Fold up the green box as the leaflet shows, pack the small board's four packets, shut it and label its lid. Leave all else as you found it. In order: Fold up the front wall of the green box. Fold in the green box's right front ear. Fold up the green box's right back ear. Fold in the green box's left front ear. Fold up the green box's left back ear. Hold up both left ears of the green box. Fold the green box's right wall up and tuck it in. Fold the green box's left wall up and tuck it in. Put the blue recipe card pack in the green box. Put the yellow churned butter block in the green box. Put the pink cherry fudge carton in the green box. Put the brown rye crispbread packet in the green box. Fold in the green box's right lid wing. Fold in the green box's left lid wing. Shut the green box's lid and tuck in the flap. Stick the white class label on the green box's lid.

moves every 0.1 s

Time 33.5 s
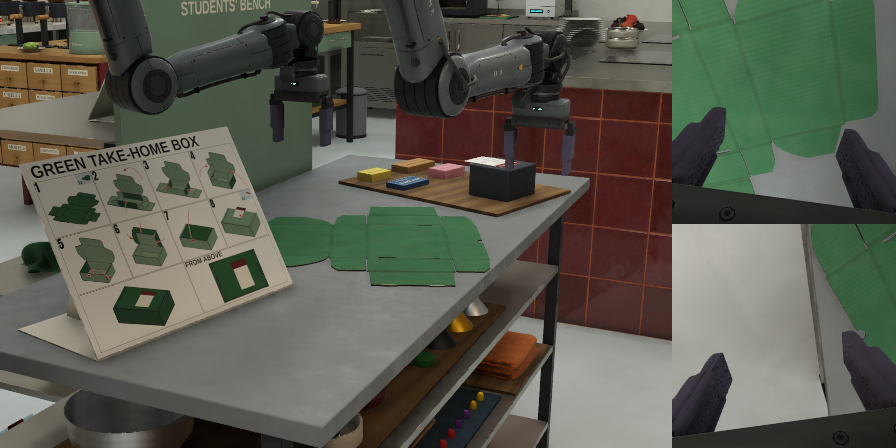C515 R595593683500600500410500544094e538544612 L486586715500600500410500544094e421549653

hold
R500498500 L500498500
R500492500e500492500 L500492500e500492500
R500484500e500483500 L500484500e500483500
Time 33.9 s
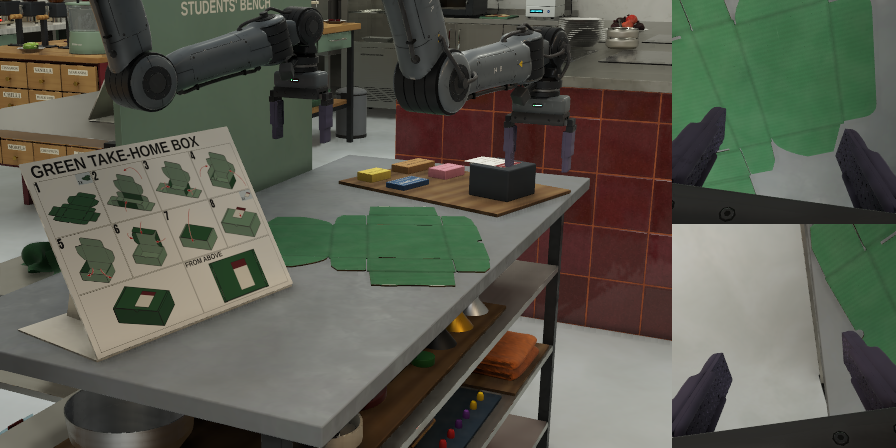C515 R595590683500600500410500544094e538543612 L485583715500600500410500544094e421548653

R501478501e500479500 L501478500e500479500
R501474500e501479500 L500474500e501479501
R500476500e500480500 L500476500e501480501
R500479500e500480500 L500479500e500480500
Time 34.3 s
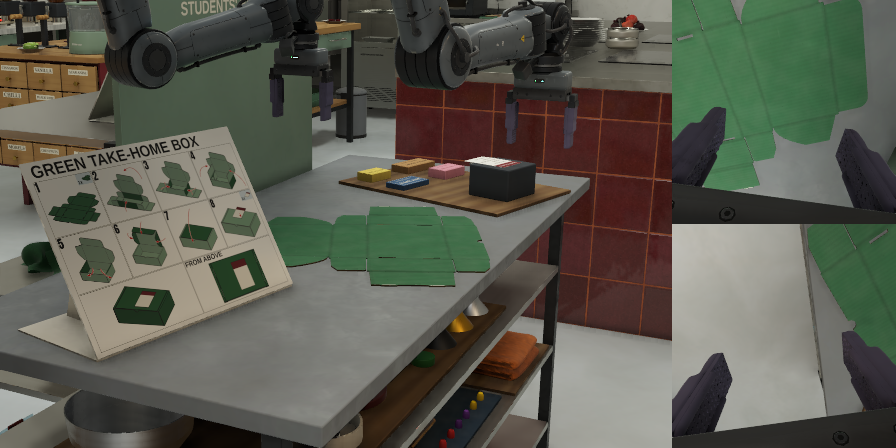C515 R595580683500600500410500544094e539534612 L486572715500600500410500544094e421539654

R499482500e500480500 L500482500e500480500
R500481500e500480500 L500482500e500480500
R500481500e500480500 L500481500e500480500
R500480500e500480500 L500479500e500480500
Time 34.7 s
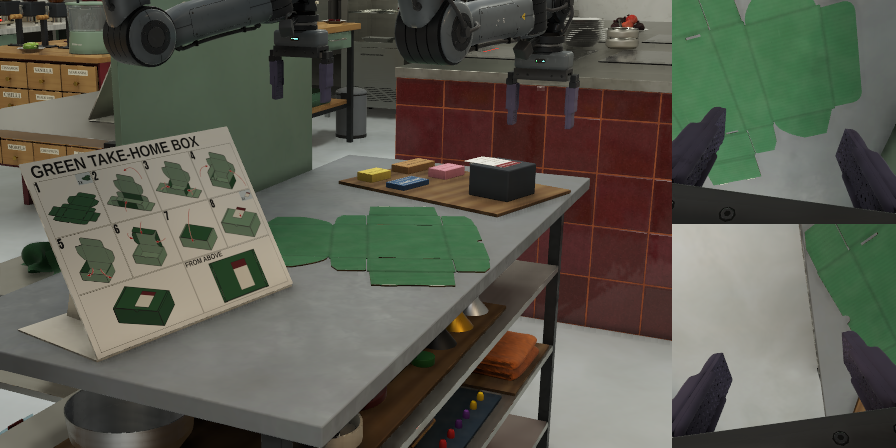C515 R595572683500600500410500544094e539525612 L486565715500600500410500544094e421530654

R500483500e500480500 L500483500e500480499
R500489500e499483500 L500489500e499483499
hold
hold
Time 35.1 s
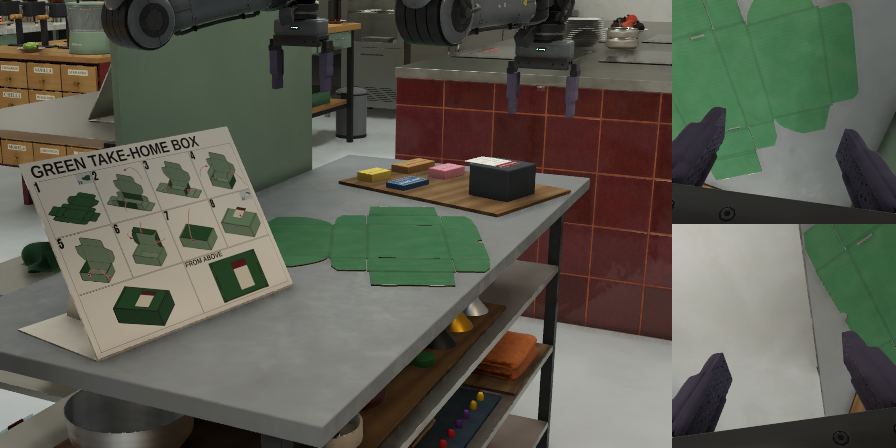C515 R595567683500600500410500544094e538518612 L486560715500600500410500544094e421523653

hold
hold
hold
L500500500 B501501499
B506503493
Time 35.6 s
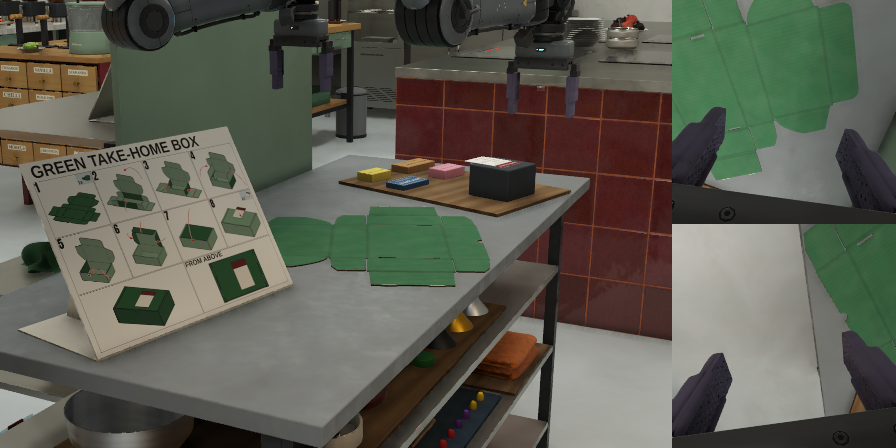C515 R595567683500600500410500544094e538518612 L486560715500600500410500544094e421523654

B514505483
R501499501 B522508472
B530512463
B538515454
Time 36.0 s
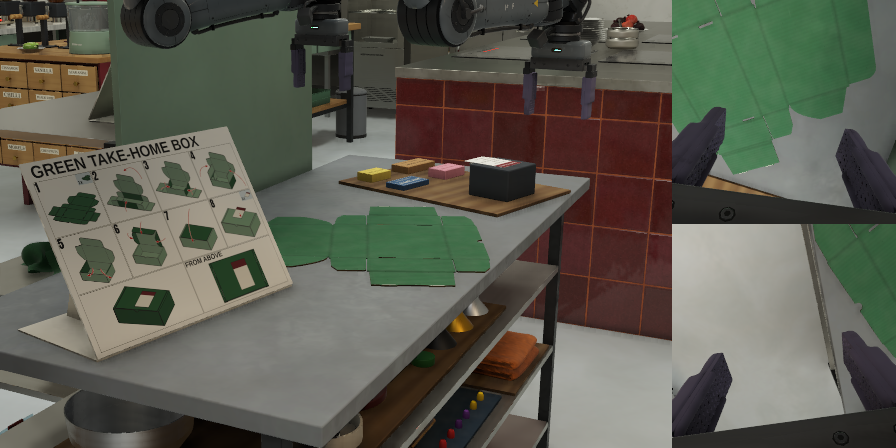C515 R603567681500600500415500553094e540518616 L498560723500600500415500553094e426523666

B544517447
B549518440
B554519434
B558521429
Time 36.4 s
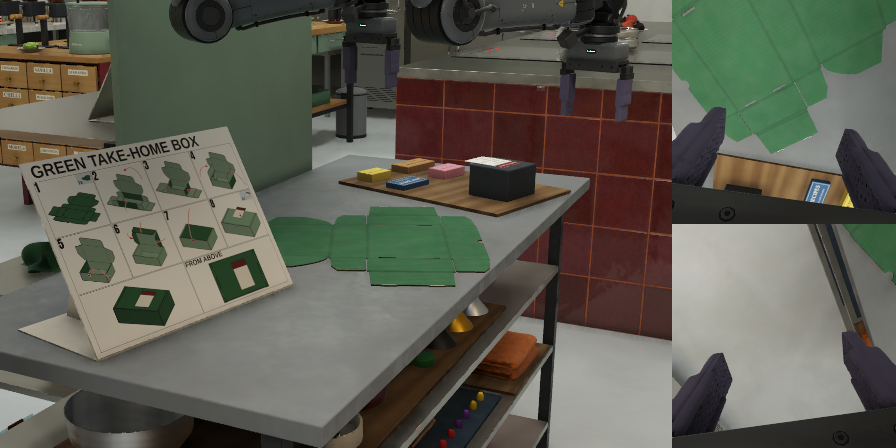C515 R619567675500600500427500568094e544518623 L524560737500600500427500568094e442523693

B561522425
B563522423
B564522422
B564522423
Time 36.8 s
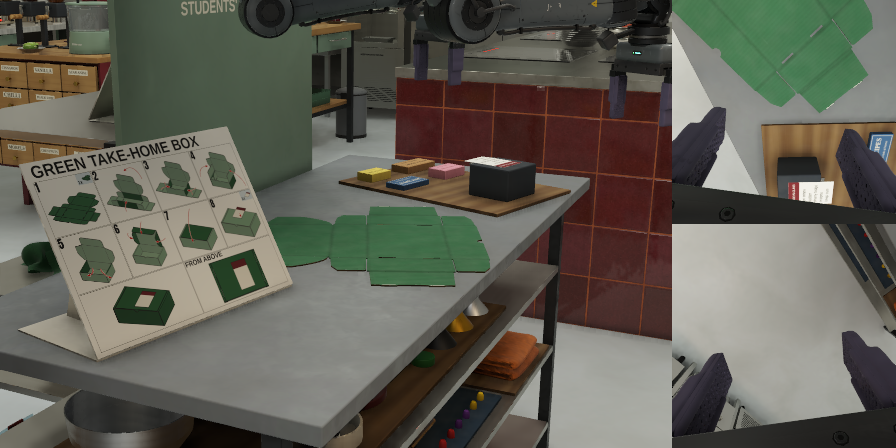C515 R637567664500600500445500584094e551518631 L559560747500600500445500584094e468523724

B562521425
B560521428
B556520432
B551518437
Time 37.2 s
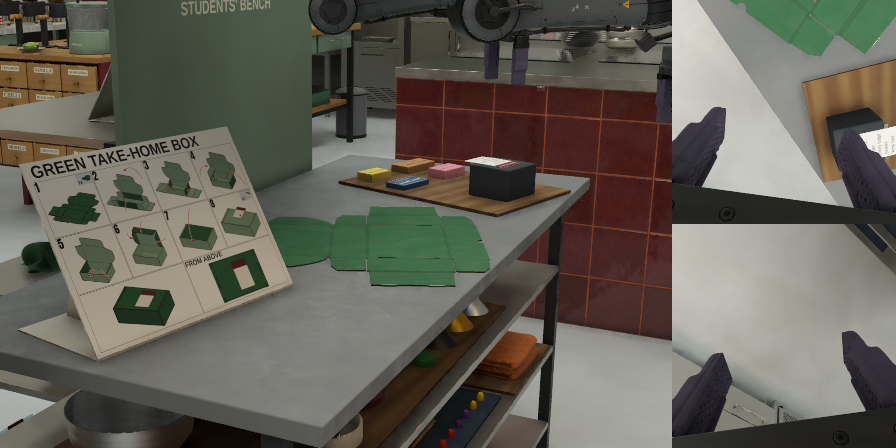C515 R651567650500600500465500594094e560518637 L593560748500600500465500594094e500523746

B546516443
B539515451
B532513460
B525510469
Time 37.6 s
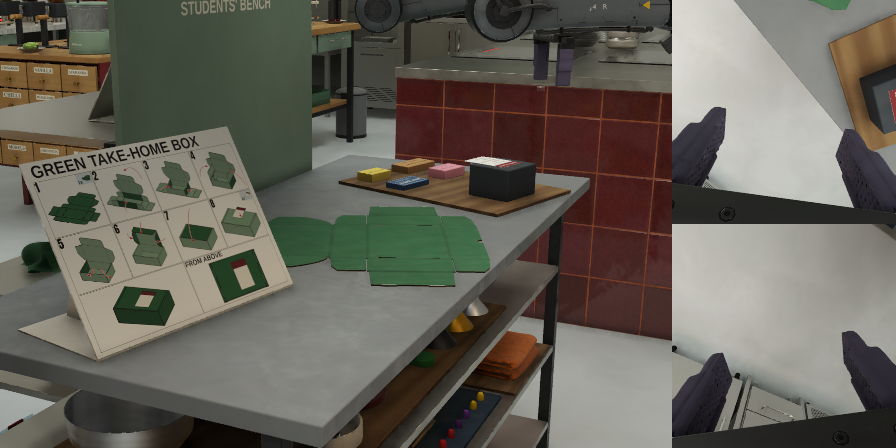C515 R657567639500600500479500598094e566518640 L615560745500600500479500598094e525523757

B518507478
B510504488
hold
hold
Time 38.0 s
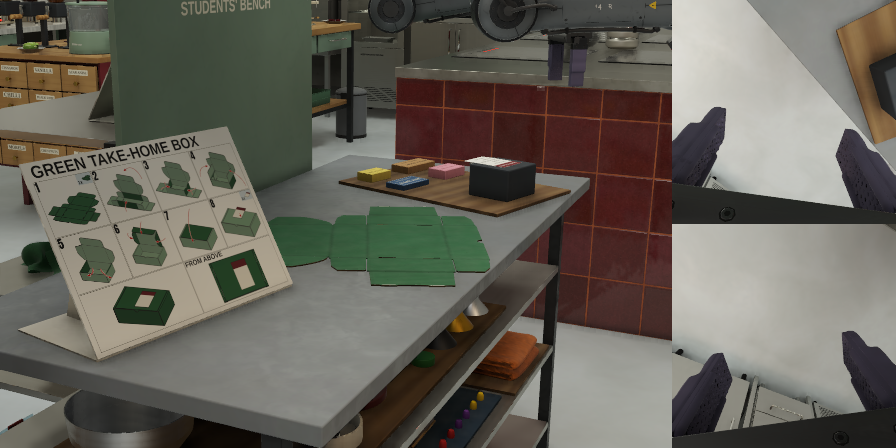C515 R659567637500600500482500598094e569518640 L619560744500600500482500598094e532523759

hold
hold
hold
R479507512500501499500 L495509496500508500500
R458514524500502498500 L490519492500517500500
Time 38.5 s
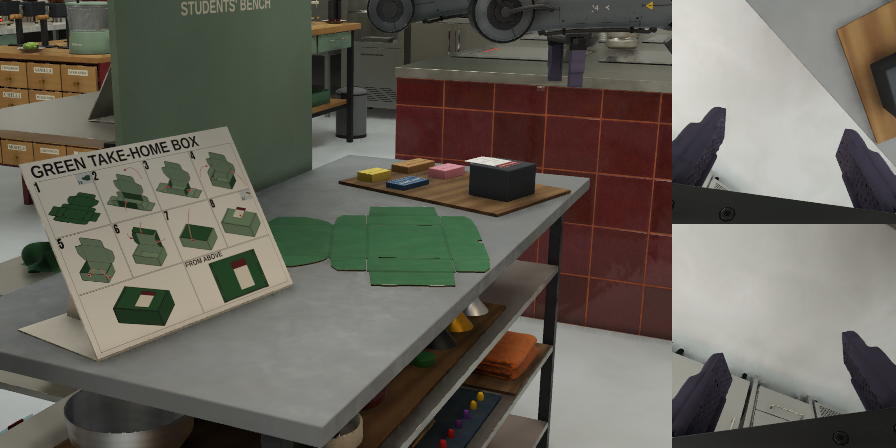C515 R656567639501600500482500598094e565520641 L619561743500600500487500599094e530523759

R448520529500502499500 L486525491501519500500
R452519527500502499500 L489524492500519499500
R454520527501502498500 L492523492500519499500
R452522527501503498500 L490525492500519500500
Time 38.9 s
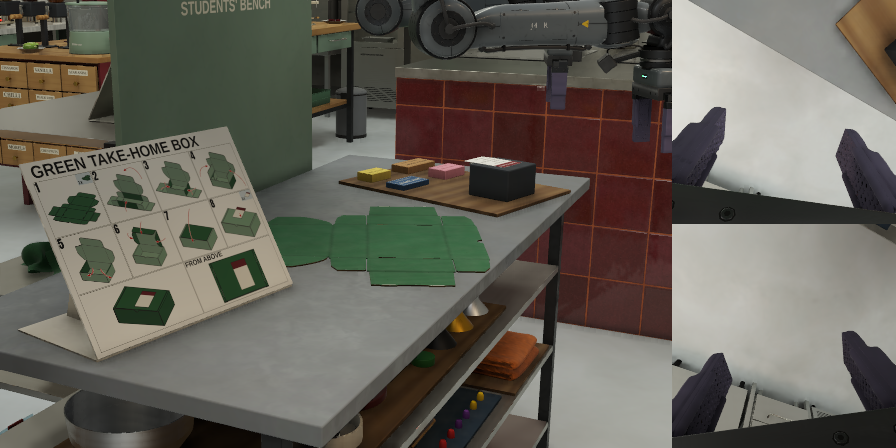C515 R634576651504600500486500599094e542526642 L614572739501600500517499599094e525525758

R452521526500503498500 L490525492500519500500
R453521526500502498500 L490524492500519500500
R453522527500502499500 L490524492501519499500
R454521527501502499500 L491524493501518499500
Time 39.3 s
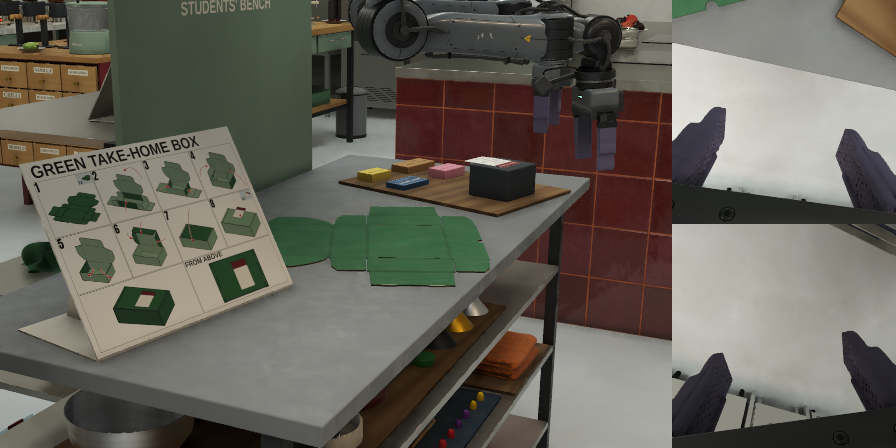C515 R615585662506600500489501599094e523525636 L610582736501600501542499591094e522525760

R454521526501502498500 L491524493500519500500
R453522527500502498500 L490524492500519500500
R453522527500502498500 L490524492500519500500
R454522526501502498500 L492524493500519500500
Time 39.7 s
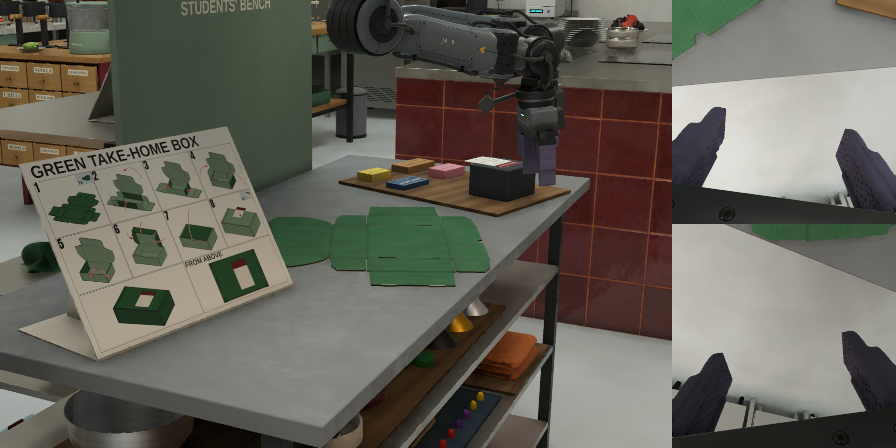C515 R591596675510600500493501600094e513522626 L605594732502600501569498572094e521525763

R453522526501502499500 L492524493500519499500
R454522527500502499500 L491524492500519499500
R454522527500502498500 L491524493500518500500
R454522527501502498500 L491524493500518500500
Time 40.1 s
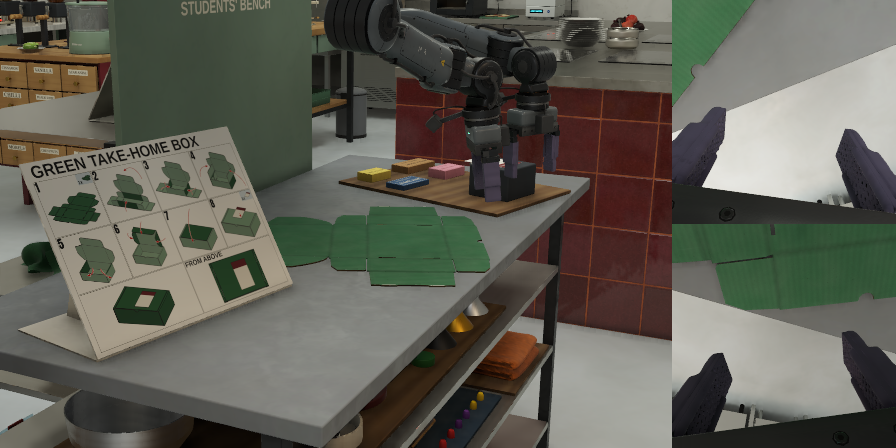C515 R570606687512599500496501600094e512521622 L601605729503600501587497549094e523525767

R453523526501502499500 L491524492500519500500
R453523527500502499500 L491525493500519500500
R455523526500502498500 L492525493500519499500
R455523527500502498500 L491525493500519499500
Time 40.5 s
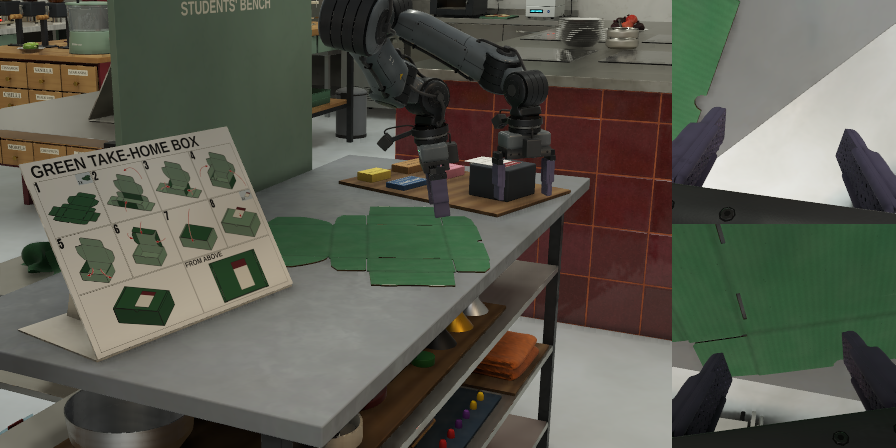C515 R550616699515599500500500600094e509522629 L597617725503600501598497521094e528524770

R454525526500502498500 L492525493500519500500
R459524524501502498500 L493523494500517500500
R475515514 L496513497500510500500
L499504499
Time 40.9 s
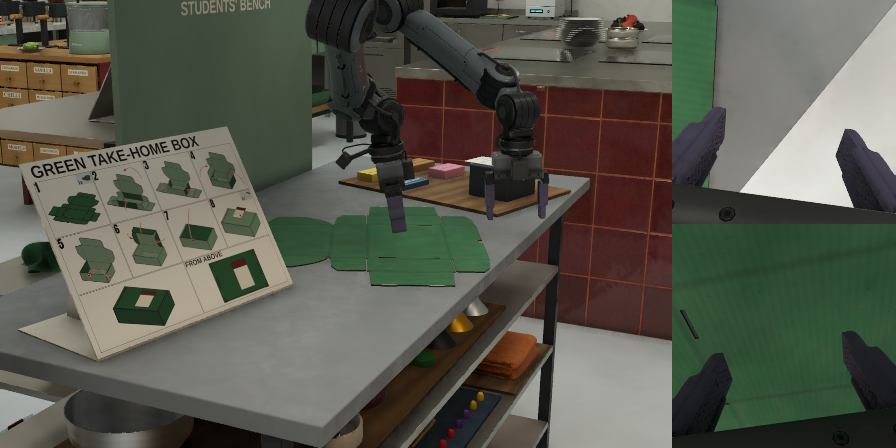C515 R533626708518598500503500600094e504521641 L594626723503600500600497497094e534522769

hold
hold
R499513499 L498514499500500500500
R499525499500501500500 L497528498
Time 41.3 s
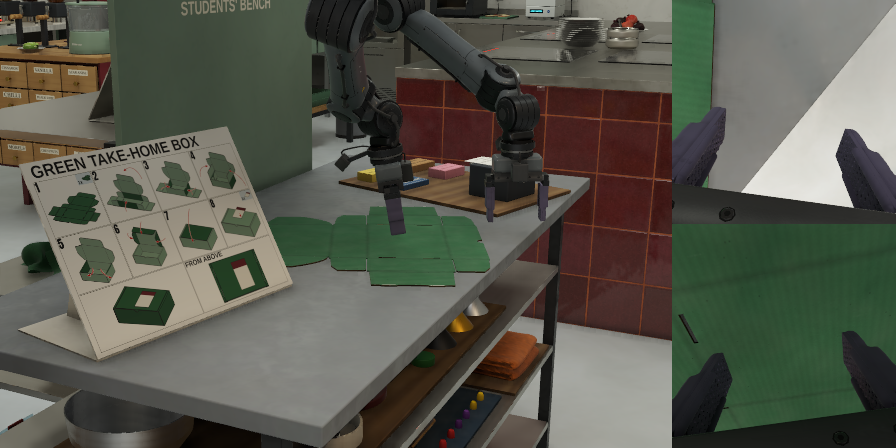C515 R533628708518598500502500600094e504521642 L594629723503600500600497497094e535522768

R500521498 L498524498
R500513500 L498513500
R500510500 L496506501
R501508501 L495502500
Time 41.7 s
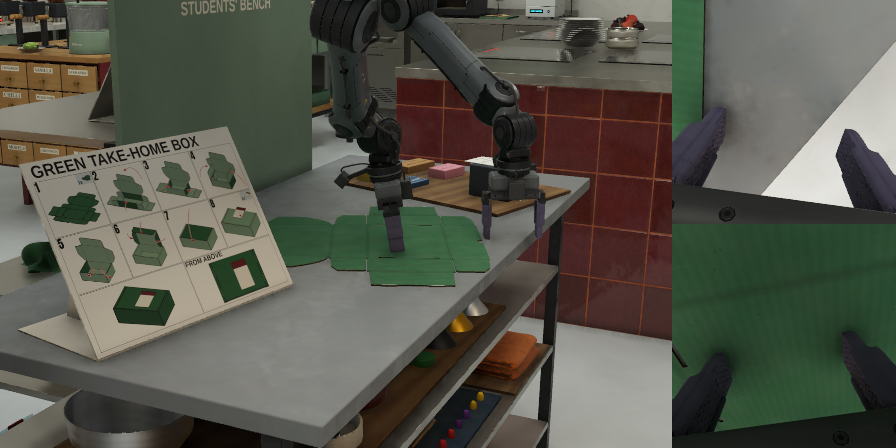C515 R533635708518598500503500600094e506521646 L593636722503600500600497497094e538521764

L494501500
L493501500
L494500501
L496497501
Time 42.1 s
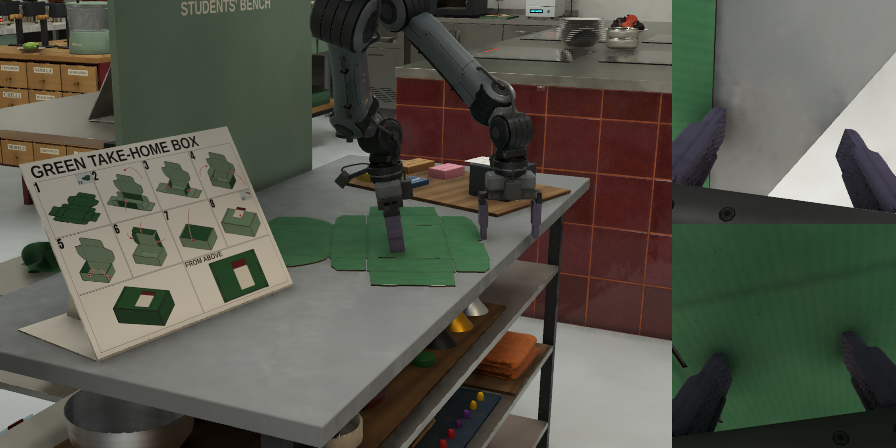C515 R533635708517599499503500600094e506521647 L591636722503600500600497497094e536522765

L498491501
L496486501
L493481501
L490478501
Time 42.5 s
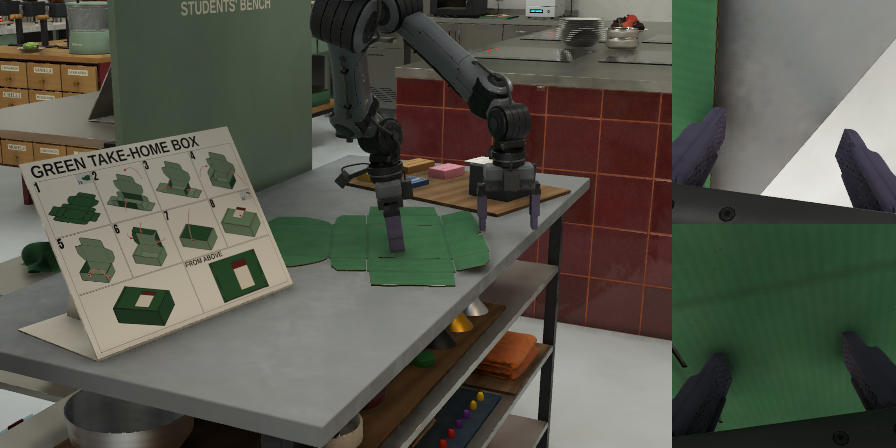C515 R533635708517599499503500600094e506522646 L590630722504600500600496497094e532523769

L487479501
L492483502
L506497501
L520512500
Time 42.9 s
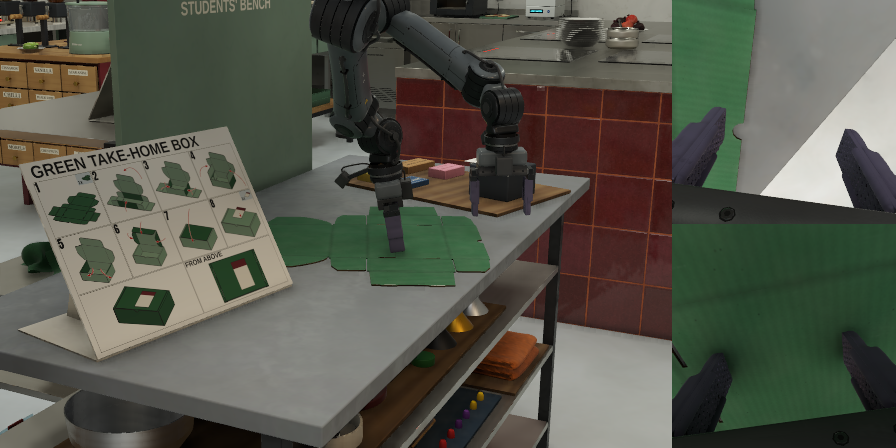C515 R533635708517599499503500600094e506522646 L587624722504600500600496497094e528523773

L519524499
L507530501
L496521501
L490507502
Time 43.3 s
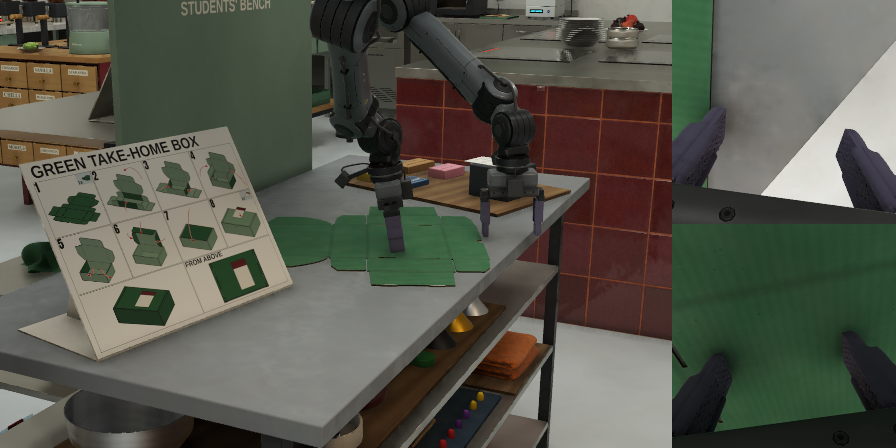C515 R533635708517599499503500600094e506522647 L592635722503600500600497497094e536522765

L491497502
L495490502
L495483501
L490479502
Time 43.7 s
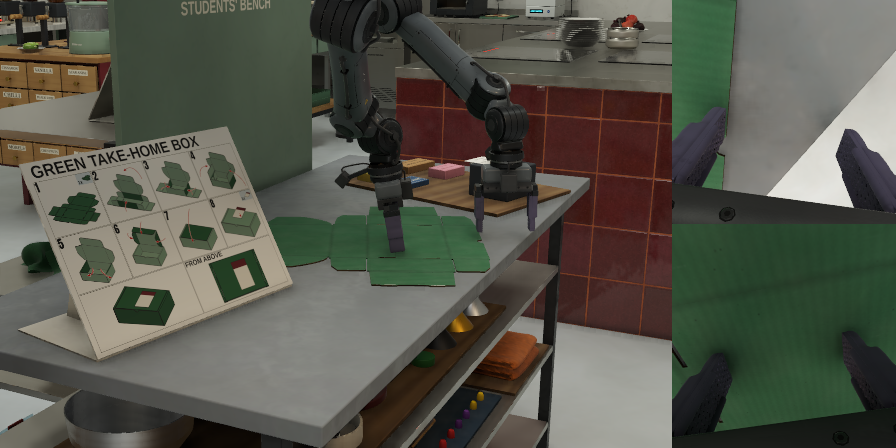C515 R533635708517599499503500600094e506522647 L588631722504600500600496497094e531523770

L485479501
L483481501
L481485502
L480488502
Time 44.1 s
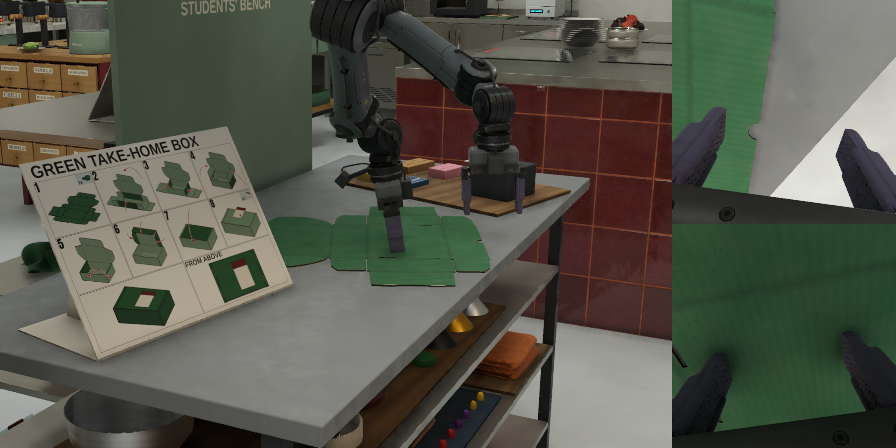C515 R533635708517599499503500600094e506522647 L582623722504600500600496497094e522524776

L476494502
L473501501
L473507502
L475510502
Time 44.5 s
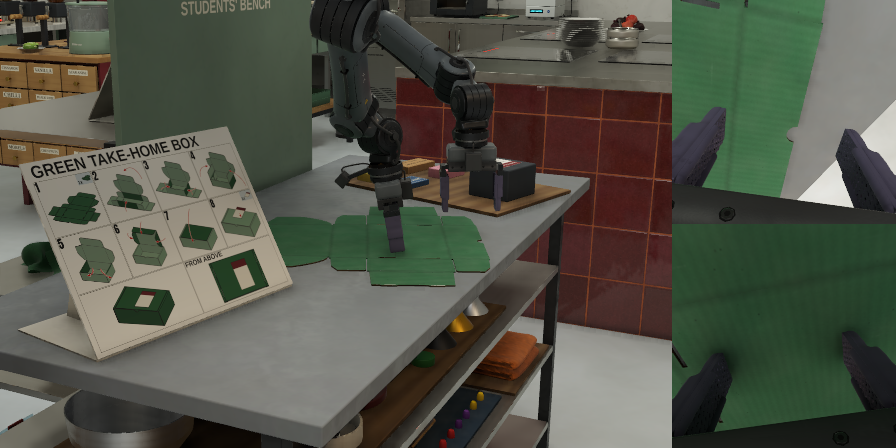C515 R533635708517599499503500600094e506522647 L570622723504600500600496497094e515524781

L479512502
L482514501
L486517501
L491515501
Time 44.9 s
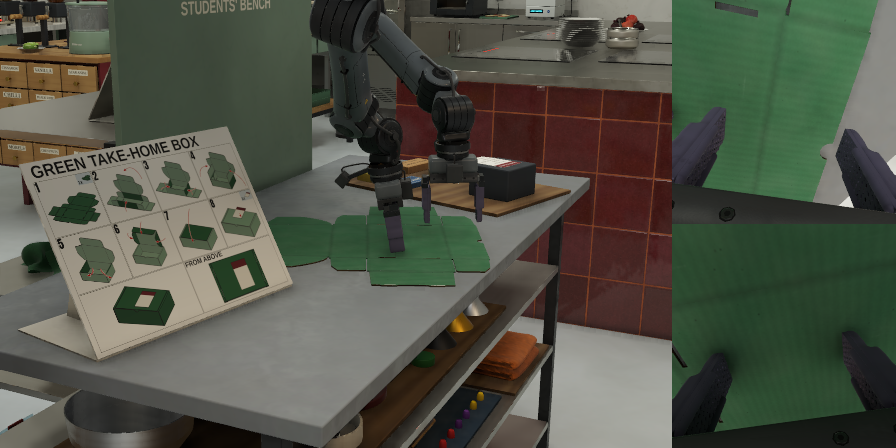C515 R533635708517599499503500600094e506522647 L562628723503600500600497497094e514524782

L505495501
L521475502
L537474506
L544483513
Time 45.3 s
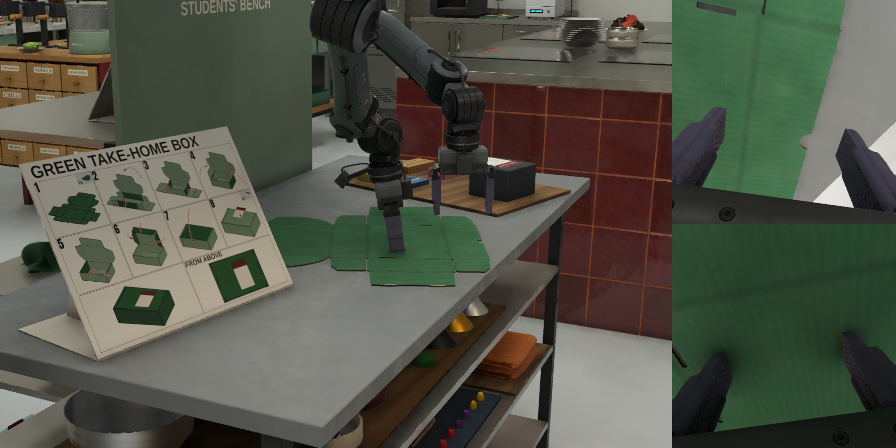C515 R533635708517599499503500600094e506522647 L570622724504600500600496497094e515524782

L543495530
L536506546
L525513550500500501500
L516516545500500502500
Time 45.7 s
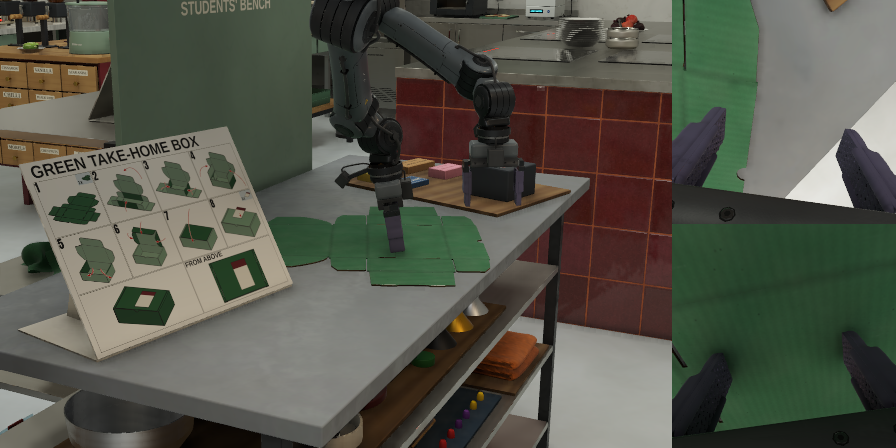C515 R533635708517599499503500600094e506522646 L586623741503600500600497497094e522522784

L512517541500500502500
L511516539
L507510525500500501500
hold
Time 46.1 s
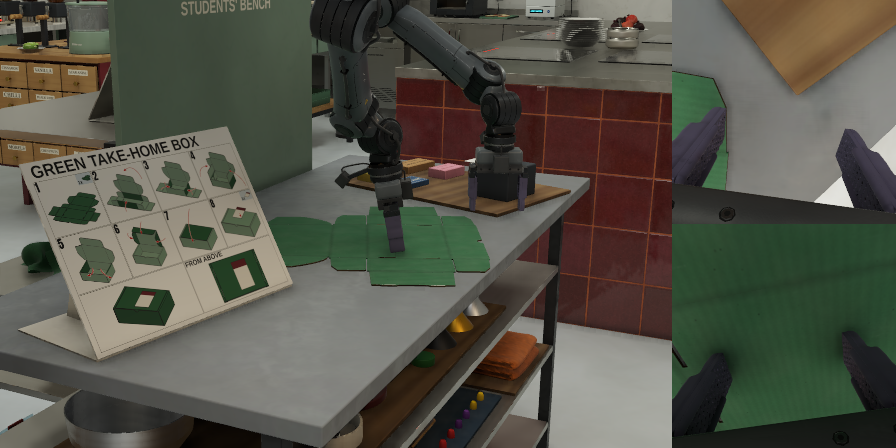C515 R533635708517599499503500600094e506522646 L590630756500600500600500497094e528521787

hold
hold
hold
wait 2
L499500502
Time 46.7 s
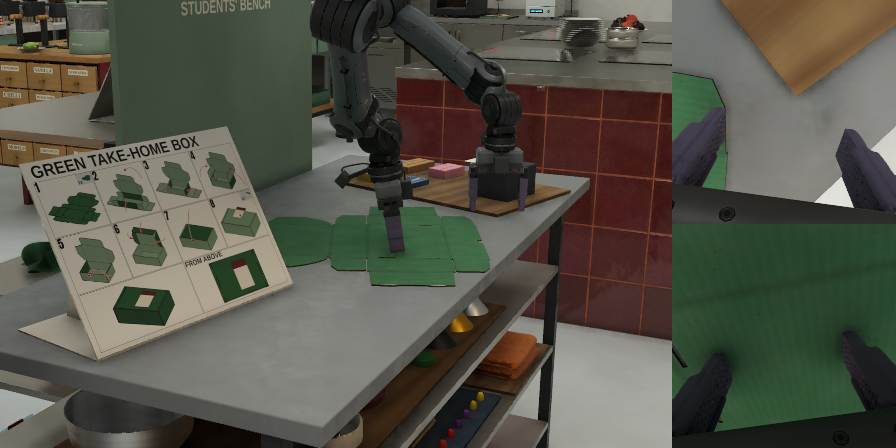C515 R533635708517599499503500600094e506522647 L590630756500600500600500497094e528521787

hold
L500500501
hold
hold
L503500479500500499500
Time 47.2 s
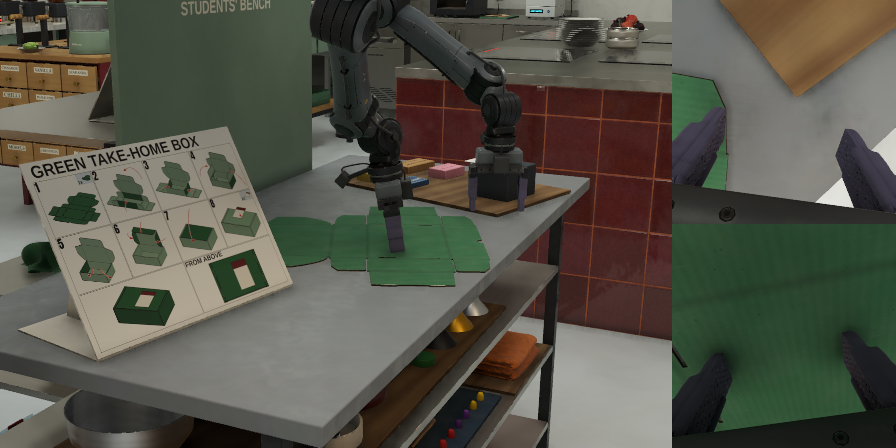C515 R533635708517599499503500600094e506522647 L590630755500600500600500497094e528521787

L505500458
L506501448500500499500
R502506500 L507501451501500498500
L507500451500500498500
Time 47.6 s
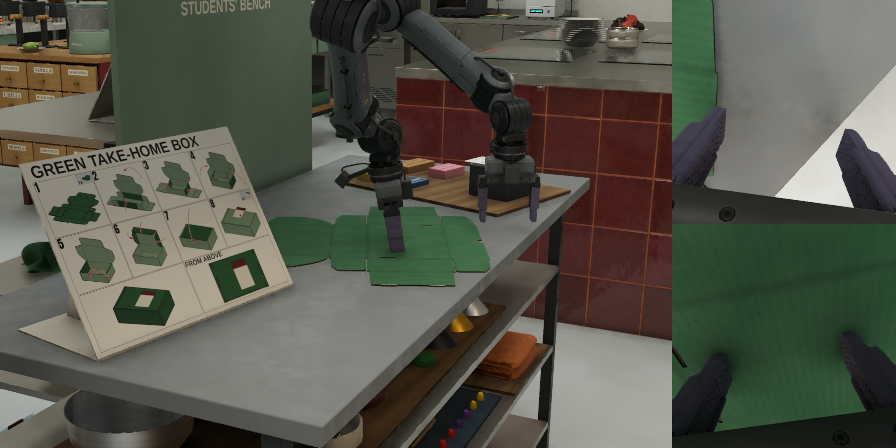C515 R533635708517599499503500600094e506522647 L593630732503600500600497497094e532522775

L505501454
L502506473500500499500
L499511492
L497512502
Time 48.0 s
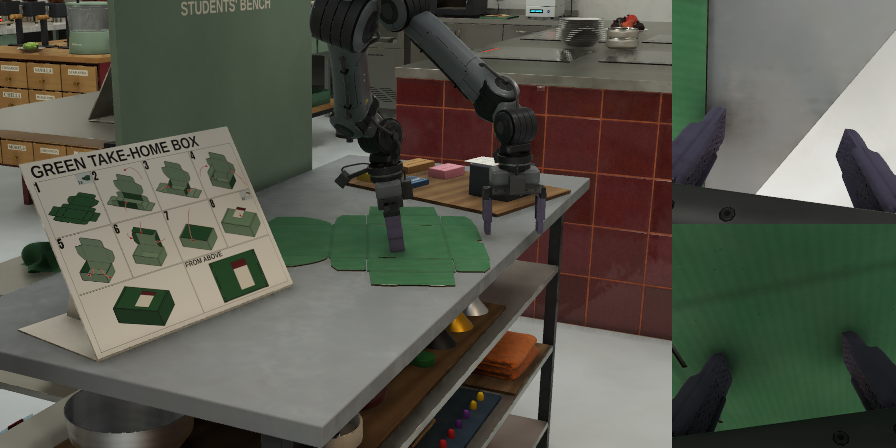C515 R533635708517599499503500600094e506522647 L593634723503600500600497497094e537522766

L498510501
L498507502
L498504501
hold
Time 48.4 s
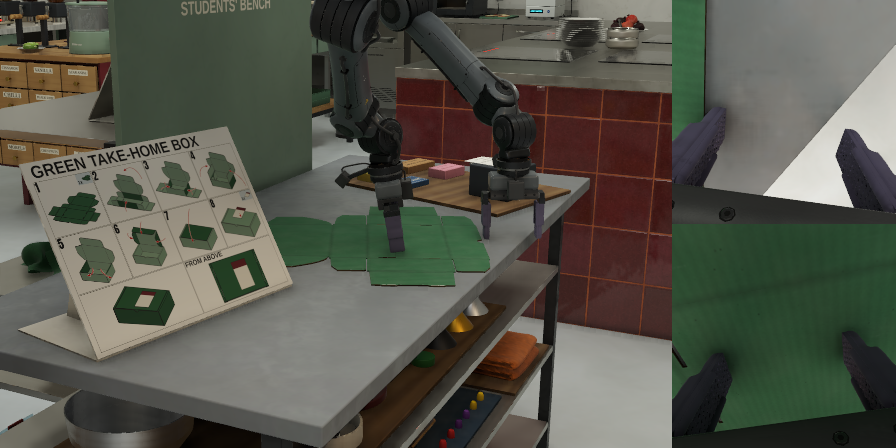C515 R533635708517599499503500600094e506521646 L593636723503600500600497497094e538521764

hold
L497502501
L495501501
L492501501
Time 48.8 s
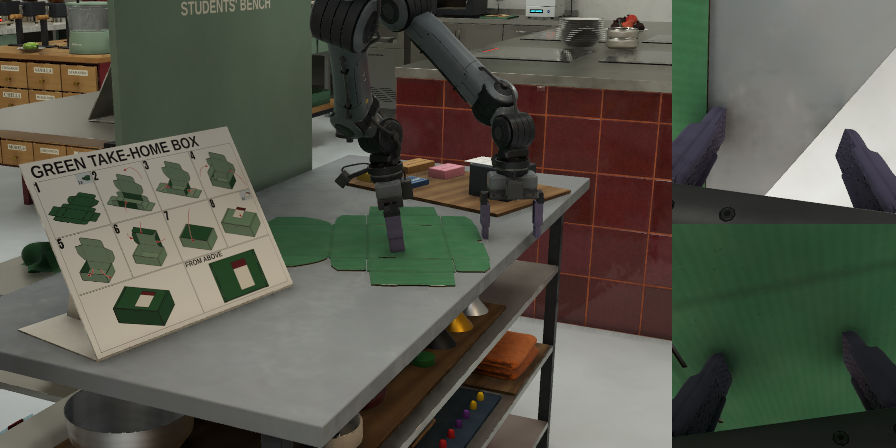C515 R533635708517599499503500600094e506522646 L592636723503600500600497497093e537522764

L492501501
L495500501
L496498501
L496492501
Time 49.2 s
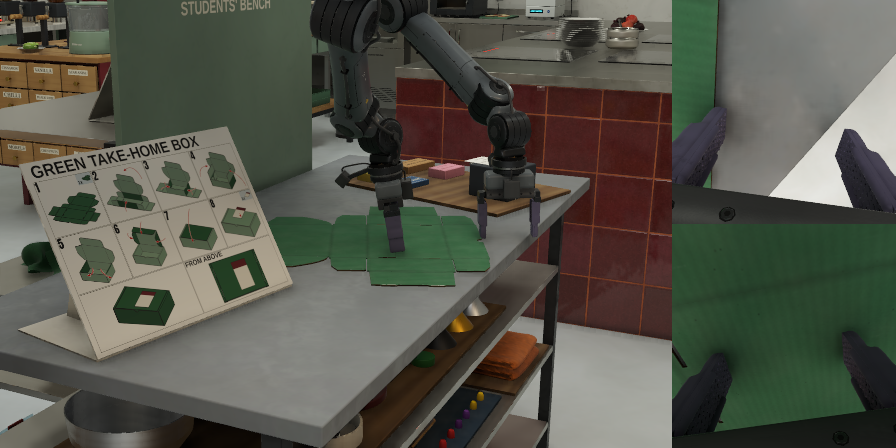C515 R533635708517599499503500600094e506522646 L591635723504600500600496497093e535522766

L495486501
R502506500500500499500 L492482501
L489479501
L485479501
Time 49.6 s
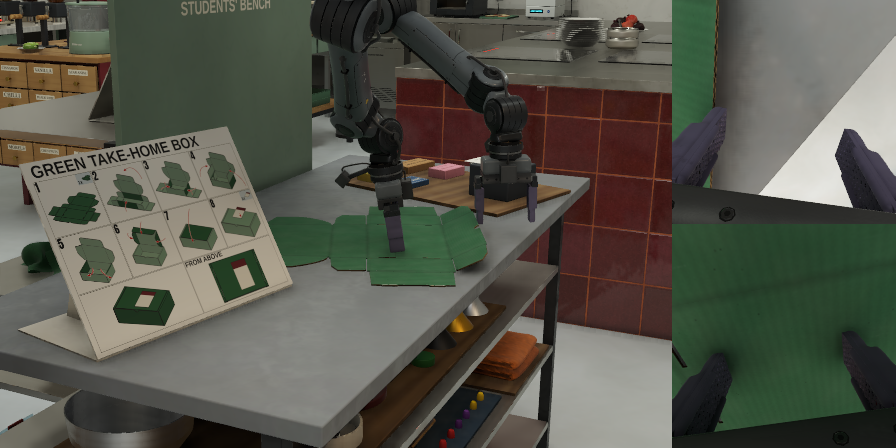C515 R533635708516599500503500600094e506522646 L588626723505600500600495497093e530523772

L486483501
L504497501
L521511501
L519524499
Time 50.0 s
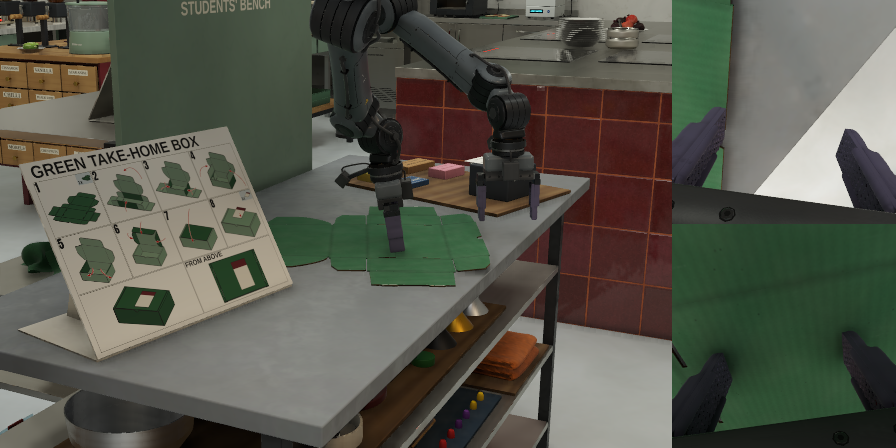C515 R533635708517599499503500600094e506522647 L591628723504600500600496497094e530523772

L507530500
L496521501
L491507502
L492497502
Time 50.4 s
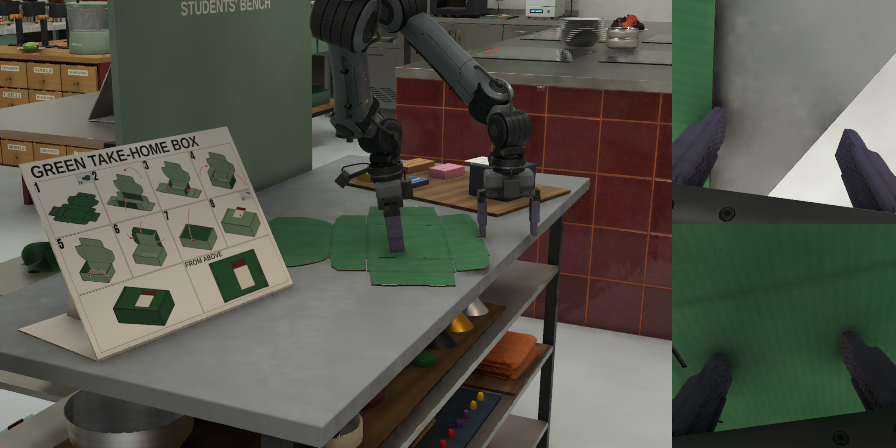C515 R533635708517599499503500600094e506522647 L591635723504600500600496497093e535522767

L492491502
R502506500 L488485502
L484481502e478504514
L480481502e475504514
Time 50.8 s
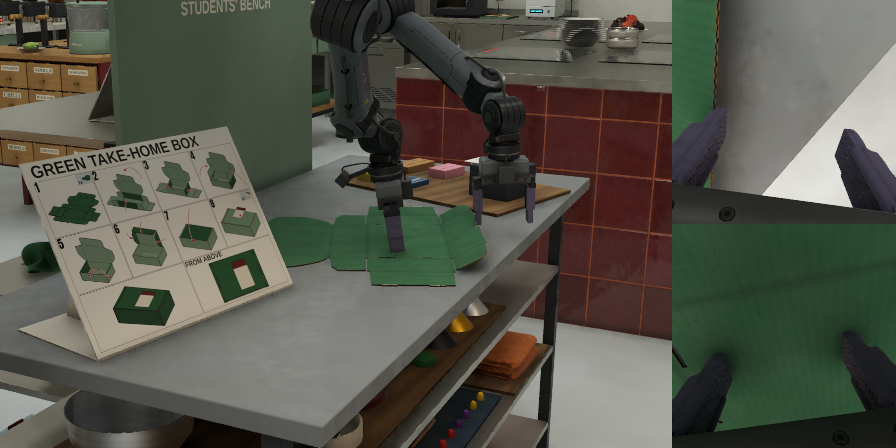C515 R533635708516599500503500600094e506521647 L587627723505600500600495498092e529523772

L477482501
L474485501
L472490501
L468497502
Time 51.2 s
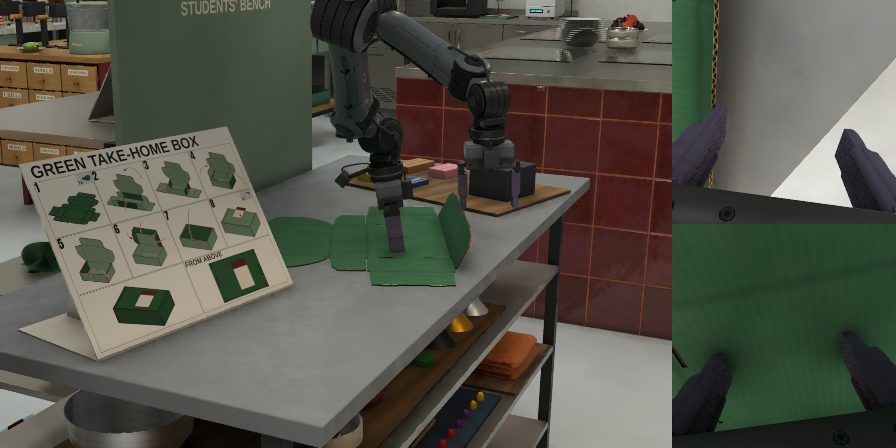C515 R533635708516599500503500600094e506522646 L580620723505600500600495498092e520524778

L465504502
L465510502
L471512502
L475514502
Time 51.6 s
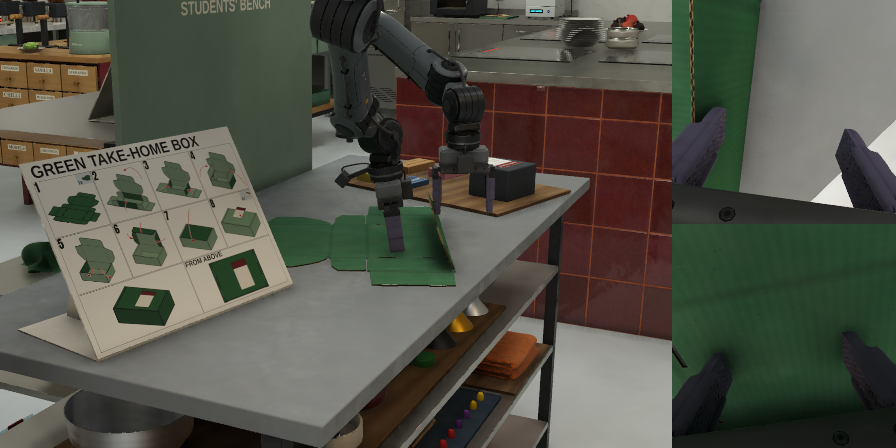C515 R533635708516599500503500600094e506522646 L566624723503600499600497497094e513524782

L479516502
L484519502
L489517502
L501501502
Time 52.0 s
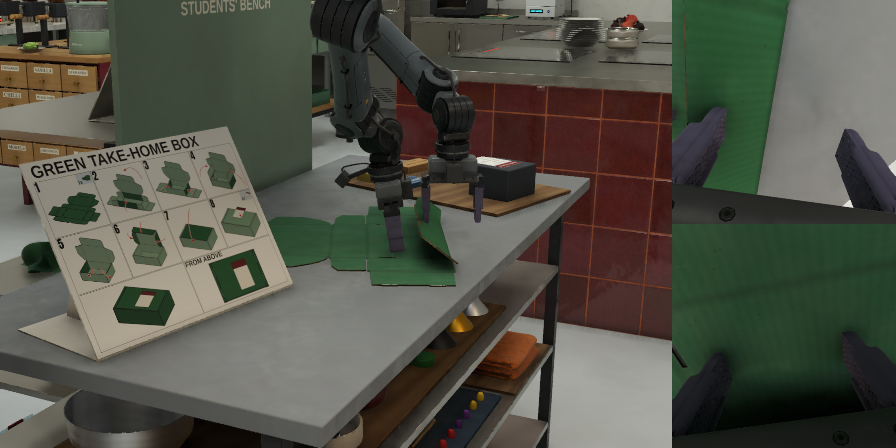C515 R533635708516599500503500600094e506521647 L562628723502600500600498497093e512524782

L516485502
L533479506
L544483515
L544495532
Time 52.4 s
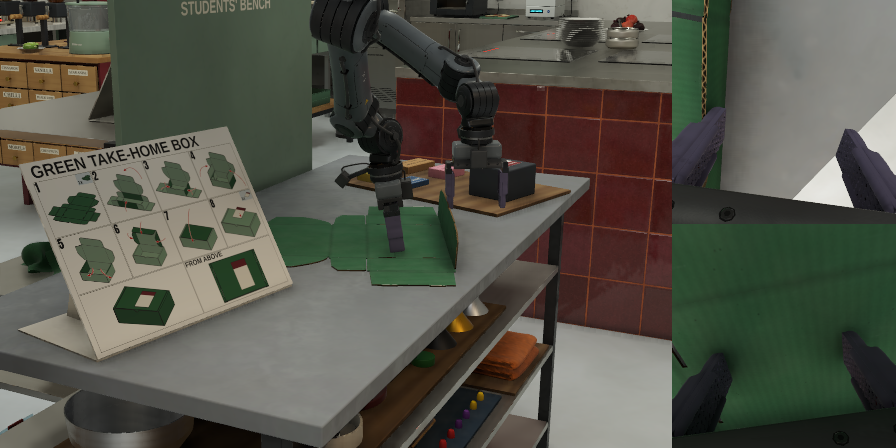C515 R533635708517599500503500600094e506522646 L577621728503600500600497497094e516524781

L537506546
L526512549500500500500
L516515544500500501500
L512517542500500502500
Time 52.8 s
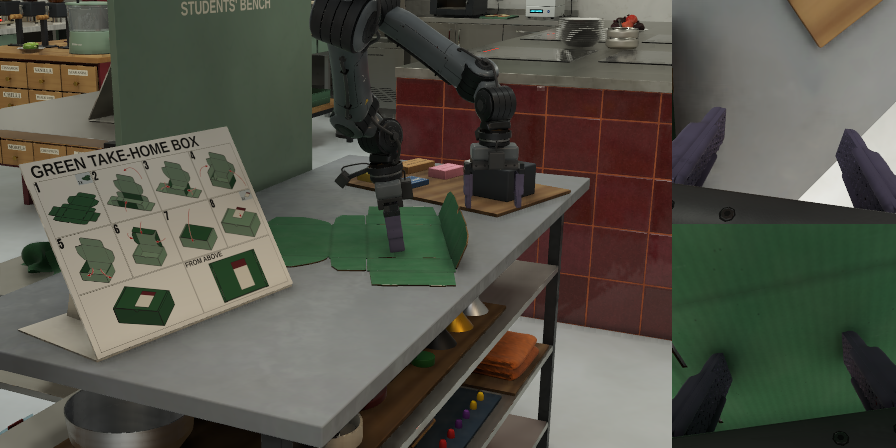C515 R533635708517599500503500600094e506522646 L587627748502600500600498497094e522522785

L512516539500500502500
L507509524
L502503508
hold
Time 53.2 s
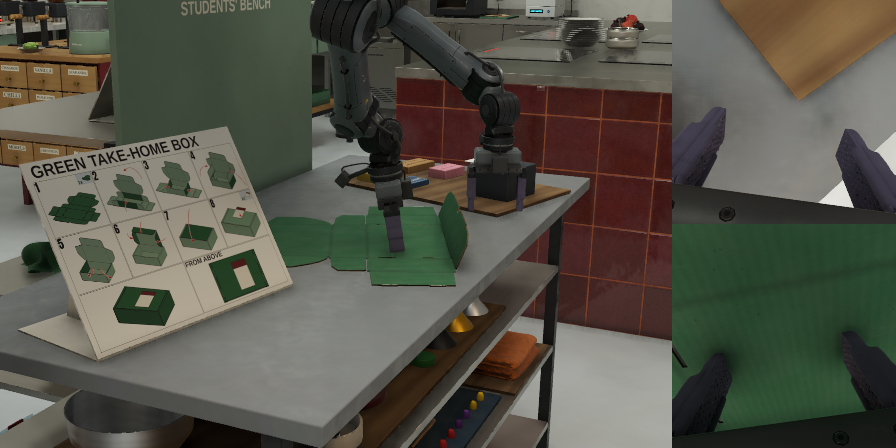C515 R533635708517599500503500600094e506522646 L589630757500600499600500497094e527521787

hold
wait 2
L501500500
hold
L501499500
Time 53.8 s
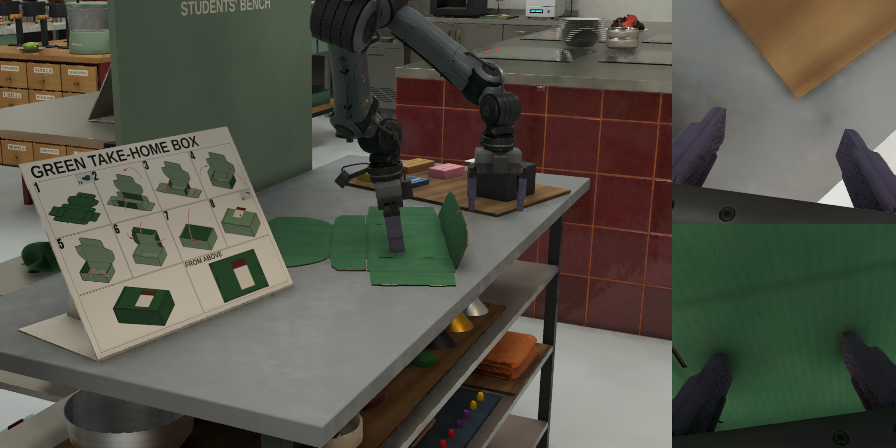C515 R533635708517599500503500600094e506522647 L590630756500600500600500497094e527521787

hold
hold
hold
L482500511
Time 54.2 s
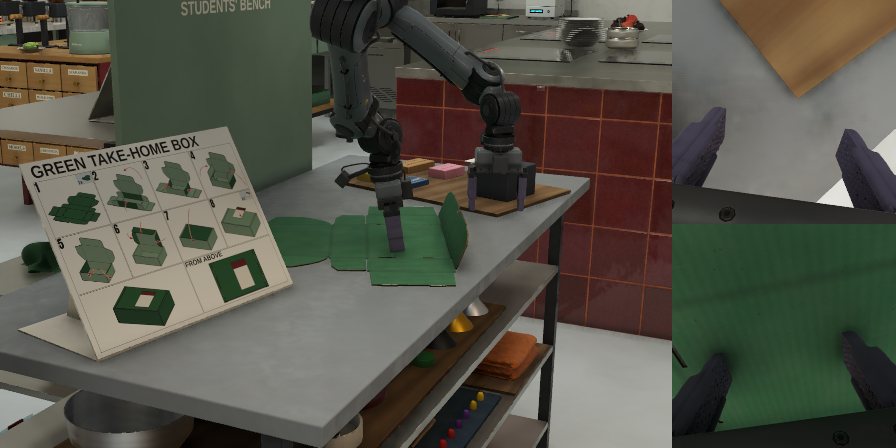C515 R533635708516599500503500600094e506522647 L589630757501600499600499497094e527521787

L463500520500499500500
L453501515
L456500500500500500500
L457501482
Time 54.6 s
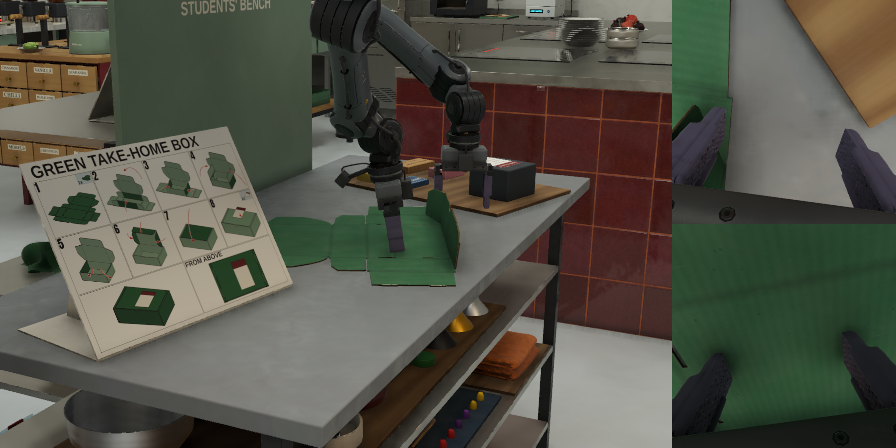C515 R533635708517599500503500600094e506522646 L569630760500600500600500498094e512519795

L462501468
L475501461
L488502461
L501504465
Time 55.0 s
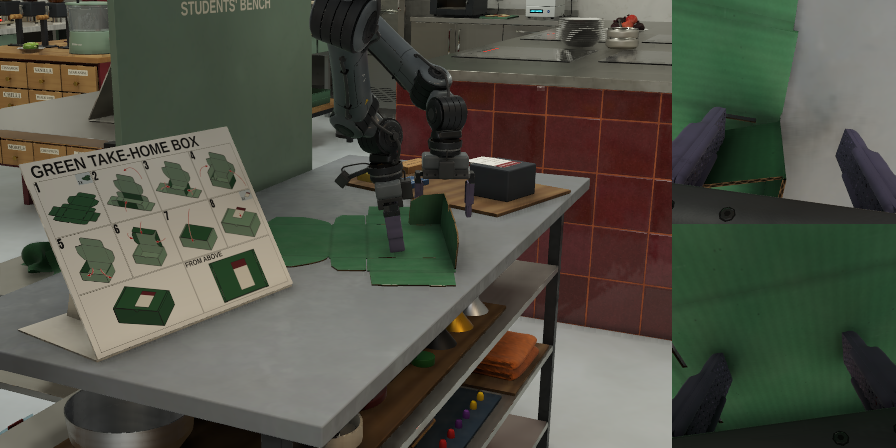C515 R533635708517599500503500600094e506522646 L560631743500600500600500498094e506521792

L511506469
L522505474
L524504481
L500499502
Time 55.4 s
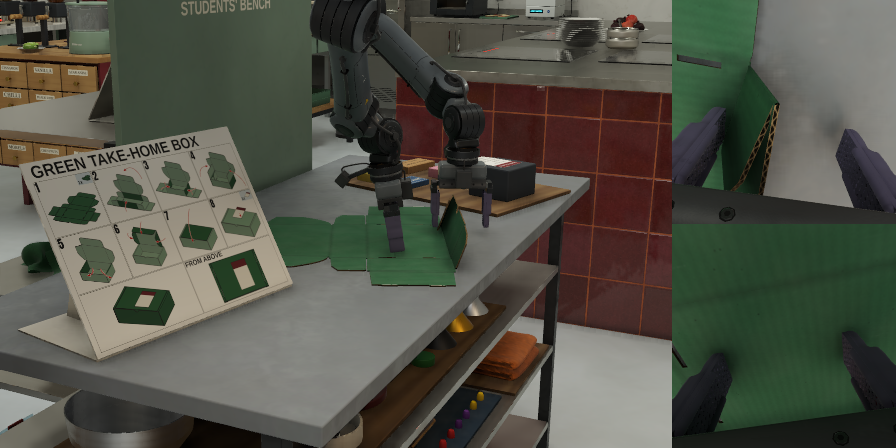C515 R533635708516599500503500600094e506522647 L568633733500600500600500498094e514524782

L474494525
L475494549
L492495560500503500471e482487534
L494495555501517501500e493486533
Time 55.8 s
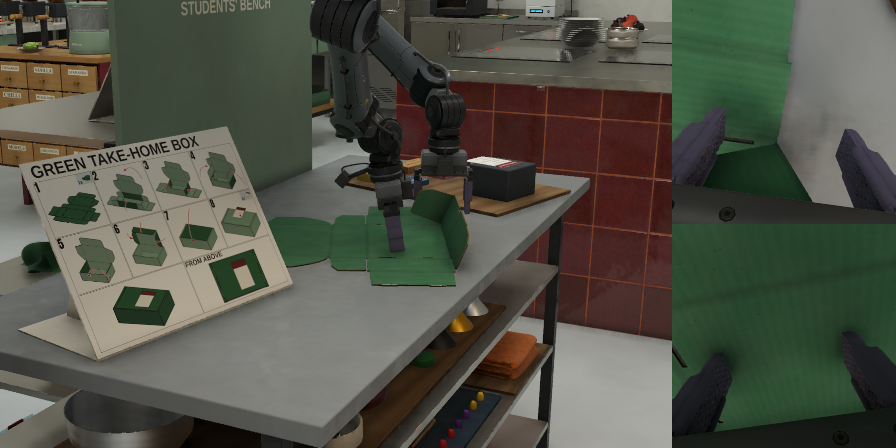C515 R533635708517599500503500600094e506522646 L560630751500600500600500496094e505520795

L485496544502533502500
L483496538503539502500
L483497538503540503500
L482497537503540503500
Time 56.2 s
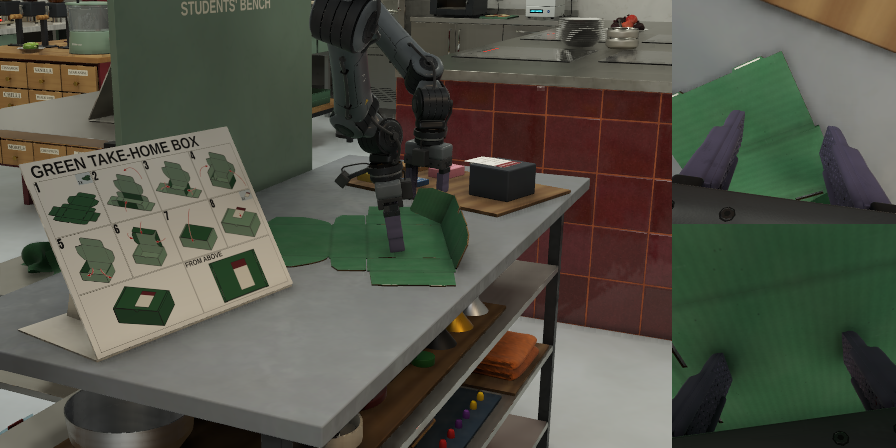C515 R533635708517599500503500600094e506522646 L552629771498600505578505437065e508512810

L482496538502540503500
L482496538502540503500
L483496538503540502500
L483497536503540502500
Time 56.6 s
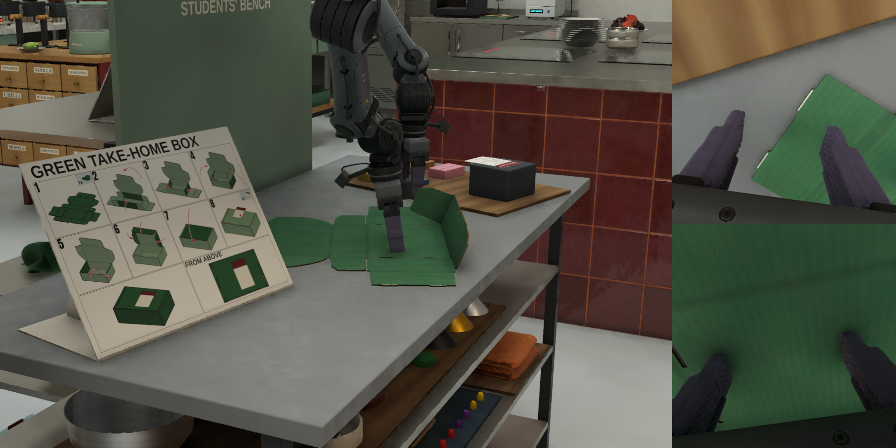C515 R533635708517599500503500600094e506522646 L543627788499599511526510404065e510502822

L484497534502538502485
L491498521501523502500
L497499507501507501500
L501500500500501500500
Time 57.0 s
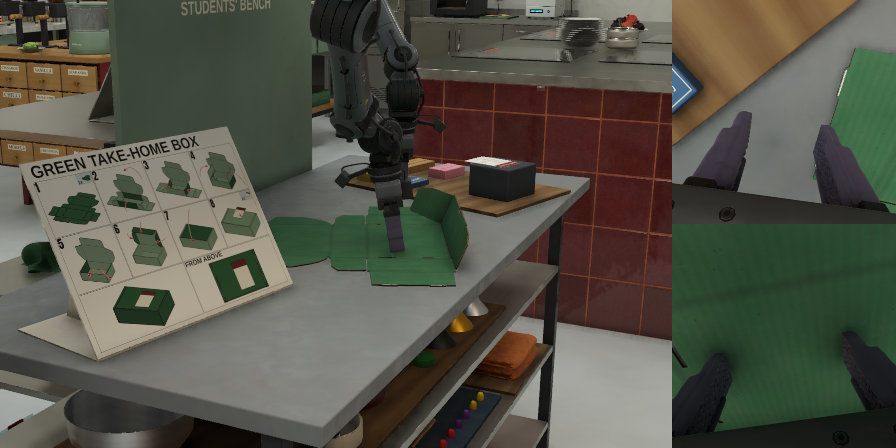C515 R533635708517599500503500600094e506522646 L540626795500599512497512401050e511496827

hold
hold
L500502501
L500513501
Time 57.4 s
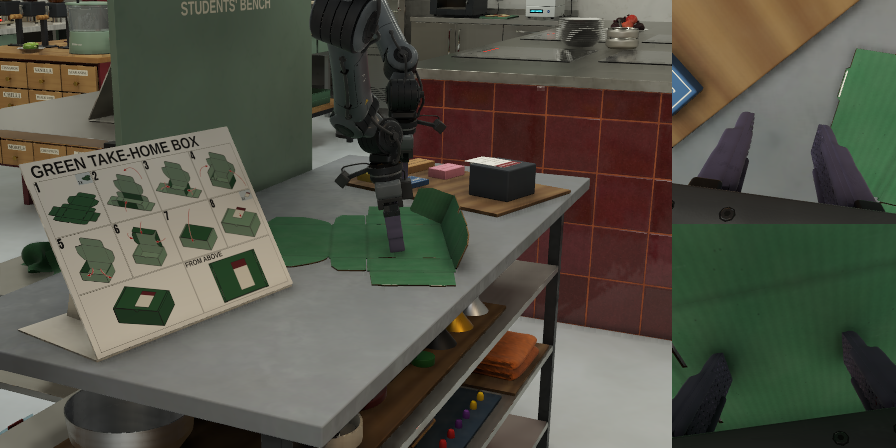C515 R533635708517599500503500600094e506522646 L540627795500599512498512401050e511496827

L500524500
L500522499
L500513498
L500506497
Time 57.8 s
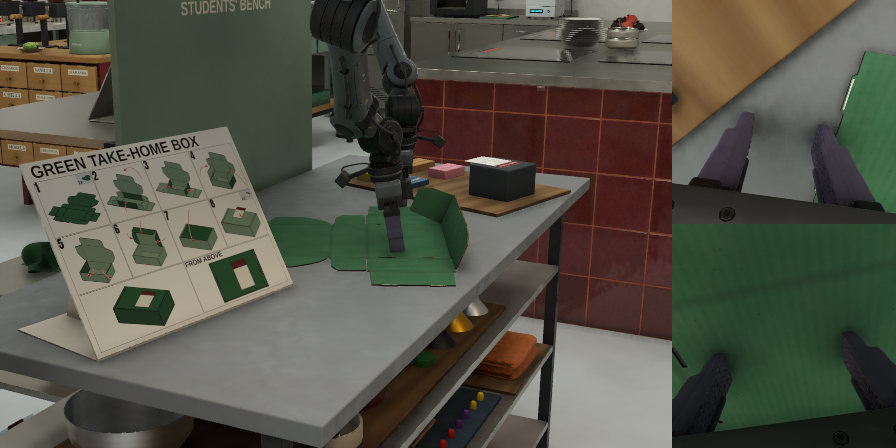C515 R533635708517599500503500600094e506522646 L540635794500599512498512401049e513502822

L500502496
L500501494
L500501492
L500500493
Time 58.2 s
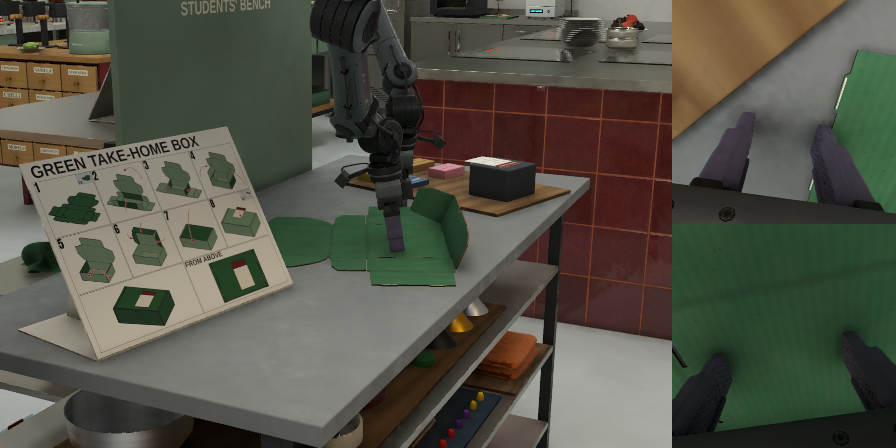C515 R533635708517599500503500600094e506522646 L540635793500599512498512401049e513502821

L500498495
L500492497
L500485495
L500478491
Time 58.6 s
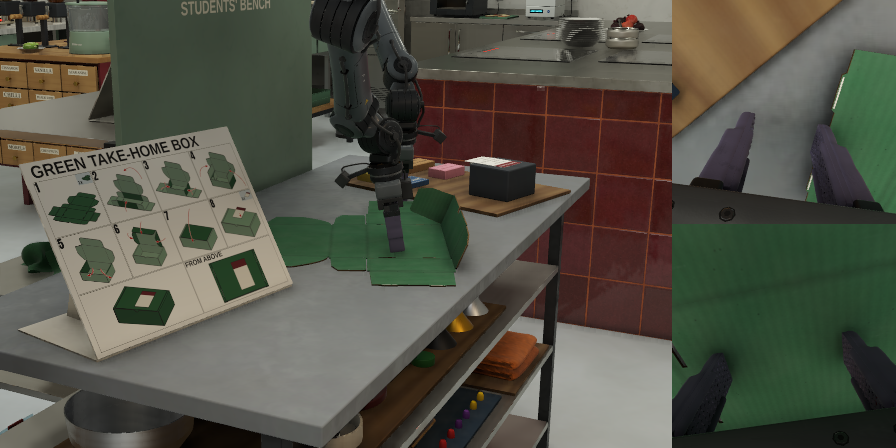C515 R533635708517599500503500600094e506522646 L540631792500599513498513401049e512501823

L500474486
L500474479
L499478477
L500495499
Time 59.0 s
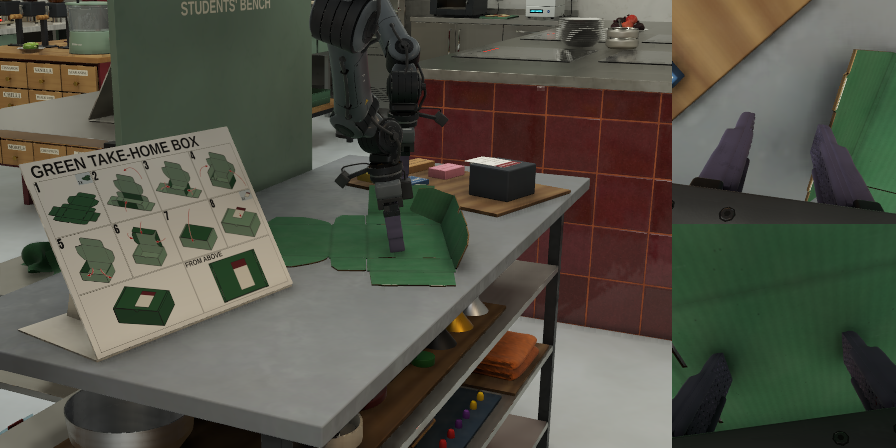C515 R533635708517599500503500600094e506522646 L540621786500599513498513401049e511497827

L498510522498500500540
L484508515497500500540
L468500495495500500540
L461496485494500500540
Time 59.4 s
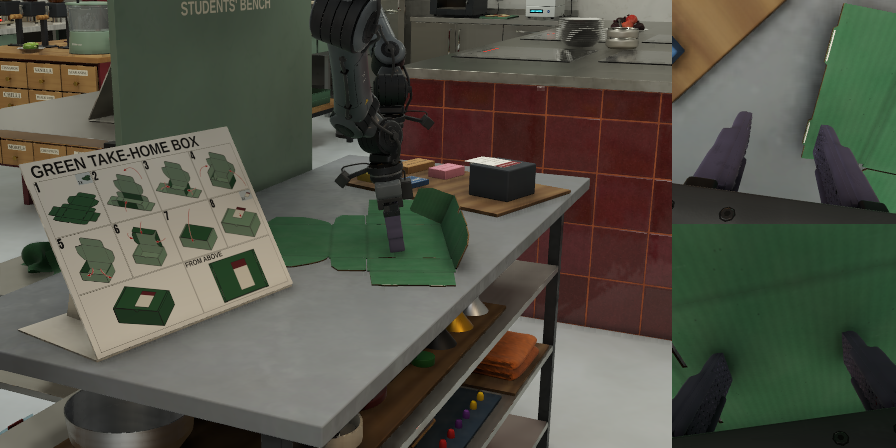C515 R533635708517599500503500600094e506522646 L530623789500600507498507400061e508494829

L460496484495500500540
L456505483
L454513482
L471510488
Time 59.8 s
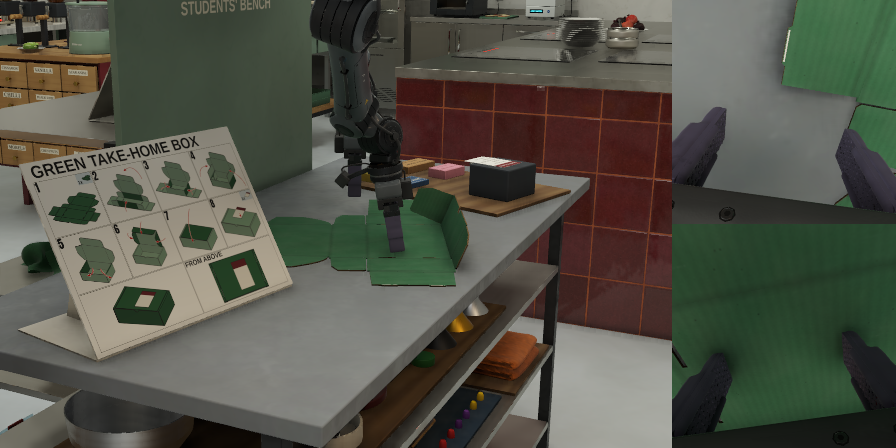C515 R533635708517599500503500600094e506522647 L511626781500600504498504400094e501495828

L491502498
hold
L500500501
L501503501
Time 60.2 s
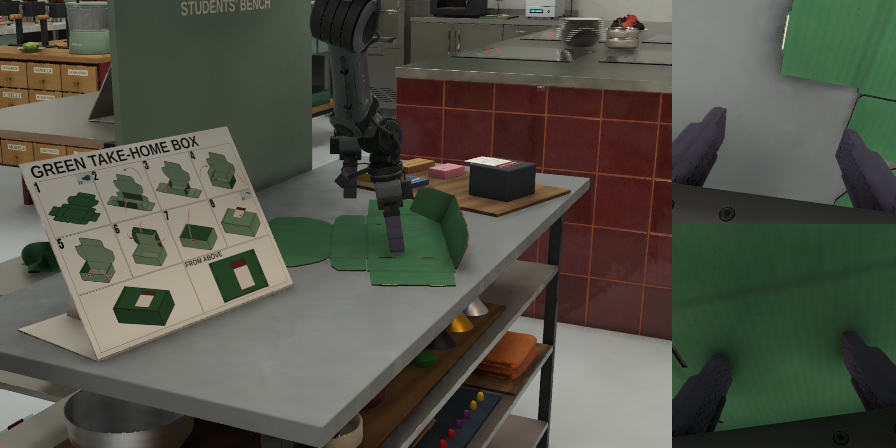C515 R533635708517599500503500600094e506522646 L511626781500600504498504400094e500495827

L501515501
L501526501
L501523500
L500513499
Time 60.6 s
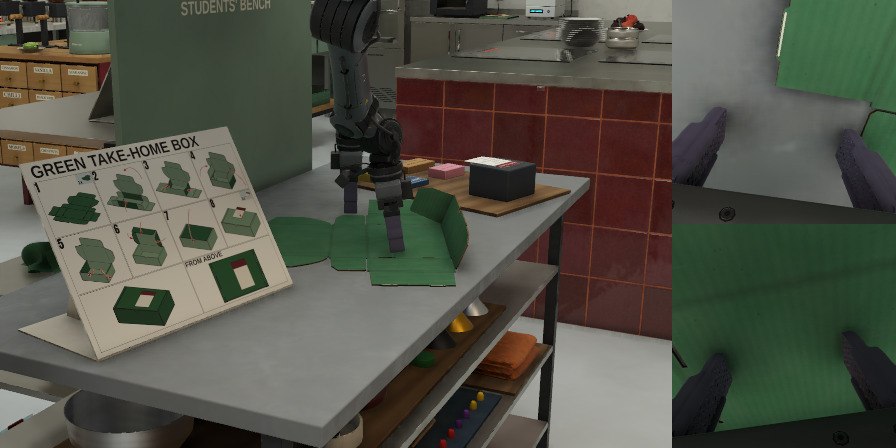C515 R533635708517599500503500600094e506522647 L511635781500600504498504400094e501501823

L500506498
L500502496
L500502494
L500501492
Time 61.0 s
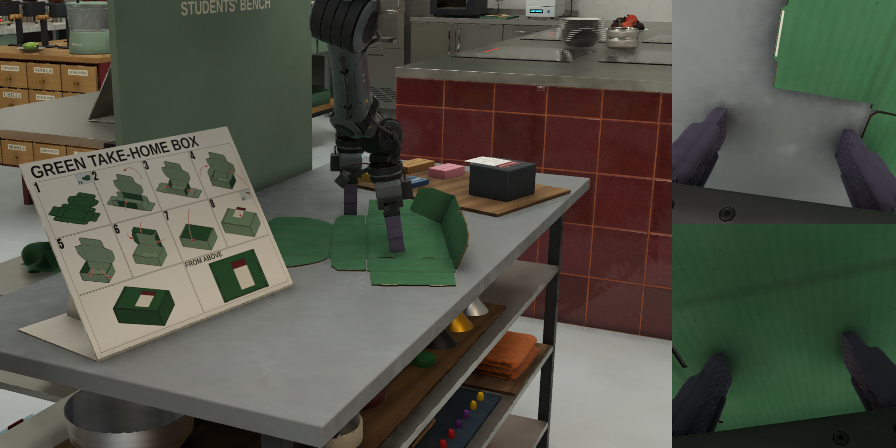C515 R533635708517599499503500600094e506522646 L511636780500600504498504400093e501502821

L500500491
L500498497
L500492497
L500485496
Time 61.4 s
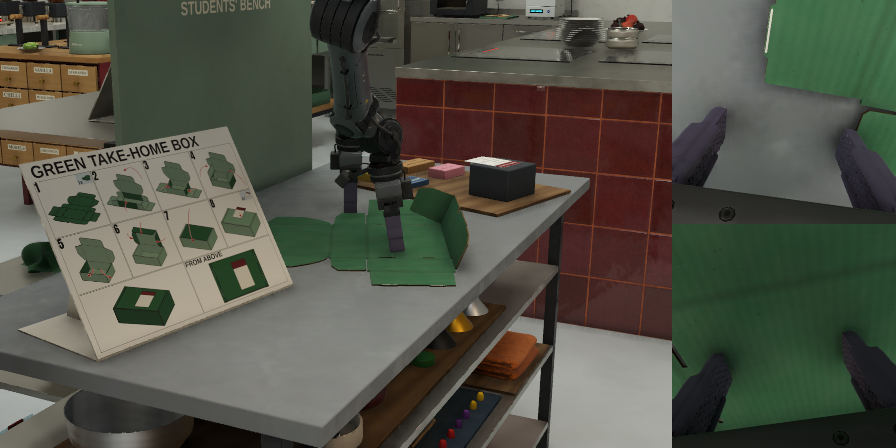C515 R533635708517599500503500600094e506522646 L511633779500600505498505400093e501501822

L500480492
L500478489
L500479486
L500483487
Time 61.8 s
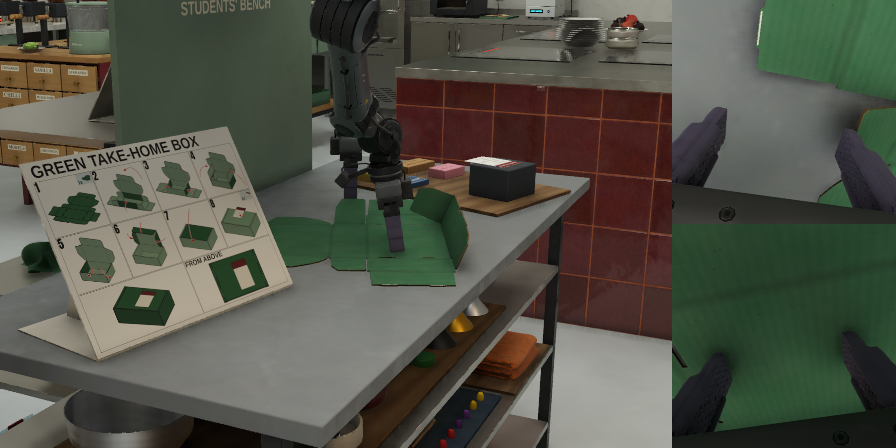C515 R533635708517599500503500600094e506522646 L511624775500600505498505400093e500497826

L500496501
L501512517
L501525519
L501530509
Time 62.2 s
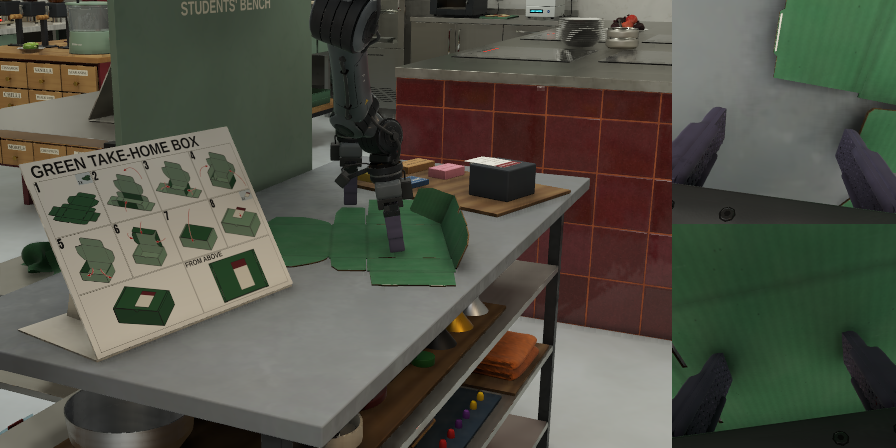C515 R533635708517599500503500600094e506522646 L511631780500600504498504400094e500498825

L500521496
L500507491
L500497493
L500490494
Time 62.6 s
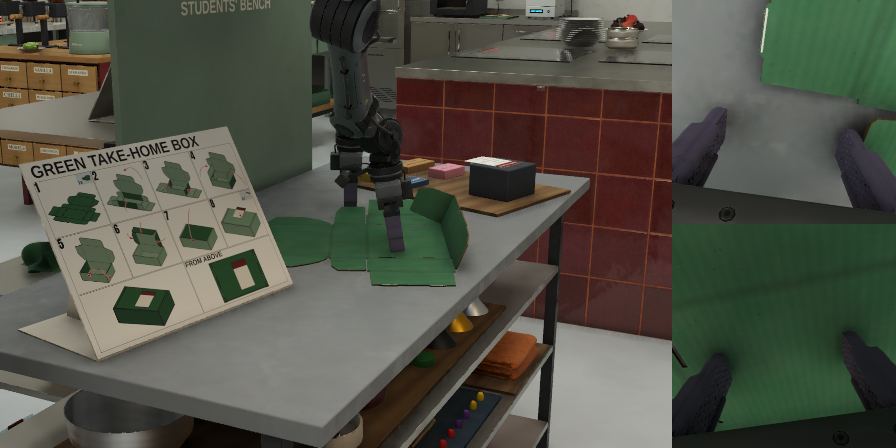C515 R533635708517599500503500600094e506522646 L511634778500600504498504400093e501502821

L500483491
L500478487499500500500
L500478483
L500481481
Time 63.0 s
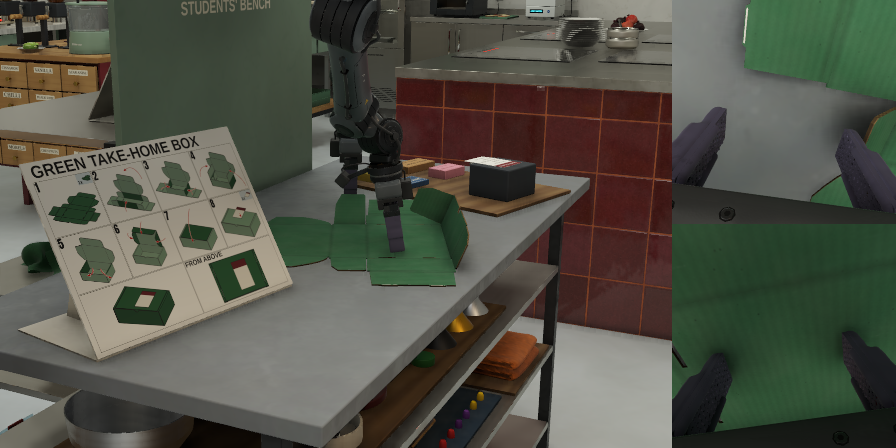C515 R533635708517599500503500600094e506522646 L511625773500600503498503400093e500498825

L500483480
L500487479
L499493476
L499500473
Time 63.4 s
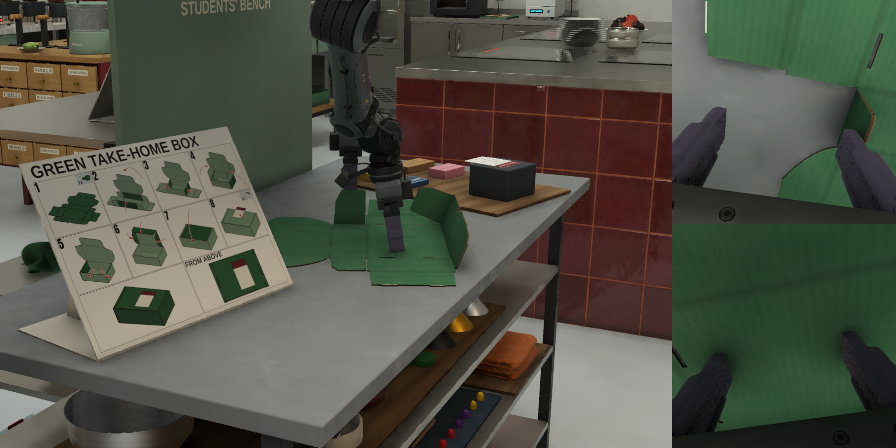C515 R533635708517599500503500600094e506522646 L510621762500600503498503400093e500500823

L499506472
L500511473
L499517476
L499521479
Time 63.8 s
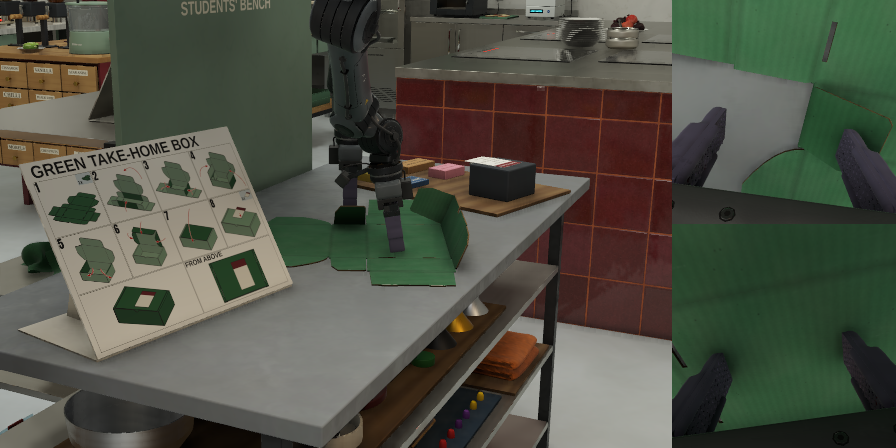C515 R533635708517599500503500600094e506522647 L510627751500600503498503400094e501508815

L500525486
L500524492
L500498502
R502503500 L501471512
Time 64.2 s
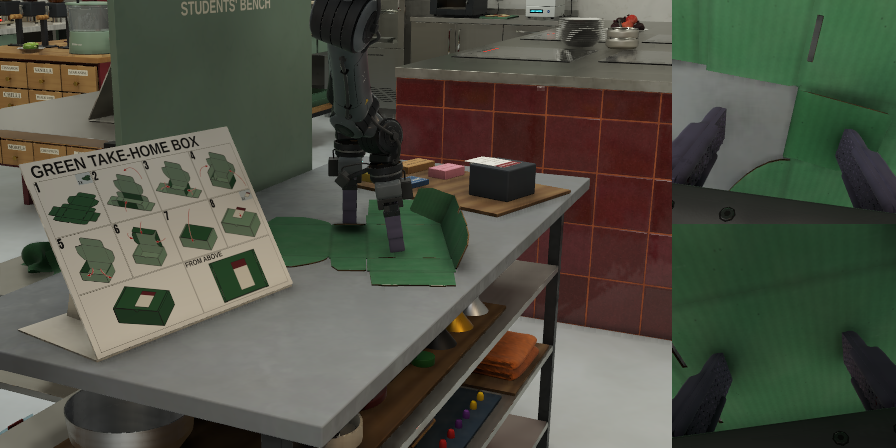C515 R533635708517599500503500600094e506522647 L510631748500600503498503400094e501512809

R502485500 L501462523
R502462500 L501462529
R500448500e493496475 L501467522
R499447499 L501474512
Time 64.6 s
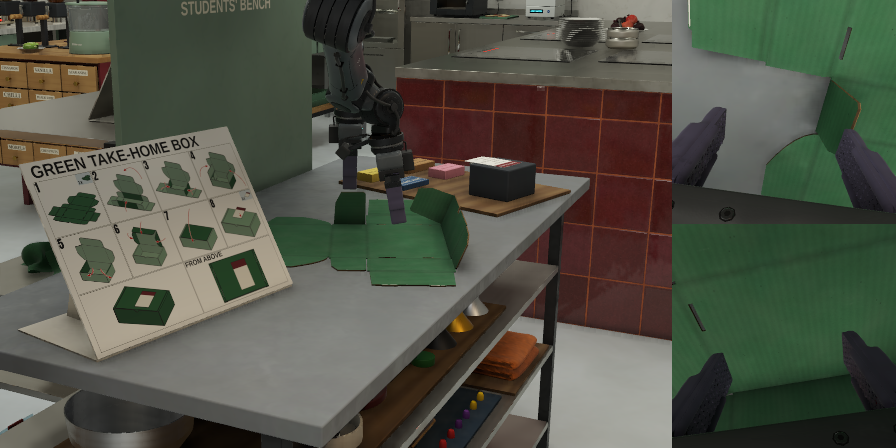C515 R533618708517598500503500600094e503521639 L510614758500600503498503400094e500500823

R500467498 L501486504
R499490500 L500496502
hold
R500500500
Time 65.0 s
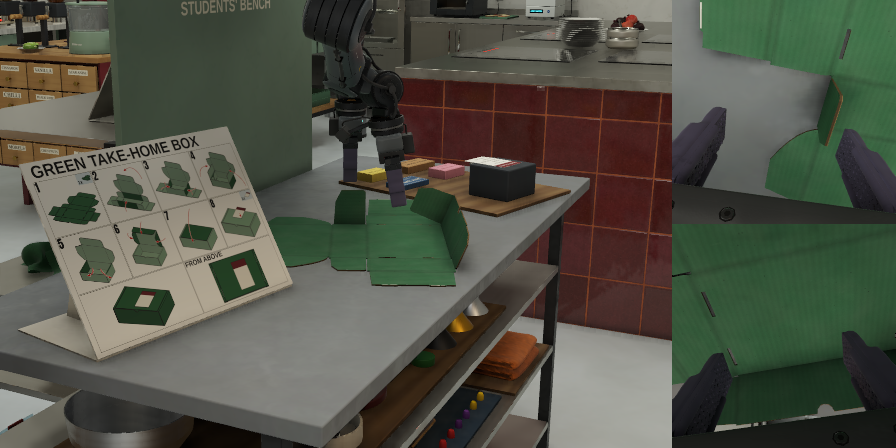C515 R533612708517598500503500600094e503520636 L510612759500600503498503400094e499498825

hold
hold
B504500499
B512500496
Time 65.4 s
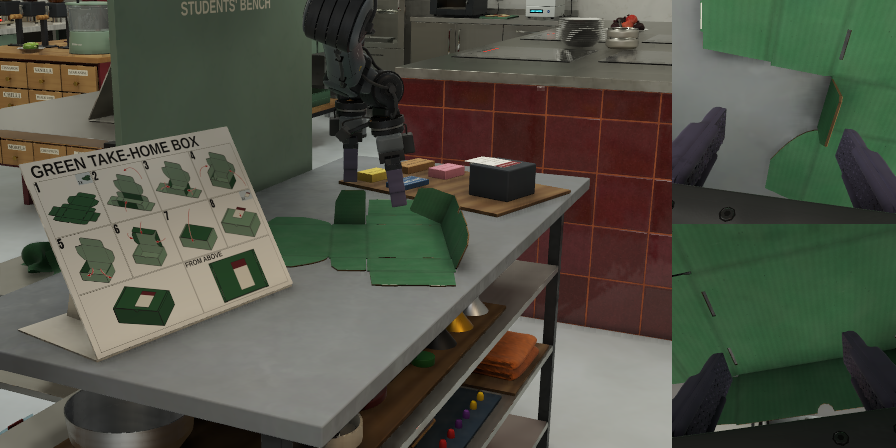C515 R534612708517598499504500600094e503520637 L511612759500600503497503400094e500498825

B515500495
hold
hold
hold
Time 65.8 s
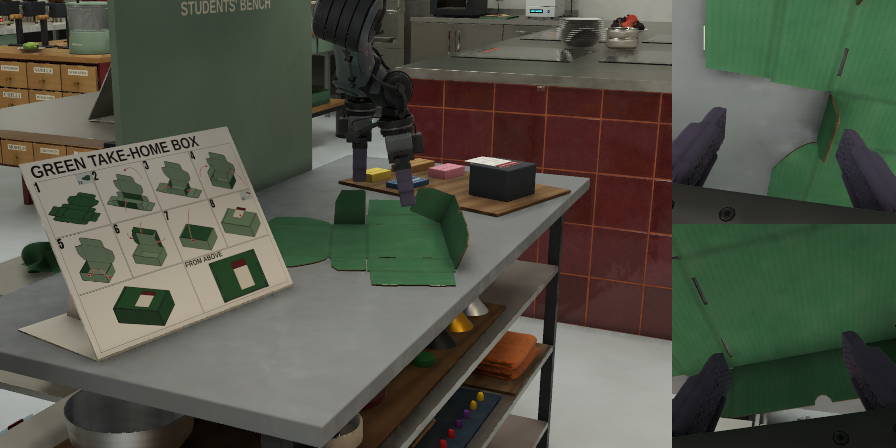C515 R537612708517599499504500600094e507520637 L515612760500600503497503400094e505498826

hold
hold
hold
hold
hold
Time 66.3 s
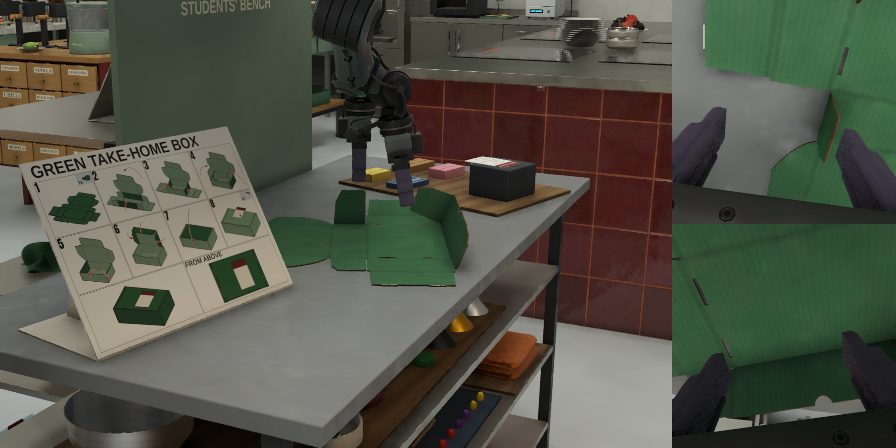C515 R537612708517598499504500600094e507520637 L515612760500600503497503400094e505498826

R512487483498500502500 L509496488
R525477465497500504500 L517493475499500500500
R534482454496500504500 L523496468
R534492453496500505500 L522499470
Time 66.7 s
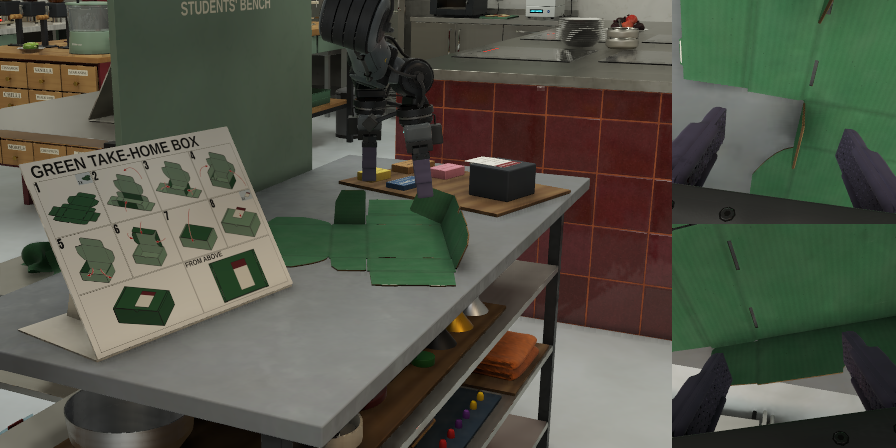C515 R547606695513599495504504600094e510520627 L522610751500600502497502400094e507502822

R535500453496500505500 L521500471499499500500
R536504451496500505500 L521501469
R535508452496500504500 L520503470499500500500
R533513453496500504500 L520504470
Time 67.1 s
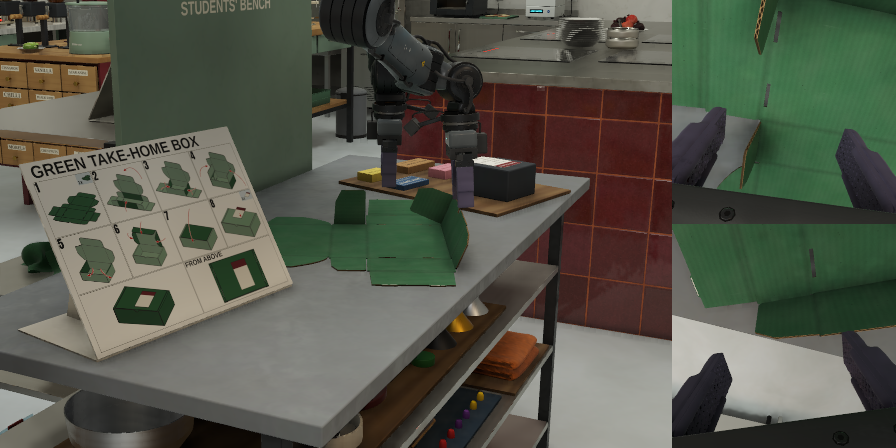C515 R563607674506599489503510599094e510518618 L531611738500600501497501400094e509510812

R530523457496500505500 L520507472499500500500
R526528464496500504500 L518510475
R514519480498500502500 L511507485
R504506494 L504502495
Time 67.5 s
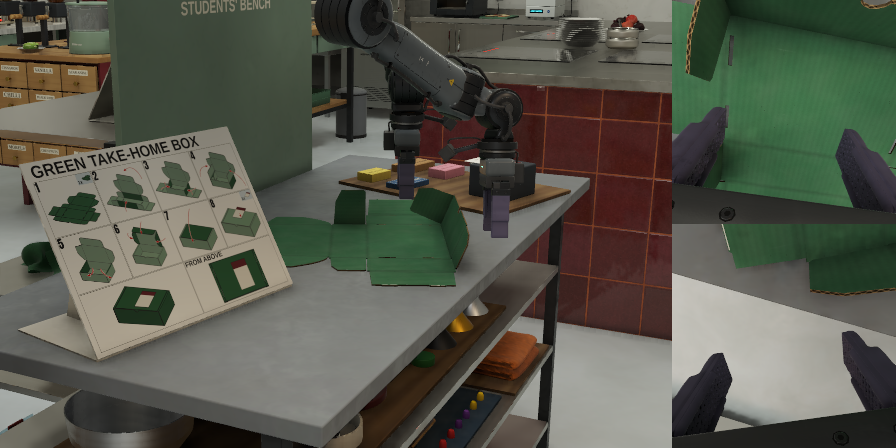C515 R573617659500599485503515599094e509519624 L538614727500600500497500400094e512517802

R499501500
hold
hold
hold
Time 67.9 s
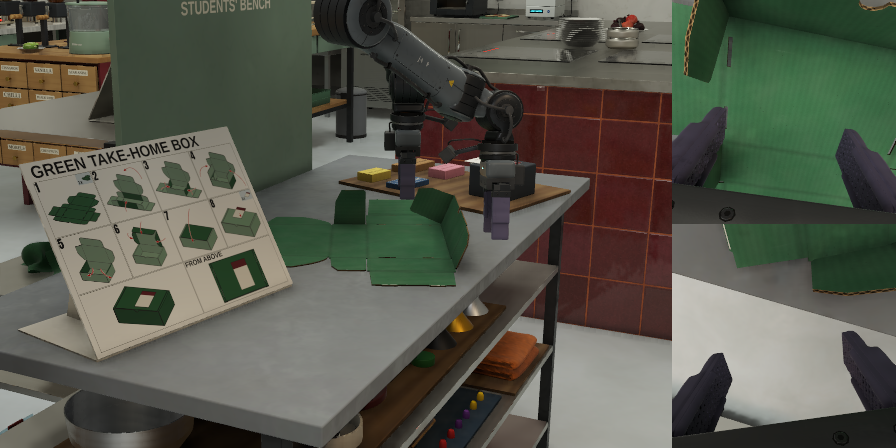C515 R573617659500599485503515599094e509519624 L538614727500600500497500400094e512517802

R500512500 L500523499
R500523499 L501545498
R501523499 L502544498e508510479
R500518499 L501534499e504507482
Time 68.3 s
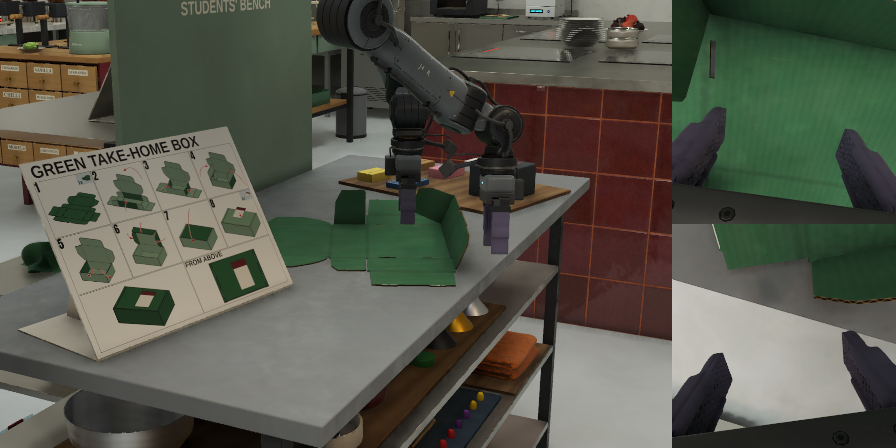C515 R573623659500599485502515599094e510521628 L539626727500600500497500400094e516520795

R499512500 L498523500
R498507499 L500514501
R486503493 L500509500
R469501488 L500507500
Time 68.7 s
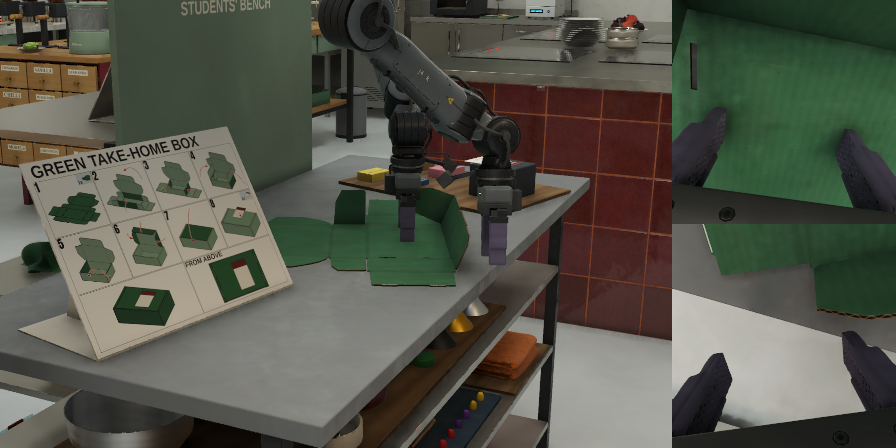C515 R572628658500599485503515599094e509520629 L539635727500600500497500400093e517521791

R459500490 L499507500
R458500499
R458500516
R462500530
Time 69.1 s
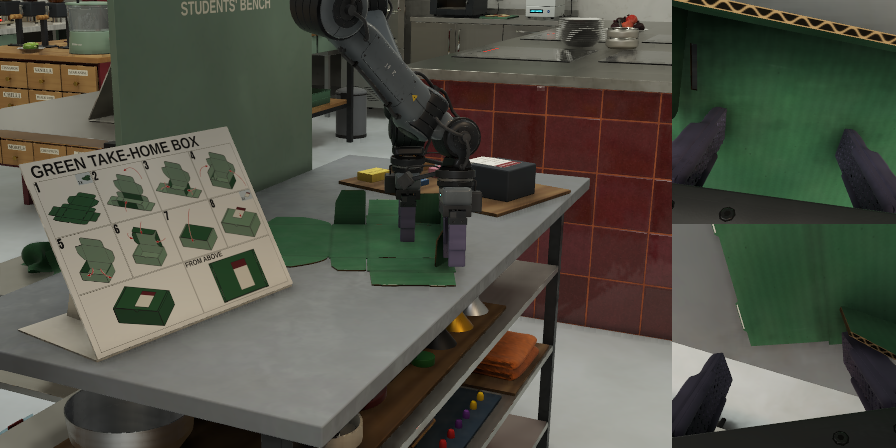C515 R555628656500599485503515599094e499515626 L539636727500600500497500400093e517521791

R473501540
R487502542
R501503538
R511504533
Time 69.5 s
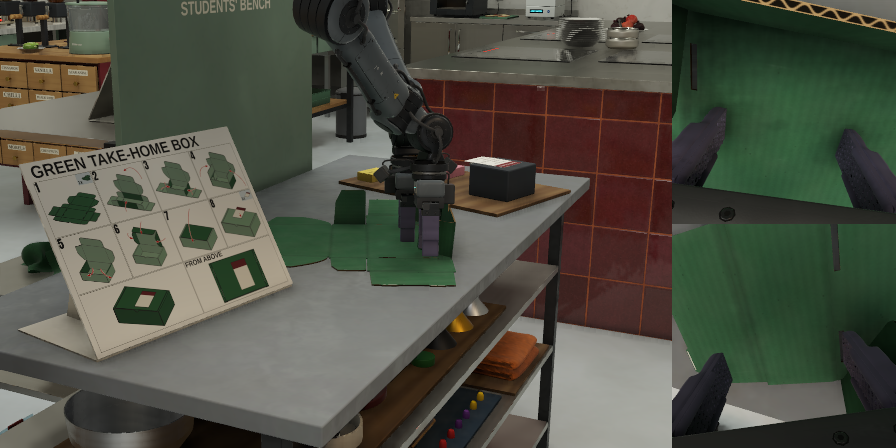C515 R545629676500599485503515599094e501518635 L539636727500600500497500400093e517521791

R521505527
R522504519
R499499498
R474494474e480491475
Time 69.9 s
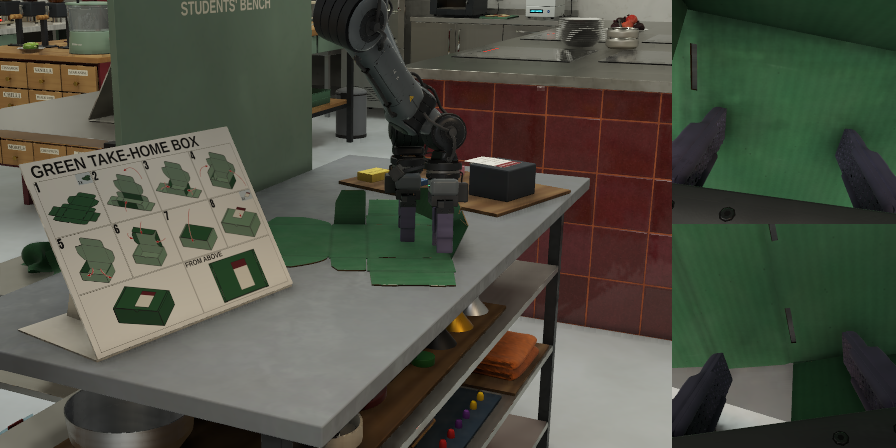C515 R551630683500599485503515599094e507521641 L539636727500600500497500400093e517521791

R476494448
R490494437
R478495450502500500500
R455496473504500500500
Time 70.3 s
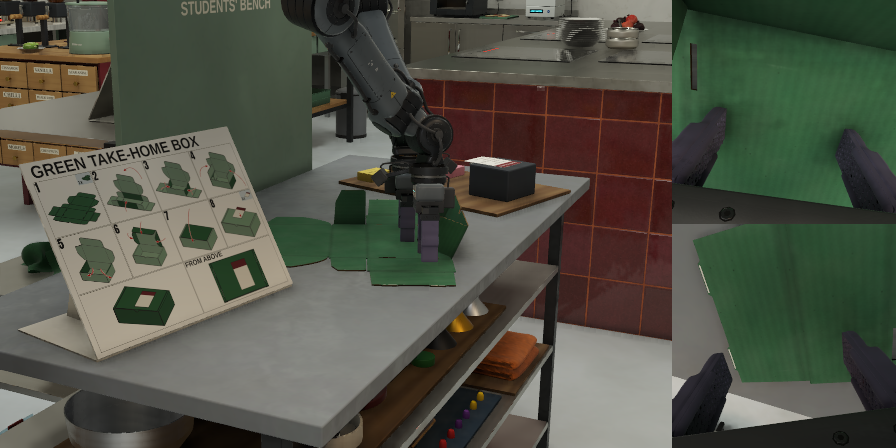C515 R541628661500599486502514599094e494513625 L539636727500600500497500400093e517521791

R444497484505500500500
R444497483505500500500
R444497483505500499500
R448497485505500499500
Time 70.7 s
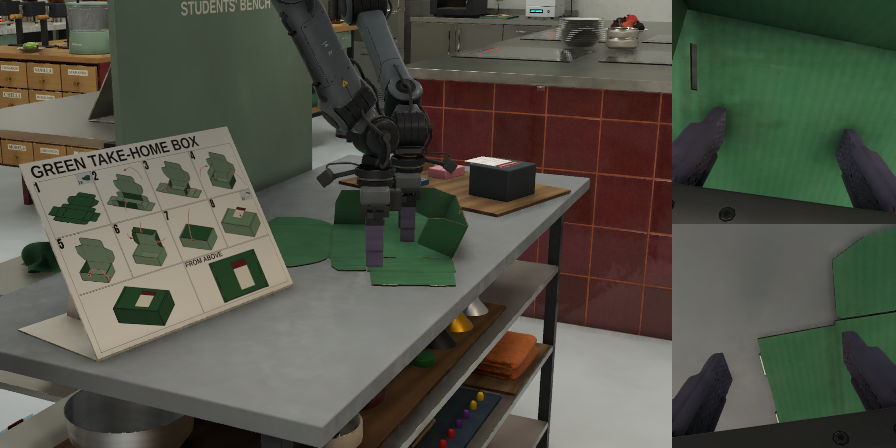C515 R516627654500600494502506600094e480500617 L539636727500600500497500400093e517521791

R468498490503500500500
hold
R501500500
hold
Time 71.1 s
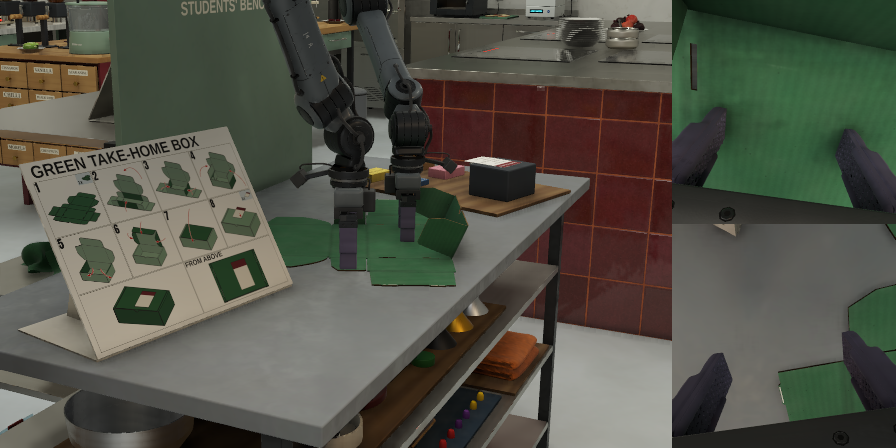C515 R508626652500600496502504600094e477496615 L539636727500600500497500400093e517521791

R499502499
R499515499
R499526499
R500523500
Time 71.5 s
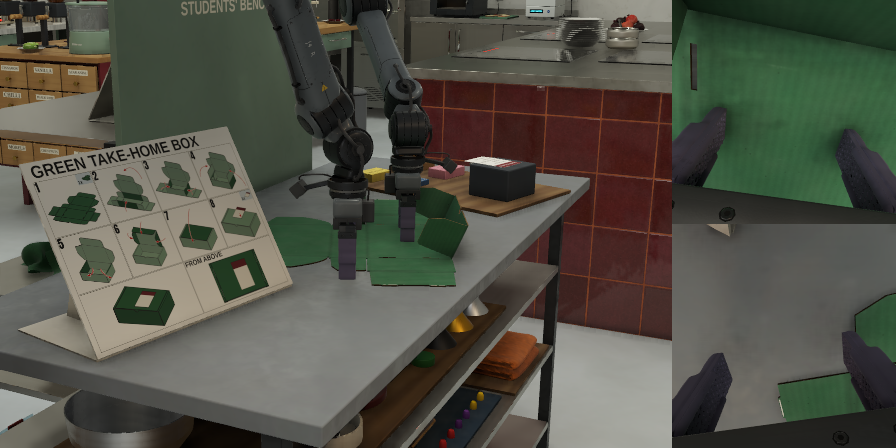C515 R508632652500600496502504600094e480500618 L539636727500600500497500400093e517521791

R500513501
R500506502
R500502504e503503500
R499501506
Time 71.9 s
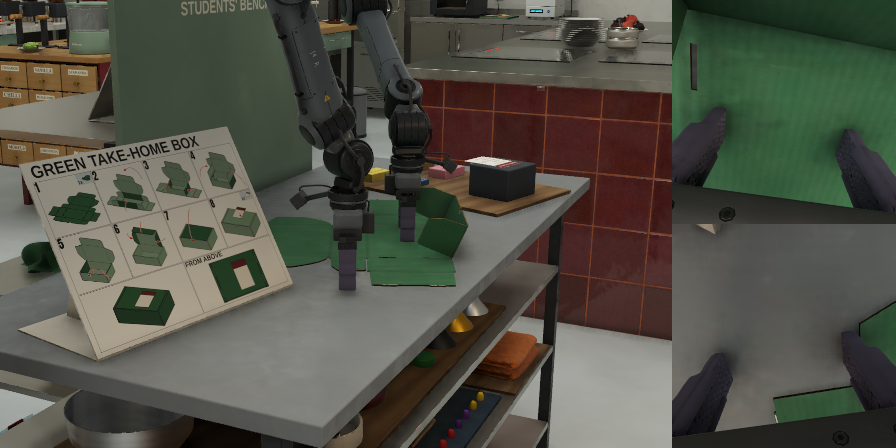C515 R508636652500600496503504600093e482502619 L539636727500600500497500400093e517521791

R499501508
R500499504
R500497504
R500491505
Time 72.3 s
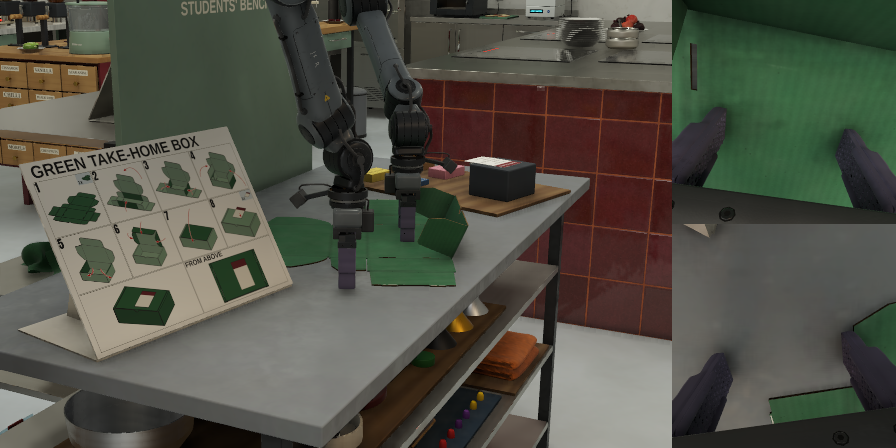C515 R508635654500600496502504600093e482502620 L539636727500600500497500400093e517521791

R500485506
R500480509
R500478512
R500479515
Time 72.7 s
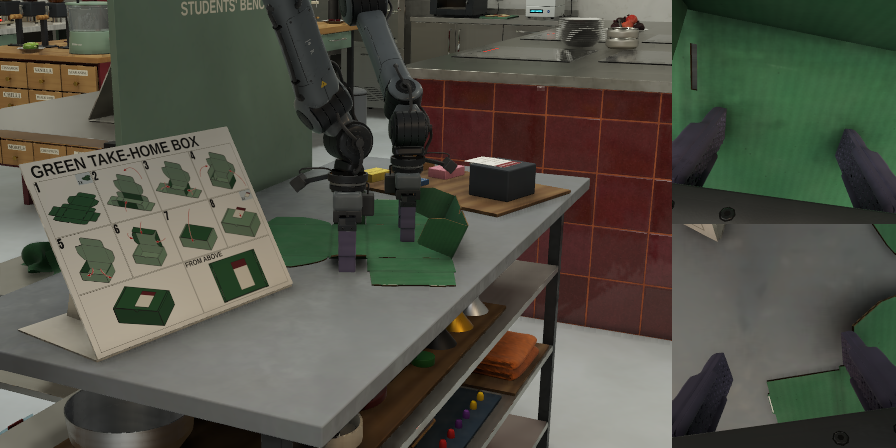C515 R508627655500600495503505600092e478498618 L539636727500600500497500400093e517521791

R500483514
R500497499
R500512483
R500525483
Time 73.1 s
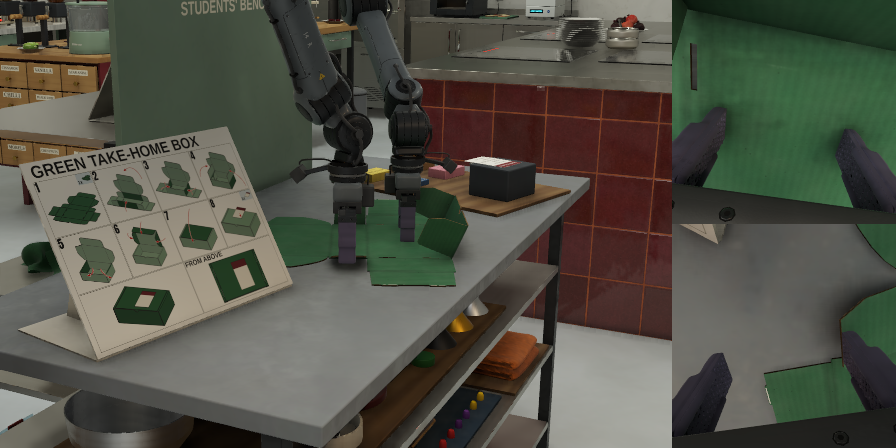C515 R508626655500600496502504600094e478497616 L539636727500600500497500400093e517521791

R500530491
R500521503
R500508508
R500497507
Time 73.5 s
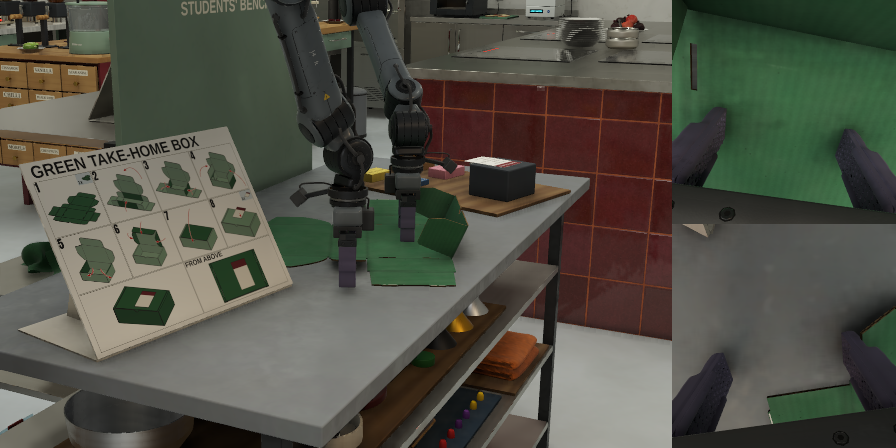C515 R508635654500600496502504600093e482502620 L539636727500600500497500400093e517521791

R500489507
R500483510
R500479514
R500478518
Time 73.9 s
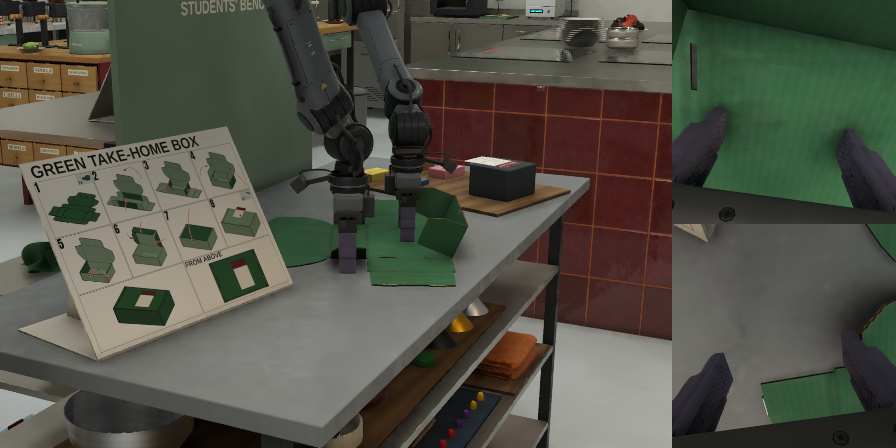C515 R508628657500600496502504600093e479499619 L539636727500600500497500400093e517521791

R500480520
R500484521
R500487522
R500493524
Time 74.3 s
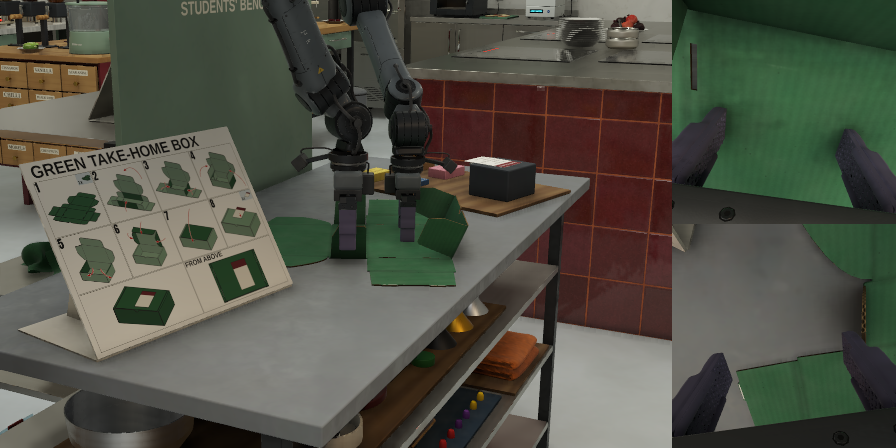C515 R508621667500600496502504600094e476498622 L539636727500600500497500400093e517521791

R501500526
R501506527
R501511527
R501517524
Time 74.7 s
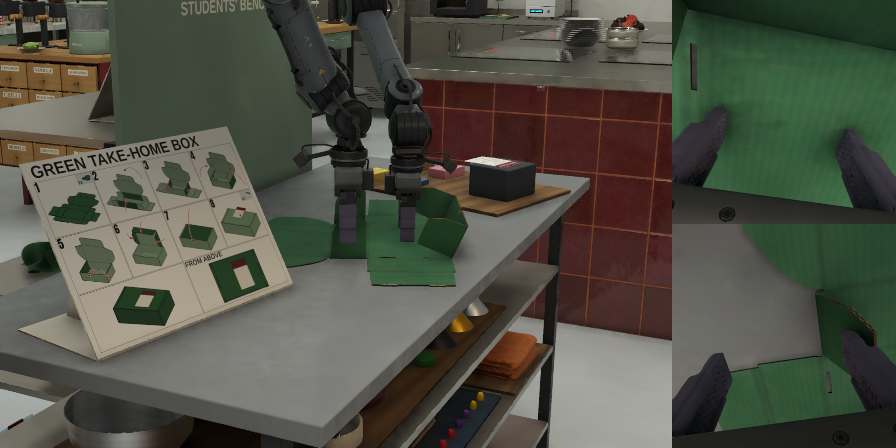C515 R508623679500600496502504600094e478502631 L539636727500600500497500400093e517521791

R501521520
R500525514
R500523508
R500498498e501500495
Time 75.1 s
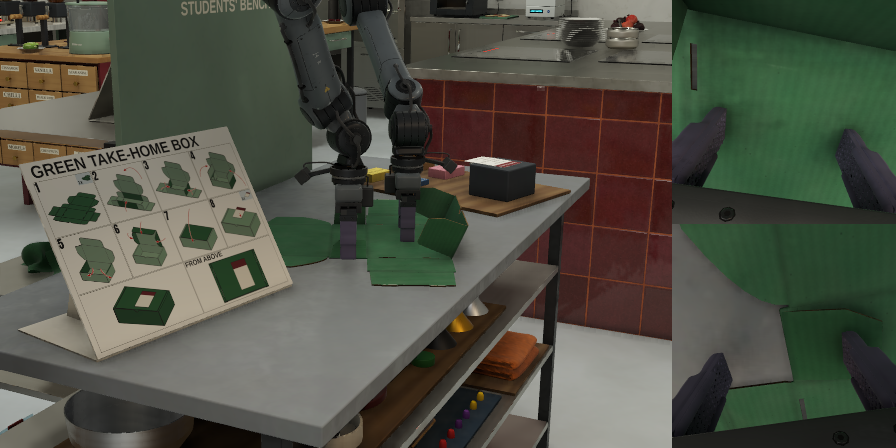C515 R508633686500600496502504600093e484508641 L539636727500600500497500400093e517521791

R499471488
R499462476
R499462470 L499505500
R499467476 L499499500
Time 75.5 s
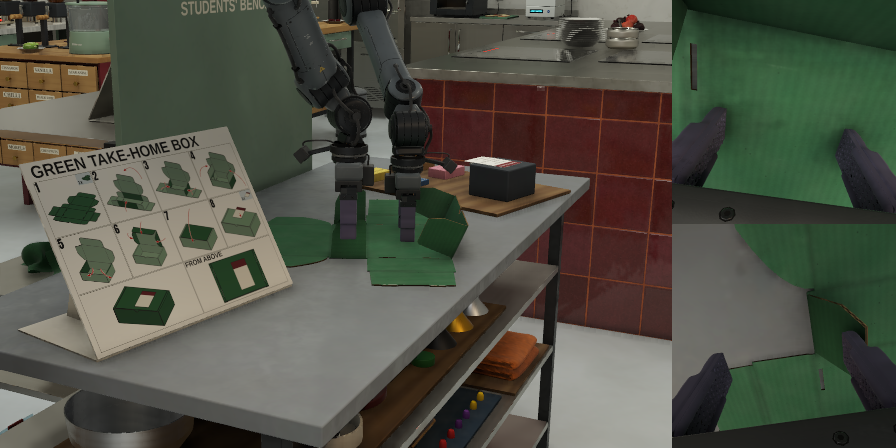C515 R508619677500600497502503600094e477500628 L539636727500600500497500400093e517521791

R499474488500497500500 L499492500500497500500
R500486500500483500500 L500490499500482501500
R501497507500467501500 L500493497500467502500
R502501509501461501500 L500496492499461504500
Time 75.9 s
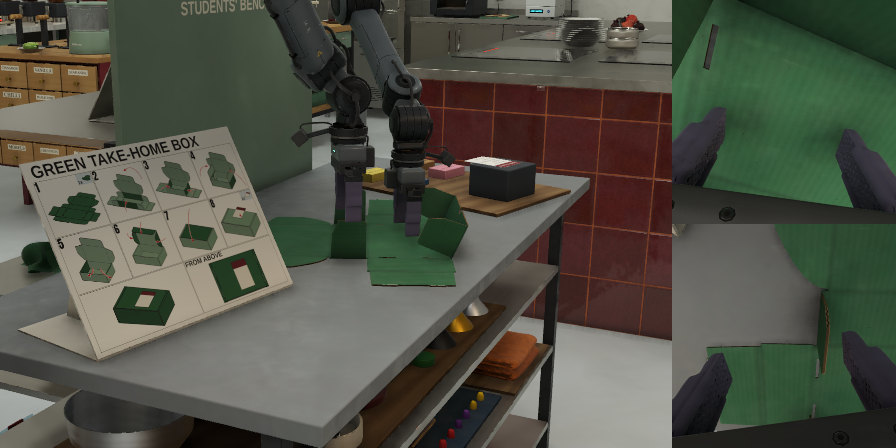C515 R508612676500600497476503597094e478499621 L539632726499600500524500403094e511521791

R501501510501460501500 L501498488498460505500
R500501510500459500500 L500499484496460506500
R500502510501459500500 L500499481494460507500e469502473
R500502510501460501500 L500499477491460507500
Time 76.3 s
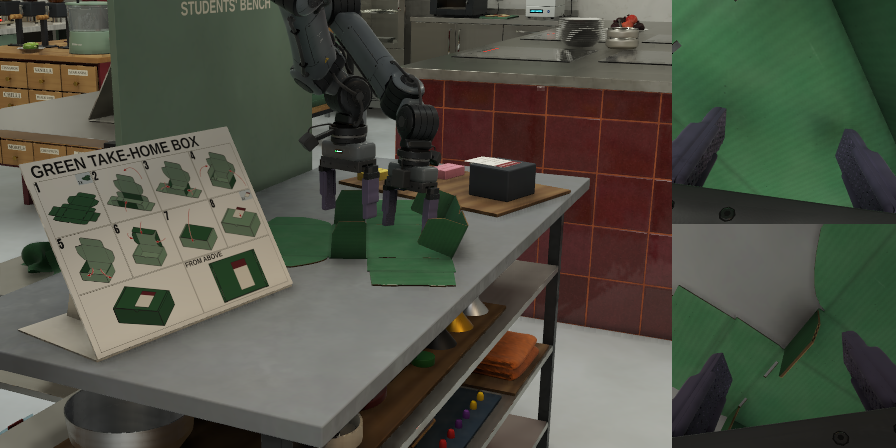C515 R508612681501600499423502564094e488506615 L539631719492599490576500436094e499522781

R500501509500460501500 L499500472488460506500
R500501510501460501500 L500500469486460505500
R500501510501463501500 L500499468485463504500
R500501505500478501500 L500499480490478502500
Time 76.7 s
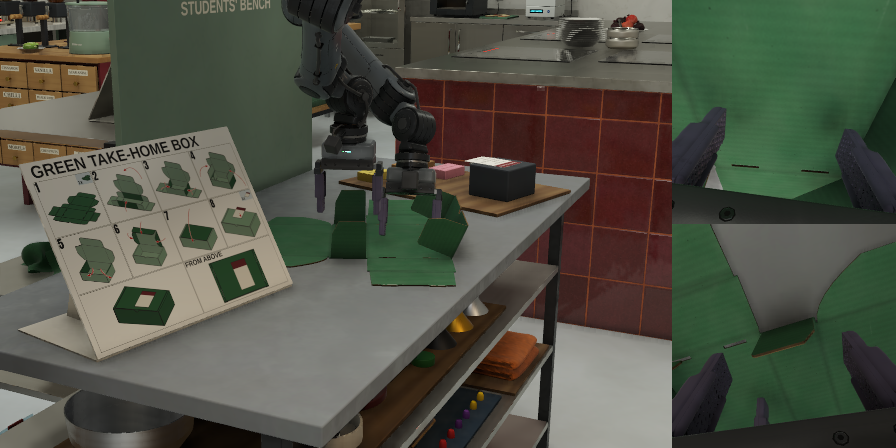C515 R508613685500600500400500509094e499512613 L539631706497594465600500491094e487521768

R500500502500493500500 L500500495497493500500
R500500501
hold
hold
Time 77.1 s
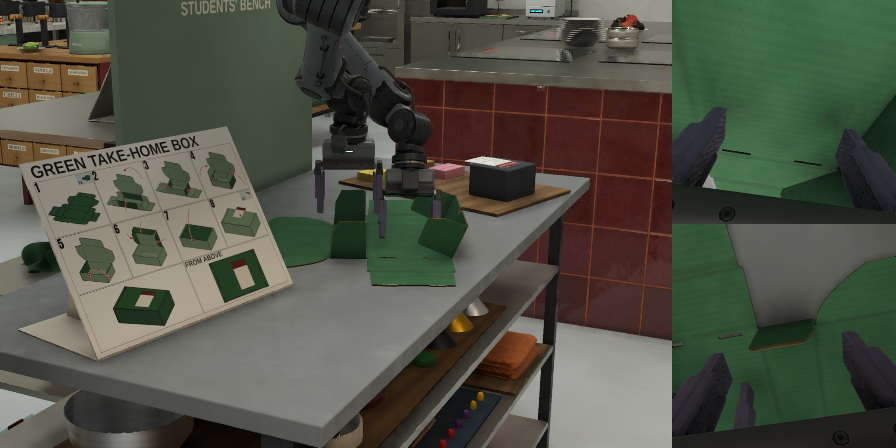C515 R508613685500600500400500502094e501512613 L539631704499593463600500498094e486521767

hold
R503525501 L500506500
R506548501 L500512500
R507540500 L500513499
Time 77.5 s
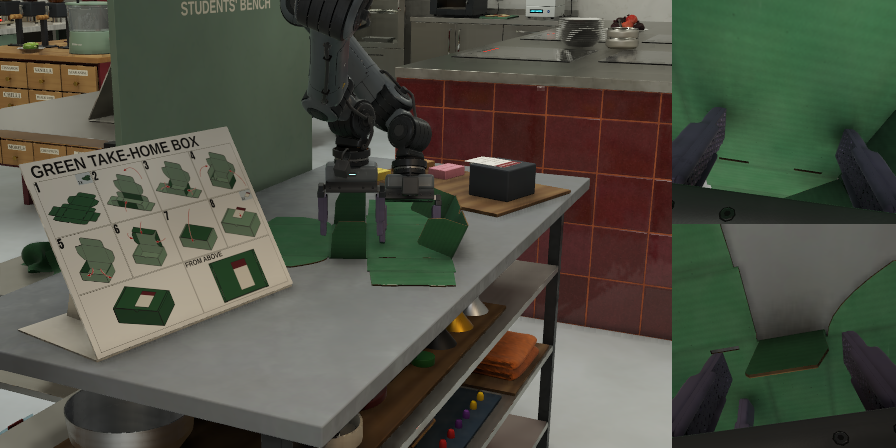C515 R510626686501600500400501503094e501514617 L539634704499593463600500497093e488521766

R507520500 L498511497
R508502498 L497510497
R511489498
R514483497
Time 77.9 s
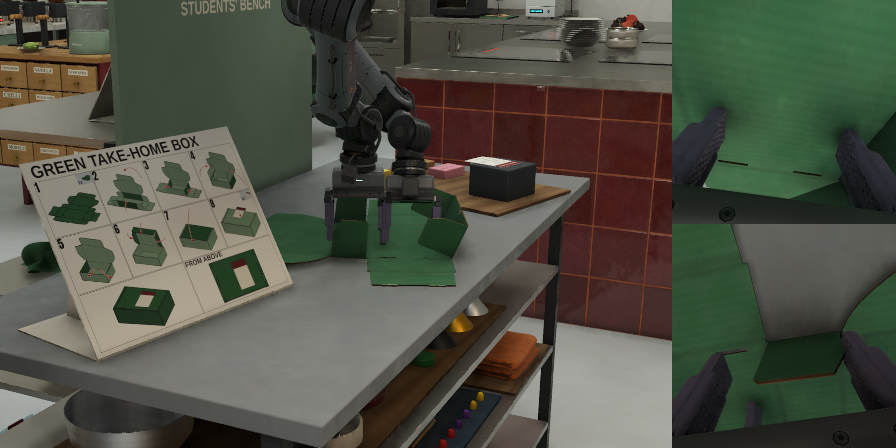C515 R513625686500600500400500502094e502515618 L539634704499593463600500497093e488522766

R520481498
R526481497500500495500
R532482497500500491500
R536486497499501489500
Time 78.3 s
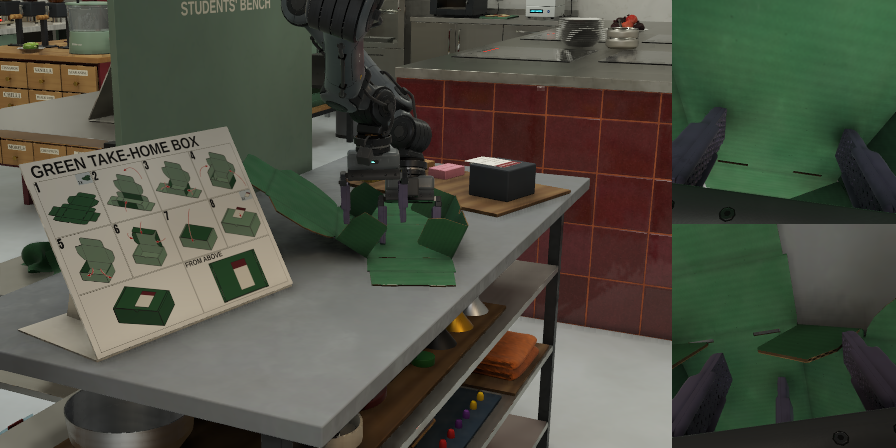C515 R522617686505600500400505502094e505515614 L539634704499593463600500497093e488522766

R536492497499501489500
R536499496500500492500
R533505496
R524508496500500499500
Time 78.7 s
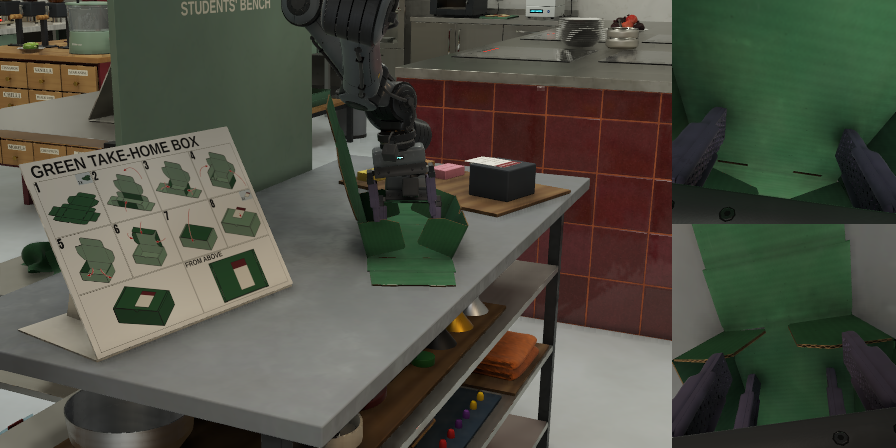C515 R536616685512599500401512502094e510516613 L539634704499593463600500497093e488522766

R514507497499500502460
R507507497499500502460
R503506497500500501460
R503508497500500502500
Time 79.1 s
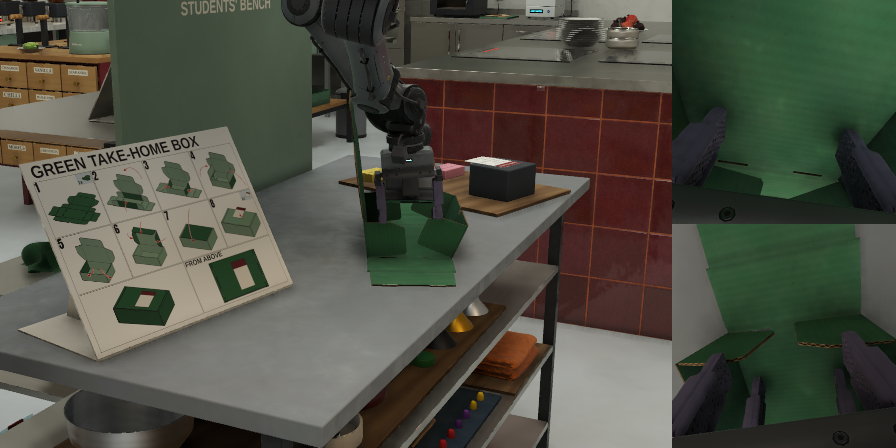C515 R538617685509600500400509502093e511517613 L539634704499593463600500497093e488522766

R503510497500500505500
R504511497500500506466
R505511496500500506500 L497506498
L498487507
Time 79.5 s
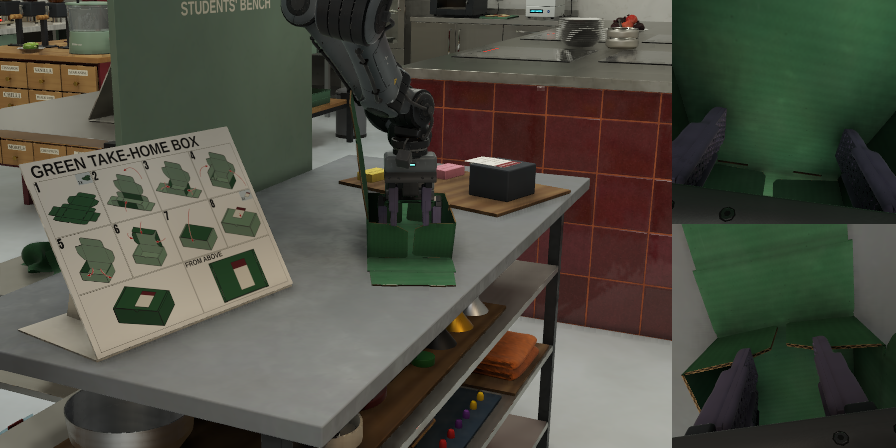C515 R537619685501600500400501502048e509517615 L538634704499593463600500497094e488522766

L500465519500501500500e475489518
R502507499 L505451533504510499500e478487526
L506451541509521499500e490491532
L508461546511529497500e502495535
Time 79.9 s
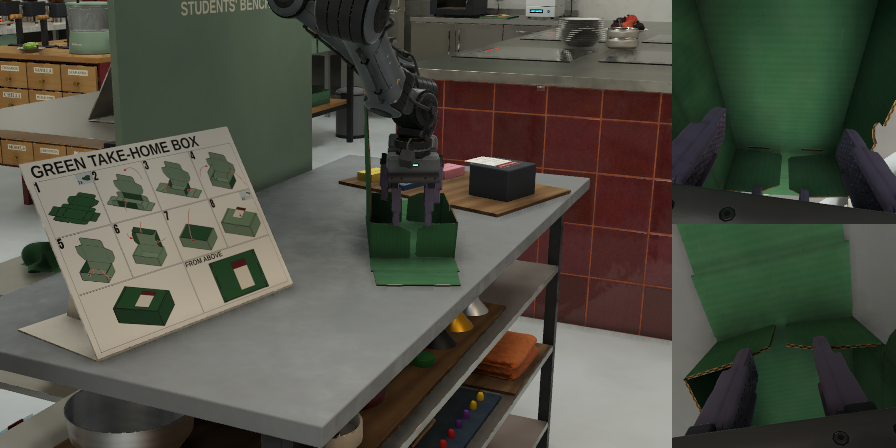C515 R538619685501600500400501502048e509517615 L540614719494596472597500476094e480517777

L507472551512534496460e510496536
L504487556510533496460e512493538
L500501560507531496460e512490540
L498510562506529497500
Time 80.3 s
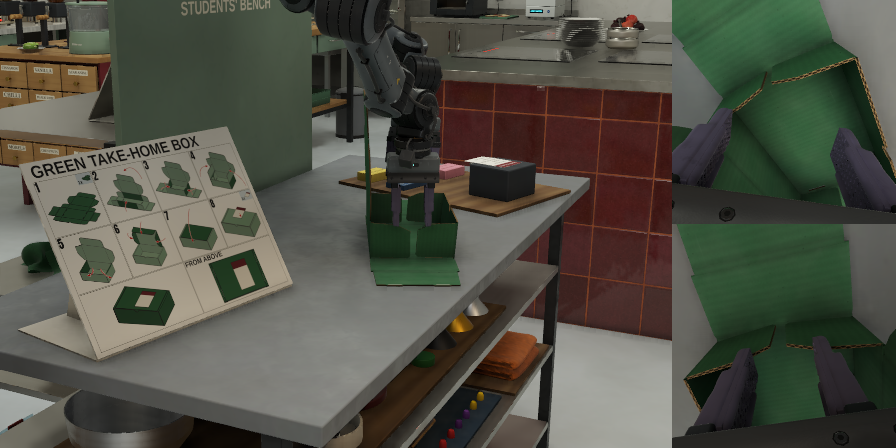C515 R538619685501600500400501502048e509516615 L541610741491599488578500437084e485514794

L499514561505529497466
L499515560505529497500
L499516560505528497500
L499517560505528497500e514481532
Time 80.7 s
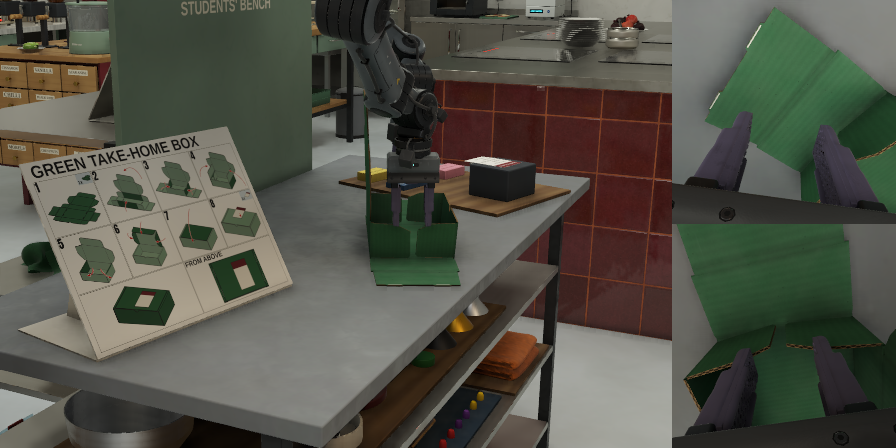C515 R538619685501600500400501502048e509517615 L540616767493600500543503410053e493506813

L499518559505528497500
L499521557505528497500
L500522552505526497500
L500513531503516498500
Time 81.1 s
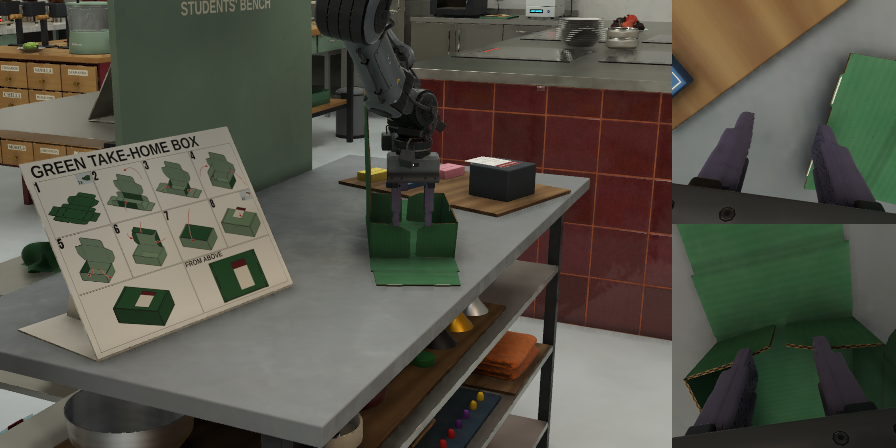C515 R538619685501600500400501502048e509517615 L540626794500599510499510401050e499500823

L501504510
R502507499500500500500
L500500500500500500500
L500502500
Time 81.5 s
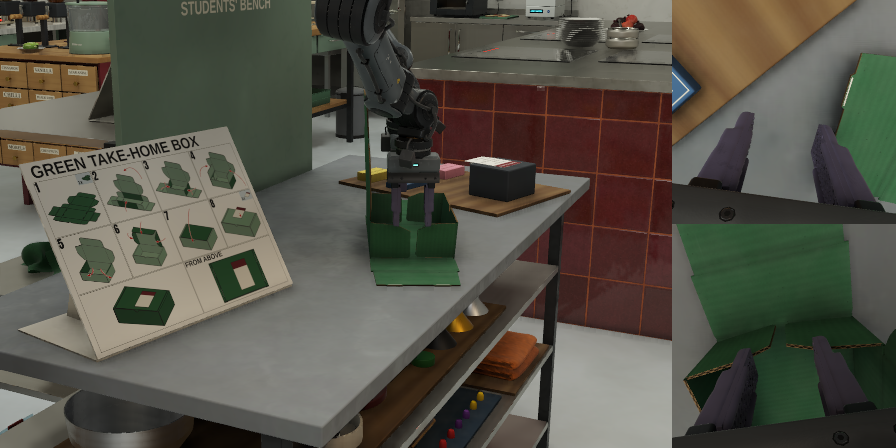C515 R538619685500600500400500502048e509517615 L540627795500599510497510401050e499499823

L498513496500499500500
L496524493500497500500
L497519491
L500505492
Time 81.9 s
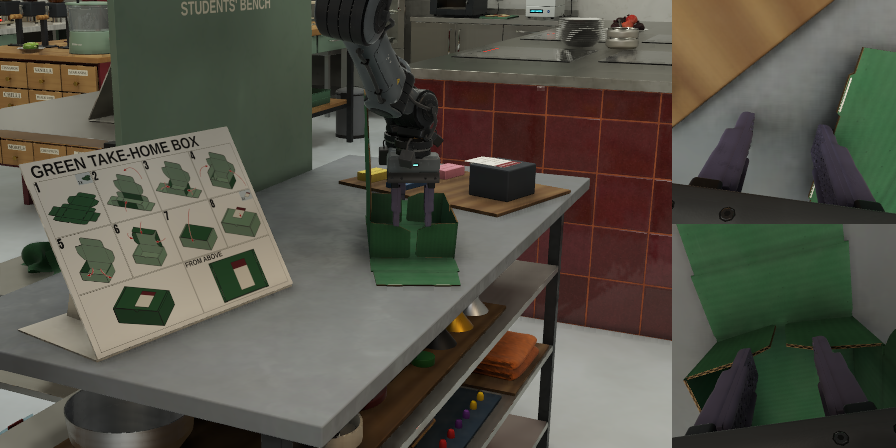C515 R538619685500600500400500502048e509517615 L538634792500599510500510401050e500504819

L501489493498500500500
L501477489495500500500
L501467482494500500500
L501460475494500500540
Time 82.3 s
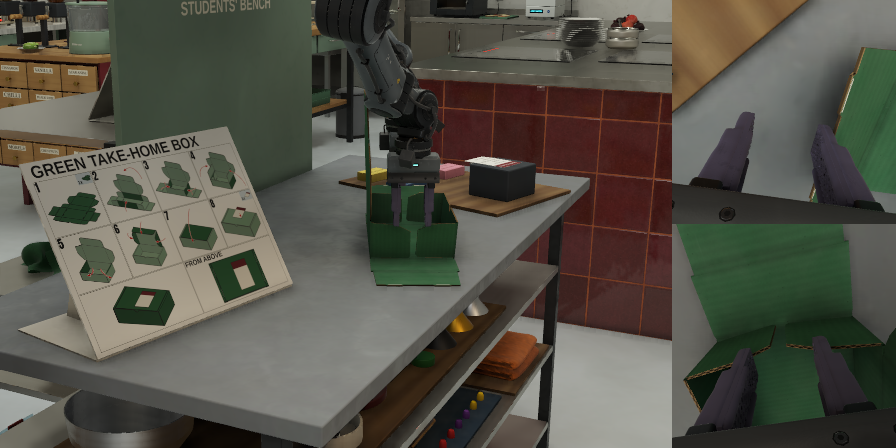C515 R538619685500600500400500502048e509517615 L539623787500600504500504400050e499499823

L500459467496500500540e490487509
L500462461498500500540
L500470462498500500540
L501478468498500500540
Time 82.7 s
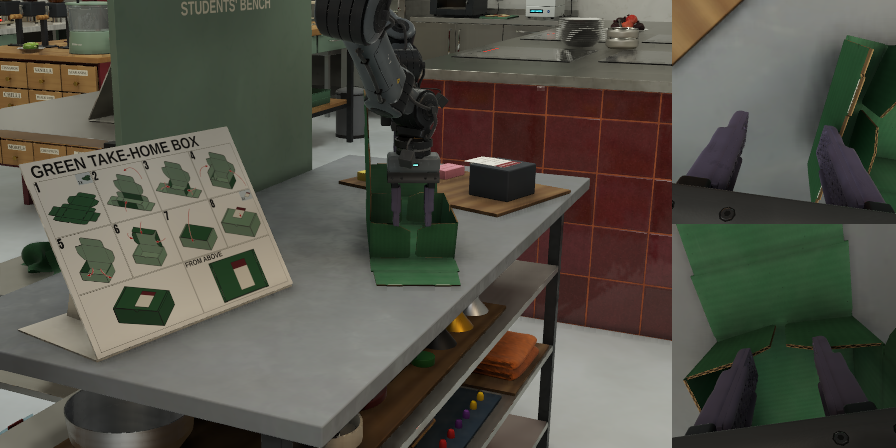C515 R538619685500600500400500502048e509517615 L538608772500600501500501400066e496496825

L501487471499500500535
L501495471
L500501468
L500505467
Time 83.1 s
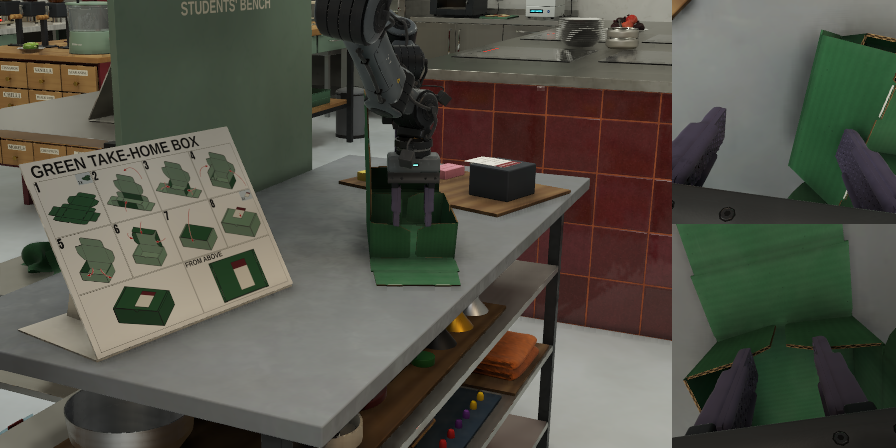C515 R538619685500600500400500502048e509517615 L538606758500600500500500400094e496501820

L501509470
L501513474
L501518479
L501522485e505513484
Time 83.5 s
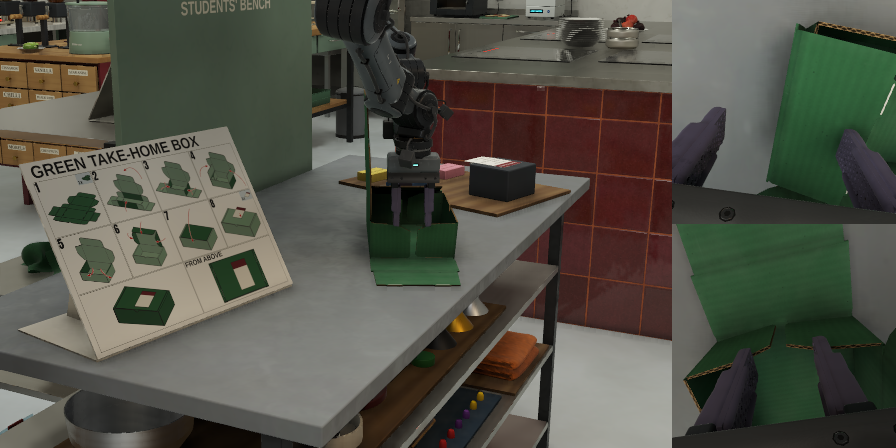C515 R538619685500600500400500502048e509517615 L539613747500600500499500400094e499508812

L500525491
R502506499500500500507 L501527496500500501460
L500526500501500510460e501517471
R502505499 L498524501502500520460e501524453
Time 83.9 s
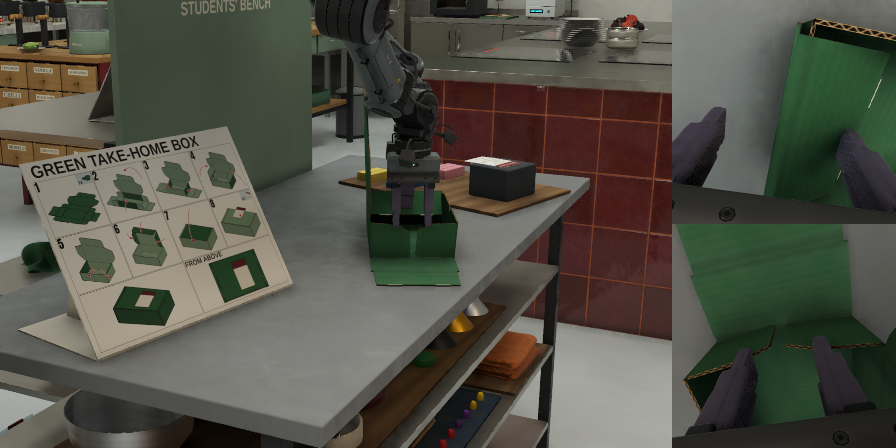C515 R538619685500600500400500503048e508517615 L538624746489599501499501400094e500515803

L496519501502500525500
R502505499 L496514501502500525500
L496509502502500524460
L496504501502500522460
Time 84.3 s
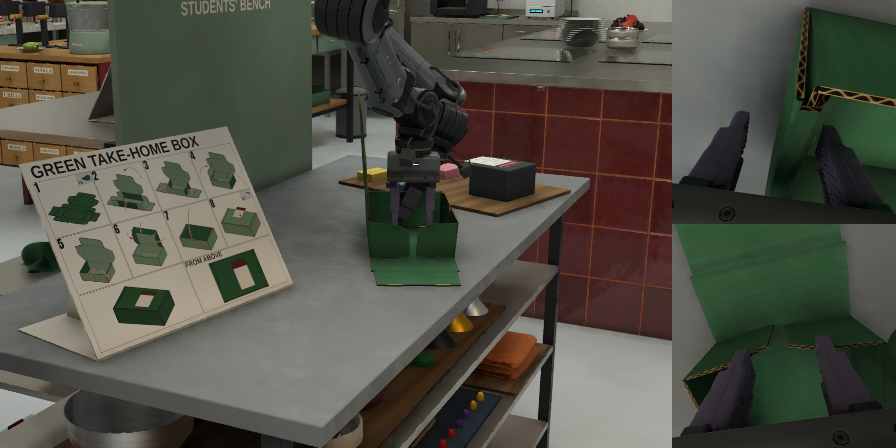C515 R538618685499600500400499503053e508516615 L537630745454589502499502400050e510524780

L497501501502501513460
L499500502501501505465
L499500505501500501500
L498502503
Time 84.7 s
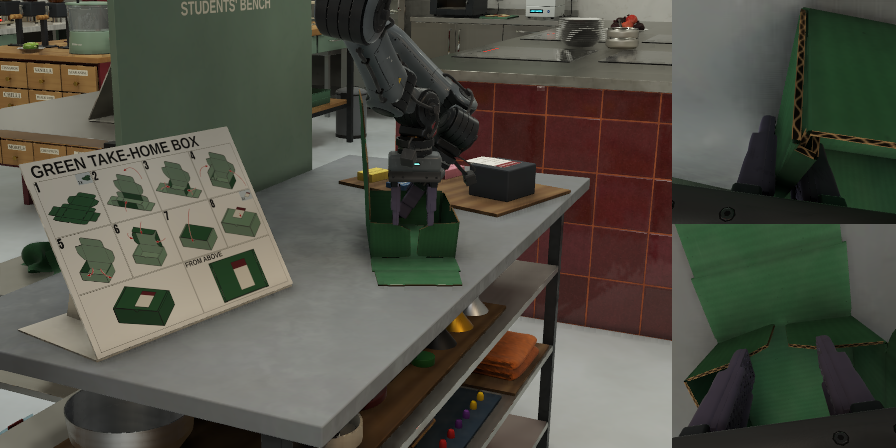C515 R538619685500600500400500503054e508516615 L537630745447585500499500400017e517525774

L498507501
L498512500
L498516500
L498519500
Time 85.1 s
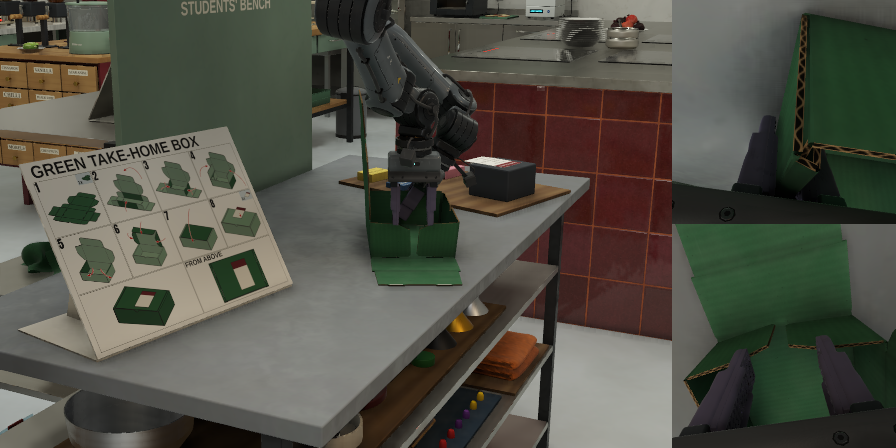C515 R538619685500600500400500503053e509516615 L537631745448585500499500400017e518525775

L498517500
hold
hold
hold
L501500499500500500500
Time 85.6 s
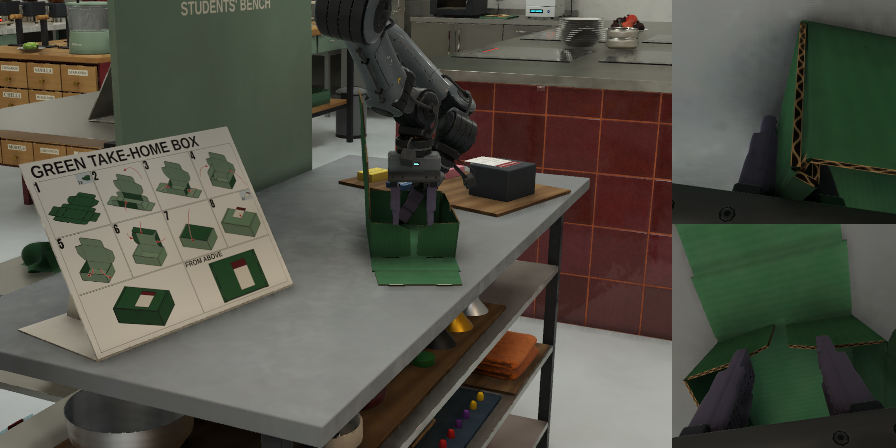C515 R538619685500600500400500503053e509516615 L537632745449586501499500400016e518525775

hold
hold
hold
hold
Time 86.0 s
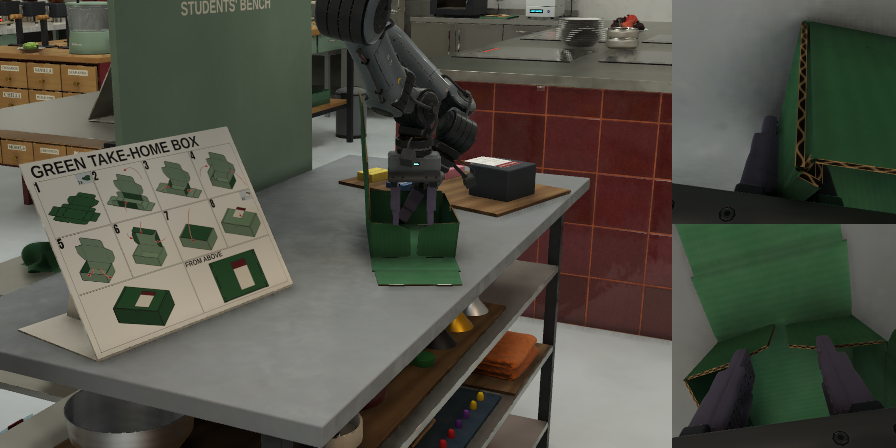C515 R538619685500600500400500503053e509517615 L537632746449586500499499400014e517525776

L500500500500500500504
hold
hold
L500501499500500500504
L500500500
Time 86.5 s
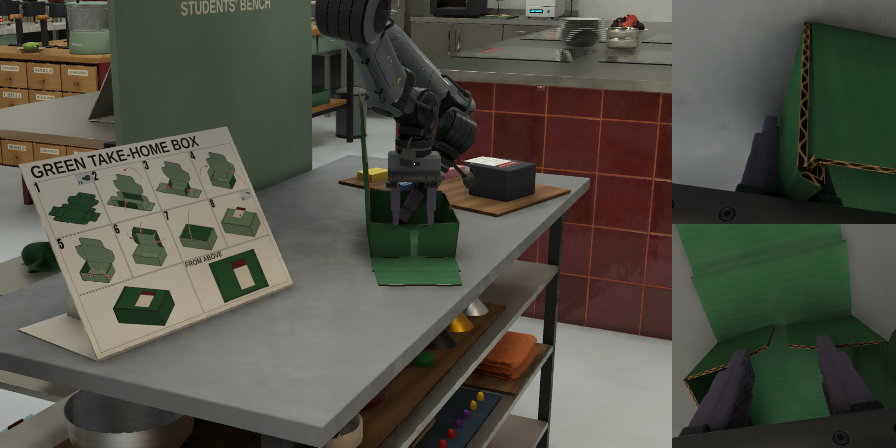C515 R538618685500600500400500503054e508517615 L537632746449586500500500400013e517525776

hold
hold
hold
L500500500500500500511
hold
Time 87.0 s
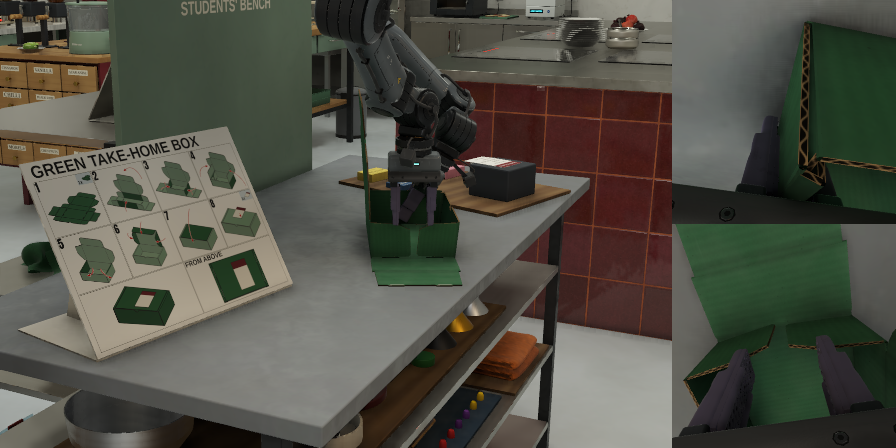C515 R538618685500600500400500503054e508517615 L537632746450586500500500400013e517525776

hold
hold
hold
L499498500502501502500
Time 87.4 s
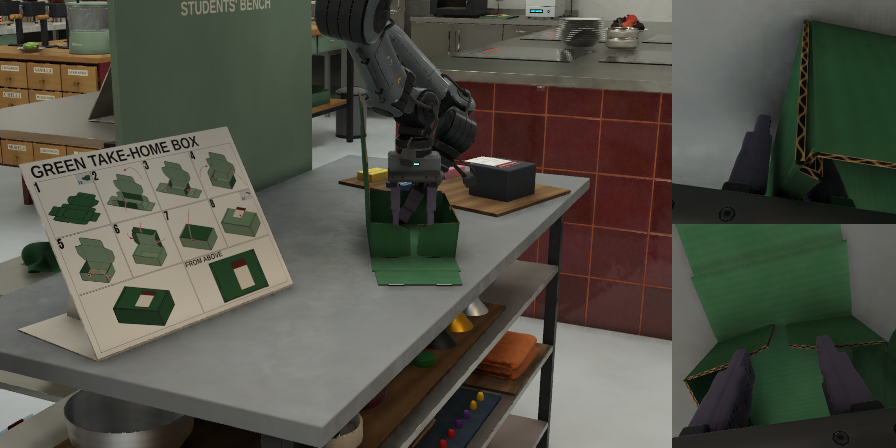C515 R538618685500600500400500503054e508517615 L537632746449586501500500400024e517525776

L497494500503502503486
L498495499
L498498501
hold
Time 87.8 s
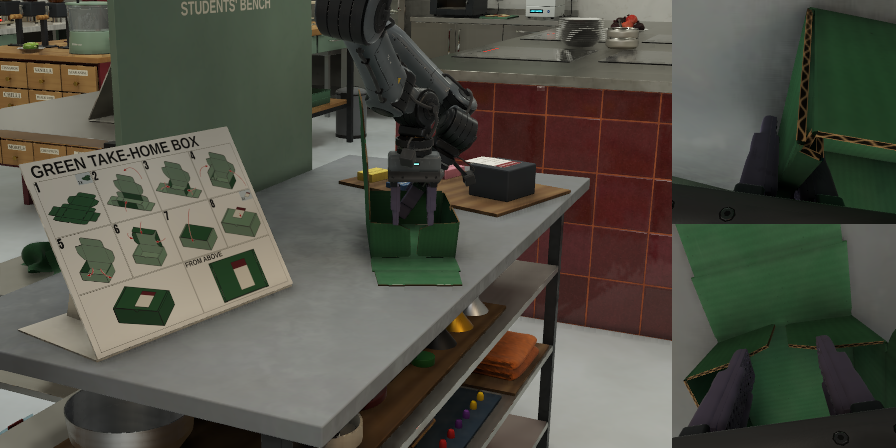C515 R538619685500600500400500503054e509516615 L536630746447585502499502400014e517525775

hold
L500501499501501500500
hold
L499504498
L499509498
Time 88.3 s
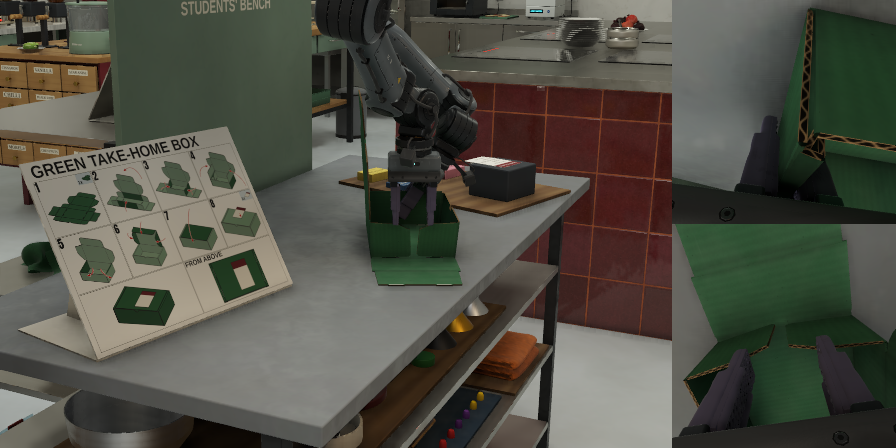C515 R538618685500600500400500503054e509516615 L536631746448585502499502400015e517525775

L499513498
L499516498
L498513499
hold
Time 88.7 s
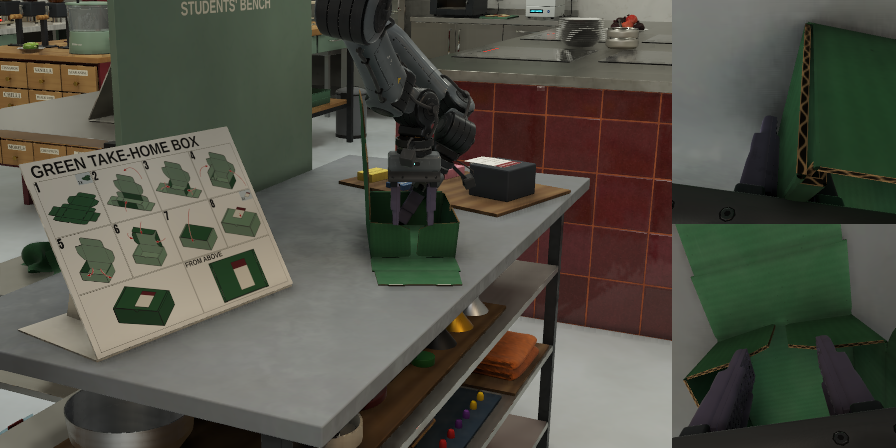C515 R538619685500600500400500503053e509516615 L537633746450587501499501400014e518525776

L497509499
hold
hold
R500490498500500500540 L496505499502501505510
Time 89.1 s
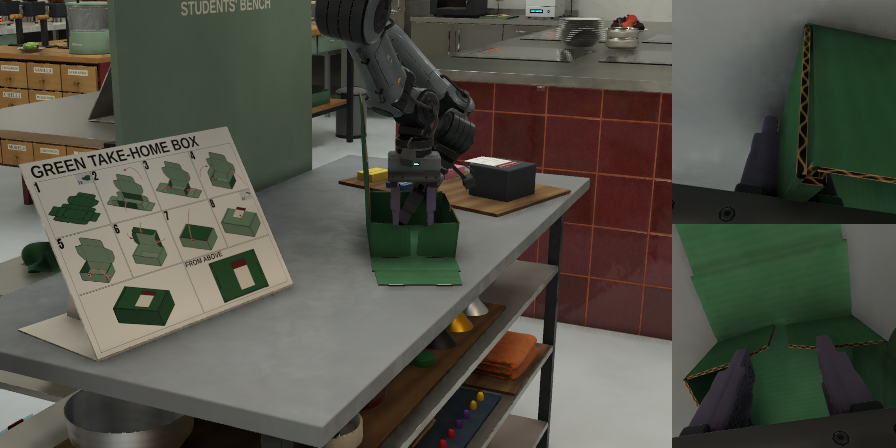C515 R538618685500600500400500503055e509516615 L537633746451587501499501400014e517525776

R500476495500498500500 L496502499502501505506
R500480483500487500500
R499494470499476501500
R499503464499471501500
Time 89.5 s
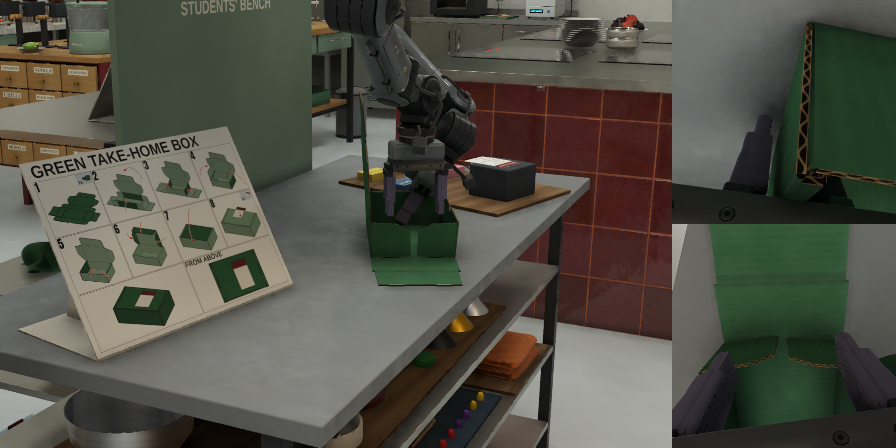C515 R539612676500600499402500478090e511513605 L537633746449586502499502400020e518525776

R500507464500470501500
R499509463500471501500
R500509463500471500500
R500510463499471500500
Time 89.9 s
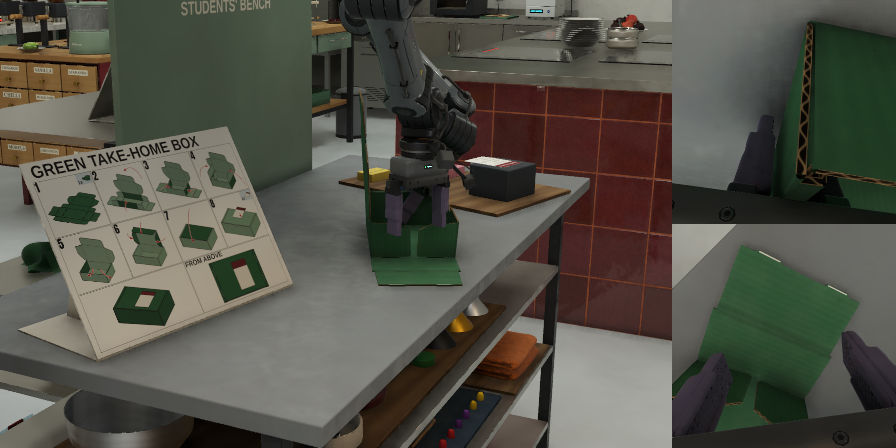C515 R538616660500600499423499437093e517507592 L537633746449586503499503400020e518525776

R500511464499471501500
R499511465500471501500
R500511464499471501500
R500512464499471501500
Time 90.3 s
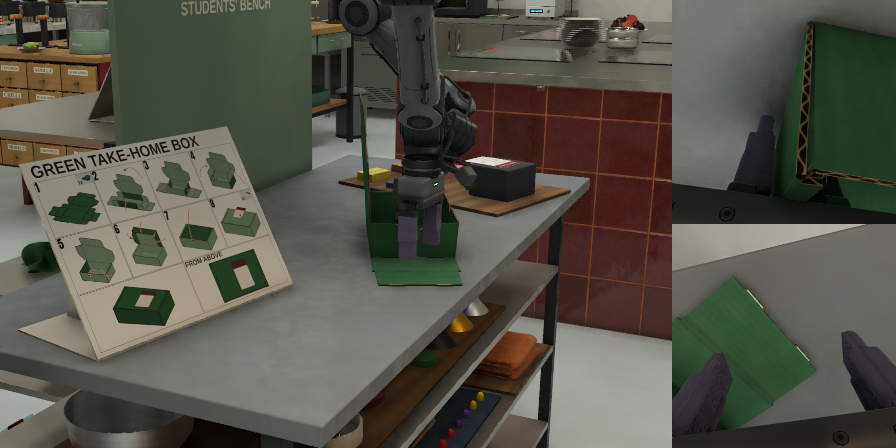C515 R539621645499600497458497409093e527502584 L537633746449586503499503400020e518525776

R500513465500471501500e515491488
R500514466500471501500e513493492
R500515470499473500500
R501510481499484500500
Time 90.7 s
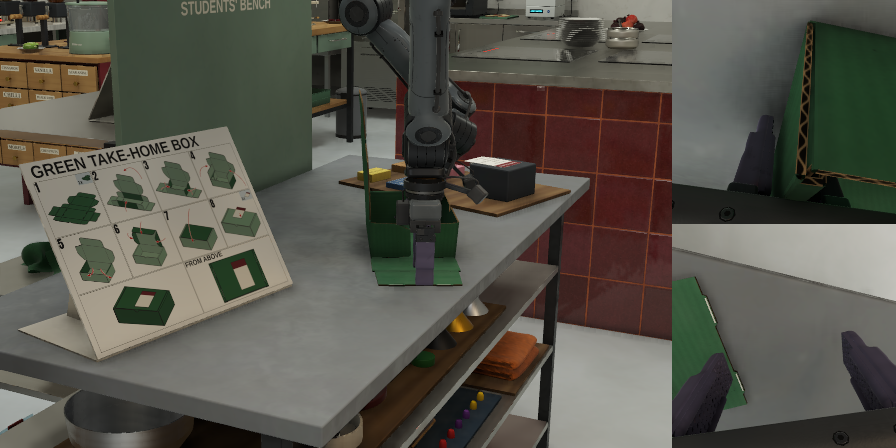C515 R539627631500600496499496400093e533499580 L537633746449586503499503400020e518525775

hold
R500500499500500500500
hold
R500502499
R502512499500500500500
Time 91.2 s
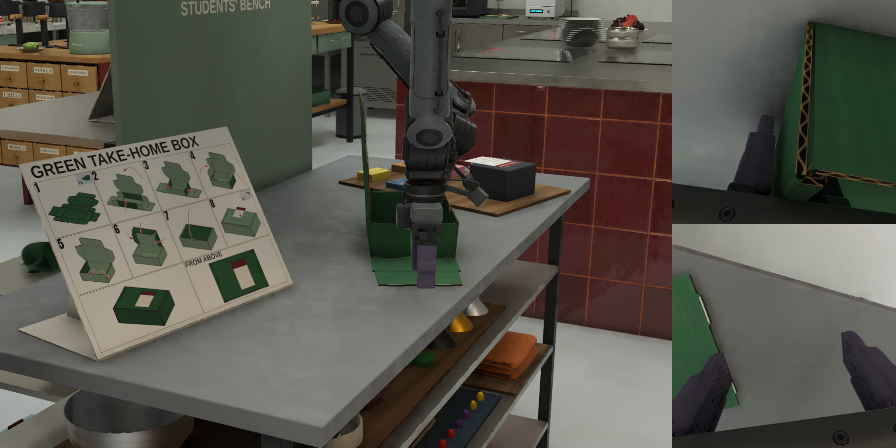C515 R539628631500600496500496400093e534499580 L537633746449586503499503400020e518525775

R503522499500499500500
R502520501
R500513501
R500506502
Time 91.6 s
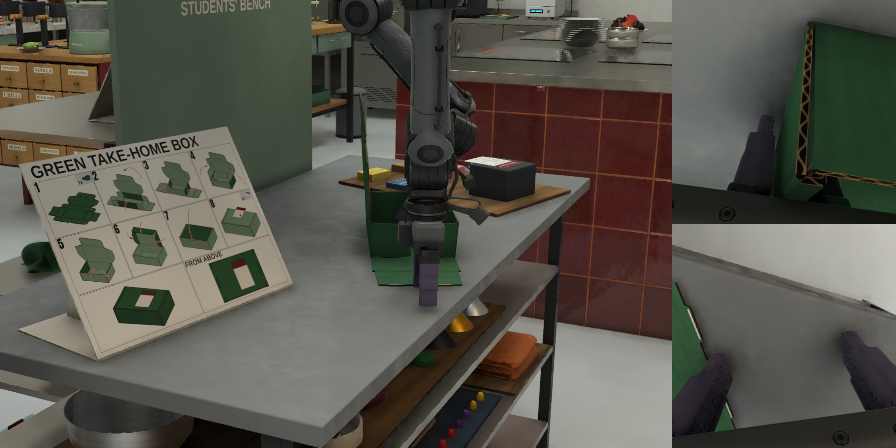C515 R540635631500600497501497400093e534504585 L537633746449586503499503400020e518525775

R500501504
R500501506
R500501506
R500499504
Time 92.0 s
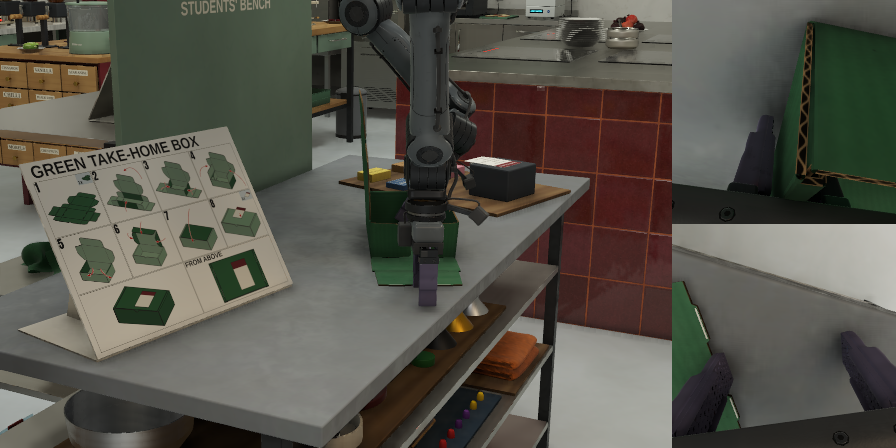C515 R540636633500600496501496400092e534505586 L537633746449586503499503400020e518525776

R500497504
R500491504
R500485506
R500478510
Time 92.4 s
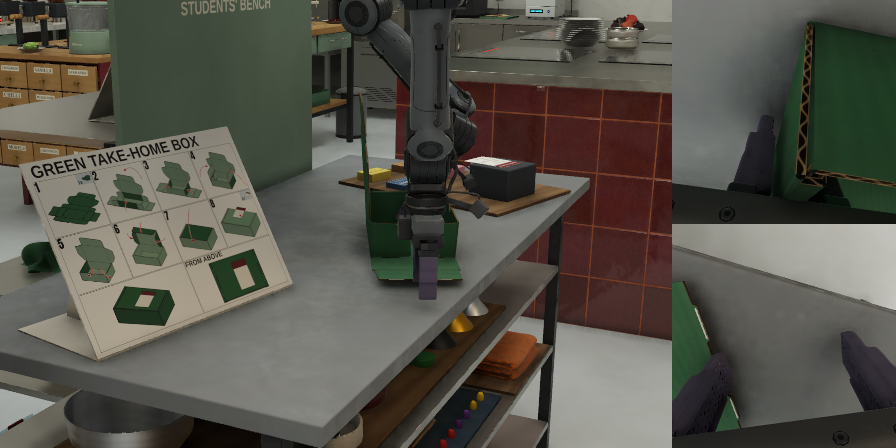C515 R540632633500600495501495400092e534503584 L537633746449586503499503400020e518525776

R500474515
R500474521
R500478522
R500494499
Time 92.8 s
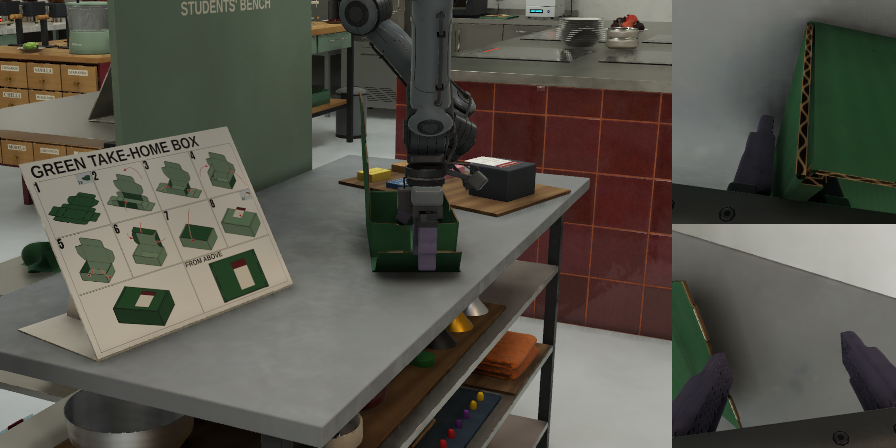C515 R540621640500600496501496400092e534500581 L537633746449586503499502400020e518525776

R500514475
R500529476501500500500
R500535491502500500500
R500524503
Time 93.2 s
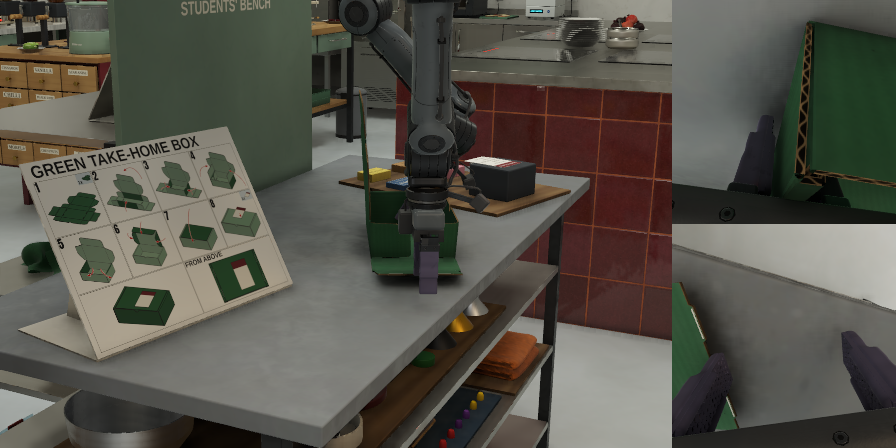C515 R540632633500600498501498400093e534502583 L537633746449586503499503400020e518525776

R500507506
R500489506
R500476509
R500465516
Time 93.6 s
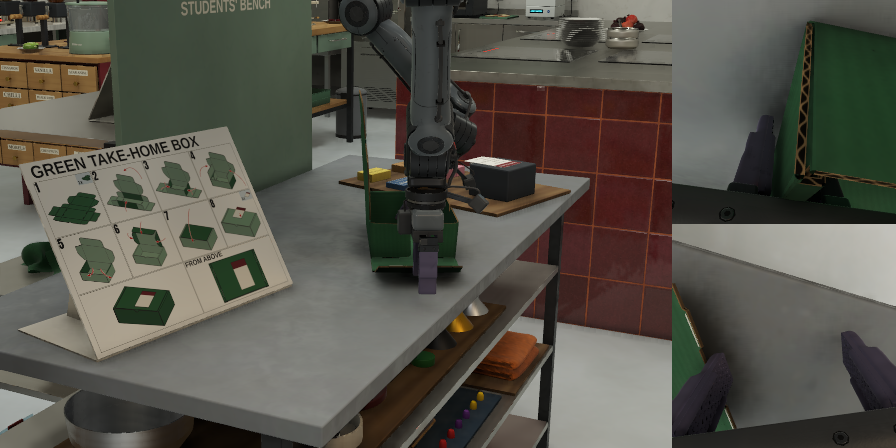C515 R540629635500600498501498400093e535502583 L537633746449586503499503400020e518525775

R500458524
R500458533
R500462539
R500469542501500500500e495509508
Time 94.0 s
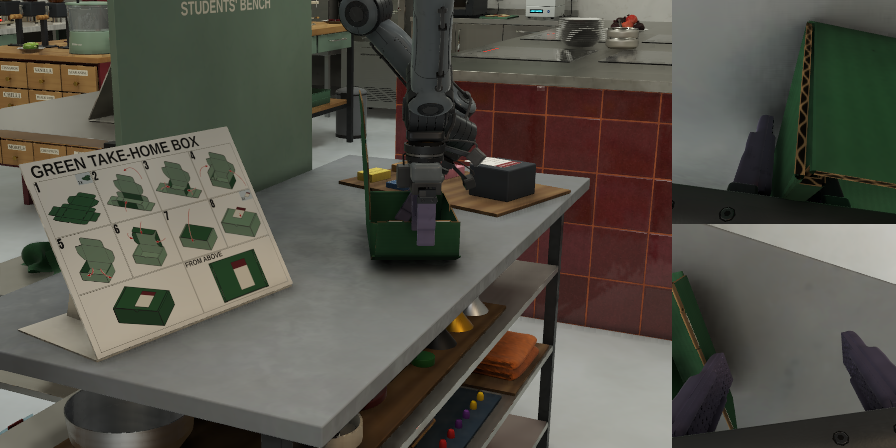C515 R540612649500600498501498400093e535499580 L537633746449586503499503400020e518525775

R499478543502500500500e494513513
R499487542e496517519
R499494540e498520523
R499500536
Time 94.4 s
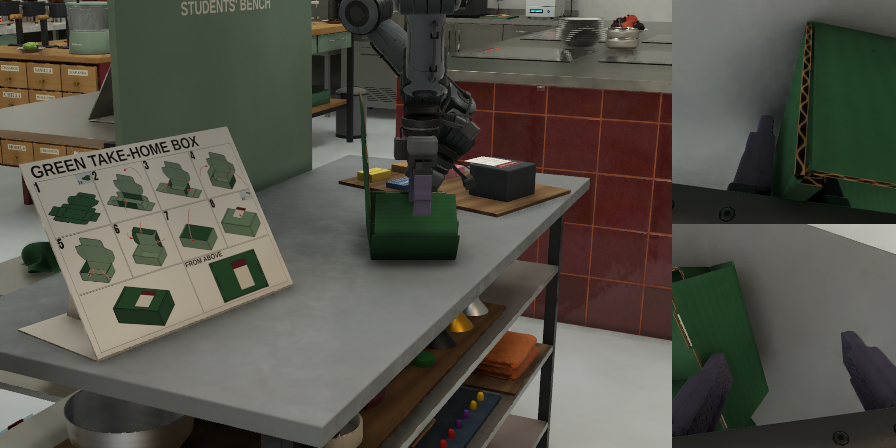C515 R539606667500600500501500400093e533506588 L537633746449586503499503400020e518525775

R499505533
R499509530
R499513526
R499518520
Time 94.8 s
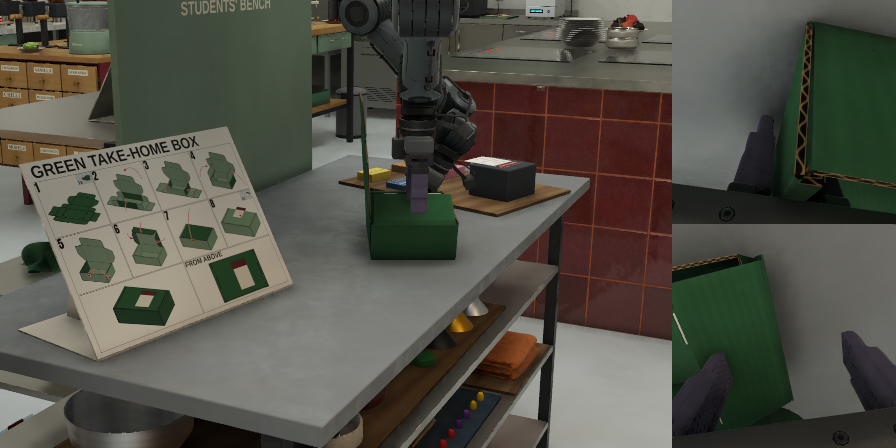C515 R539609681500600500501500400093e534514600 L537633746449586503499503400020e518525775

R499523515
R499526508
R499526503500499502460
R499524501499499509460
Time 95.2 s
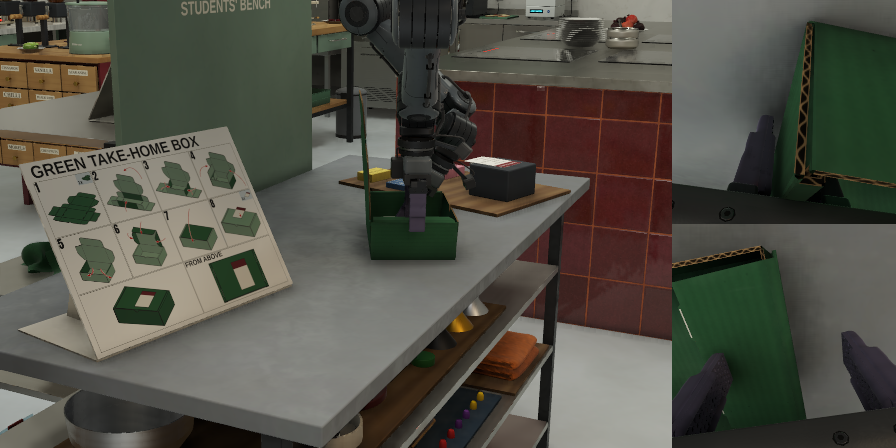C515 R539619686500600500501500400093e534519608 L537633746449586503499503400020e518525775

R498522499498500517460
R497519497498500522500
R496516497498500524460e484512549
R495511497498500524460
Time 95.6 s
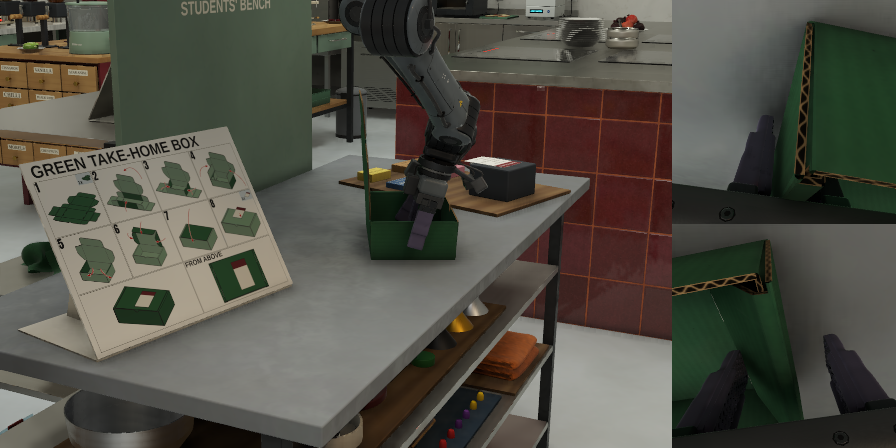C515 R538629686469595498502498400058e525523625 L537633746449586503499503400020e518525775

R495506497498499523460
R497502498498499516460
R498500499499500507460
R498500496499500501471
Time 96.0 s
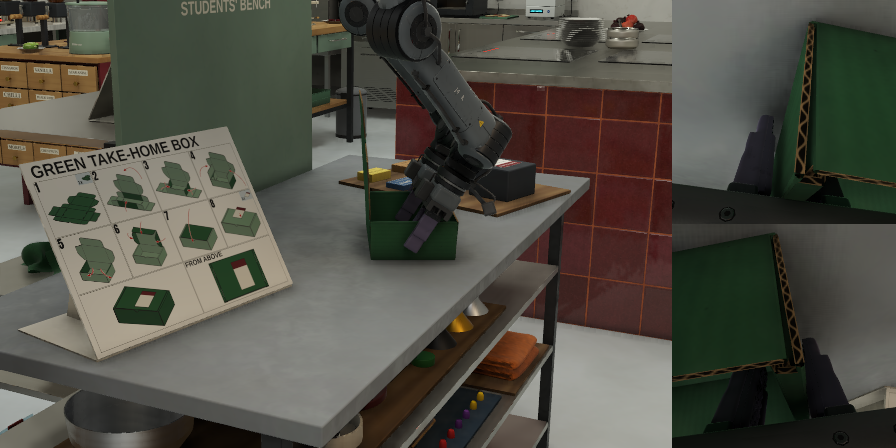C515 R537630687447585497503499400029e529526639 L537633746449586503499503400020e518525775

hold
R499505497
R499510499
R499515499
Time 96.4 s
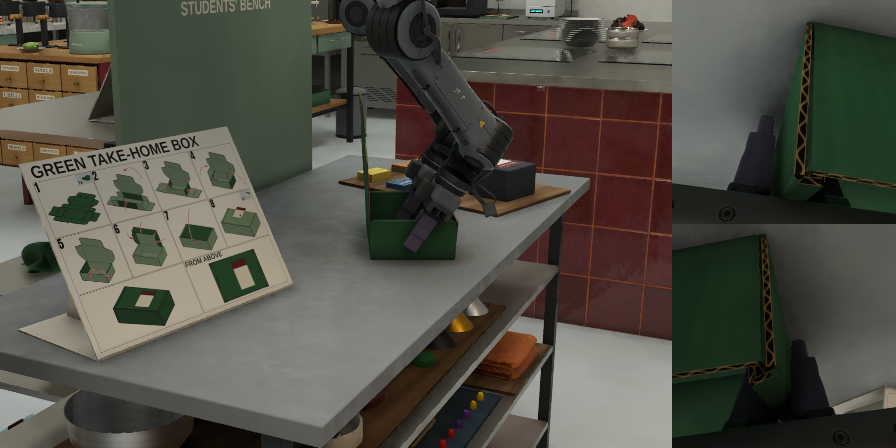C515 R537630686447585499502500400016e529525638 L537633746449586503499503400020e518525776

R499519499
R499518499
R498515499
hold
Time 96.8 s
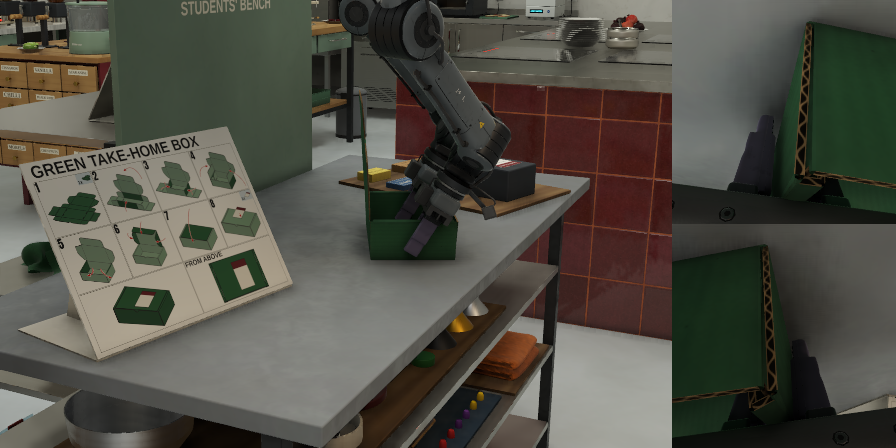C515 R537632686449586499502500400016e530525637 L537633746449586503499502400020e518525776

hold
R498512499496499502510
R498512499496499503508
hold
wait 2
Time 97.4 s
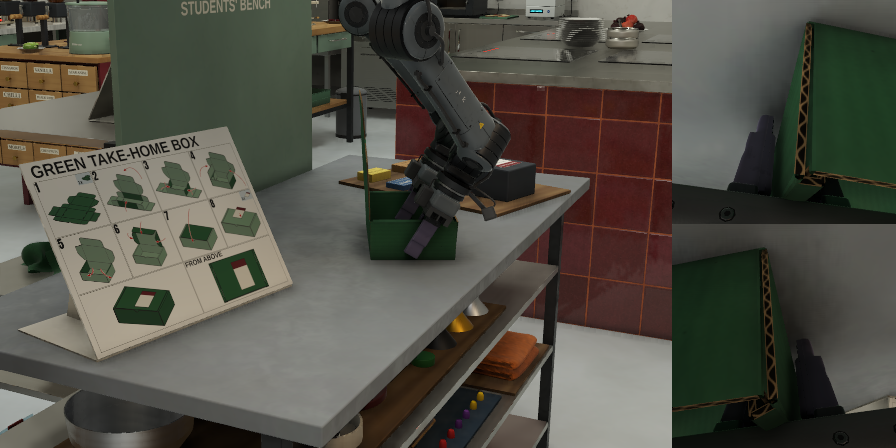C515 R537633686449586498502499400024e530526637 L537633746449586503499503400020e518525776

hold
R497506500
R496497500
R496490500499499505486
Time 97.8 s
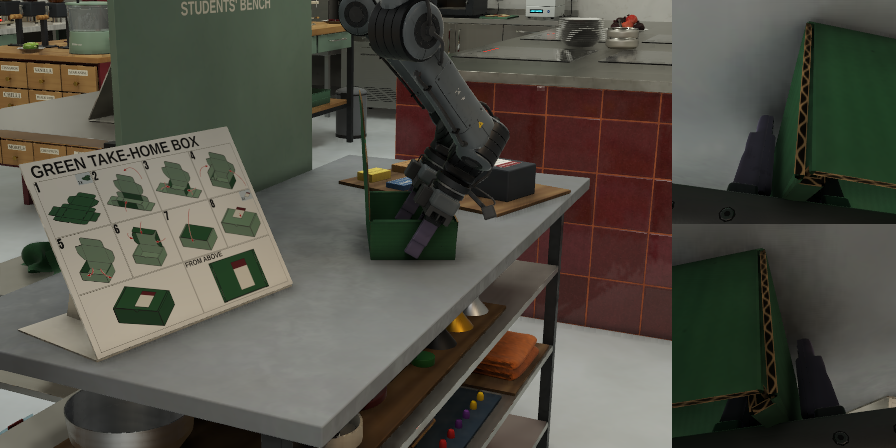C515 R537632686450586497502498400024e529526637 L537633746449586503499503400020e518525776

R498492500499499503500
hold
hold
R500502500
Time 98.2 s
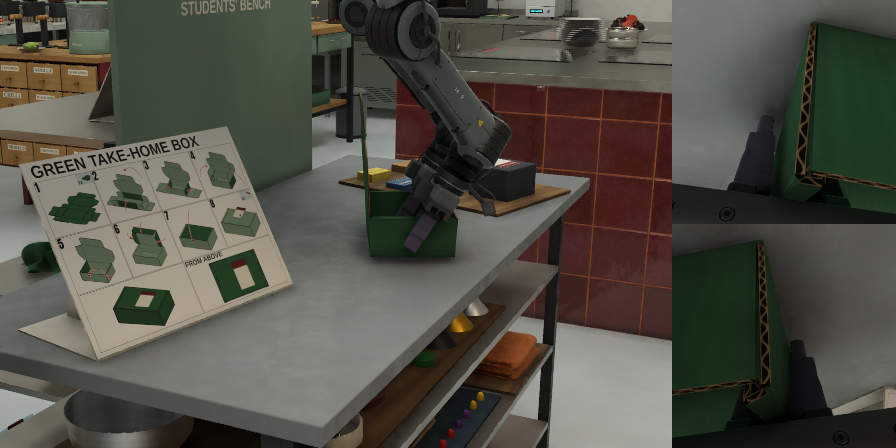C515 R537630686448585497502498400013e529526638 L537633746449586503499503400020e518525776

R499507500
R500511501
R500512501
R500513501
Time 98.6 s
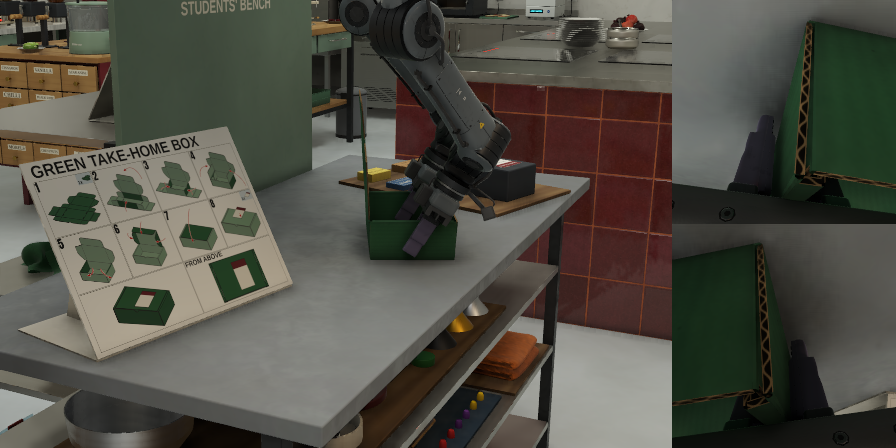C515 R537633685448586498501499400015e530525638 L537633746449586503499503400020e518525775

R500512500498498502500
hold
hold
hold
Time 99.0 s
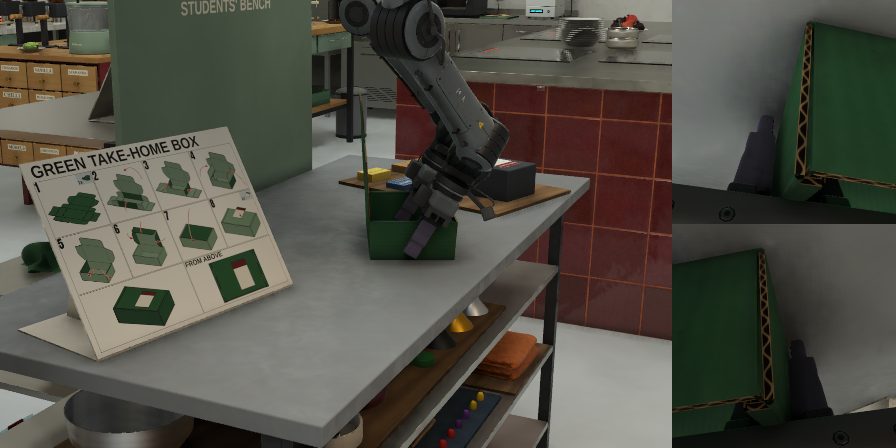C515 R537633685450587498502499400014e530525637 L537633746449586503499503400020e518525776

R499509501498499504510
R499509501498499504508
hold
hold
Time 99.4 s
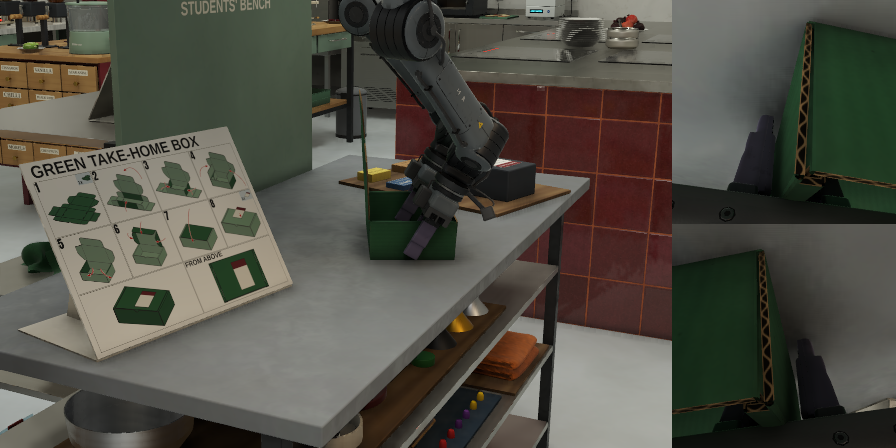C515 R537633685450587498502499400024e530526637 L537633746449586503499503400020e518525776

R498508501498499505516 L497503500501501503520
R498503501 L497501499
R498497501 L496497499500500503500
R500490500499499499500 L497492500500499497500
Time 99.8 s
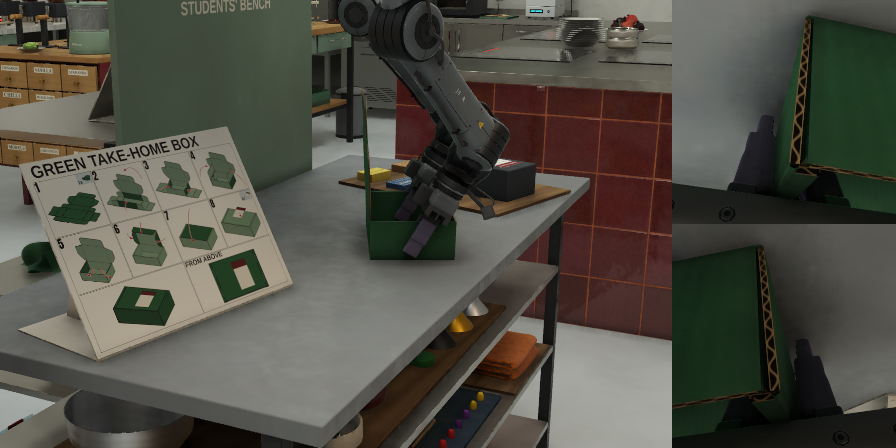C515 R537632686450586497502498400029e530526637 L536632745449586502500502400026e517525775

R503485500499499490500e480495478 L500485501500499489500
R503479498500499482500e478490459 L502478501500500482500
R504472501502500477500 L503473501499500477500
R503470502502500477500 L503471499498500476500
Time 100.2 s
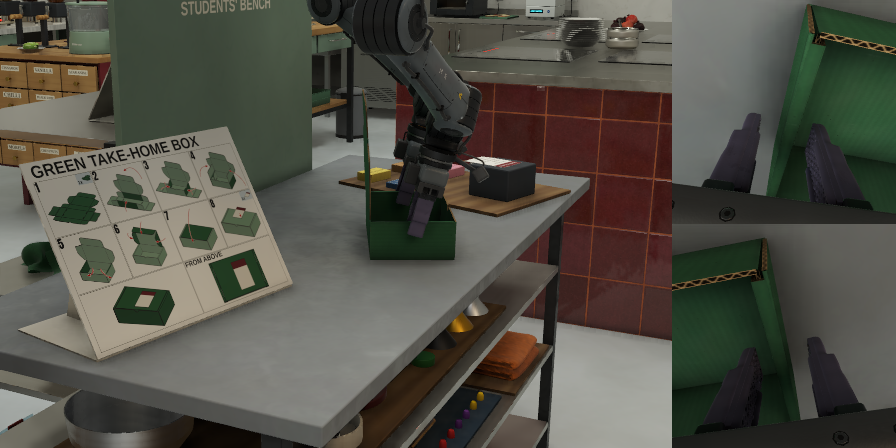C515 R539621685477597498502498400040e523522620 L537621746477597502501502400040e501520790

R501472503502500479500e523486453 L503472499498500478500
R502473500502500481500e532488463 L504474500499499481540
R507472483501500488500e522484464 L504480518499495489540
R513470464 L507488540498490498540
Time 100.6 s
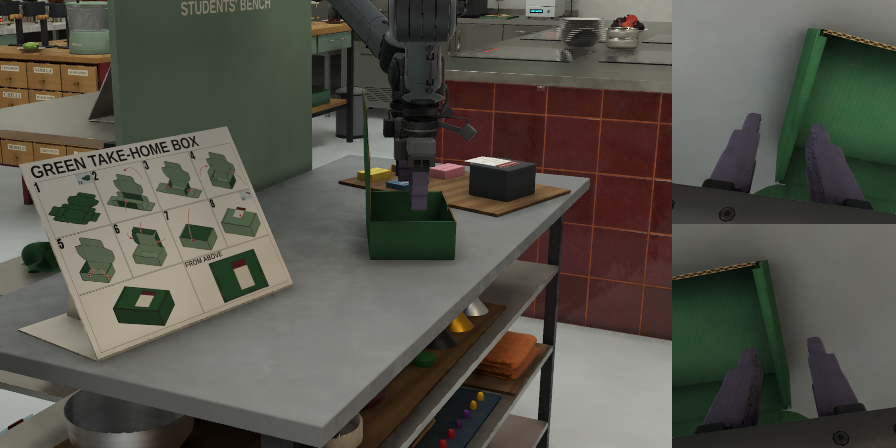C515 R541608681500600500502500400040e533516602 L539610751498600500506500400046e497509811

R517471455 L509494551498488503540
R520472453 L509497553498487504534
R520473452 L509499553498487504500e497488513
R520474452 L509499554498487504500
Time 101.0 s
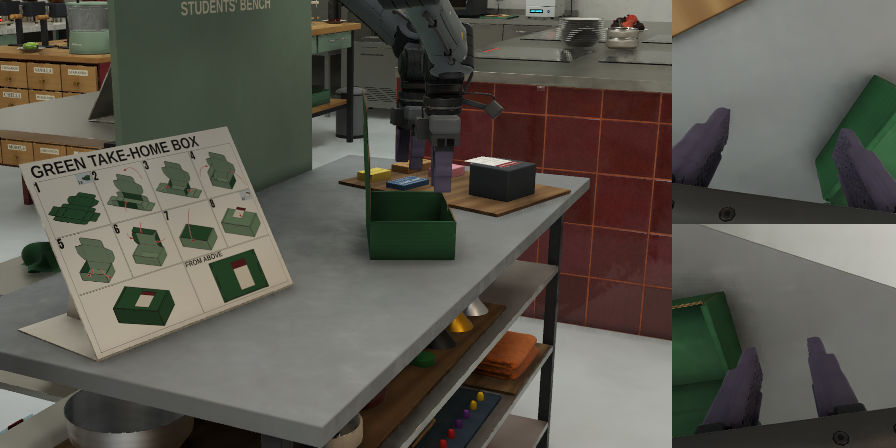C515 R549595660500600500502500400040e527503585 L543609775493600495526497404088e493502819

R520475451500500500500 L509500553499487505500
R520475450 L510500553499487505500
R520475450 L510500551498487504500
R520476451 L509500553498488504500
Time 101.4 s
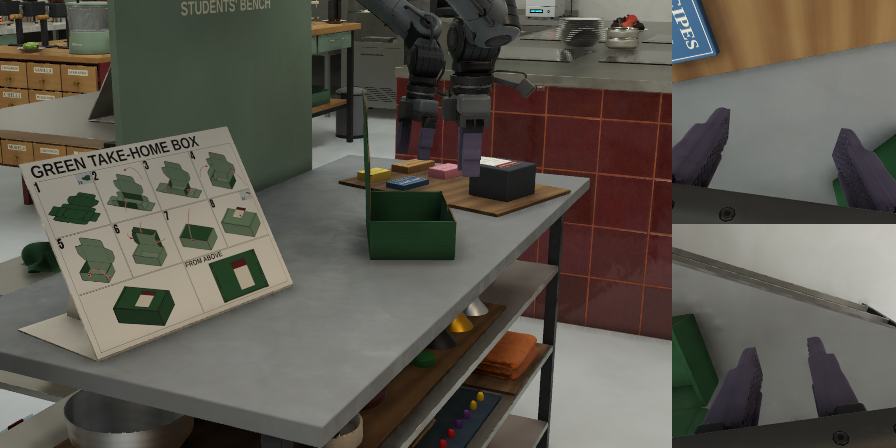C515 R557585641500600500502500400040e525489573 L547609795488599491543497410088e497497825

R520476450 L509501553499488504500
R520476450 L509501551499487504500e512498504
R515482463 L507501538499490503500
R509489478 L505501524499494502500
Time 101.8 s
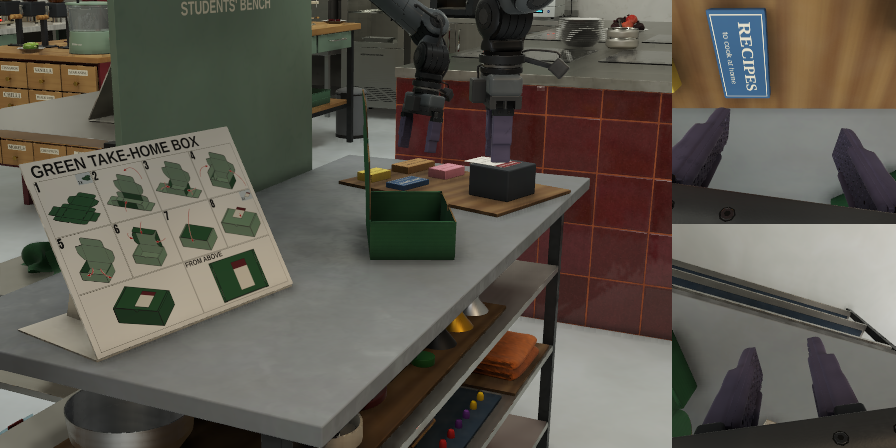C515 R566574620500600500502500400040e537466561 L551609818485598486560498420088e502495827

R506493484 L502501518500496501500
R506493484 L502501516500497501500
R506493484e538463498 L503501516500497501500
R507494486e559455506 L504501516500496501500
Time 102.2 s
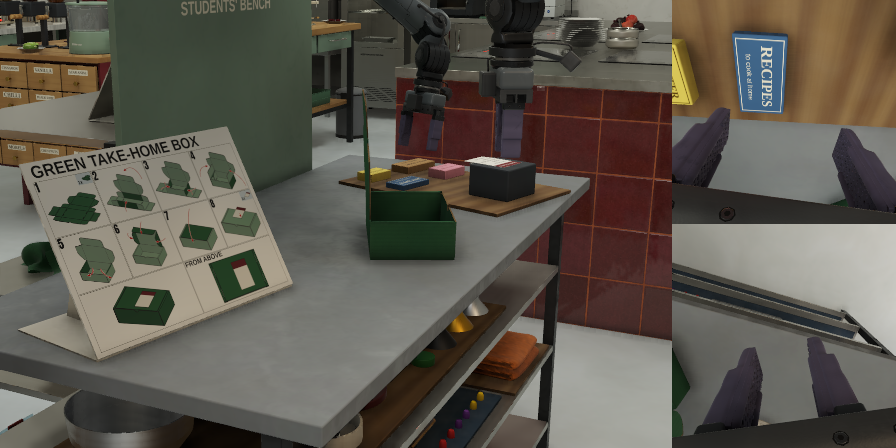C515 R568571614500600500502500400040e550451559 L552609824484598485564498423088e505495828

R508493483e570449516 L504502520500495502500e504501499
R512489472e558446521 L506504530499493502500e520504499
R516486462e537450520 L507506537498491503500
R512490472 L506504527499493502500
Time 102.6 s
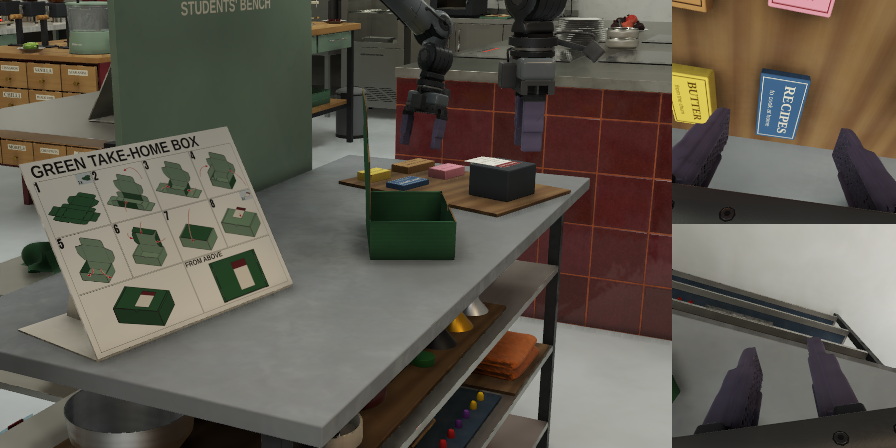C515 R574566601500600500502500400040e574429567 L555611839483597481573499431088e514497827

R504496489
hold
hold
hold
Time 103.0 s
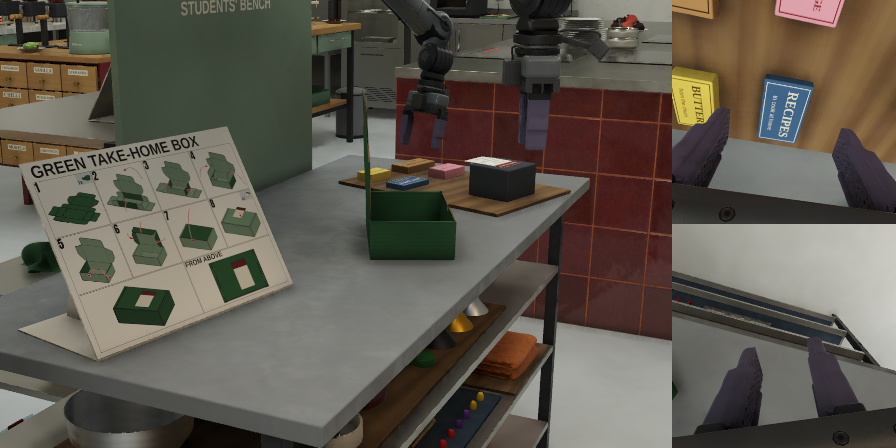C515 R574565599500600500502500400040e575426568 L554611839483597481573499432088e516497827

hold
L491519489
L483537478
L482543475
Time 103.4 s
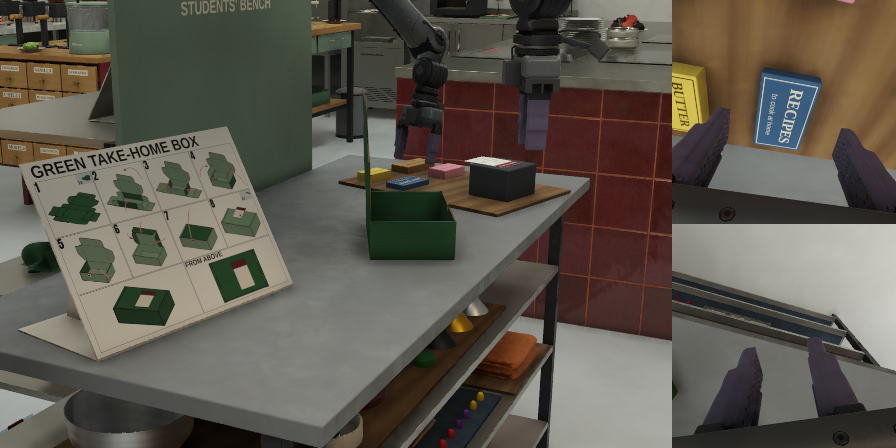C515 R574566599500600500502500400040e575426568 L550622833483596480573499432088e516501824

L487537484501500500479
L493526493
L497517497500500500466
L501508500
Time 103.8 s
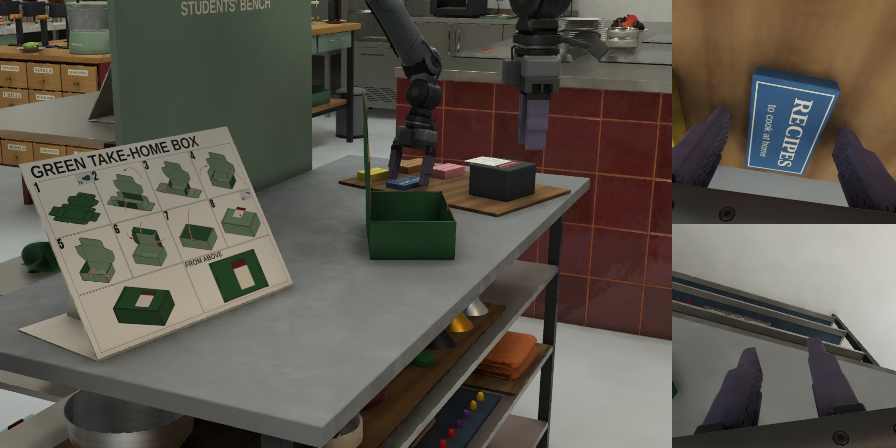C515 R574566600500600500502500400040e575426568 L547632830483597481573500432087e521507817

L501502501
hold
hold
hold
L500499500
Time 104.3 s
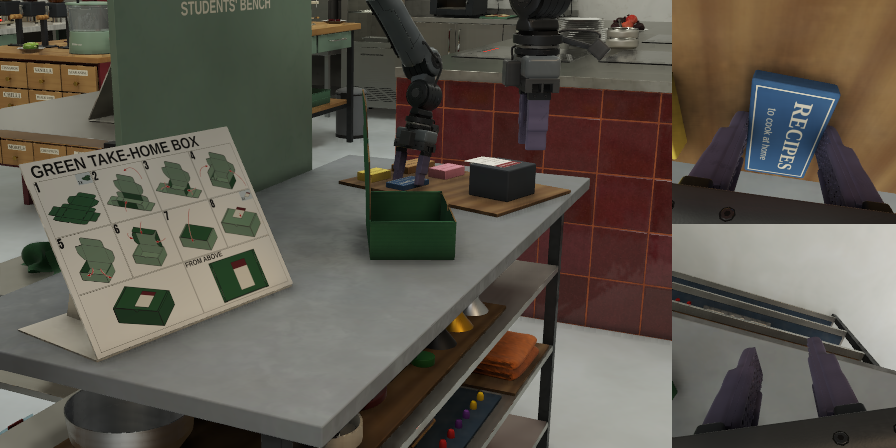C515 R574566600500600500502500400040e575426568 L547632830483597481573500432057e522507817

L500492500
L500483500
L501469503
L503458500500501500500
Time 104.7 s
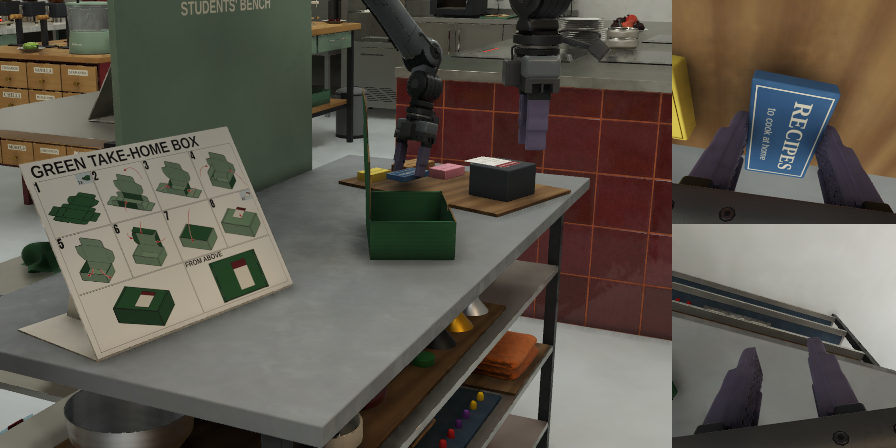C515 R574566599500600500502500400040e575426568 L547625830483597481573500432057e514503822

L501460482500505500500e470483515
L497470459499509500500
L495481445499510501500
L495487442499510501500
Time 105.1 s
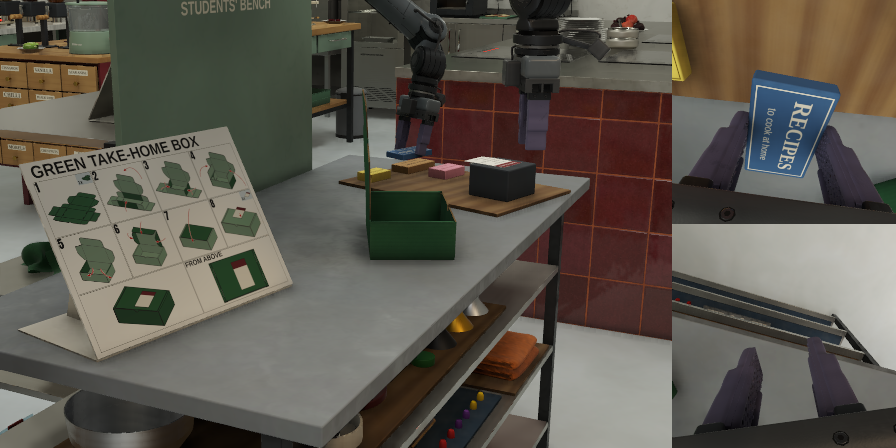C515 R574566599500600500502500400040e575426568 L547610816480597484565501424057e503497826

L496490440499510500500
L495492440499510500500
L495494441500510500500e497515484
L496495442500510500500e500518481
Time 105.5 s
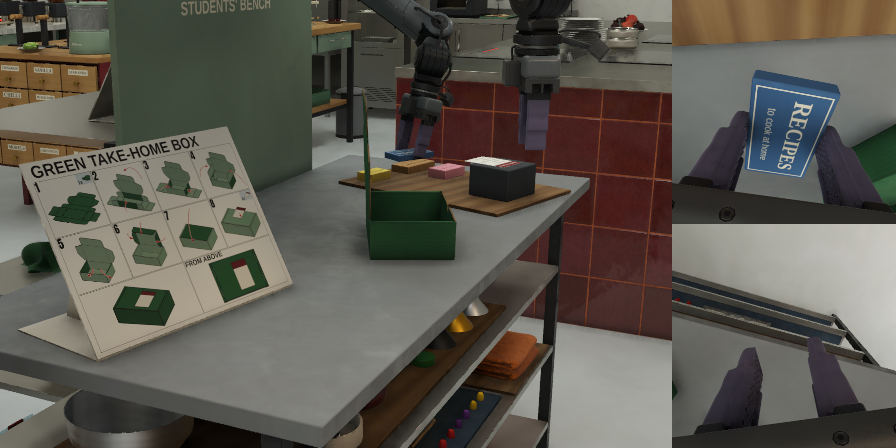C515 R574566600500600500502500400040e575426568 L545607789478597487552500415057e500501821

L495495441499511500500e504520479
L496496442500511500500e507521476
L495497441500510500500e509522472
L496498441500510500500e511522469
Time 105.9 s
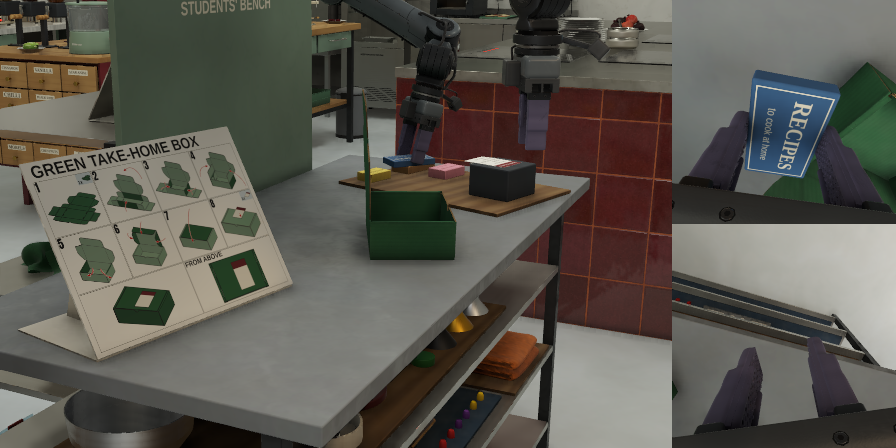C515 R574566600500600500502500400040e575426568 L542605763476597490538500407057e502511810

L496499442500510500500e512522465
L496499441499510501500
L495500441499510501500
L495502442500510500500
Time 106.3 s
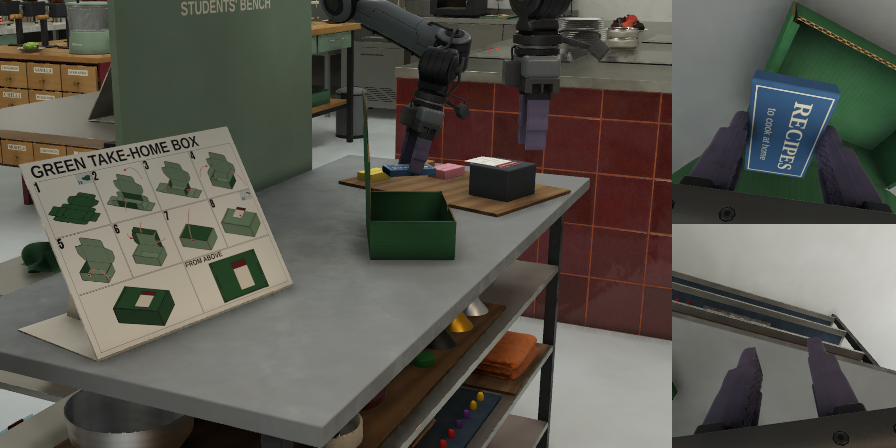C515 R574566600500600500502500400040e575426568 L541604736475597494523500403057e509520794

L495504442500511500500
L496506442500510500500e515511456
L496512444500510500500
L496517451500509500500
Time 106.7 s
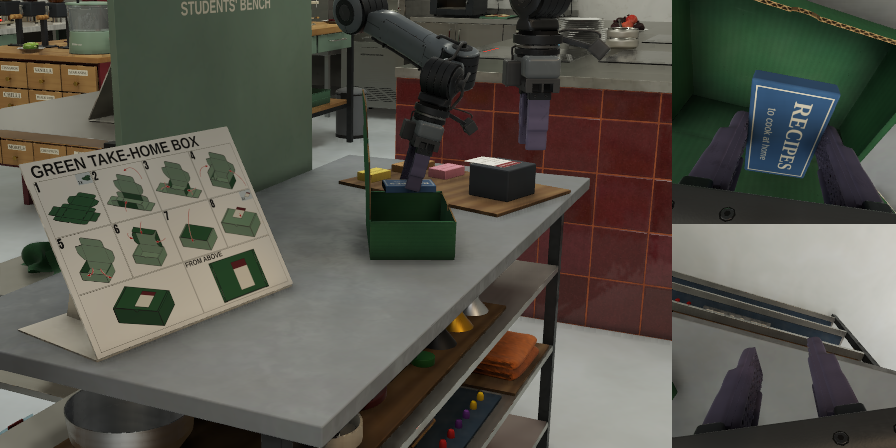C515 R574566599500600500502500400040e575426568 L538608710473596499506500400057e517525775

L499512473500506499500
L500504493
hold
hold
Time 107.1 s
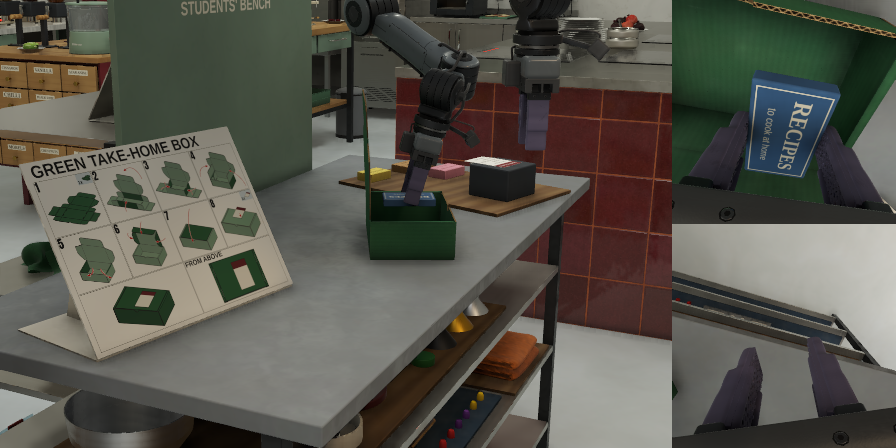C515 R574566600500600500502500400040e575426568 L538611704474597500501500400057e521525771

L499523498
L498547499
L501548501
L502538502
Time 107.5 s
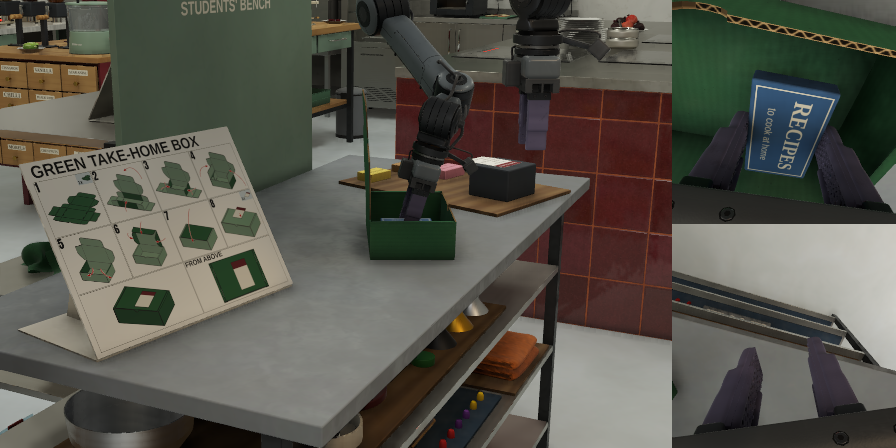C515 R574566600500600500502500400040e575426568 L538627703474596500501501400057e528525769

L501524501
L501513501500501500515
L501505500
L500501500
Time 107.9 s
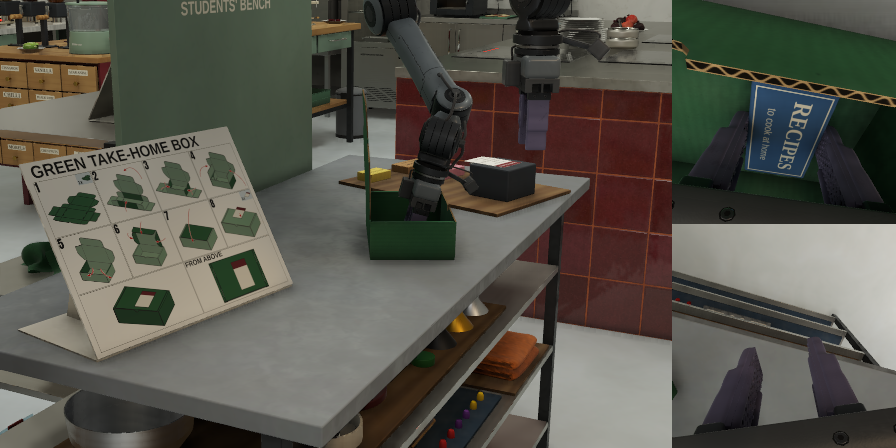C515 R574566600500600500502500400040e575426568 L538634703474597500500500400057e530524765

hold
hold
hold
L500497500
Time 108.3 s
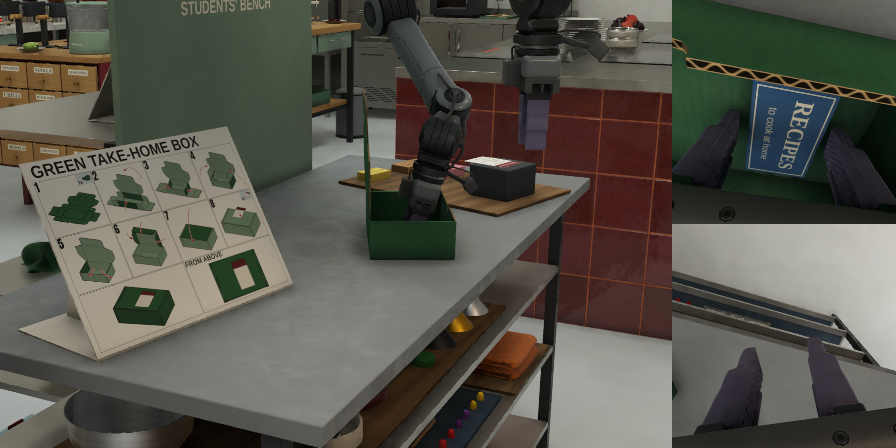C515 R574566600500600500502500400040e575426568 L538634703474597500500500400072e530524765

L499483500
L499466499
L500452500e479502515
L500447504500499500505
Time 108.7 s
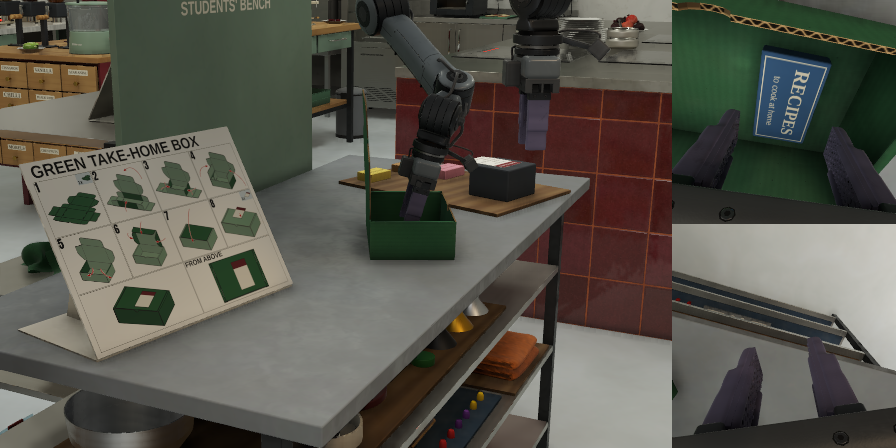C515 R574566600500600500502500400040e575426568 L538620703474597500500500400072e525525771

L499463527501495499500
L499484551501492498500
R500501502 L498495564502491497500
L498497564502491497500e480484554
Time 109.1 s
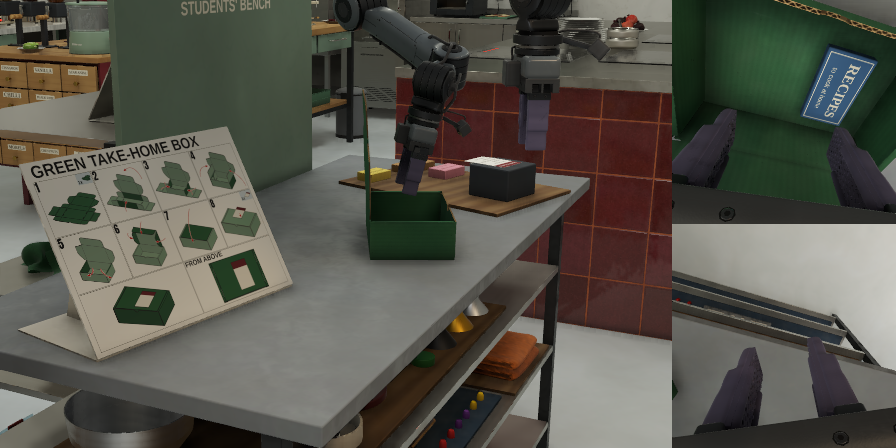C515 R574566600500600500502500400040e575426568 L537610722477597499510501401077e514522787

L498498562501490498500e480479552
L497499562501490498500
L497500562502491497500
L497500562501491497500
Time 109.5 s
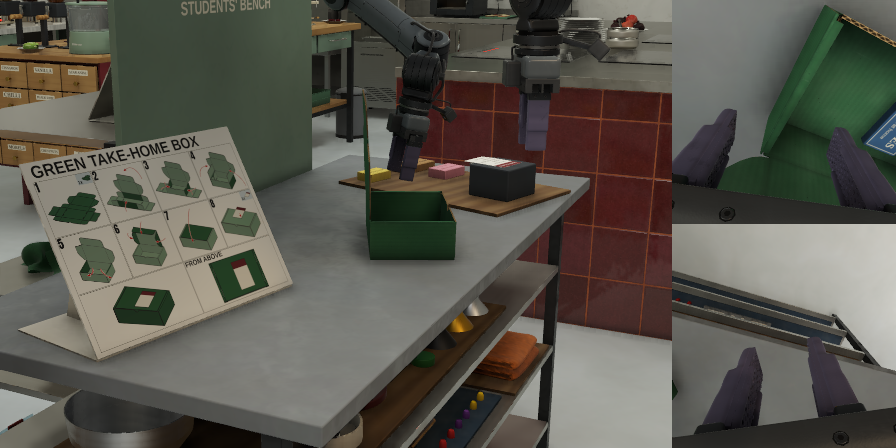C515 R574566600500600500502500400040e575426568 L536609750482598498525503403077e506511810

L498500562501491497500
L498500562502491497500
L498500561501490497500
L497500561501490497500
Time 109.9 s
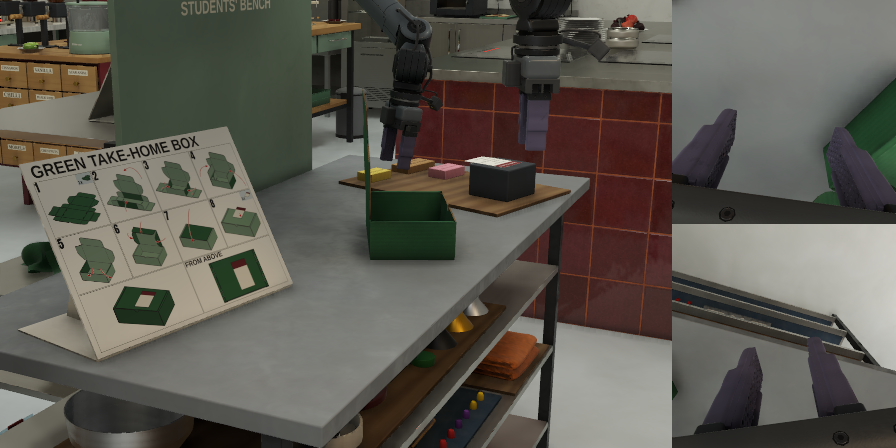C515 R574566600500600500502500400040e575426568 L535609777486599497539503408077e501496827

L497501562502491497500
L498501561501491497500
L498501562501490497500
L497501563502490497500
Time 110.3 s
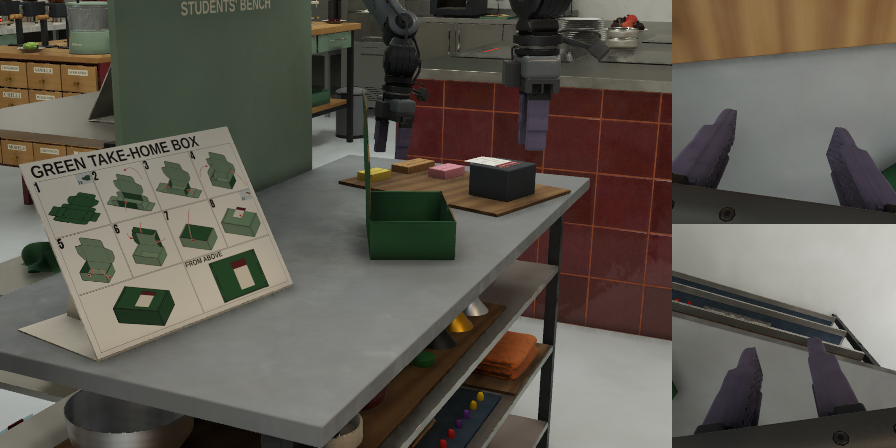C515 R574566600500600500502500400040e575426568 L534609805491600497553502415077e499482836

L497501562501491497500
L497501561501491497500
L498502562502490497500
L498503562502490497500
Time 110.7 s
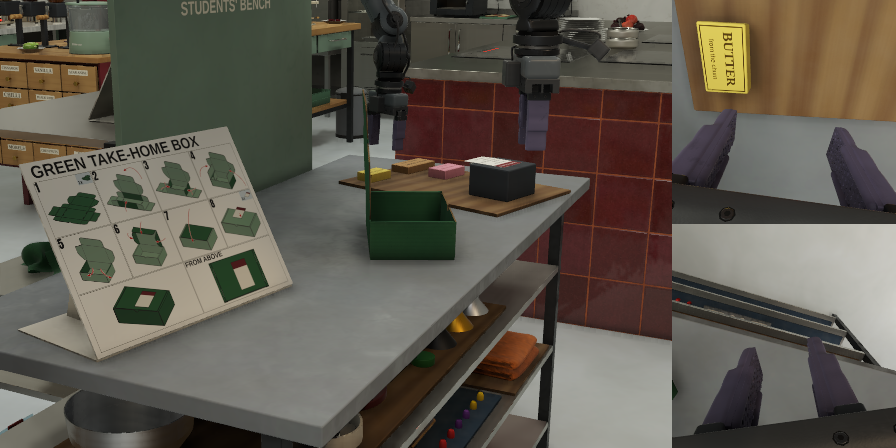C515 R574566600500600500502500400040e575426568 L533610830496600498563501422077e499474840

L497505561501491497500
L498506557501492497500
L499504534501495498500
hold
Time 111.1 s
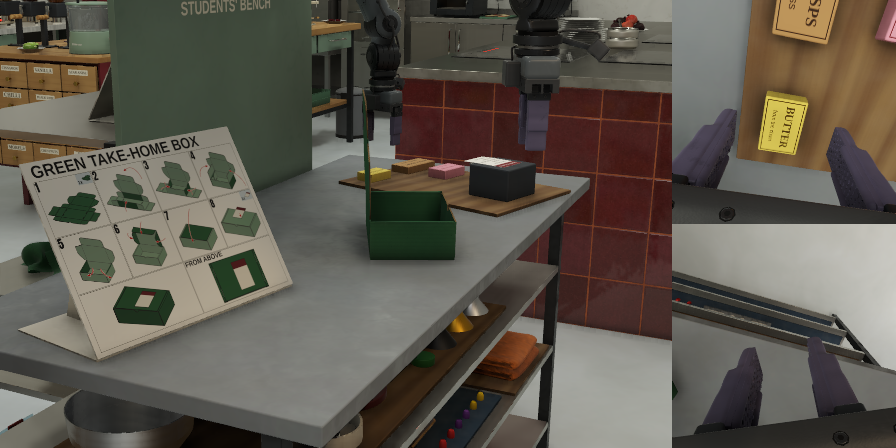C515 R574566600500600500502500400040e575426568 L532612856500600499573499432077e500476839

hold
hold
L494519490501500500503
L489537481
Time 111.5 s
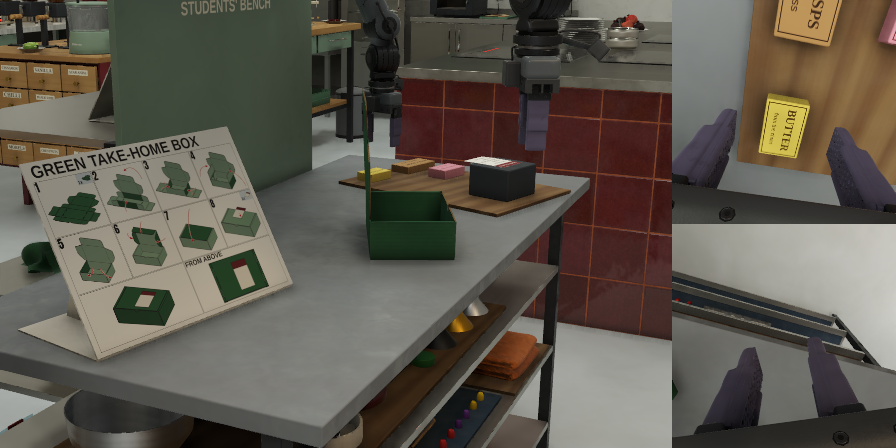C515 R574566600500600500502500400040e575426568 L531615855500600500573500432077e500478838

L488542479
L492537489500501500481
L496527496
L499517498
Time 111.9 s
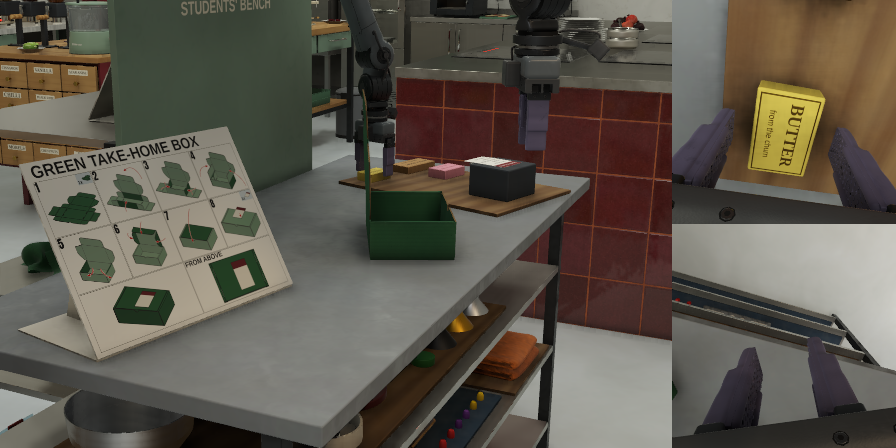C515 R574566600500600500502500400040e575426568 L527631848500600500573499431075e502493829

L500508501
hold
hold
L500499500500500500487
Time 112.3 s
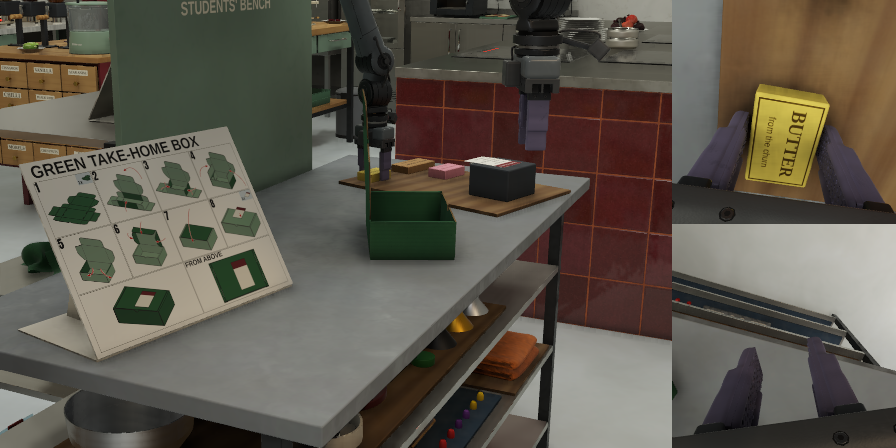C515 R574566600500600500502500400040e575426568 L527633849500600500573500431058e503495828

hold
L500500500
hold
L500499500
L500492500
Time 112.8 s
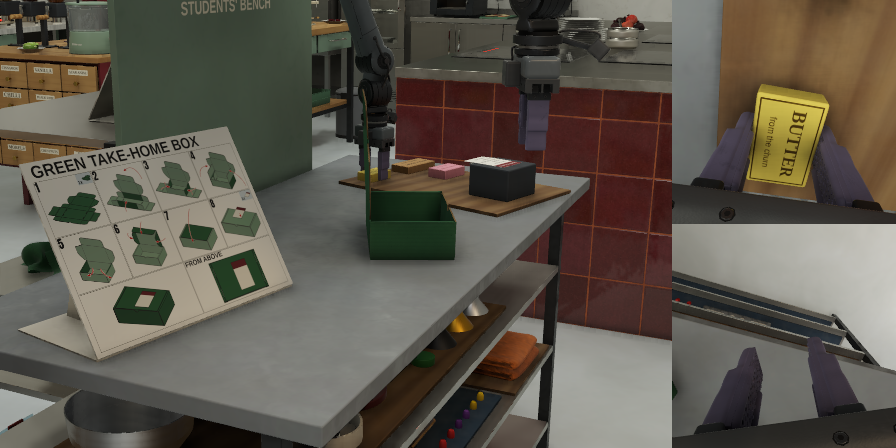C515 R574566600500600500502500400040e575426568 L527633849500600500573500431048e503495828

L500483500
L499468502
L500459501e485462522
L500472500
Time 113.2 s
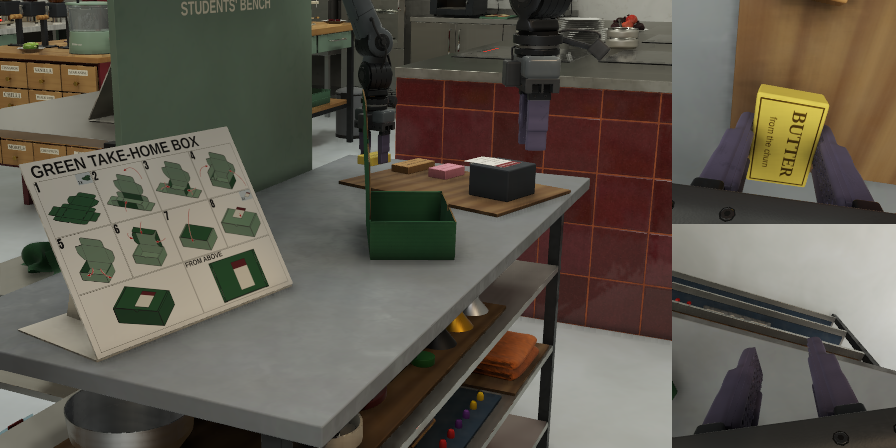C515 R574566600500600500502500400040e575426568 L527620849500600500573500431048e498482836

hold
L501500498
hold
B500500499
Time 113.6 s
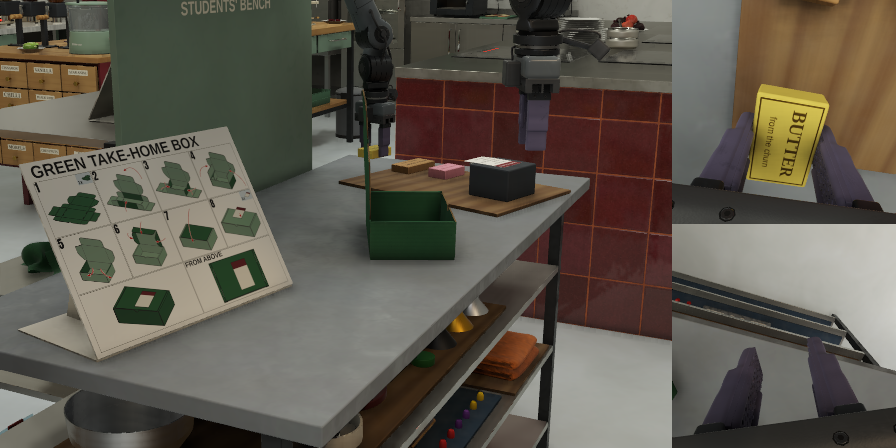C515 R574566600500600500502500400040e575426568 L527618849500600500573500431048e497480837

B496502490
B490506473
B484511456
L499500501 B480514446
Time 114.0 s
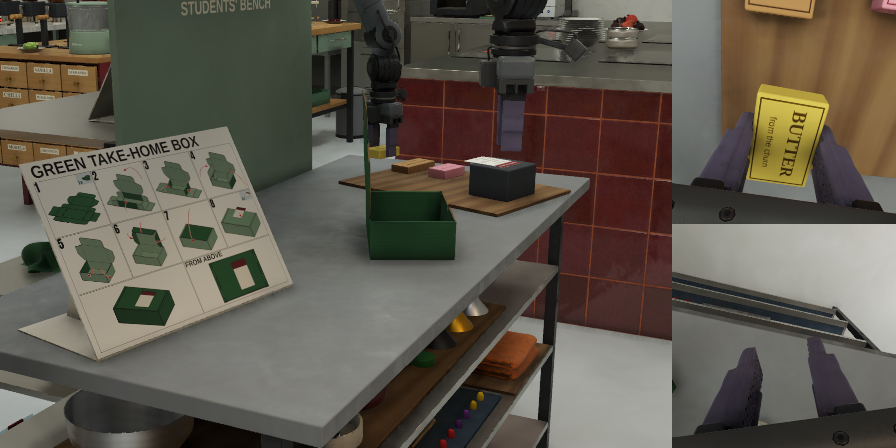C515 R562566597500600500494500400040e560426565 L534618849501600500567500426048e503480839

B478515442
B480513445
B484511455
B490507471
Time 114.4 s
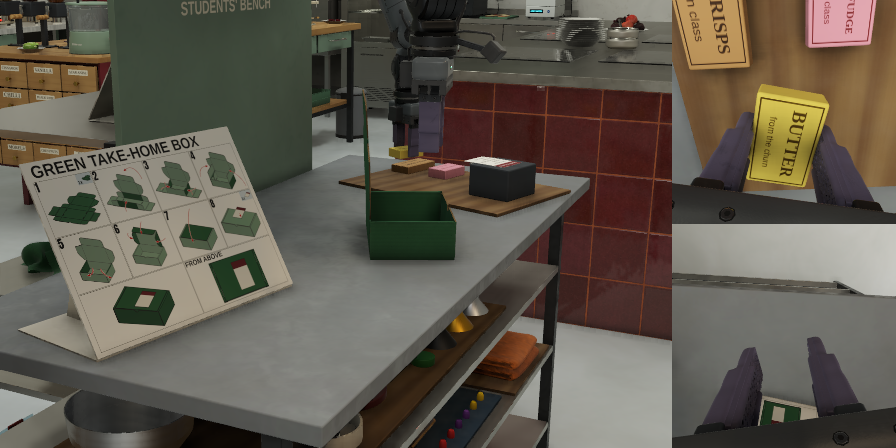C515 R535566596500600500478500403040e528426565 L548618849500600500554500416048e517480844

hold
hold
hold
hold
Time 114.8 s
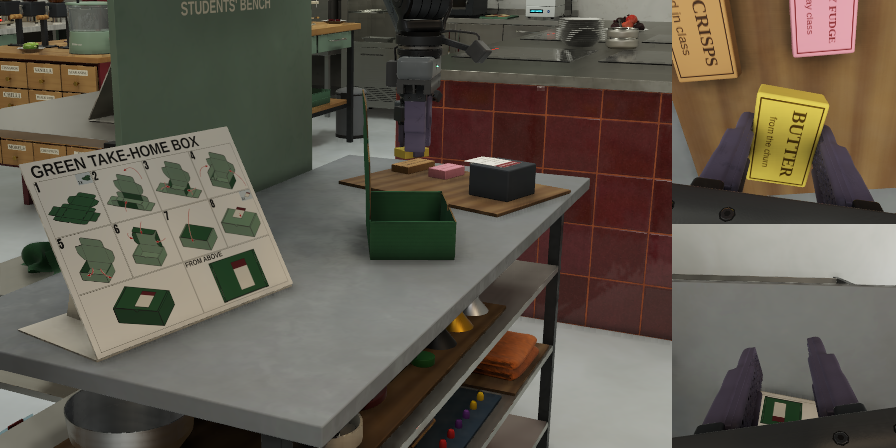C515 R532566596500600500476500403040e524426565 L550618849500600500553500415048e518480845

hold
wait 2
R500499500 L500499500
Re505497503 Le500499504
Re508497505 Le500499507
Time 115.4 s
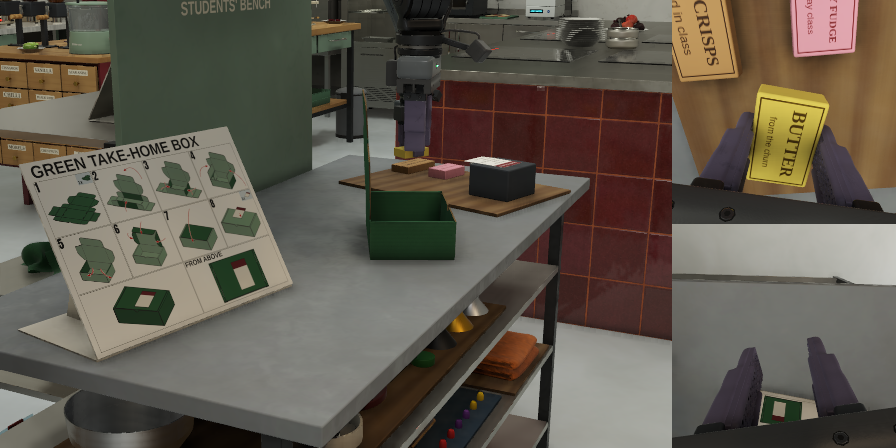C515 R532565596500600500476500403040e525426565 L550618849500600500553500415048e518480845

Re509496507 Le501498508
Re509496508 Le502497508
Re507496508 Le503498508
Re506497509 Le503498507
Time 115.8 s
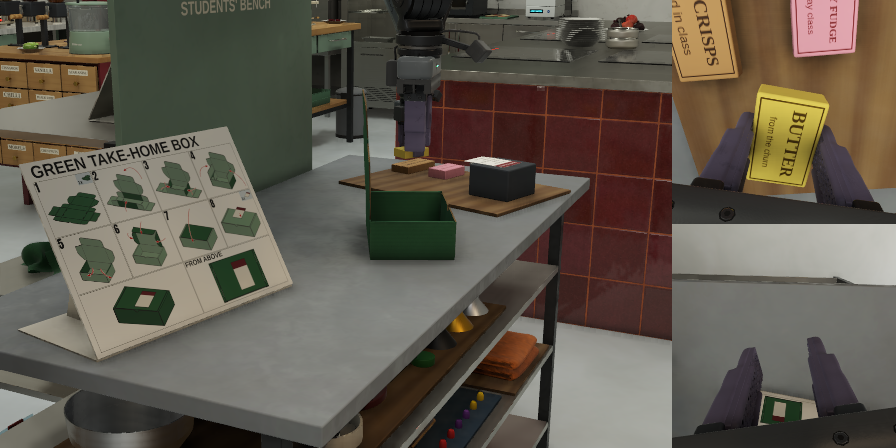C515 R532565596500600500476500403040e529424568 L550618849501600500553500415048e519479849

R500500500e505497508 Le503498506
Re503498507 Le503499505
R500501500
R500501500e501500502 L500501500e502500501
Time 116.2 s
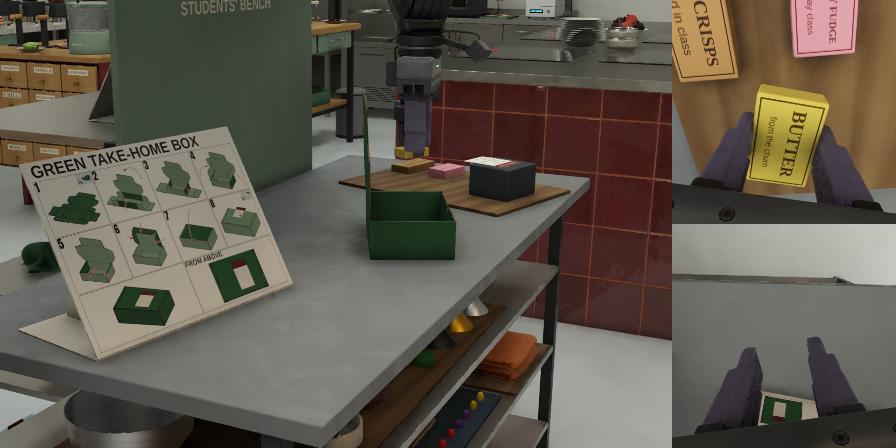C515 R532566596500600500476500403040e530423571 L550618849500600500553500415048e520479851

L500501500
hold
hold
hold
hold
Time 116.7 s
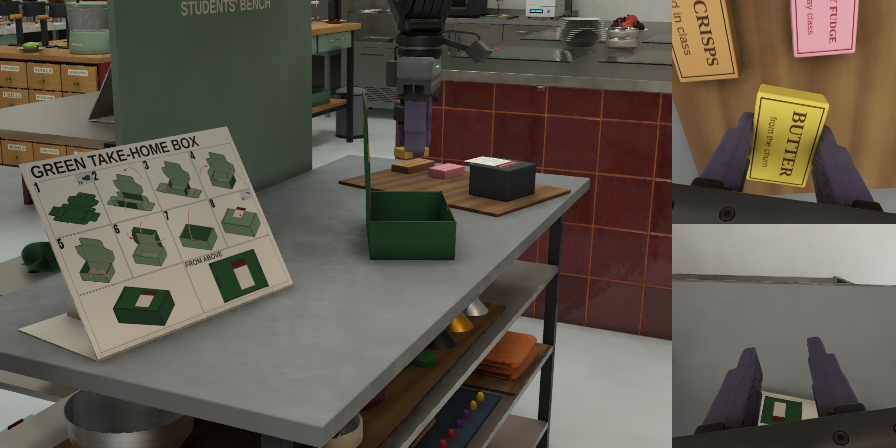C515 R532566596500600500476500403040e530424572 L550618849500600500553500415048e521479851

R500500500 L498488480500503500500
L496477459500506500500
L494479450500507500500
L494487447500507500500
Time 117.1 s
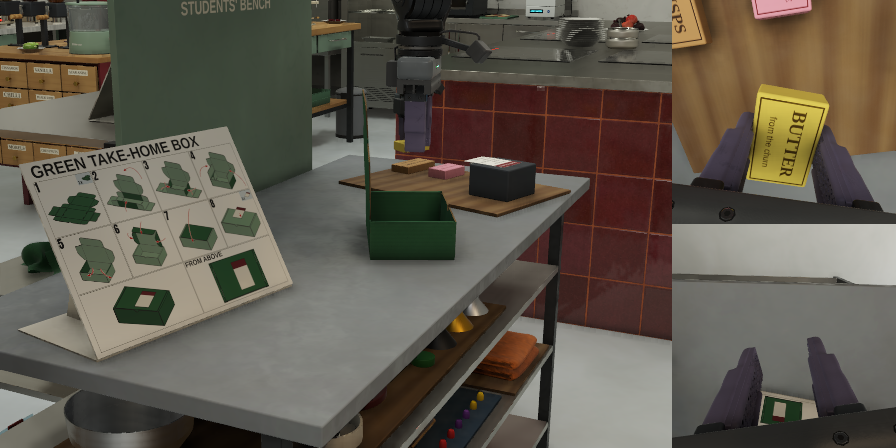C515 R532566596500600500476500403040e530424572 L549611834501600500546500411048e523472852

L493490444500507500500
L494492443499507500500
L494493445499507501500
L494494445500507501500
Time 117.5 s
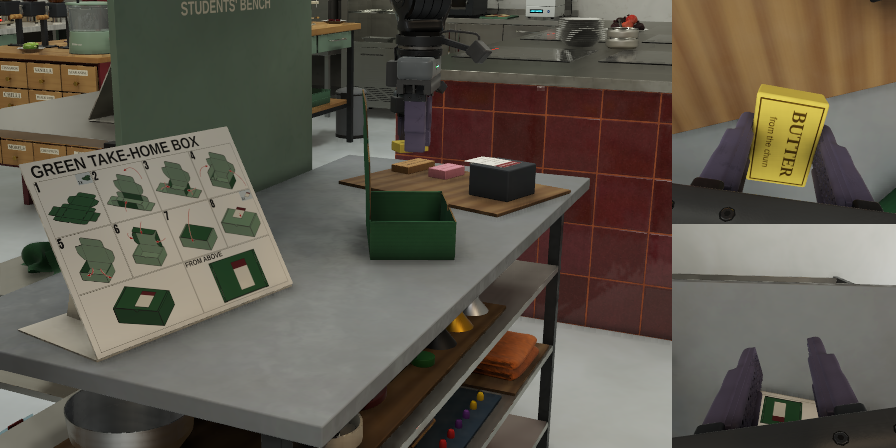C515 R532566596500600500476500403040e530424572 L546607809500600500536500407048e521478851

L494495444500507500500
L495496443500507500500
L495497444500507500500
L494498444500507500500
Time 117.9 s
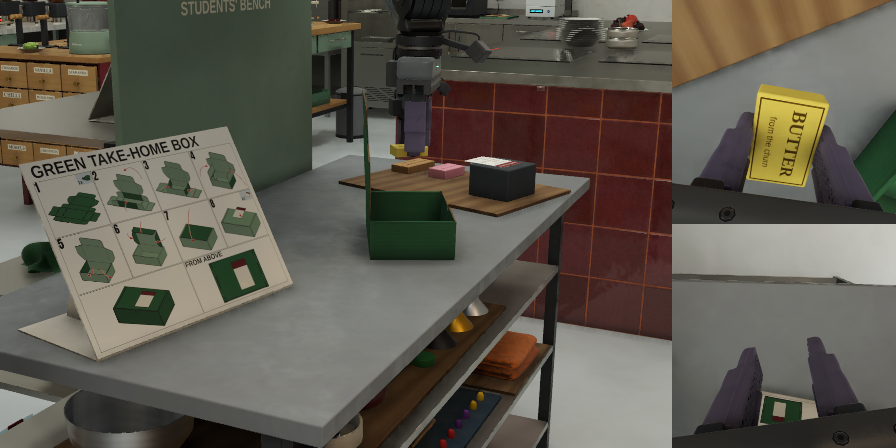C515 R532566596500600500476500403040e530424572 L544605784500600500526500403048e517493845

L493499444500507500500
L494499444499507500500
L494500444500507500500
L495502444500507500500e494546457
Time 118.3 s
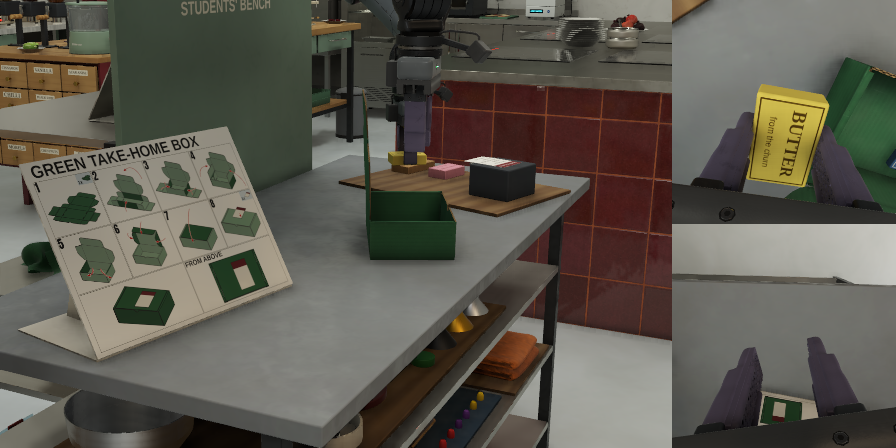C515 R532566596500600500476500403040e530424572 L541605759500600500515500401048e515513832

L494504444500507500500
L494506446500507500500
L495512448500507500500
L495517454500506500500
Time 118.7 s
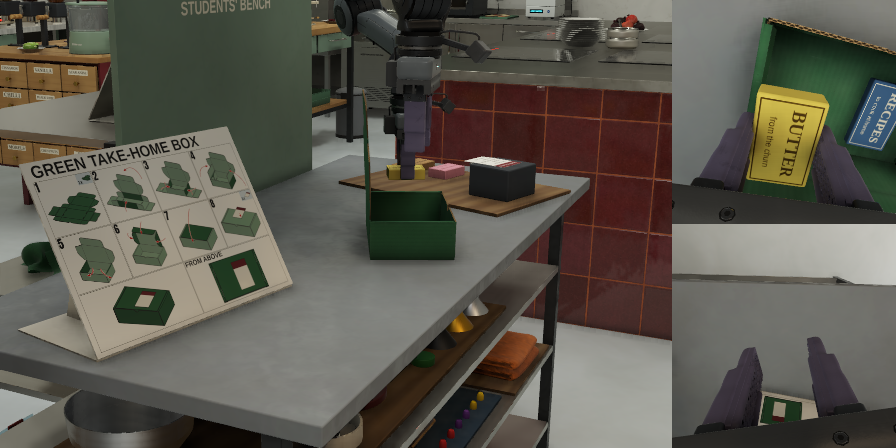C515 R532566596500600500476500403040e530423572 L539607737500600500505500400048e516529812

L497512473500504500500
hold
hold
hold
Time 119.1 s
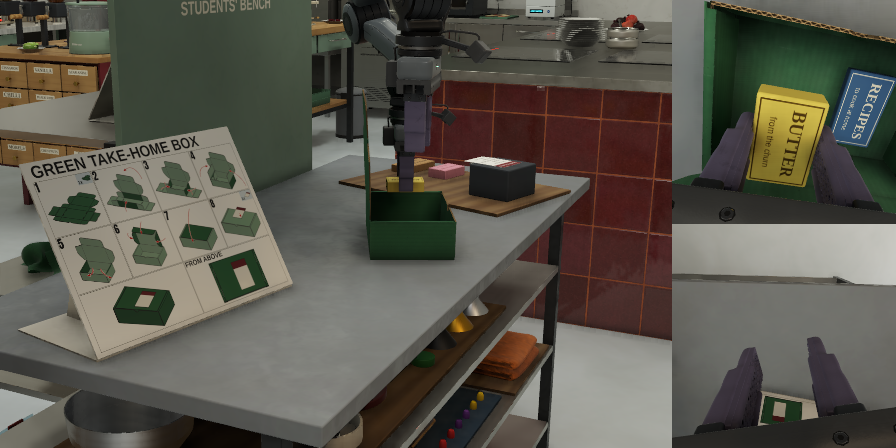C515 R532566596500600500476500403040e530423572 L538611728500600500500500400048e520532807

L499525499
L499549500
L503549502
L501539501
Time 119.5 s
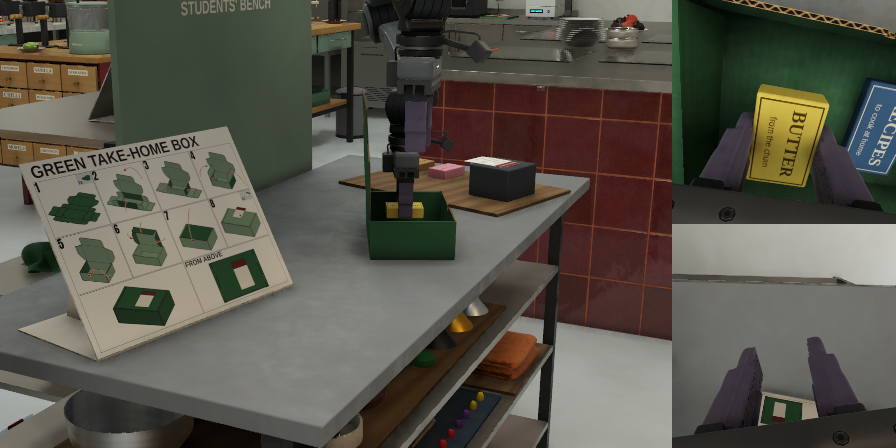C515 R532566596500600500476500403040e530423572 L538627728500600501500501400048e531532805

L500526501
L501513500499500500516
hold
L500501500
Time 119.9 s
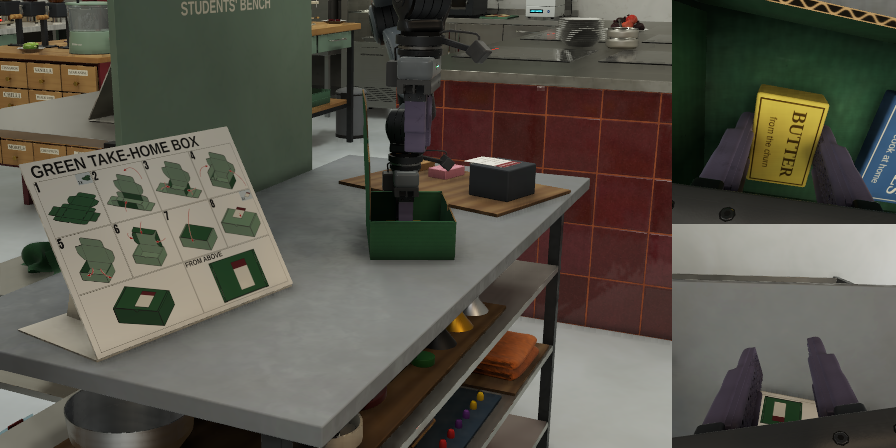C515 R532566596500600500476500403040e530423572 L538635728500600500500500400048e533532803

hold
L500497501
L500482500e492498507
L499465500
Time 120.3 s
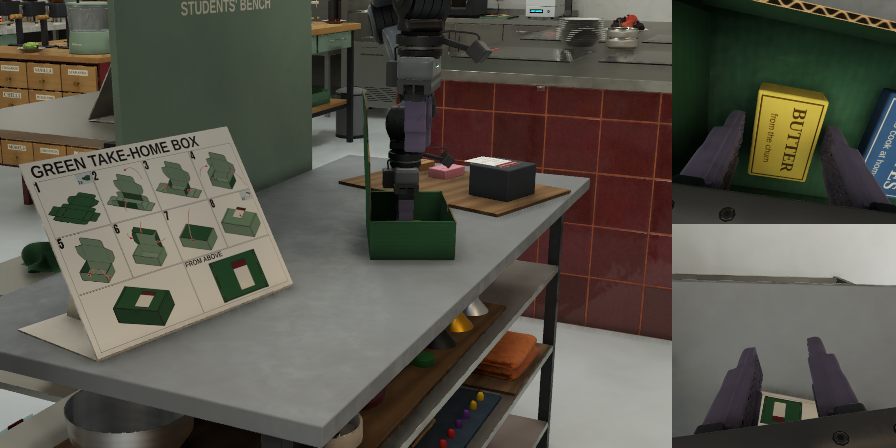C515 R532566596500600500476500403040e530423572 L538633728500600500500500400064e532532805

L498450500
L501445504500499500520
L508462524501496500500
L515483547501492500500
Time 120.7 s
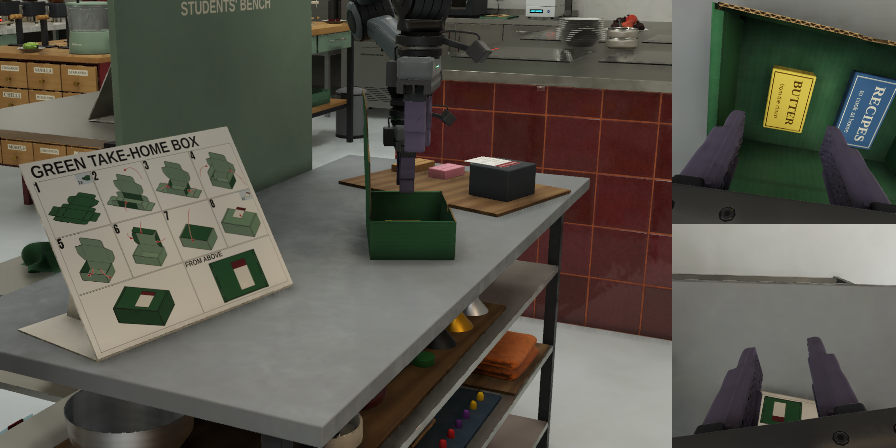C515 R532566596500600500476500403040e530424572 L538612729500600499502499400064e521530811

L518494557501490500500e491475539
L518497558500490500500e496471539
L516499555500491500500e500468538
L517499556500491500500
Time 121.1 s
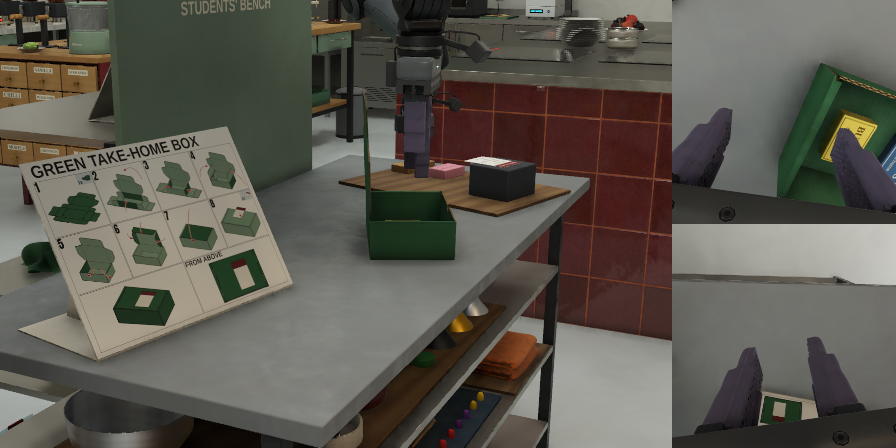C515 R532566596500600500476500403040e530423572 L546609757500600500518500402084e519517828

L517499556500490500500
L516500557500490500500
L517500556500491500500
L517500556500491500500
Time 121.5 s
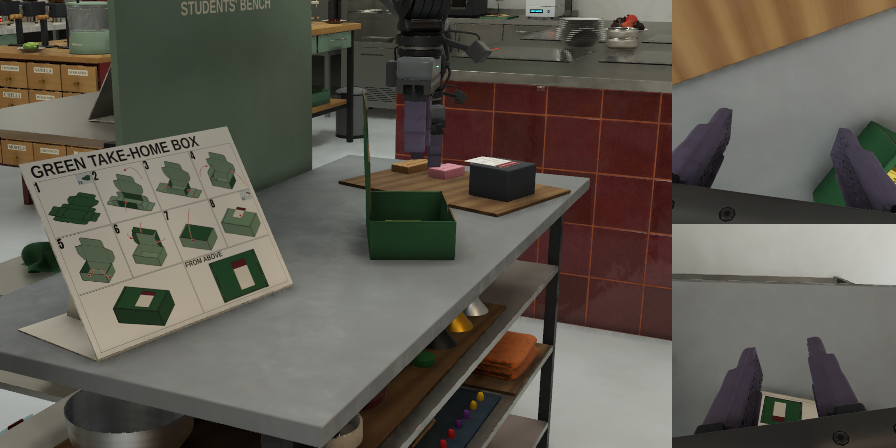C515 R532566596500600500476500403040e530423572 L554609782500600500532500405084e520501841

L517500556500490500500
L516500556500490500500
L517500556501491500500
L517501556501491500500
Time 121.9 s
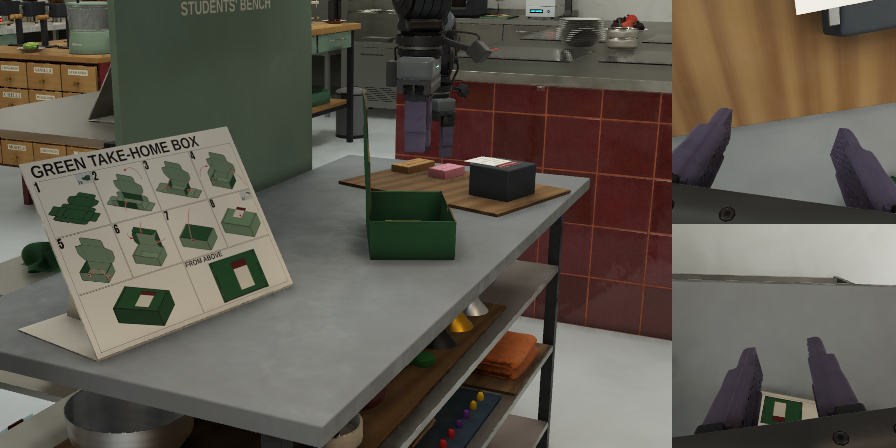C515 R532566596500600500476500403040e530423572 L561609808500600500546500411084e522488848

L517501556500490500500
L516501556500490500500
L516501556500490500500
L517502555500491500500
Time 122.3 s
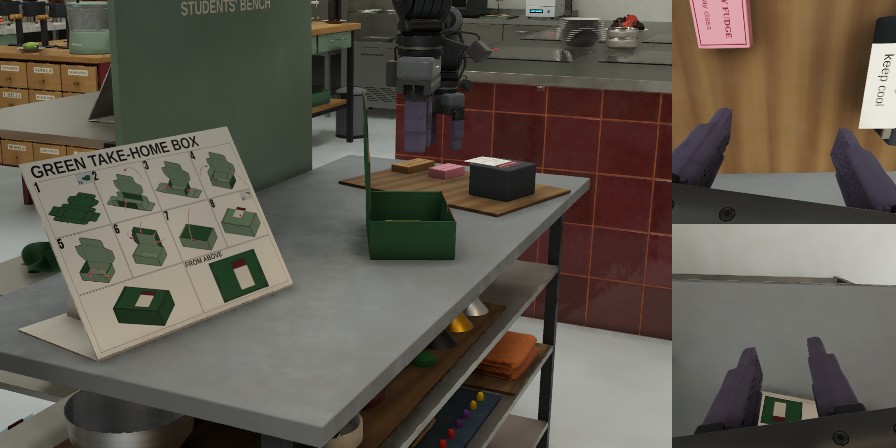C515 R532566596500600500476500403040e530423572 L569610833500600500559500419084e524482850

L517502555500491500500
L517503555501490500500
L516505556501490500500
L515506551500491500500
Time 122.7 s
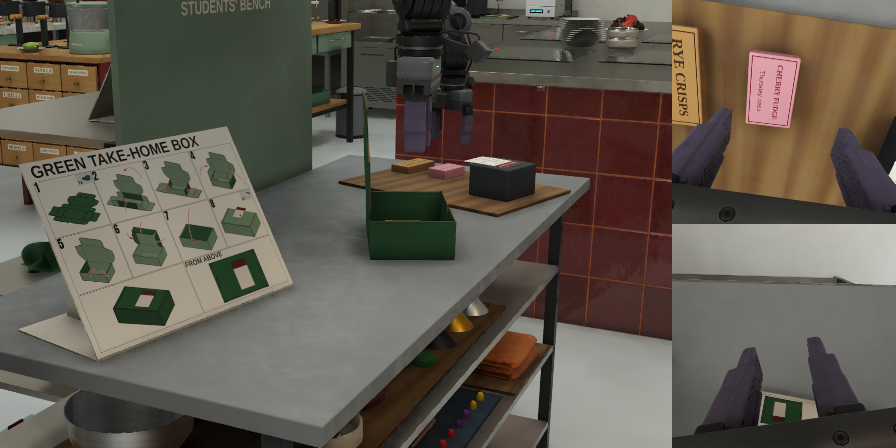C515 R532566596500600500476500403040e530423572 L576611858500600500571500429084e527486848

L509504531
L502502510501499500500
L499501501
hold
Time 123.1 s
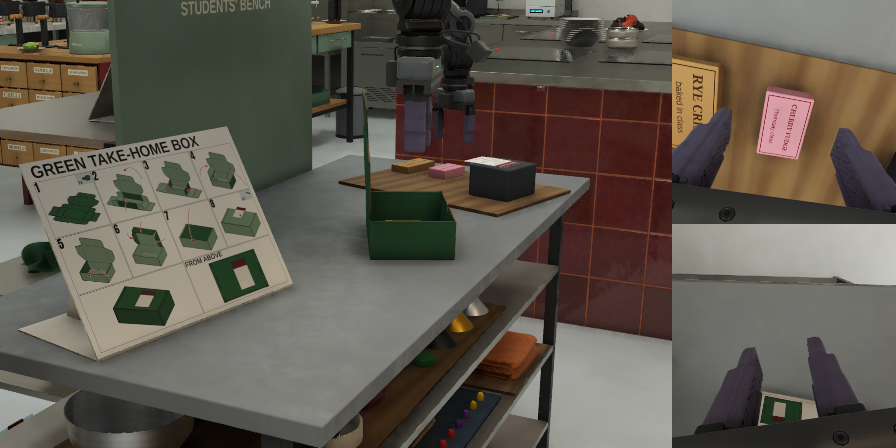C515 R532566596500600500476500403040e530423572 L578612866500600500573500432084e530490846

L500503499
L495519492
L491535484500501500500
L490541483
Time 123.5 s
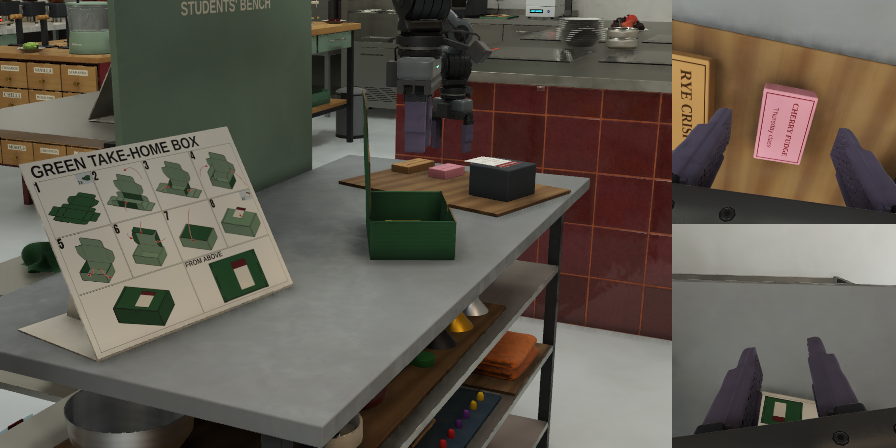C515 R532566596500600500476500403040e530424572 L577618864500600500573500432084e530496843

L492537490500500500479
L496526496
L499516499500500500466
L500508501
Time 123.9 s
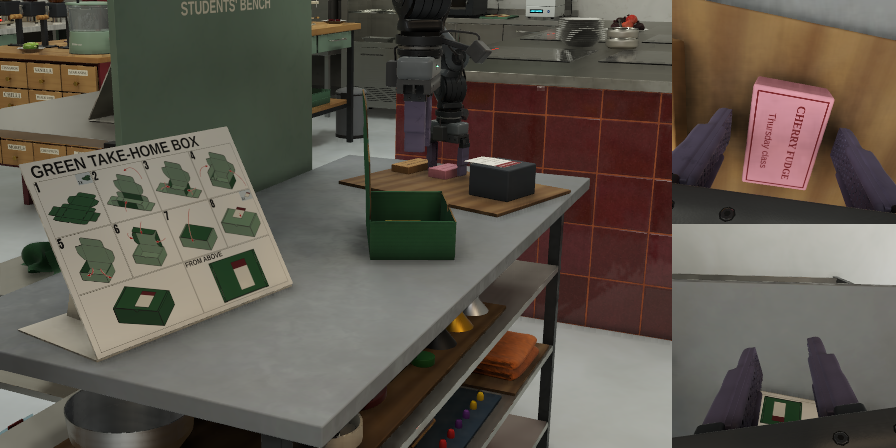C515 R532566596500600500476500403040e530423572 L574633859500600499573500432084e533506836

hold
hold
hold
hold
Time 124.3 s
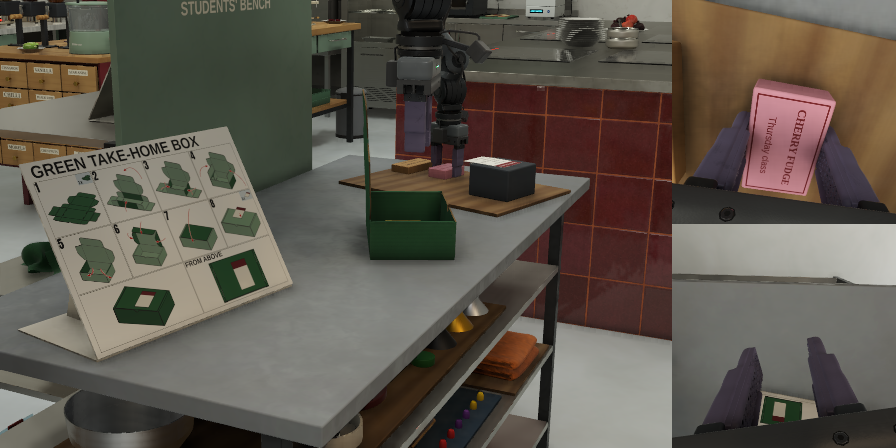C515 R532566596500600500476500403040e530424572 L574633859500600499573500432054e533506836

L500499500
L500492500
L501483501
L500468502
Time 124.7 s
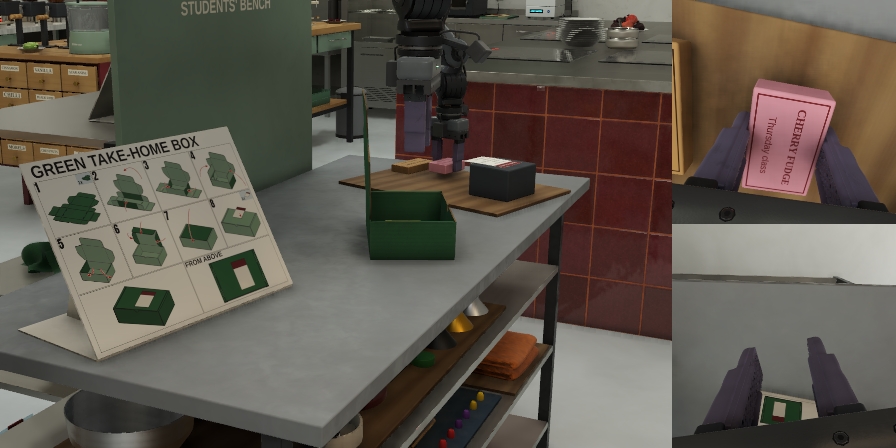C515 R532566596500600500476500403040e530423572 L574628860500600500573500432053e531503838

L499457497500501500500
L495460481500504500500
L490471461500508500500
L486481448499509500500
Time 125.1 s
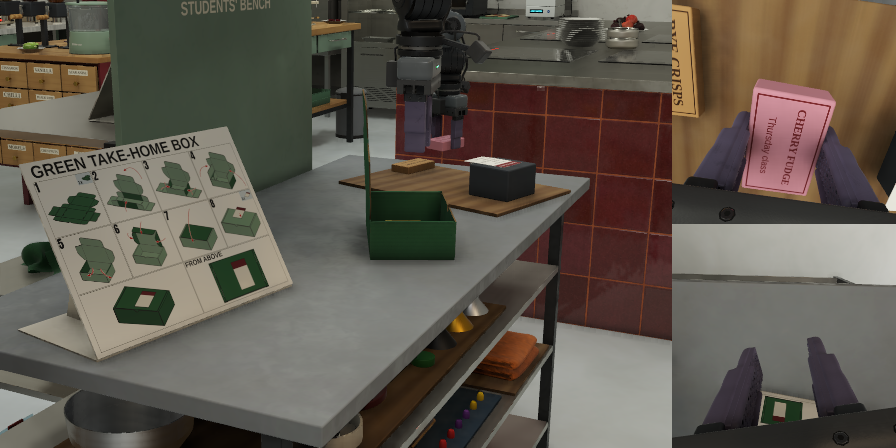C515 R532566596500600500476500403040e530424572 L572613851500600501568501427053e525486849

L484487446499509500500
L484490445499510500500
L485492444499510500500
L485493445500509500500e494507498
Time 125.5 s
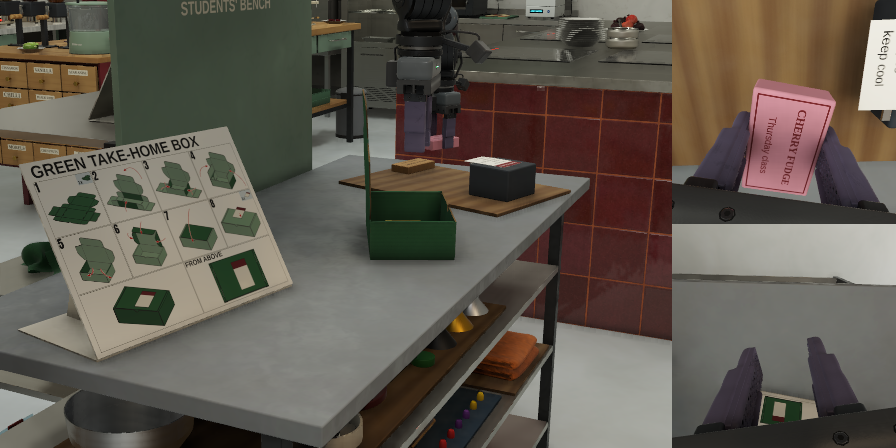C515 R532566596500600500476500403040e530424572 L564608824500600500555500417053e524480850

L485494446500509500500
L484495445500510500500
L485496445499510500500
L485497445499509501500
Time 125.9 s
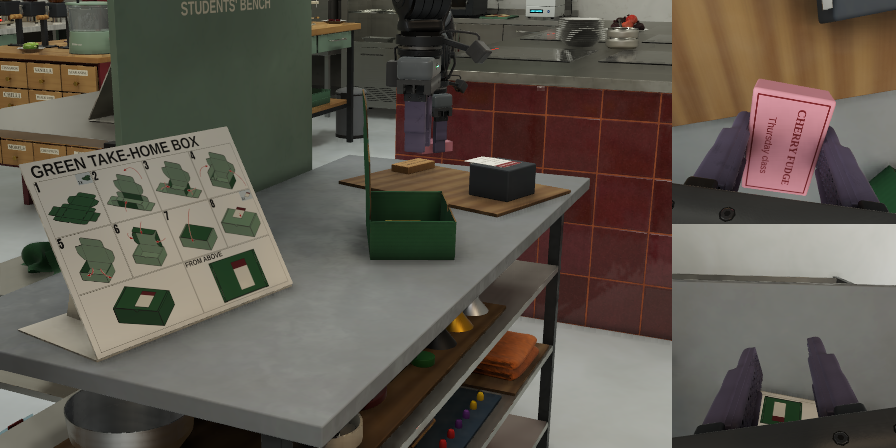C515 R532566596500600500476500403040e530424572 L557606799500600500543500410054e521487848

L485497445500509501500
L485498444500510500500
L484498445500510500500
L484499445500509500500
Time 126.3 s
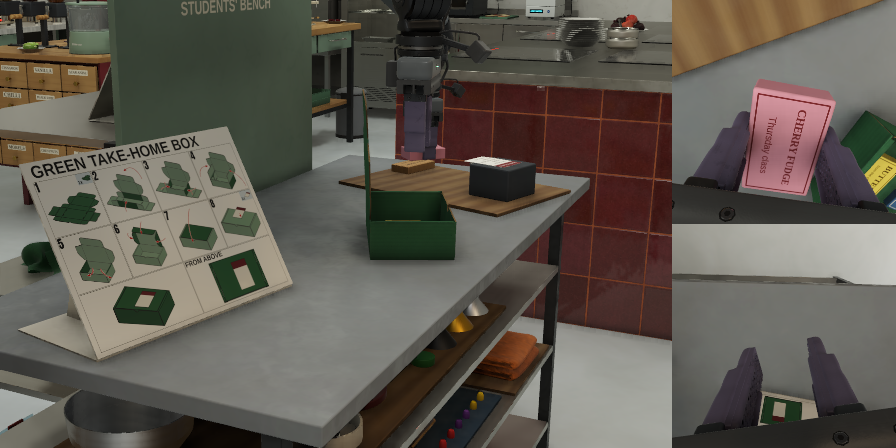C515 R532566596500600500476500403040e530424572 L550605774500600500529500404054e519502840

L485500445500509500500
L485501445500509500500
L485502445500509500500
L484503445500510500500
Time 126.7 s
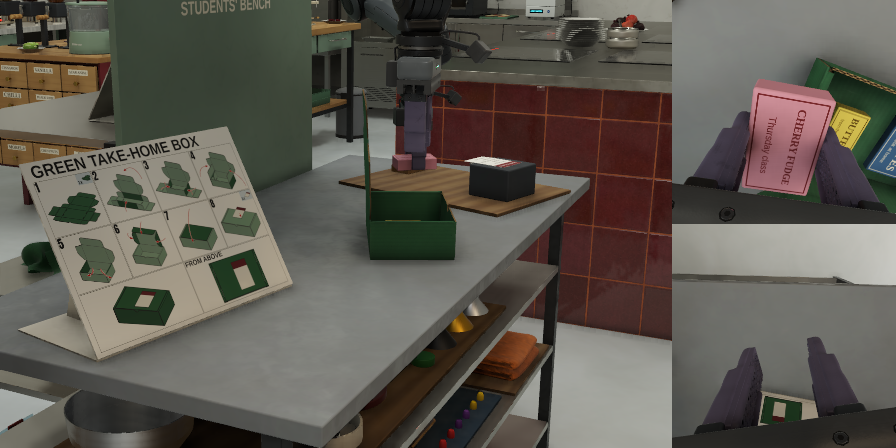C515 R532566596500600500476500403040e530424572 L544606750500600500515500401054e519520825

L485506446499510500500
L485512448499509501500
L487516455500508500500
L493511473500505500500
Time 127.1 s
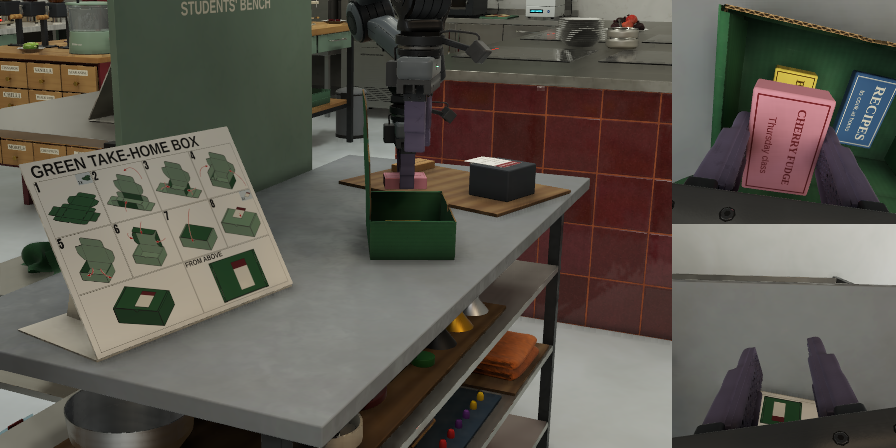C515 R532566595500600500476500403040e530424572 L538611728500600500501500400053e522531809

L498504493500502500500
hold
hold
L500518499
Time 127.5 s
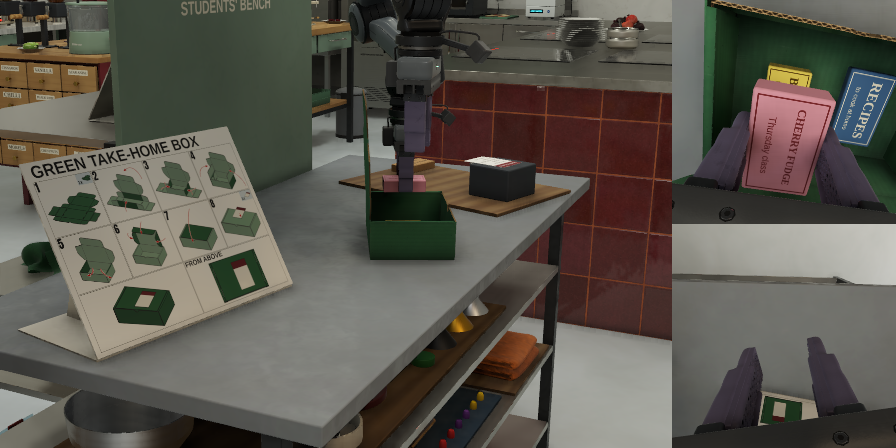C515 R532566596500600500476500403040e530424572 L537612727500600500500500400053e523531807

L500537499
L502537501
L501528501
L500519501
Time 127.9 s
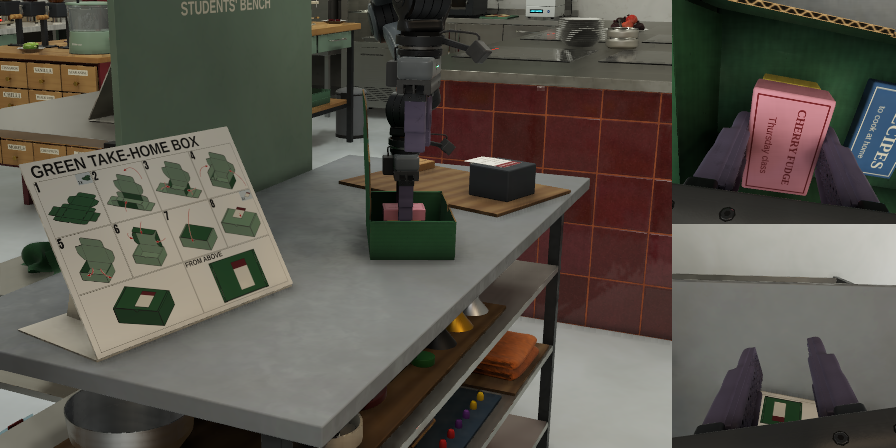C515 R532566596500600500476500403040e530424572 L538627728500600500500500400053e533531805

L500511501500500500515
L500505500
hold
hold
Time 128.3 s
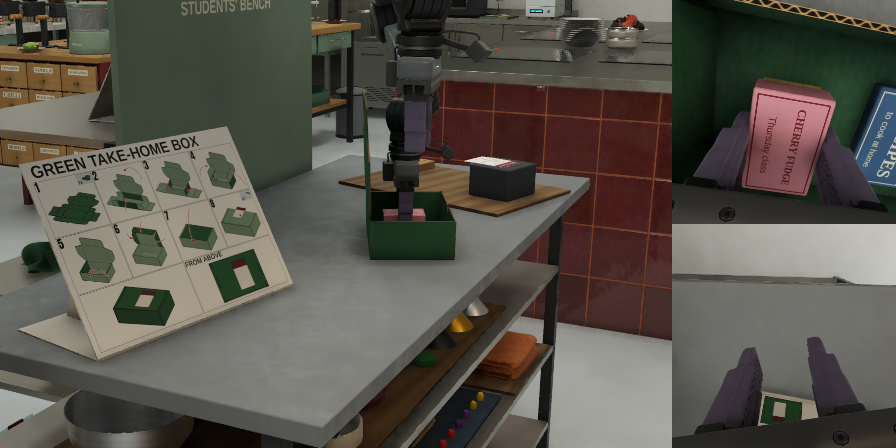C515 R532566596500600500476500403040e530424572 L538629728500600500500500400054e534531804

hold
hold
L500497500
L500486500
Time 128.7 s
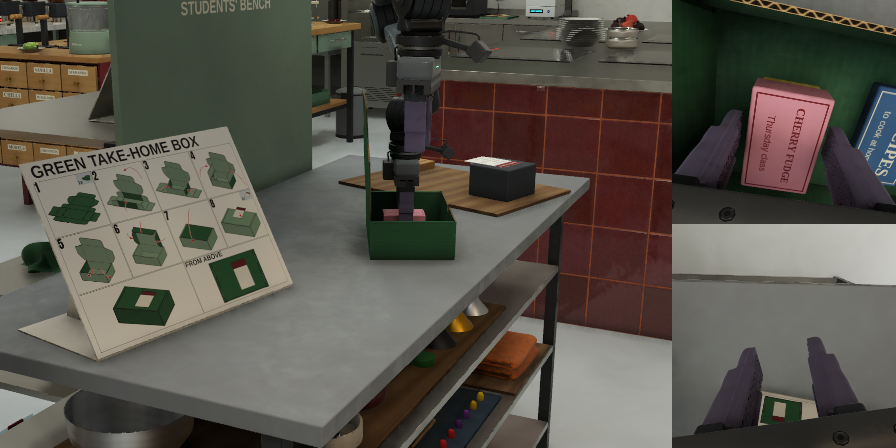C515 R532566596500600500476500403040e530424572 L538628728500600500500500400068e534531805

L499473500
L499462500
L501458504500499500516e469502507
L504471526500496500500e474492522
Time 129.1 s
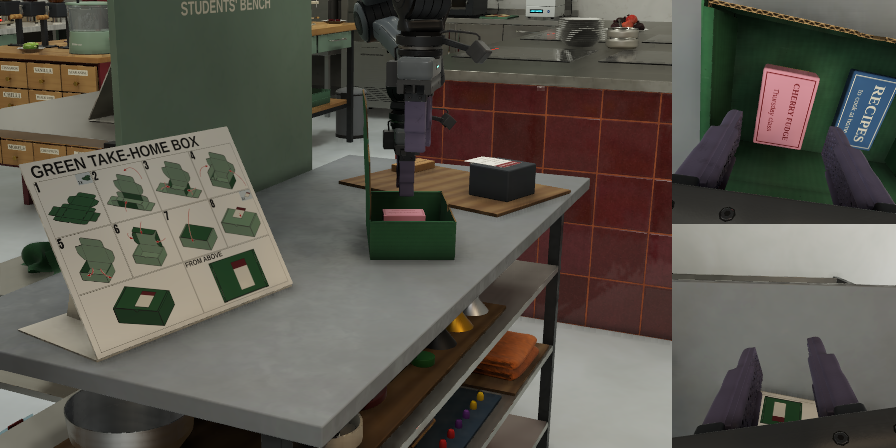C515 R532566595500600500476500403040e530424572 L538612729500600499502499400068e526531808

L506487549500493500500e489477540
L509495560501491500500
L508497560500491500500
L507498558500491500500
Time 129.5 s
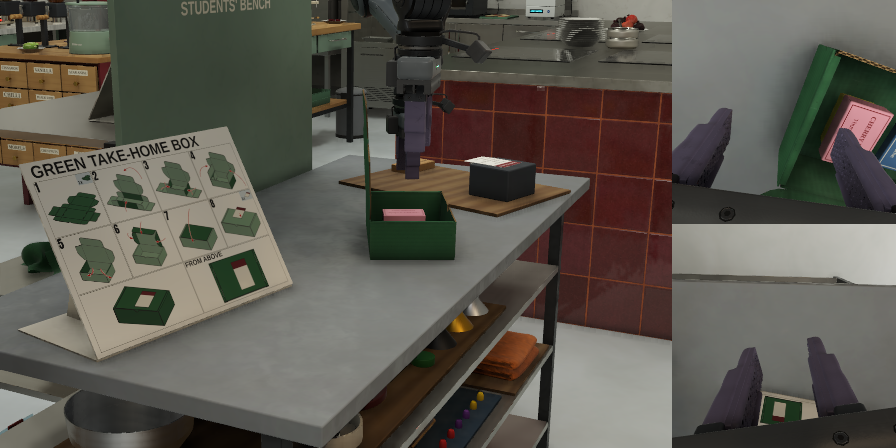C515 R532566596500600500476500403040e530423572 L541609755500600500515500401084e523518827

L508499559500491500500
L508500558500491500500
L508500559500492500500
L508499559500492500500
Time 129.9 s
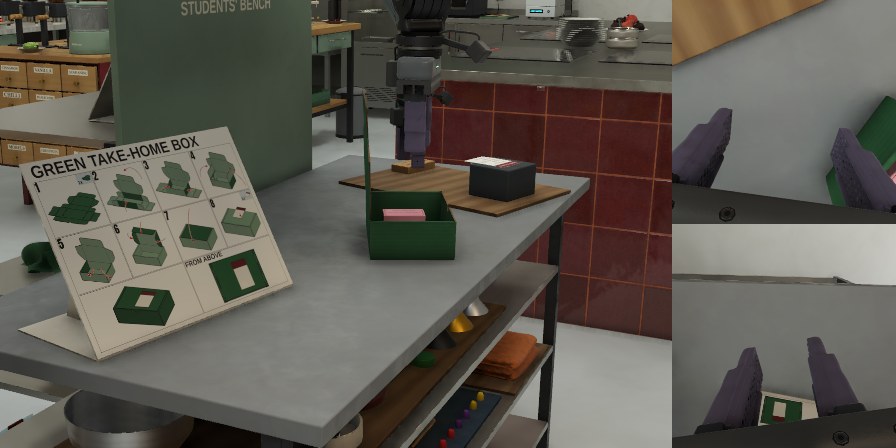C515 R532566596500600500476500403040e530423572 L545609782500600500528500404084e523498843

L507499558500491500500
L508500558500491500500
L508501558500491500500
L508500558500491500500
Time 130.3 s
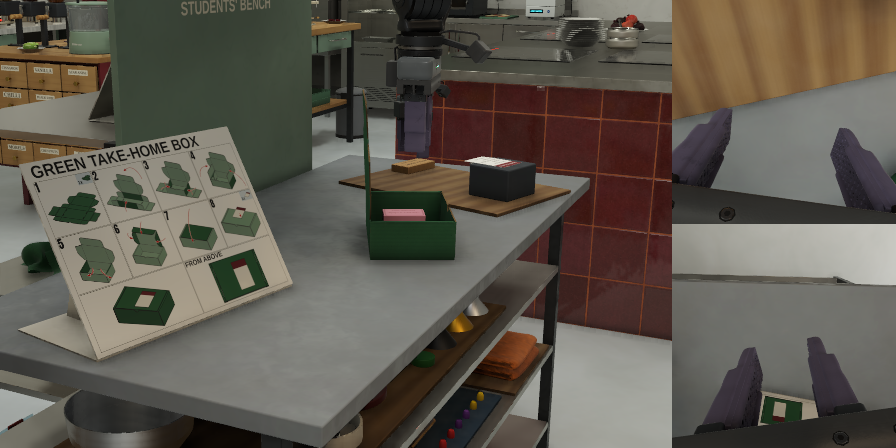C515 R532566596500600500476500403040e530423572 L548609808500600499541500409085e524481850

L507500559500491500500
L508501559501491500500
L508501558501492500500
L507501557500492500500
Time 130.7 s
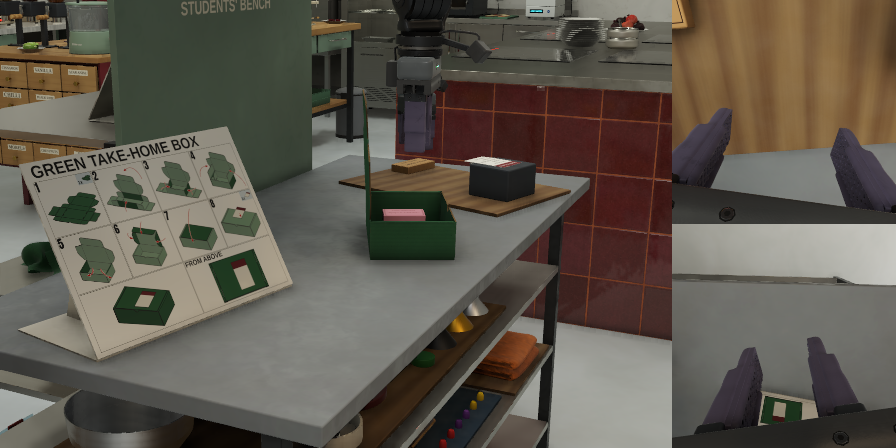C515 R532566596500600500476500403040e530423572 L552609834500600500553500415084e526472852

L507501558500491500500
L508501558500491500500
L508501558500491500500
L508502559500491500500
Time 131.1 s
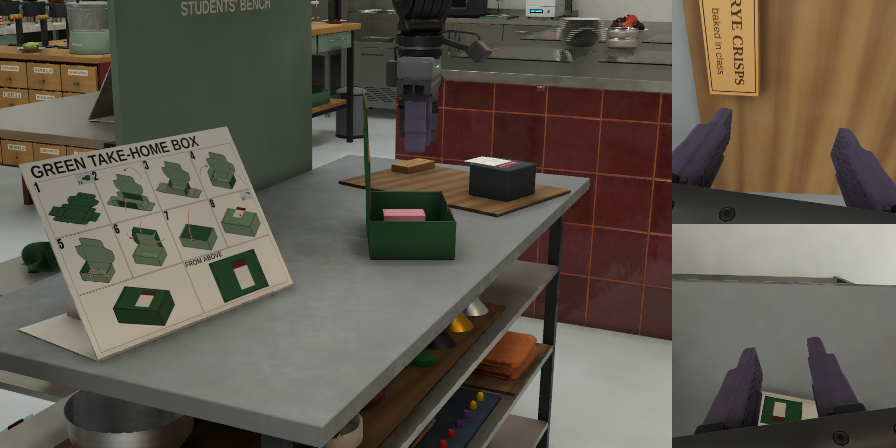C515 R532566596500600500476500403040e530423572 L555610860500600499564500424084e526470853

L507503558501491500500
L507505557501492500500
L507506553500492500500
L504504533
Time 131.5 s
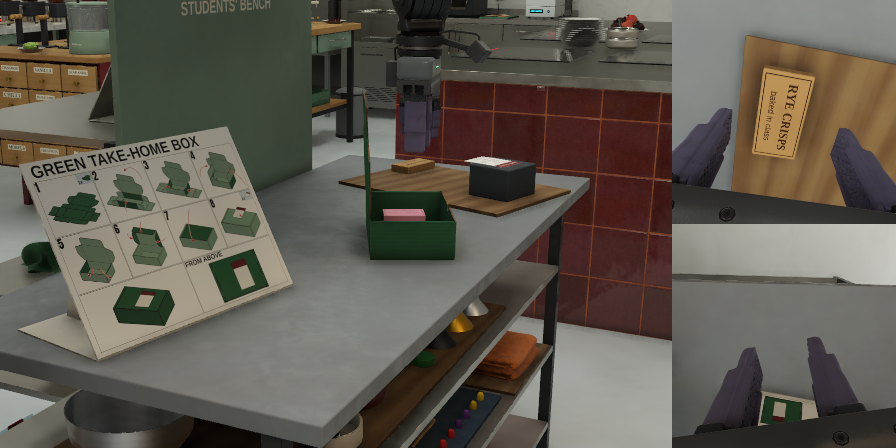C515 R532566596500600500476500403040e530423572 L558612884500600499574499432084e527481850

L501502511501498500500
hold
hold
L496518491501501500503
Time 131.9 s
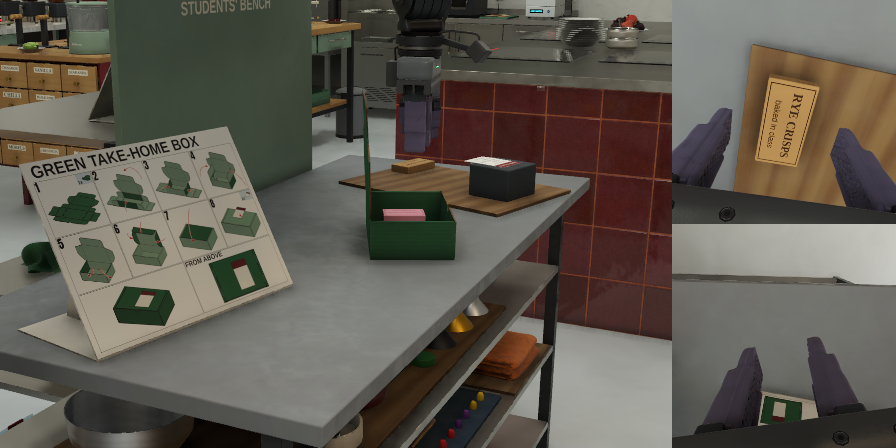C515 R532566596500600500476500403040e530423572 L558613885500600500574500433084e527483849

L491537482
L490543481500501500500
L493536490500501500481
L496526497500500500500
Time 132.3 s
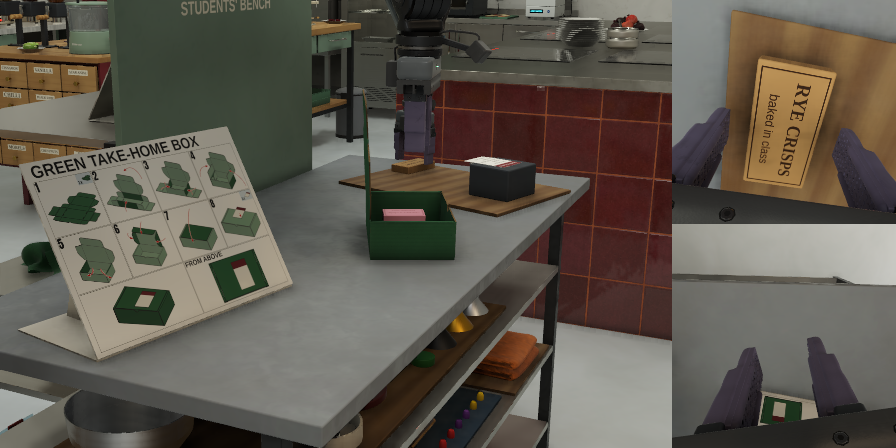C515 R532566596500600500476500403040e530423572 L554630878500600499573500432087e528497843

L499517499500500500465
L500508500
hold
L500500501
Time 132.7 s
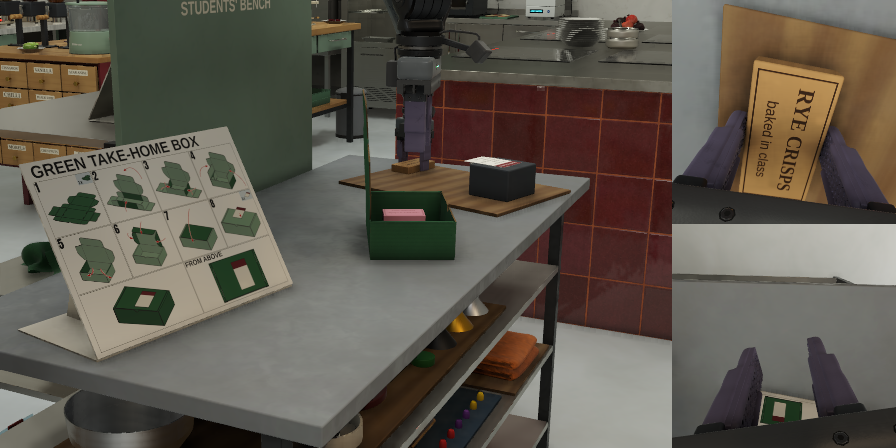C515 R532566596500600500476500403040e530423572 L554633878500600499573500432058e530503839

hold
hold
L500499500
L500493500
L499483501
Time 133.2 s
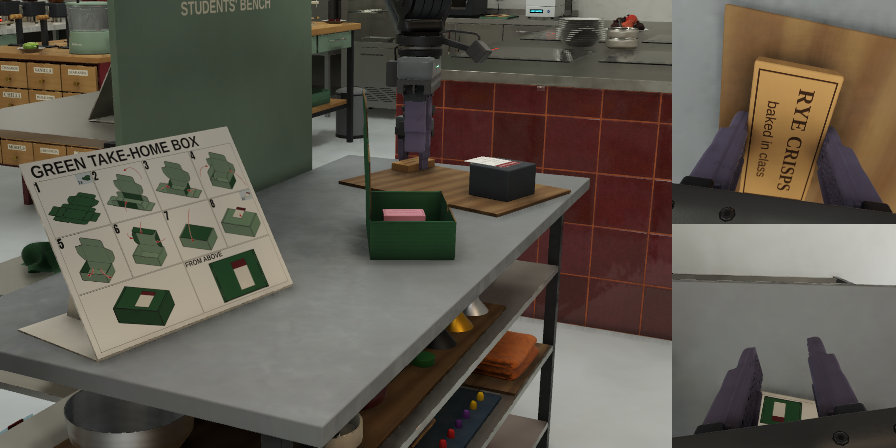C515 R532566596500600500476500403040e530424572 L554631878500600500573500432057e529502840

L500468502
L500458497
L499461477500503500500
L496472454500507500500
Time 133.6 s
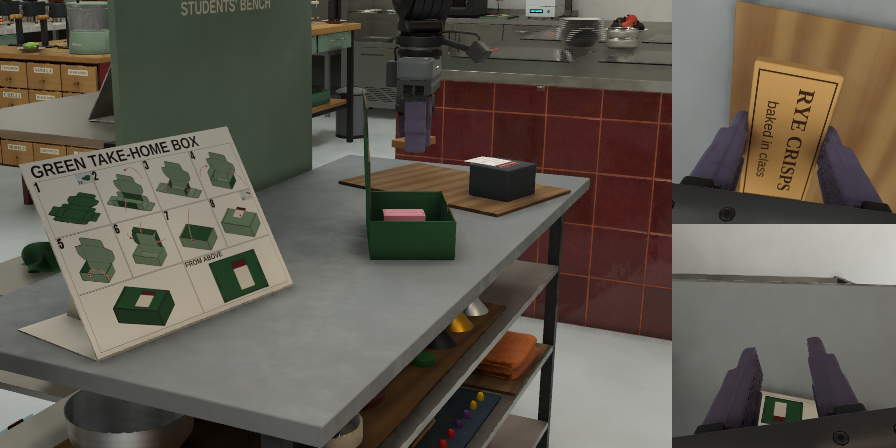C515 R532566596500600500476500403040e530423572 L554615872500600501570501429057e524481850

L494482441499508500500
L494488439499508500500
L494491438499508500500
L494493438499508500500
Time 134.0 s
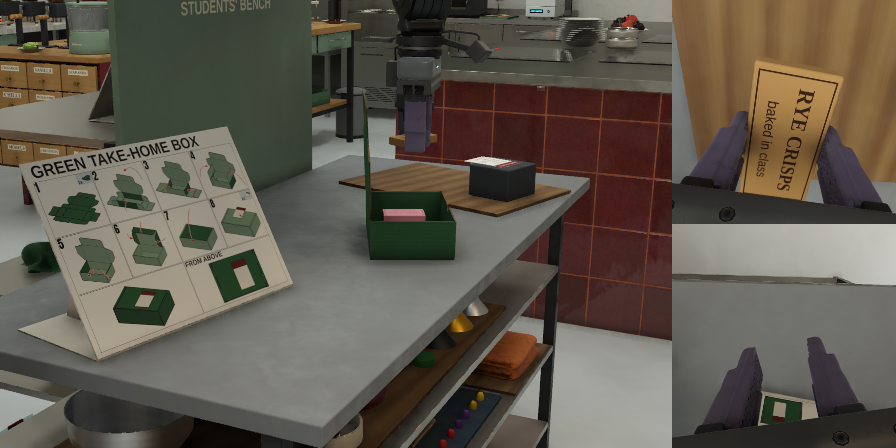C515 R532566596500600500476500403040e530424572 L551610845500600501561500421057e525469853

L494494439499508500500
L494494439499508500500
L495495438500508500500
L495496438500508500500
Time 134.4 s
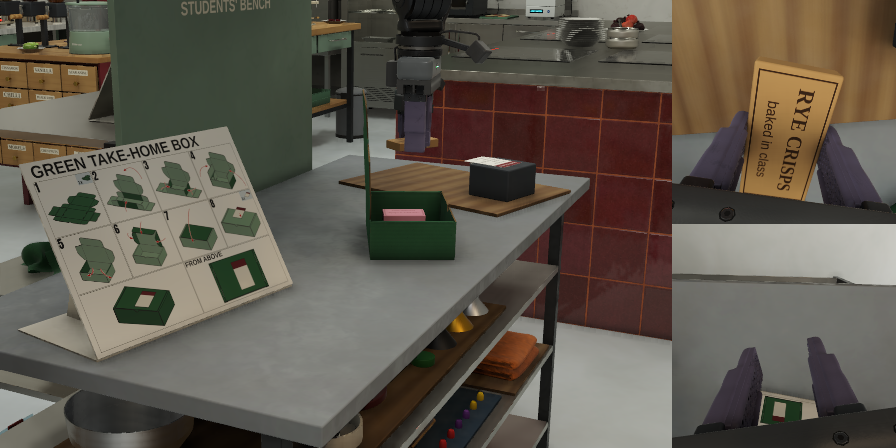C515 R532566596500600500476500403040e530424572 L548607817500600500551500414057e525472852

L494496439499508500500
L494497440499508500500
L494497439500508500500
L494497438500508500500
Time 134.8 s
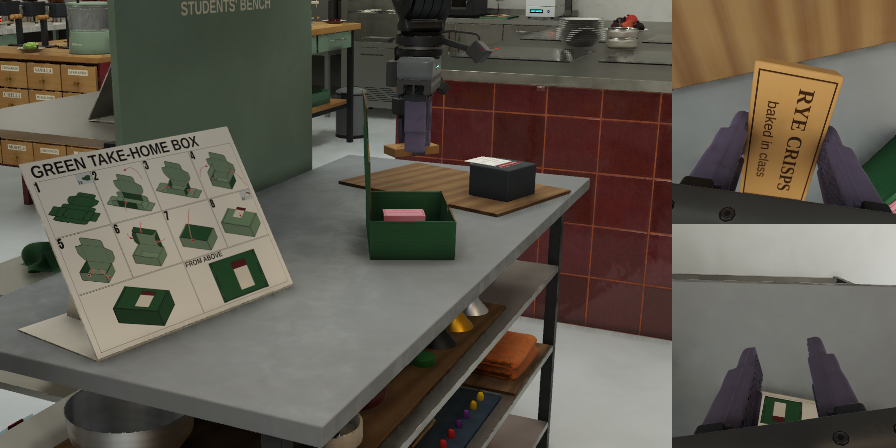C515 R532566596500600500476500403040e530424572 L546605790500600500540500408057e523486849

L494498439500508500500
L494499440500508501500
L494499439500508501500
L494499438500508500500
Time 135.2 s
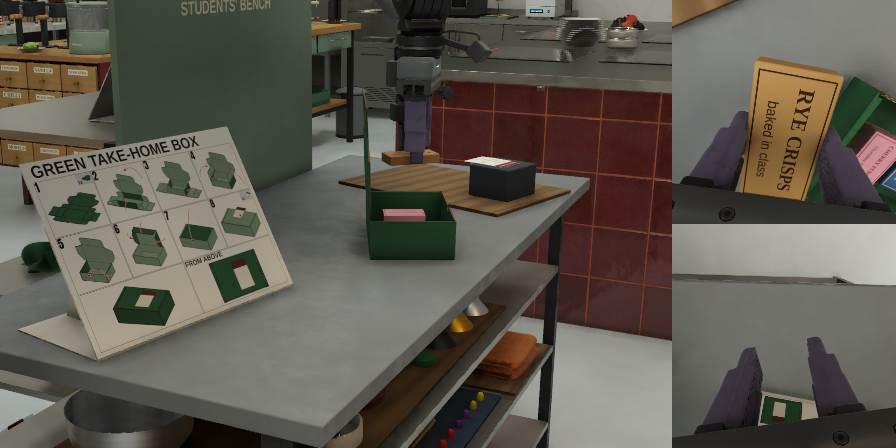C515 R532566596500600500476500403040e530424572 L543605763500600500528500404057e522507837

L494500439500508500500
L494501439500508500500
L495502439500508500500
L494503439500508500500
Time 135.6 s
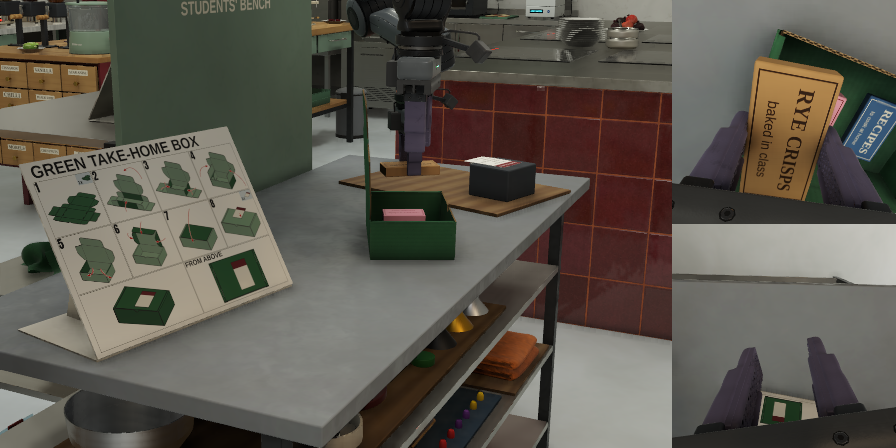C515 R532566596500600500476500403040e530424572 L541605735500600500515500401057e522528814

L494504439500508500500e483531438
L494506439500508500500e485522444
L492511441500508501500
L496515449500507500500
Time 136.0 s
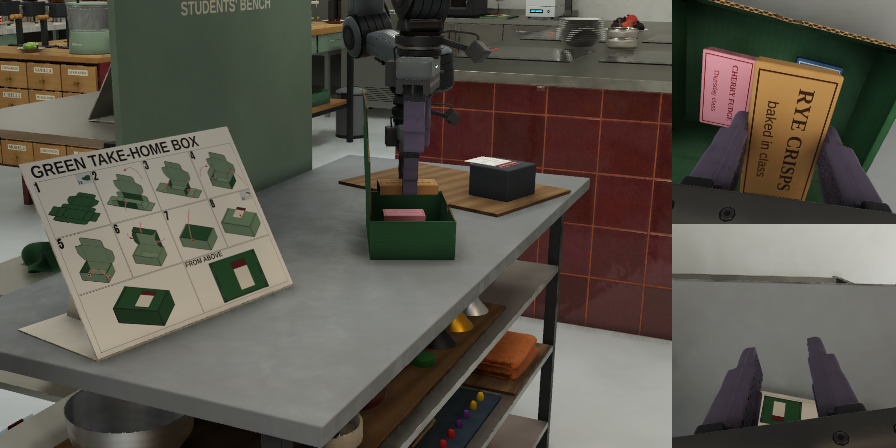C515 R532566596500600500476500403040e530424572 L538609712500600501504501400057e520539789

L499510470499504499500
L499503491499502500500
L498501502
hold
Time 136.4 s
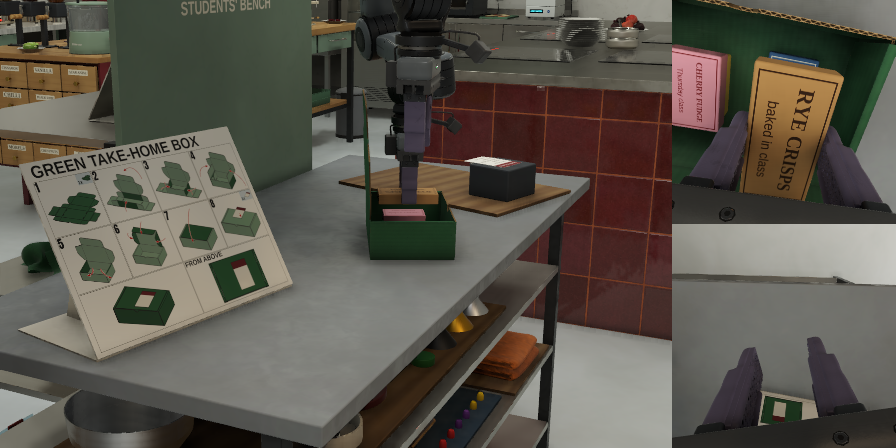C515 R532566596500600500476500403040e530424572 L537611704500600500500500400057e526539783

L500503499
L499521499
L500539500
L502540501
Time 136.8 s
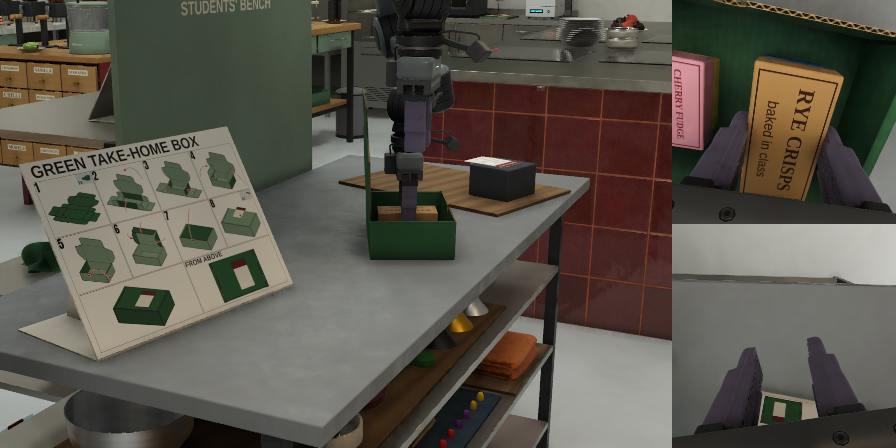C515 R532566596500600500476500403040e530424572 L538623703500600501500501400057e536538783

L501532501
L500522501
L501512501499500500515
L500505500
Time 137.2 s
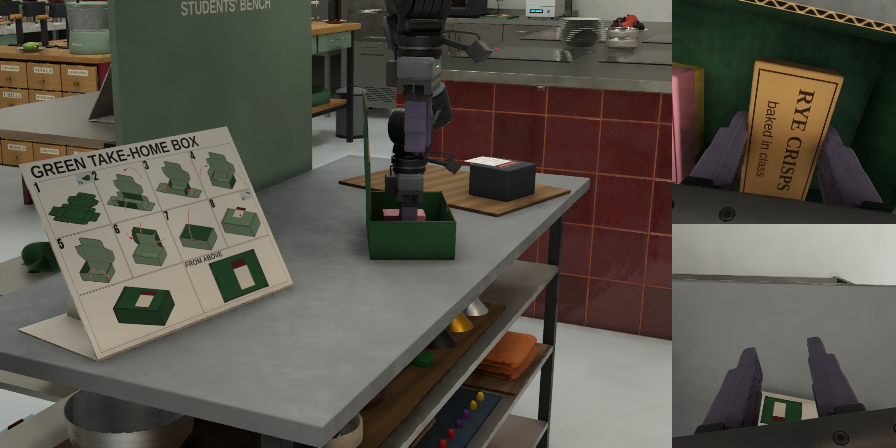C515 R532566596500600500476500403040e530424572 L538631704500600500500500400057e541536781

hold
hold
L500497500
L500484500
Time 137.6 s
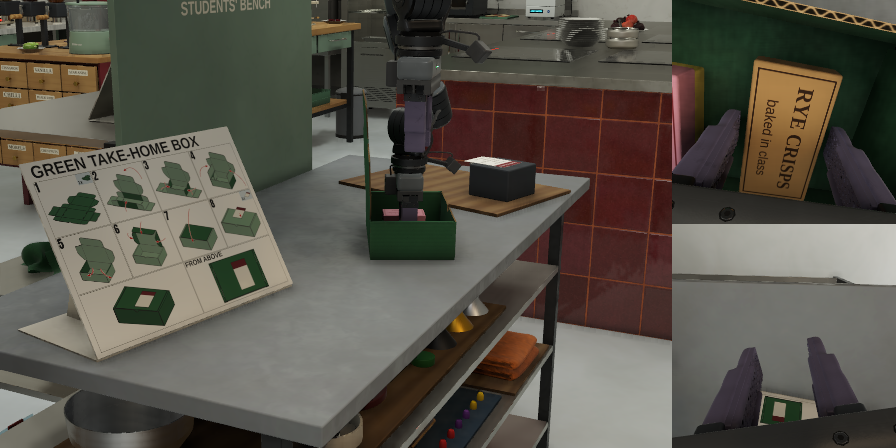C515 R532566596500600500476500403040e530424572 L538630704500600499500499400072e541536781

L499470499
L499458499
L500454500
L501471501
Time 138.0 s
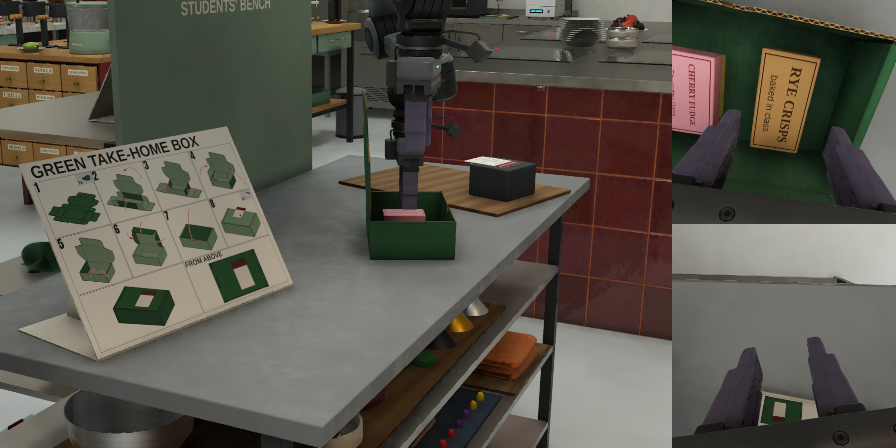C515 R532566596500600500476500403040e530424572 L538614703500600499500499400072e531538784

L500491501
hold
hold
L500500500
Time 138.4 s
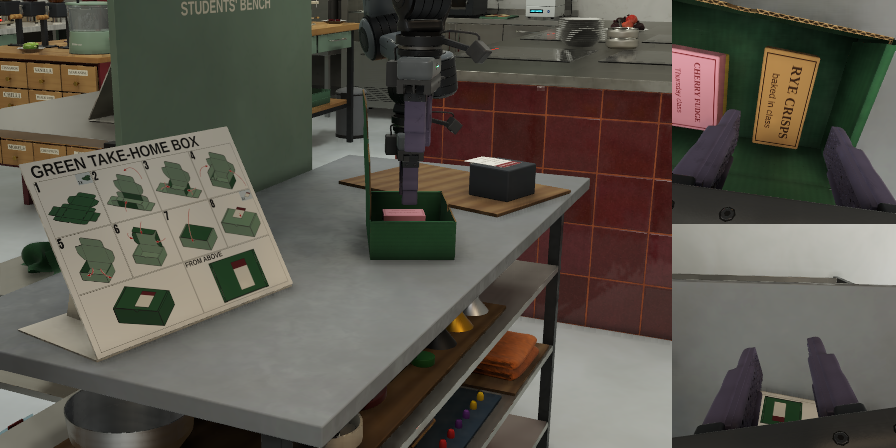C515 R532566596500600500476500403040e530424572 L538611704500600499500499400072e528539783

R500495500e500495500 L500495500e495496499
R500487500e500487500 L500487500e496487500
R500480500e500480500 L499480499e497481499
R500476500e500476502 L501476500e495480498
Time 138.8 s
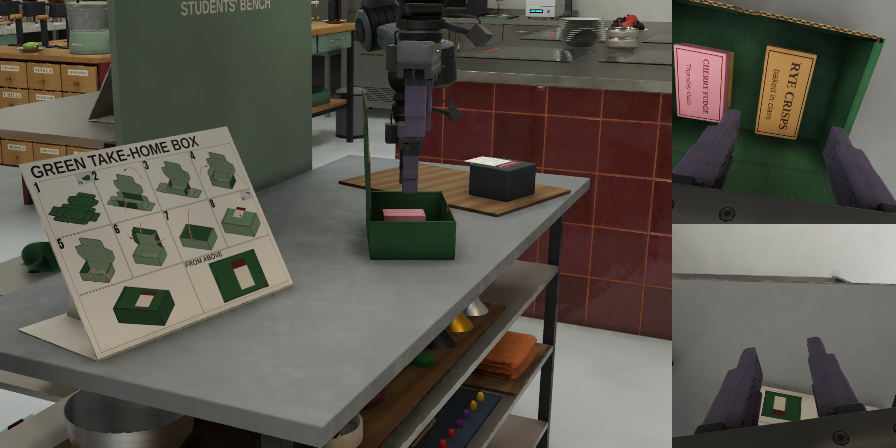C515 R532559596500600500476500403040e530418572 L538604704500600500500500400072e526534783

R500476500e500475503 L500476500e493481498
R500479500e500479501 L500479500e497481499
R500485500e500486497 L500485500e506480501
Re499495496 Le510485502
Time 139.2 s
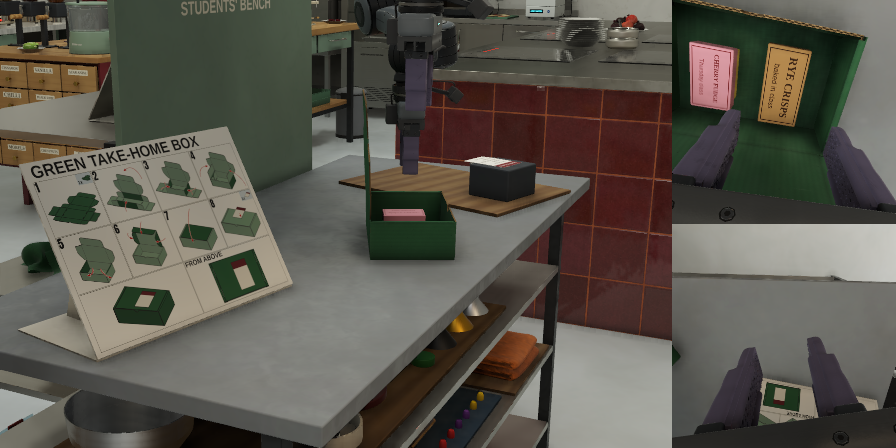C515 R532551596500600500476500403040e530409572 L538597703500600499500499400072e526526783

hold
hold
hold
hold
hold
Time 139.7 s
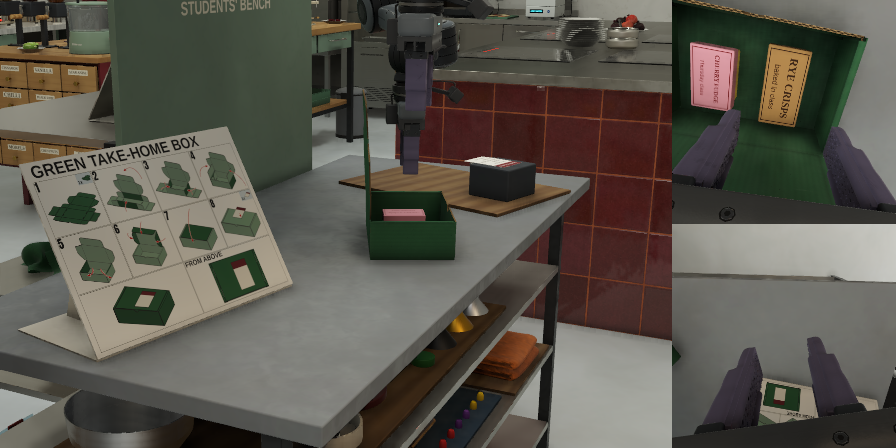C515 R532551596500600500476500403040e530409572 L538597704500600500500500400072e527524783

L501499500500499499500
L504497501499497498500e507498504
L508495504498494497500e514496509
L512494507497491495500e521493514
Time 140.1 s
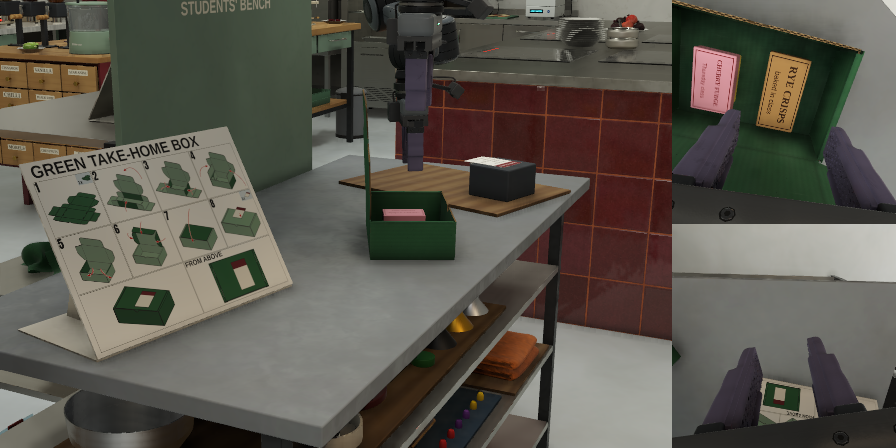C515 R532551596500600500476500403040e530409572 L539595704503600498505498400072e530523785

L512492509496489495500e526490518
L512490513495487495500e530486521
L511490518495485496500e534482525
L508490524495482498500e536477527
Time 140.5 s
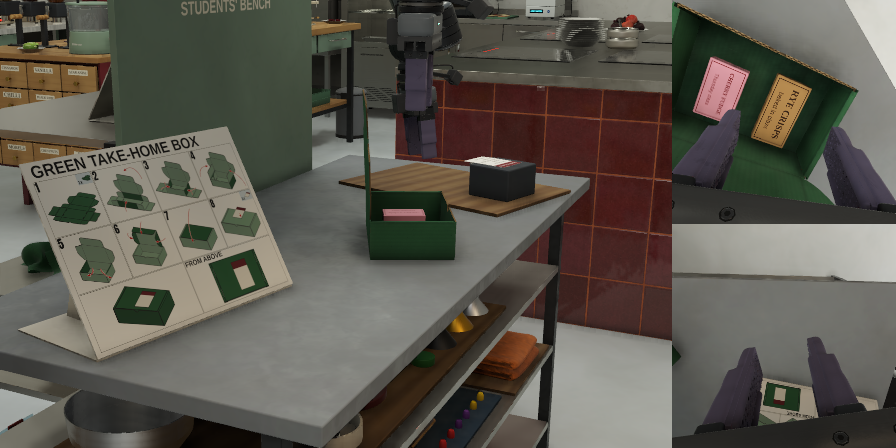C515 R532551596500600500476500403040e530409572 L545591711512599492528489405072e544517795

L504488530494480500500e535472530
L500488536495479502500e533469532
L496488540496477504500e529466531
L493487541496475506500e525463531
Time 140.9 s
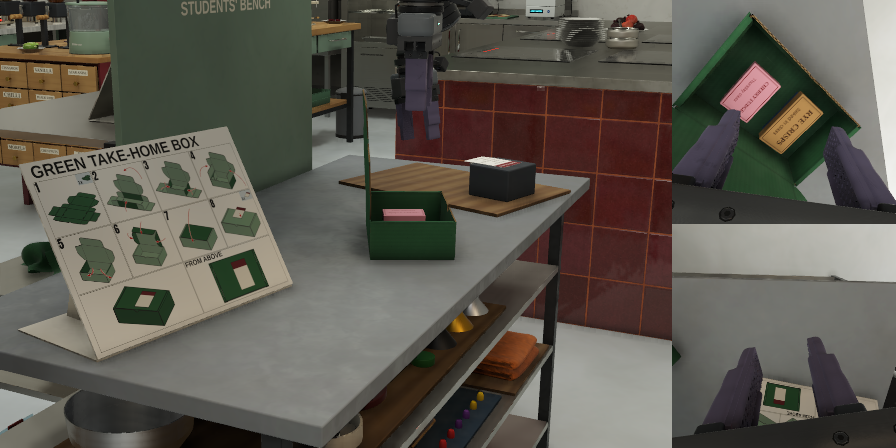C515 R532551596500600500476500403040e530409572 L544585728512599489559484421072e559503809

L491486541497475507500e520463530
L489485539498475508500e514465527
L487484535499476508500e510467524
L487485529500478507500e507472519
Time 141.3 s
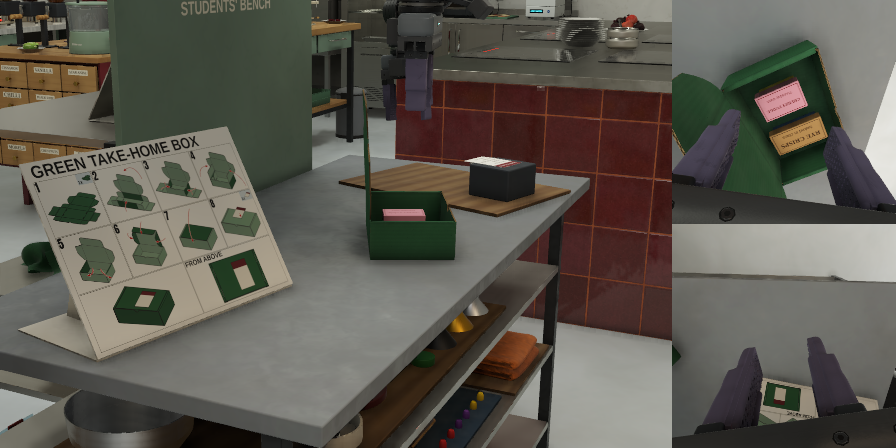C515 R532551596500600500476500403040e530409572 L539578744505599489585490449072e565487822

L488487522500482507500e503478516
L491490516500486505500e502483512
L493493511500490503500e501488508
L496497505500495502500e500494504
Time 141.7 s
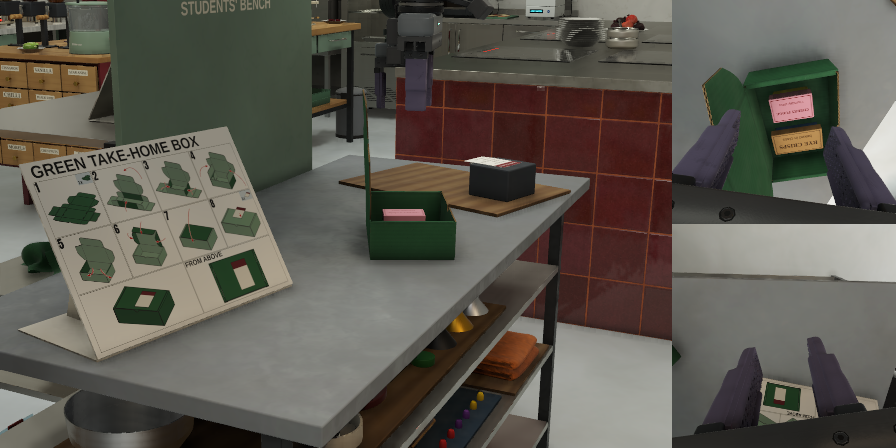C515 R532551596500600500476500403040e530409572 L536574750501599489594495466072e566479827

Le500499501
L501500500
hold
hold
hold
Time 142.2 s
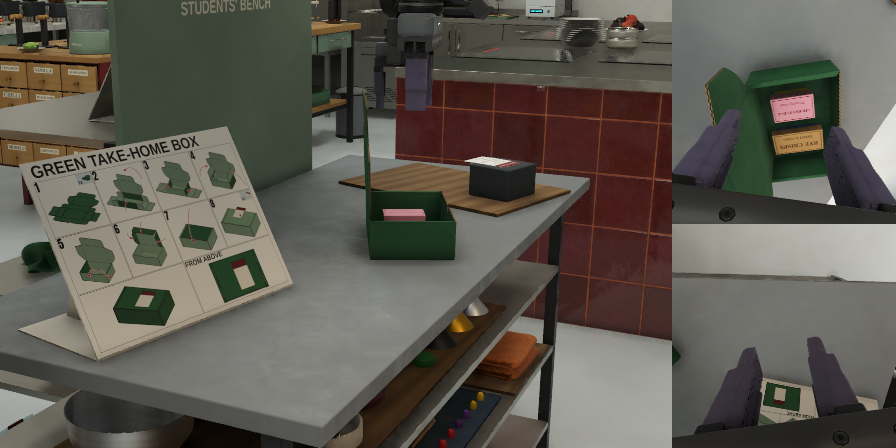C515 R532551596500600500476500403040e530409572 L535574751500599489594496467072e566479827

R499500499500502500500
R497502498500506499500
R495504498499510498500e487506494
R492505499499514498500e481508492
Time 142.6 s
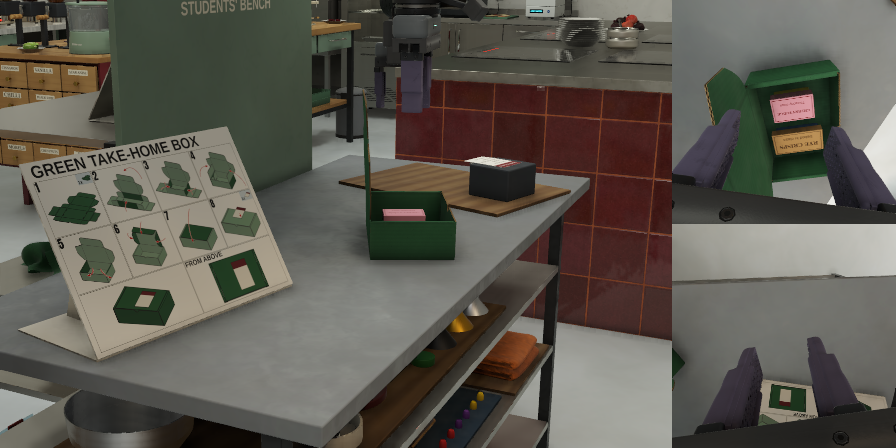C515 R531551595501600500470500405040e527410570 L536574751500599489594496467072e566479827

R490507500499518498500e479512491
R488510502499521498500e475515489
R486512506500524498500e472520489
R484515511501526498500e471523489
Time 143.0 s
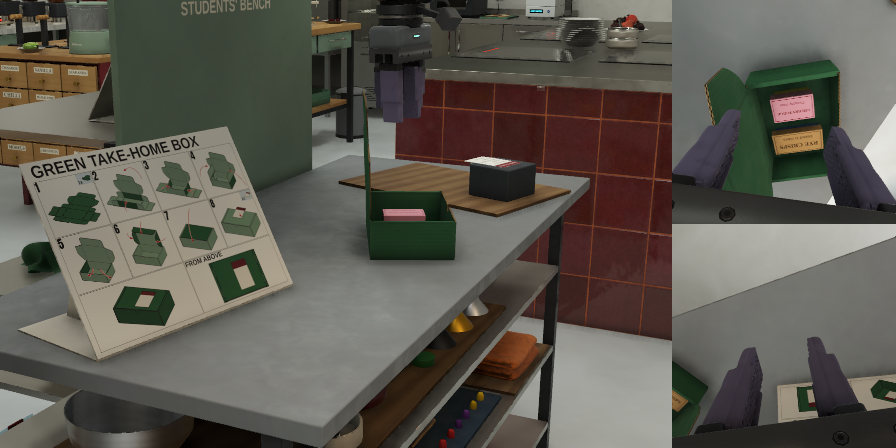C515 R526556596504600498439501421040e517417566 L535574751500599489594496467072e566479827

R483518518502528498500e471530490
R483520526503529499500e472536492
R484522534503530500500e475541493
R485522541504529501500e479545496
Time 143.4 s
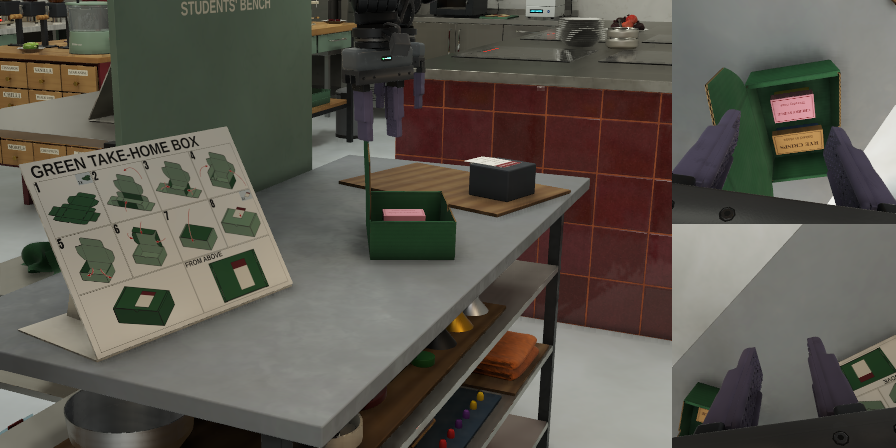C515 R519564605505600499414504450040e504433562 L535574751500599489594496467072e566479827

R486521548506528501500e485549500
R489519554506527502500e491552503
R491516559506524503500e498554506
R493512560506521503500e507552509
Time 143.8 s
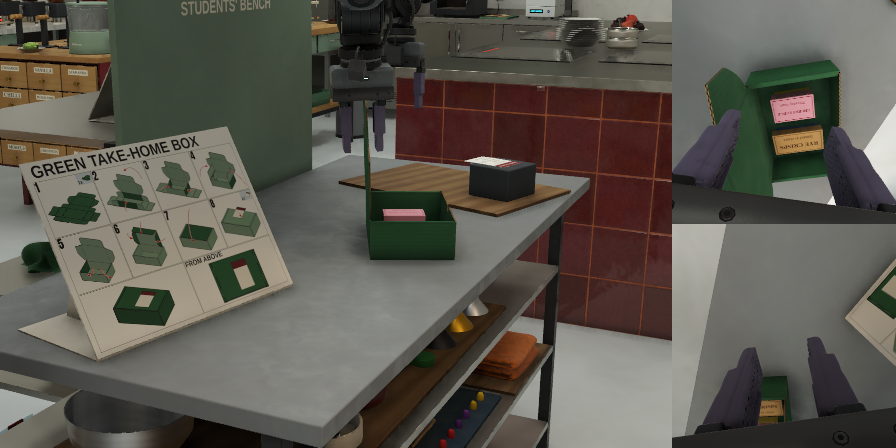C515 R513573631503600507400503495040e500456563 L535574751500599489594496467072e566479827

R494509559505519504500e514551511
R494505556505516504500e520548515
R494502552504513503500e526543517
R494499545502510503500e530538519
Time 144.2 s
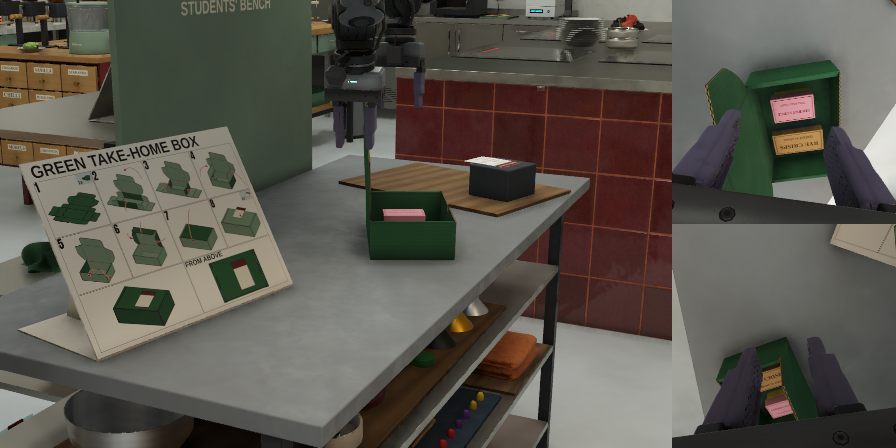C515 R511576654501599513402498519040e509477570 L535574751500599489594496467072e566479827

R494498538501508502500e533532520
R495497530500506500500e535526521
R496497522499504500500e536521521
R497497516499503499500e534515520
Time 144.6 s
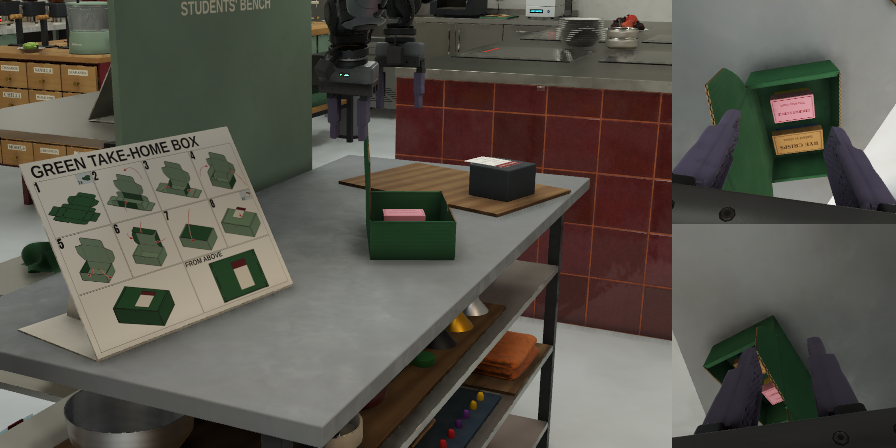C515 R508575670501599514405497530040e524490579 L535574751500599489594496467072e566479827

R498498511498502498500e531511519
R498498506498501498500e527508517
R501499503498501498500e523505514
R501499500498501498500e518503512
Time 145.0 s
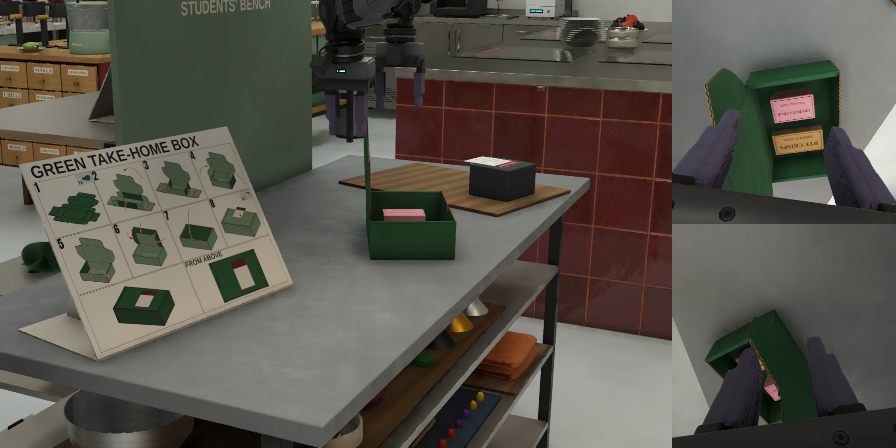C515 R508574674505599511406501533040e537493587 L535574751500599489594496467072e566479827

R501500499498500498500e513501509
Re507501506
R500500499
hold
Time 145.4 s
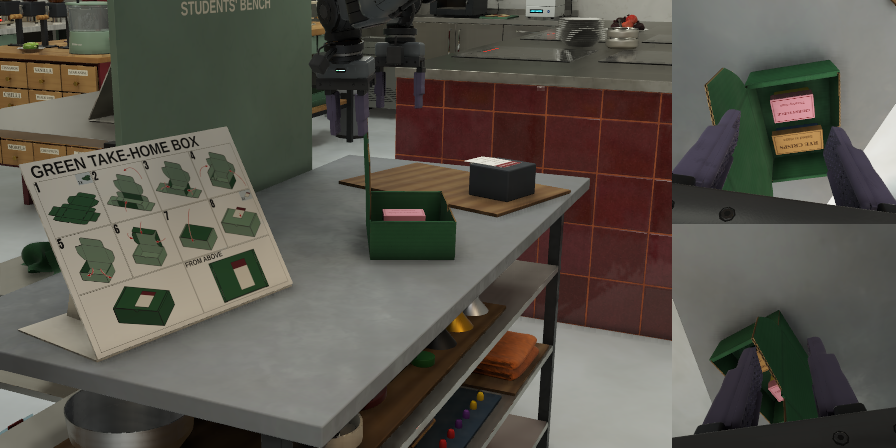C515 R508574673507599509406503533040e542493590 L536574751500599489594496467072e566479827

hold
hold
L500500500
B500500504
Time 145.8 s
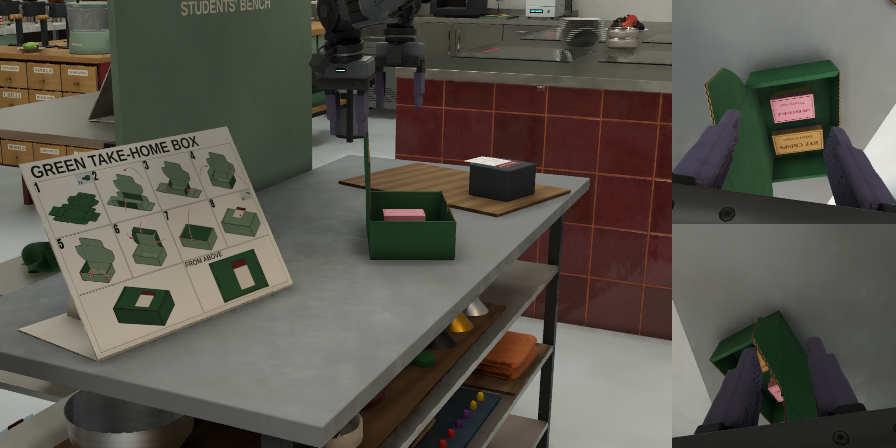C515 R508574673506599509406503533040e541493590 L535574751500599489594496467072e566479827

B500500515
B500500531
B500500547
B500500558
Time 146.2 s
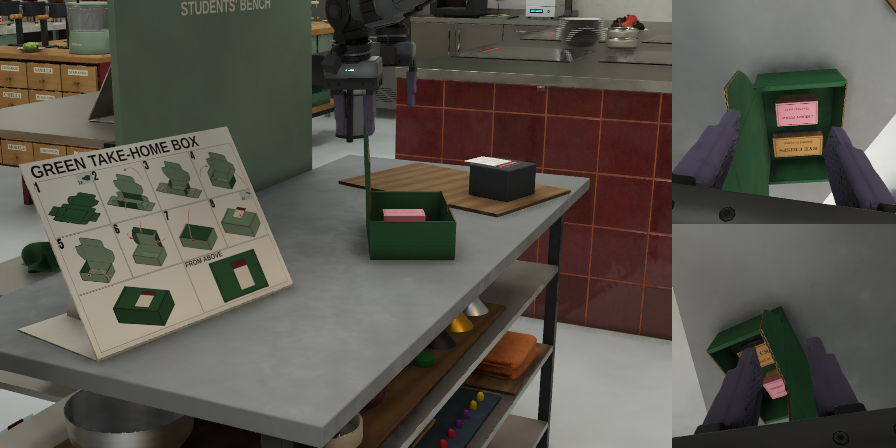C515 R511574674506599510403503524040e552493594 L532574754501599489597496475072e555479832

B500500563
B500500564
B500500559
B500500549
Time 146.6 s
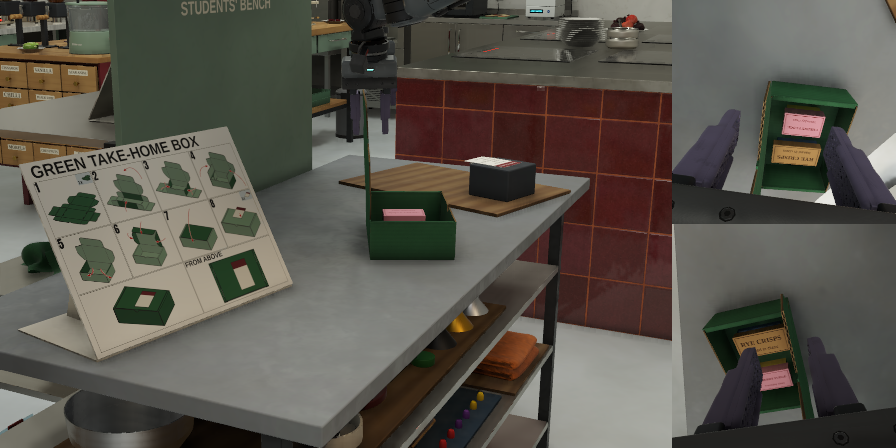C515 R519574677503599511400503503040e573493606 L521574759503599490600496496072e530479841

B500500534
B500500517
B498498504
B493494499
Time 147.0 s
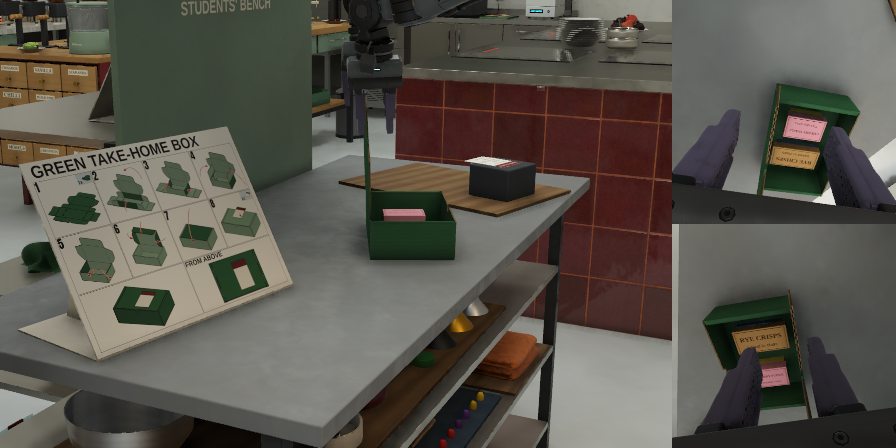C515 R520574677503599511400503498040e580493610 L519574759504599490600496501072e521479842

B490492499
B493495500
hold
R502500503500500499500
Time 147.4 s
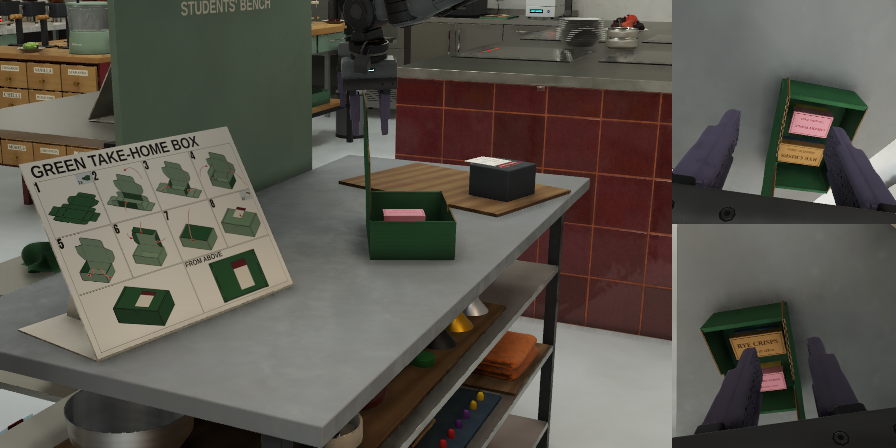C515 R518574675503599511400503498040e577493607 L517574757504599490600496501072e519479839

R500500500
hold
hold
R500506500 L501506500500500500469
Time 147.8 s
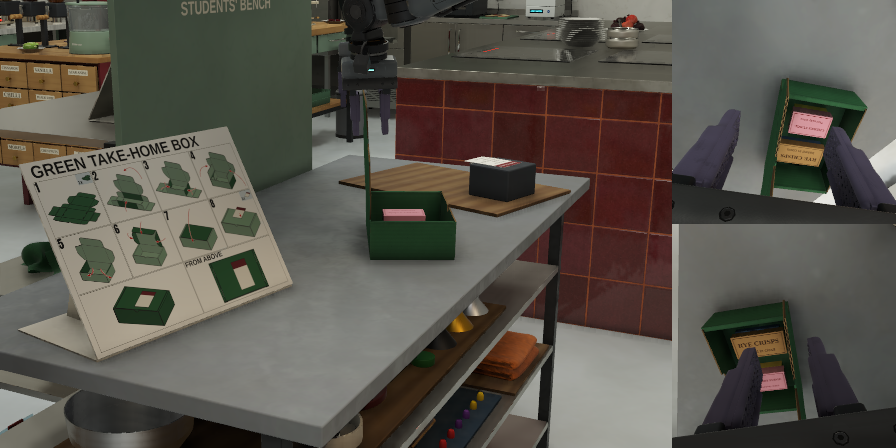C515 R518574675504599510400504498040e578494608 L517574757504599490600496501072e519479839

R500511499500501500500 L502511499
L501507500500501500500
R500502500 L500502500
hold
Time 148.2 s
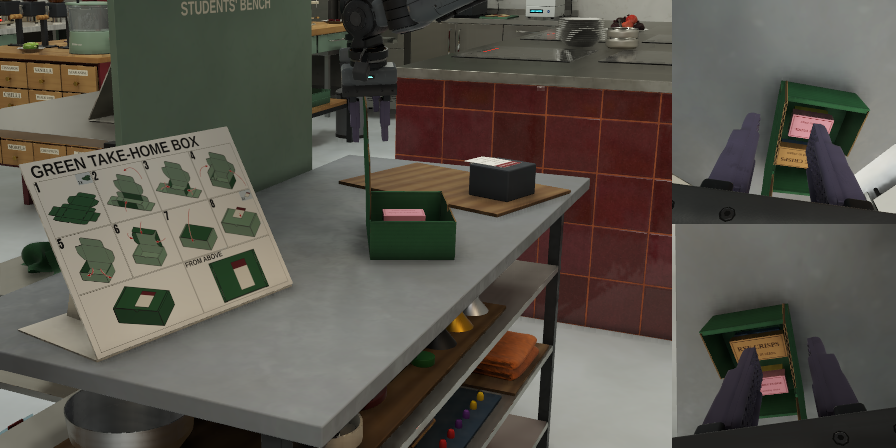C515 R518577674504599510400504499040e580494611 L517577757504599490600496500041e519480839

hold
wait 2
R502515501500499501500 L501515498500501499500
R503530502500499502474 L502530496500502499473
R502529502500499502500 L502529496
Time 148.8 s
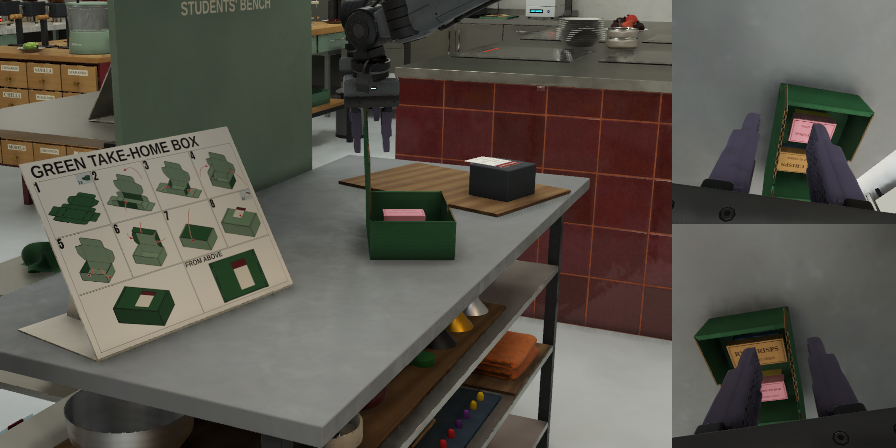C515 R518584675502599510400502498040e578496611 L518584756504599490600496499041e519483837

R502521503500500501460 L502521497500500499460
R501511502 L501511499
hold
hold
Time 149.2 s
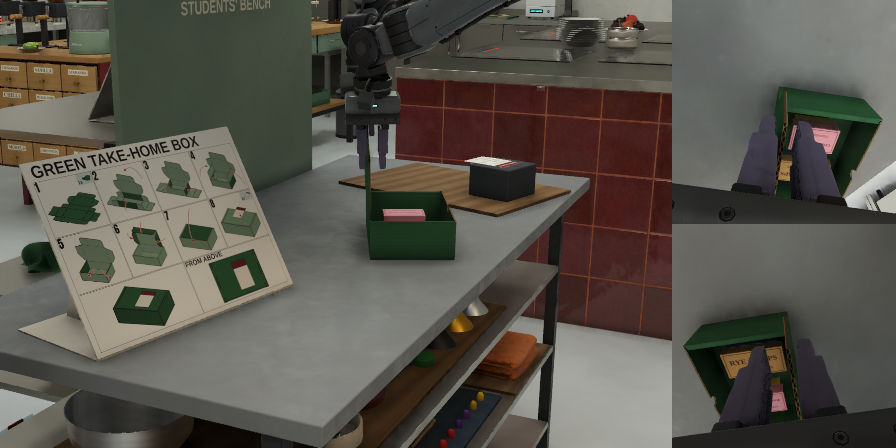C515 R519589676501599510400501498018e577497612 L518589755505599490600495499010e519486835

L500500500
hold
R500500500500498500500 L500500500500502500500
R503500500500492501500 L503500500500508500500e510497498
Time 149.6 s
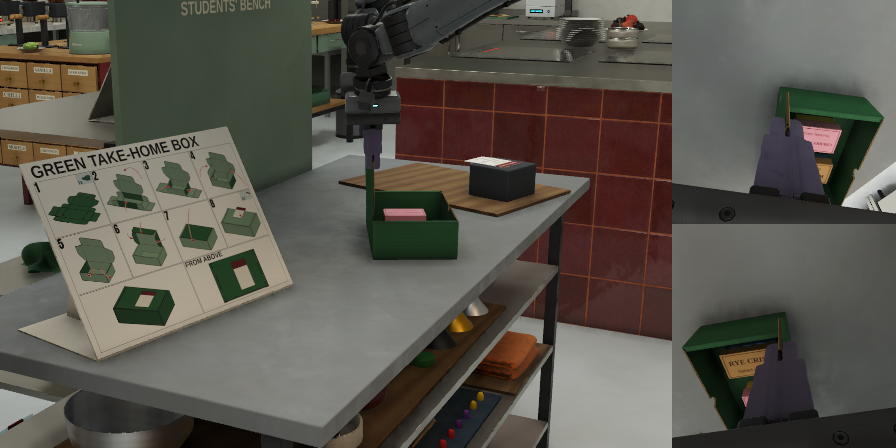C515 R519589676502599510400502497002e577497613 L518589755504599490600495498002e520486835

R506500501500485501500 L507500499500515501500
R510500502500478501500e500496494 L512500498500522501500
R512500503500472502500 L514500496501528501500
R513500505500470502500 L514500495501531501500
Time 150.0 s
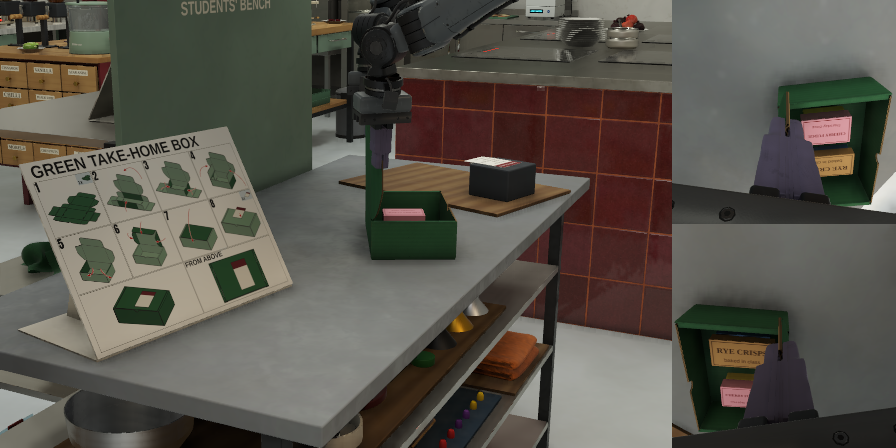C515 R523589676497599510406500466002e578495611 L522589754498599490594498466002e529485831

R513500507500469502500 L515500494501531501500
R511500508500469501500e519494523 L513500493500531501500e531497480
R510501509501469501500 L512500491500530501500
R510501510501469502500 L511500490500531501500
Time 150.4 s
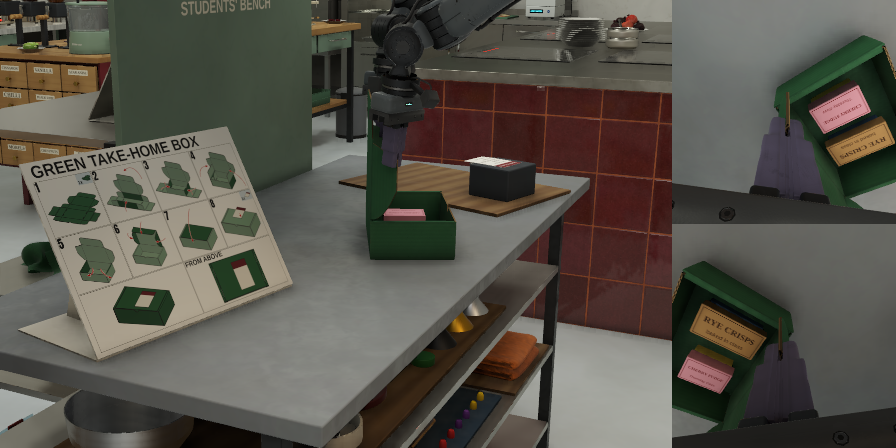C515 R528589679491599507432499426002e586493621 L528589752491599493568501427002e542483823

R509501510501469502500 L509500489500531501500e519502479
R507501511501469501500 L508501488499530501500e513506481
R505501512501470501500 L506501488499530501500
R504501512501470501500e507499524 L505501487499530501500
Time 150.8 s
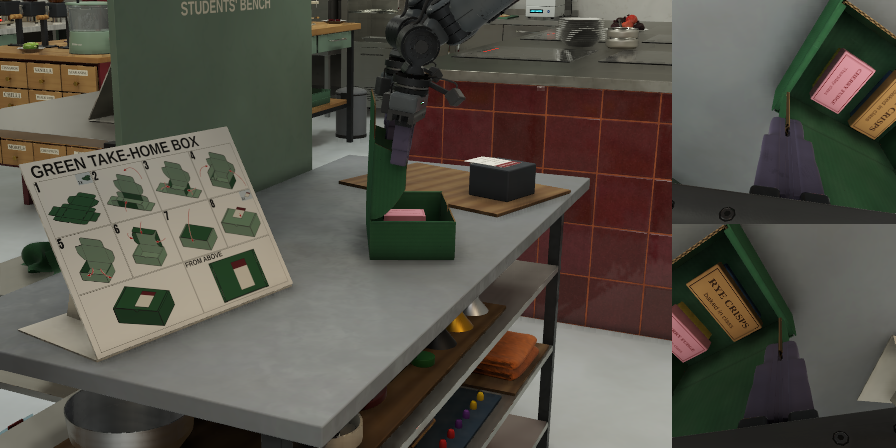C515 R531590684486599502474499403002e592491633 L531590747486599497527501404002e550484813

R504502512502471503500e503500516 L506502488498529503500
R511507508502480511500e505494501 L512507492498520512500
R519512504501490520500 L519512496499510521500
R524516501501497524500 L523517499500503524500
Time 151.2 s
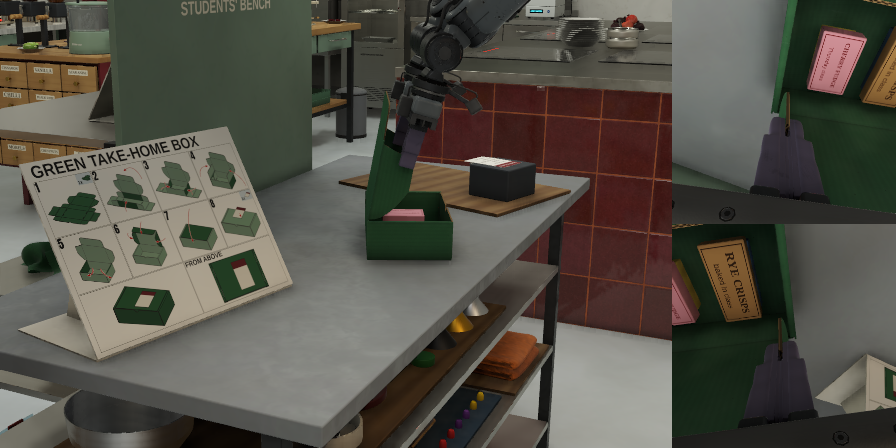C515 R536593688468595499505500400002e594489635 L537592743468595501496499400002e558484802

R521518500500501524500 L521519501500499525500
R516516499499502521500 L516517501501498521500
R512513499499502516500 L511514501501498516518
R506507499499502509500 L506508501501498509500
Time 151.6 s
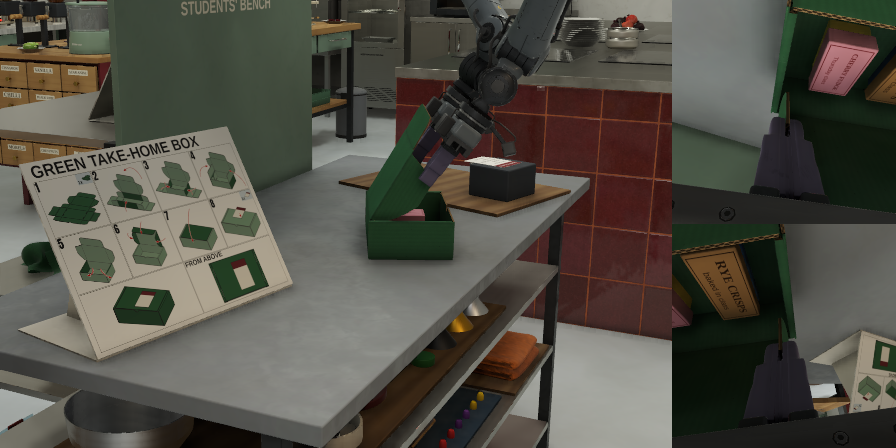C515 R544600688439579499503501400002e593490638 L544599743439579500498499400002e561489785

R502502500 L503503501
L501501500500500500500
hold
hold
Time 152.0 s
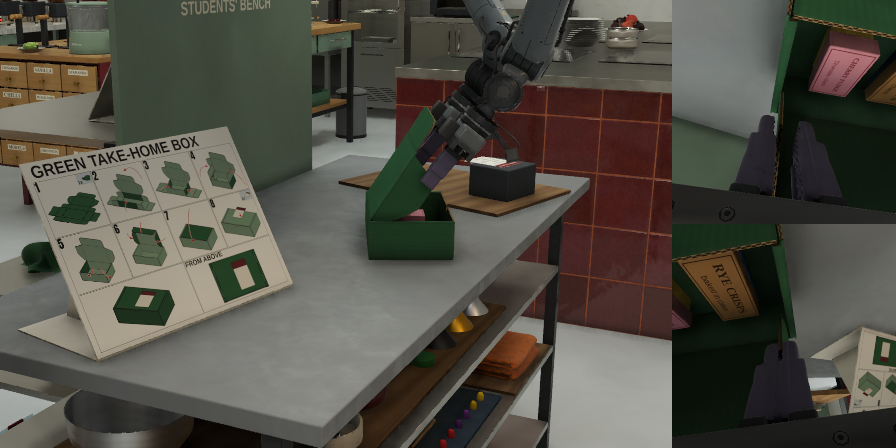C515 R544600688438578499502501400002e593491638 L545600743437578500499499400018e561490782

L501499501
L509489502
L517478504500499500480
L511471521503493498500
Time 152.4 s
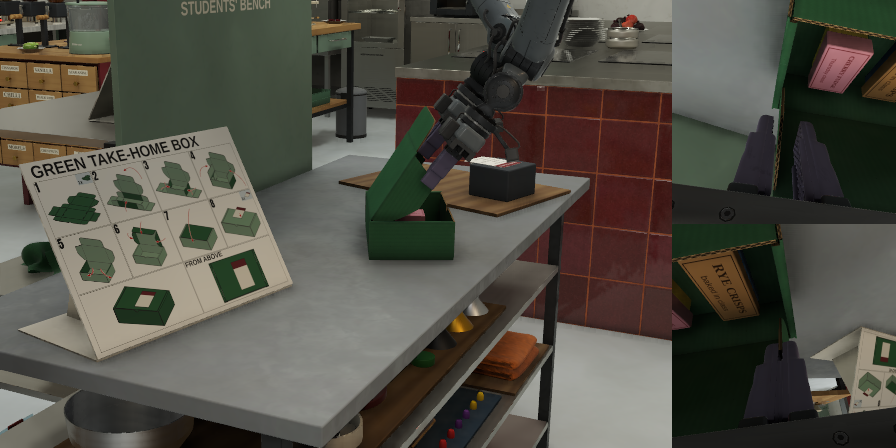C515 R544600687438578499502501400002e593491638 L549595744437578500500499400020e563487784

R500501501500500502500 L495470540508485497500
R502506502501499507500 L470481540513475494500
R505511501500499512500 L448496524517467492500
R505512499500500513500 L436511503519461491500e454513547
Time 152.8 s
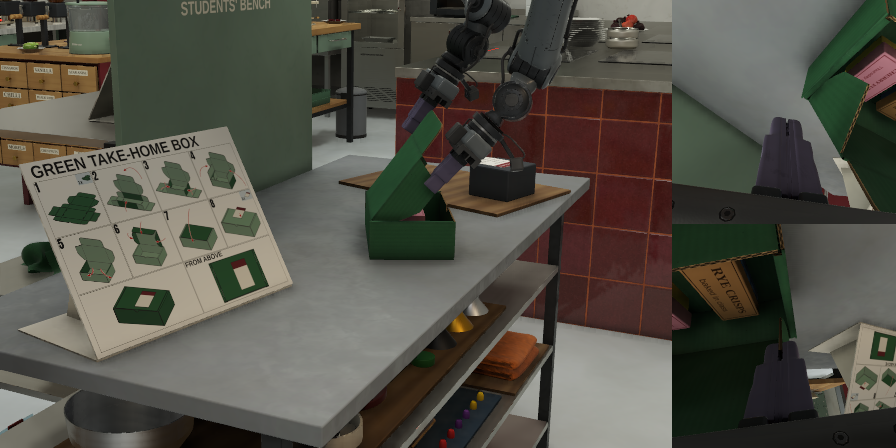C515 R546603688430572499502501400002e592493643 L537587758446584494536516408000e552482814

R504509499500500511500 L438522483521457490500e459524523
R503505499500500506500 L446528464521456490500
L457530452521458490500
R501500499 L474530444519462491500
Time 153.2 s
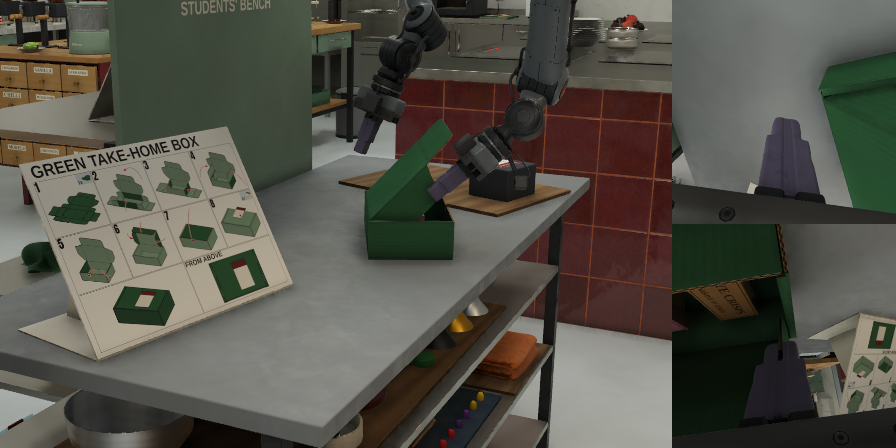C515 R547605688424565499502501400002e590496649 L513599745465593493586529457000e537497814

L489530442516467492500
L499531445512476494500
L503531452508485496500
L504520471504492498500
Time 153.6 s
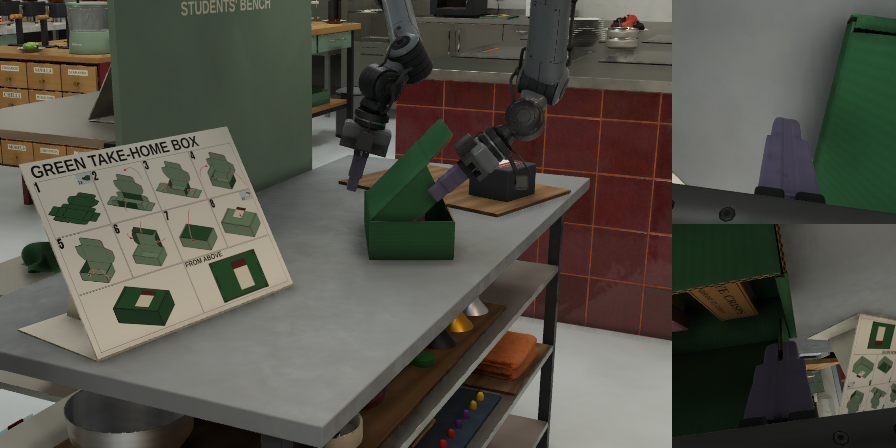C515 R547606688424565499502501400002e590496650 L511613721475597500597525498000e533513789

L502506491
hold
hold
L502513494
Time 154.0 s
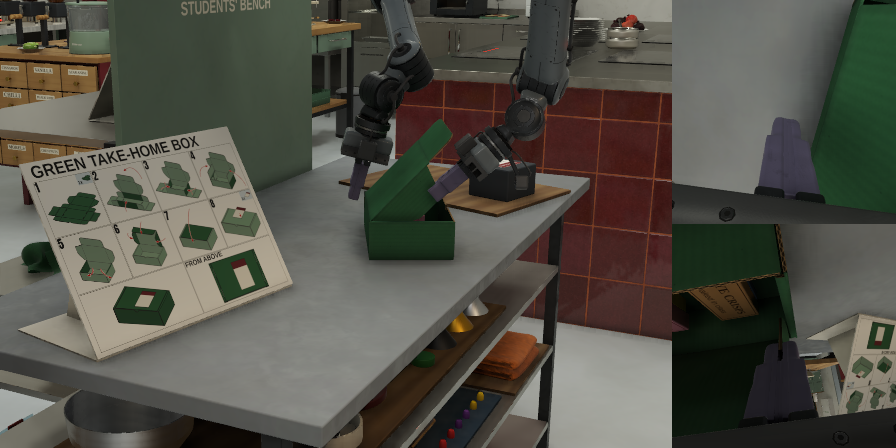C515 R547606688424565499502501400002e590496650 L511614718475597500597525501000e532514786

L503524490500499500500e499504482
L504521492
R500500500500500501518 L505513498500499499500
L503506500
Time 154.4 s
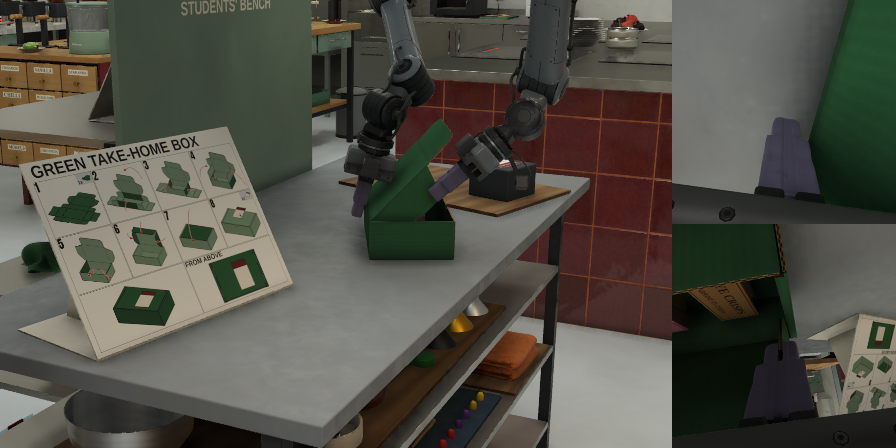C515 R547606688424565499502501400002e590496650 L513623715476597500597524502000e532516780

hold
hold
hold
hold
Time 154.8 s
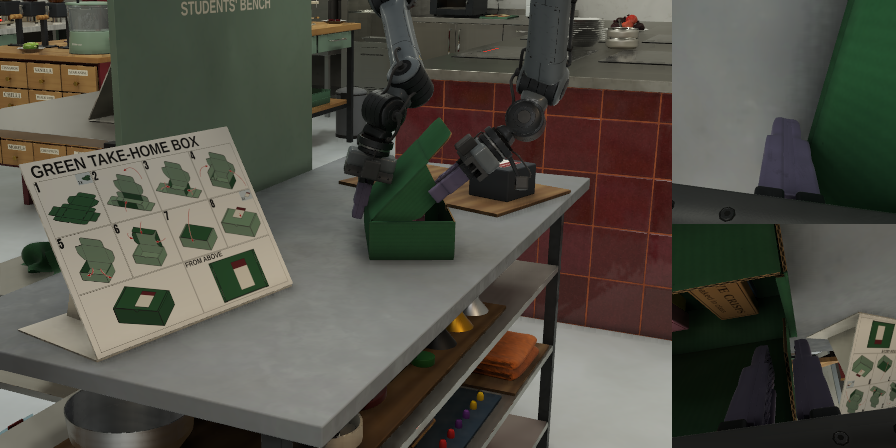C515 R547606688423564499502501400020e590496650 L513623715476597500597524502000e532516780

R502498500
R511490500
R523479502500499499480
R531468512500499493500
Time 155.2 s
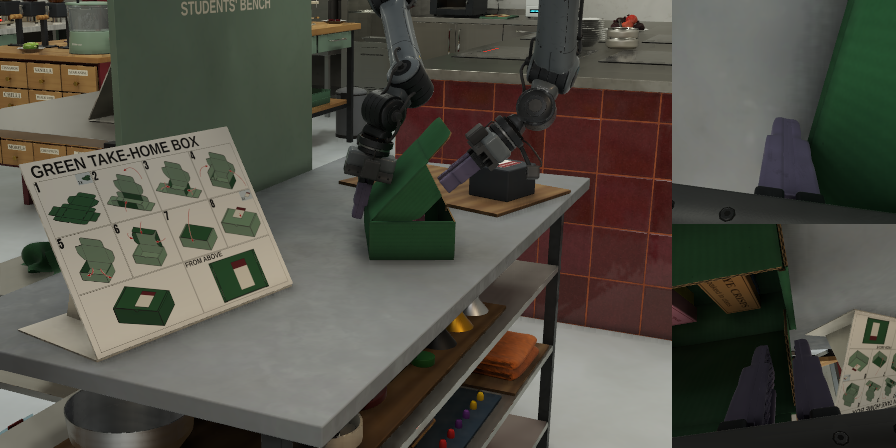C515 R554599689425566498503501400020e593492649 L513623715476597500597524502000e532516780

R533459525500500487500
R529455538500500485500
R519455548500500484500e517469510
R501462550500501486500e511478519 L500501501500500501500
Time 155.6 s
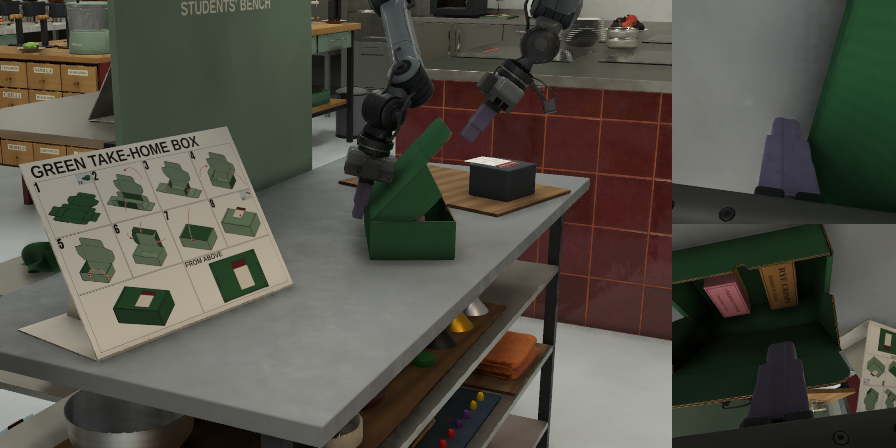C515 R564579707443582499503500400000e601478648 L513623715476597500597524502000e532516780

R488471544500501489500
R489485527500500494500
R496495509
hold
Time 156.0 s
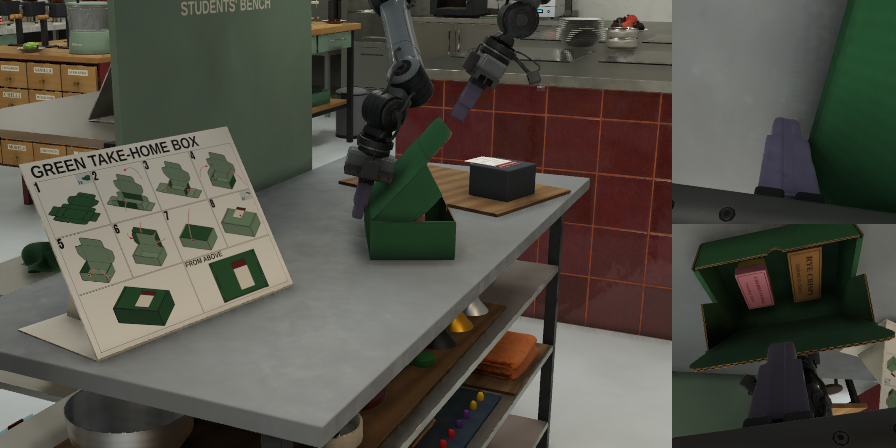C515 R561574716449586499502500400000e603475655 L513623715476597500597524502000e532515780

hold
R492504499500500498500 L501501499500500499500
R484507498500500497500 L501501499500500497500
R486508498 L499501499500500498500
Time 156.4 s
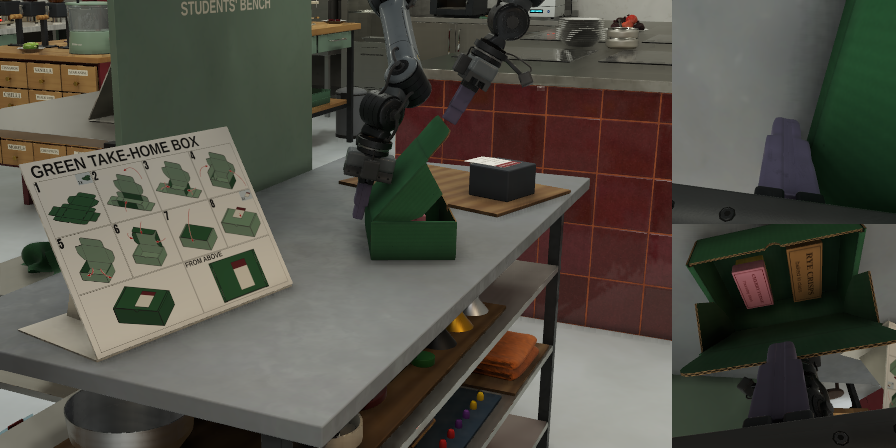C515 R557575716451587499502500400000e602476654 L513624715479598500598521502000e531515780

R495507499
R502507500 L501500500
R503508499
R505512500
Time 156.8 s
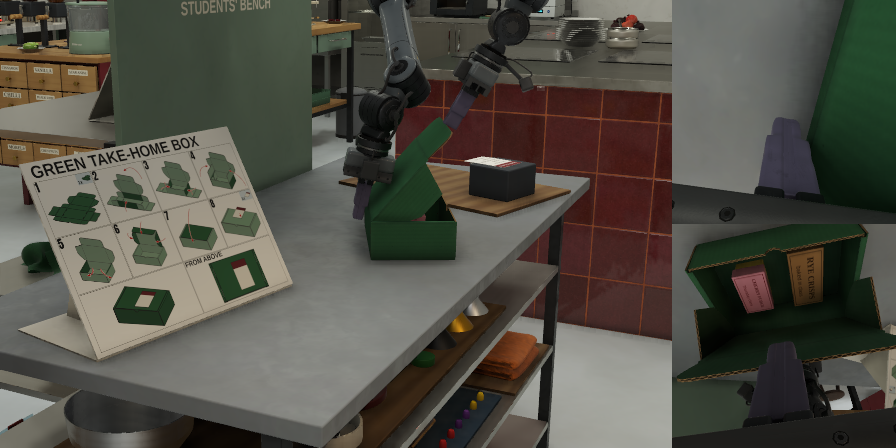C515 R558578716451587499502500400000e601478655 L513624715480598500598520502000e531516780

R508516500 L500501500500500500500
R508519499 L499503500500500498500
R506522499 L499506500500500496500
R502526499500500500500 L500508500500500495500
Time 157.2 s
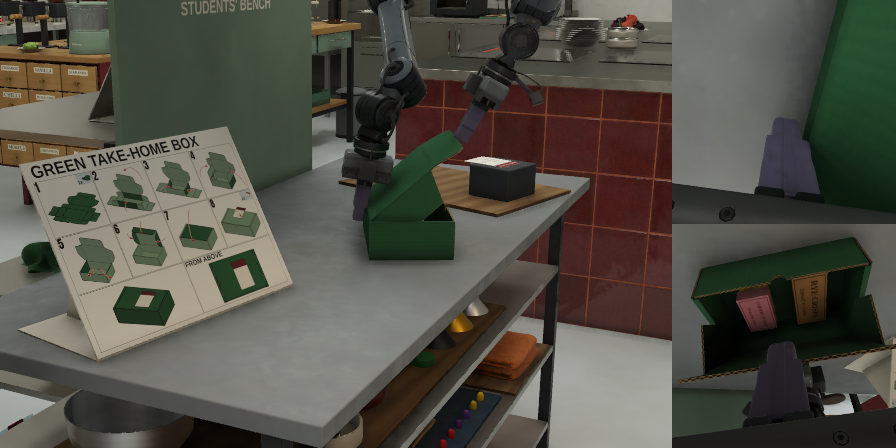C515 R564586716452588499502500400000e600480657 L513625715484599500599516502000e531516780

R497528499 L500510500500500494500
R491529499 L502510501500500494500
R490529499500500500500 L503509501500500495500
R494525499500500495500 L504509501500500495500
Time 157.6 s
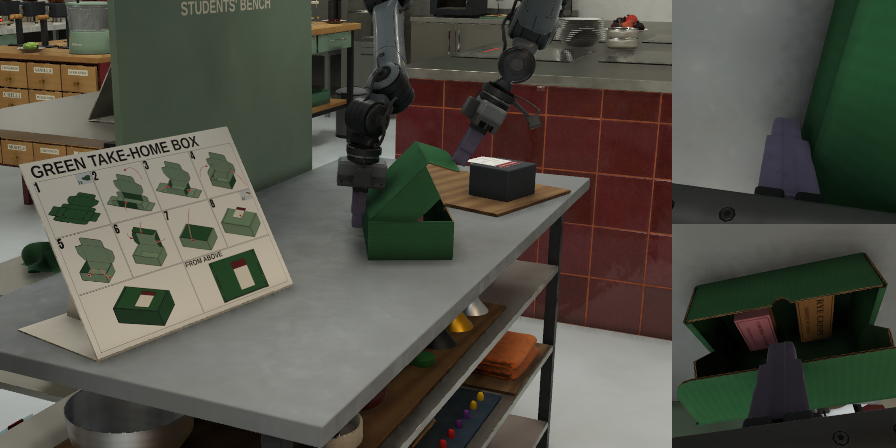C515 R562597716453588499502500400000e596486660 L513628715492600500600508502000e529517780

R495521499500500491500 L504511500500500495500
R492521499500500489500 L503511501500500496500
R491522499500500488500 L503511501500500497500
R491520500500500488500 L502510501
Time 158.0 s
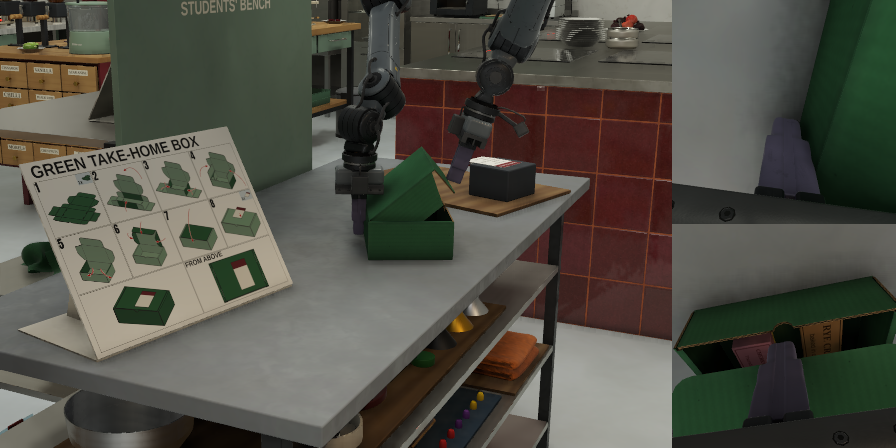C515 R560606716469595499502500400000e593490661 L514632715499600500600501502000e529517779

R492517500500500489500 L501509500
R494515500500500492500 L501509501
R495514499500499495500e495506506 L501509501
R497512499e496504505 L500508501500500502500
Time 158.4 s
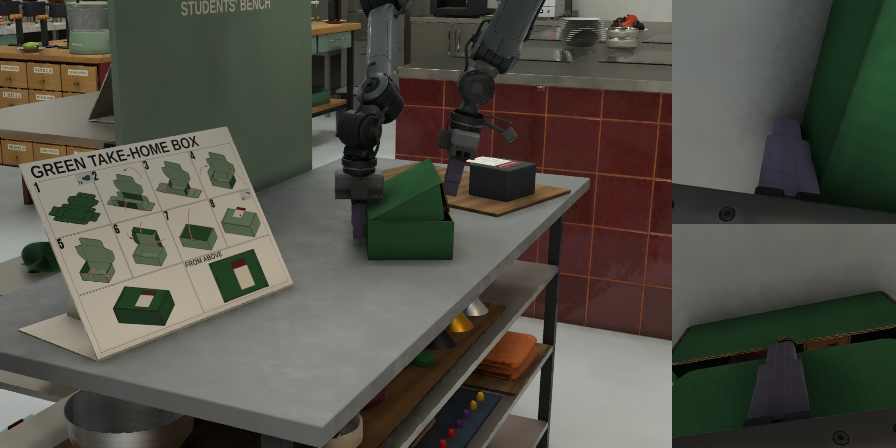C515 R558612716480598499502500400000e590494664 L514634715499600500600501502000e528518777

R499510500 L500507501500500504500
R500506500 L498505501500500506500
R501501500 L497504501500500507500
R505495500 L496504501500500508500
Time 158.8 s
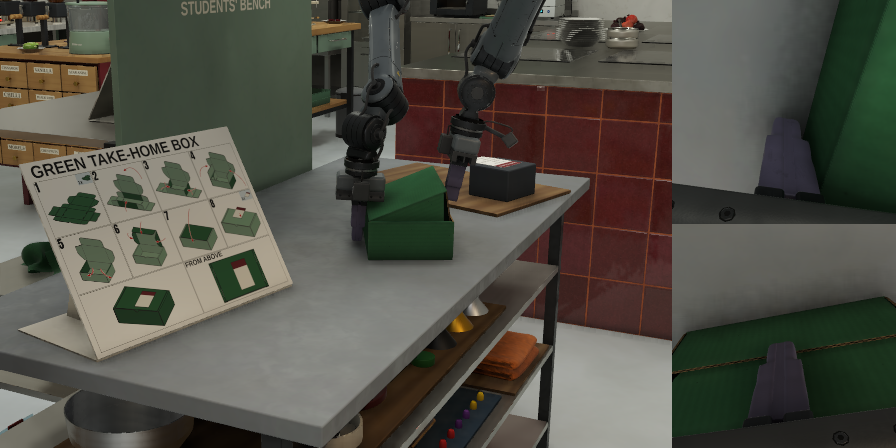C515 R559614716479598499502499400000e589495665 L513635715493600500600507502000e528518777

R507489500 L496504501500500509500
R503476500500500498500
R494467499500500496500
R483479500500500494500
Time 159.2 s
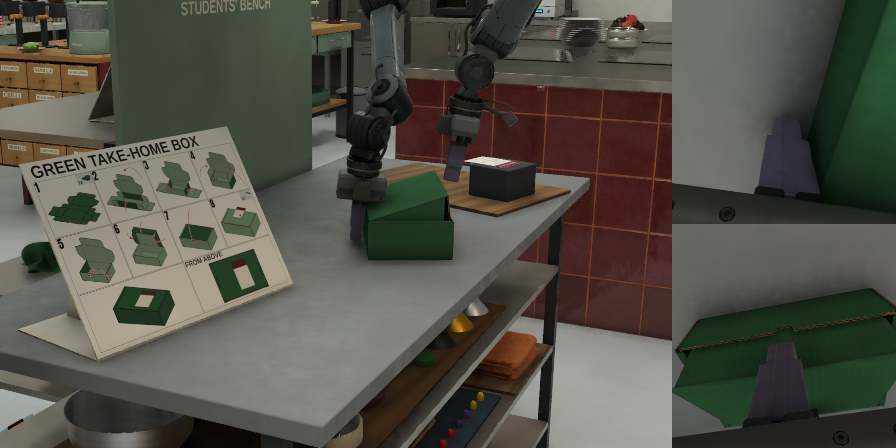C515 R558603716484599500502500400000e593490662 L512635715489599499599511502000e527518776

R476499500500500492500
R479517499500500491500 L499504502501500499500
R490528499500500491500 L499504502501500493500
R495529500500500493500 L498503501500500488500
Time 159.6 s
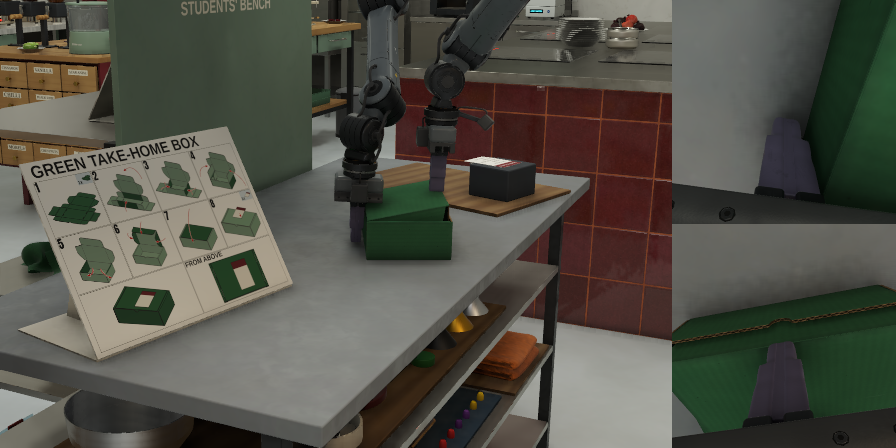C515 R552610716496600500502500400000e588495665 L512636715495600500600505502000e527519776

R496525500500500496500 L497499499500500486500
R499519499500500498500e489512499 L497496500500500488500
R500513499e491510495 L497491499500500492500e497500506
L495482500
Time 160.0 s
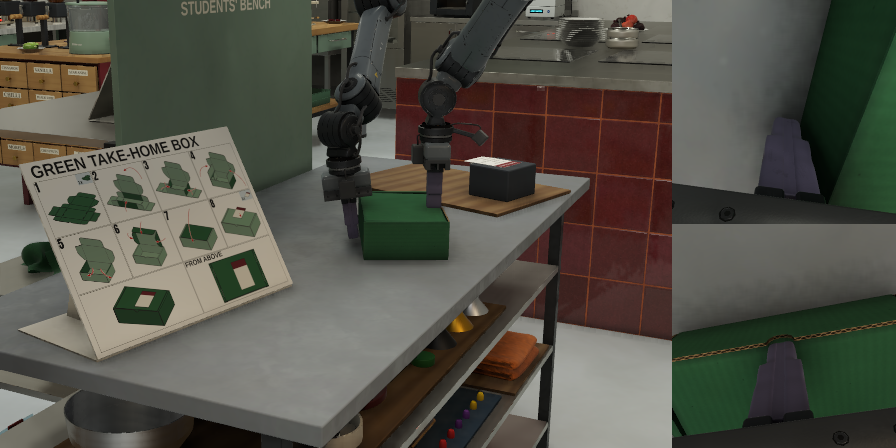C515 R551618716500600500502500400000e583501666 L511632715513599500599487502000e526519778

R500500500 L492473500500500501500
R500489500 L492463500500500504500
R500474500 L491454500500500507500
R501460500 L492448499500500508500
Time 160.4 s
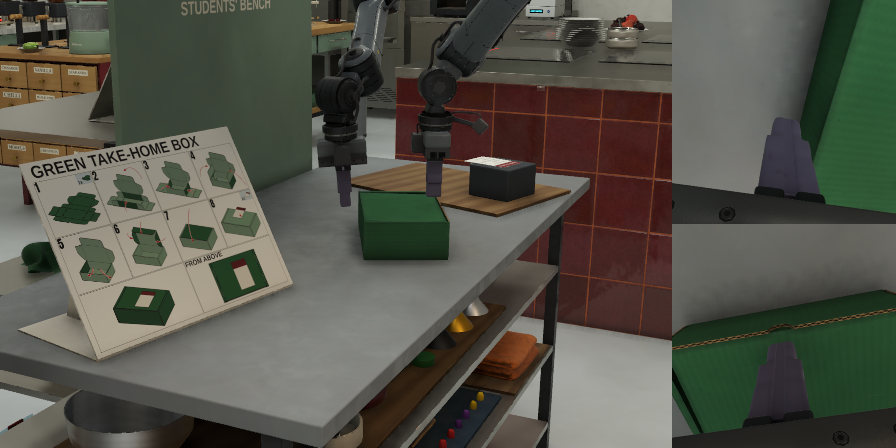C515 R551610715500600500502500400000e585499664 L507614715506600500600494502000e524517788

R501455500 L494449499500500508500e468505521
R500471500500500500500 L497469501500500505500
R500491500 L500491501
hold
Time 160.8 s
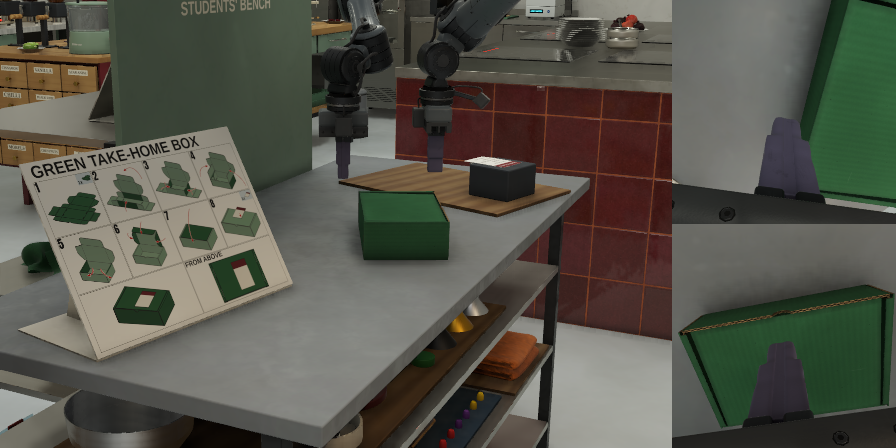C515 R551600716500600500502500400000e590494662 L506603715500600500600500502000e515519794

hold
R508492491 L512488519498503493530
R516484482 L522477537496506487500
R521484483 L525477542495506487500e552455542
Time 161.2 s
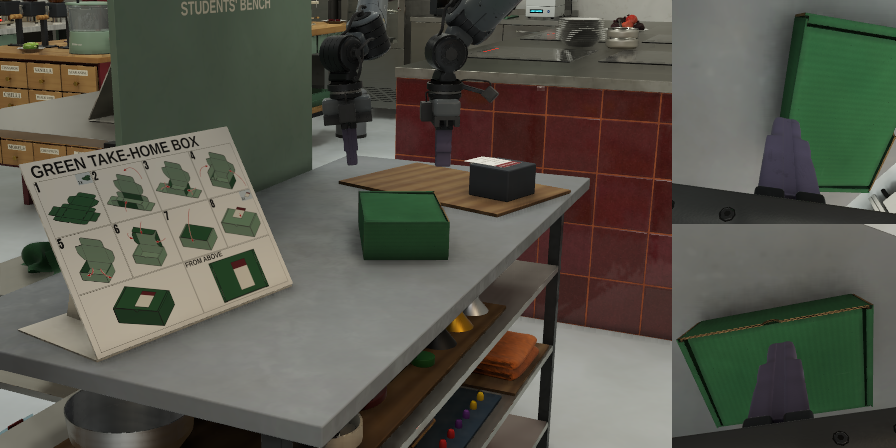C515 R556596711500600500502500400000e593491657 L512597725513599496599487496004e524511803

R516487483 L520481534495505488500e551454528
R512490484 L516483530496504490500e547457513
R511493487 L514487524497503493500e514475518
R509495491 L510492517498502494500e478495528
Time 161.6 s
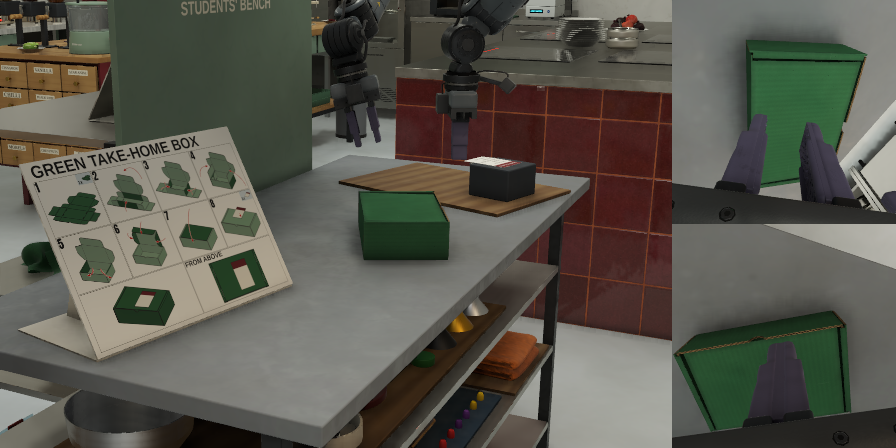C515 R562591704500600500502500400000e597486650 L520590737525596489596474491030e540495814

R503496494 L505494515498501495500e465503527
R505496494 L507494513498501495500e473500520
R508496494 L510494512499502495500e482498515
R506496493 L508494513499502495500e485496513
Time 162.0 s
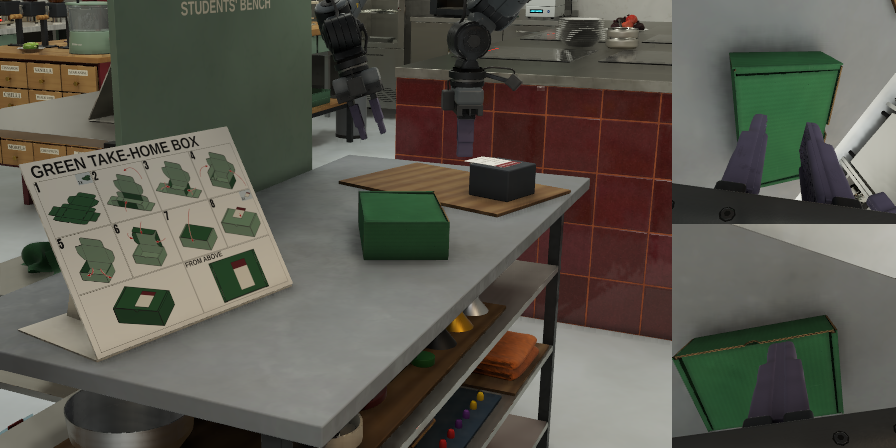C515 R564590702500600500502500400000e598484646 L523587743532594486594467490030e527495824

R505497493 L507494513498501495500e486494513
R509494490 L512490521497502493500e477487522
R517489483 L521482535496505488500e457473538
R521486478 L527476545495506484500e442460545
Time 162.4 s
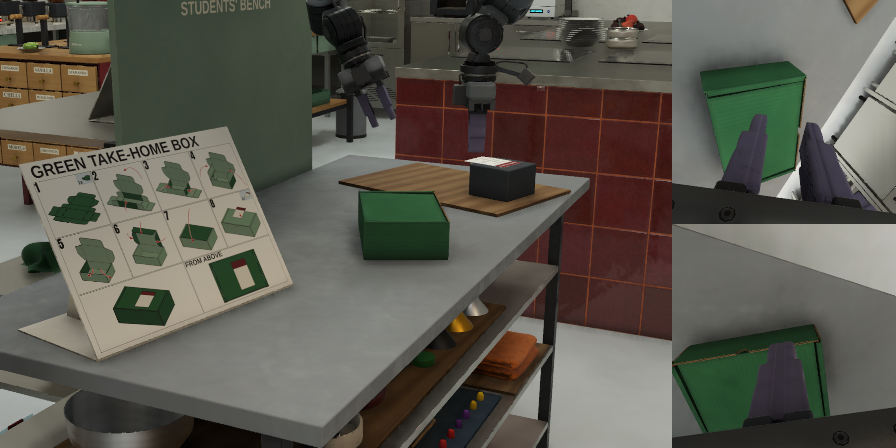C515 R568586697500600500502500400000e600480640 L528582753541589481589456487030e515487835

R522486476 L528475548494507483500e435452540
R522486476 L527475548494507484500e436449530
R523486476 L526475548494507484500e442454518
R522487476 L527475548494507484500e454461509
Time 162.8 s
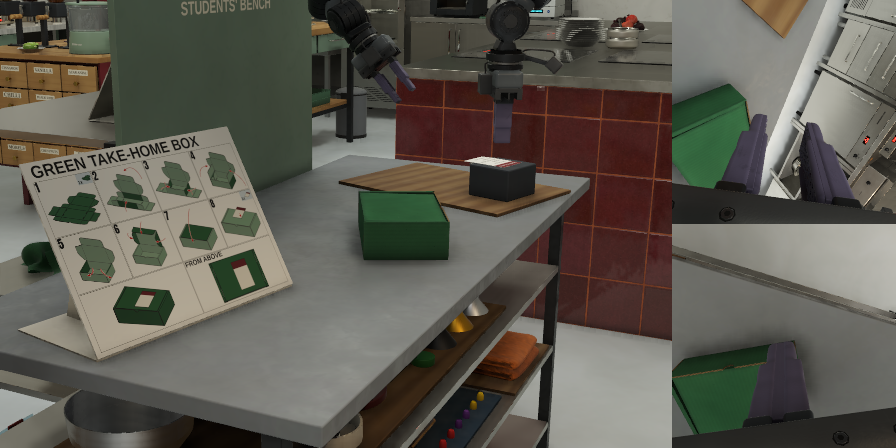C515 R580579685500600500502500400000e601471627 L542569777561572467571432483030e488466849

R522487475 L526475549494507484500
R523486476e497480476 L526474549494507483500
R523486476e496480477 L527474547494507483500
R523487476e494482476 L527475547494507484500
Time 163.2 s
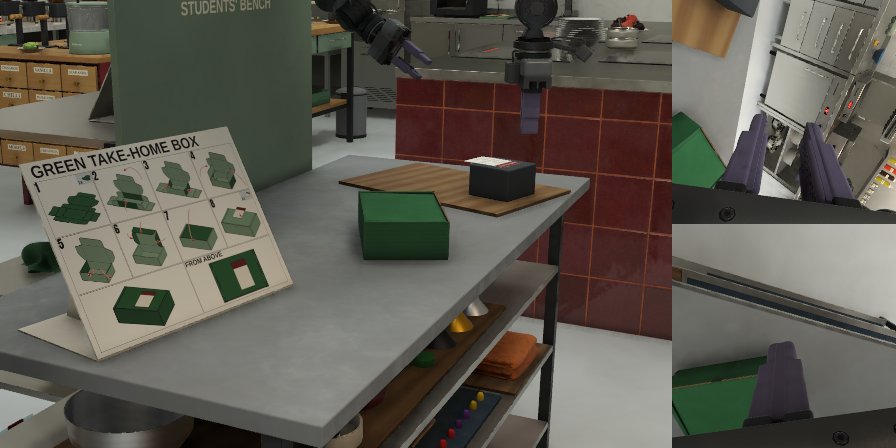C515 R590573674500600500502500400000e600462615 L554558799573552454550415483030e478454850

R522488476 L526475547494507484500
R522488476 L525475548494506484500
R523488475 L526475548494506484500
R523489475 L526477547494507484500
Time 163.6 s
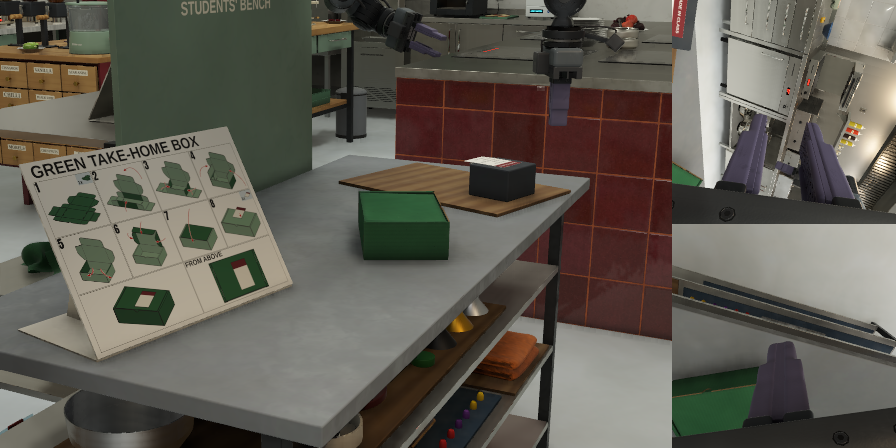C515 R600568663500600500502500400000e596455604 L565547821577528443526404487030e479454851

R523492476 L525479547494507484500
R518495481 L519485537496505487500
R508497491 L508493516498502493500
R501500498 L501499502499500498500
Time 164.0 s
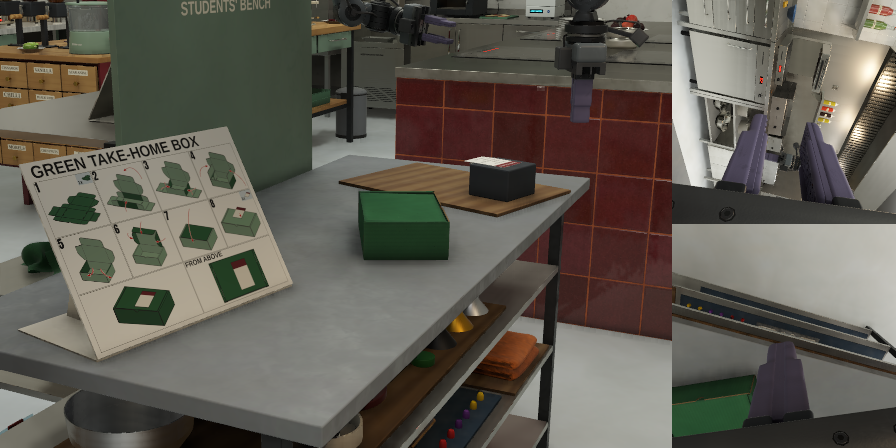C515 R606566657500600500502500400000e592452598 L571541833576514437511401491030e487464849

hold
R500500500
hold
L500500500
L500500500
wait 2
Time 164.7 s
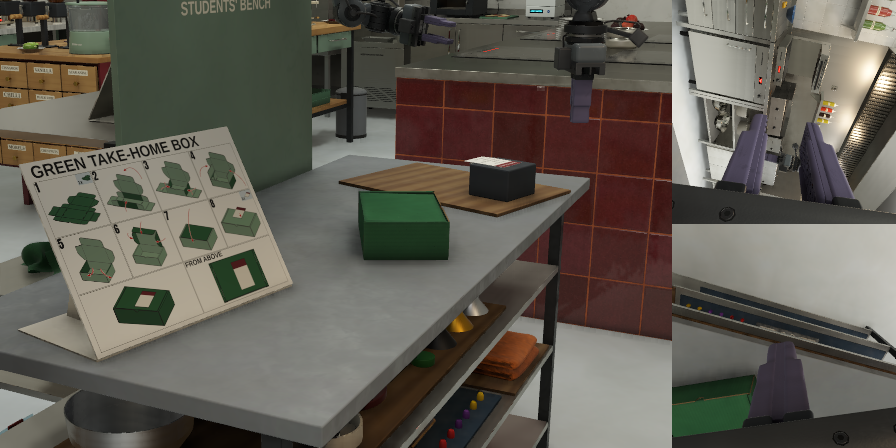C515 R606566657500600500502500400000e592452598 L571541833577514437511401491030e487464849

B502497503
B510489514
L501501499 B521478528
B529469537
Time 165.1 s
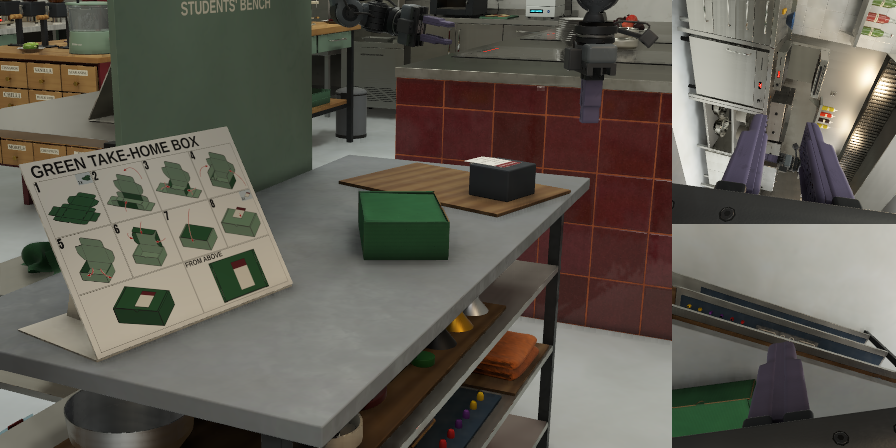C515 R613566658500600500506500400000e603452599 L571541833579514441511401491030e487464845

B530467539
B526472534
B516482522
hold
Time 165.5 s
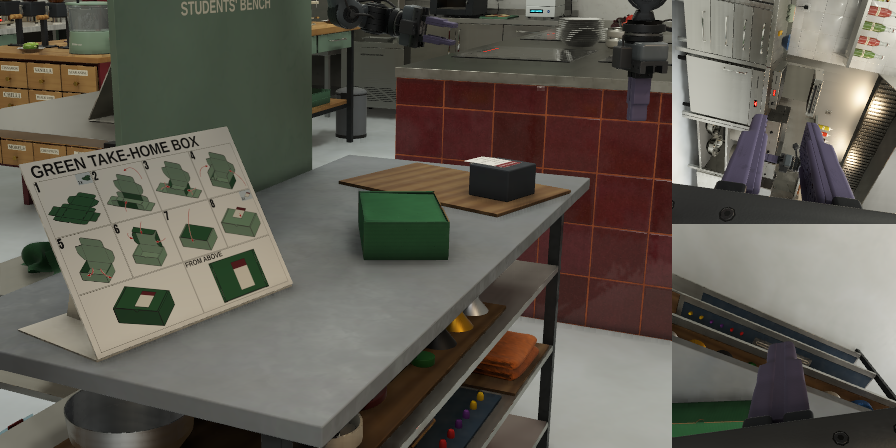C515 R632566661500600500516500401000e627452601 L573541830585514449512401493030e487464835

hold
hold
hold
hold
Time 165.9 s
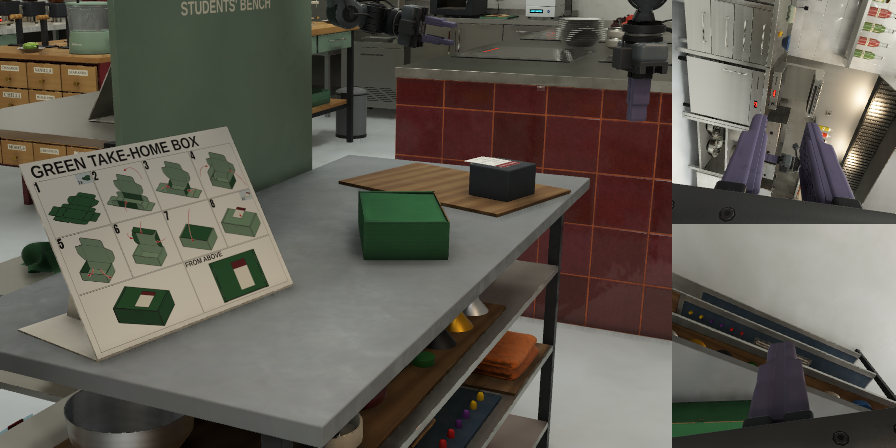C515 R631566661500600500516500401000e627452601 L572542830585514449512401493030e487464835

hold
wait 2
R500502500 L500502500
R500507500e500507500 L500507500e500507500
R500512500e500513500 L500512500e499512500
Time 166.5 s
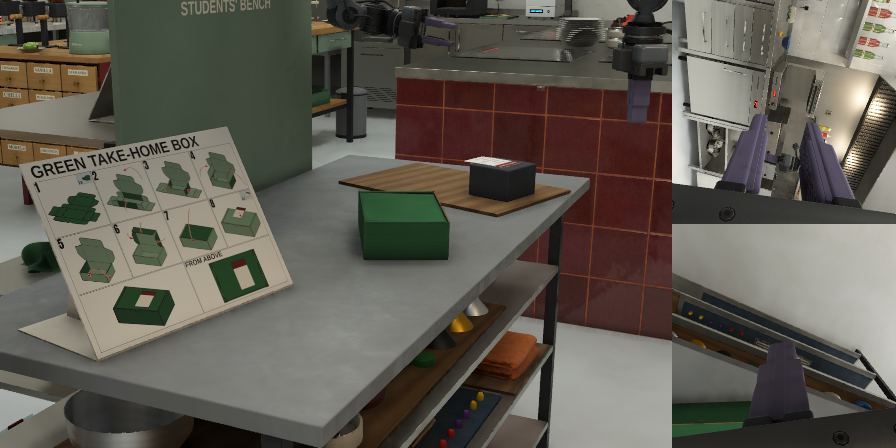C515 R632567661500600500516500401000e627454602 L572543830585514449512401493030e487466835

R499517500e500517500 L500517500e499517500
R500521500e500520500 L500521500e501521500
R500526500e500524501 L500525500e503526499
R500523500e500522501 L500523500e502523499
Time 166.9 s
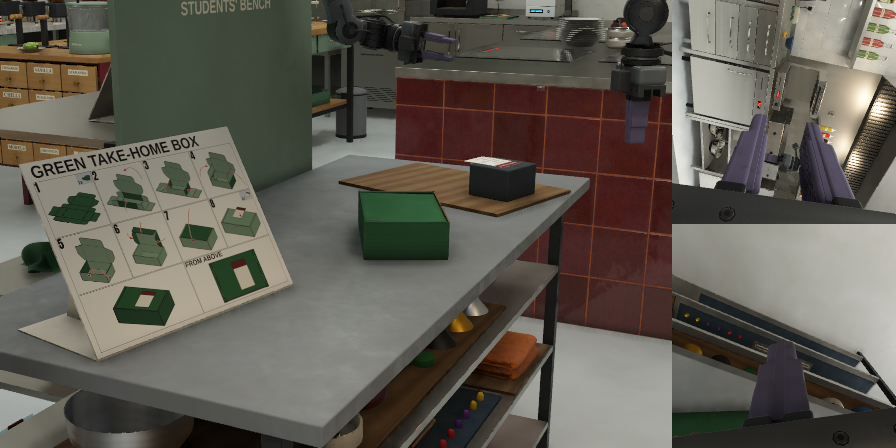C515 R631577661500600500516500401000e627463602 L572553830585514449512401493030e487476834

R500519500e500519500 L500520500e500520500
R501519500e500519500 L500519500e499519500
R500520500e500520500 L500520500e500520500
R500519500e500519500 L500519501e500519500
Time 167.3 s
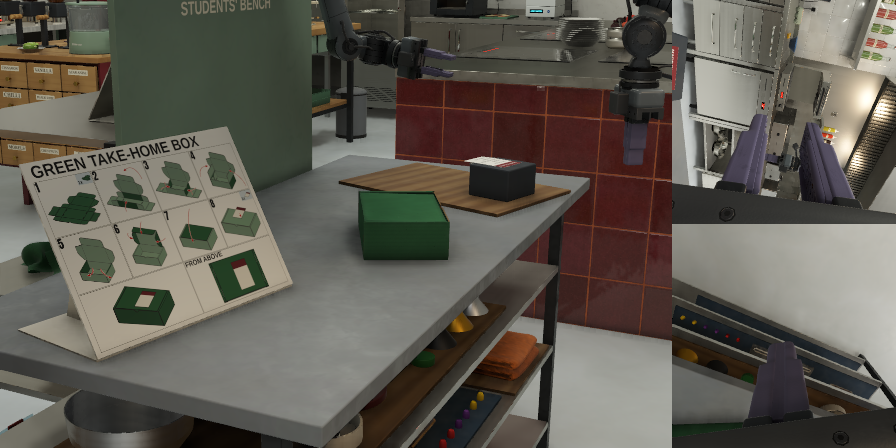C515 R631586661500600500516500401000e627472602 L572562830585514449512401493030e487485834

R500519500e500519500 L500519500e500519500
R500519500e500519500 L500518500e500518500
R500518500e500518500 L500518500e500518500
R500517500e500518499 L500517500e500517500
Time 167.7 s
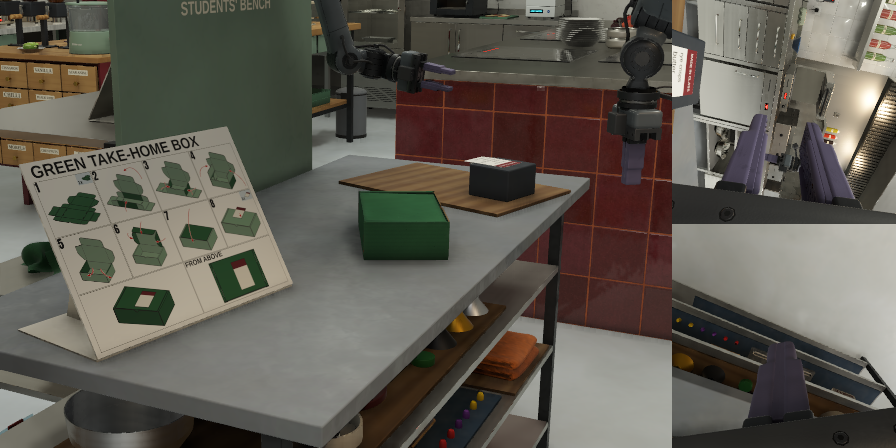C515 R631595661500600500516500401000e627480602 L572570830585514449512401493030e488493834

R500517500e500517499 L500517500e499517501
R500519500e500519500 L500520500e500519500
R500520500e500520500 L500520500e500520500
R500520499e500520500 L500519500e500520500
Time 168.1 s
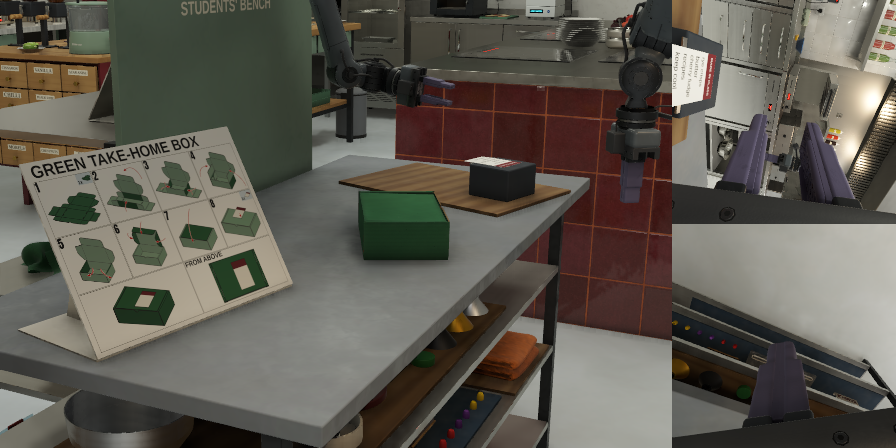C515 R631603661500600500516500401000e627489602 L572579830585514449512401493030e487502834

R500519500e500520500 L500519500e500519500
R500519500e500519500 L500519500e500519500
R500519500e500519500 L500519500e500519500
R500517500e500518499 L500517500e499517501
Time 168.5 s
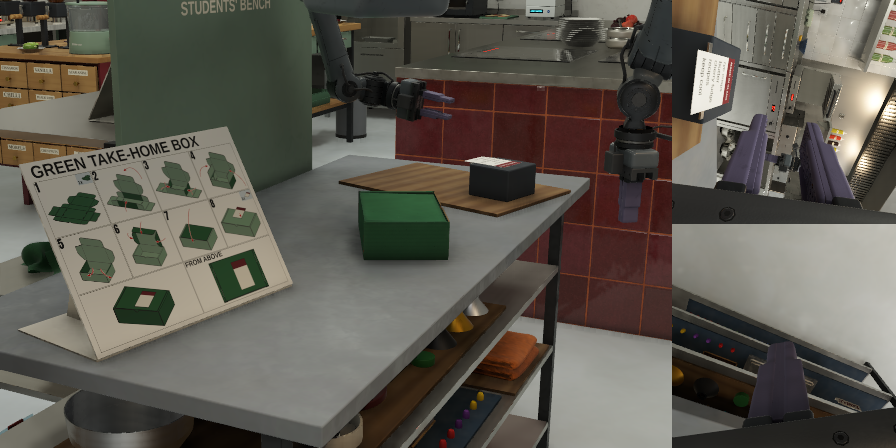C515 R631612661500600500516500401000e627497602 L572587830585514449512401493030e487510834

R500513500e500516498 L500513500e497513502
R500508500e500511499 L500508500e497508501
hold
hold
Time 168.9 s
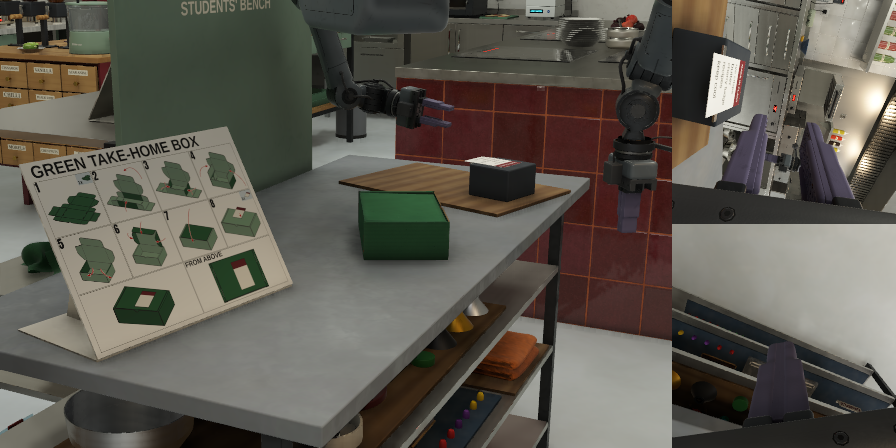C515 R631615661500600500516500401000e627502601 L572591830585514449512401493030e486514835

hold
L500501500
hold
L500506500
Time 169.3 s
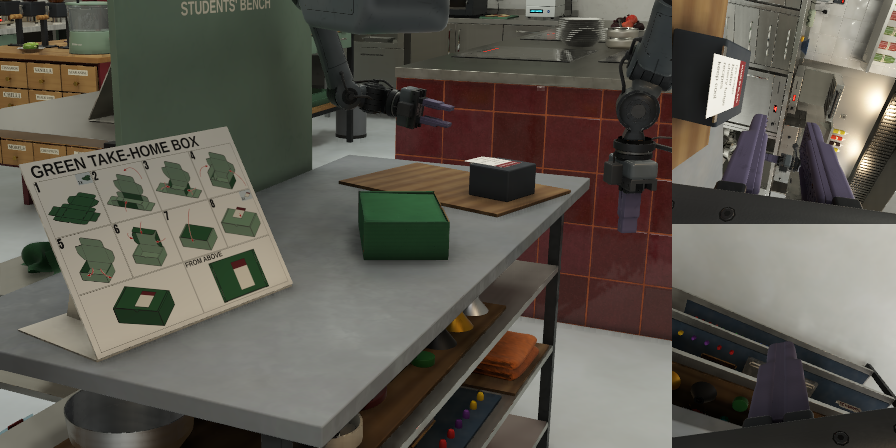C515 R631615661500600500516500401000e627502601 L572591830585514449512401493030e487514835

L501523499
L502538498
L503544498
R500500500 L502539499500500500500
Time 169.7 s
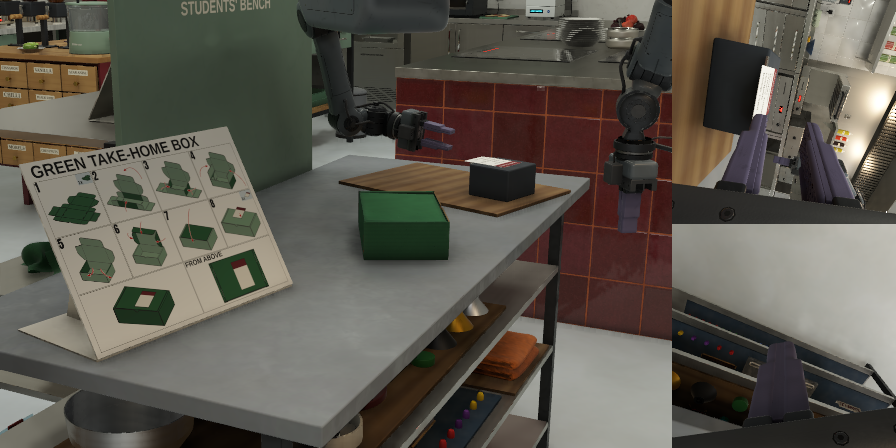C515 R631615661500600500516500401000e627502601 L573607830585514448512401493030e493530829

L500522499
hold
hold
hold
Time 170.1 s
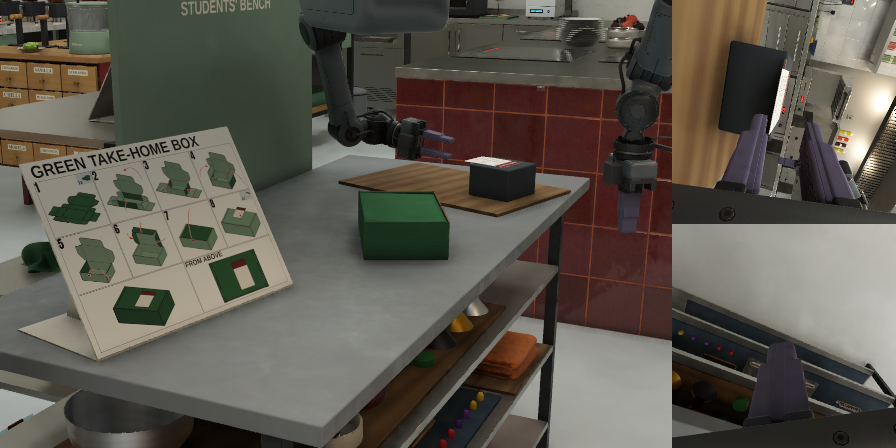C515 R631615661500600500516500401000e627502601 L573611830585514449512401493030e494537825

hold
L517507490
L532512482
L534510480
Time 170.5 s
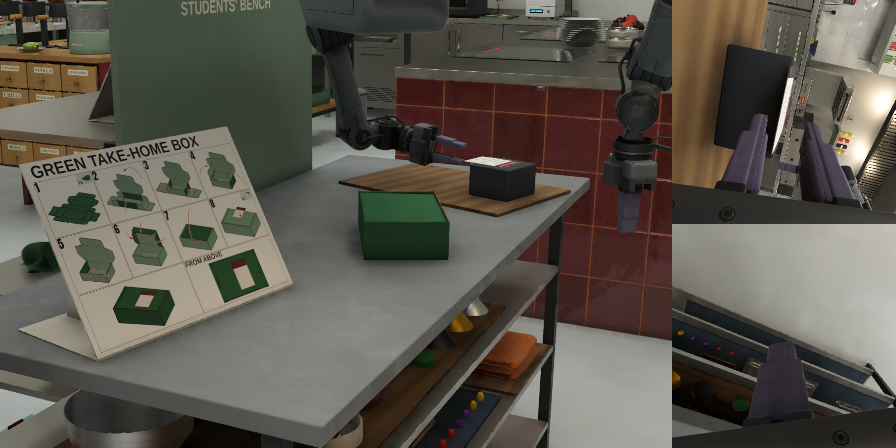C515 R631615661500600500516500401000e627502601 L580613826585514449512401493030e498539825

L525506484500500500484
L514504491
L507502497
L503500499
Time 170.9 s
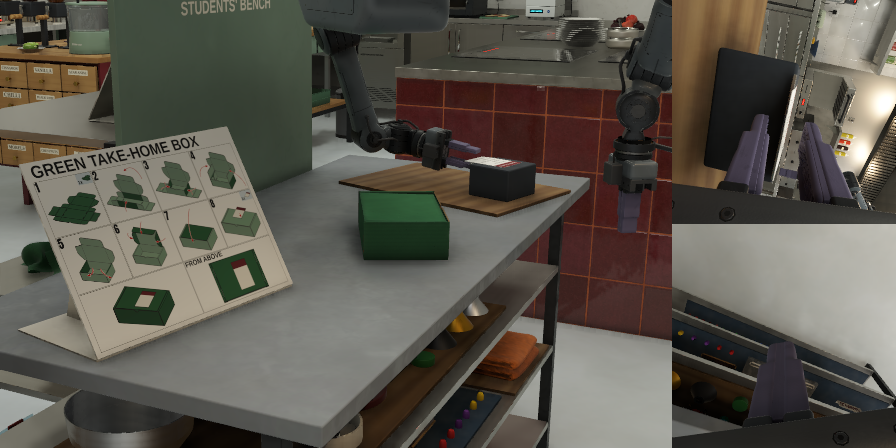C515 R631615661500600500516500401000e627502601 L588615821585514449512401493021e503539825

hold
hold
L499500500500500500486
hold
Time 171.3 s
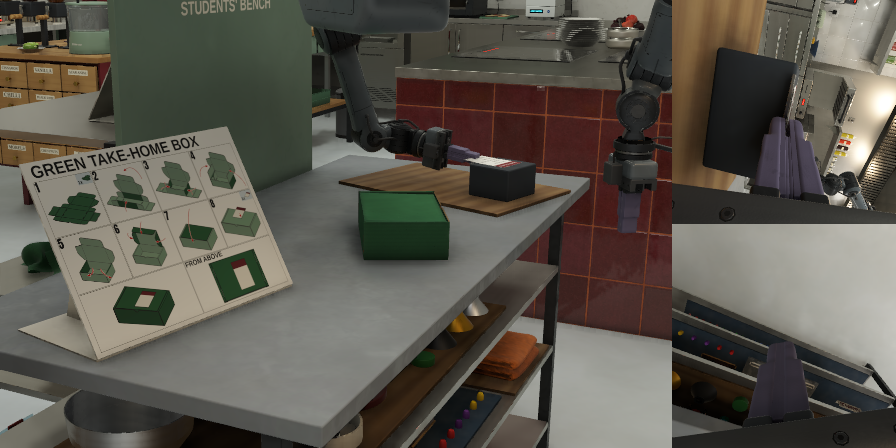C515 R631615661500600500516500401000e627502601 L588615821585513449511401492001e503539825

hold
hold
L499502500
L497497503
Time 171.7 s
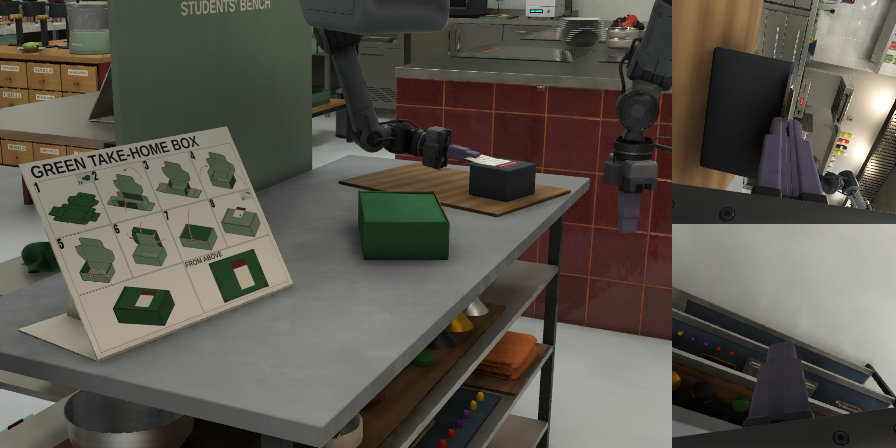C515 R631615661500600500516500401000e627502601 L588614821585513449511401493000e502539825

L493490506
L488480512
L483472517
L483463517e484463517
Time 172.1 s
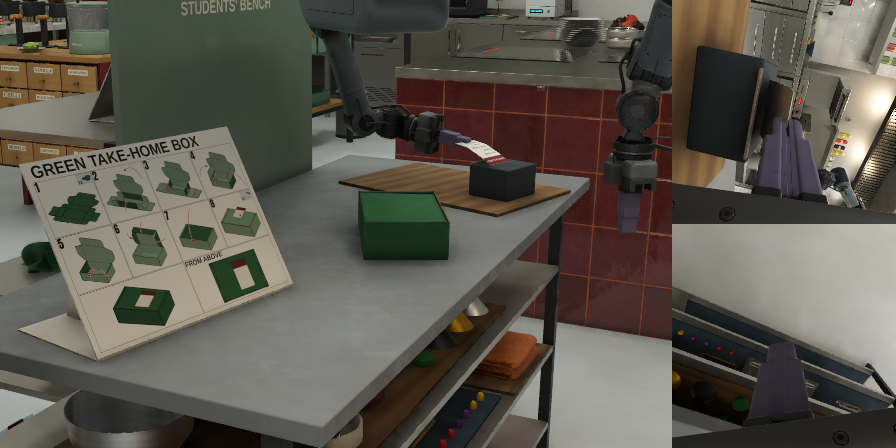C515 R631615661500600500516500401000e627502601 L582604827585514449512401493000e497530830

L485460514
L491474509
L497492502
hold
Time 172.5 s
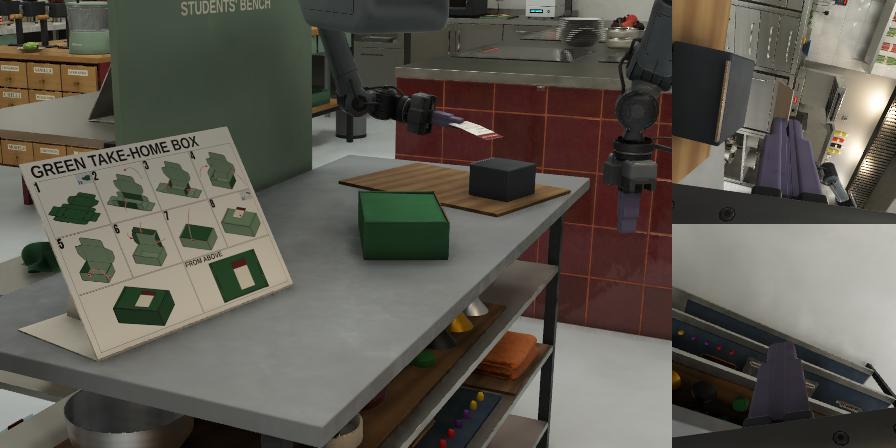C515 R631615661500600500516500401000e627502601 L579595830585514449512401493000e492519834

hold
hold
hold
L500500500
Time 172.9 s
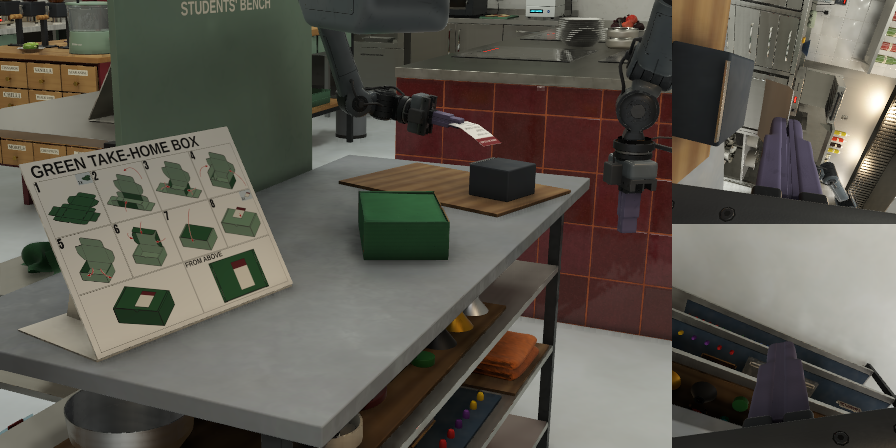C515 R631615661500600500516500401000e627502601 L579595830585514449512401493000e492519834

L500500501
hold
hold
L500500500
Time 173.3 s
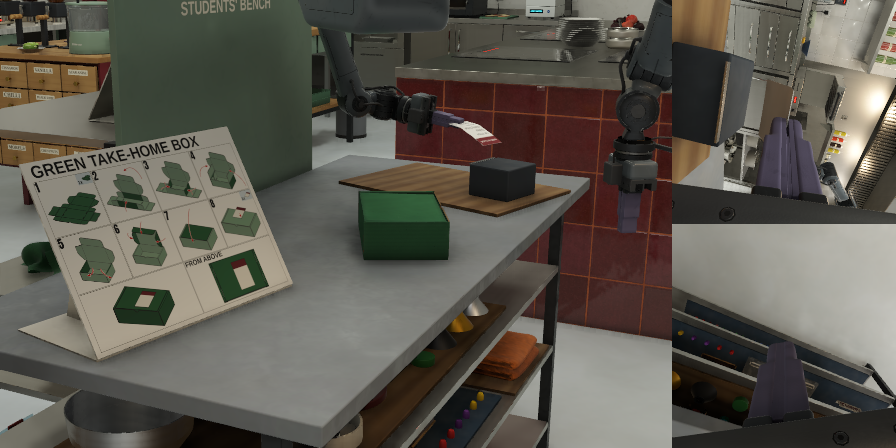C515 R631615661500600500516500401000e627502601 L579595830585514449512401493000e492519834

hold
B498501497
B493505489
B486510477
B478515464
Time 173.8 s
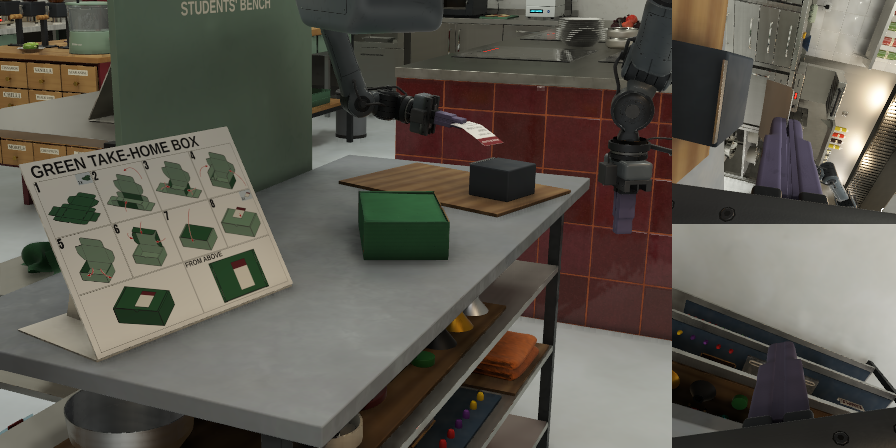C515 R627615658500600500513500401000e620502598 L581595829583514446511401492000e494519836

B472520453
B467524445
B463528437
B459531431
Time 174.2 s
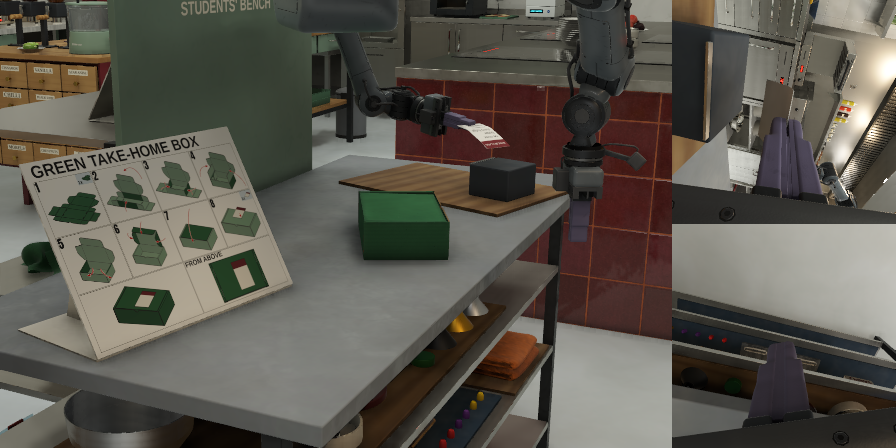C515 R602615645500600500496500400000e585502587 L585595821573514433510401490000e501519842

B457533427
B456533426
B457533426
B458532429
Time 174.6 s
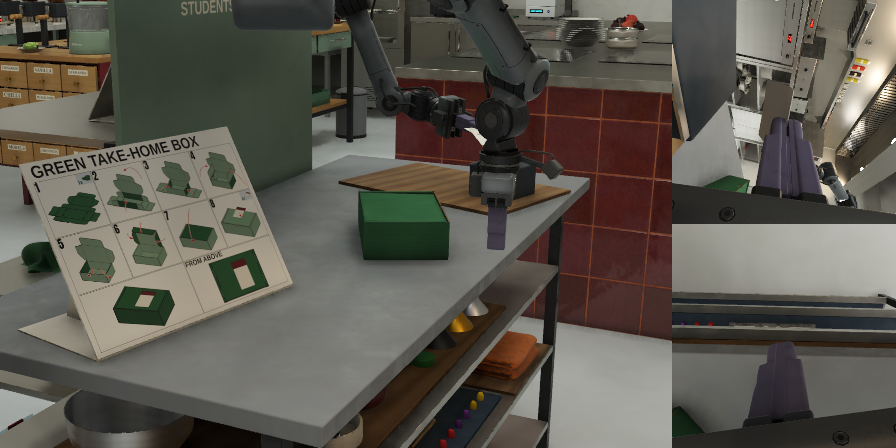C515 R565615634500600500473500404000e535502582 L588595810555514418507401489000e512519850

B461530433
B464527439
B469523447
B474518457
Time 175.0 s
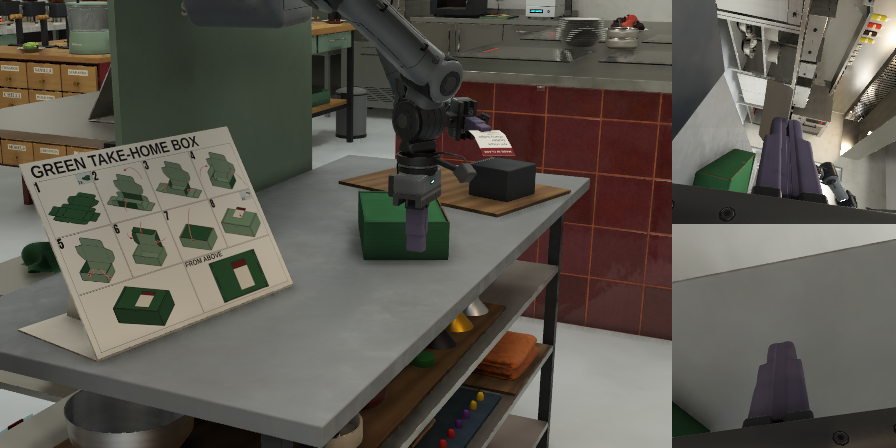C515 R532616632500600500455500411000e494502587 L589595800538514409505401487000e522519854

B481514467
B488509479
B495503491
hold
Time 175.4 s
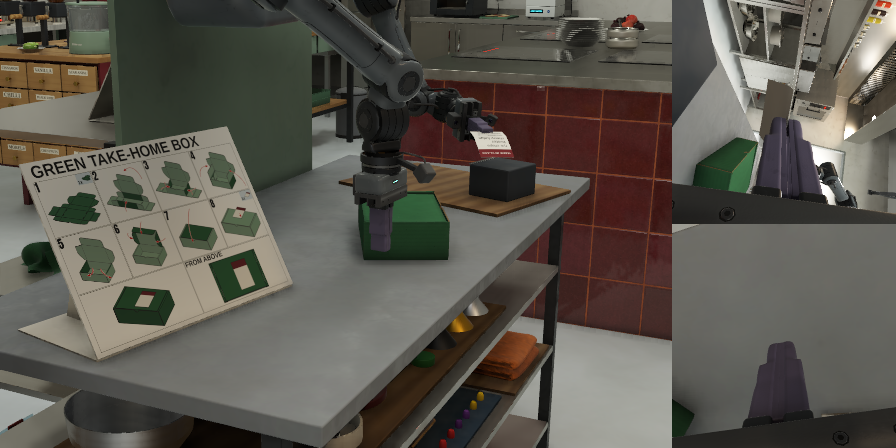C515 R521616633500600500449500414000e479502590 L590595797532514406504401487000e526519855

hold
hold
hold
hold
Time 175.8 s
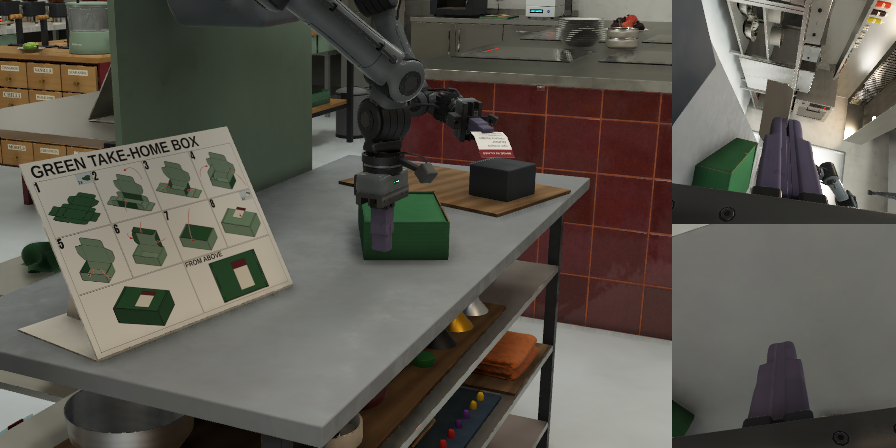C515 R521615633500600500449500414000e480502590 L590595796532514406504401487000e526519855

hold
hold
hold
R500499500e498502499 L500499500e499499503
Re497504498 Le498499505
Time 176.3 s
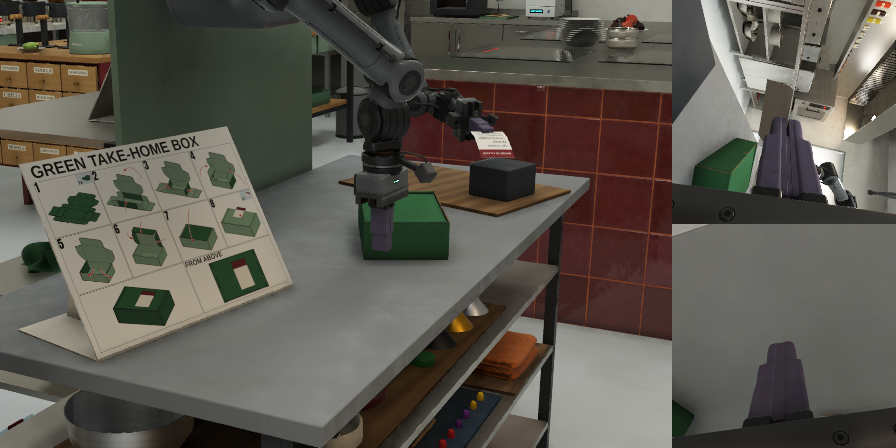C515 R521615633500600500449500414000e479502590 L590595796532514406504401487000e526519855

Re497506498 Le497499506
Re497507498 Le497499507
Re496508498 Le496500508
Re495508497 Le494501508
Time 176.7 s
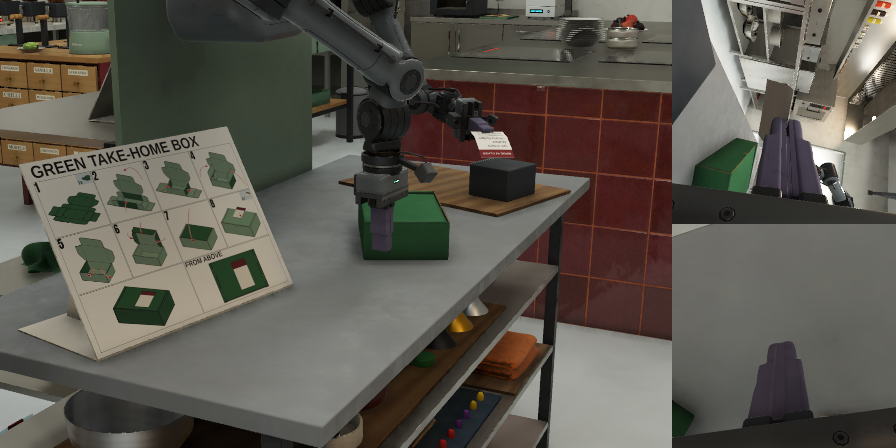C515 R521615633500600500449500414000e478505589 L590595796532514406504401487000e524519858

Re495509498 Le492501509
Re495511498 Le491503509
Re495511498 Le490504509
Re495511498 Le489505508
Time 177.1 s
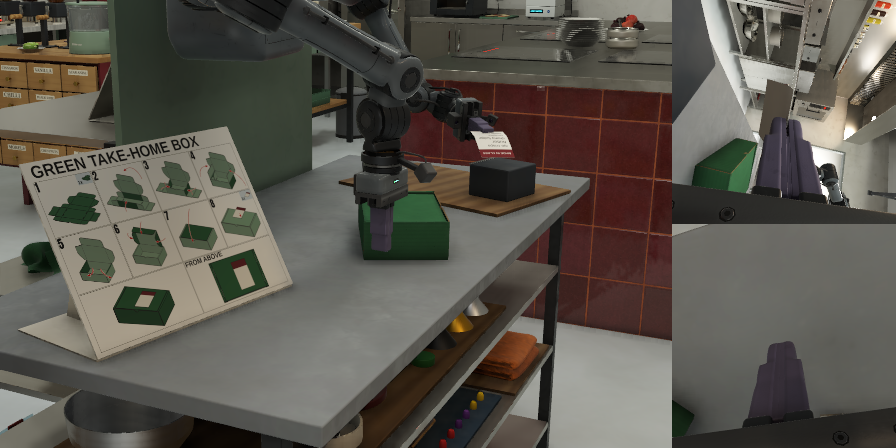C515 R521615633500600500449500414000e475510588 L590595796532514406504401487000e521520862

Re496511498 Le489505507
Re496510499 Le490505506
Re497509499 Le491506505
Re497509499 Le491506505
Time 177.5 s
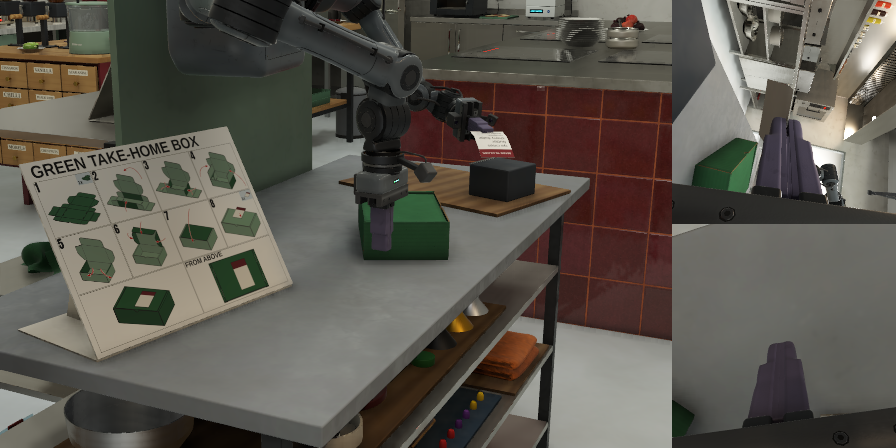C515 R521615633500600500449500414000e473515587 L590595796532514406504401487000e516523865

Re497510499 Le490507505
Re496511499 Le489509505
Re496512499 Le488510505
Re497511499 L500500500e488510504
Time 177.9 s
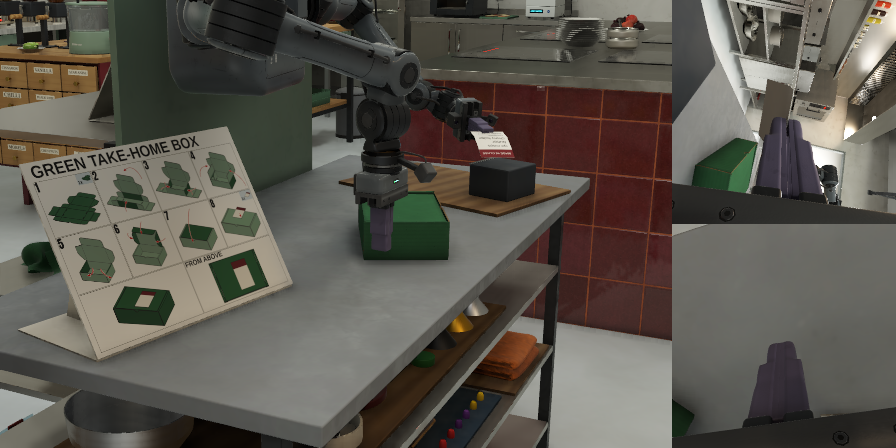C515 R521615633500600500449500414000e472520587 L590595796532514406504401487000e511527867

R500500500e498508500 Le491508503
Re499505500
R500501500 L500501500
hold
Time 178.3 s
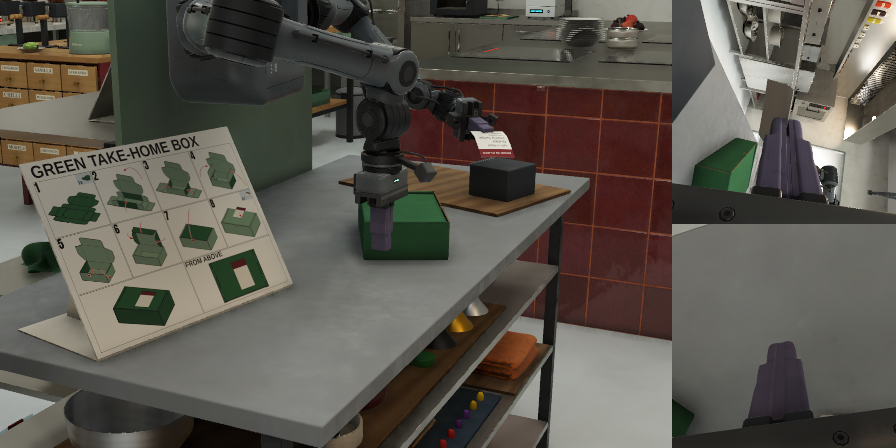C515 R521615633500600500449500414000e471522587 L590595796532514406504401487000e508529868

hold
hold
hold
R500490523500496500530e517490506 L487498477500513500500
R499480546500491500500e534479513 L474497454500526500500
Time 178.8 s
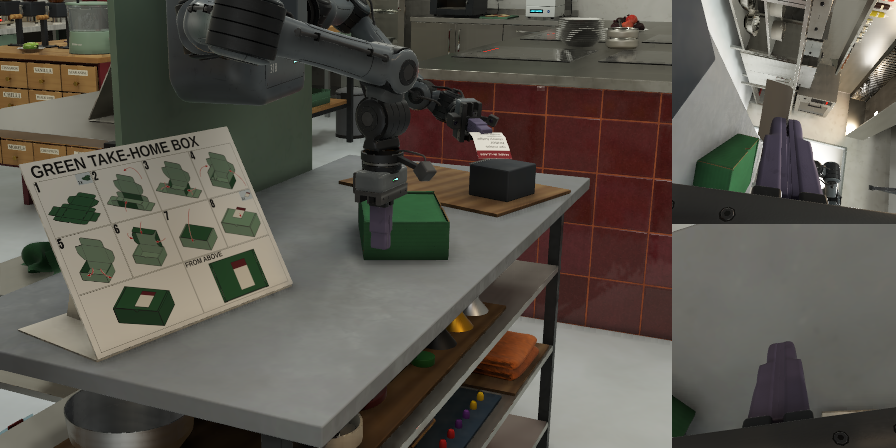C515 R521614637500600500451500413000e474520588 L587595792524514404503401486000e509530867

R500478553500489500500e543471521 L471497446500531500500
R498480554500490500500e545473525 L469500447500531500500
R497482555500490500500e546478530 L469502448500531500500
R497483556501489500500e545472538 L469503450500531500500
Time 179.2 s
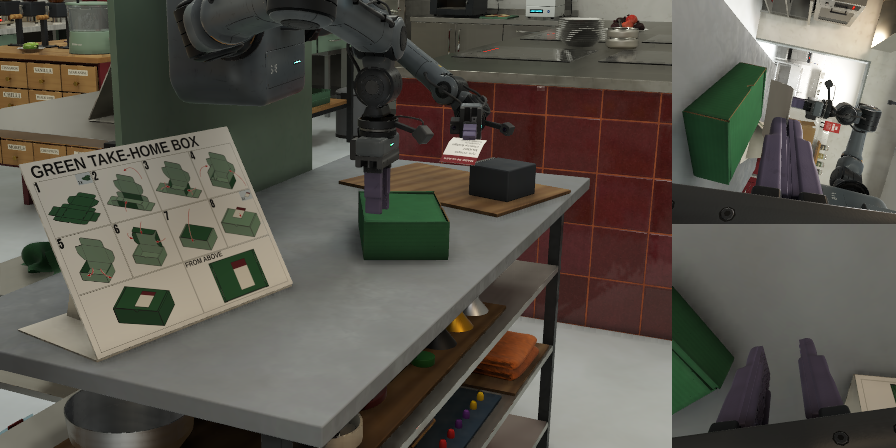C515 R520604661500600499466500406030e494509599 L574595768478513403497401487000e523536861

R498483556501490500500e543473544 L470503451500531500500
R498483556500490501500e541478546 L470504451501531500500
R498485556501490501500e536484547 L470505452501531500500e559495445
R498485556501490500500 L471505454501531500500
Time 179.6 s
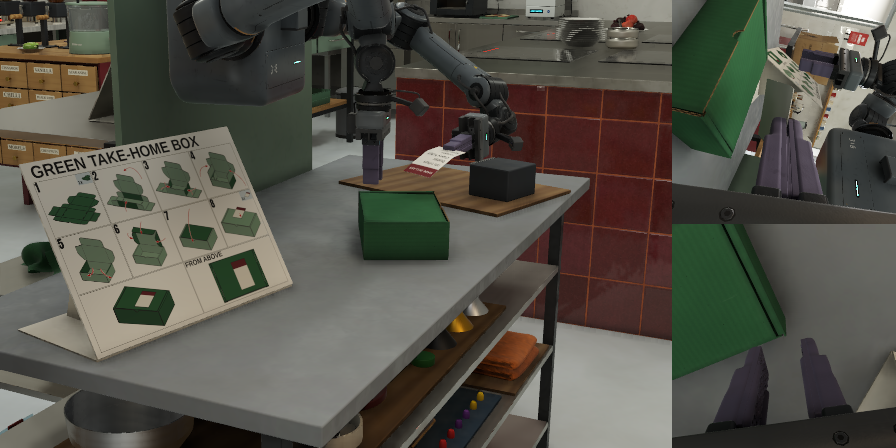C515 R519597686500600500481500402030e512498619 L560596747436513424491401490000e547537842

R498485556500489500500 L472506454501531500500
R498486556500489500500 L472507454500530500500
R498489554501490500500 L473510456500530500500
R497492551501491500500e513493548 L476512460500528500500
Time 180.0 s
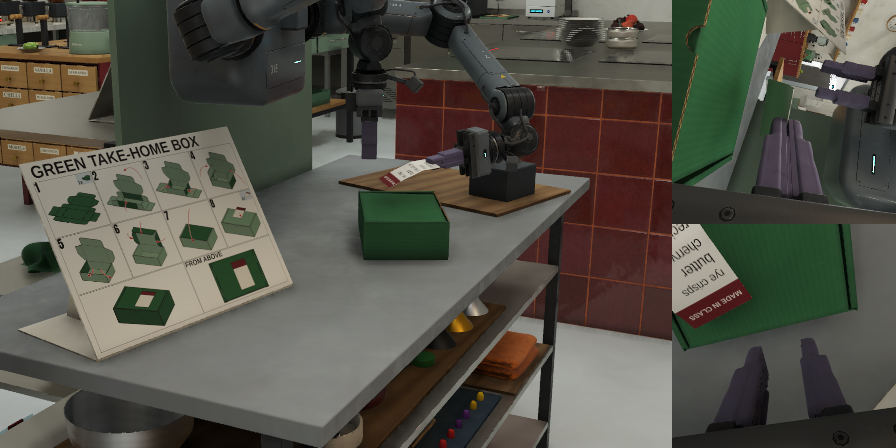C515 R518591708500600499496499400030e523494643 L550599729411513457488401494000e567533804

R498496532501494500500 L485507474500518500500
R499499512 L493502492
R500500503 L499501501
hold
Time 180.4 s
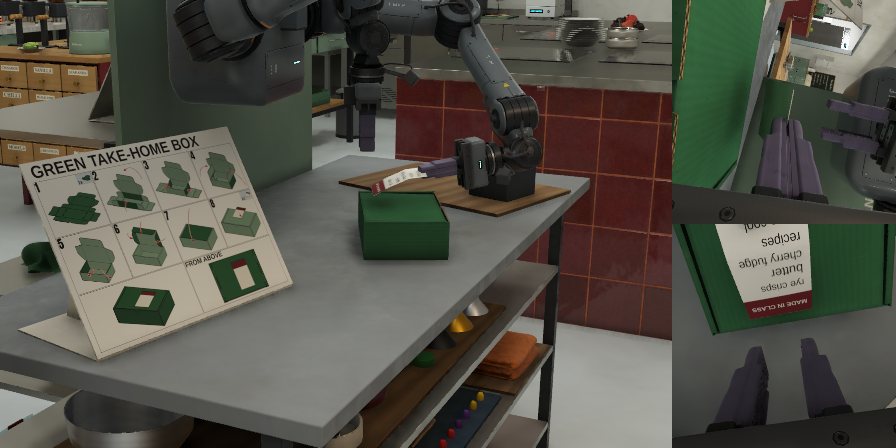C515 R518590720500600500503500400030e525493651 L544602721404513477487401497000e569532788

hold
L499500499
hold
R501500499
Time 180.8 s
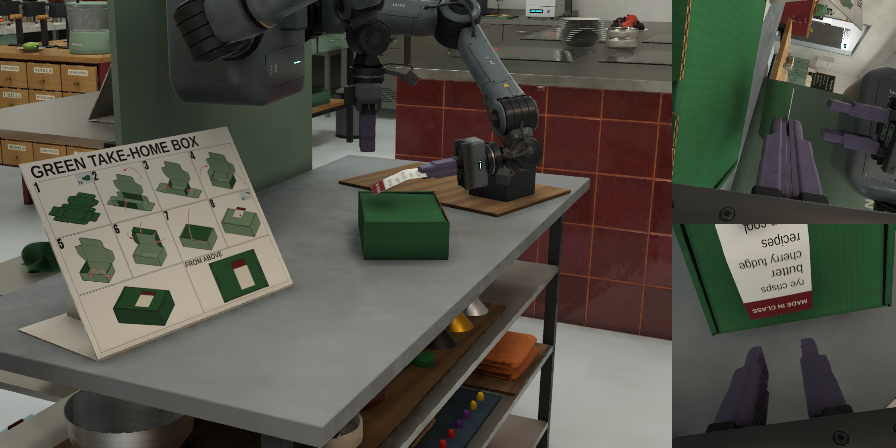C515 R518590720500600500503500400030e525493651 L544602720404513477487401497000e569532789

hold
hold
hold
R503508501 L500513501
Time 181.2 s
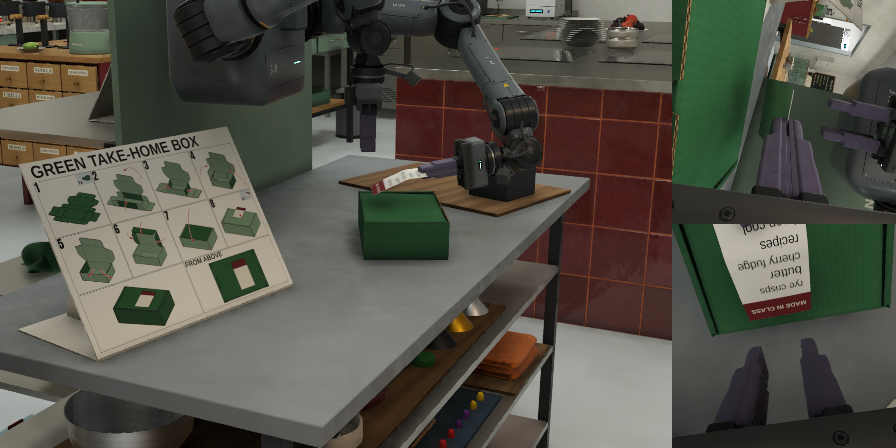C515 R518590719500600500503500400030e524493651 L544602720404513477487401497000e569532789

R506517501 L501524501
R510527501 L501524500
R514535500 L503520500
R516539500 L504516500
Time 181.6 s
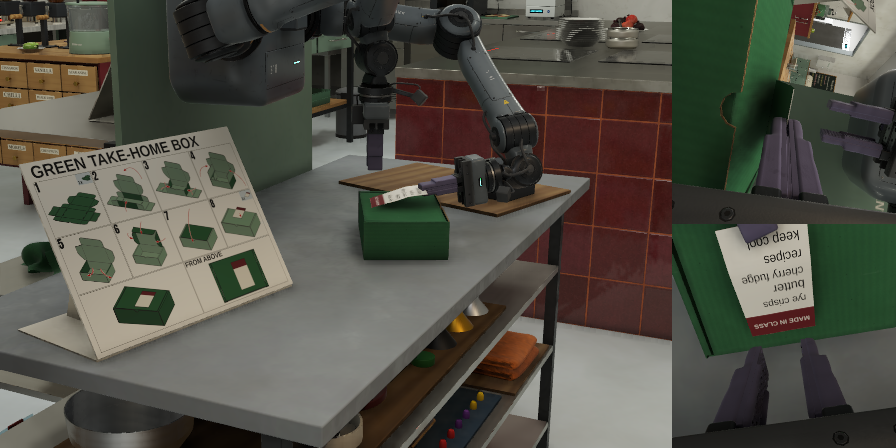C515 R522601719500600500503500400030e528500653 L545611720404513477487401497000e568538784

R515538501 L503513500
R511532500 L501507500
R506525500e504513506
R502517500
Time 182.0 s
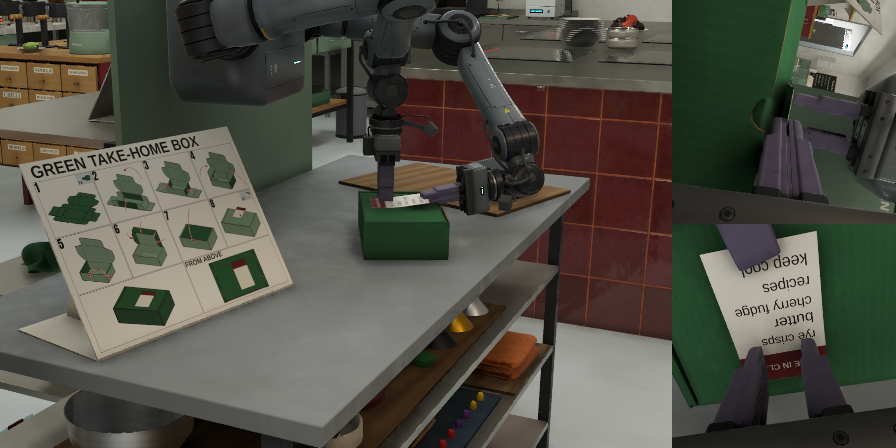C515 R527616720500600500503500400030e531510656 L546615720404513477487401497000e568540782

R501510500 L500500501500500499512
L500498500
R500505500 L500496500501500500516
L500496500
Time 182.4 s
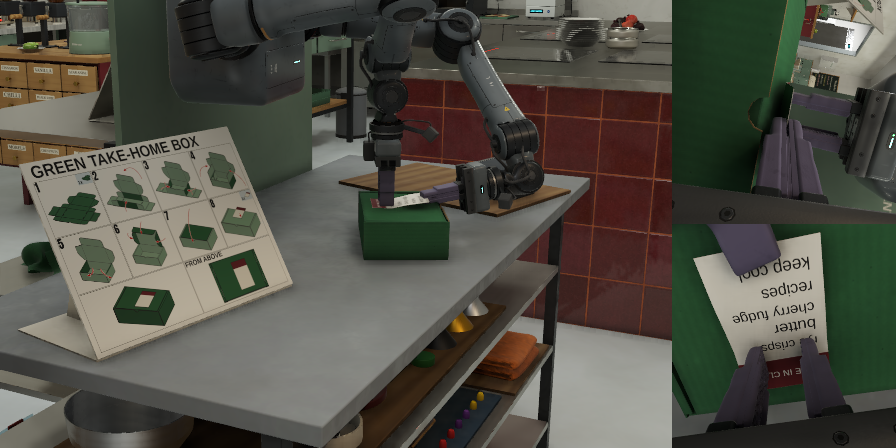C515 R527617720500600501503501400030e531510656 L546614720404514477486401497000e568539782

hold
hold
L501501501500499500497
L506500502
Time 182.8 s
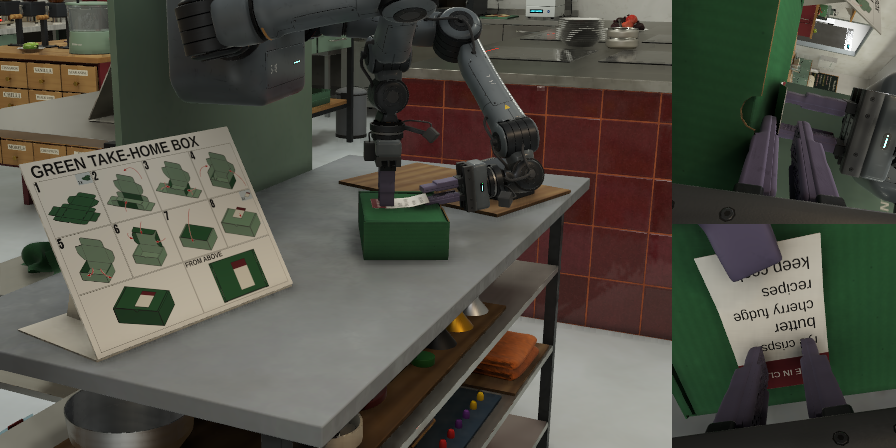C515 R528618720500600500503500400030e531511656 L546613720404514477486401497015e568539783

L513500504
L522499506501500500500
R500503500 L528494507501500500518
R503497500 L535485508500500500500
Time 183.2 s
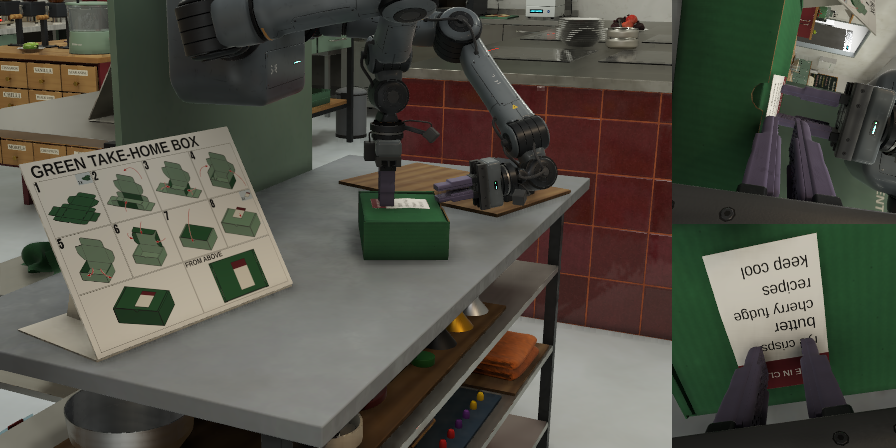C515 R528618720500600500503500400030e531511656 L555612723404514476486401496012e568538780

R508491500 L540474509500500500540
R517493500 L539462509500500500540e502483501
R523501500 L532458508500500500540e502482511
R516508501 L518473505500501501540e502492511
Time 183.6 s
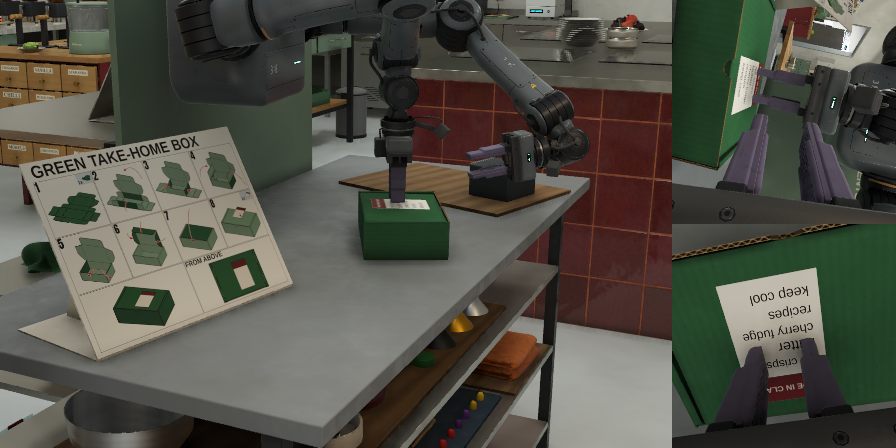C515 R534616720500600500503500400030e531510656 L571597726404515476486401497036e569532781

R506510501 L505491502500501501540e501499504
R503501499 L498500499500500501540
R508492499 L498501499500500500540
R517494501 L500501500500500500531
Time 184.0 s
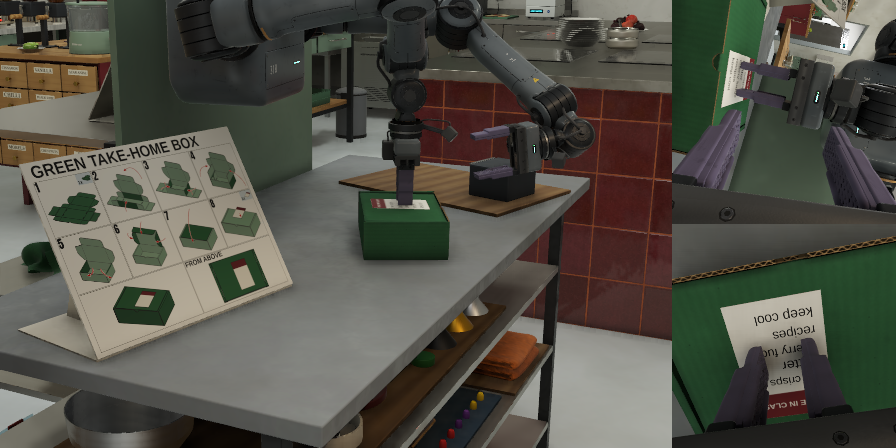C515 R537616720500600500503500400030e531510656 L572595727404514477487401496078e569531782

R522501501
R515508500
R506510500
R501507500
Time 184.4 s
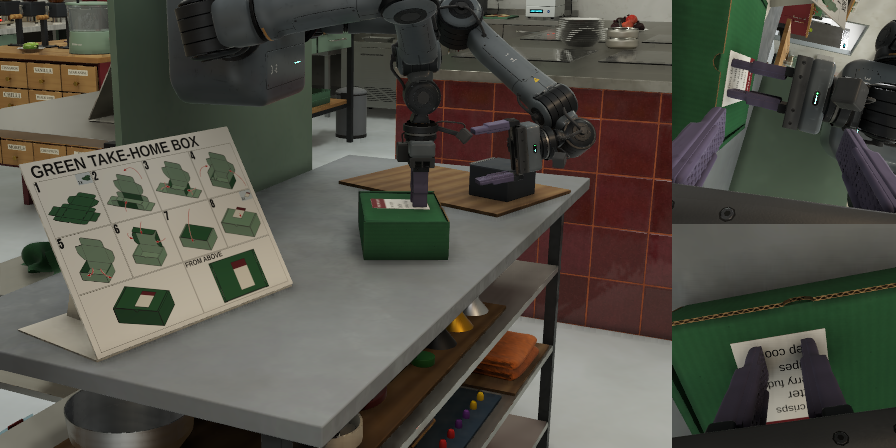C515 R544618720500600500503500400030e531511657 L572595727404514477487401496094e569532782

R500502501
R500486501
R500466501500501499540
R497449499500501500540e490466492
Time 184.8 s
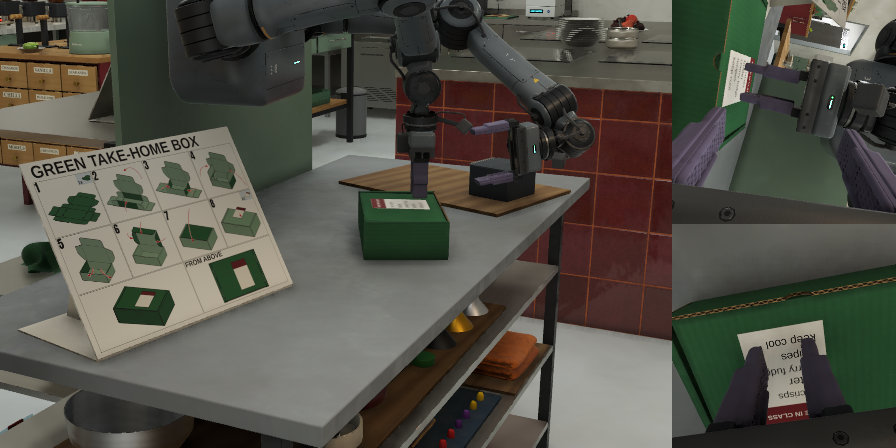C515 R544611720500600500502500400030e530507656 L572595727404514477487401496094e569532782

R493446499500500500540e487462492
R494466500500500500540e492479495
R498489500500500500540e497493498
R500499500500500501540e500500501
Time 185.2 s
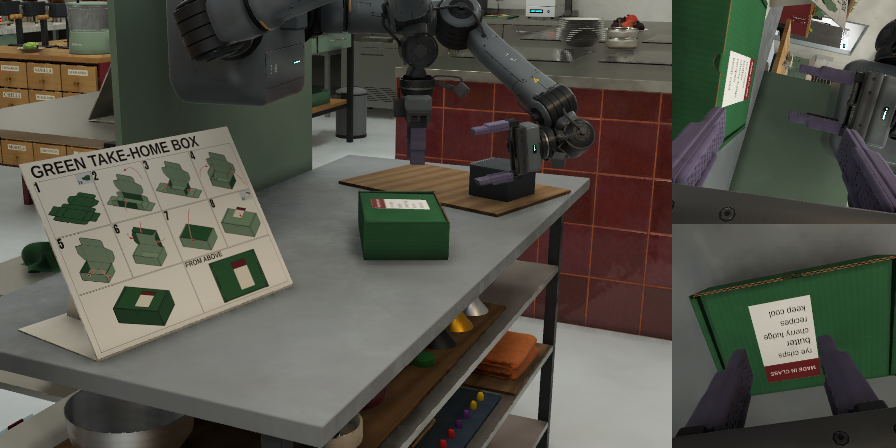C515 R542596720500600501502501400064e527497653 L572595727404514477487401496094e569532782

R500500500500500501530
R500500500500500500500
hold
hold
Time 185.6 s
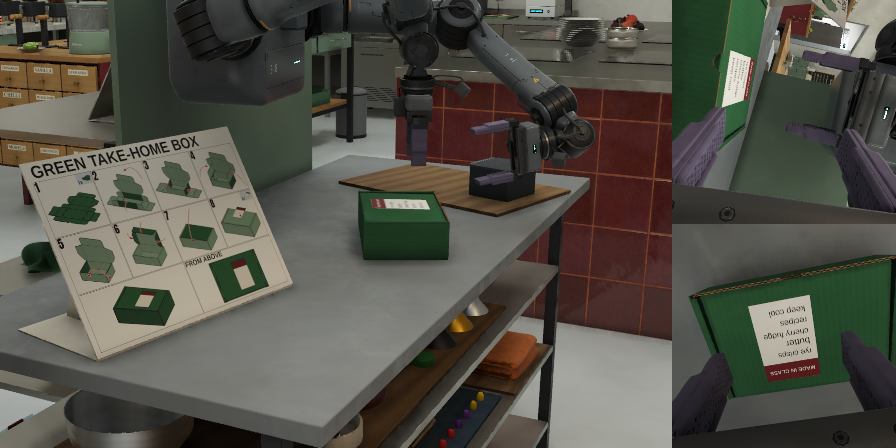C515 R542596720500600500502500400094e527497653 L572595727404514477487401496094e569532782

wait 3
R500501501
hold
R500500501
hold
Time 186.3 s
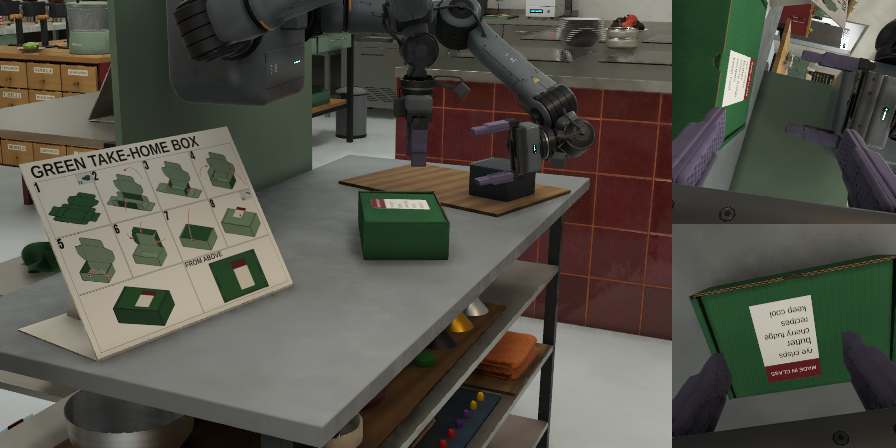C515 R542596720500600500502500400094e527497654 L572595727404514477487401496094e569532782

hold
hold
hold
hold
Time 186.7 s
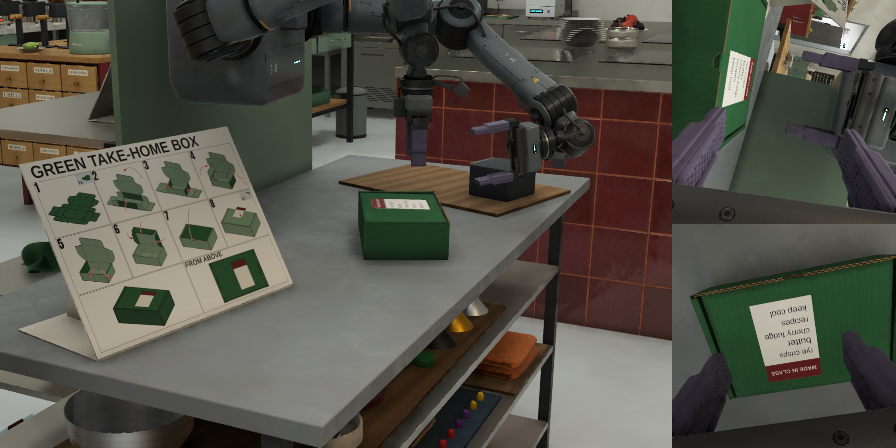C515 R542596720500600500502500400094e527497654 L572595727404514477487401496094e569532782

hold
hold
hold
hold
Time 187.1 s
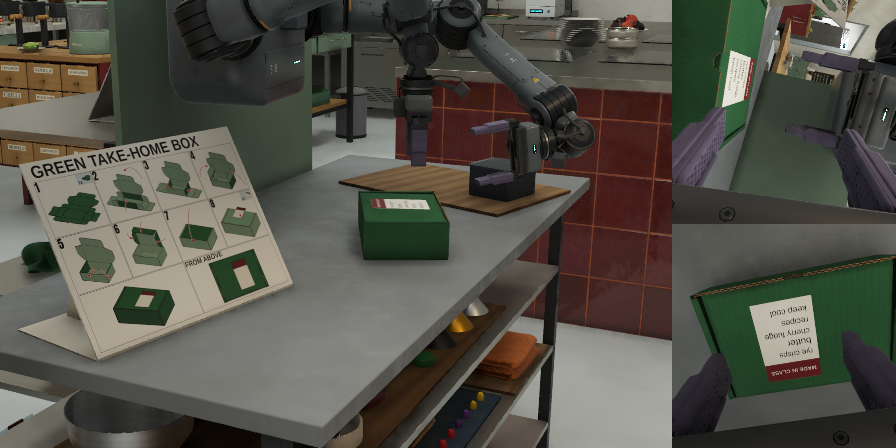C515 R542596720500600500502500400094e527497654 L572595727404514477487401496094e569532782

done
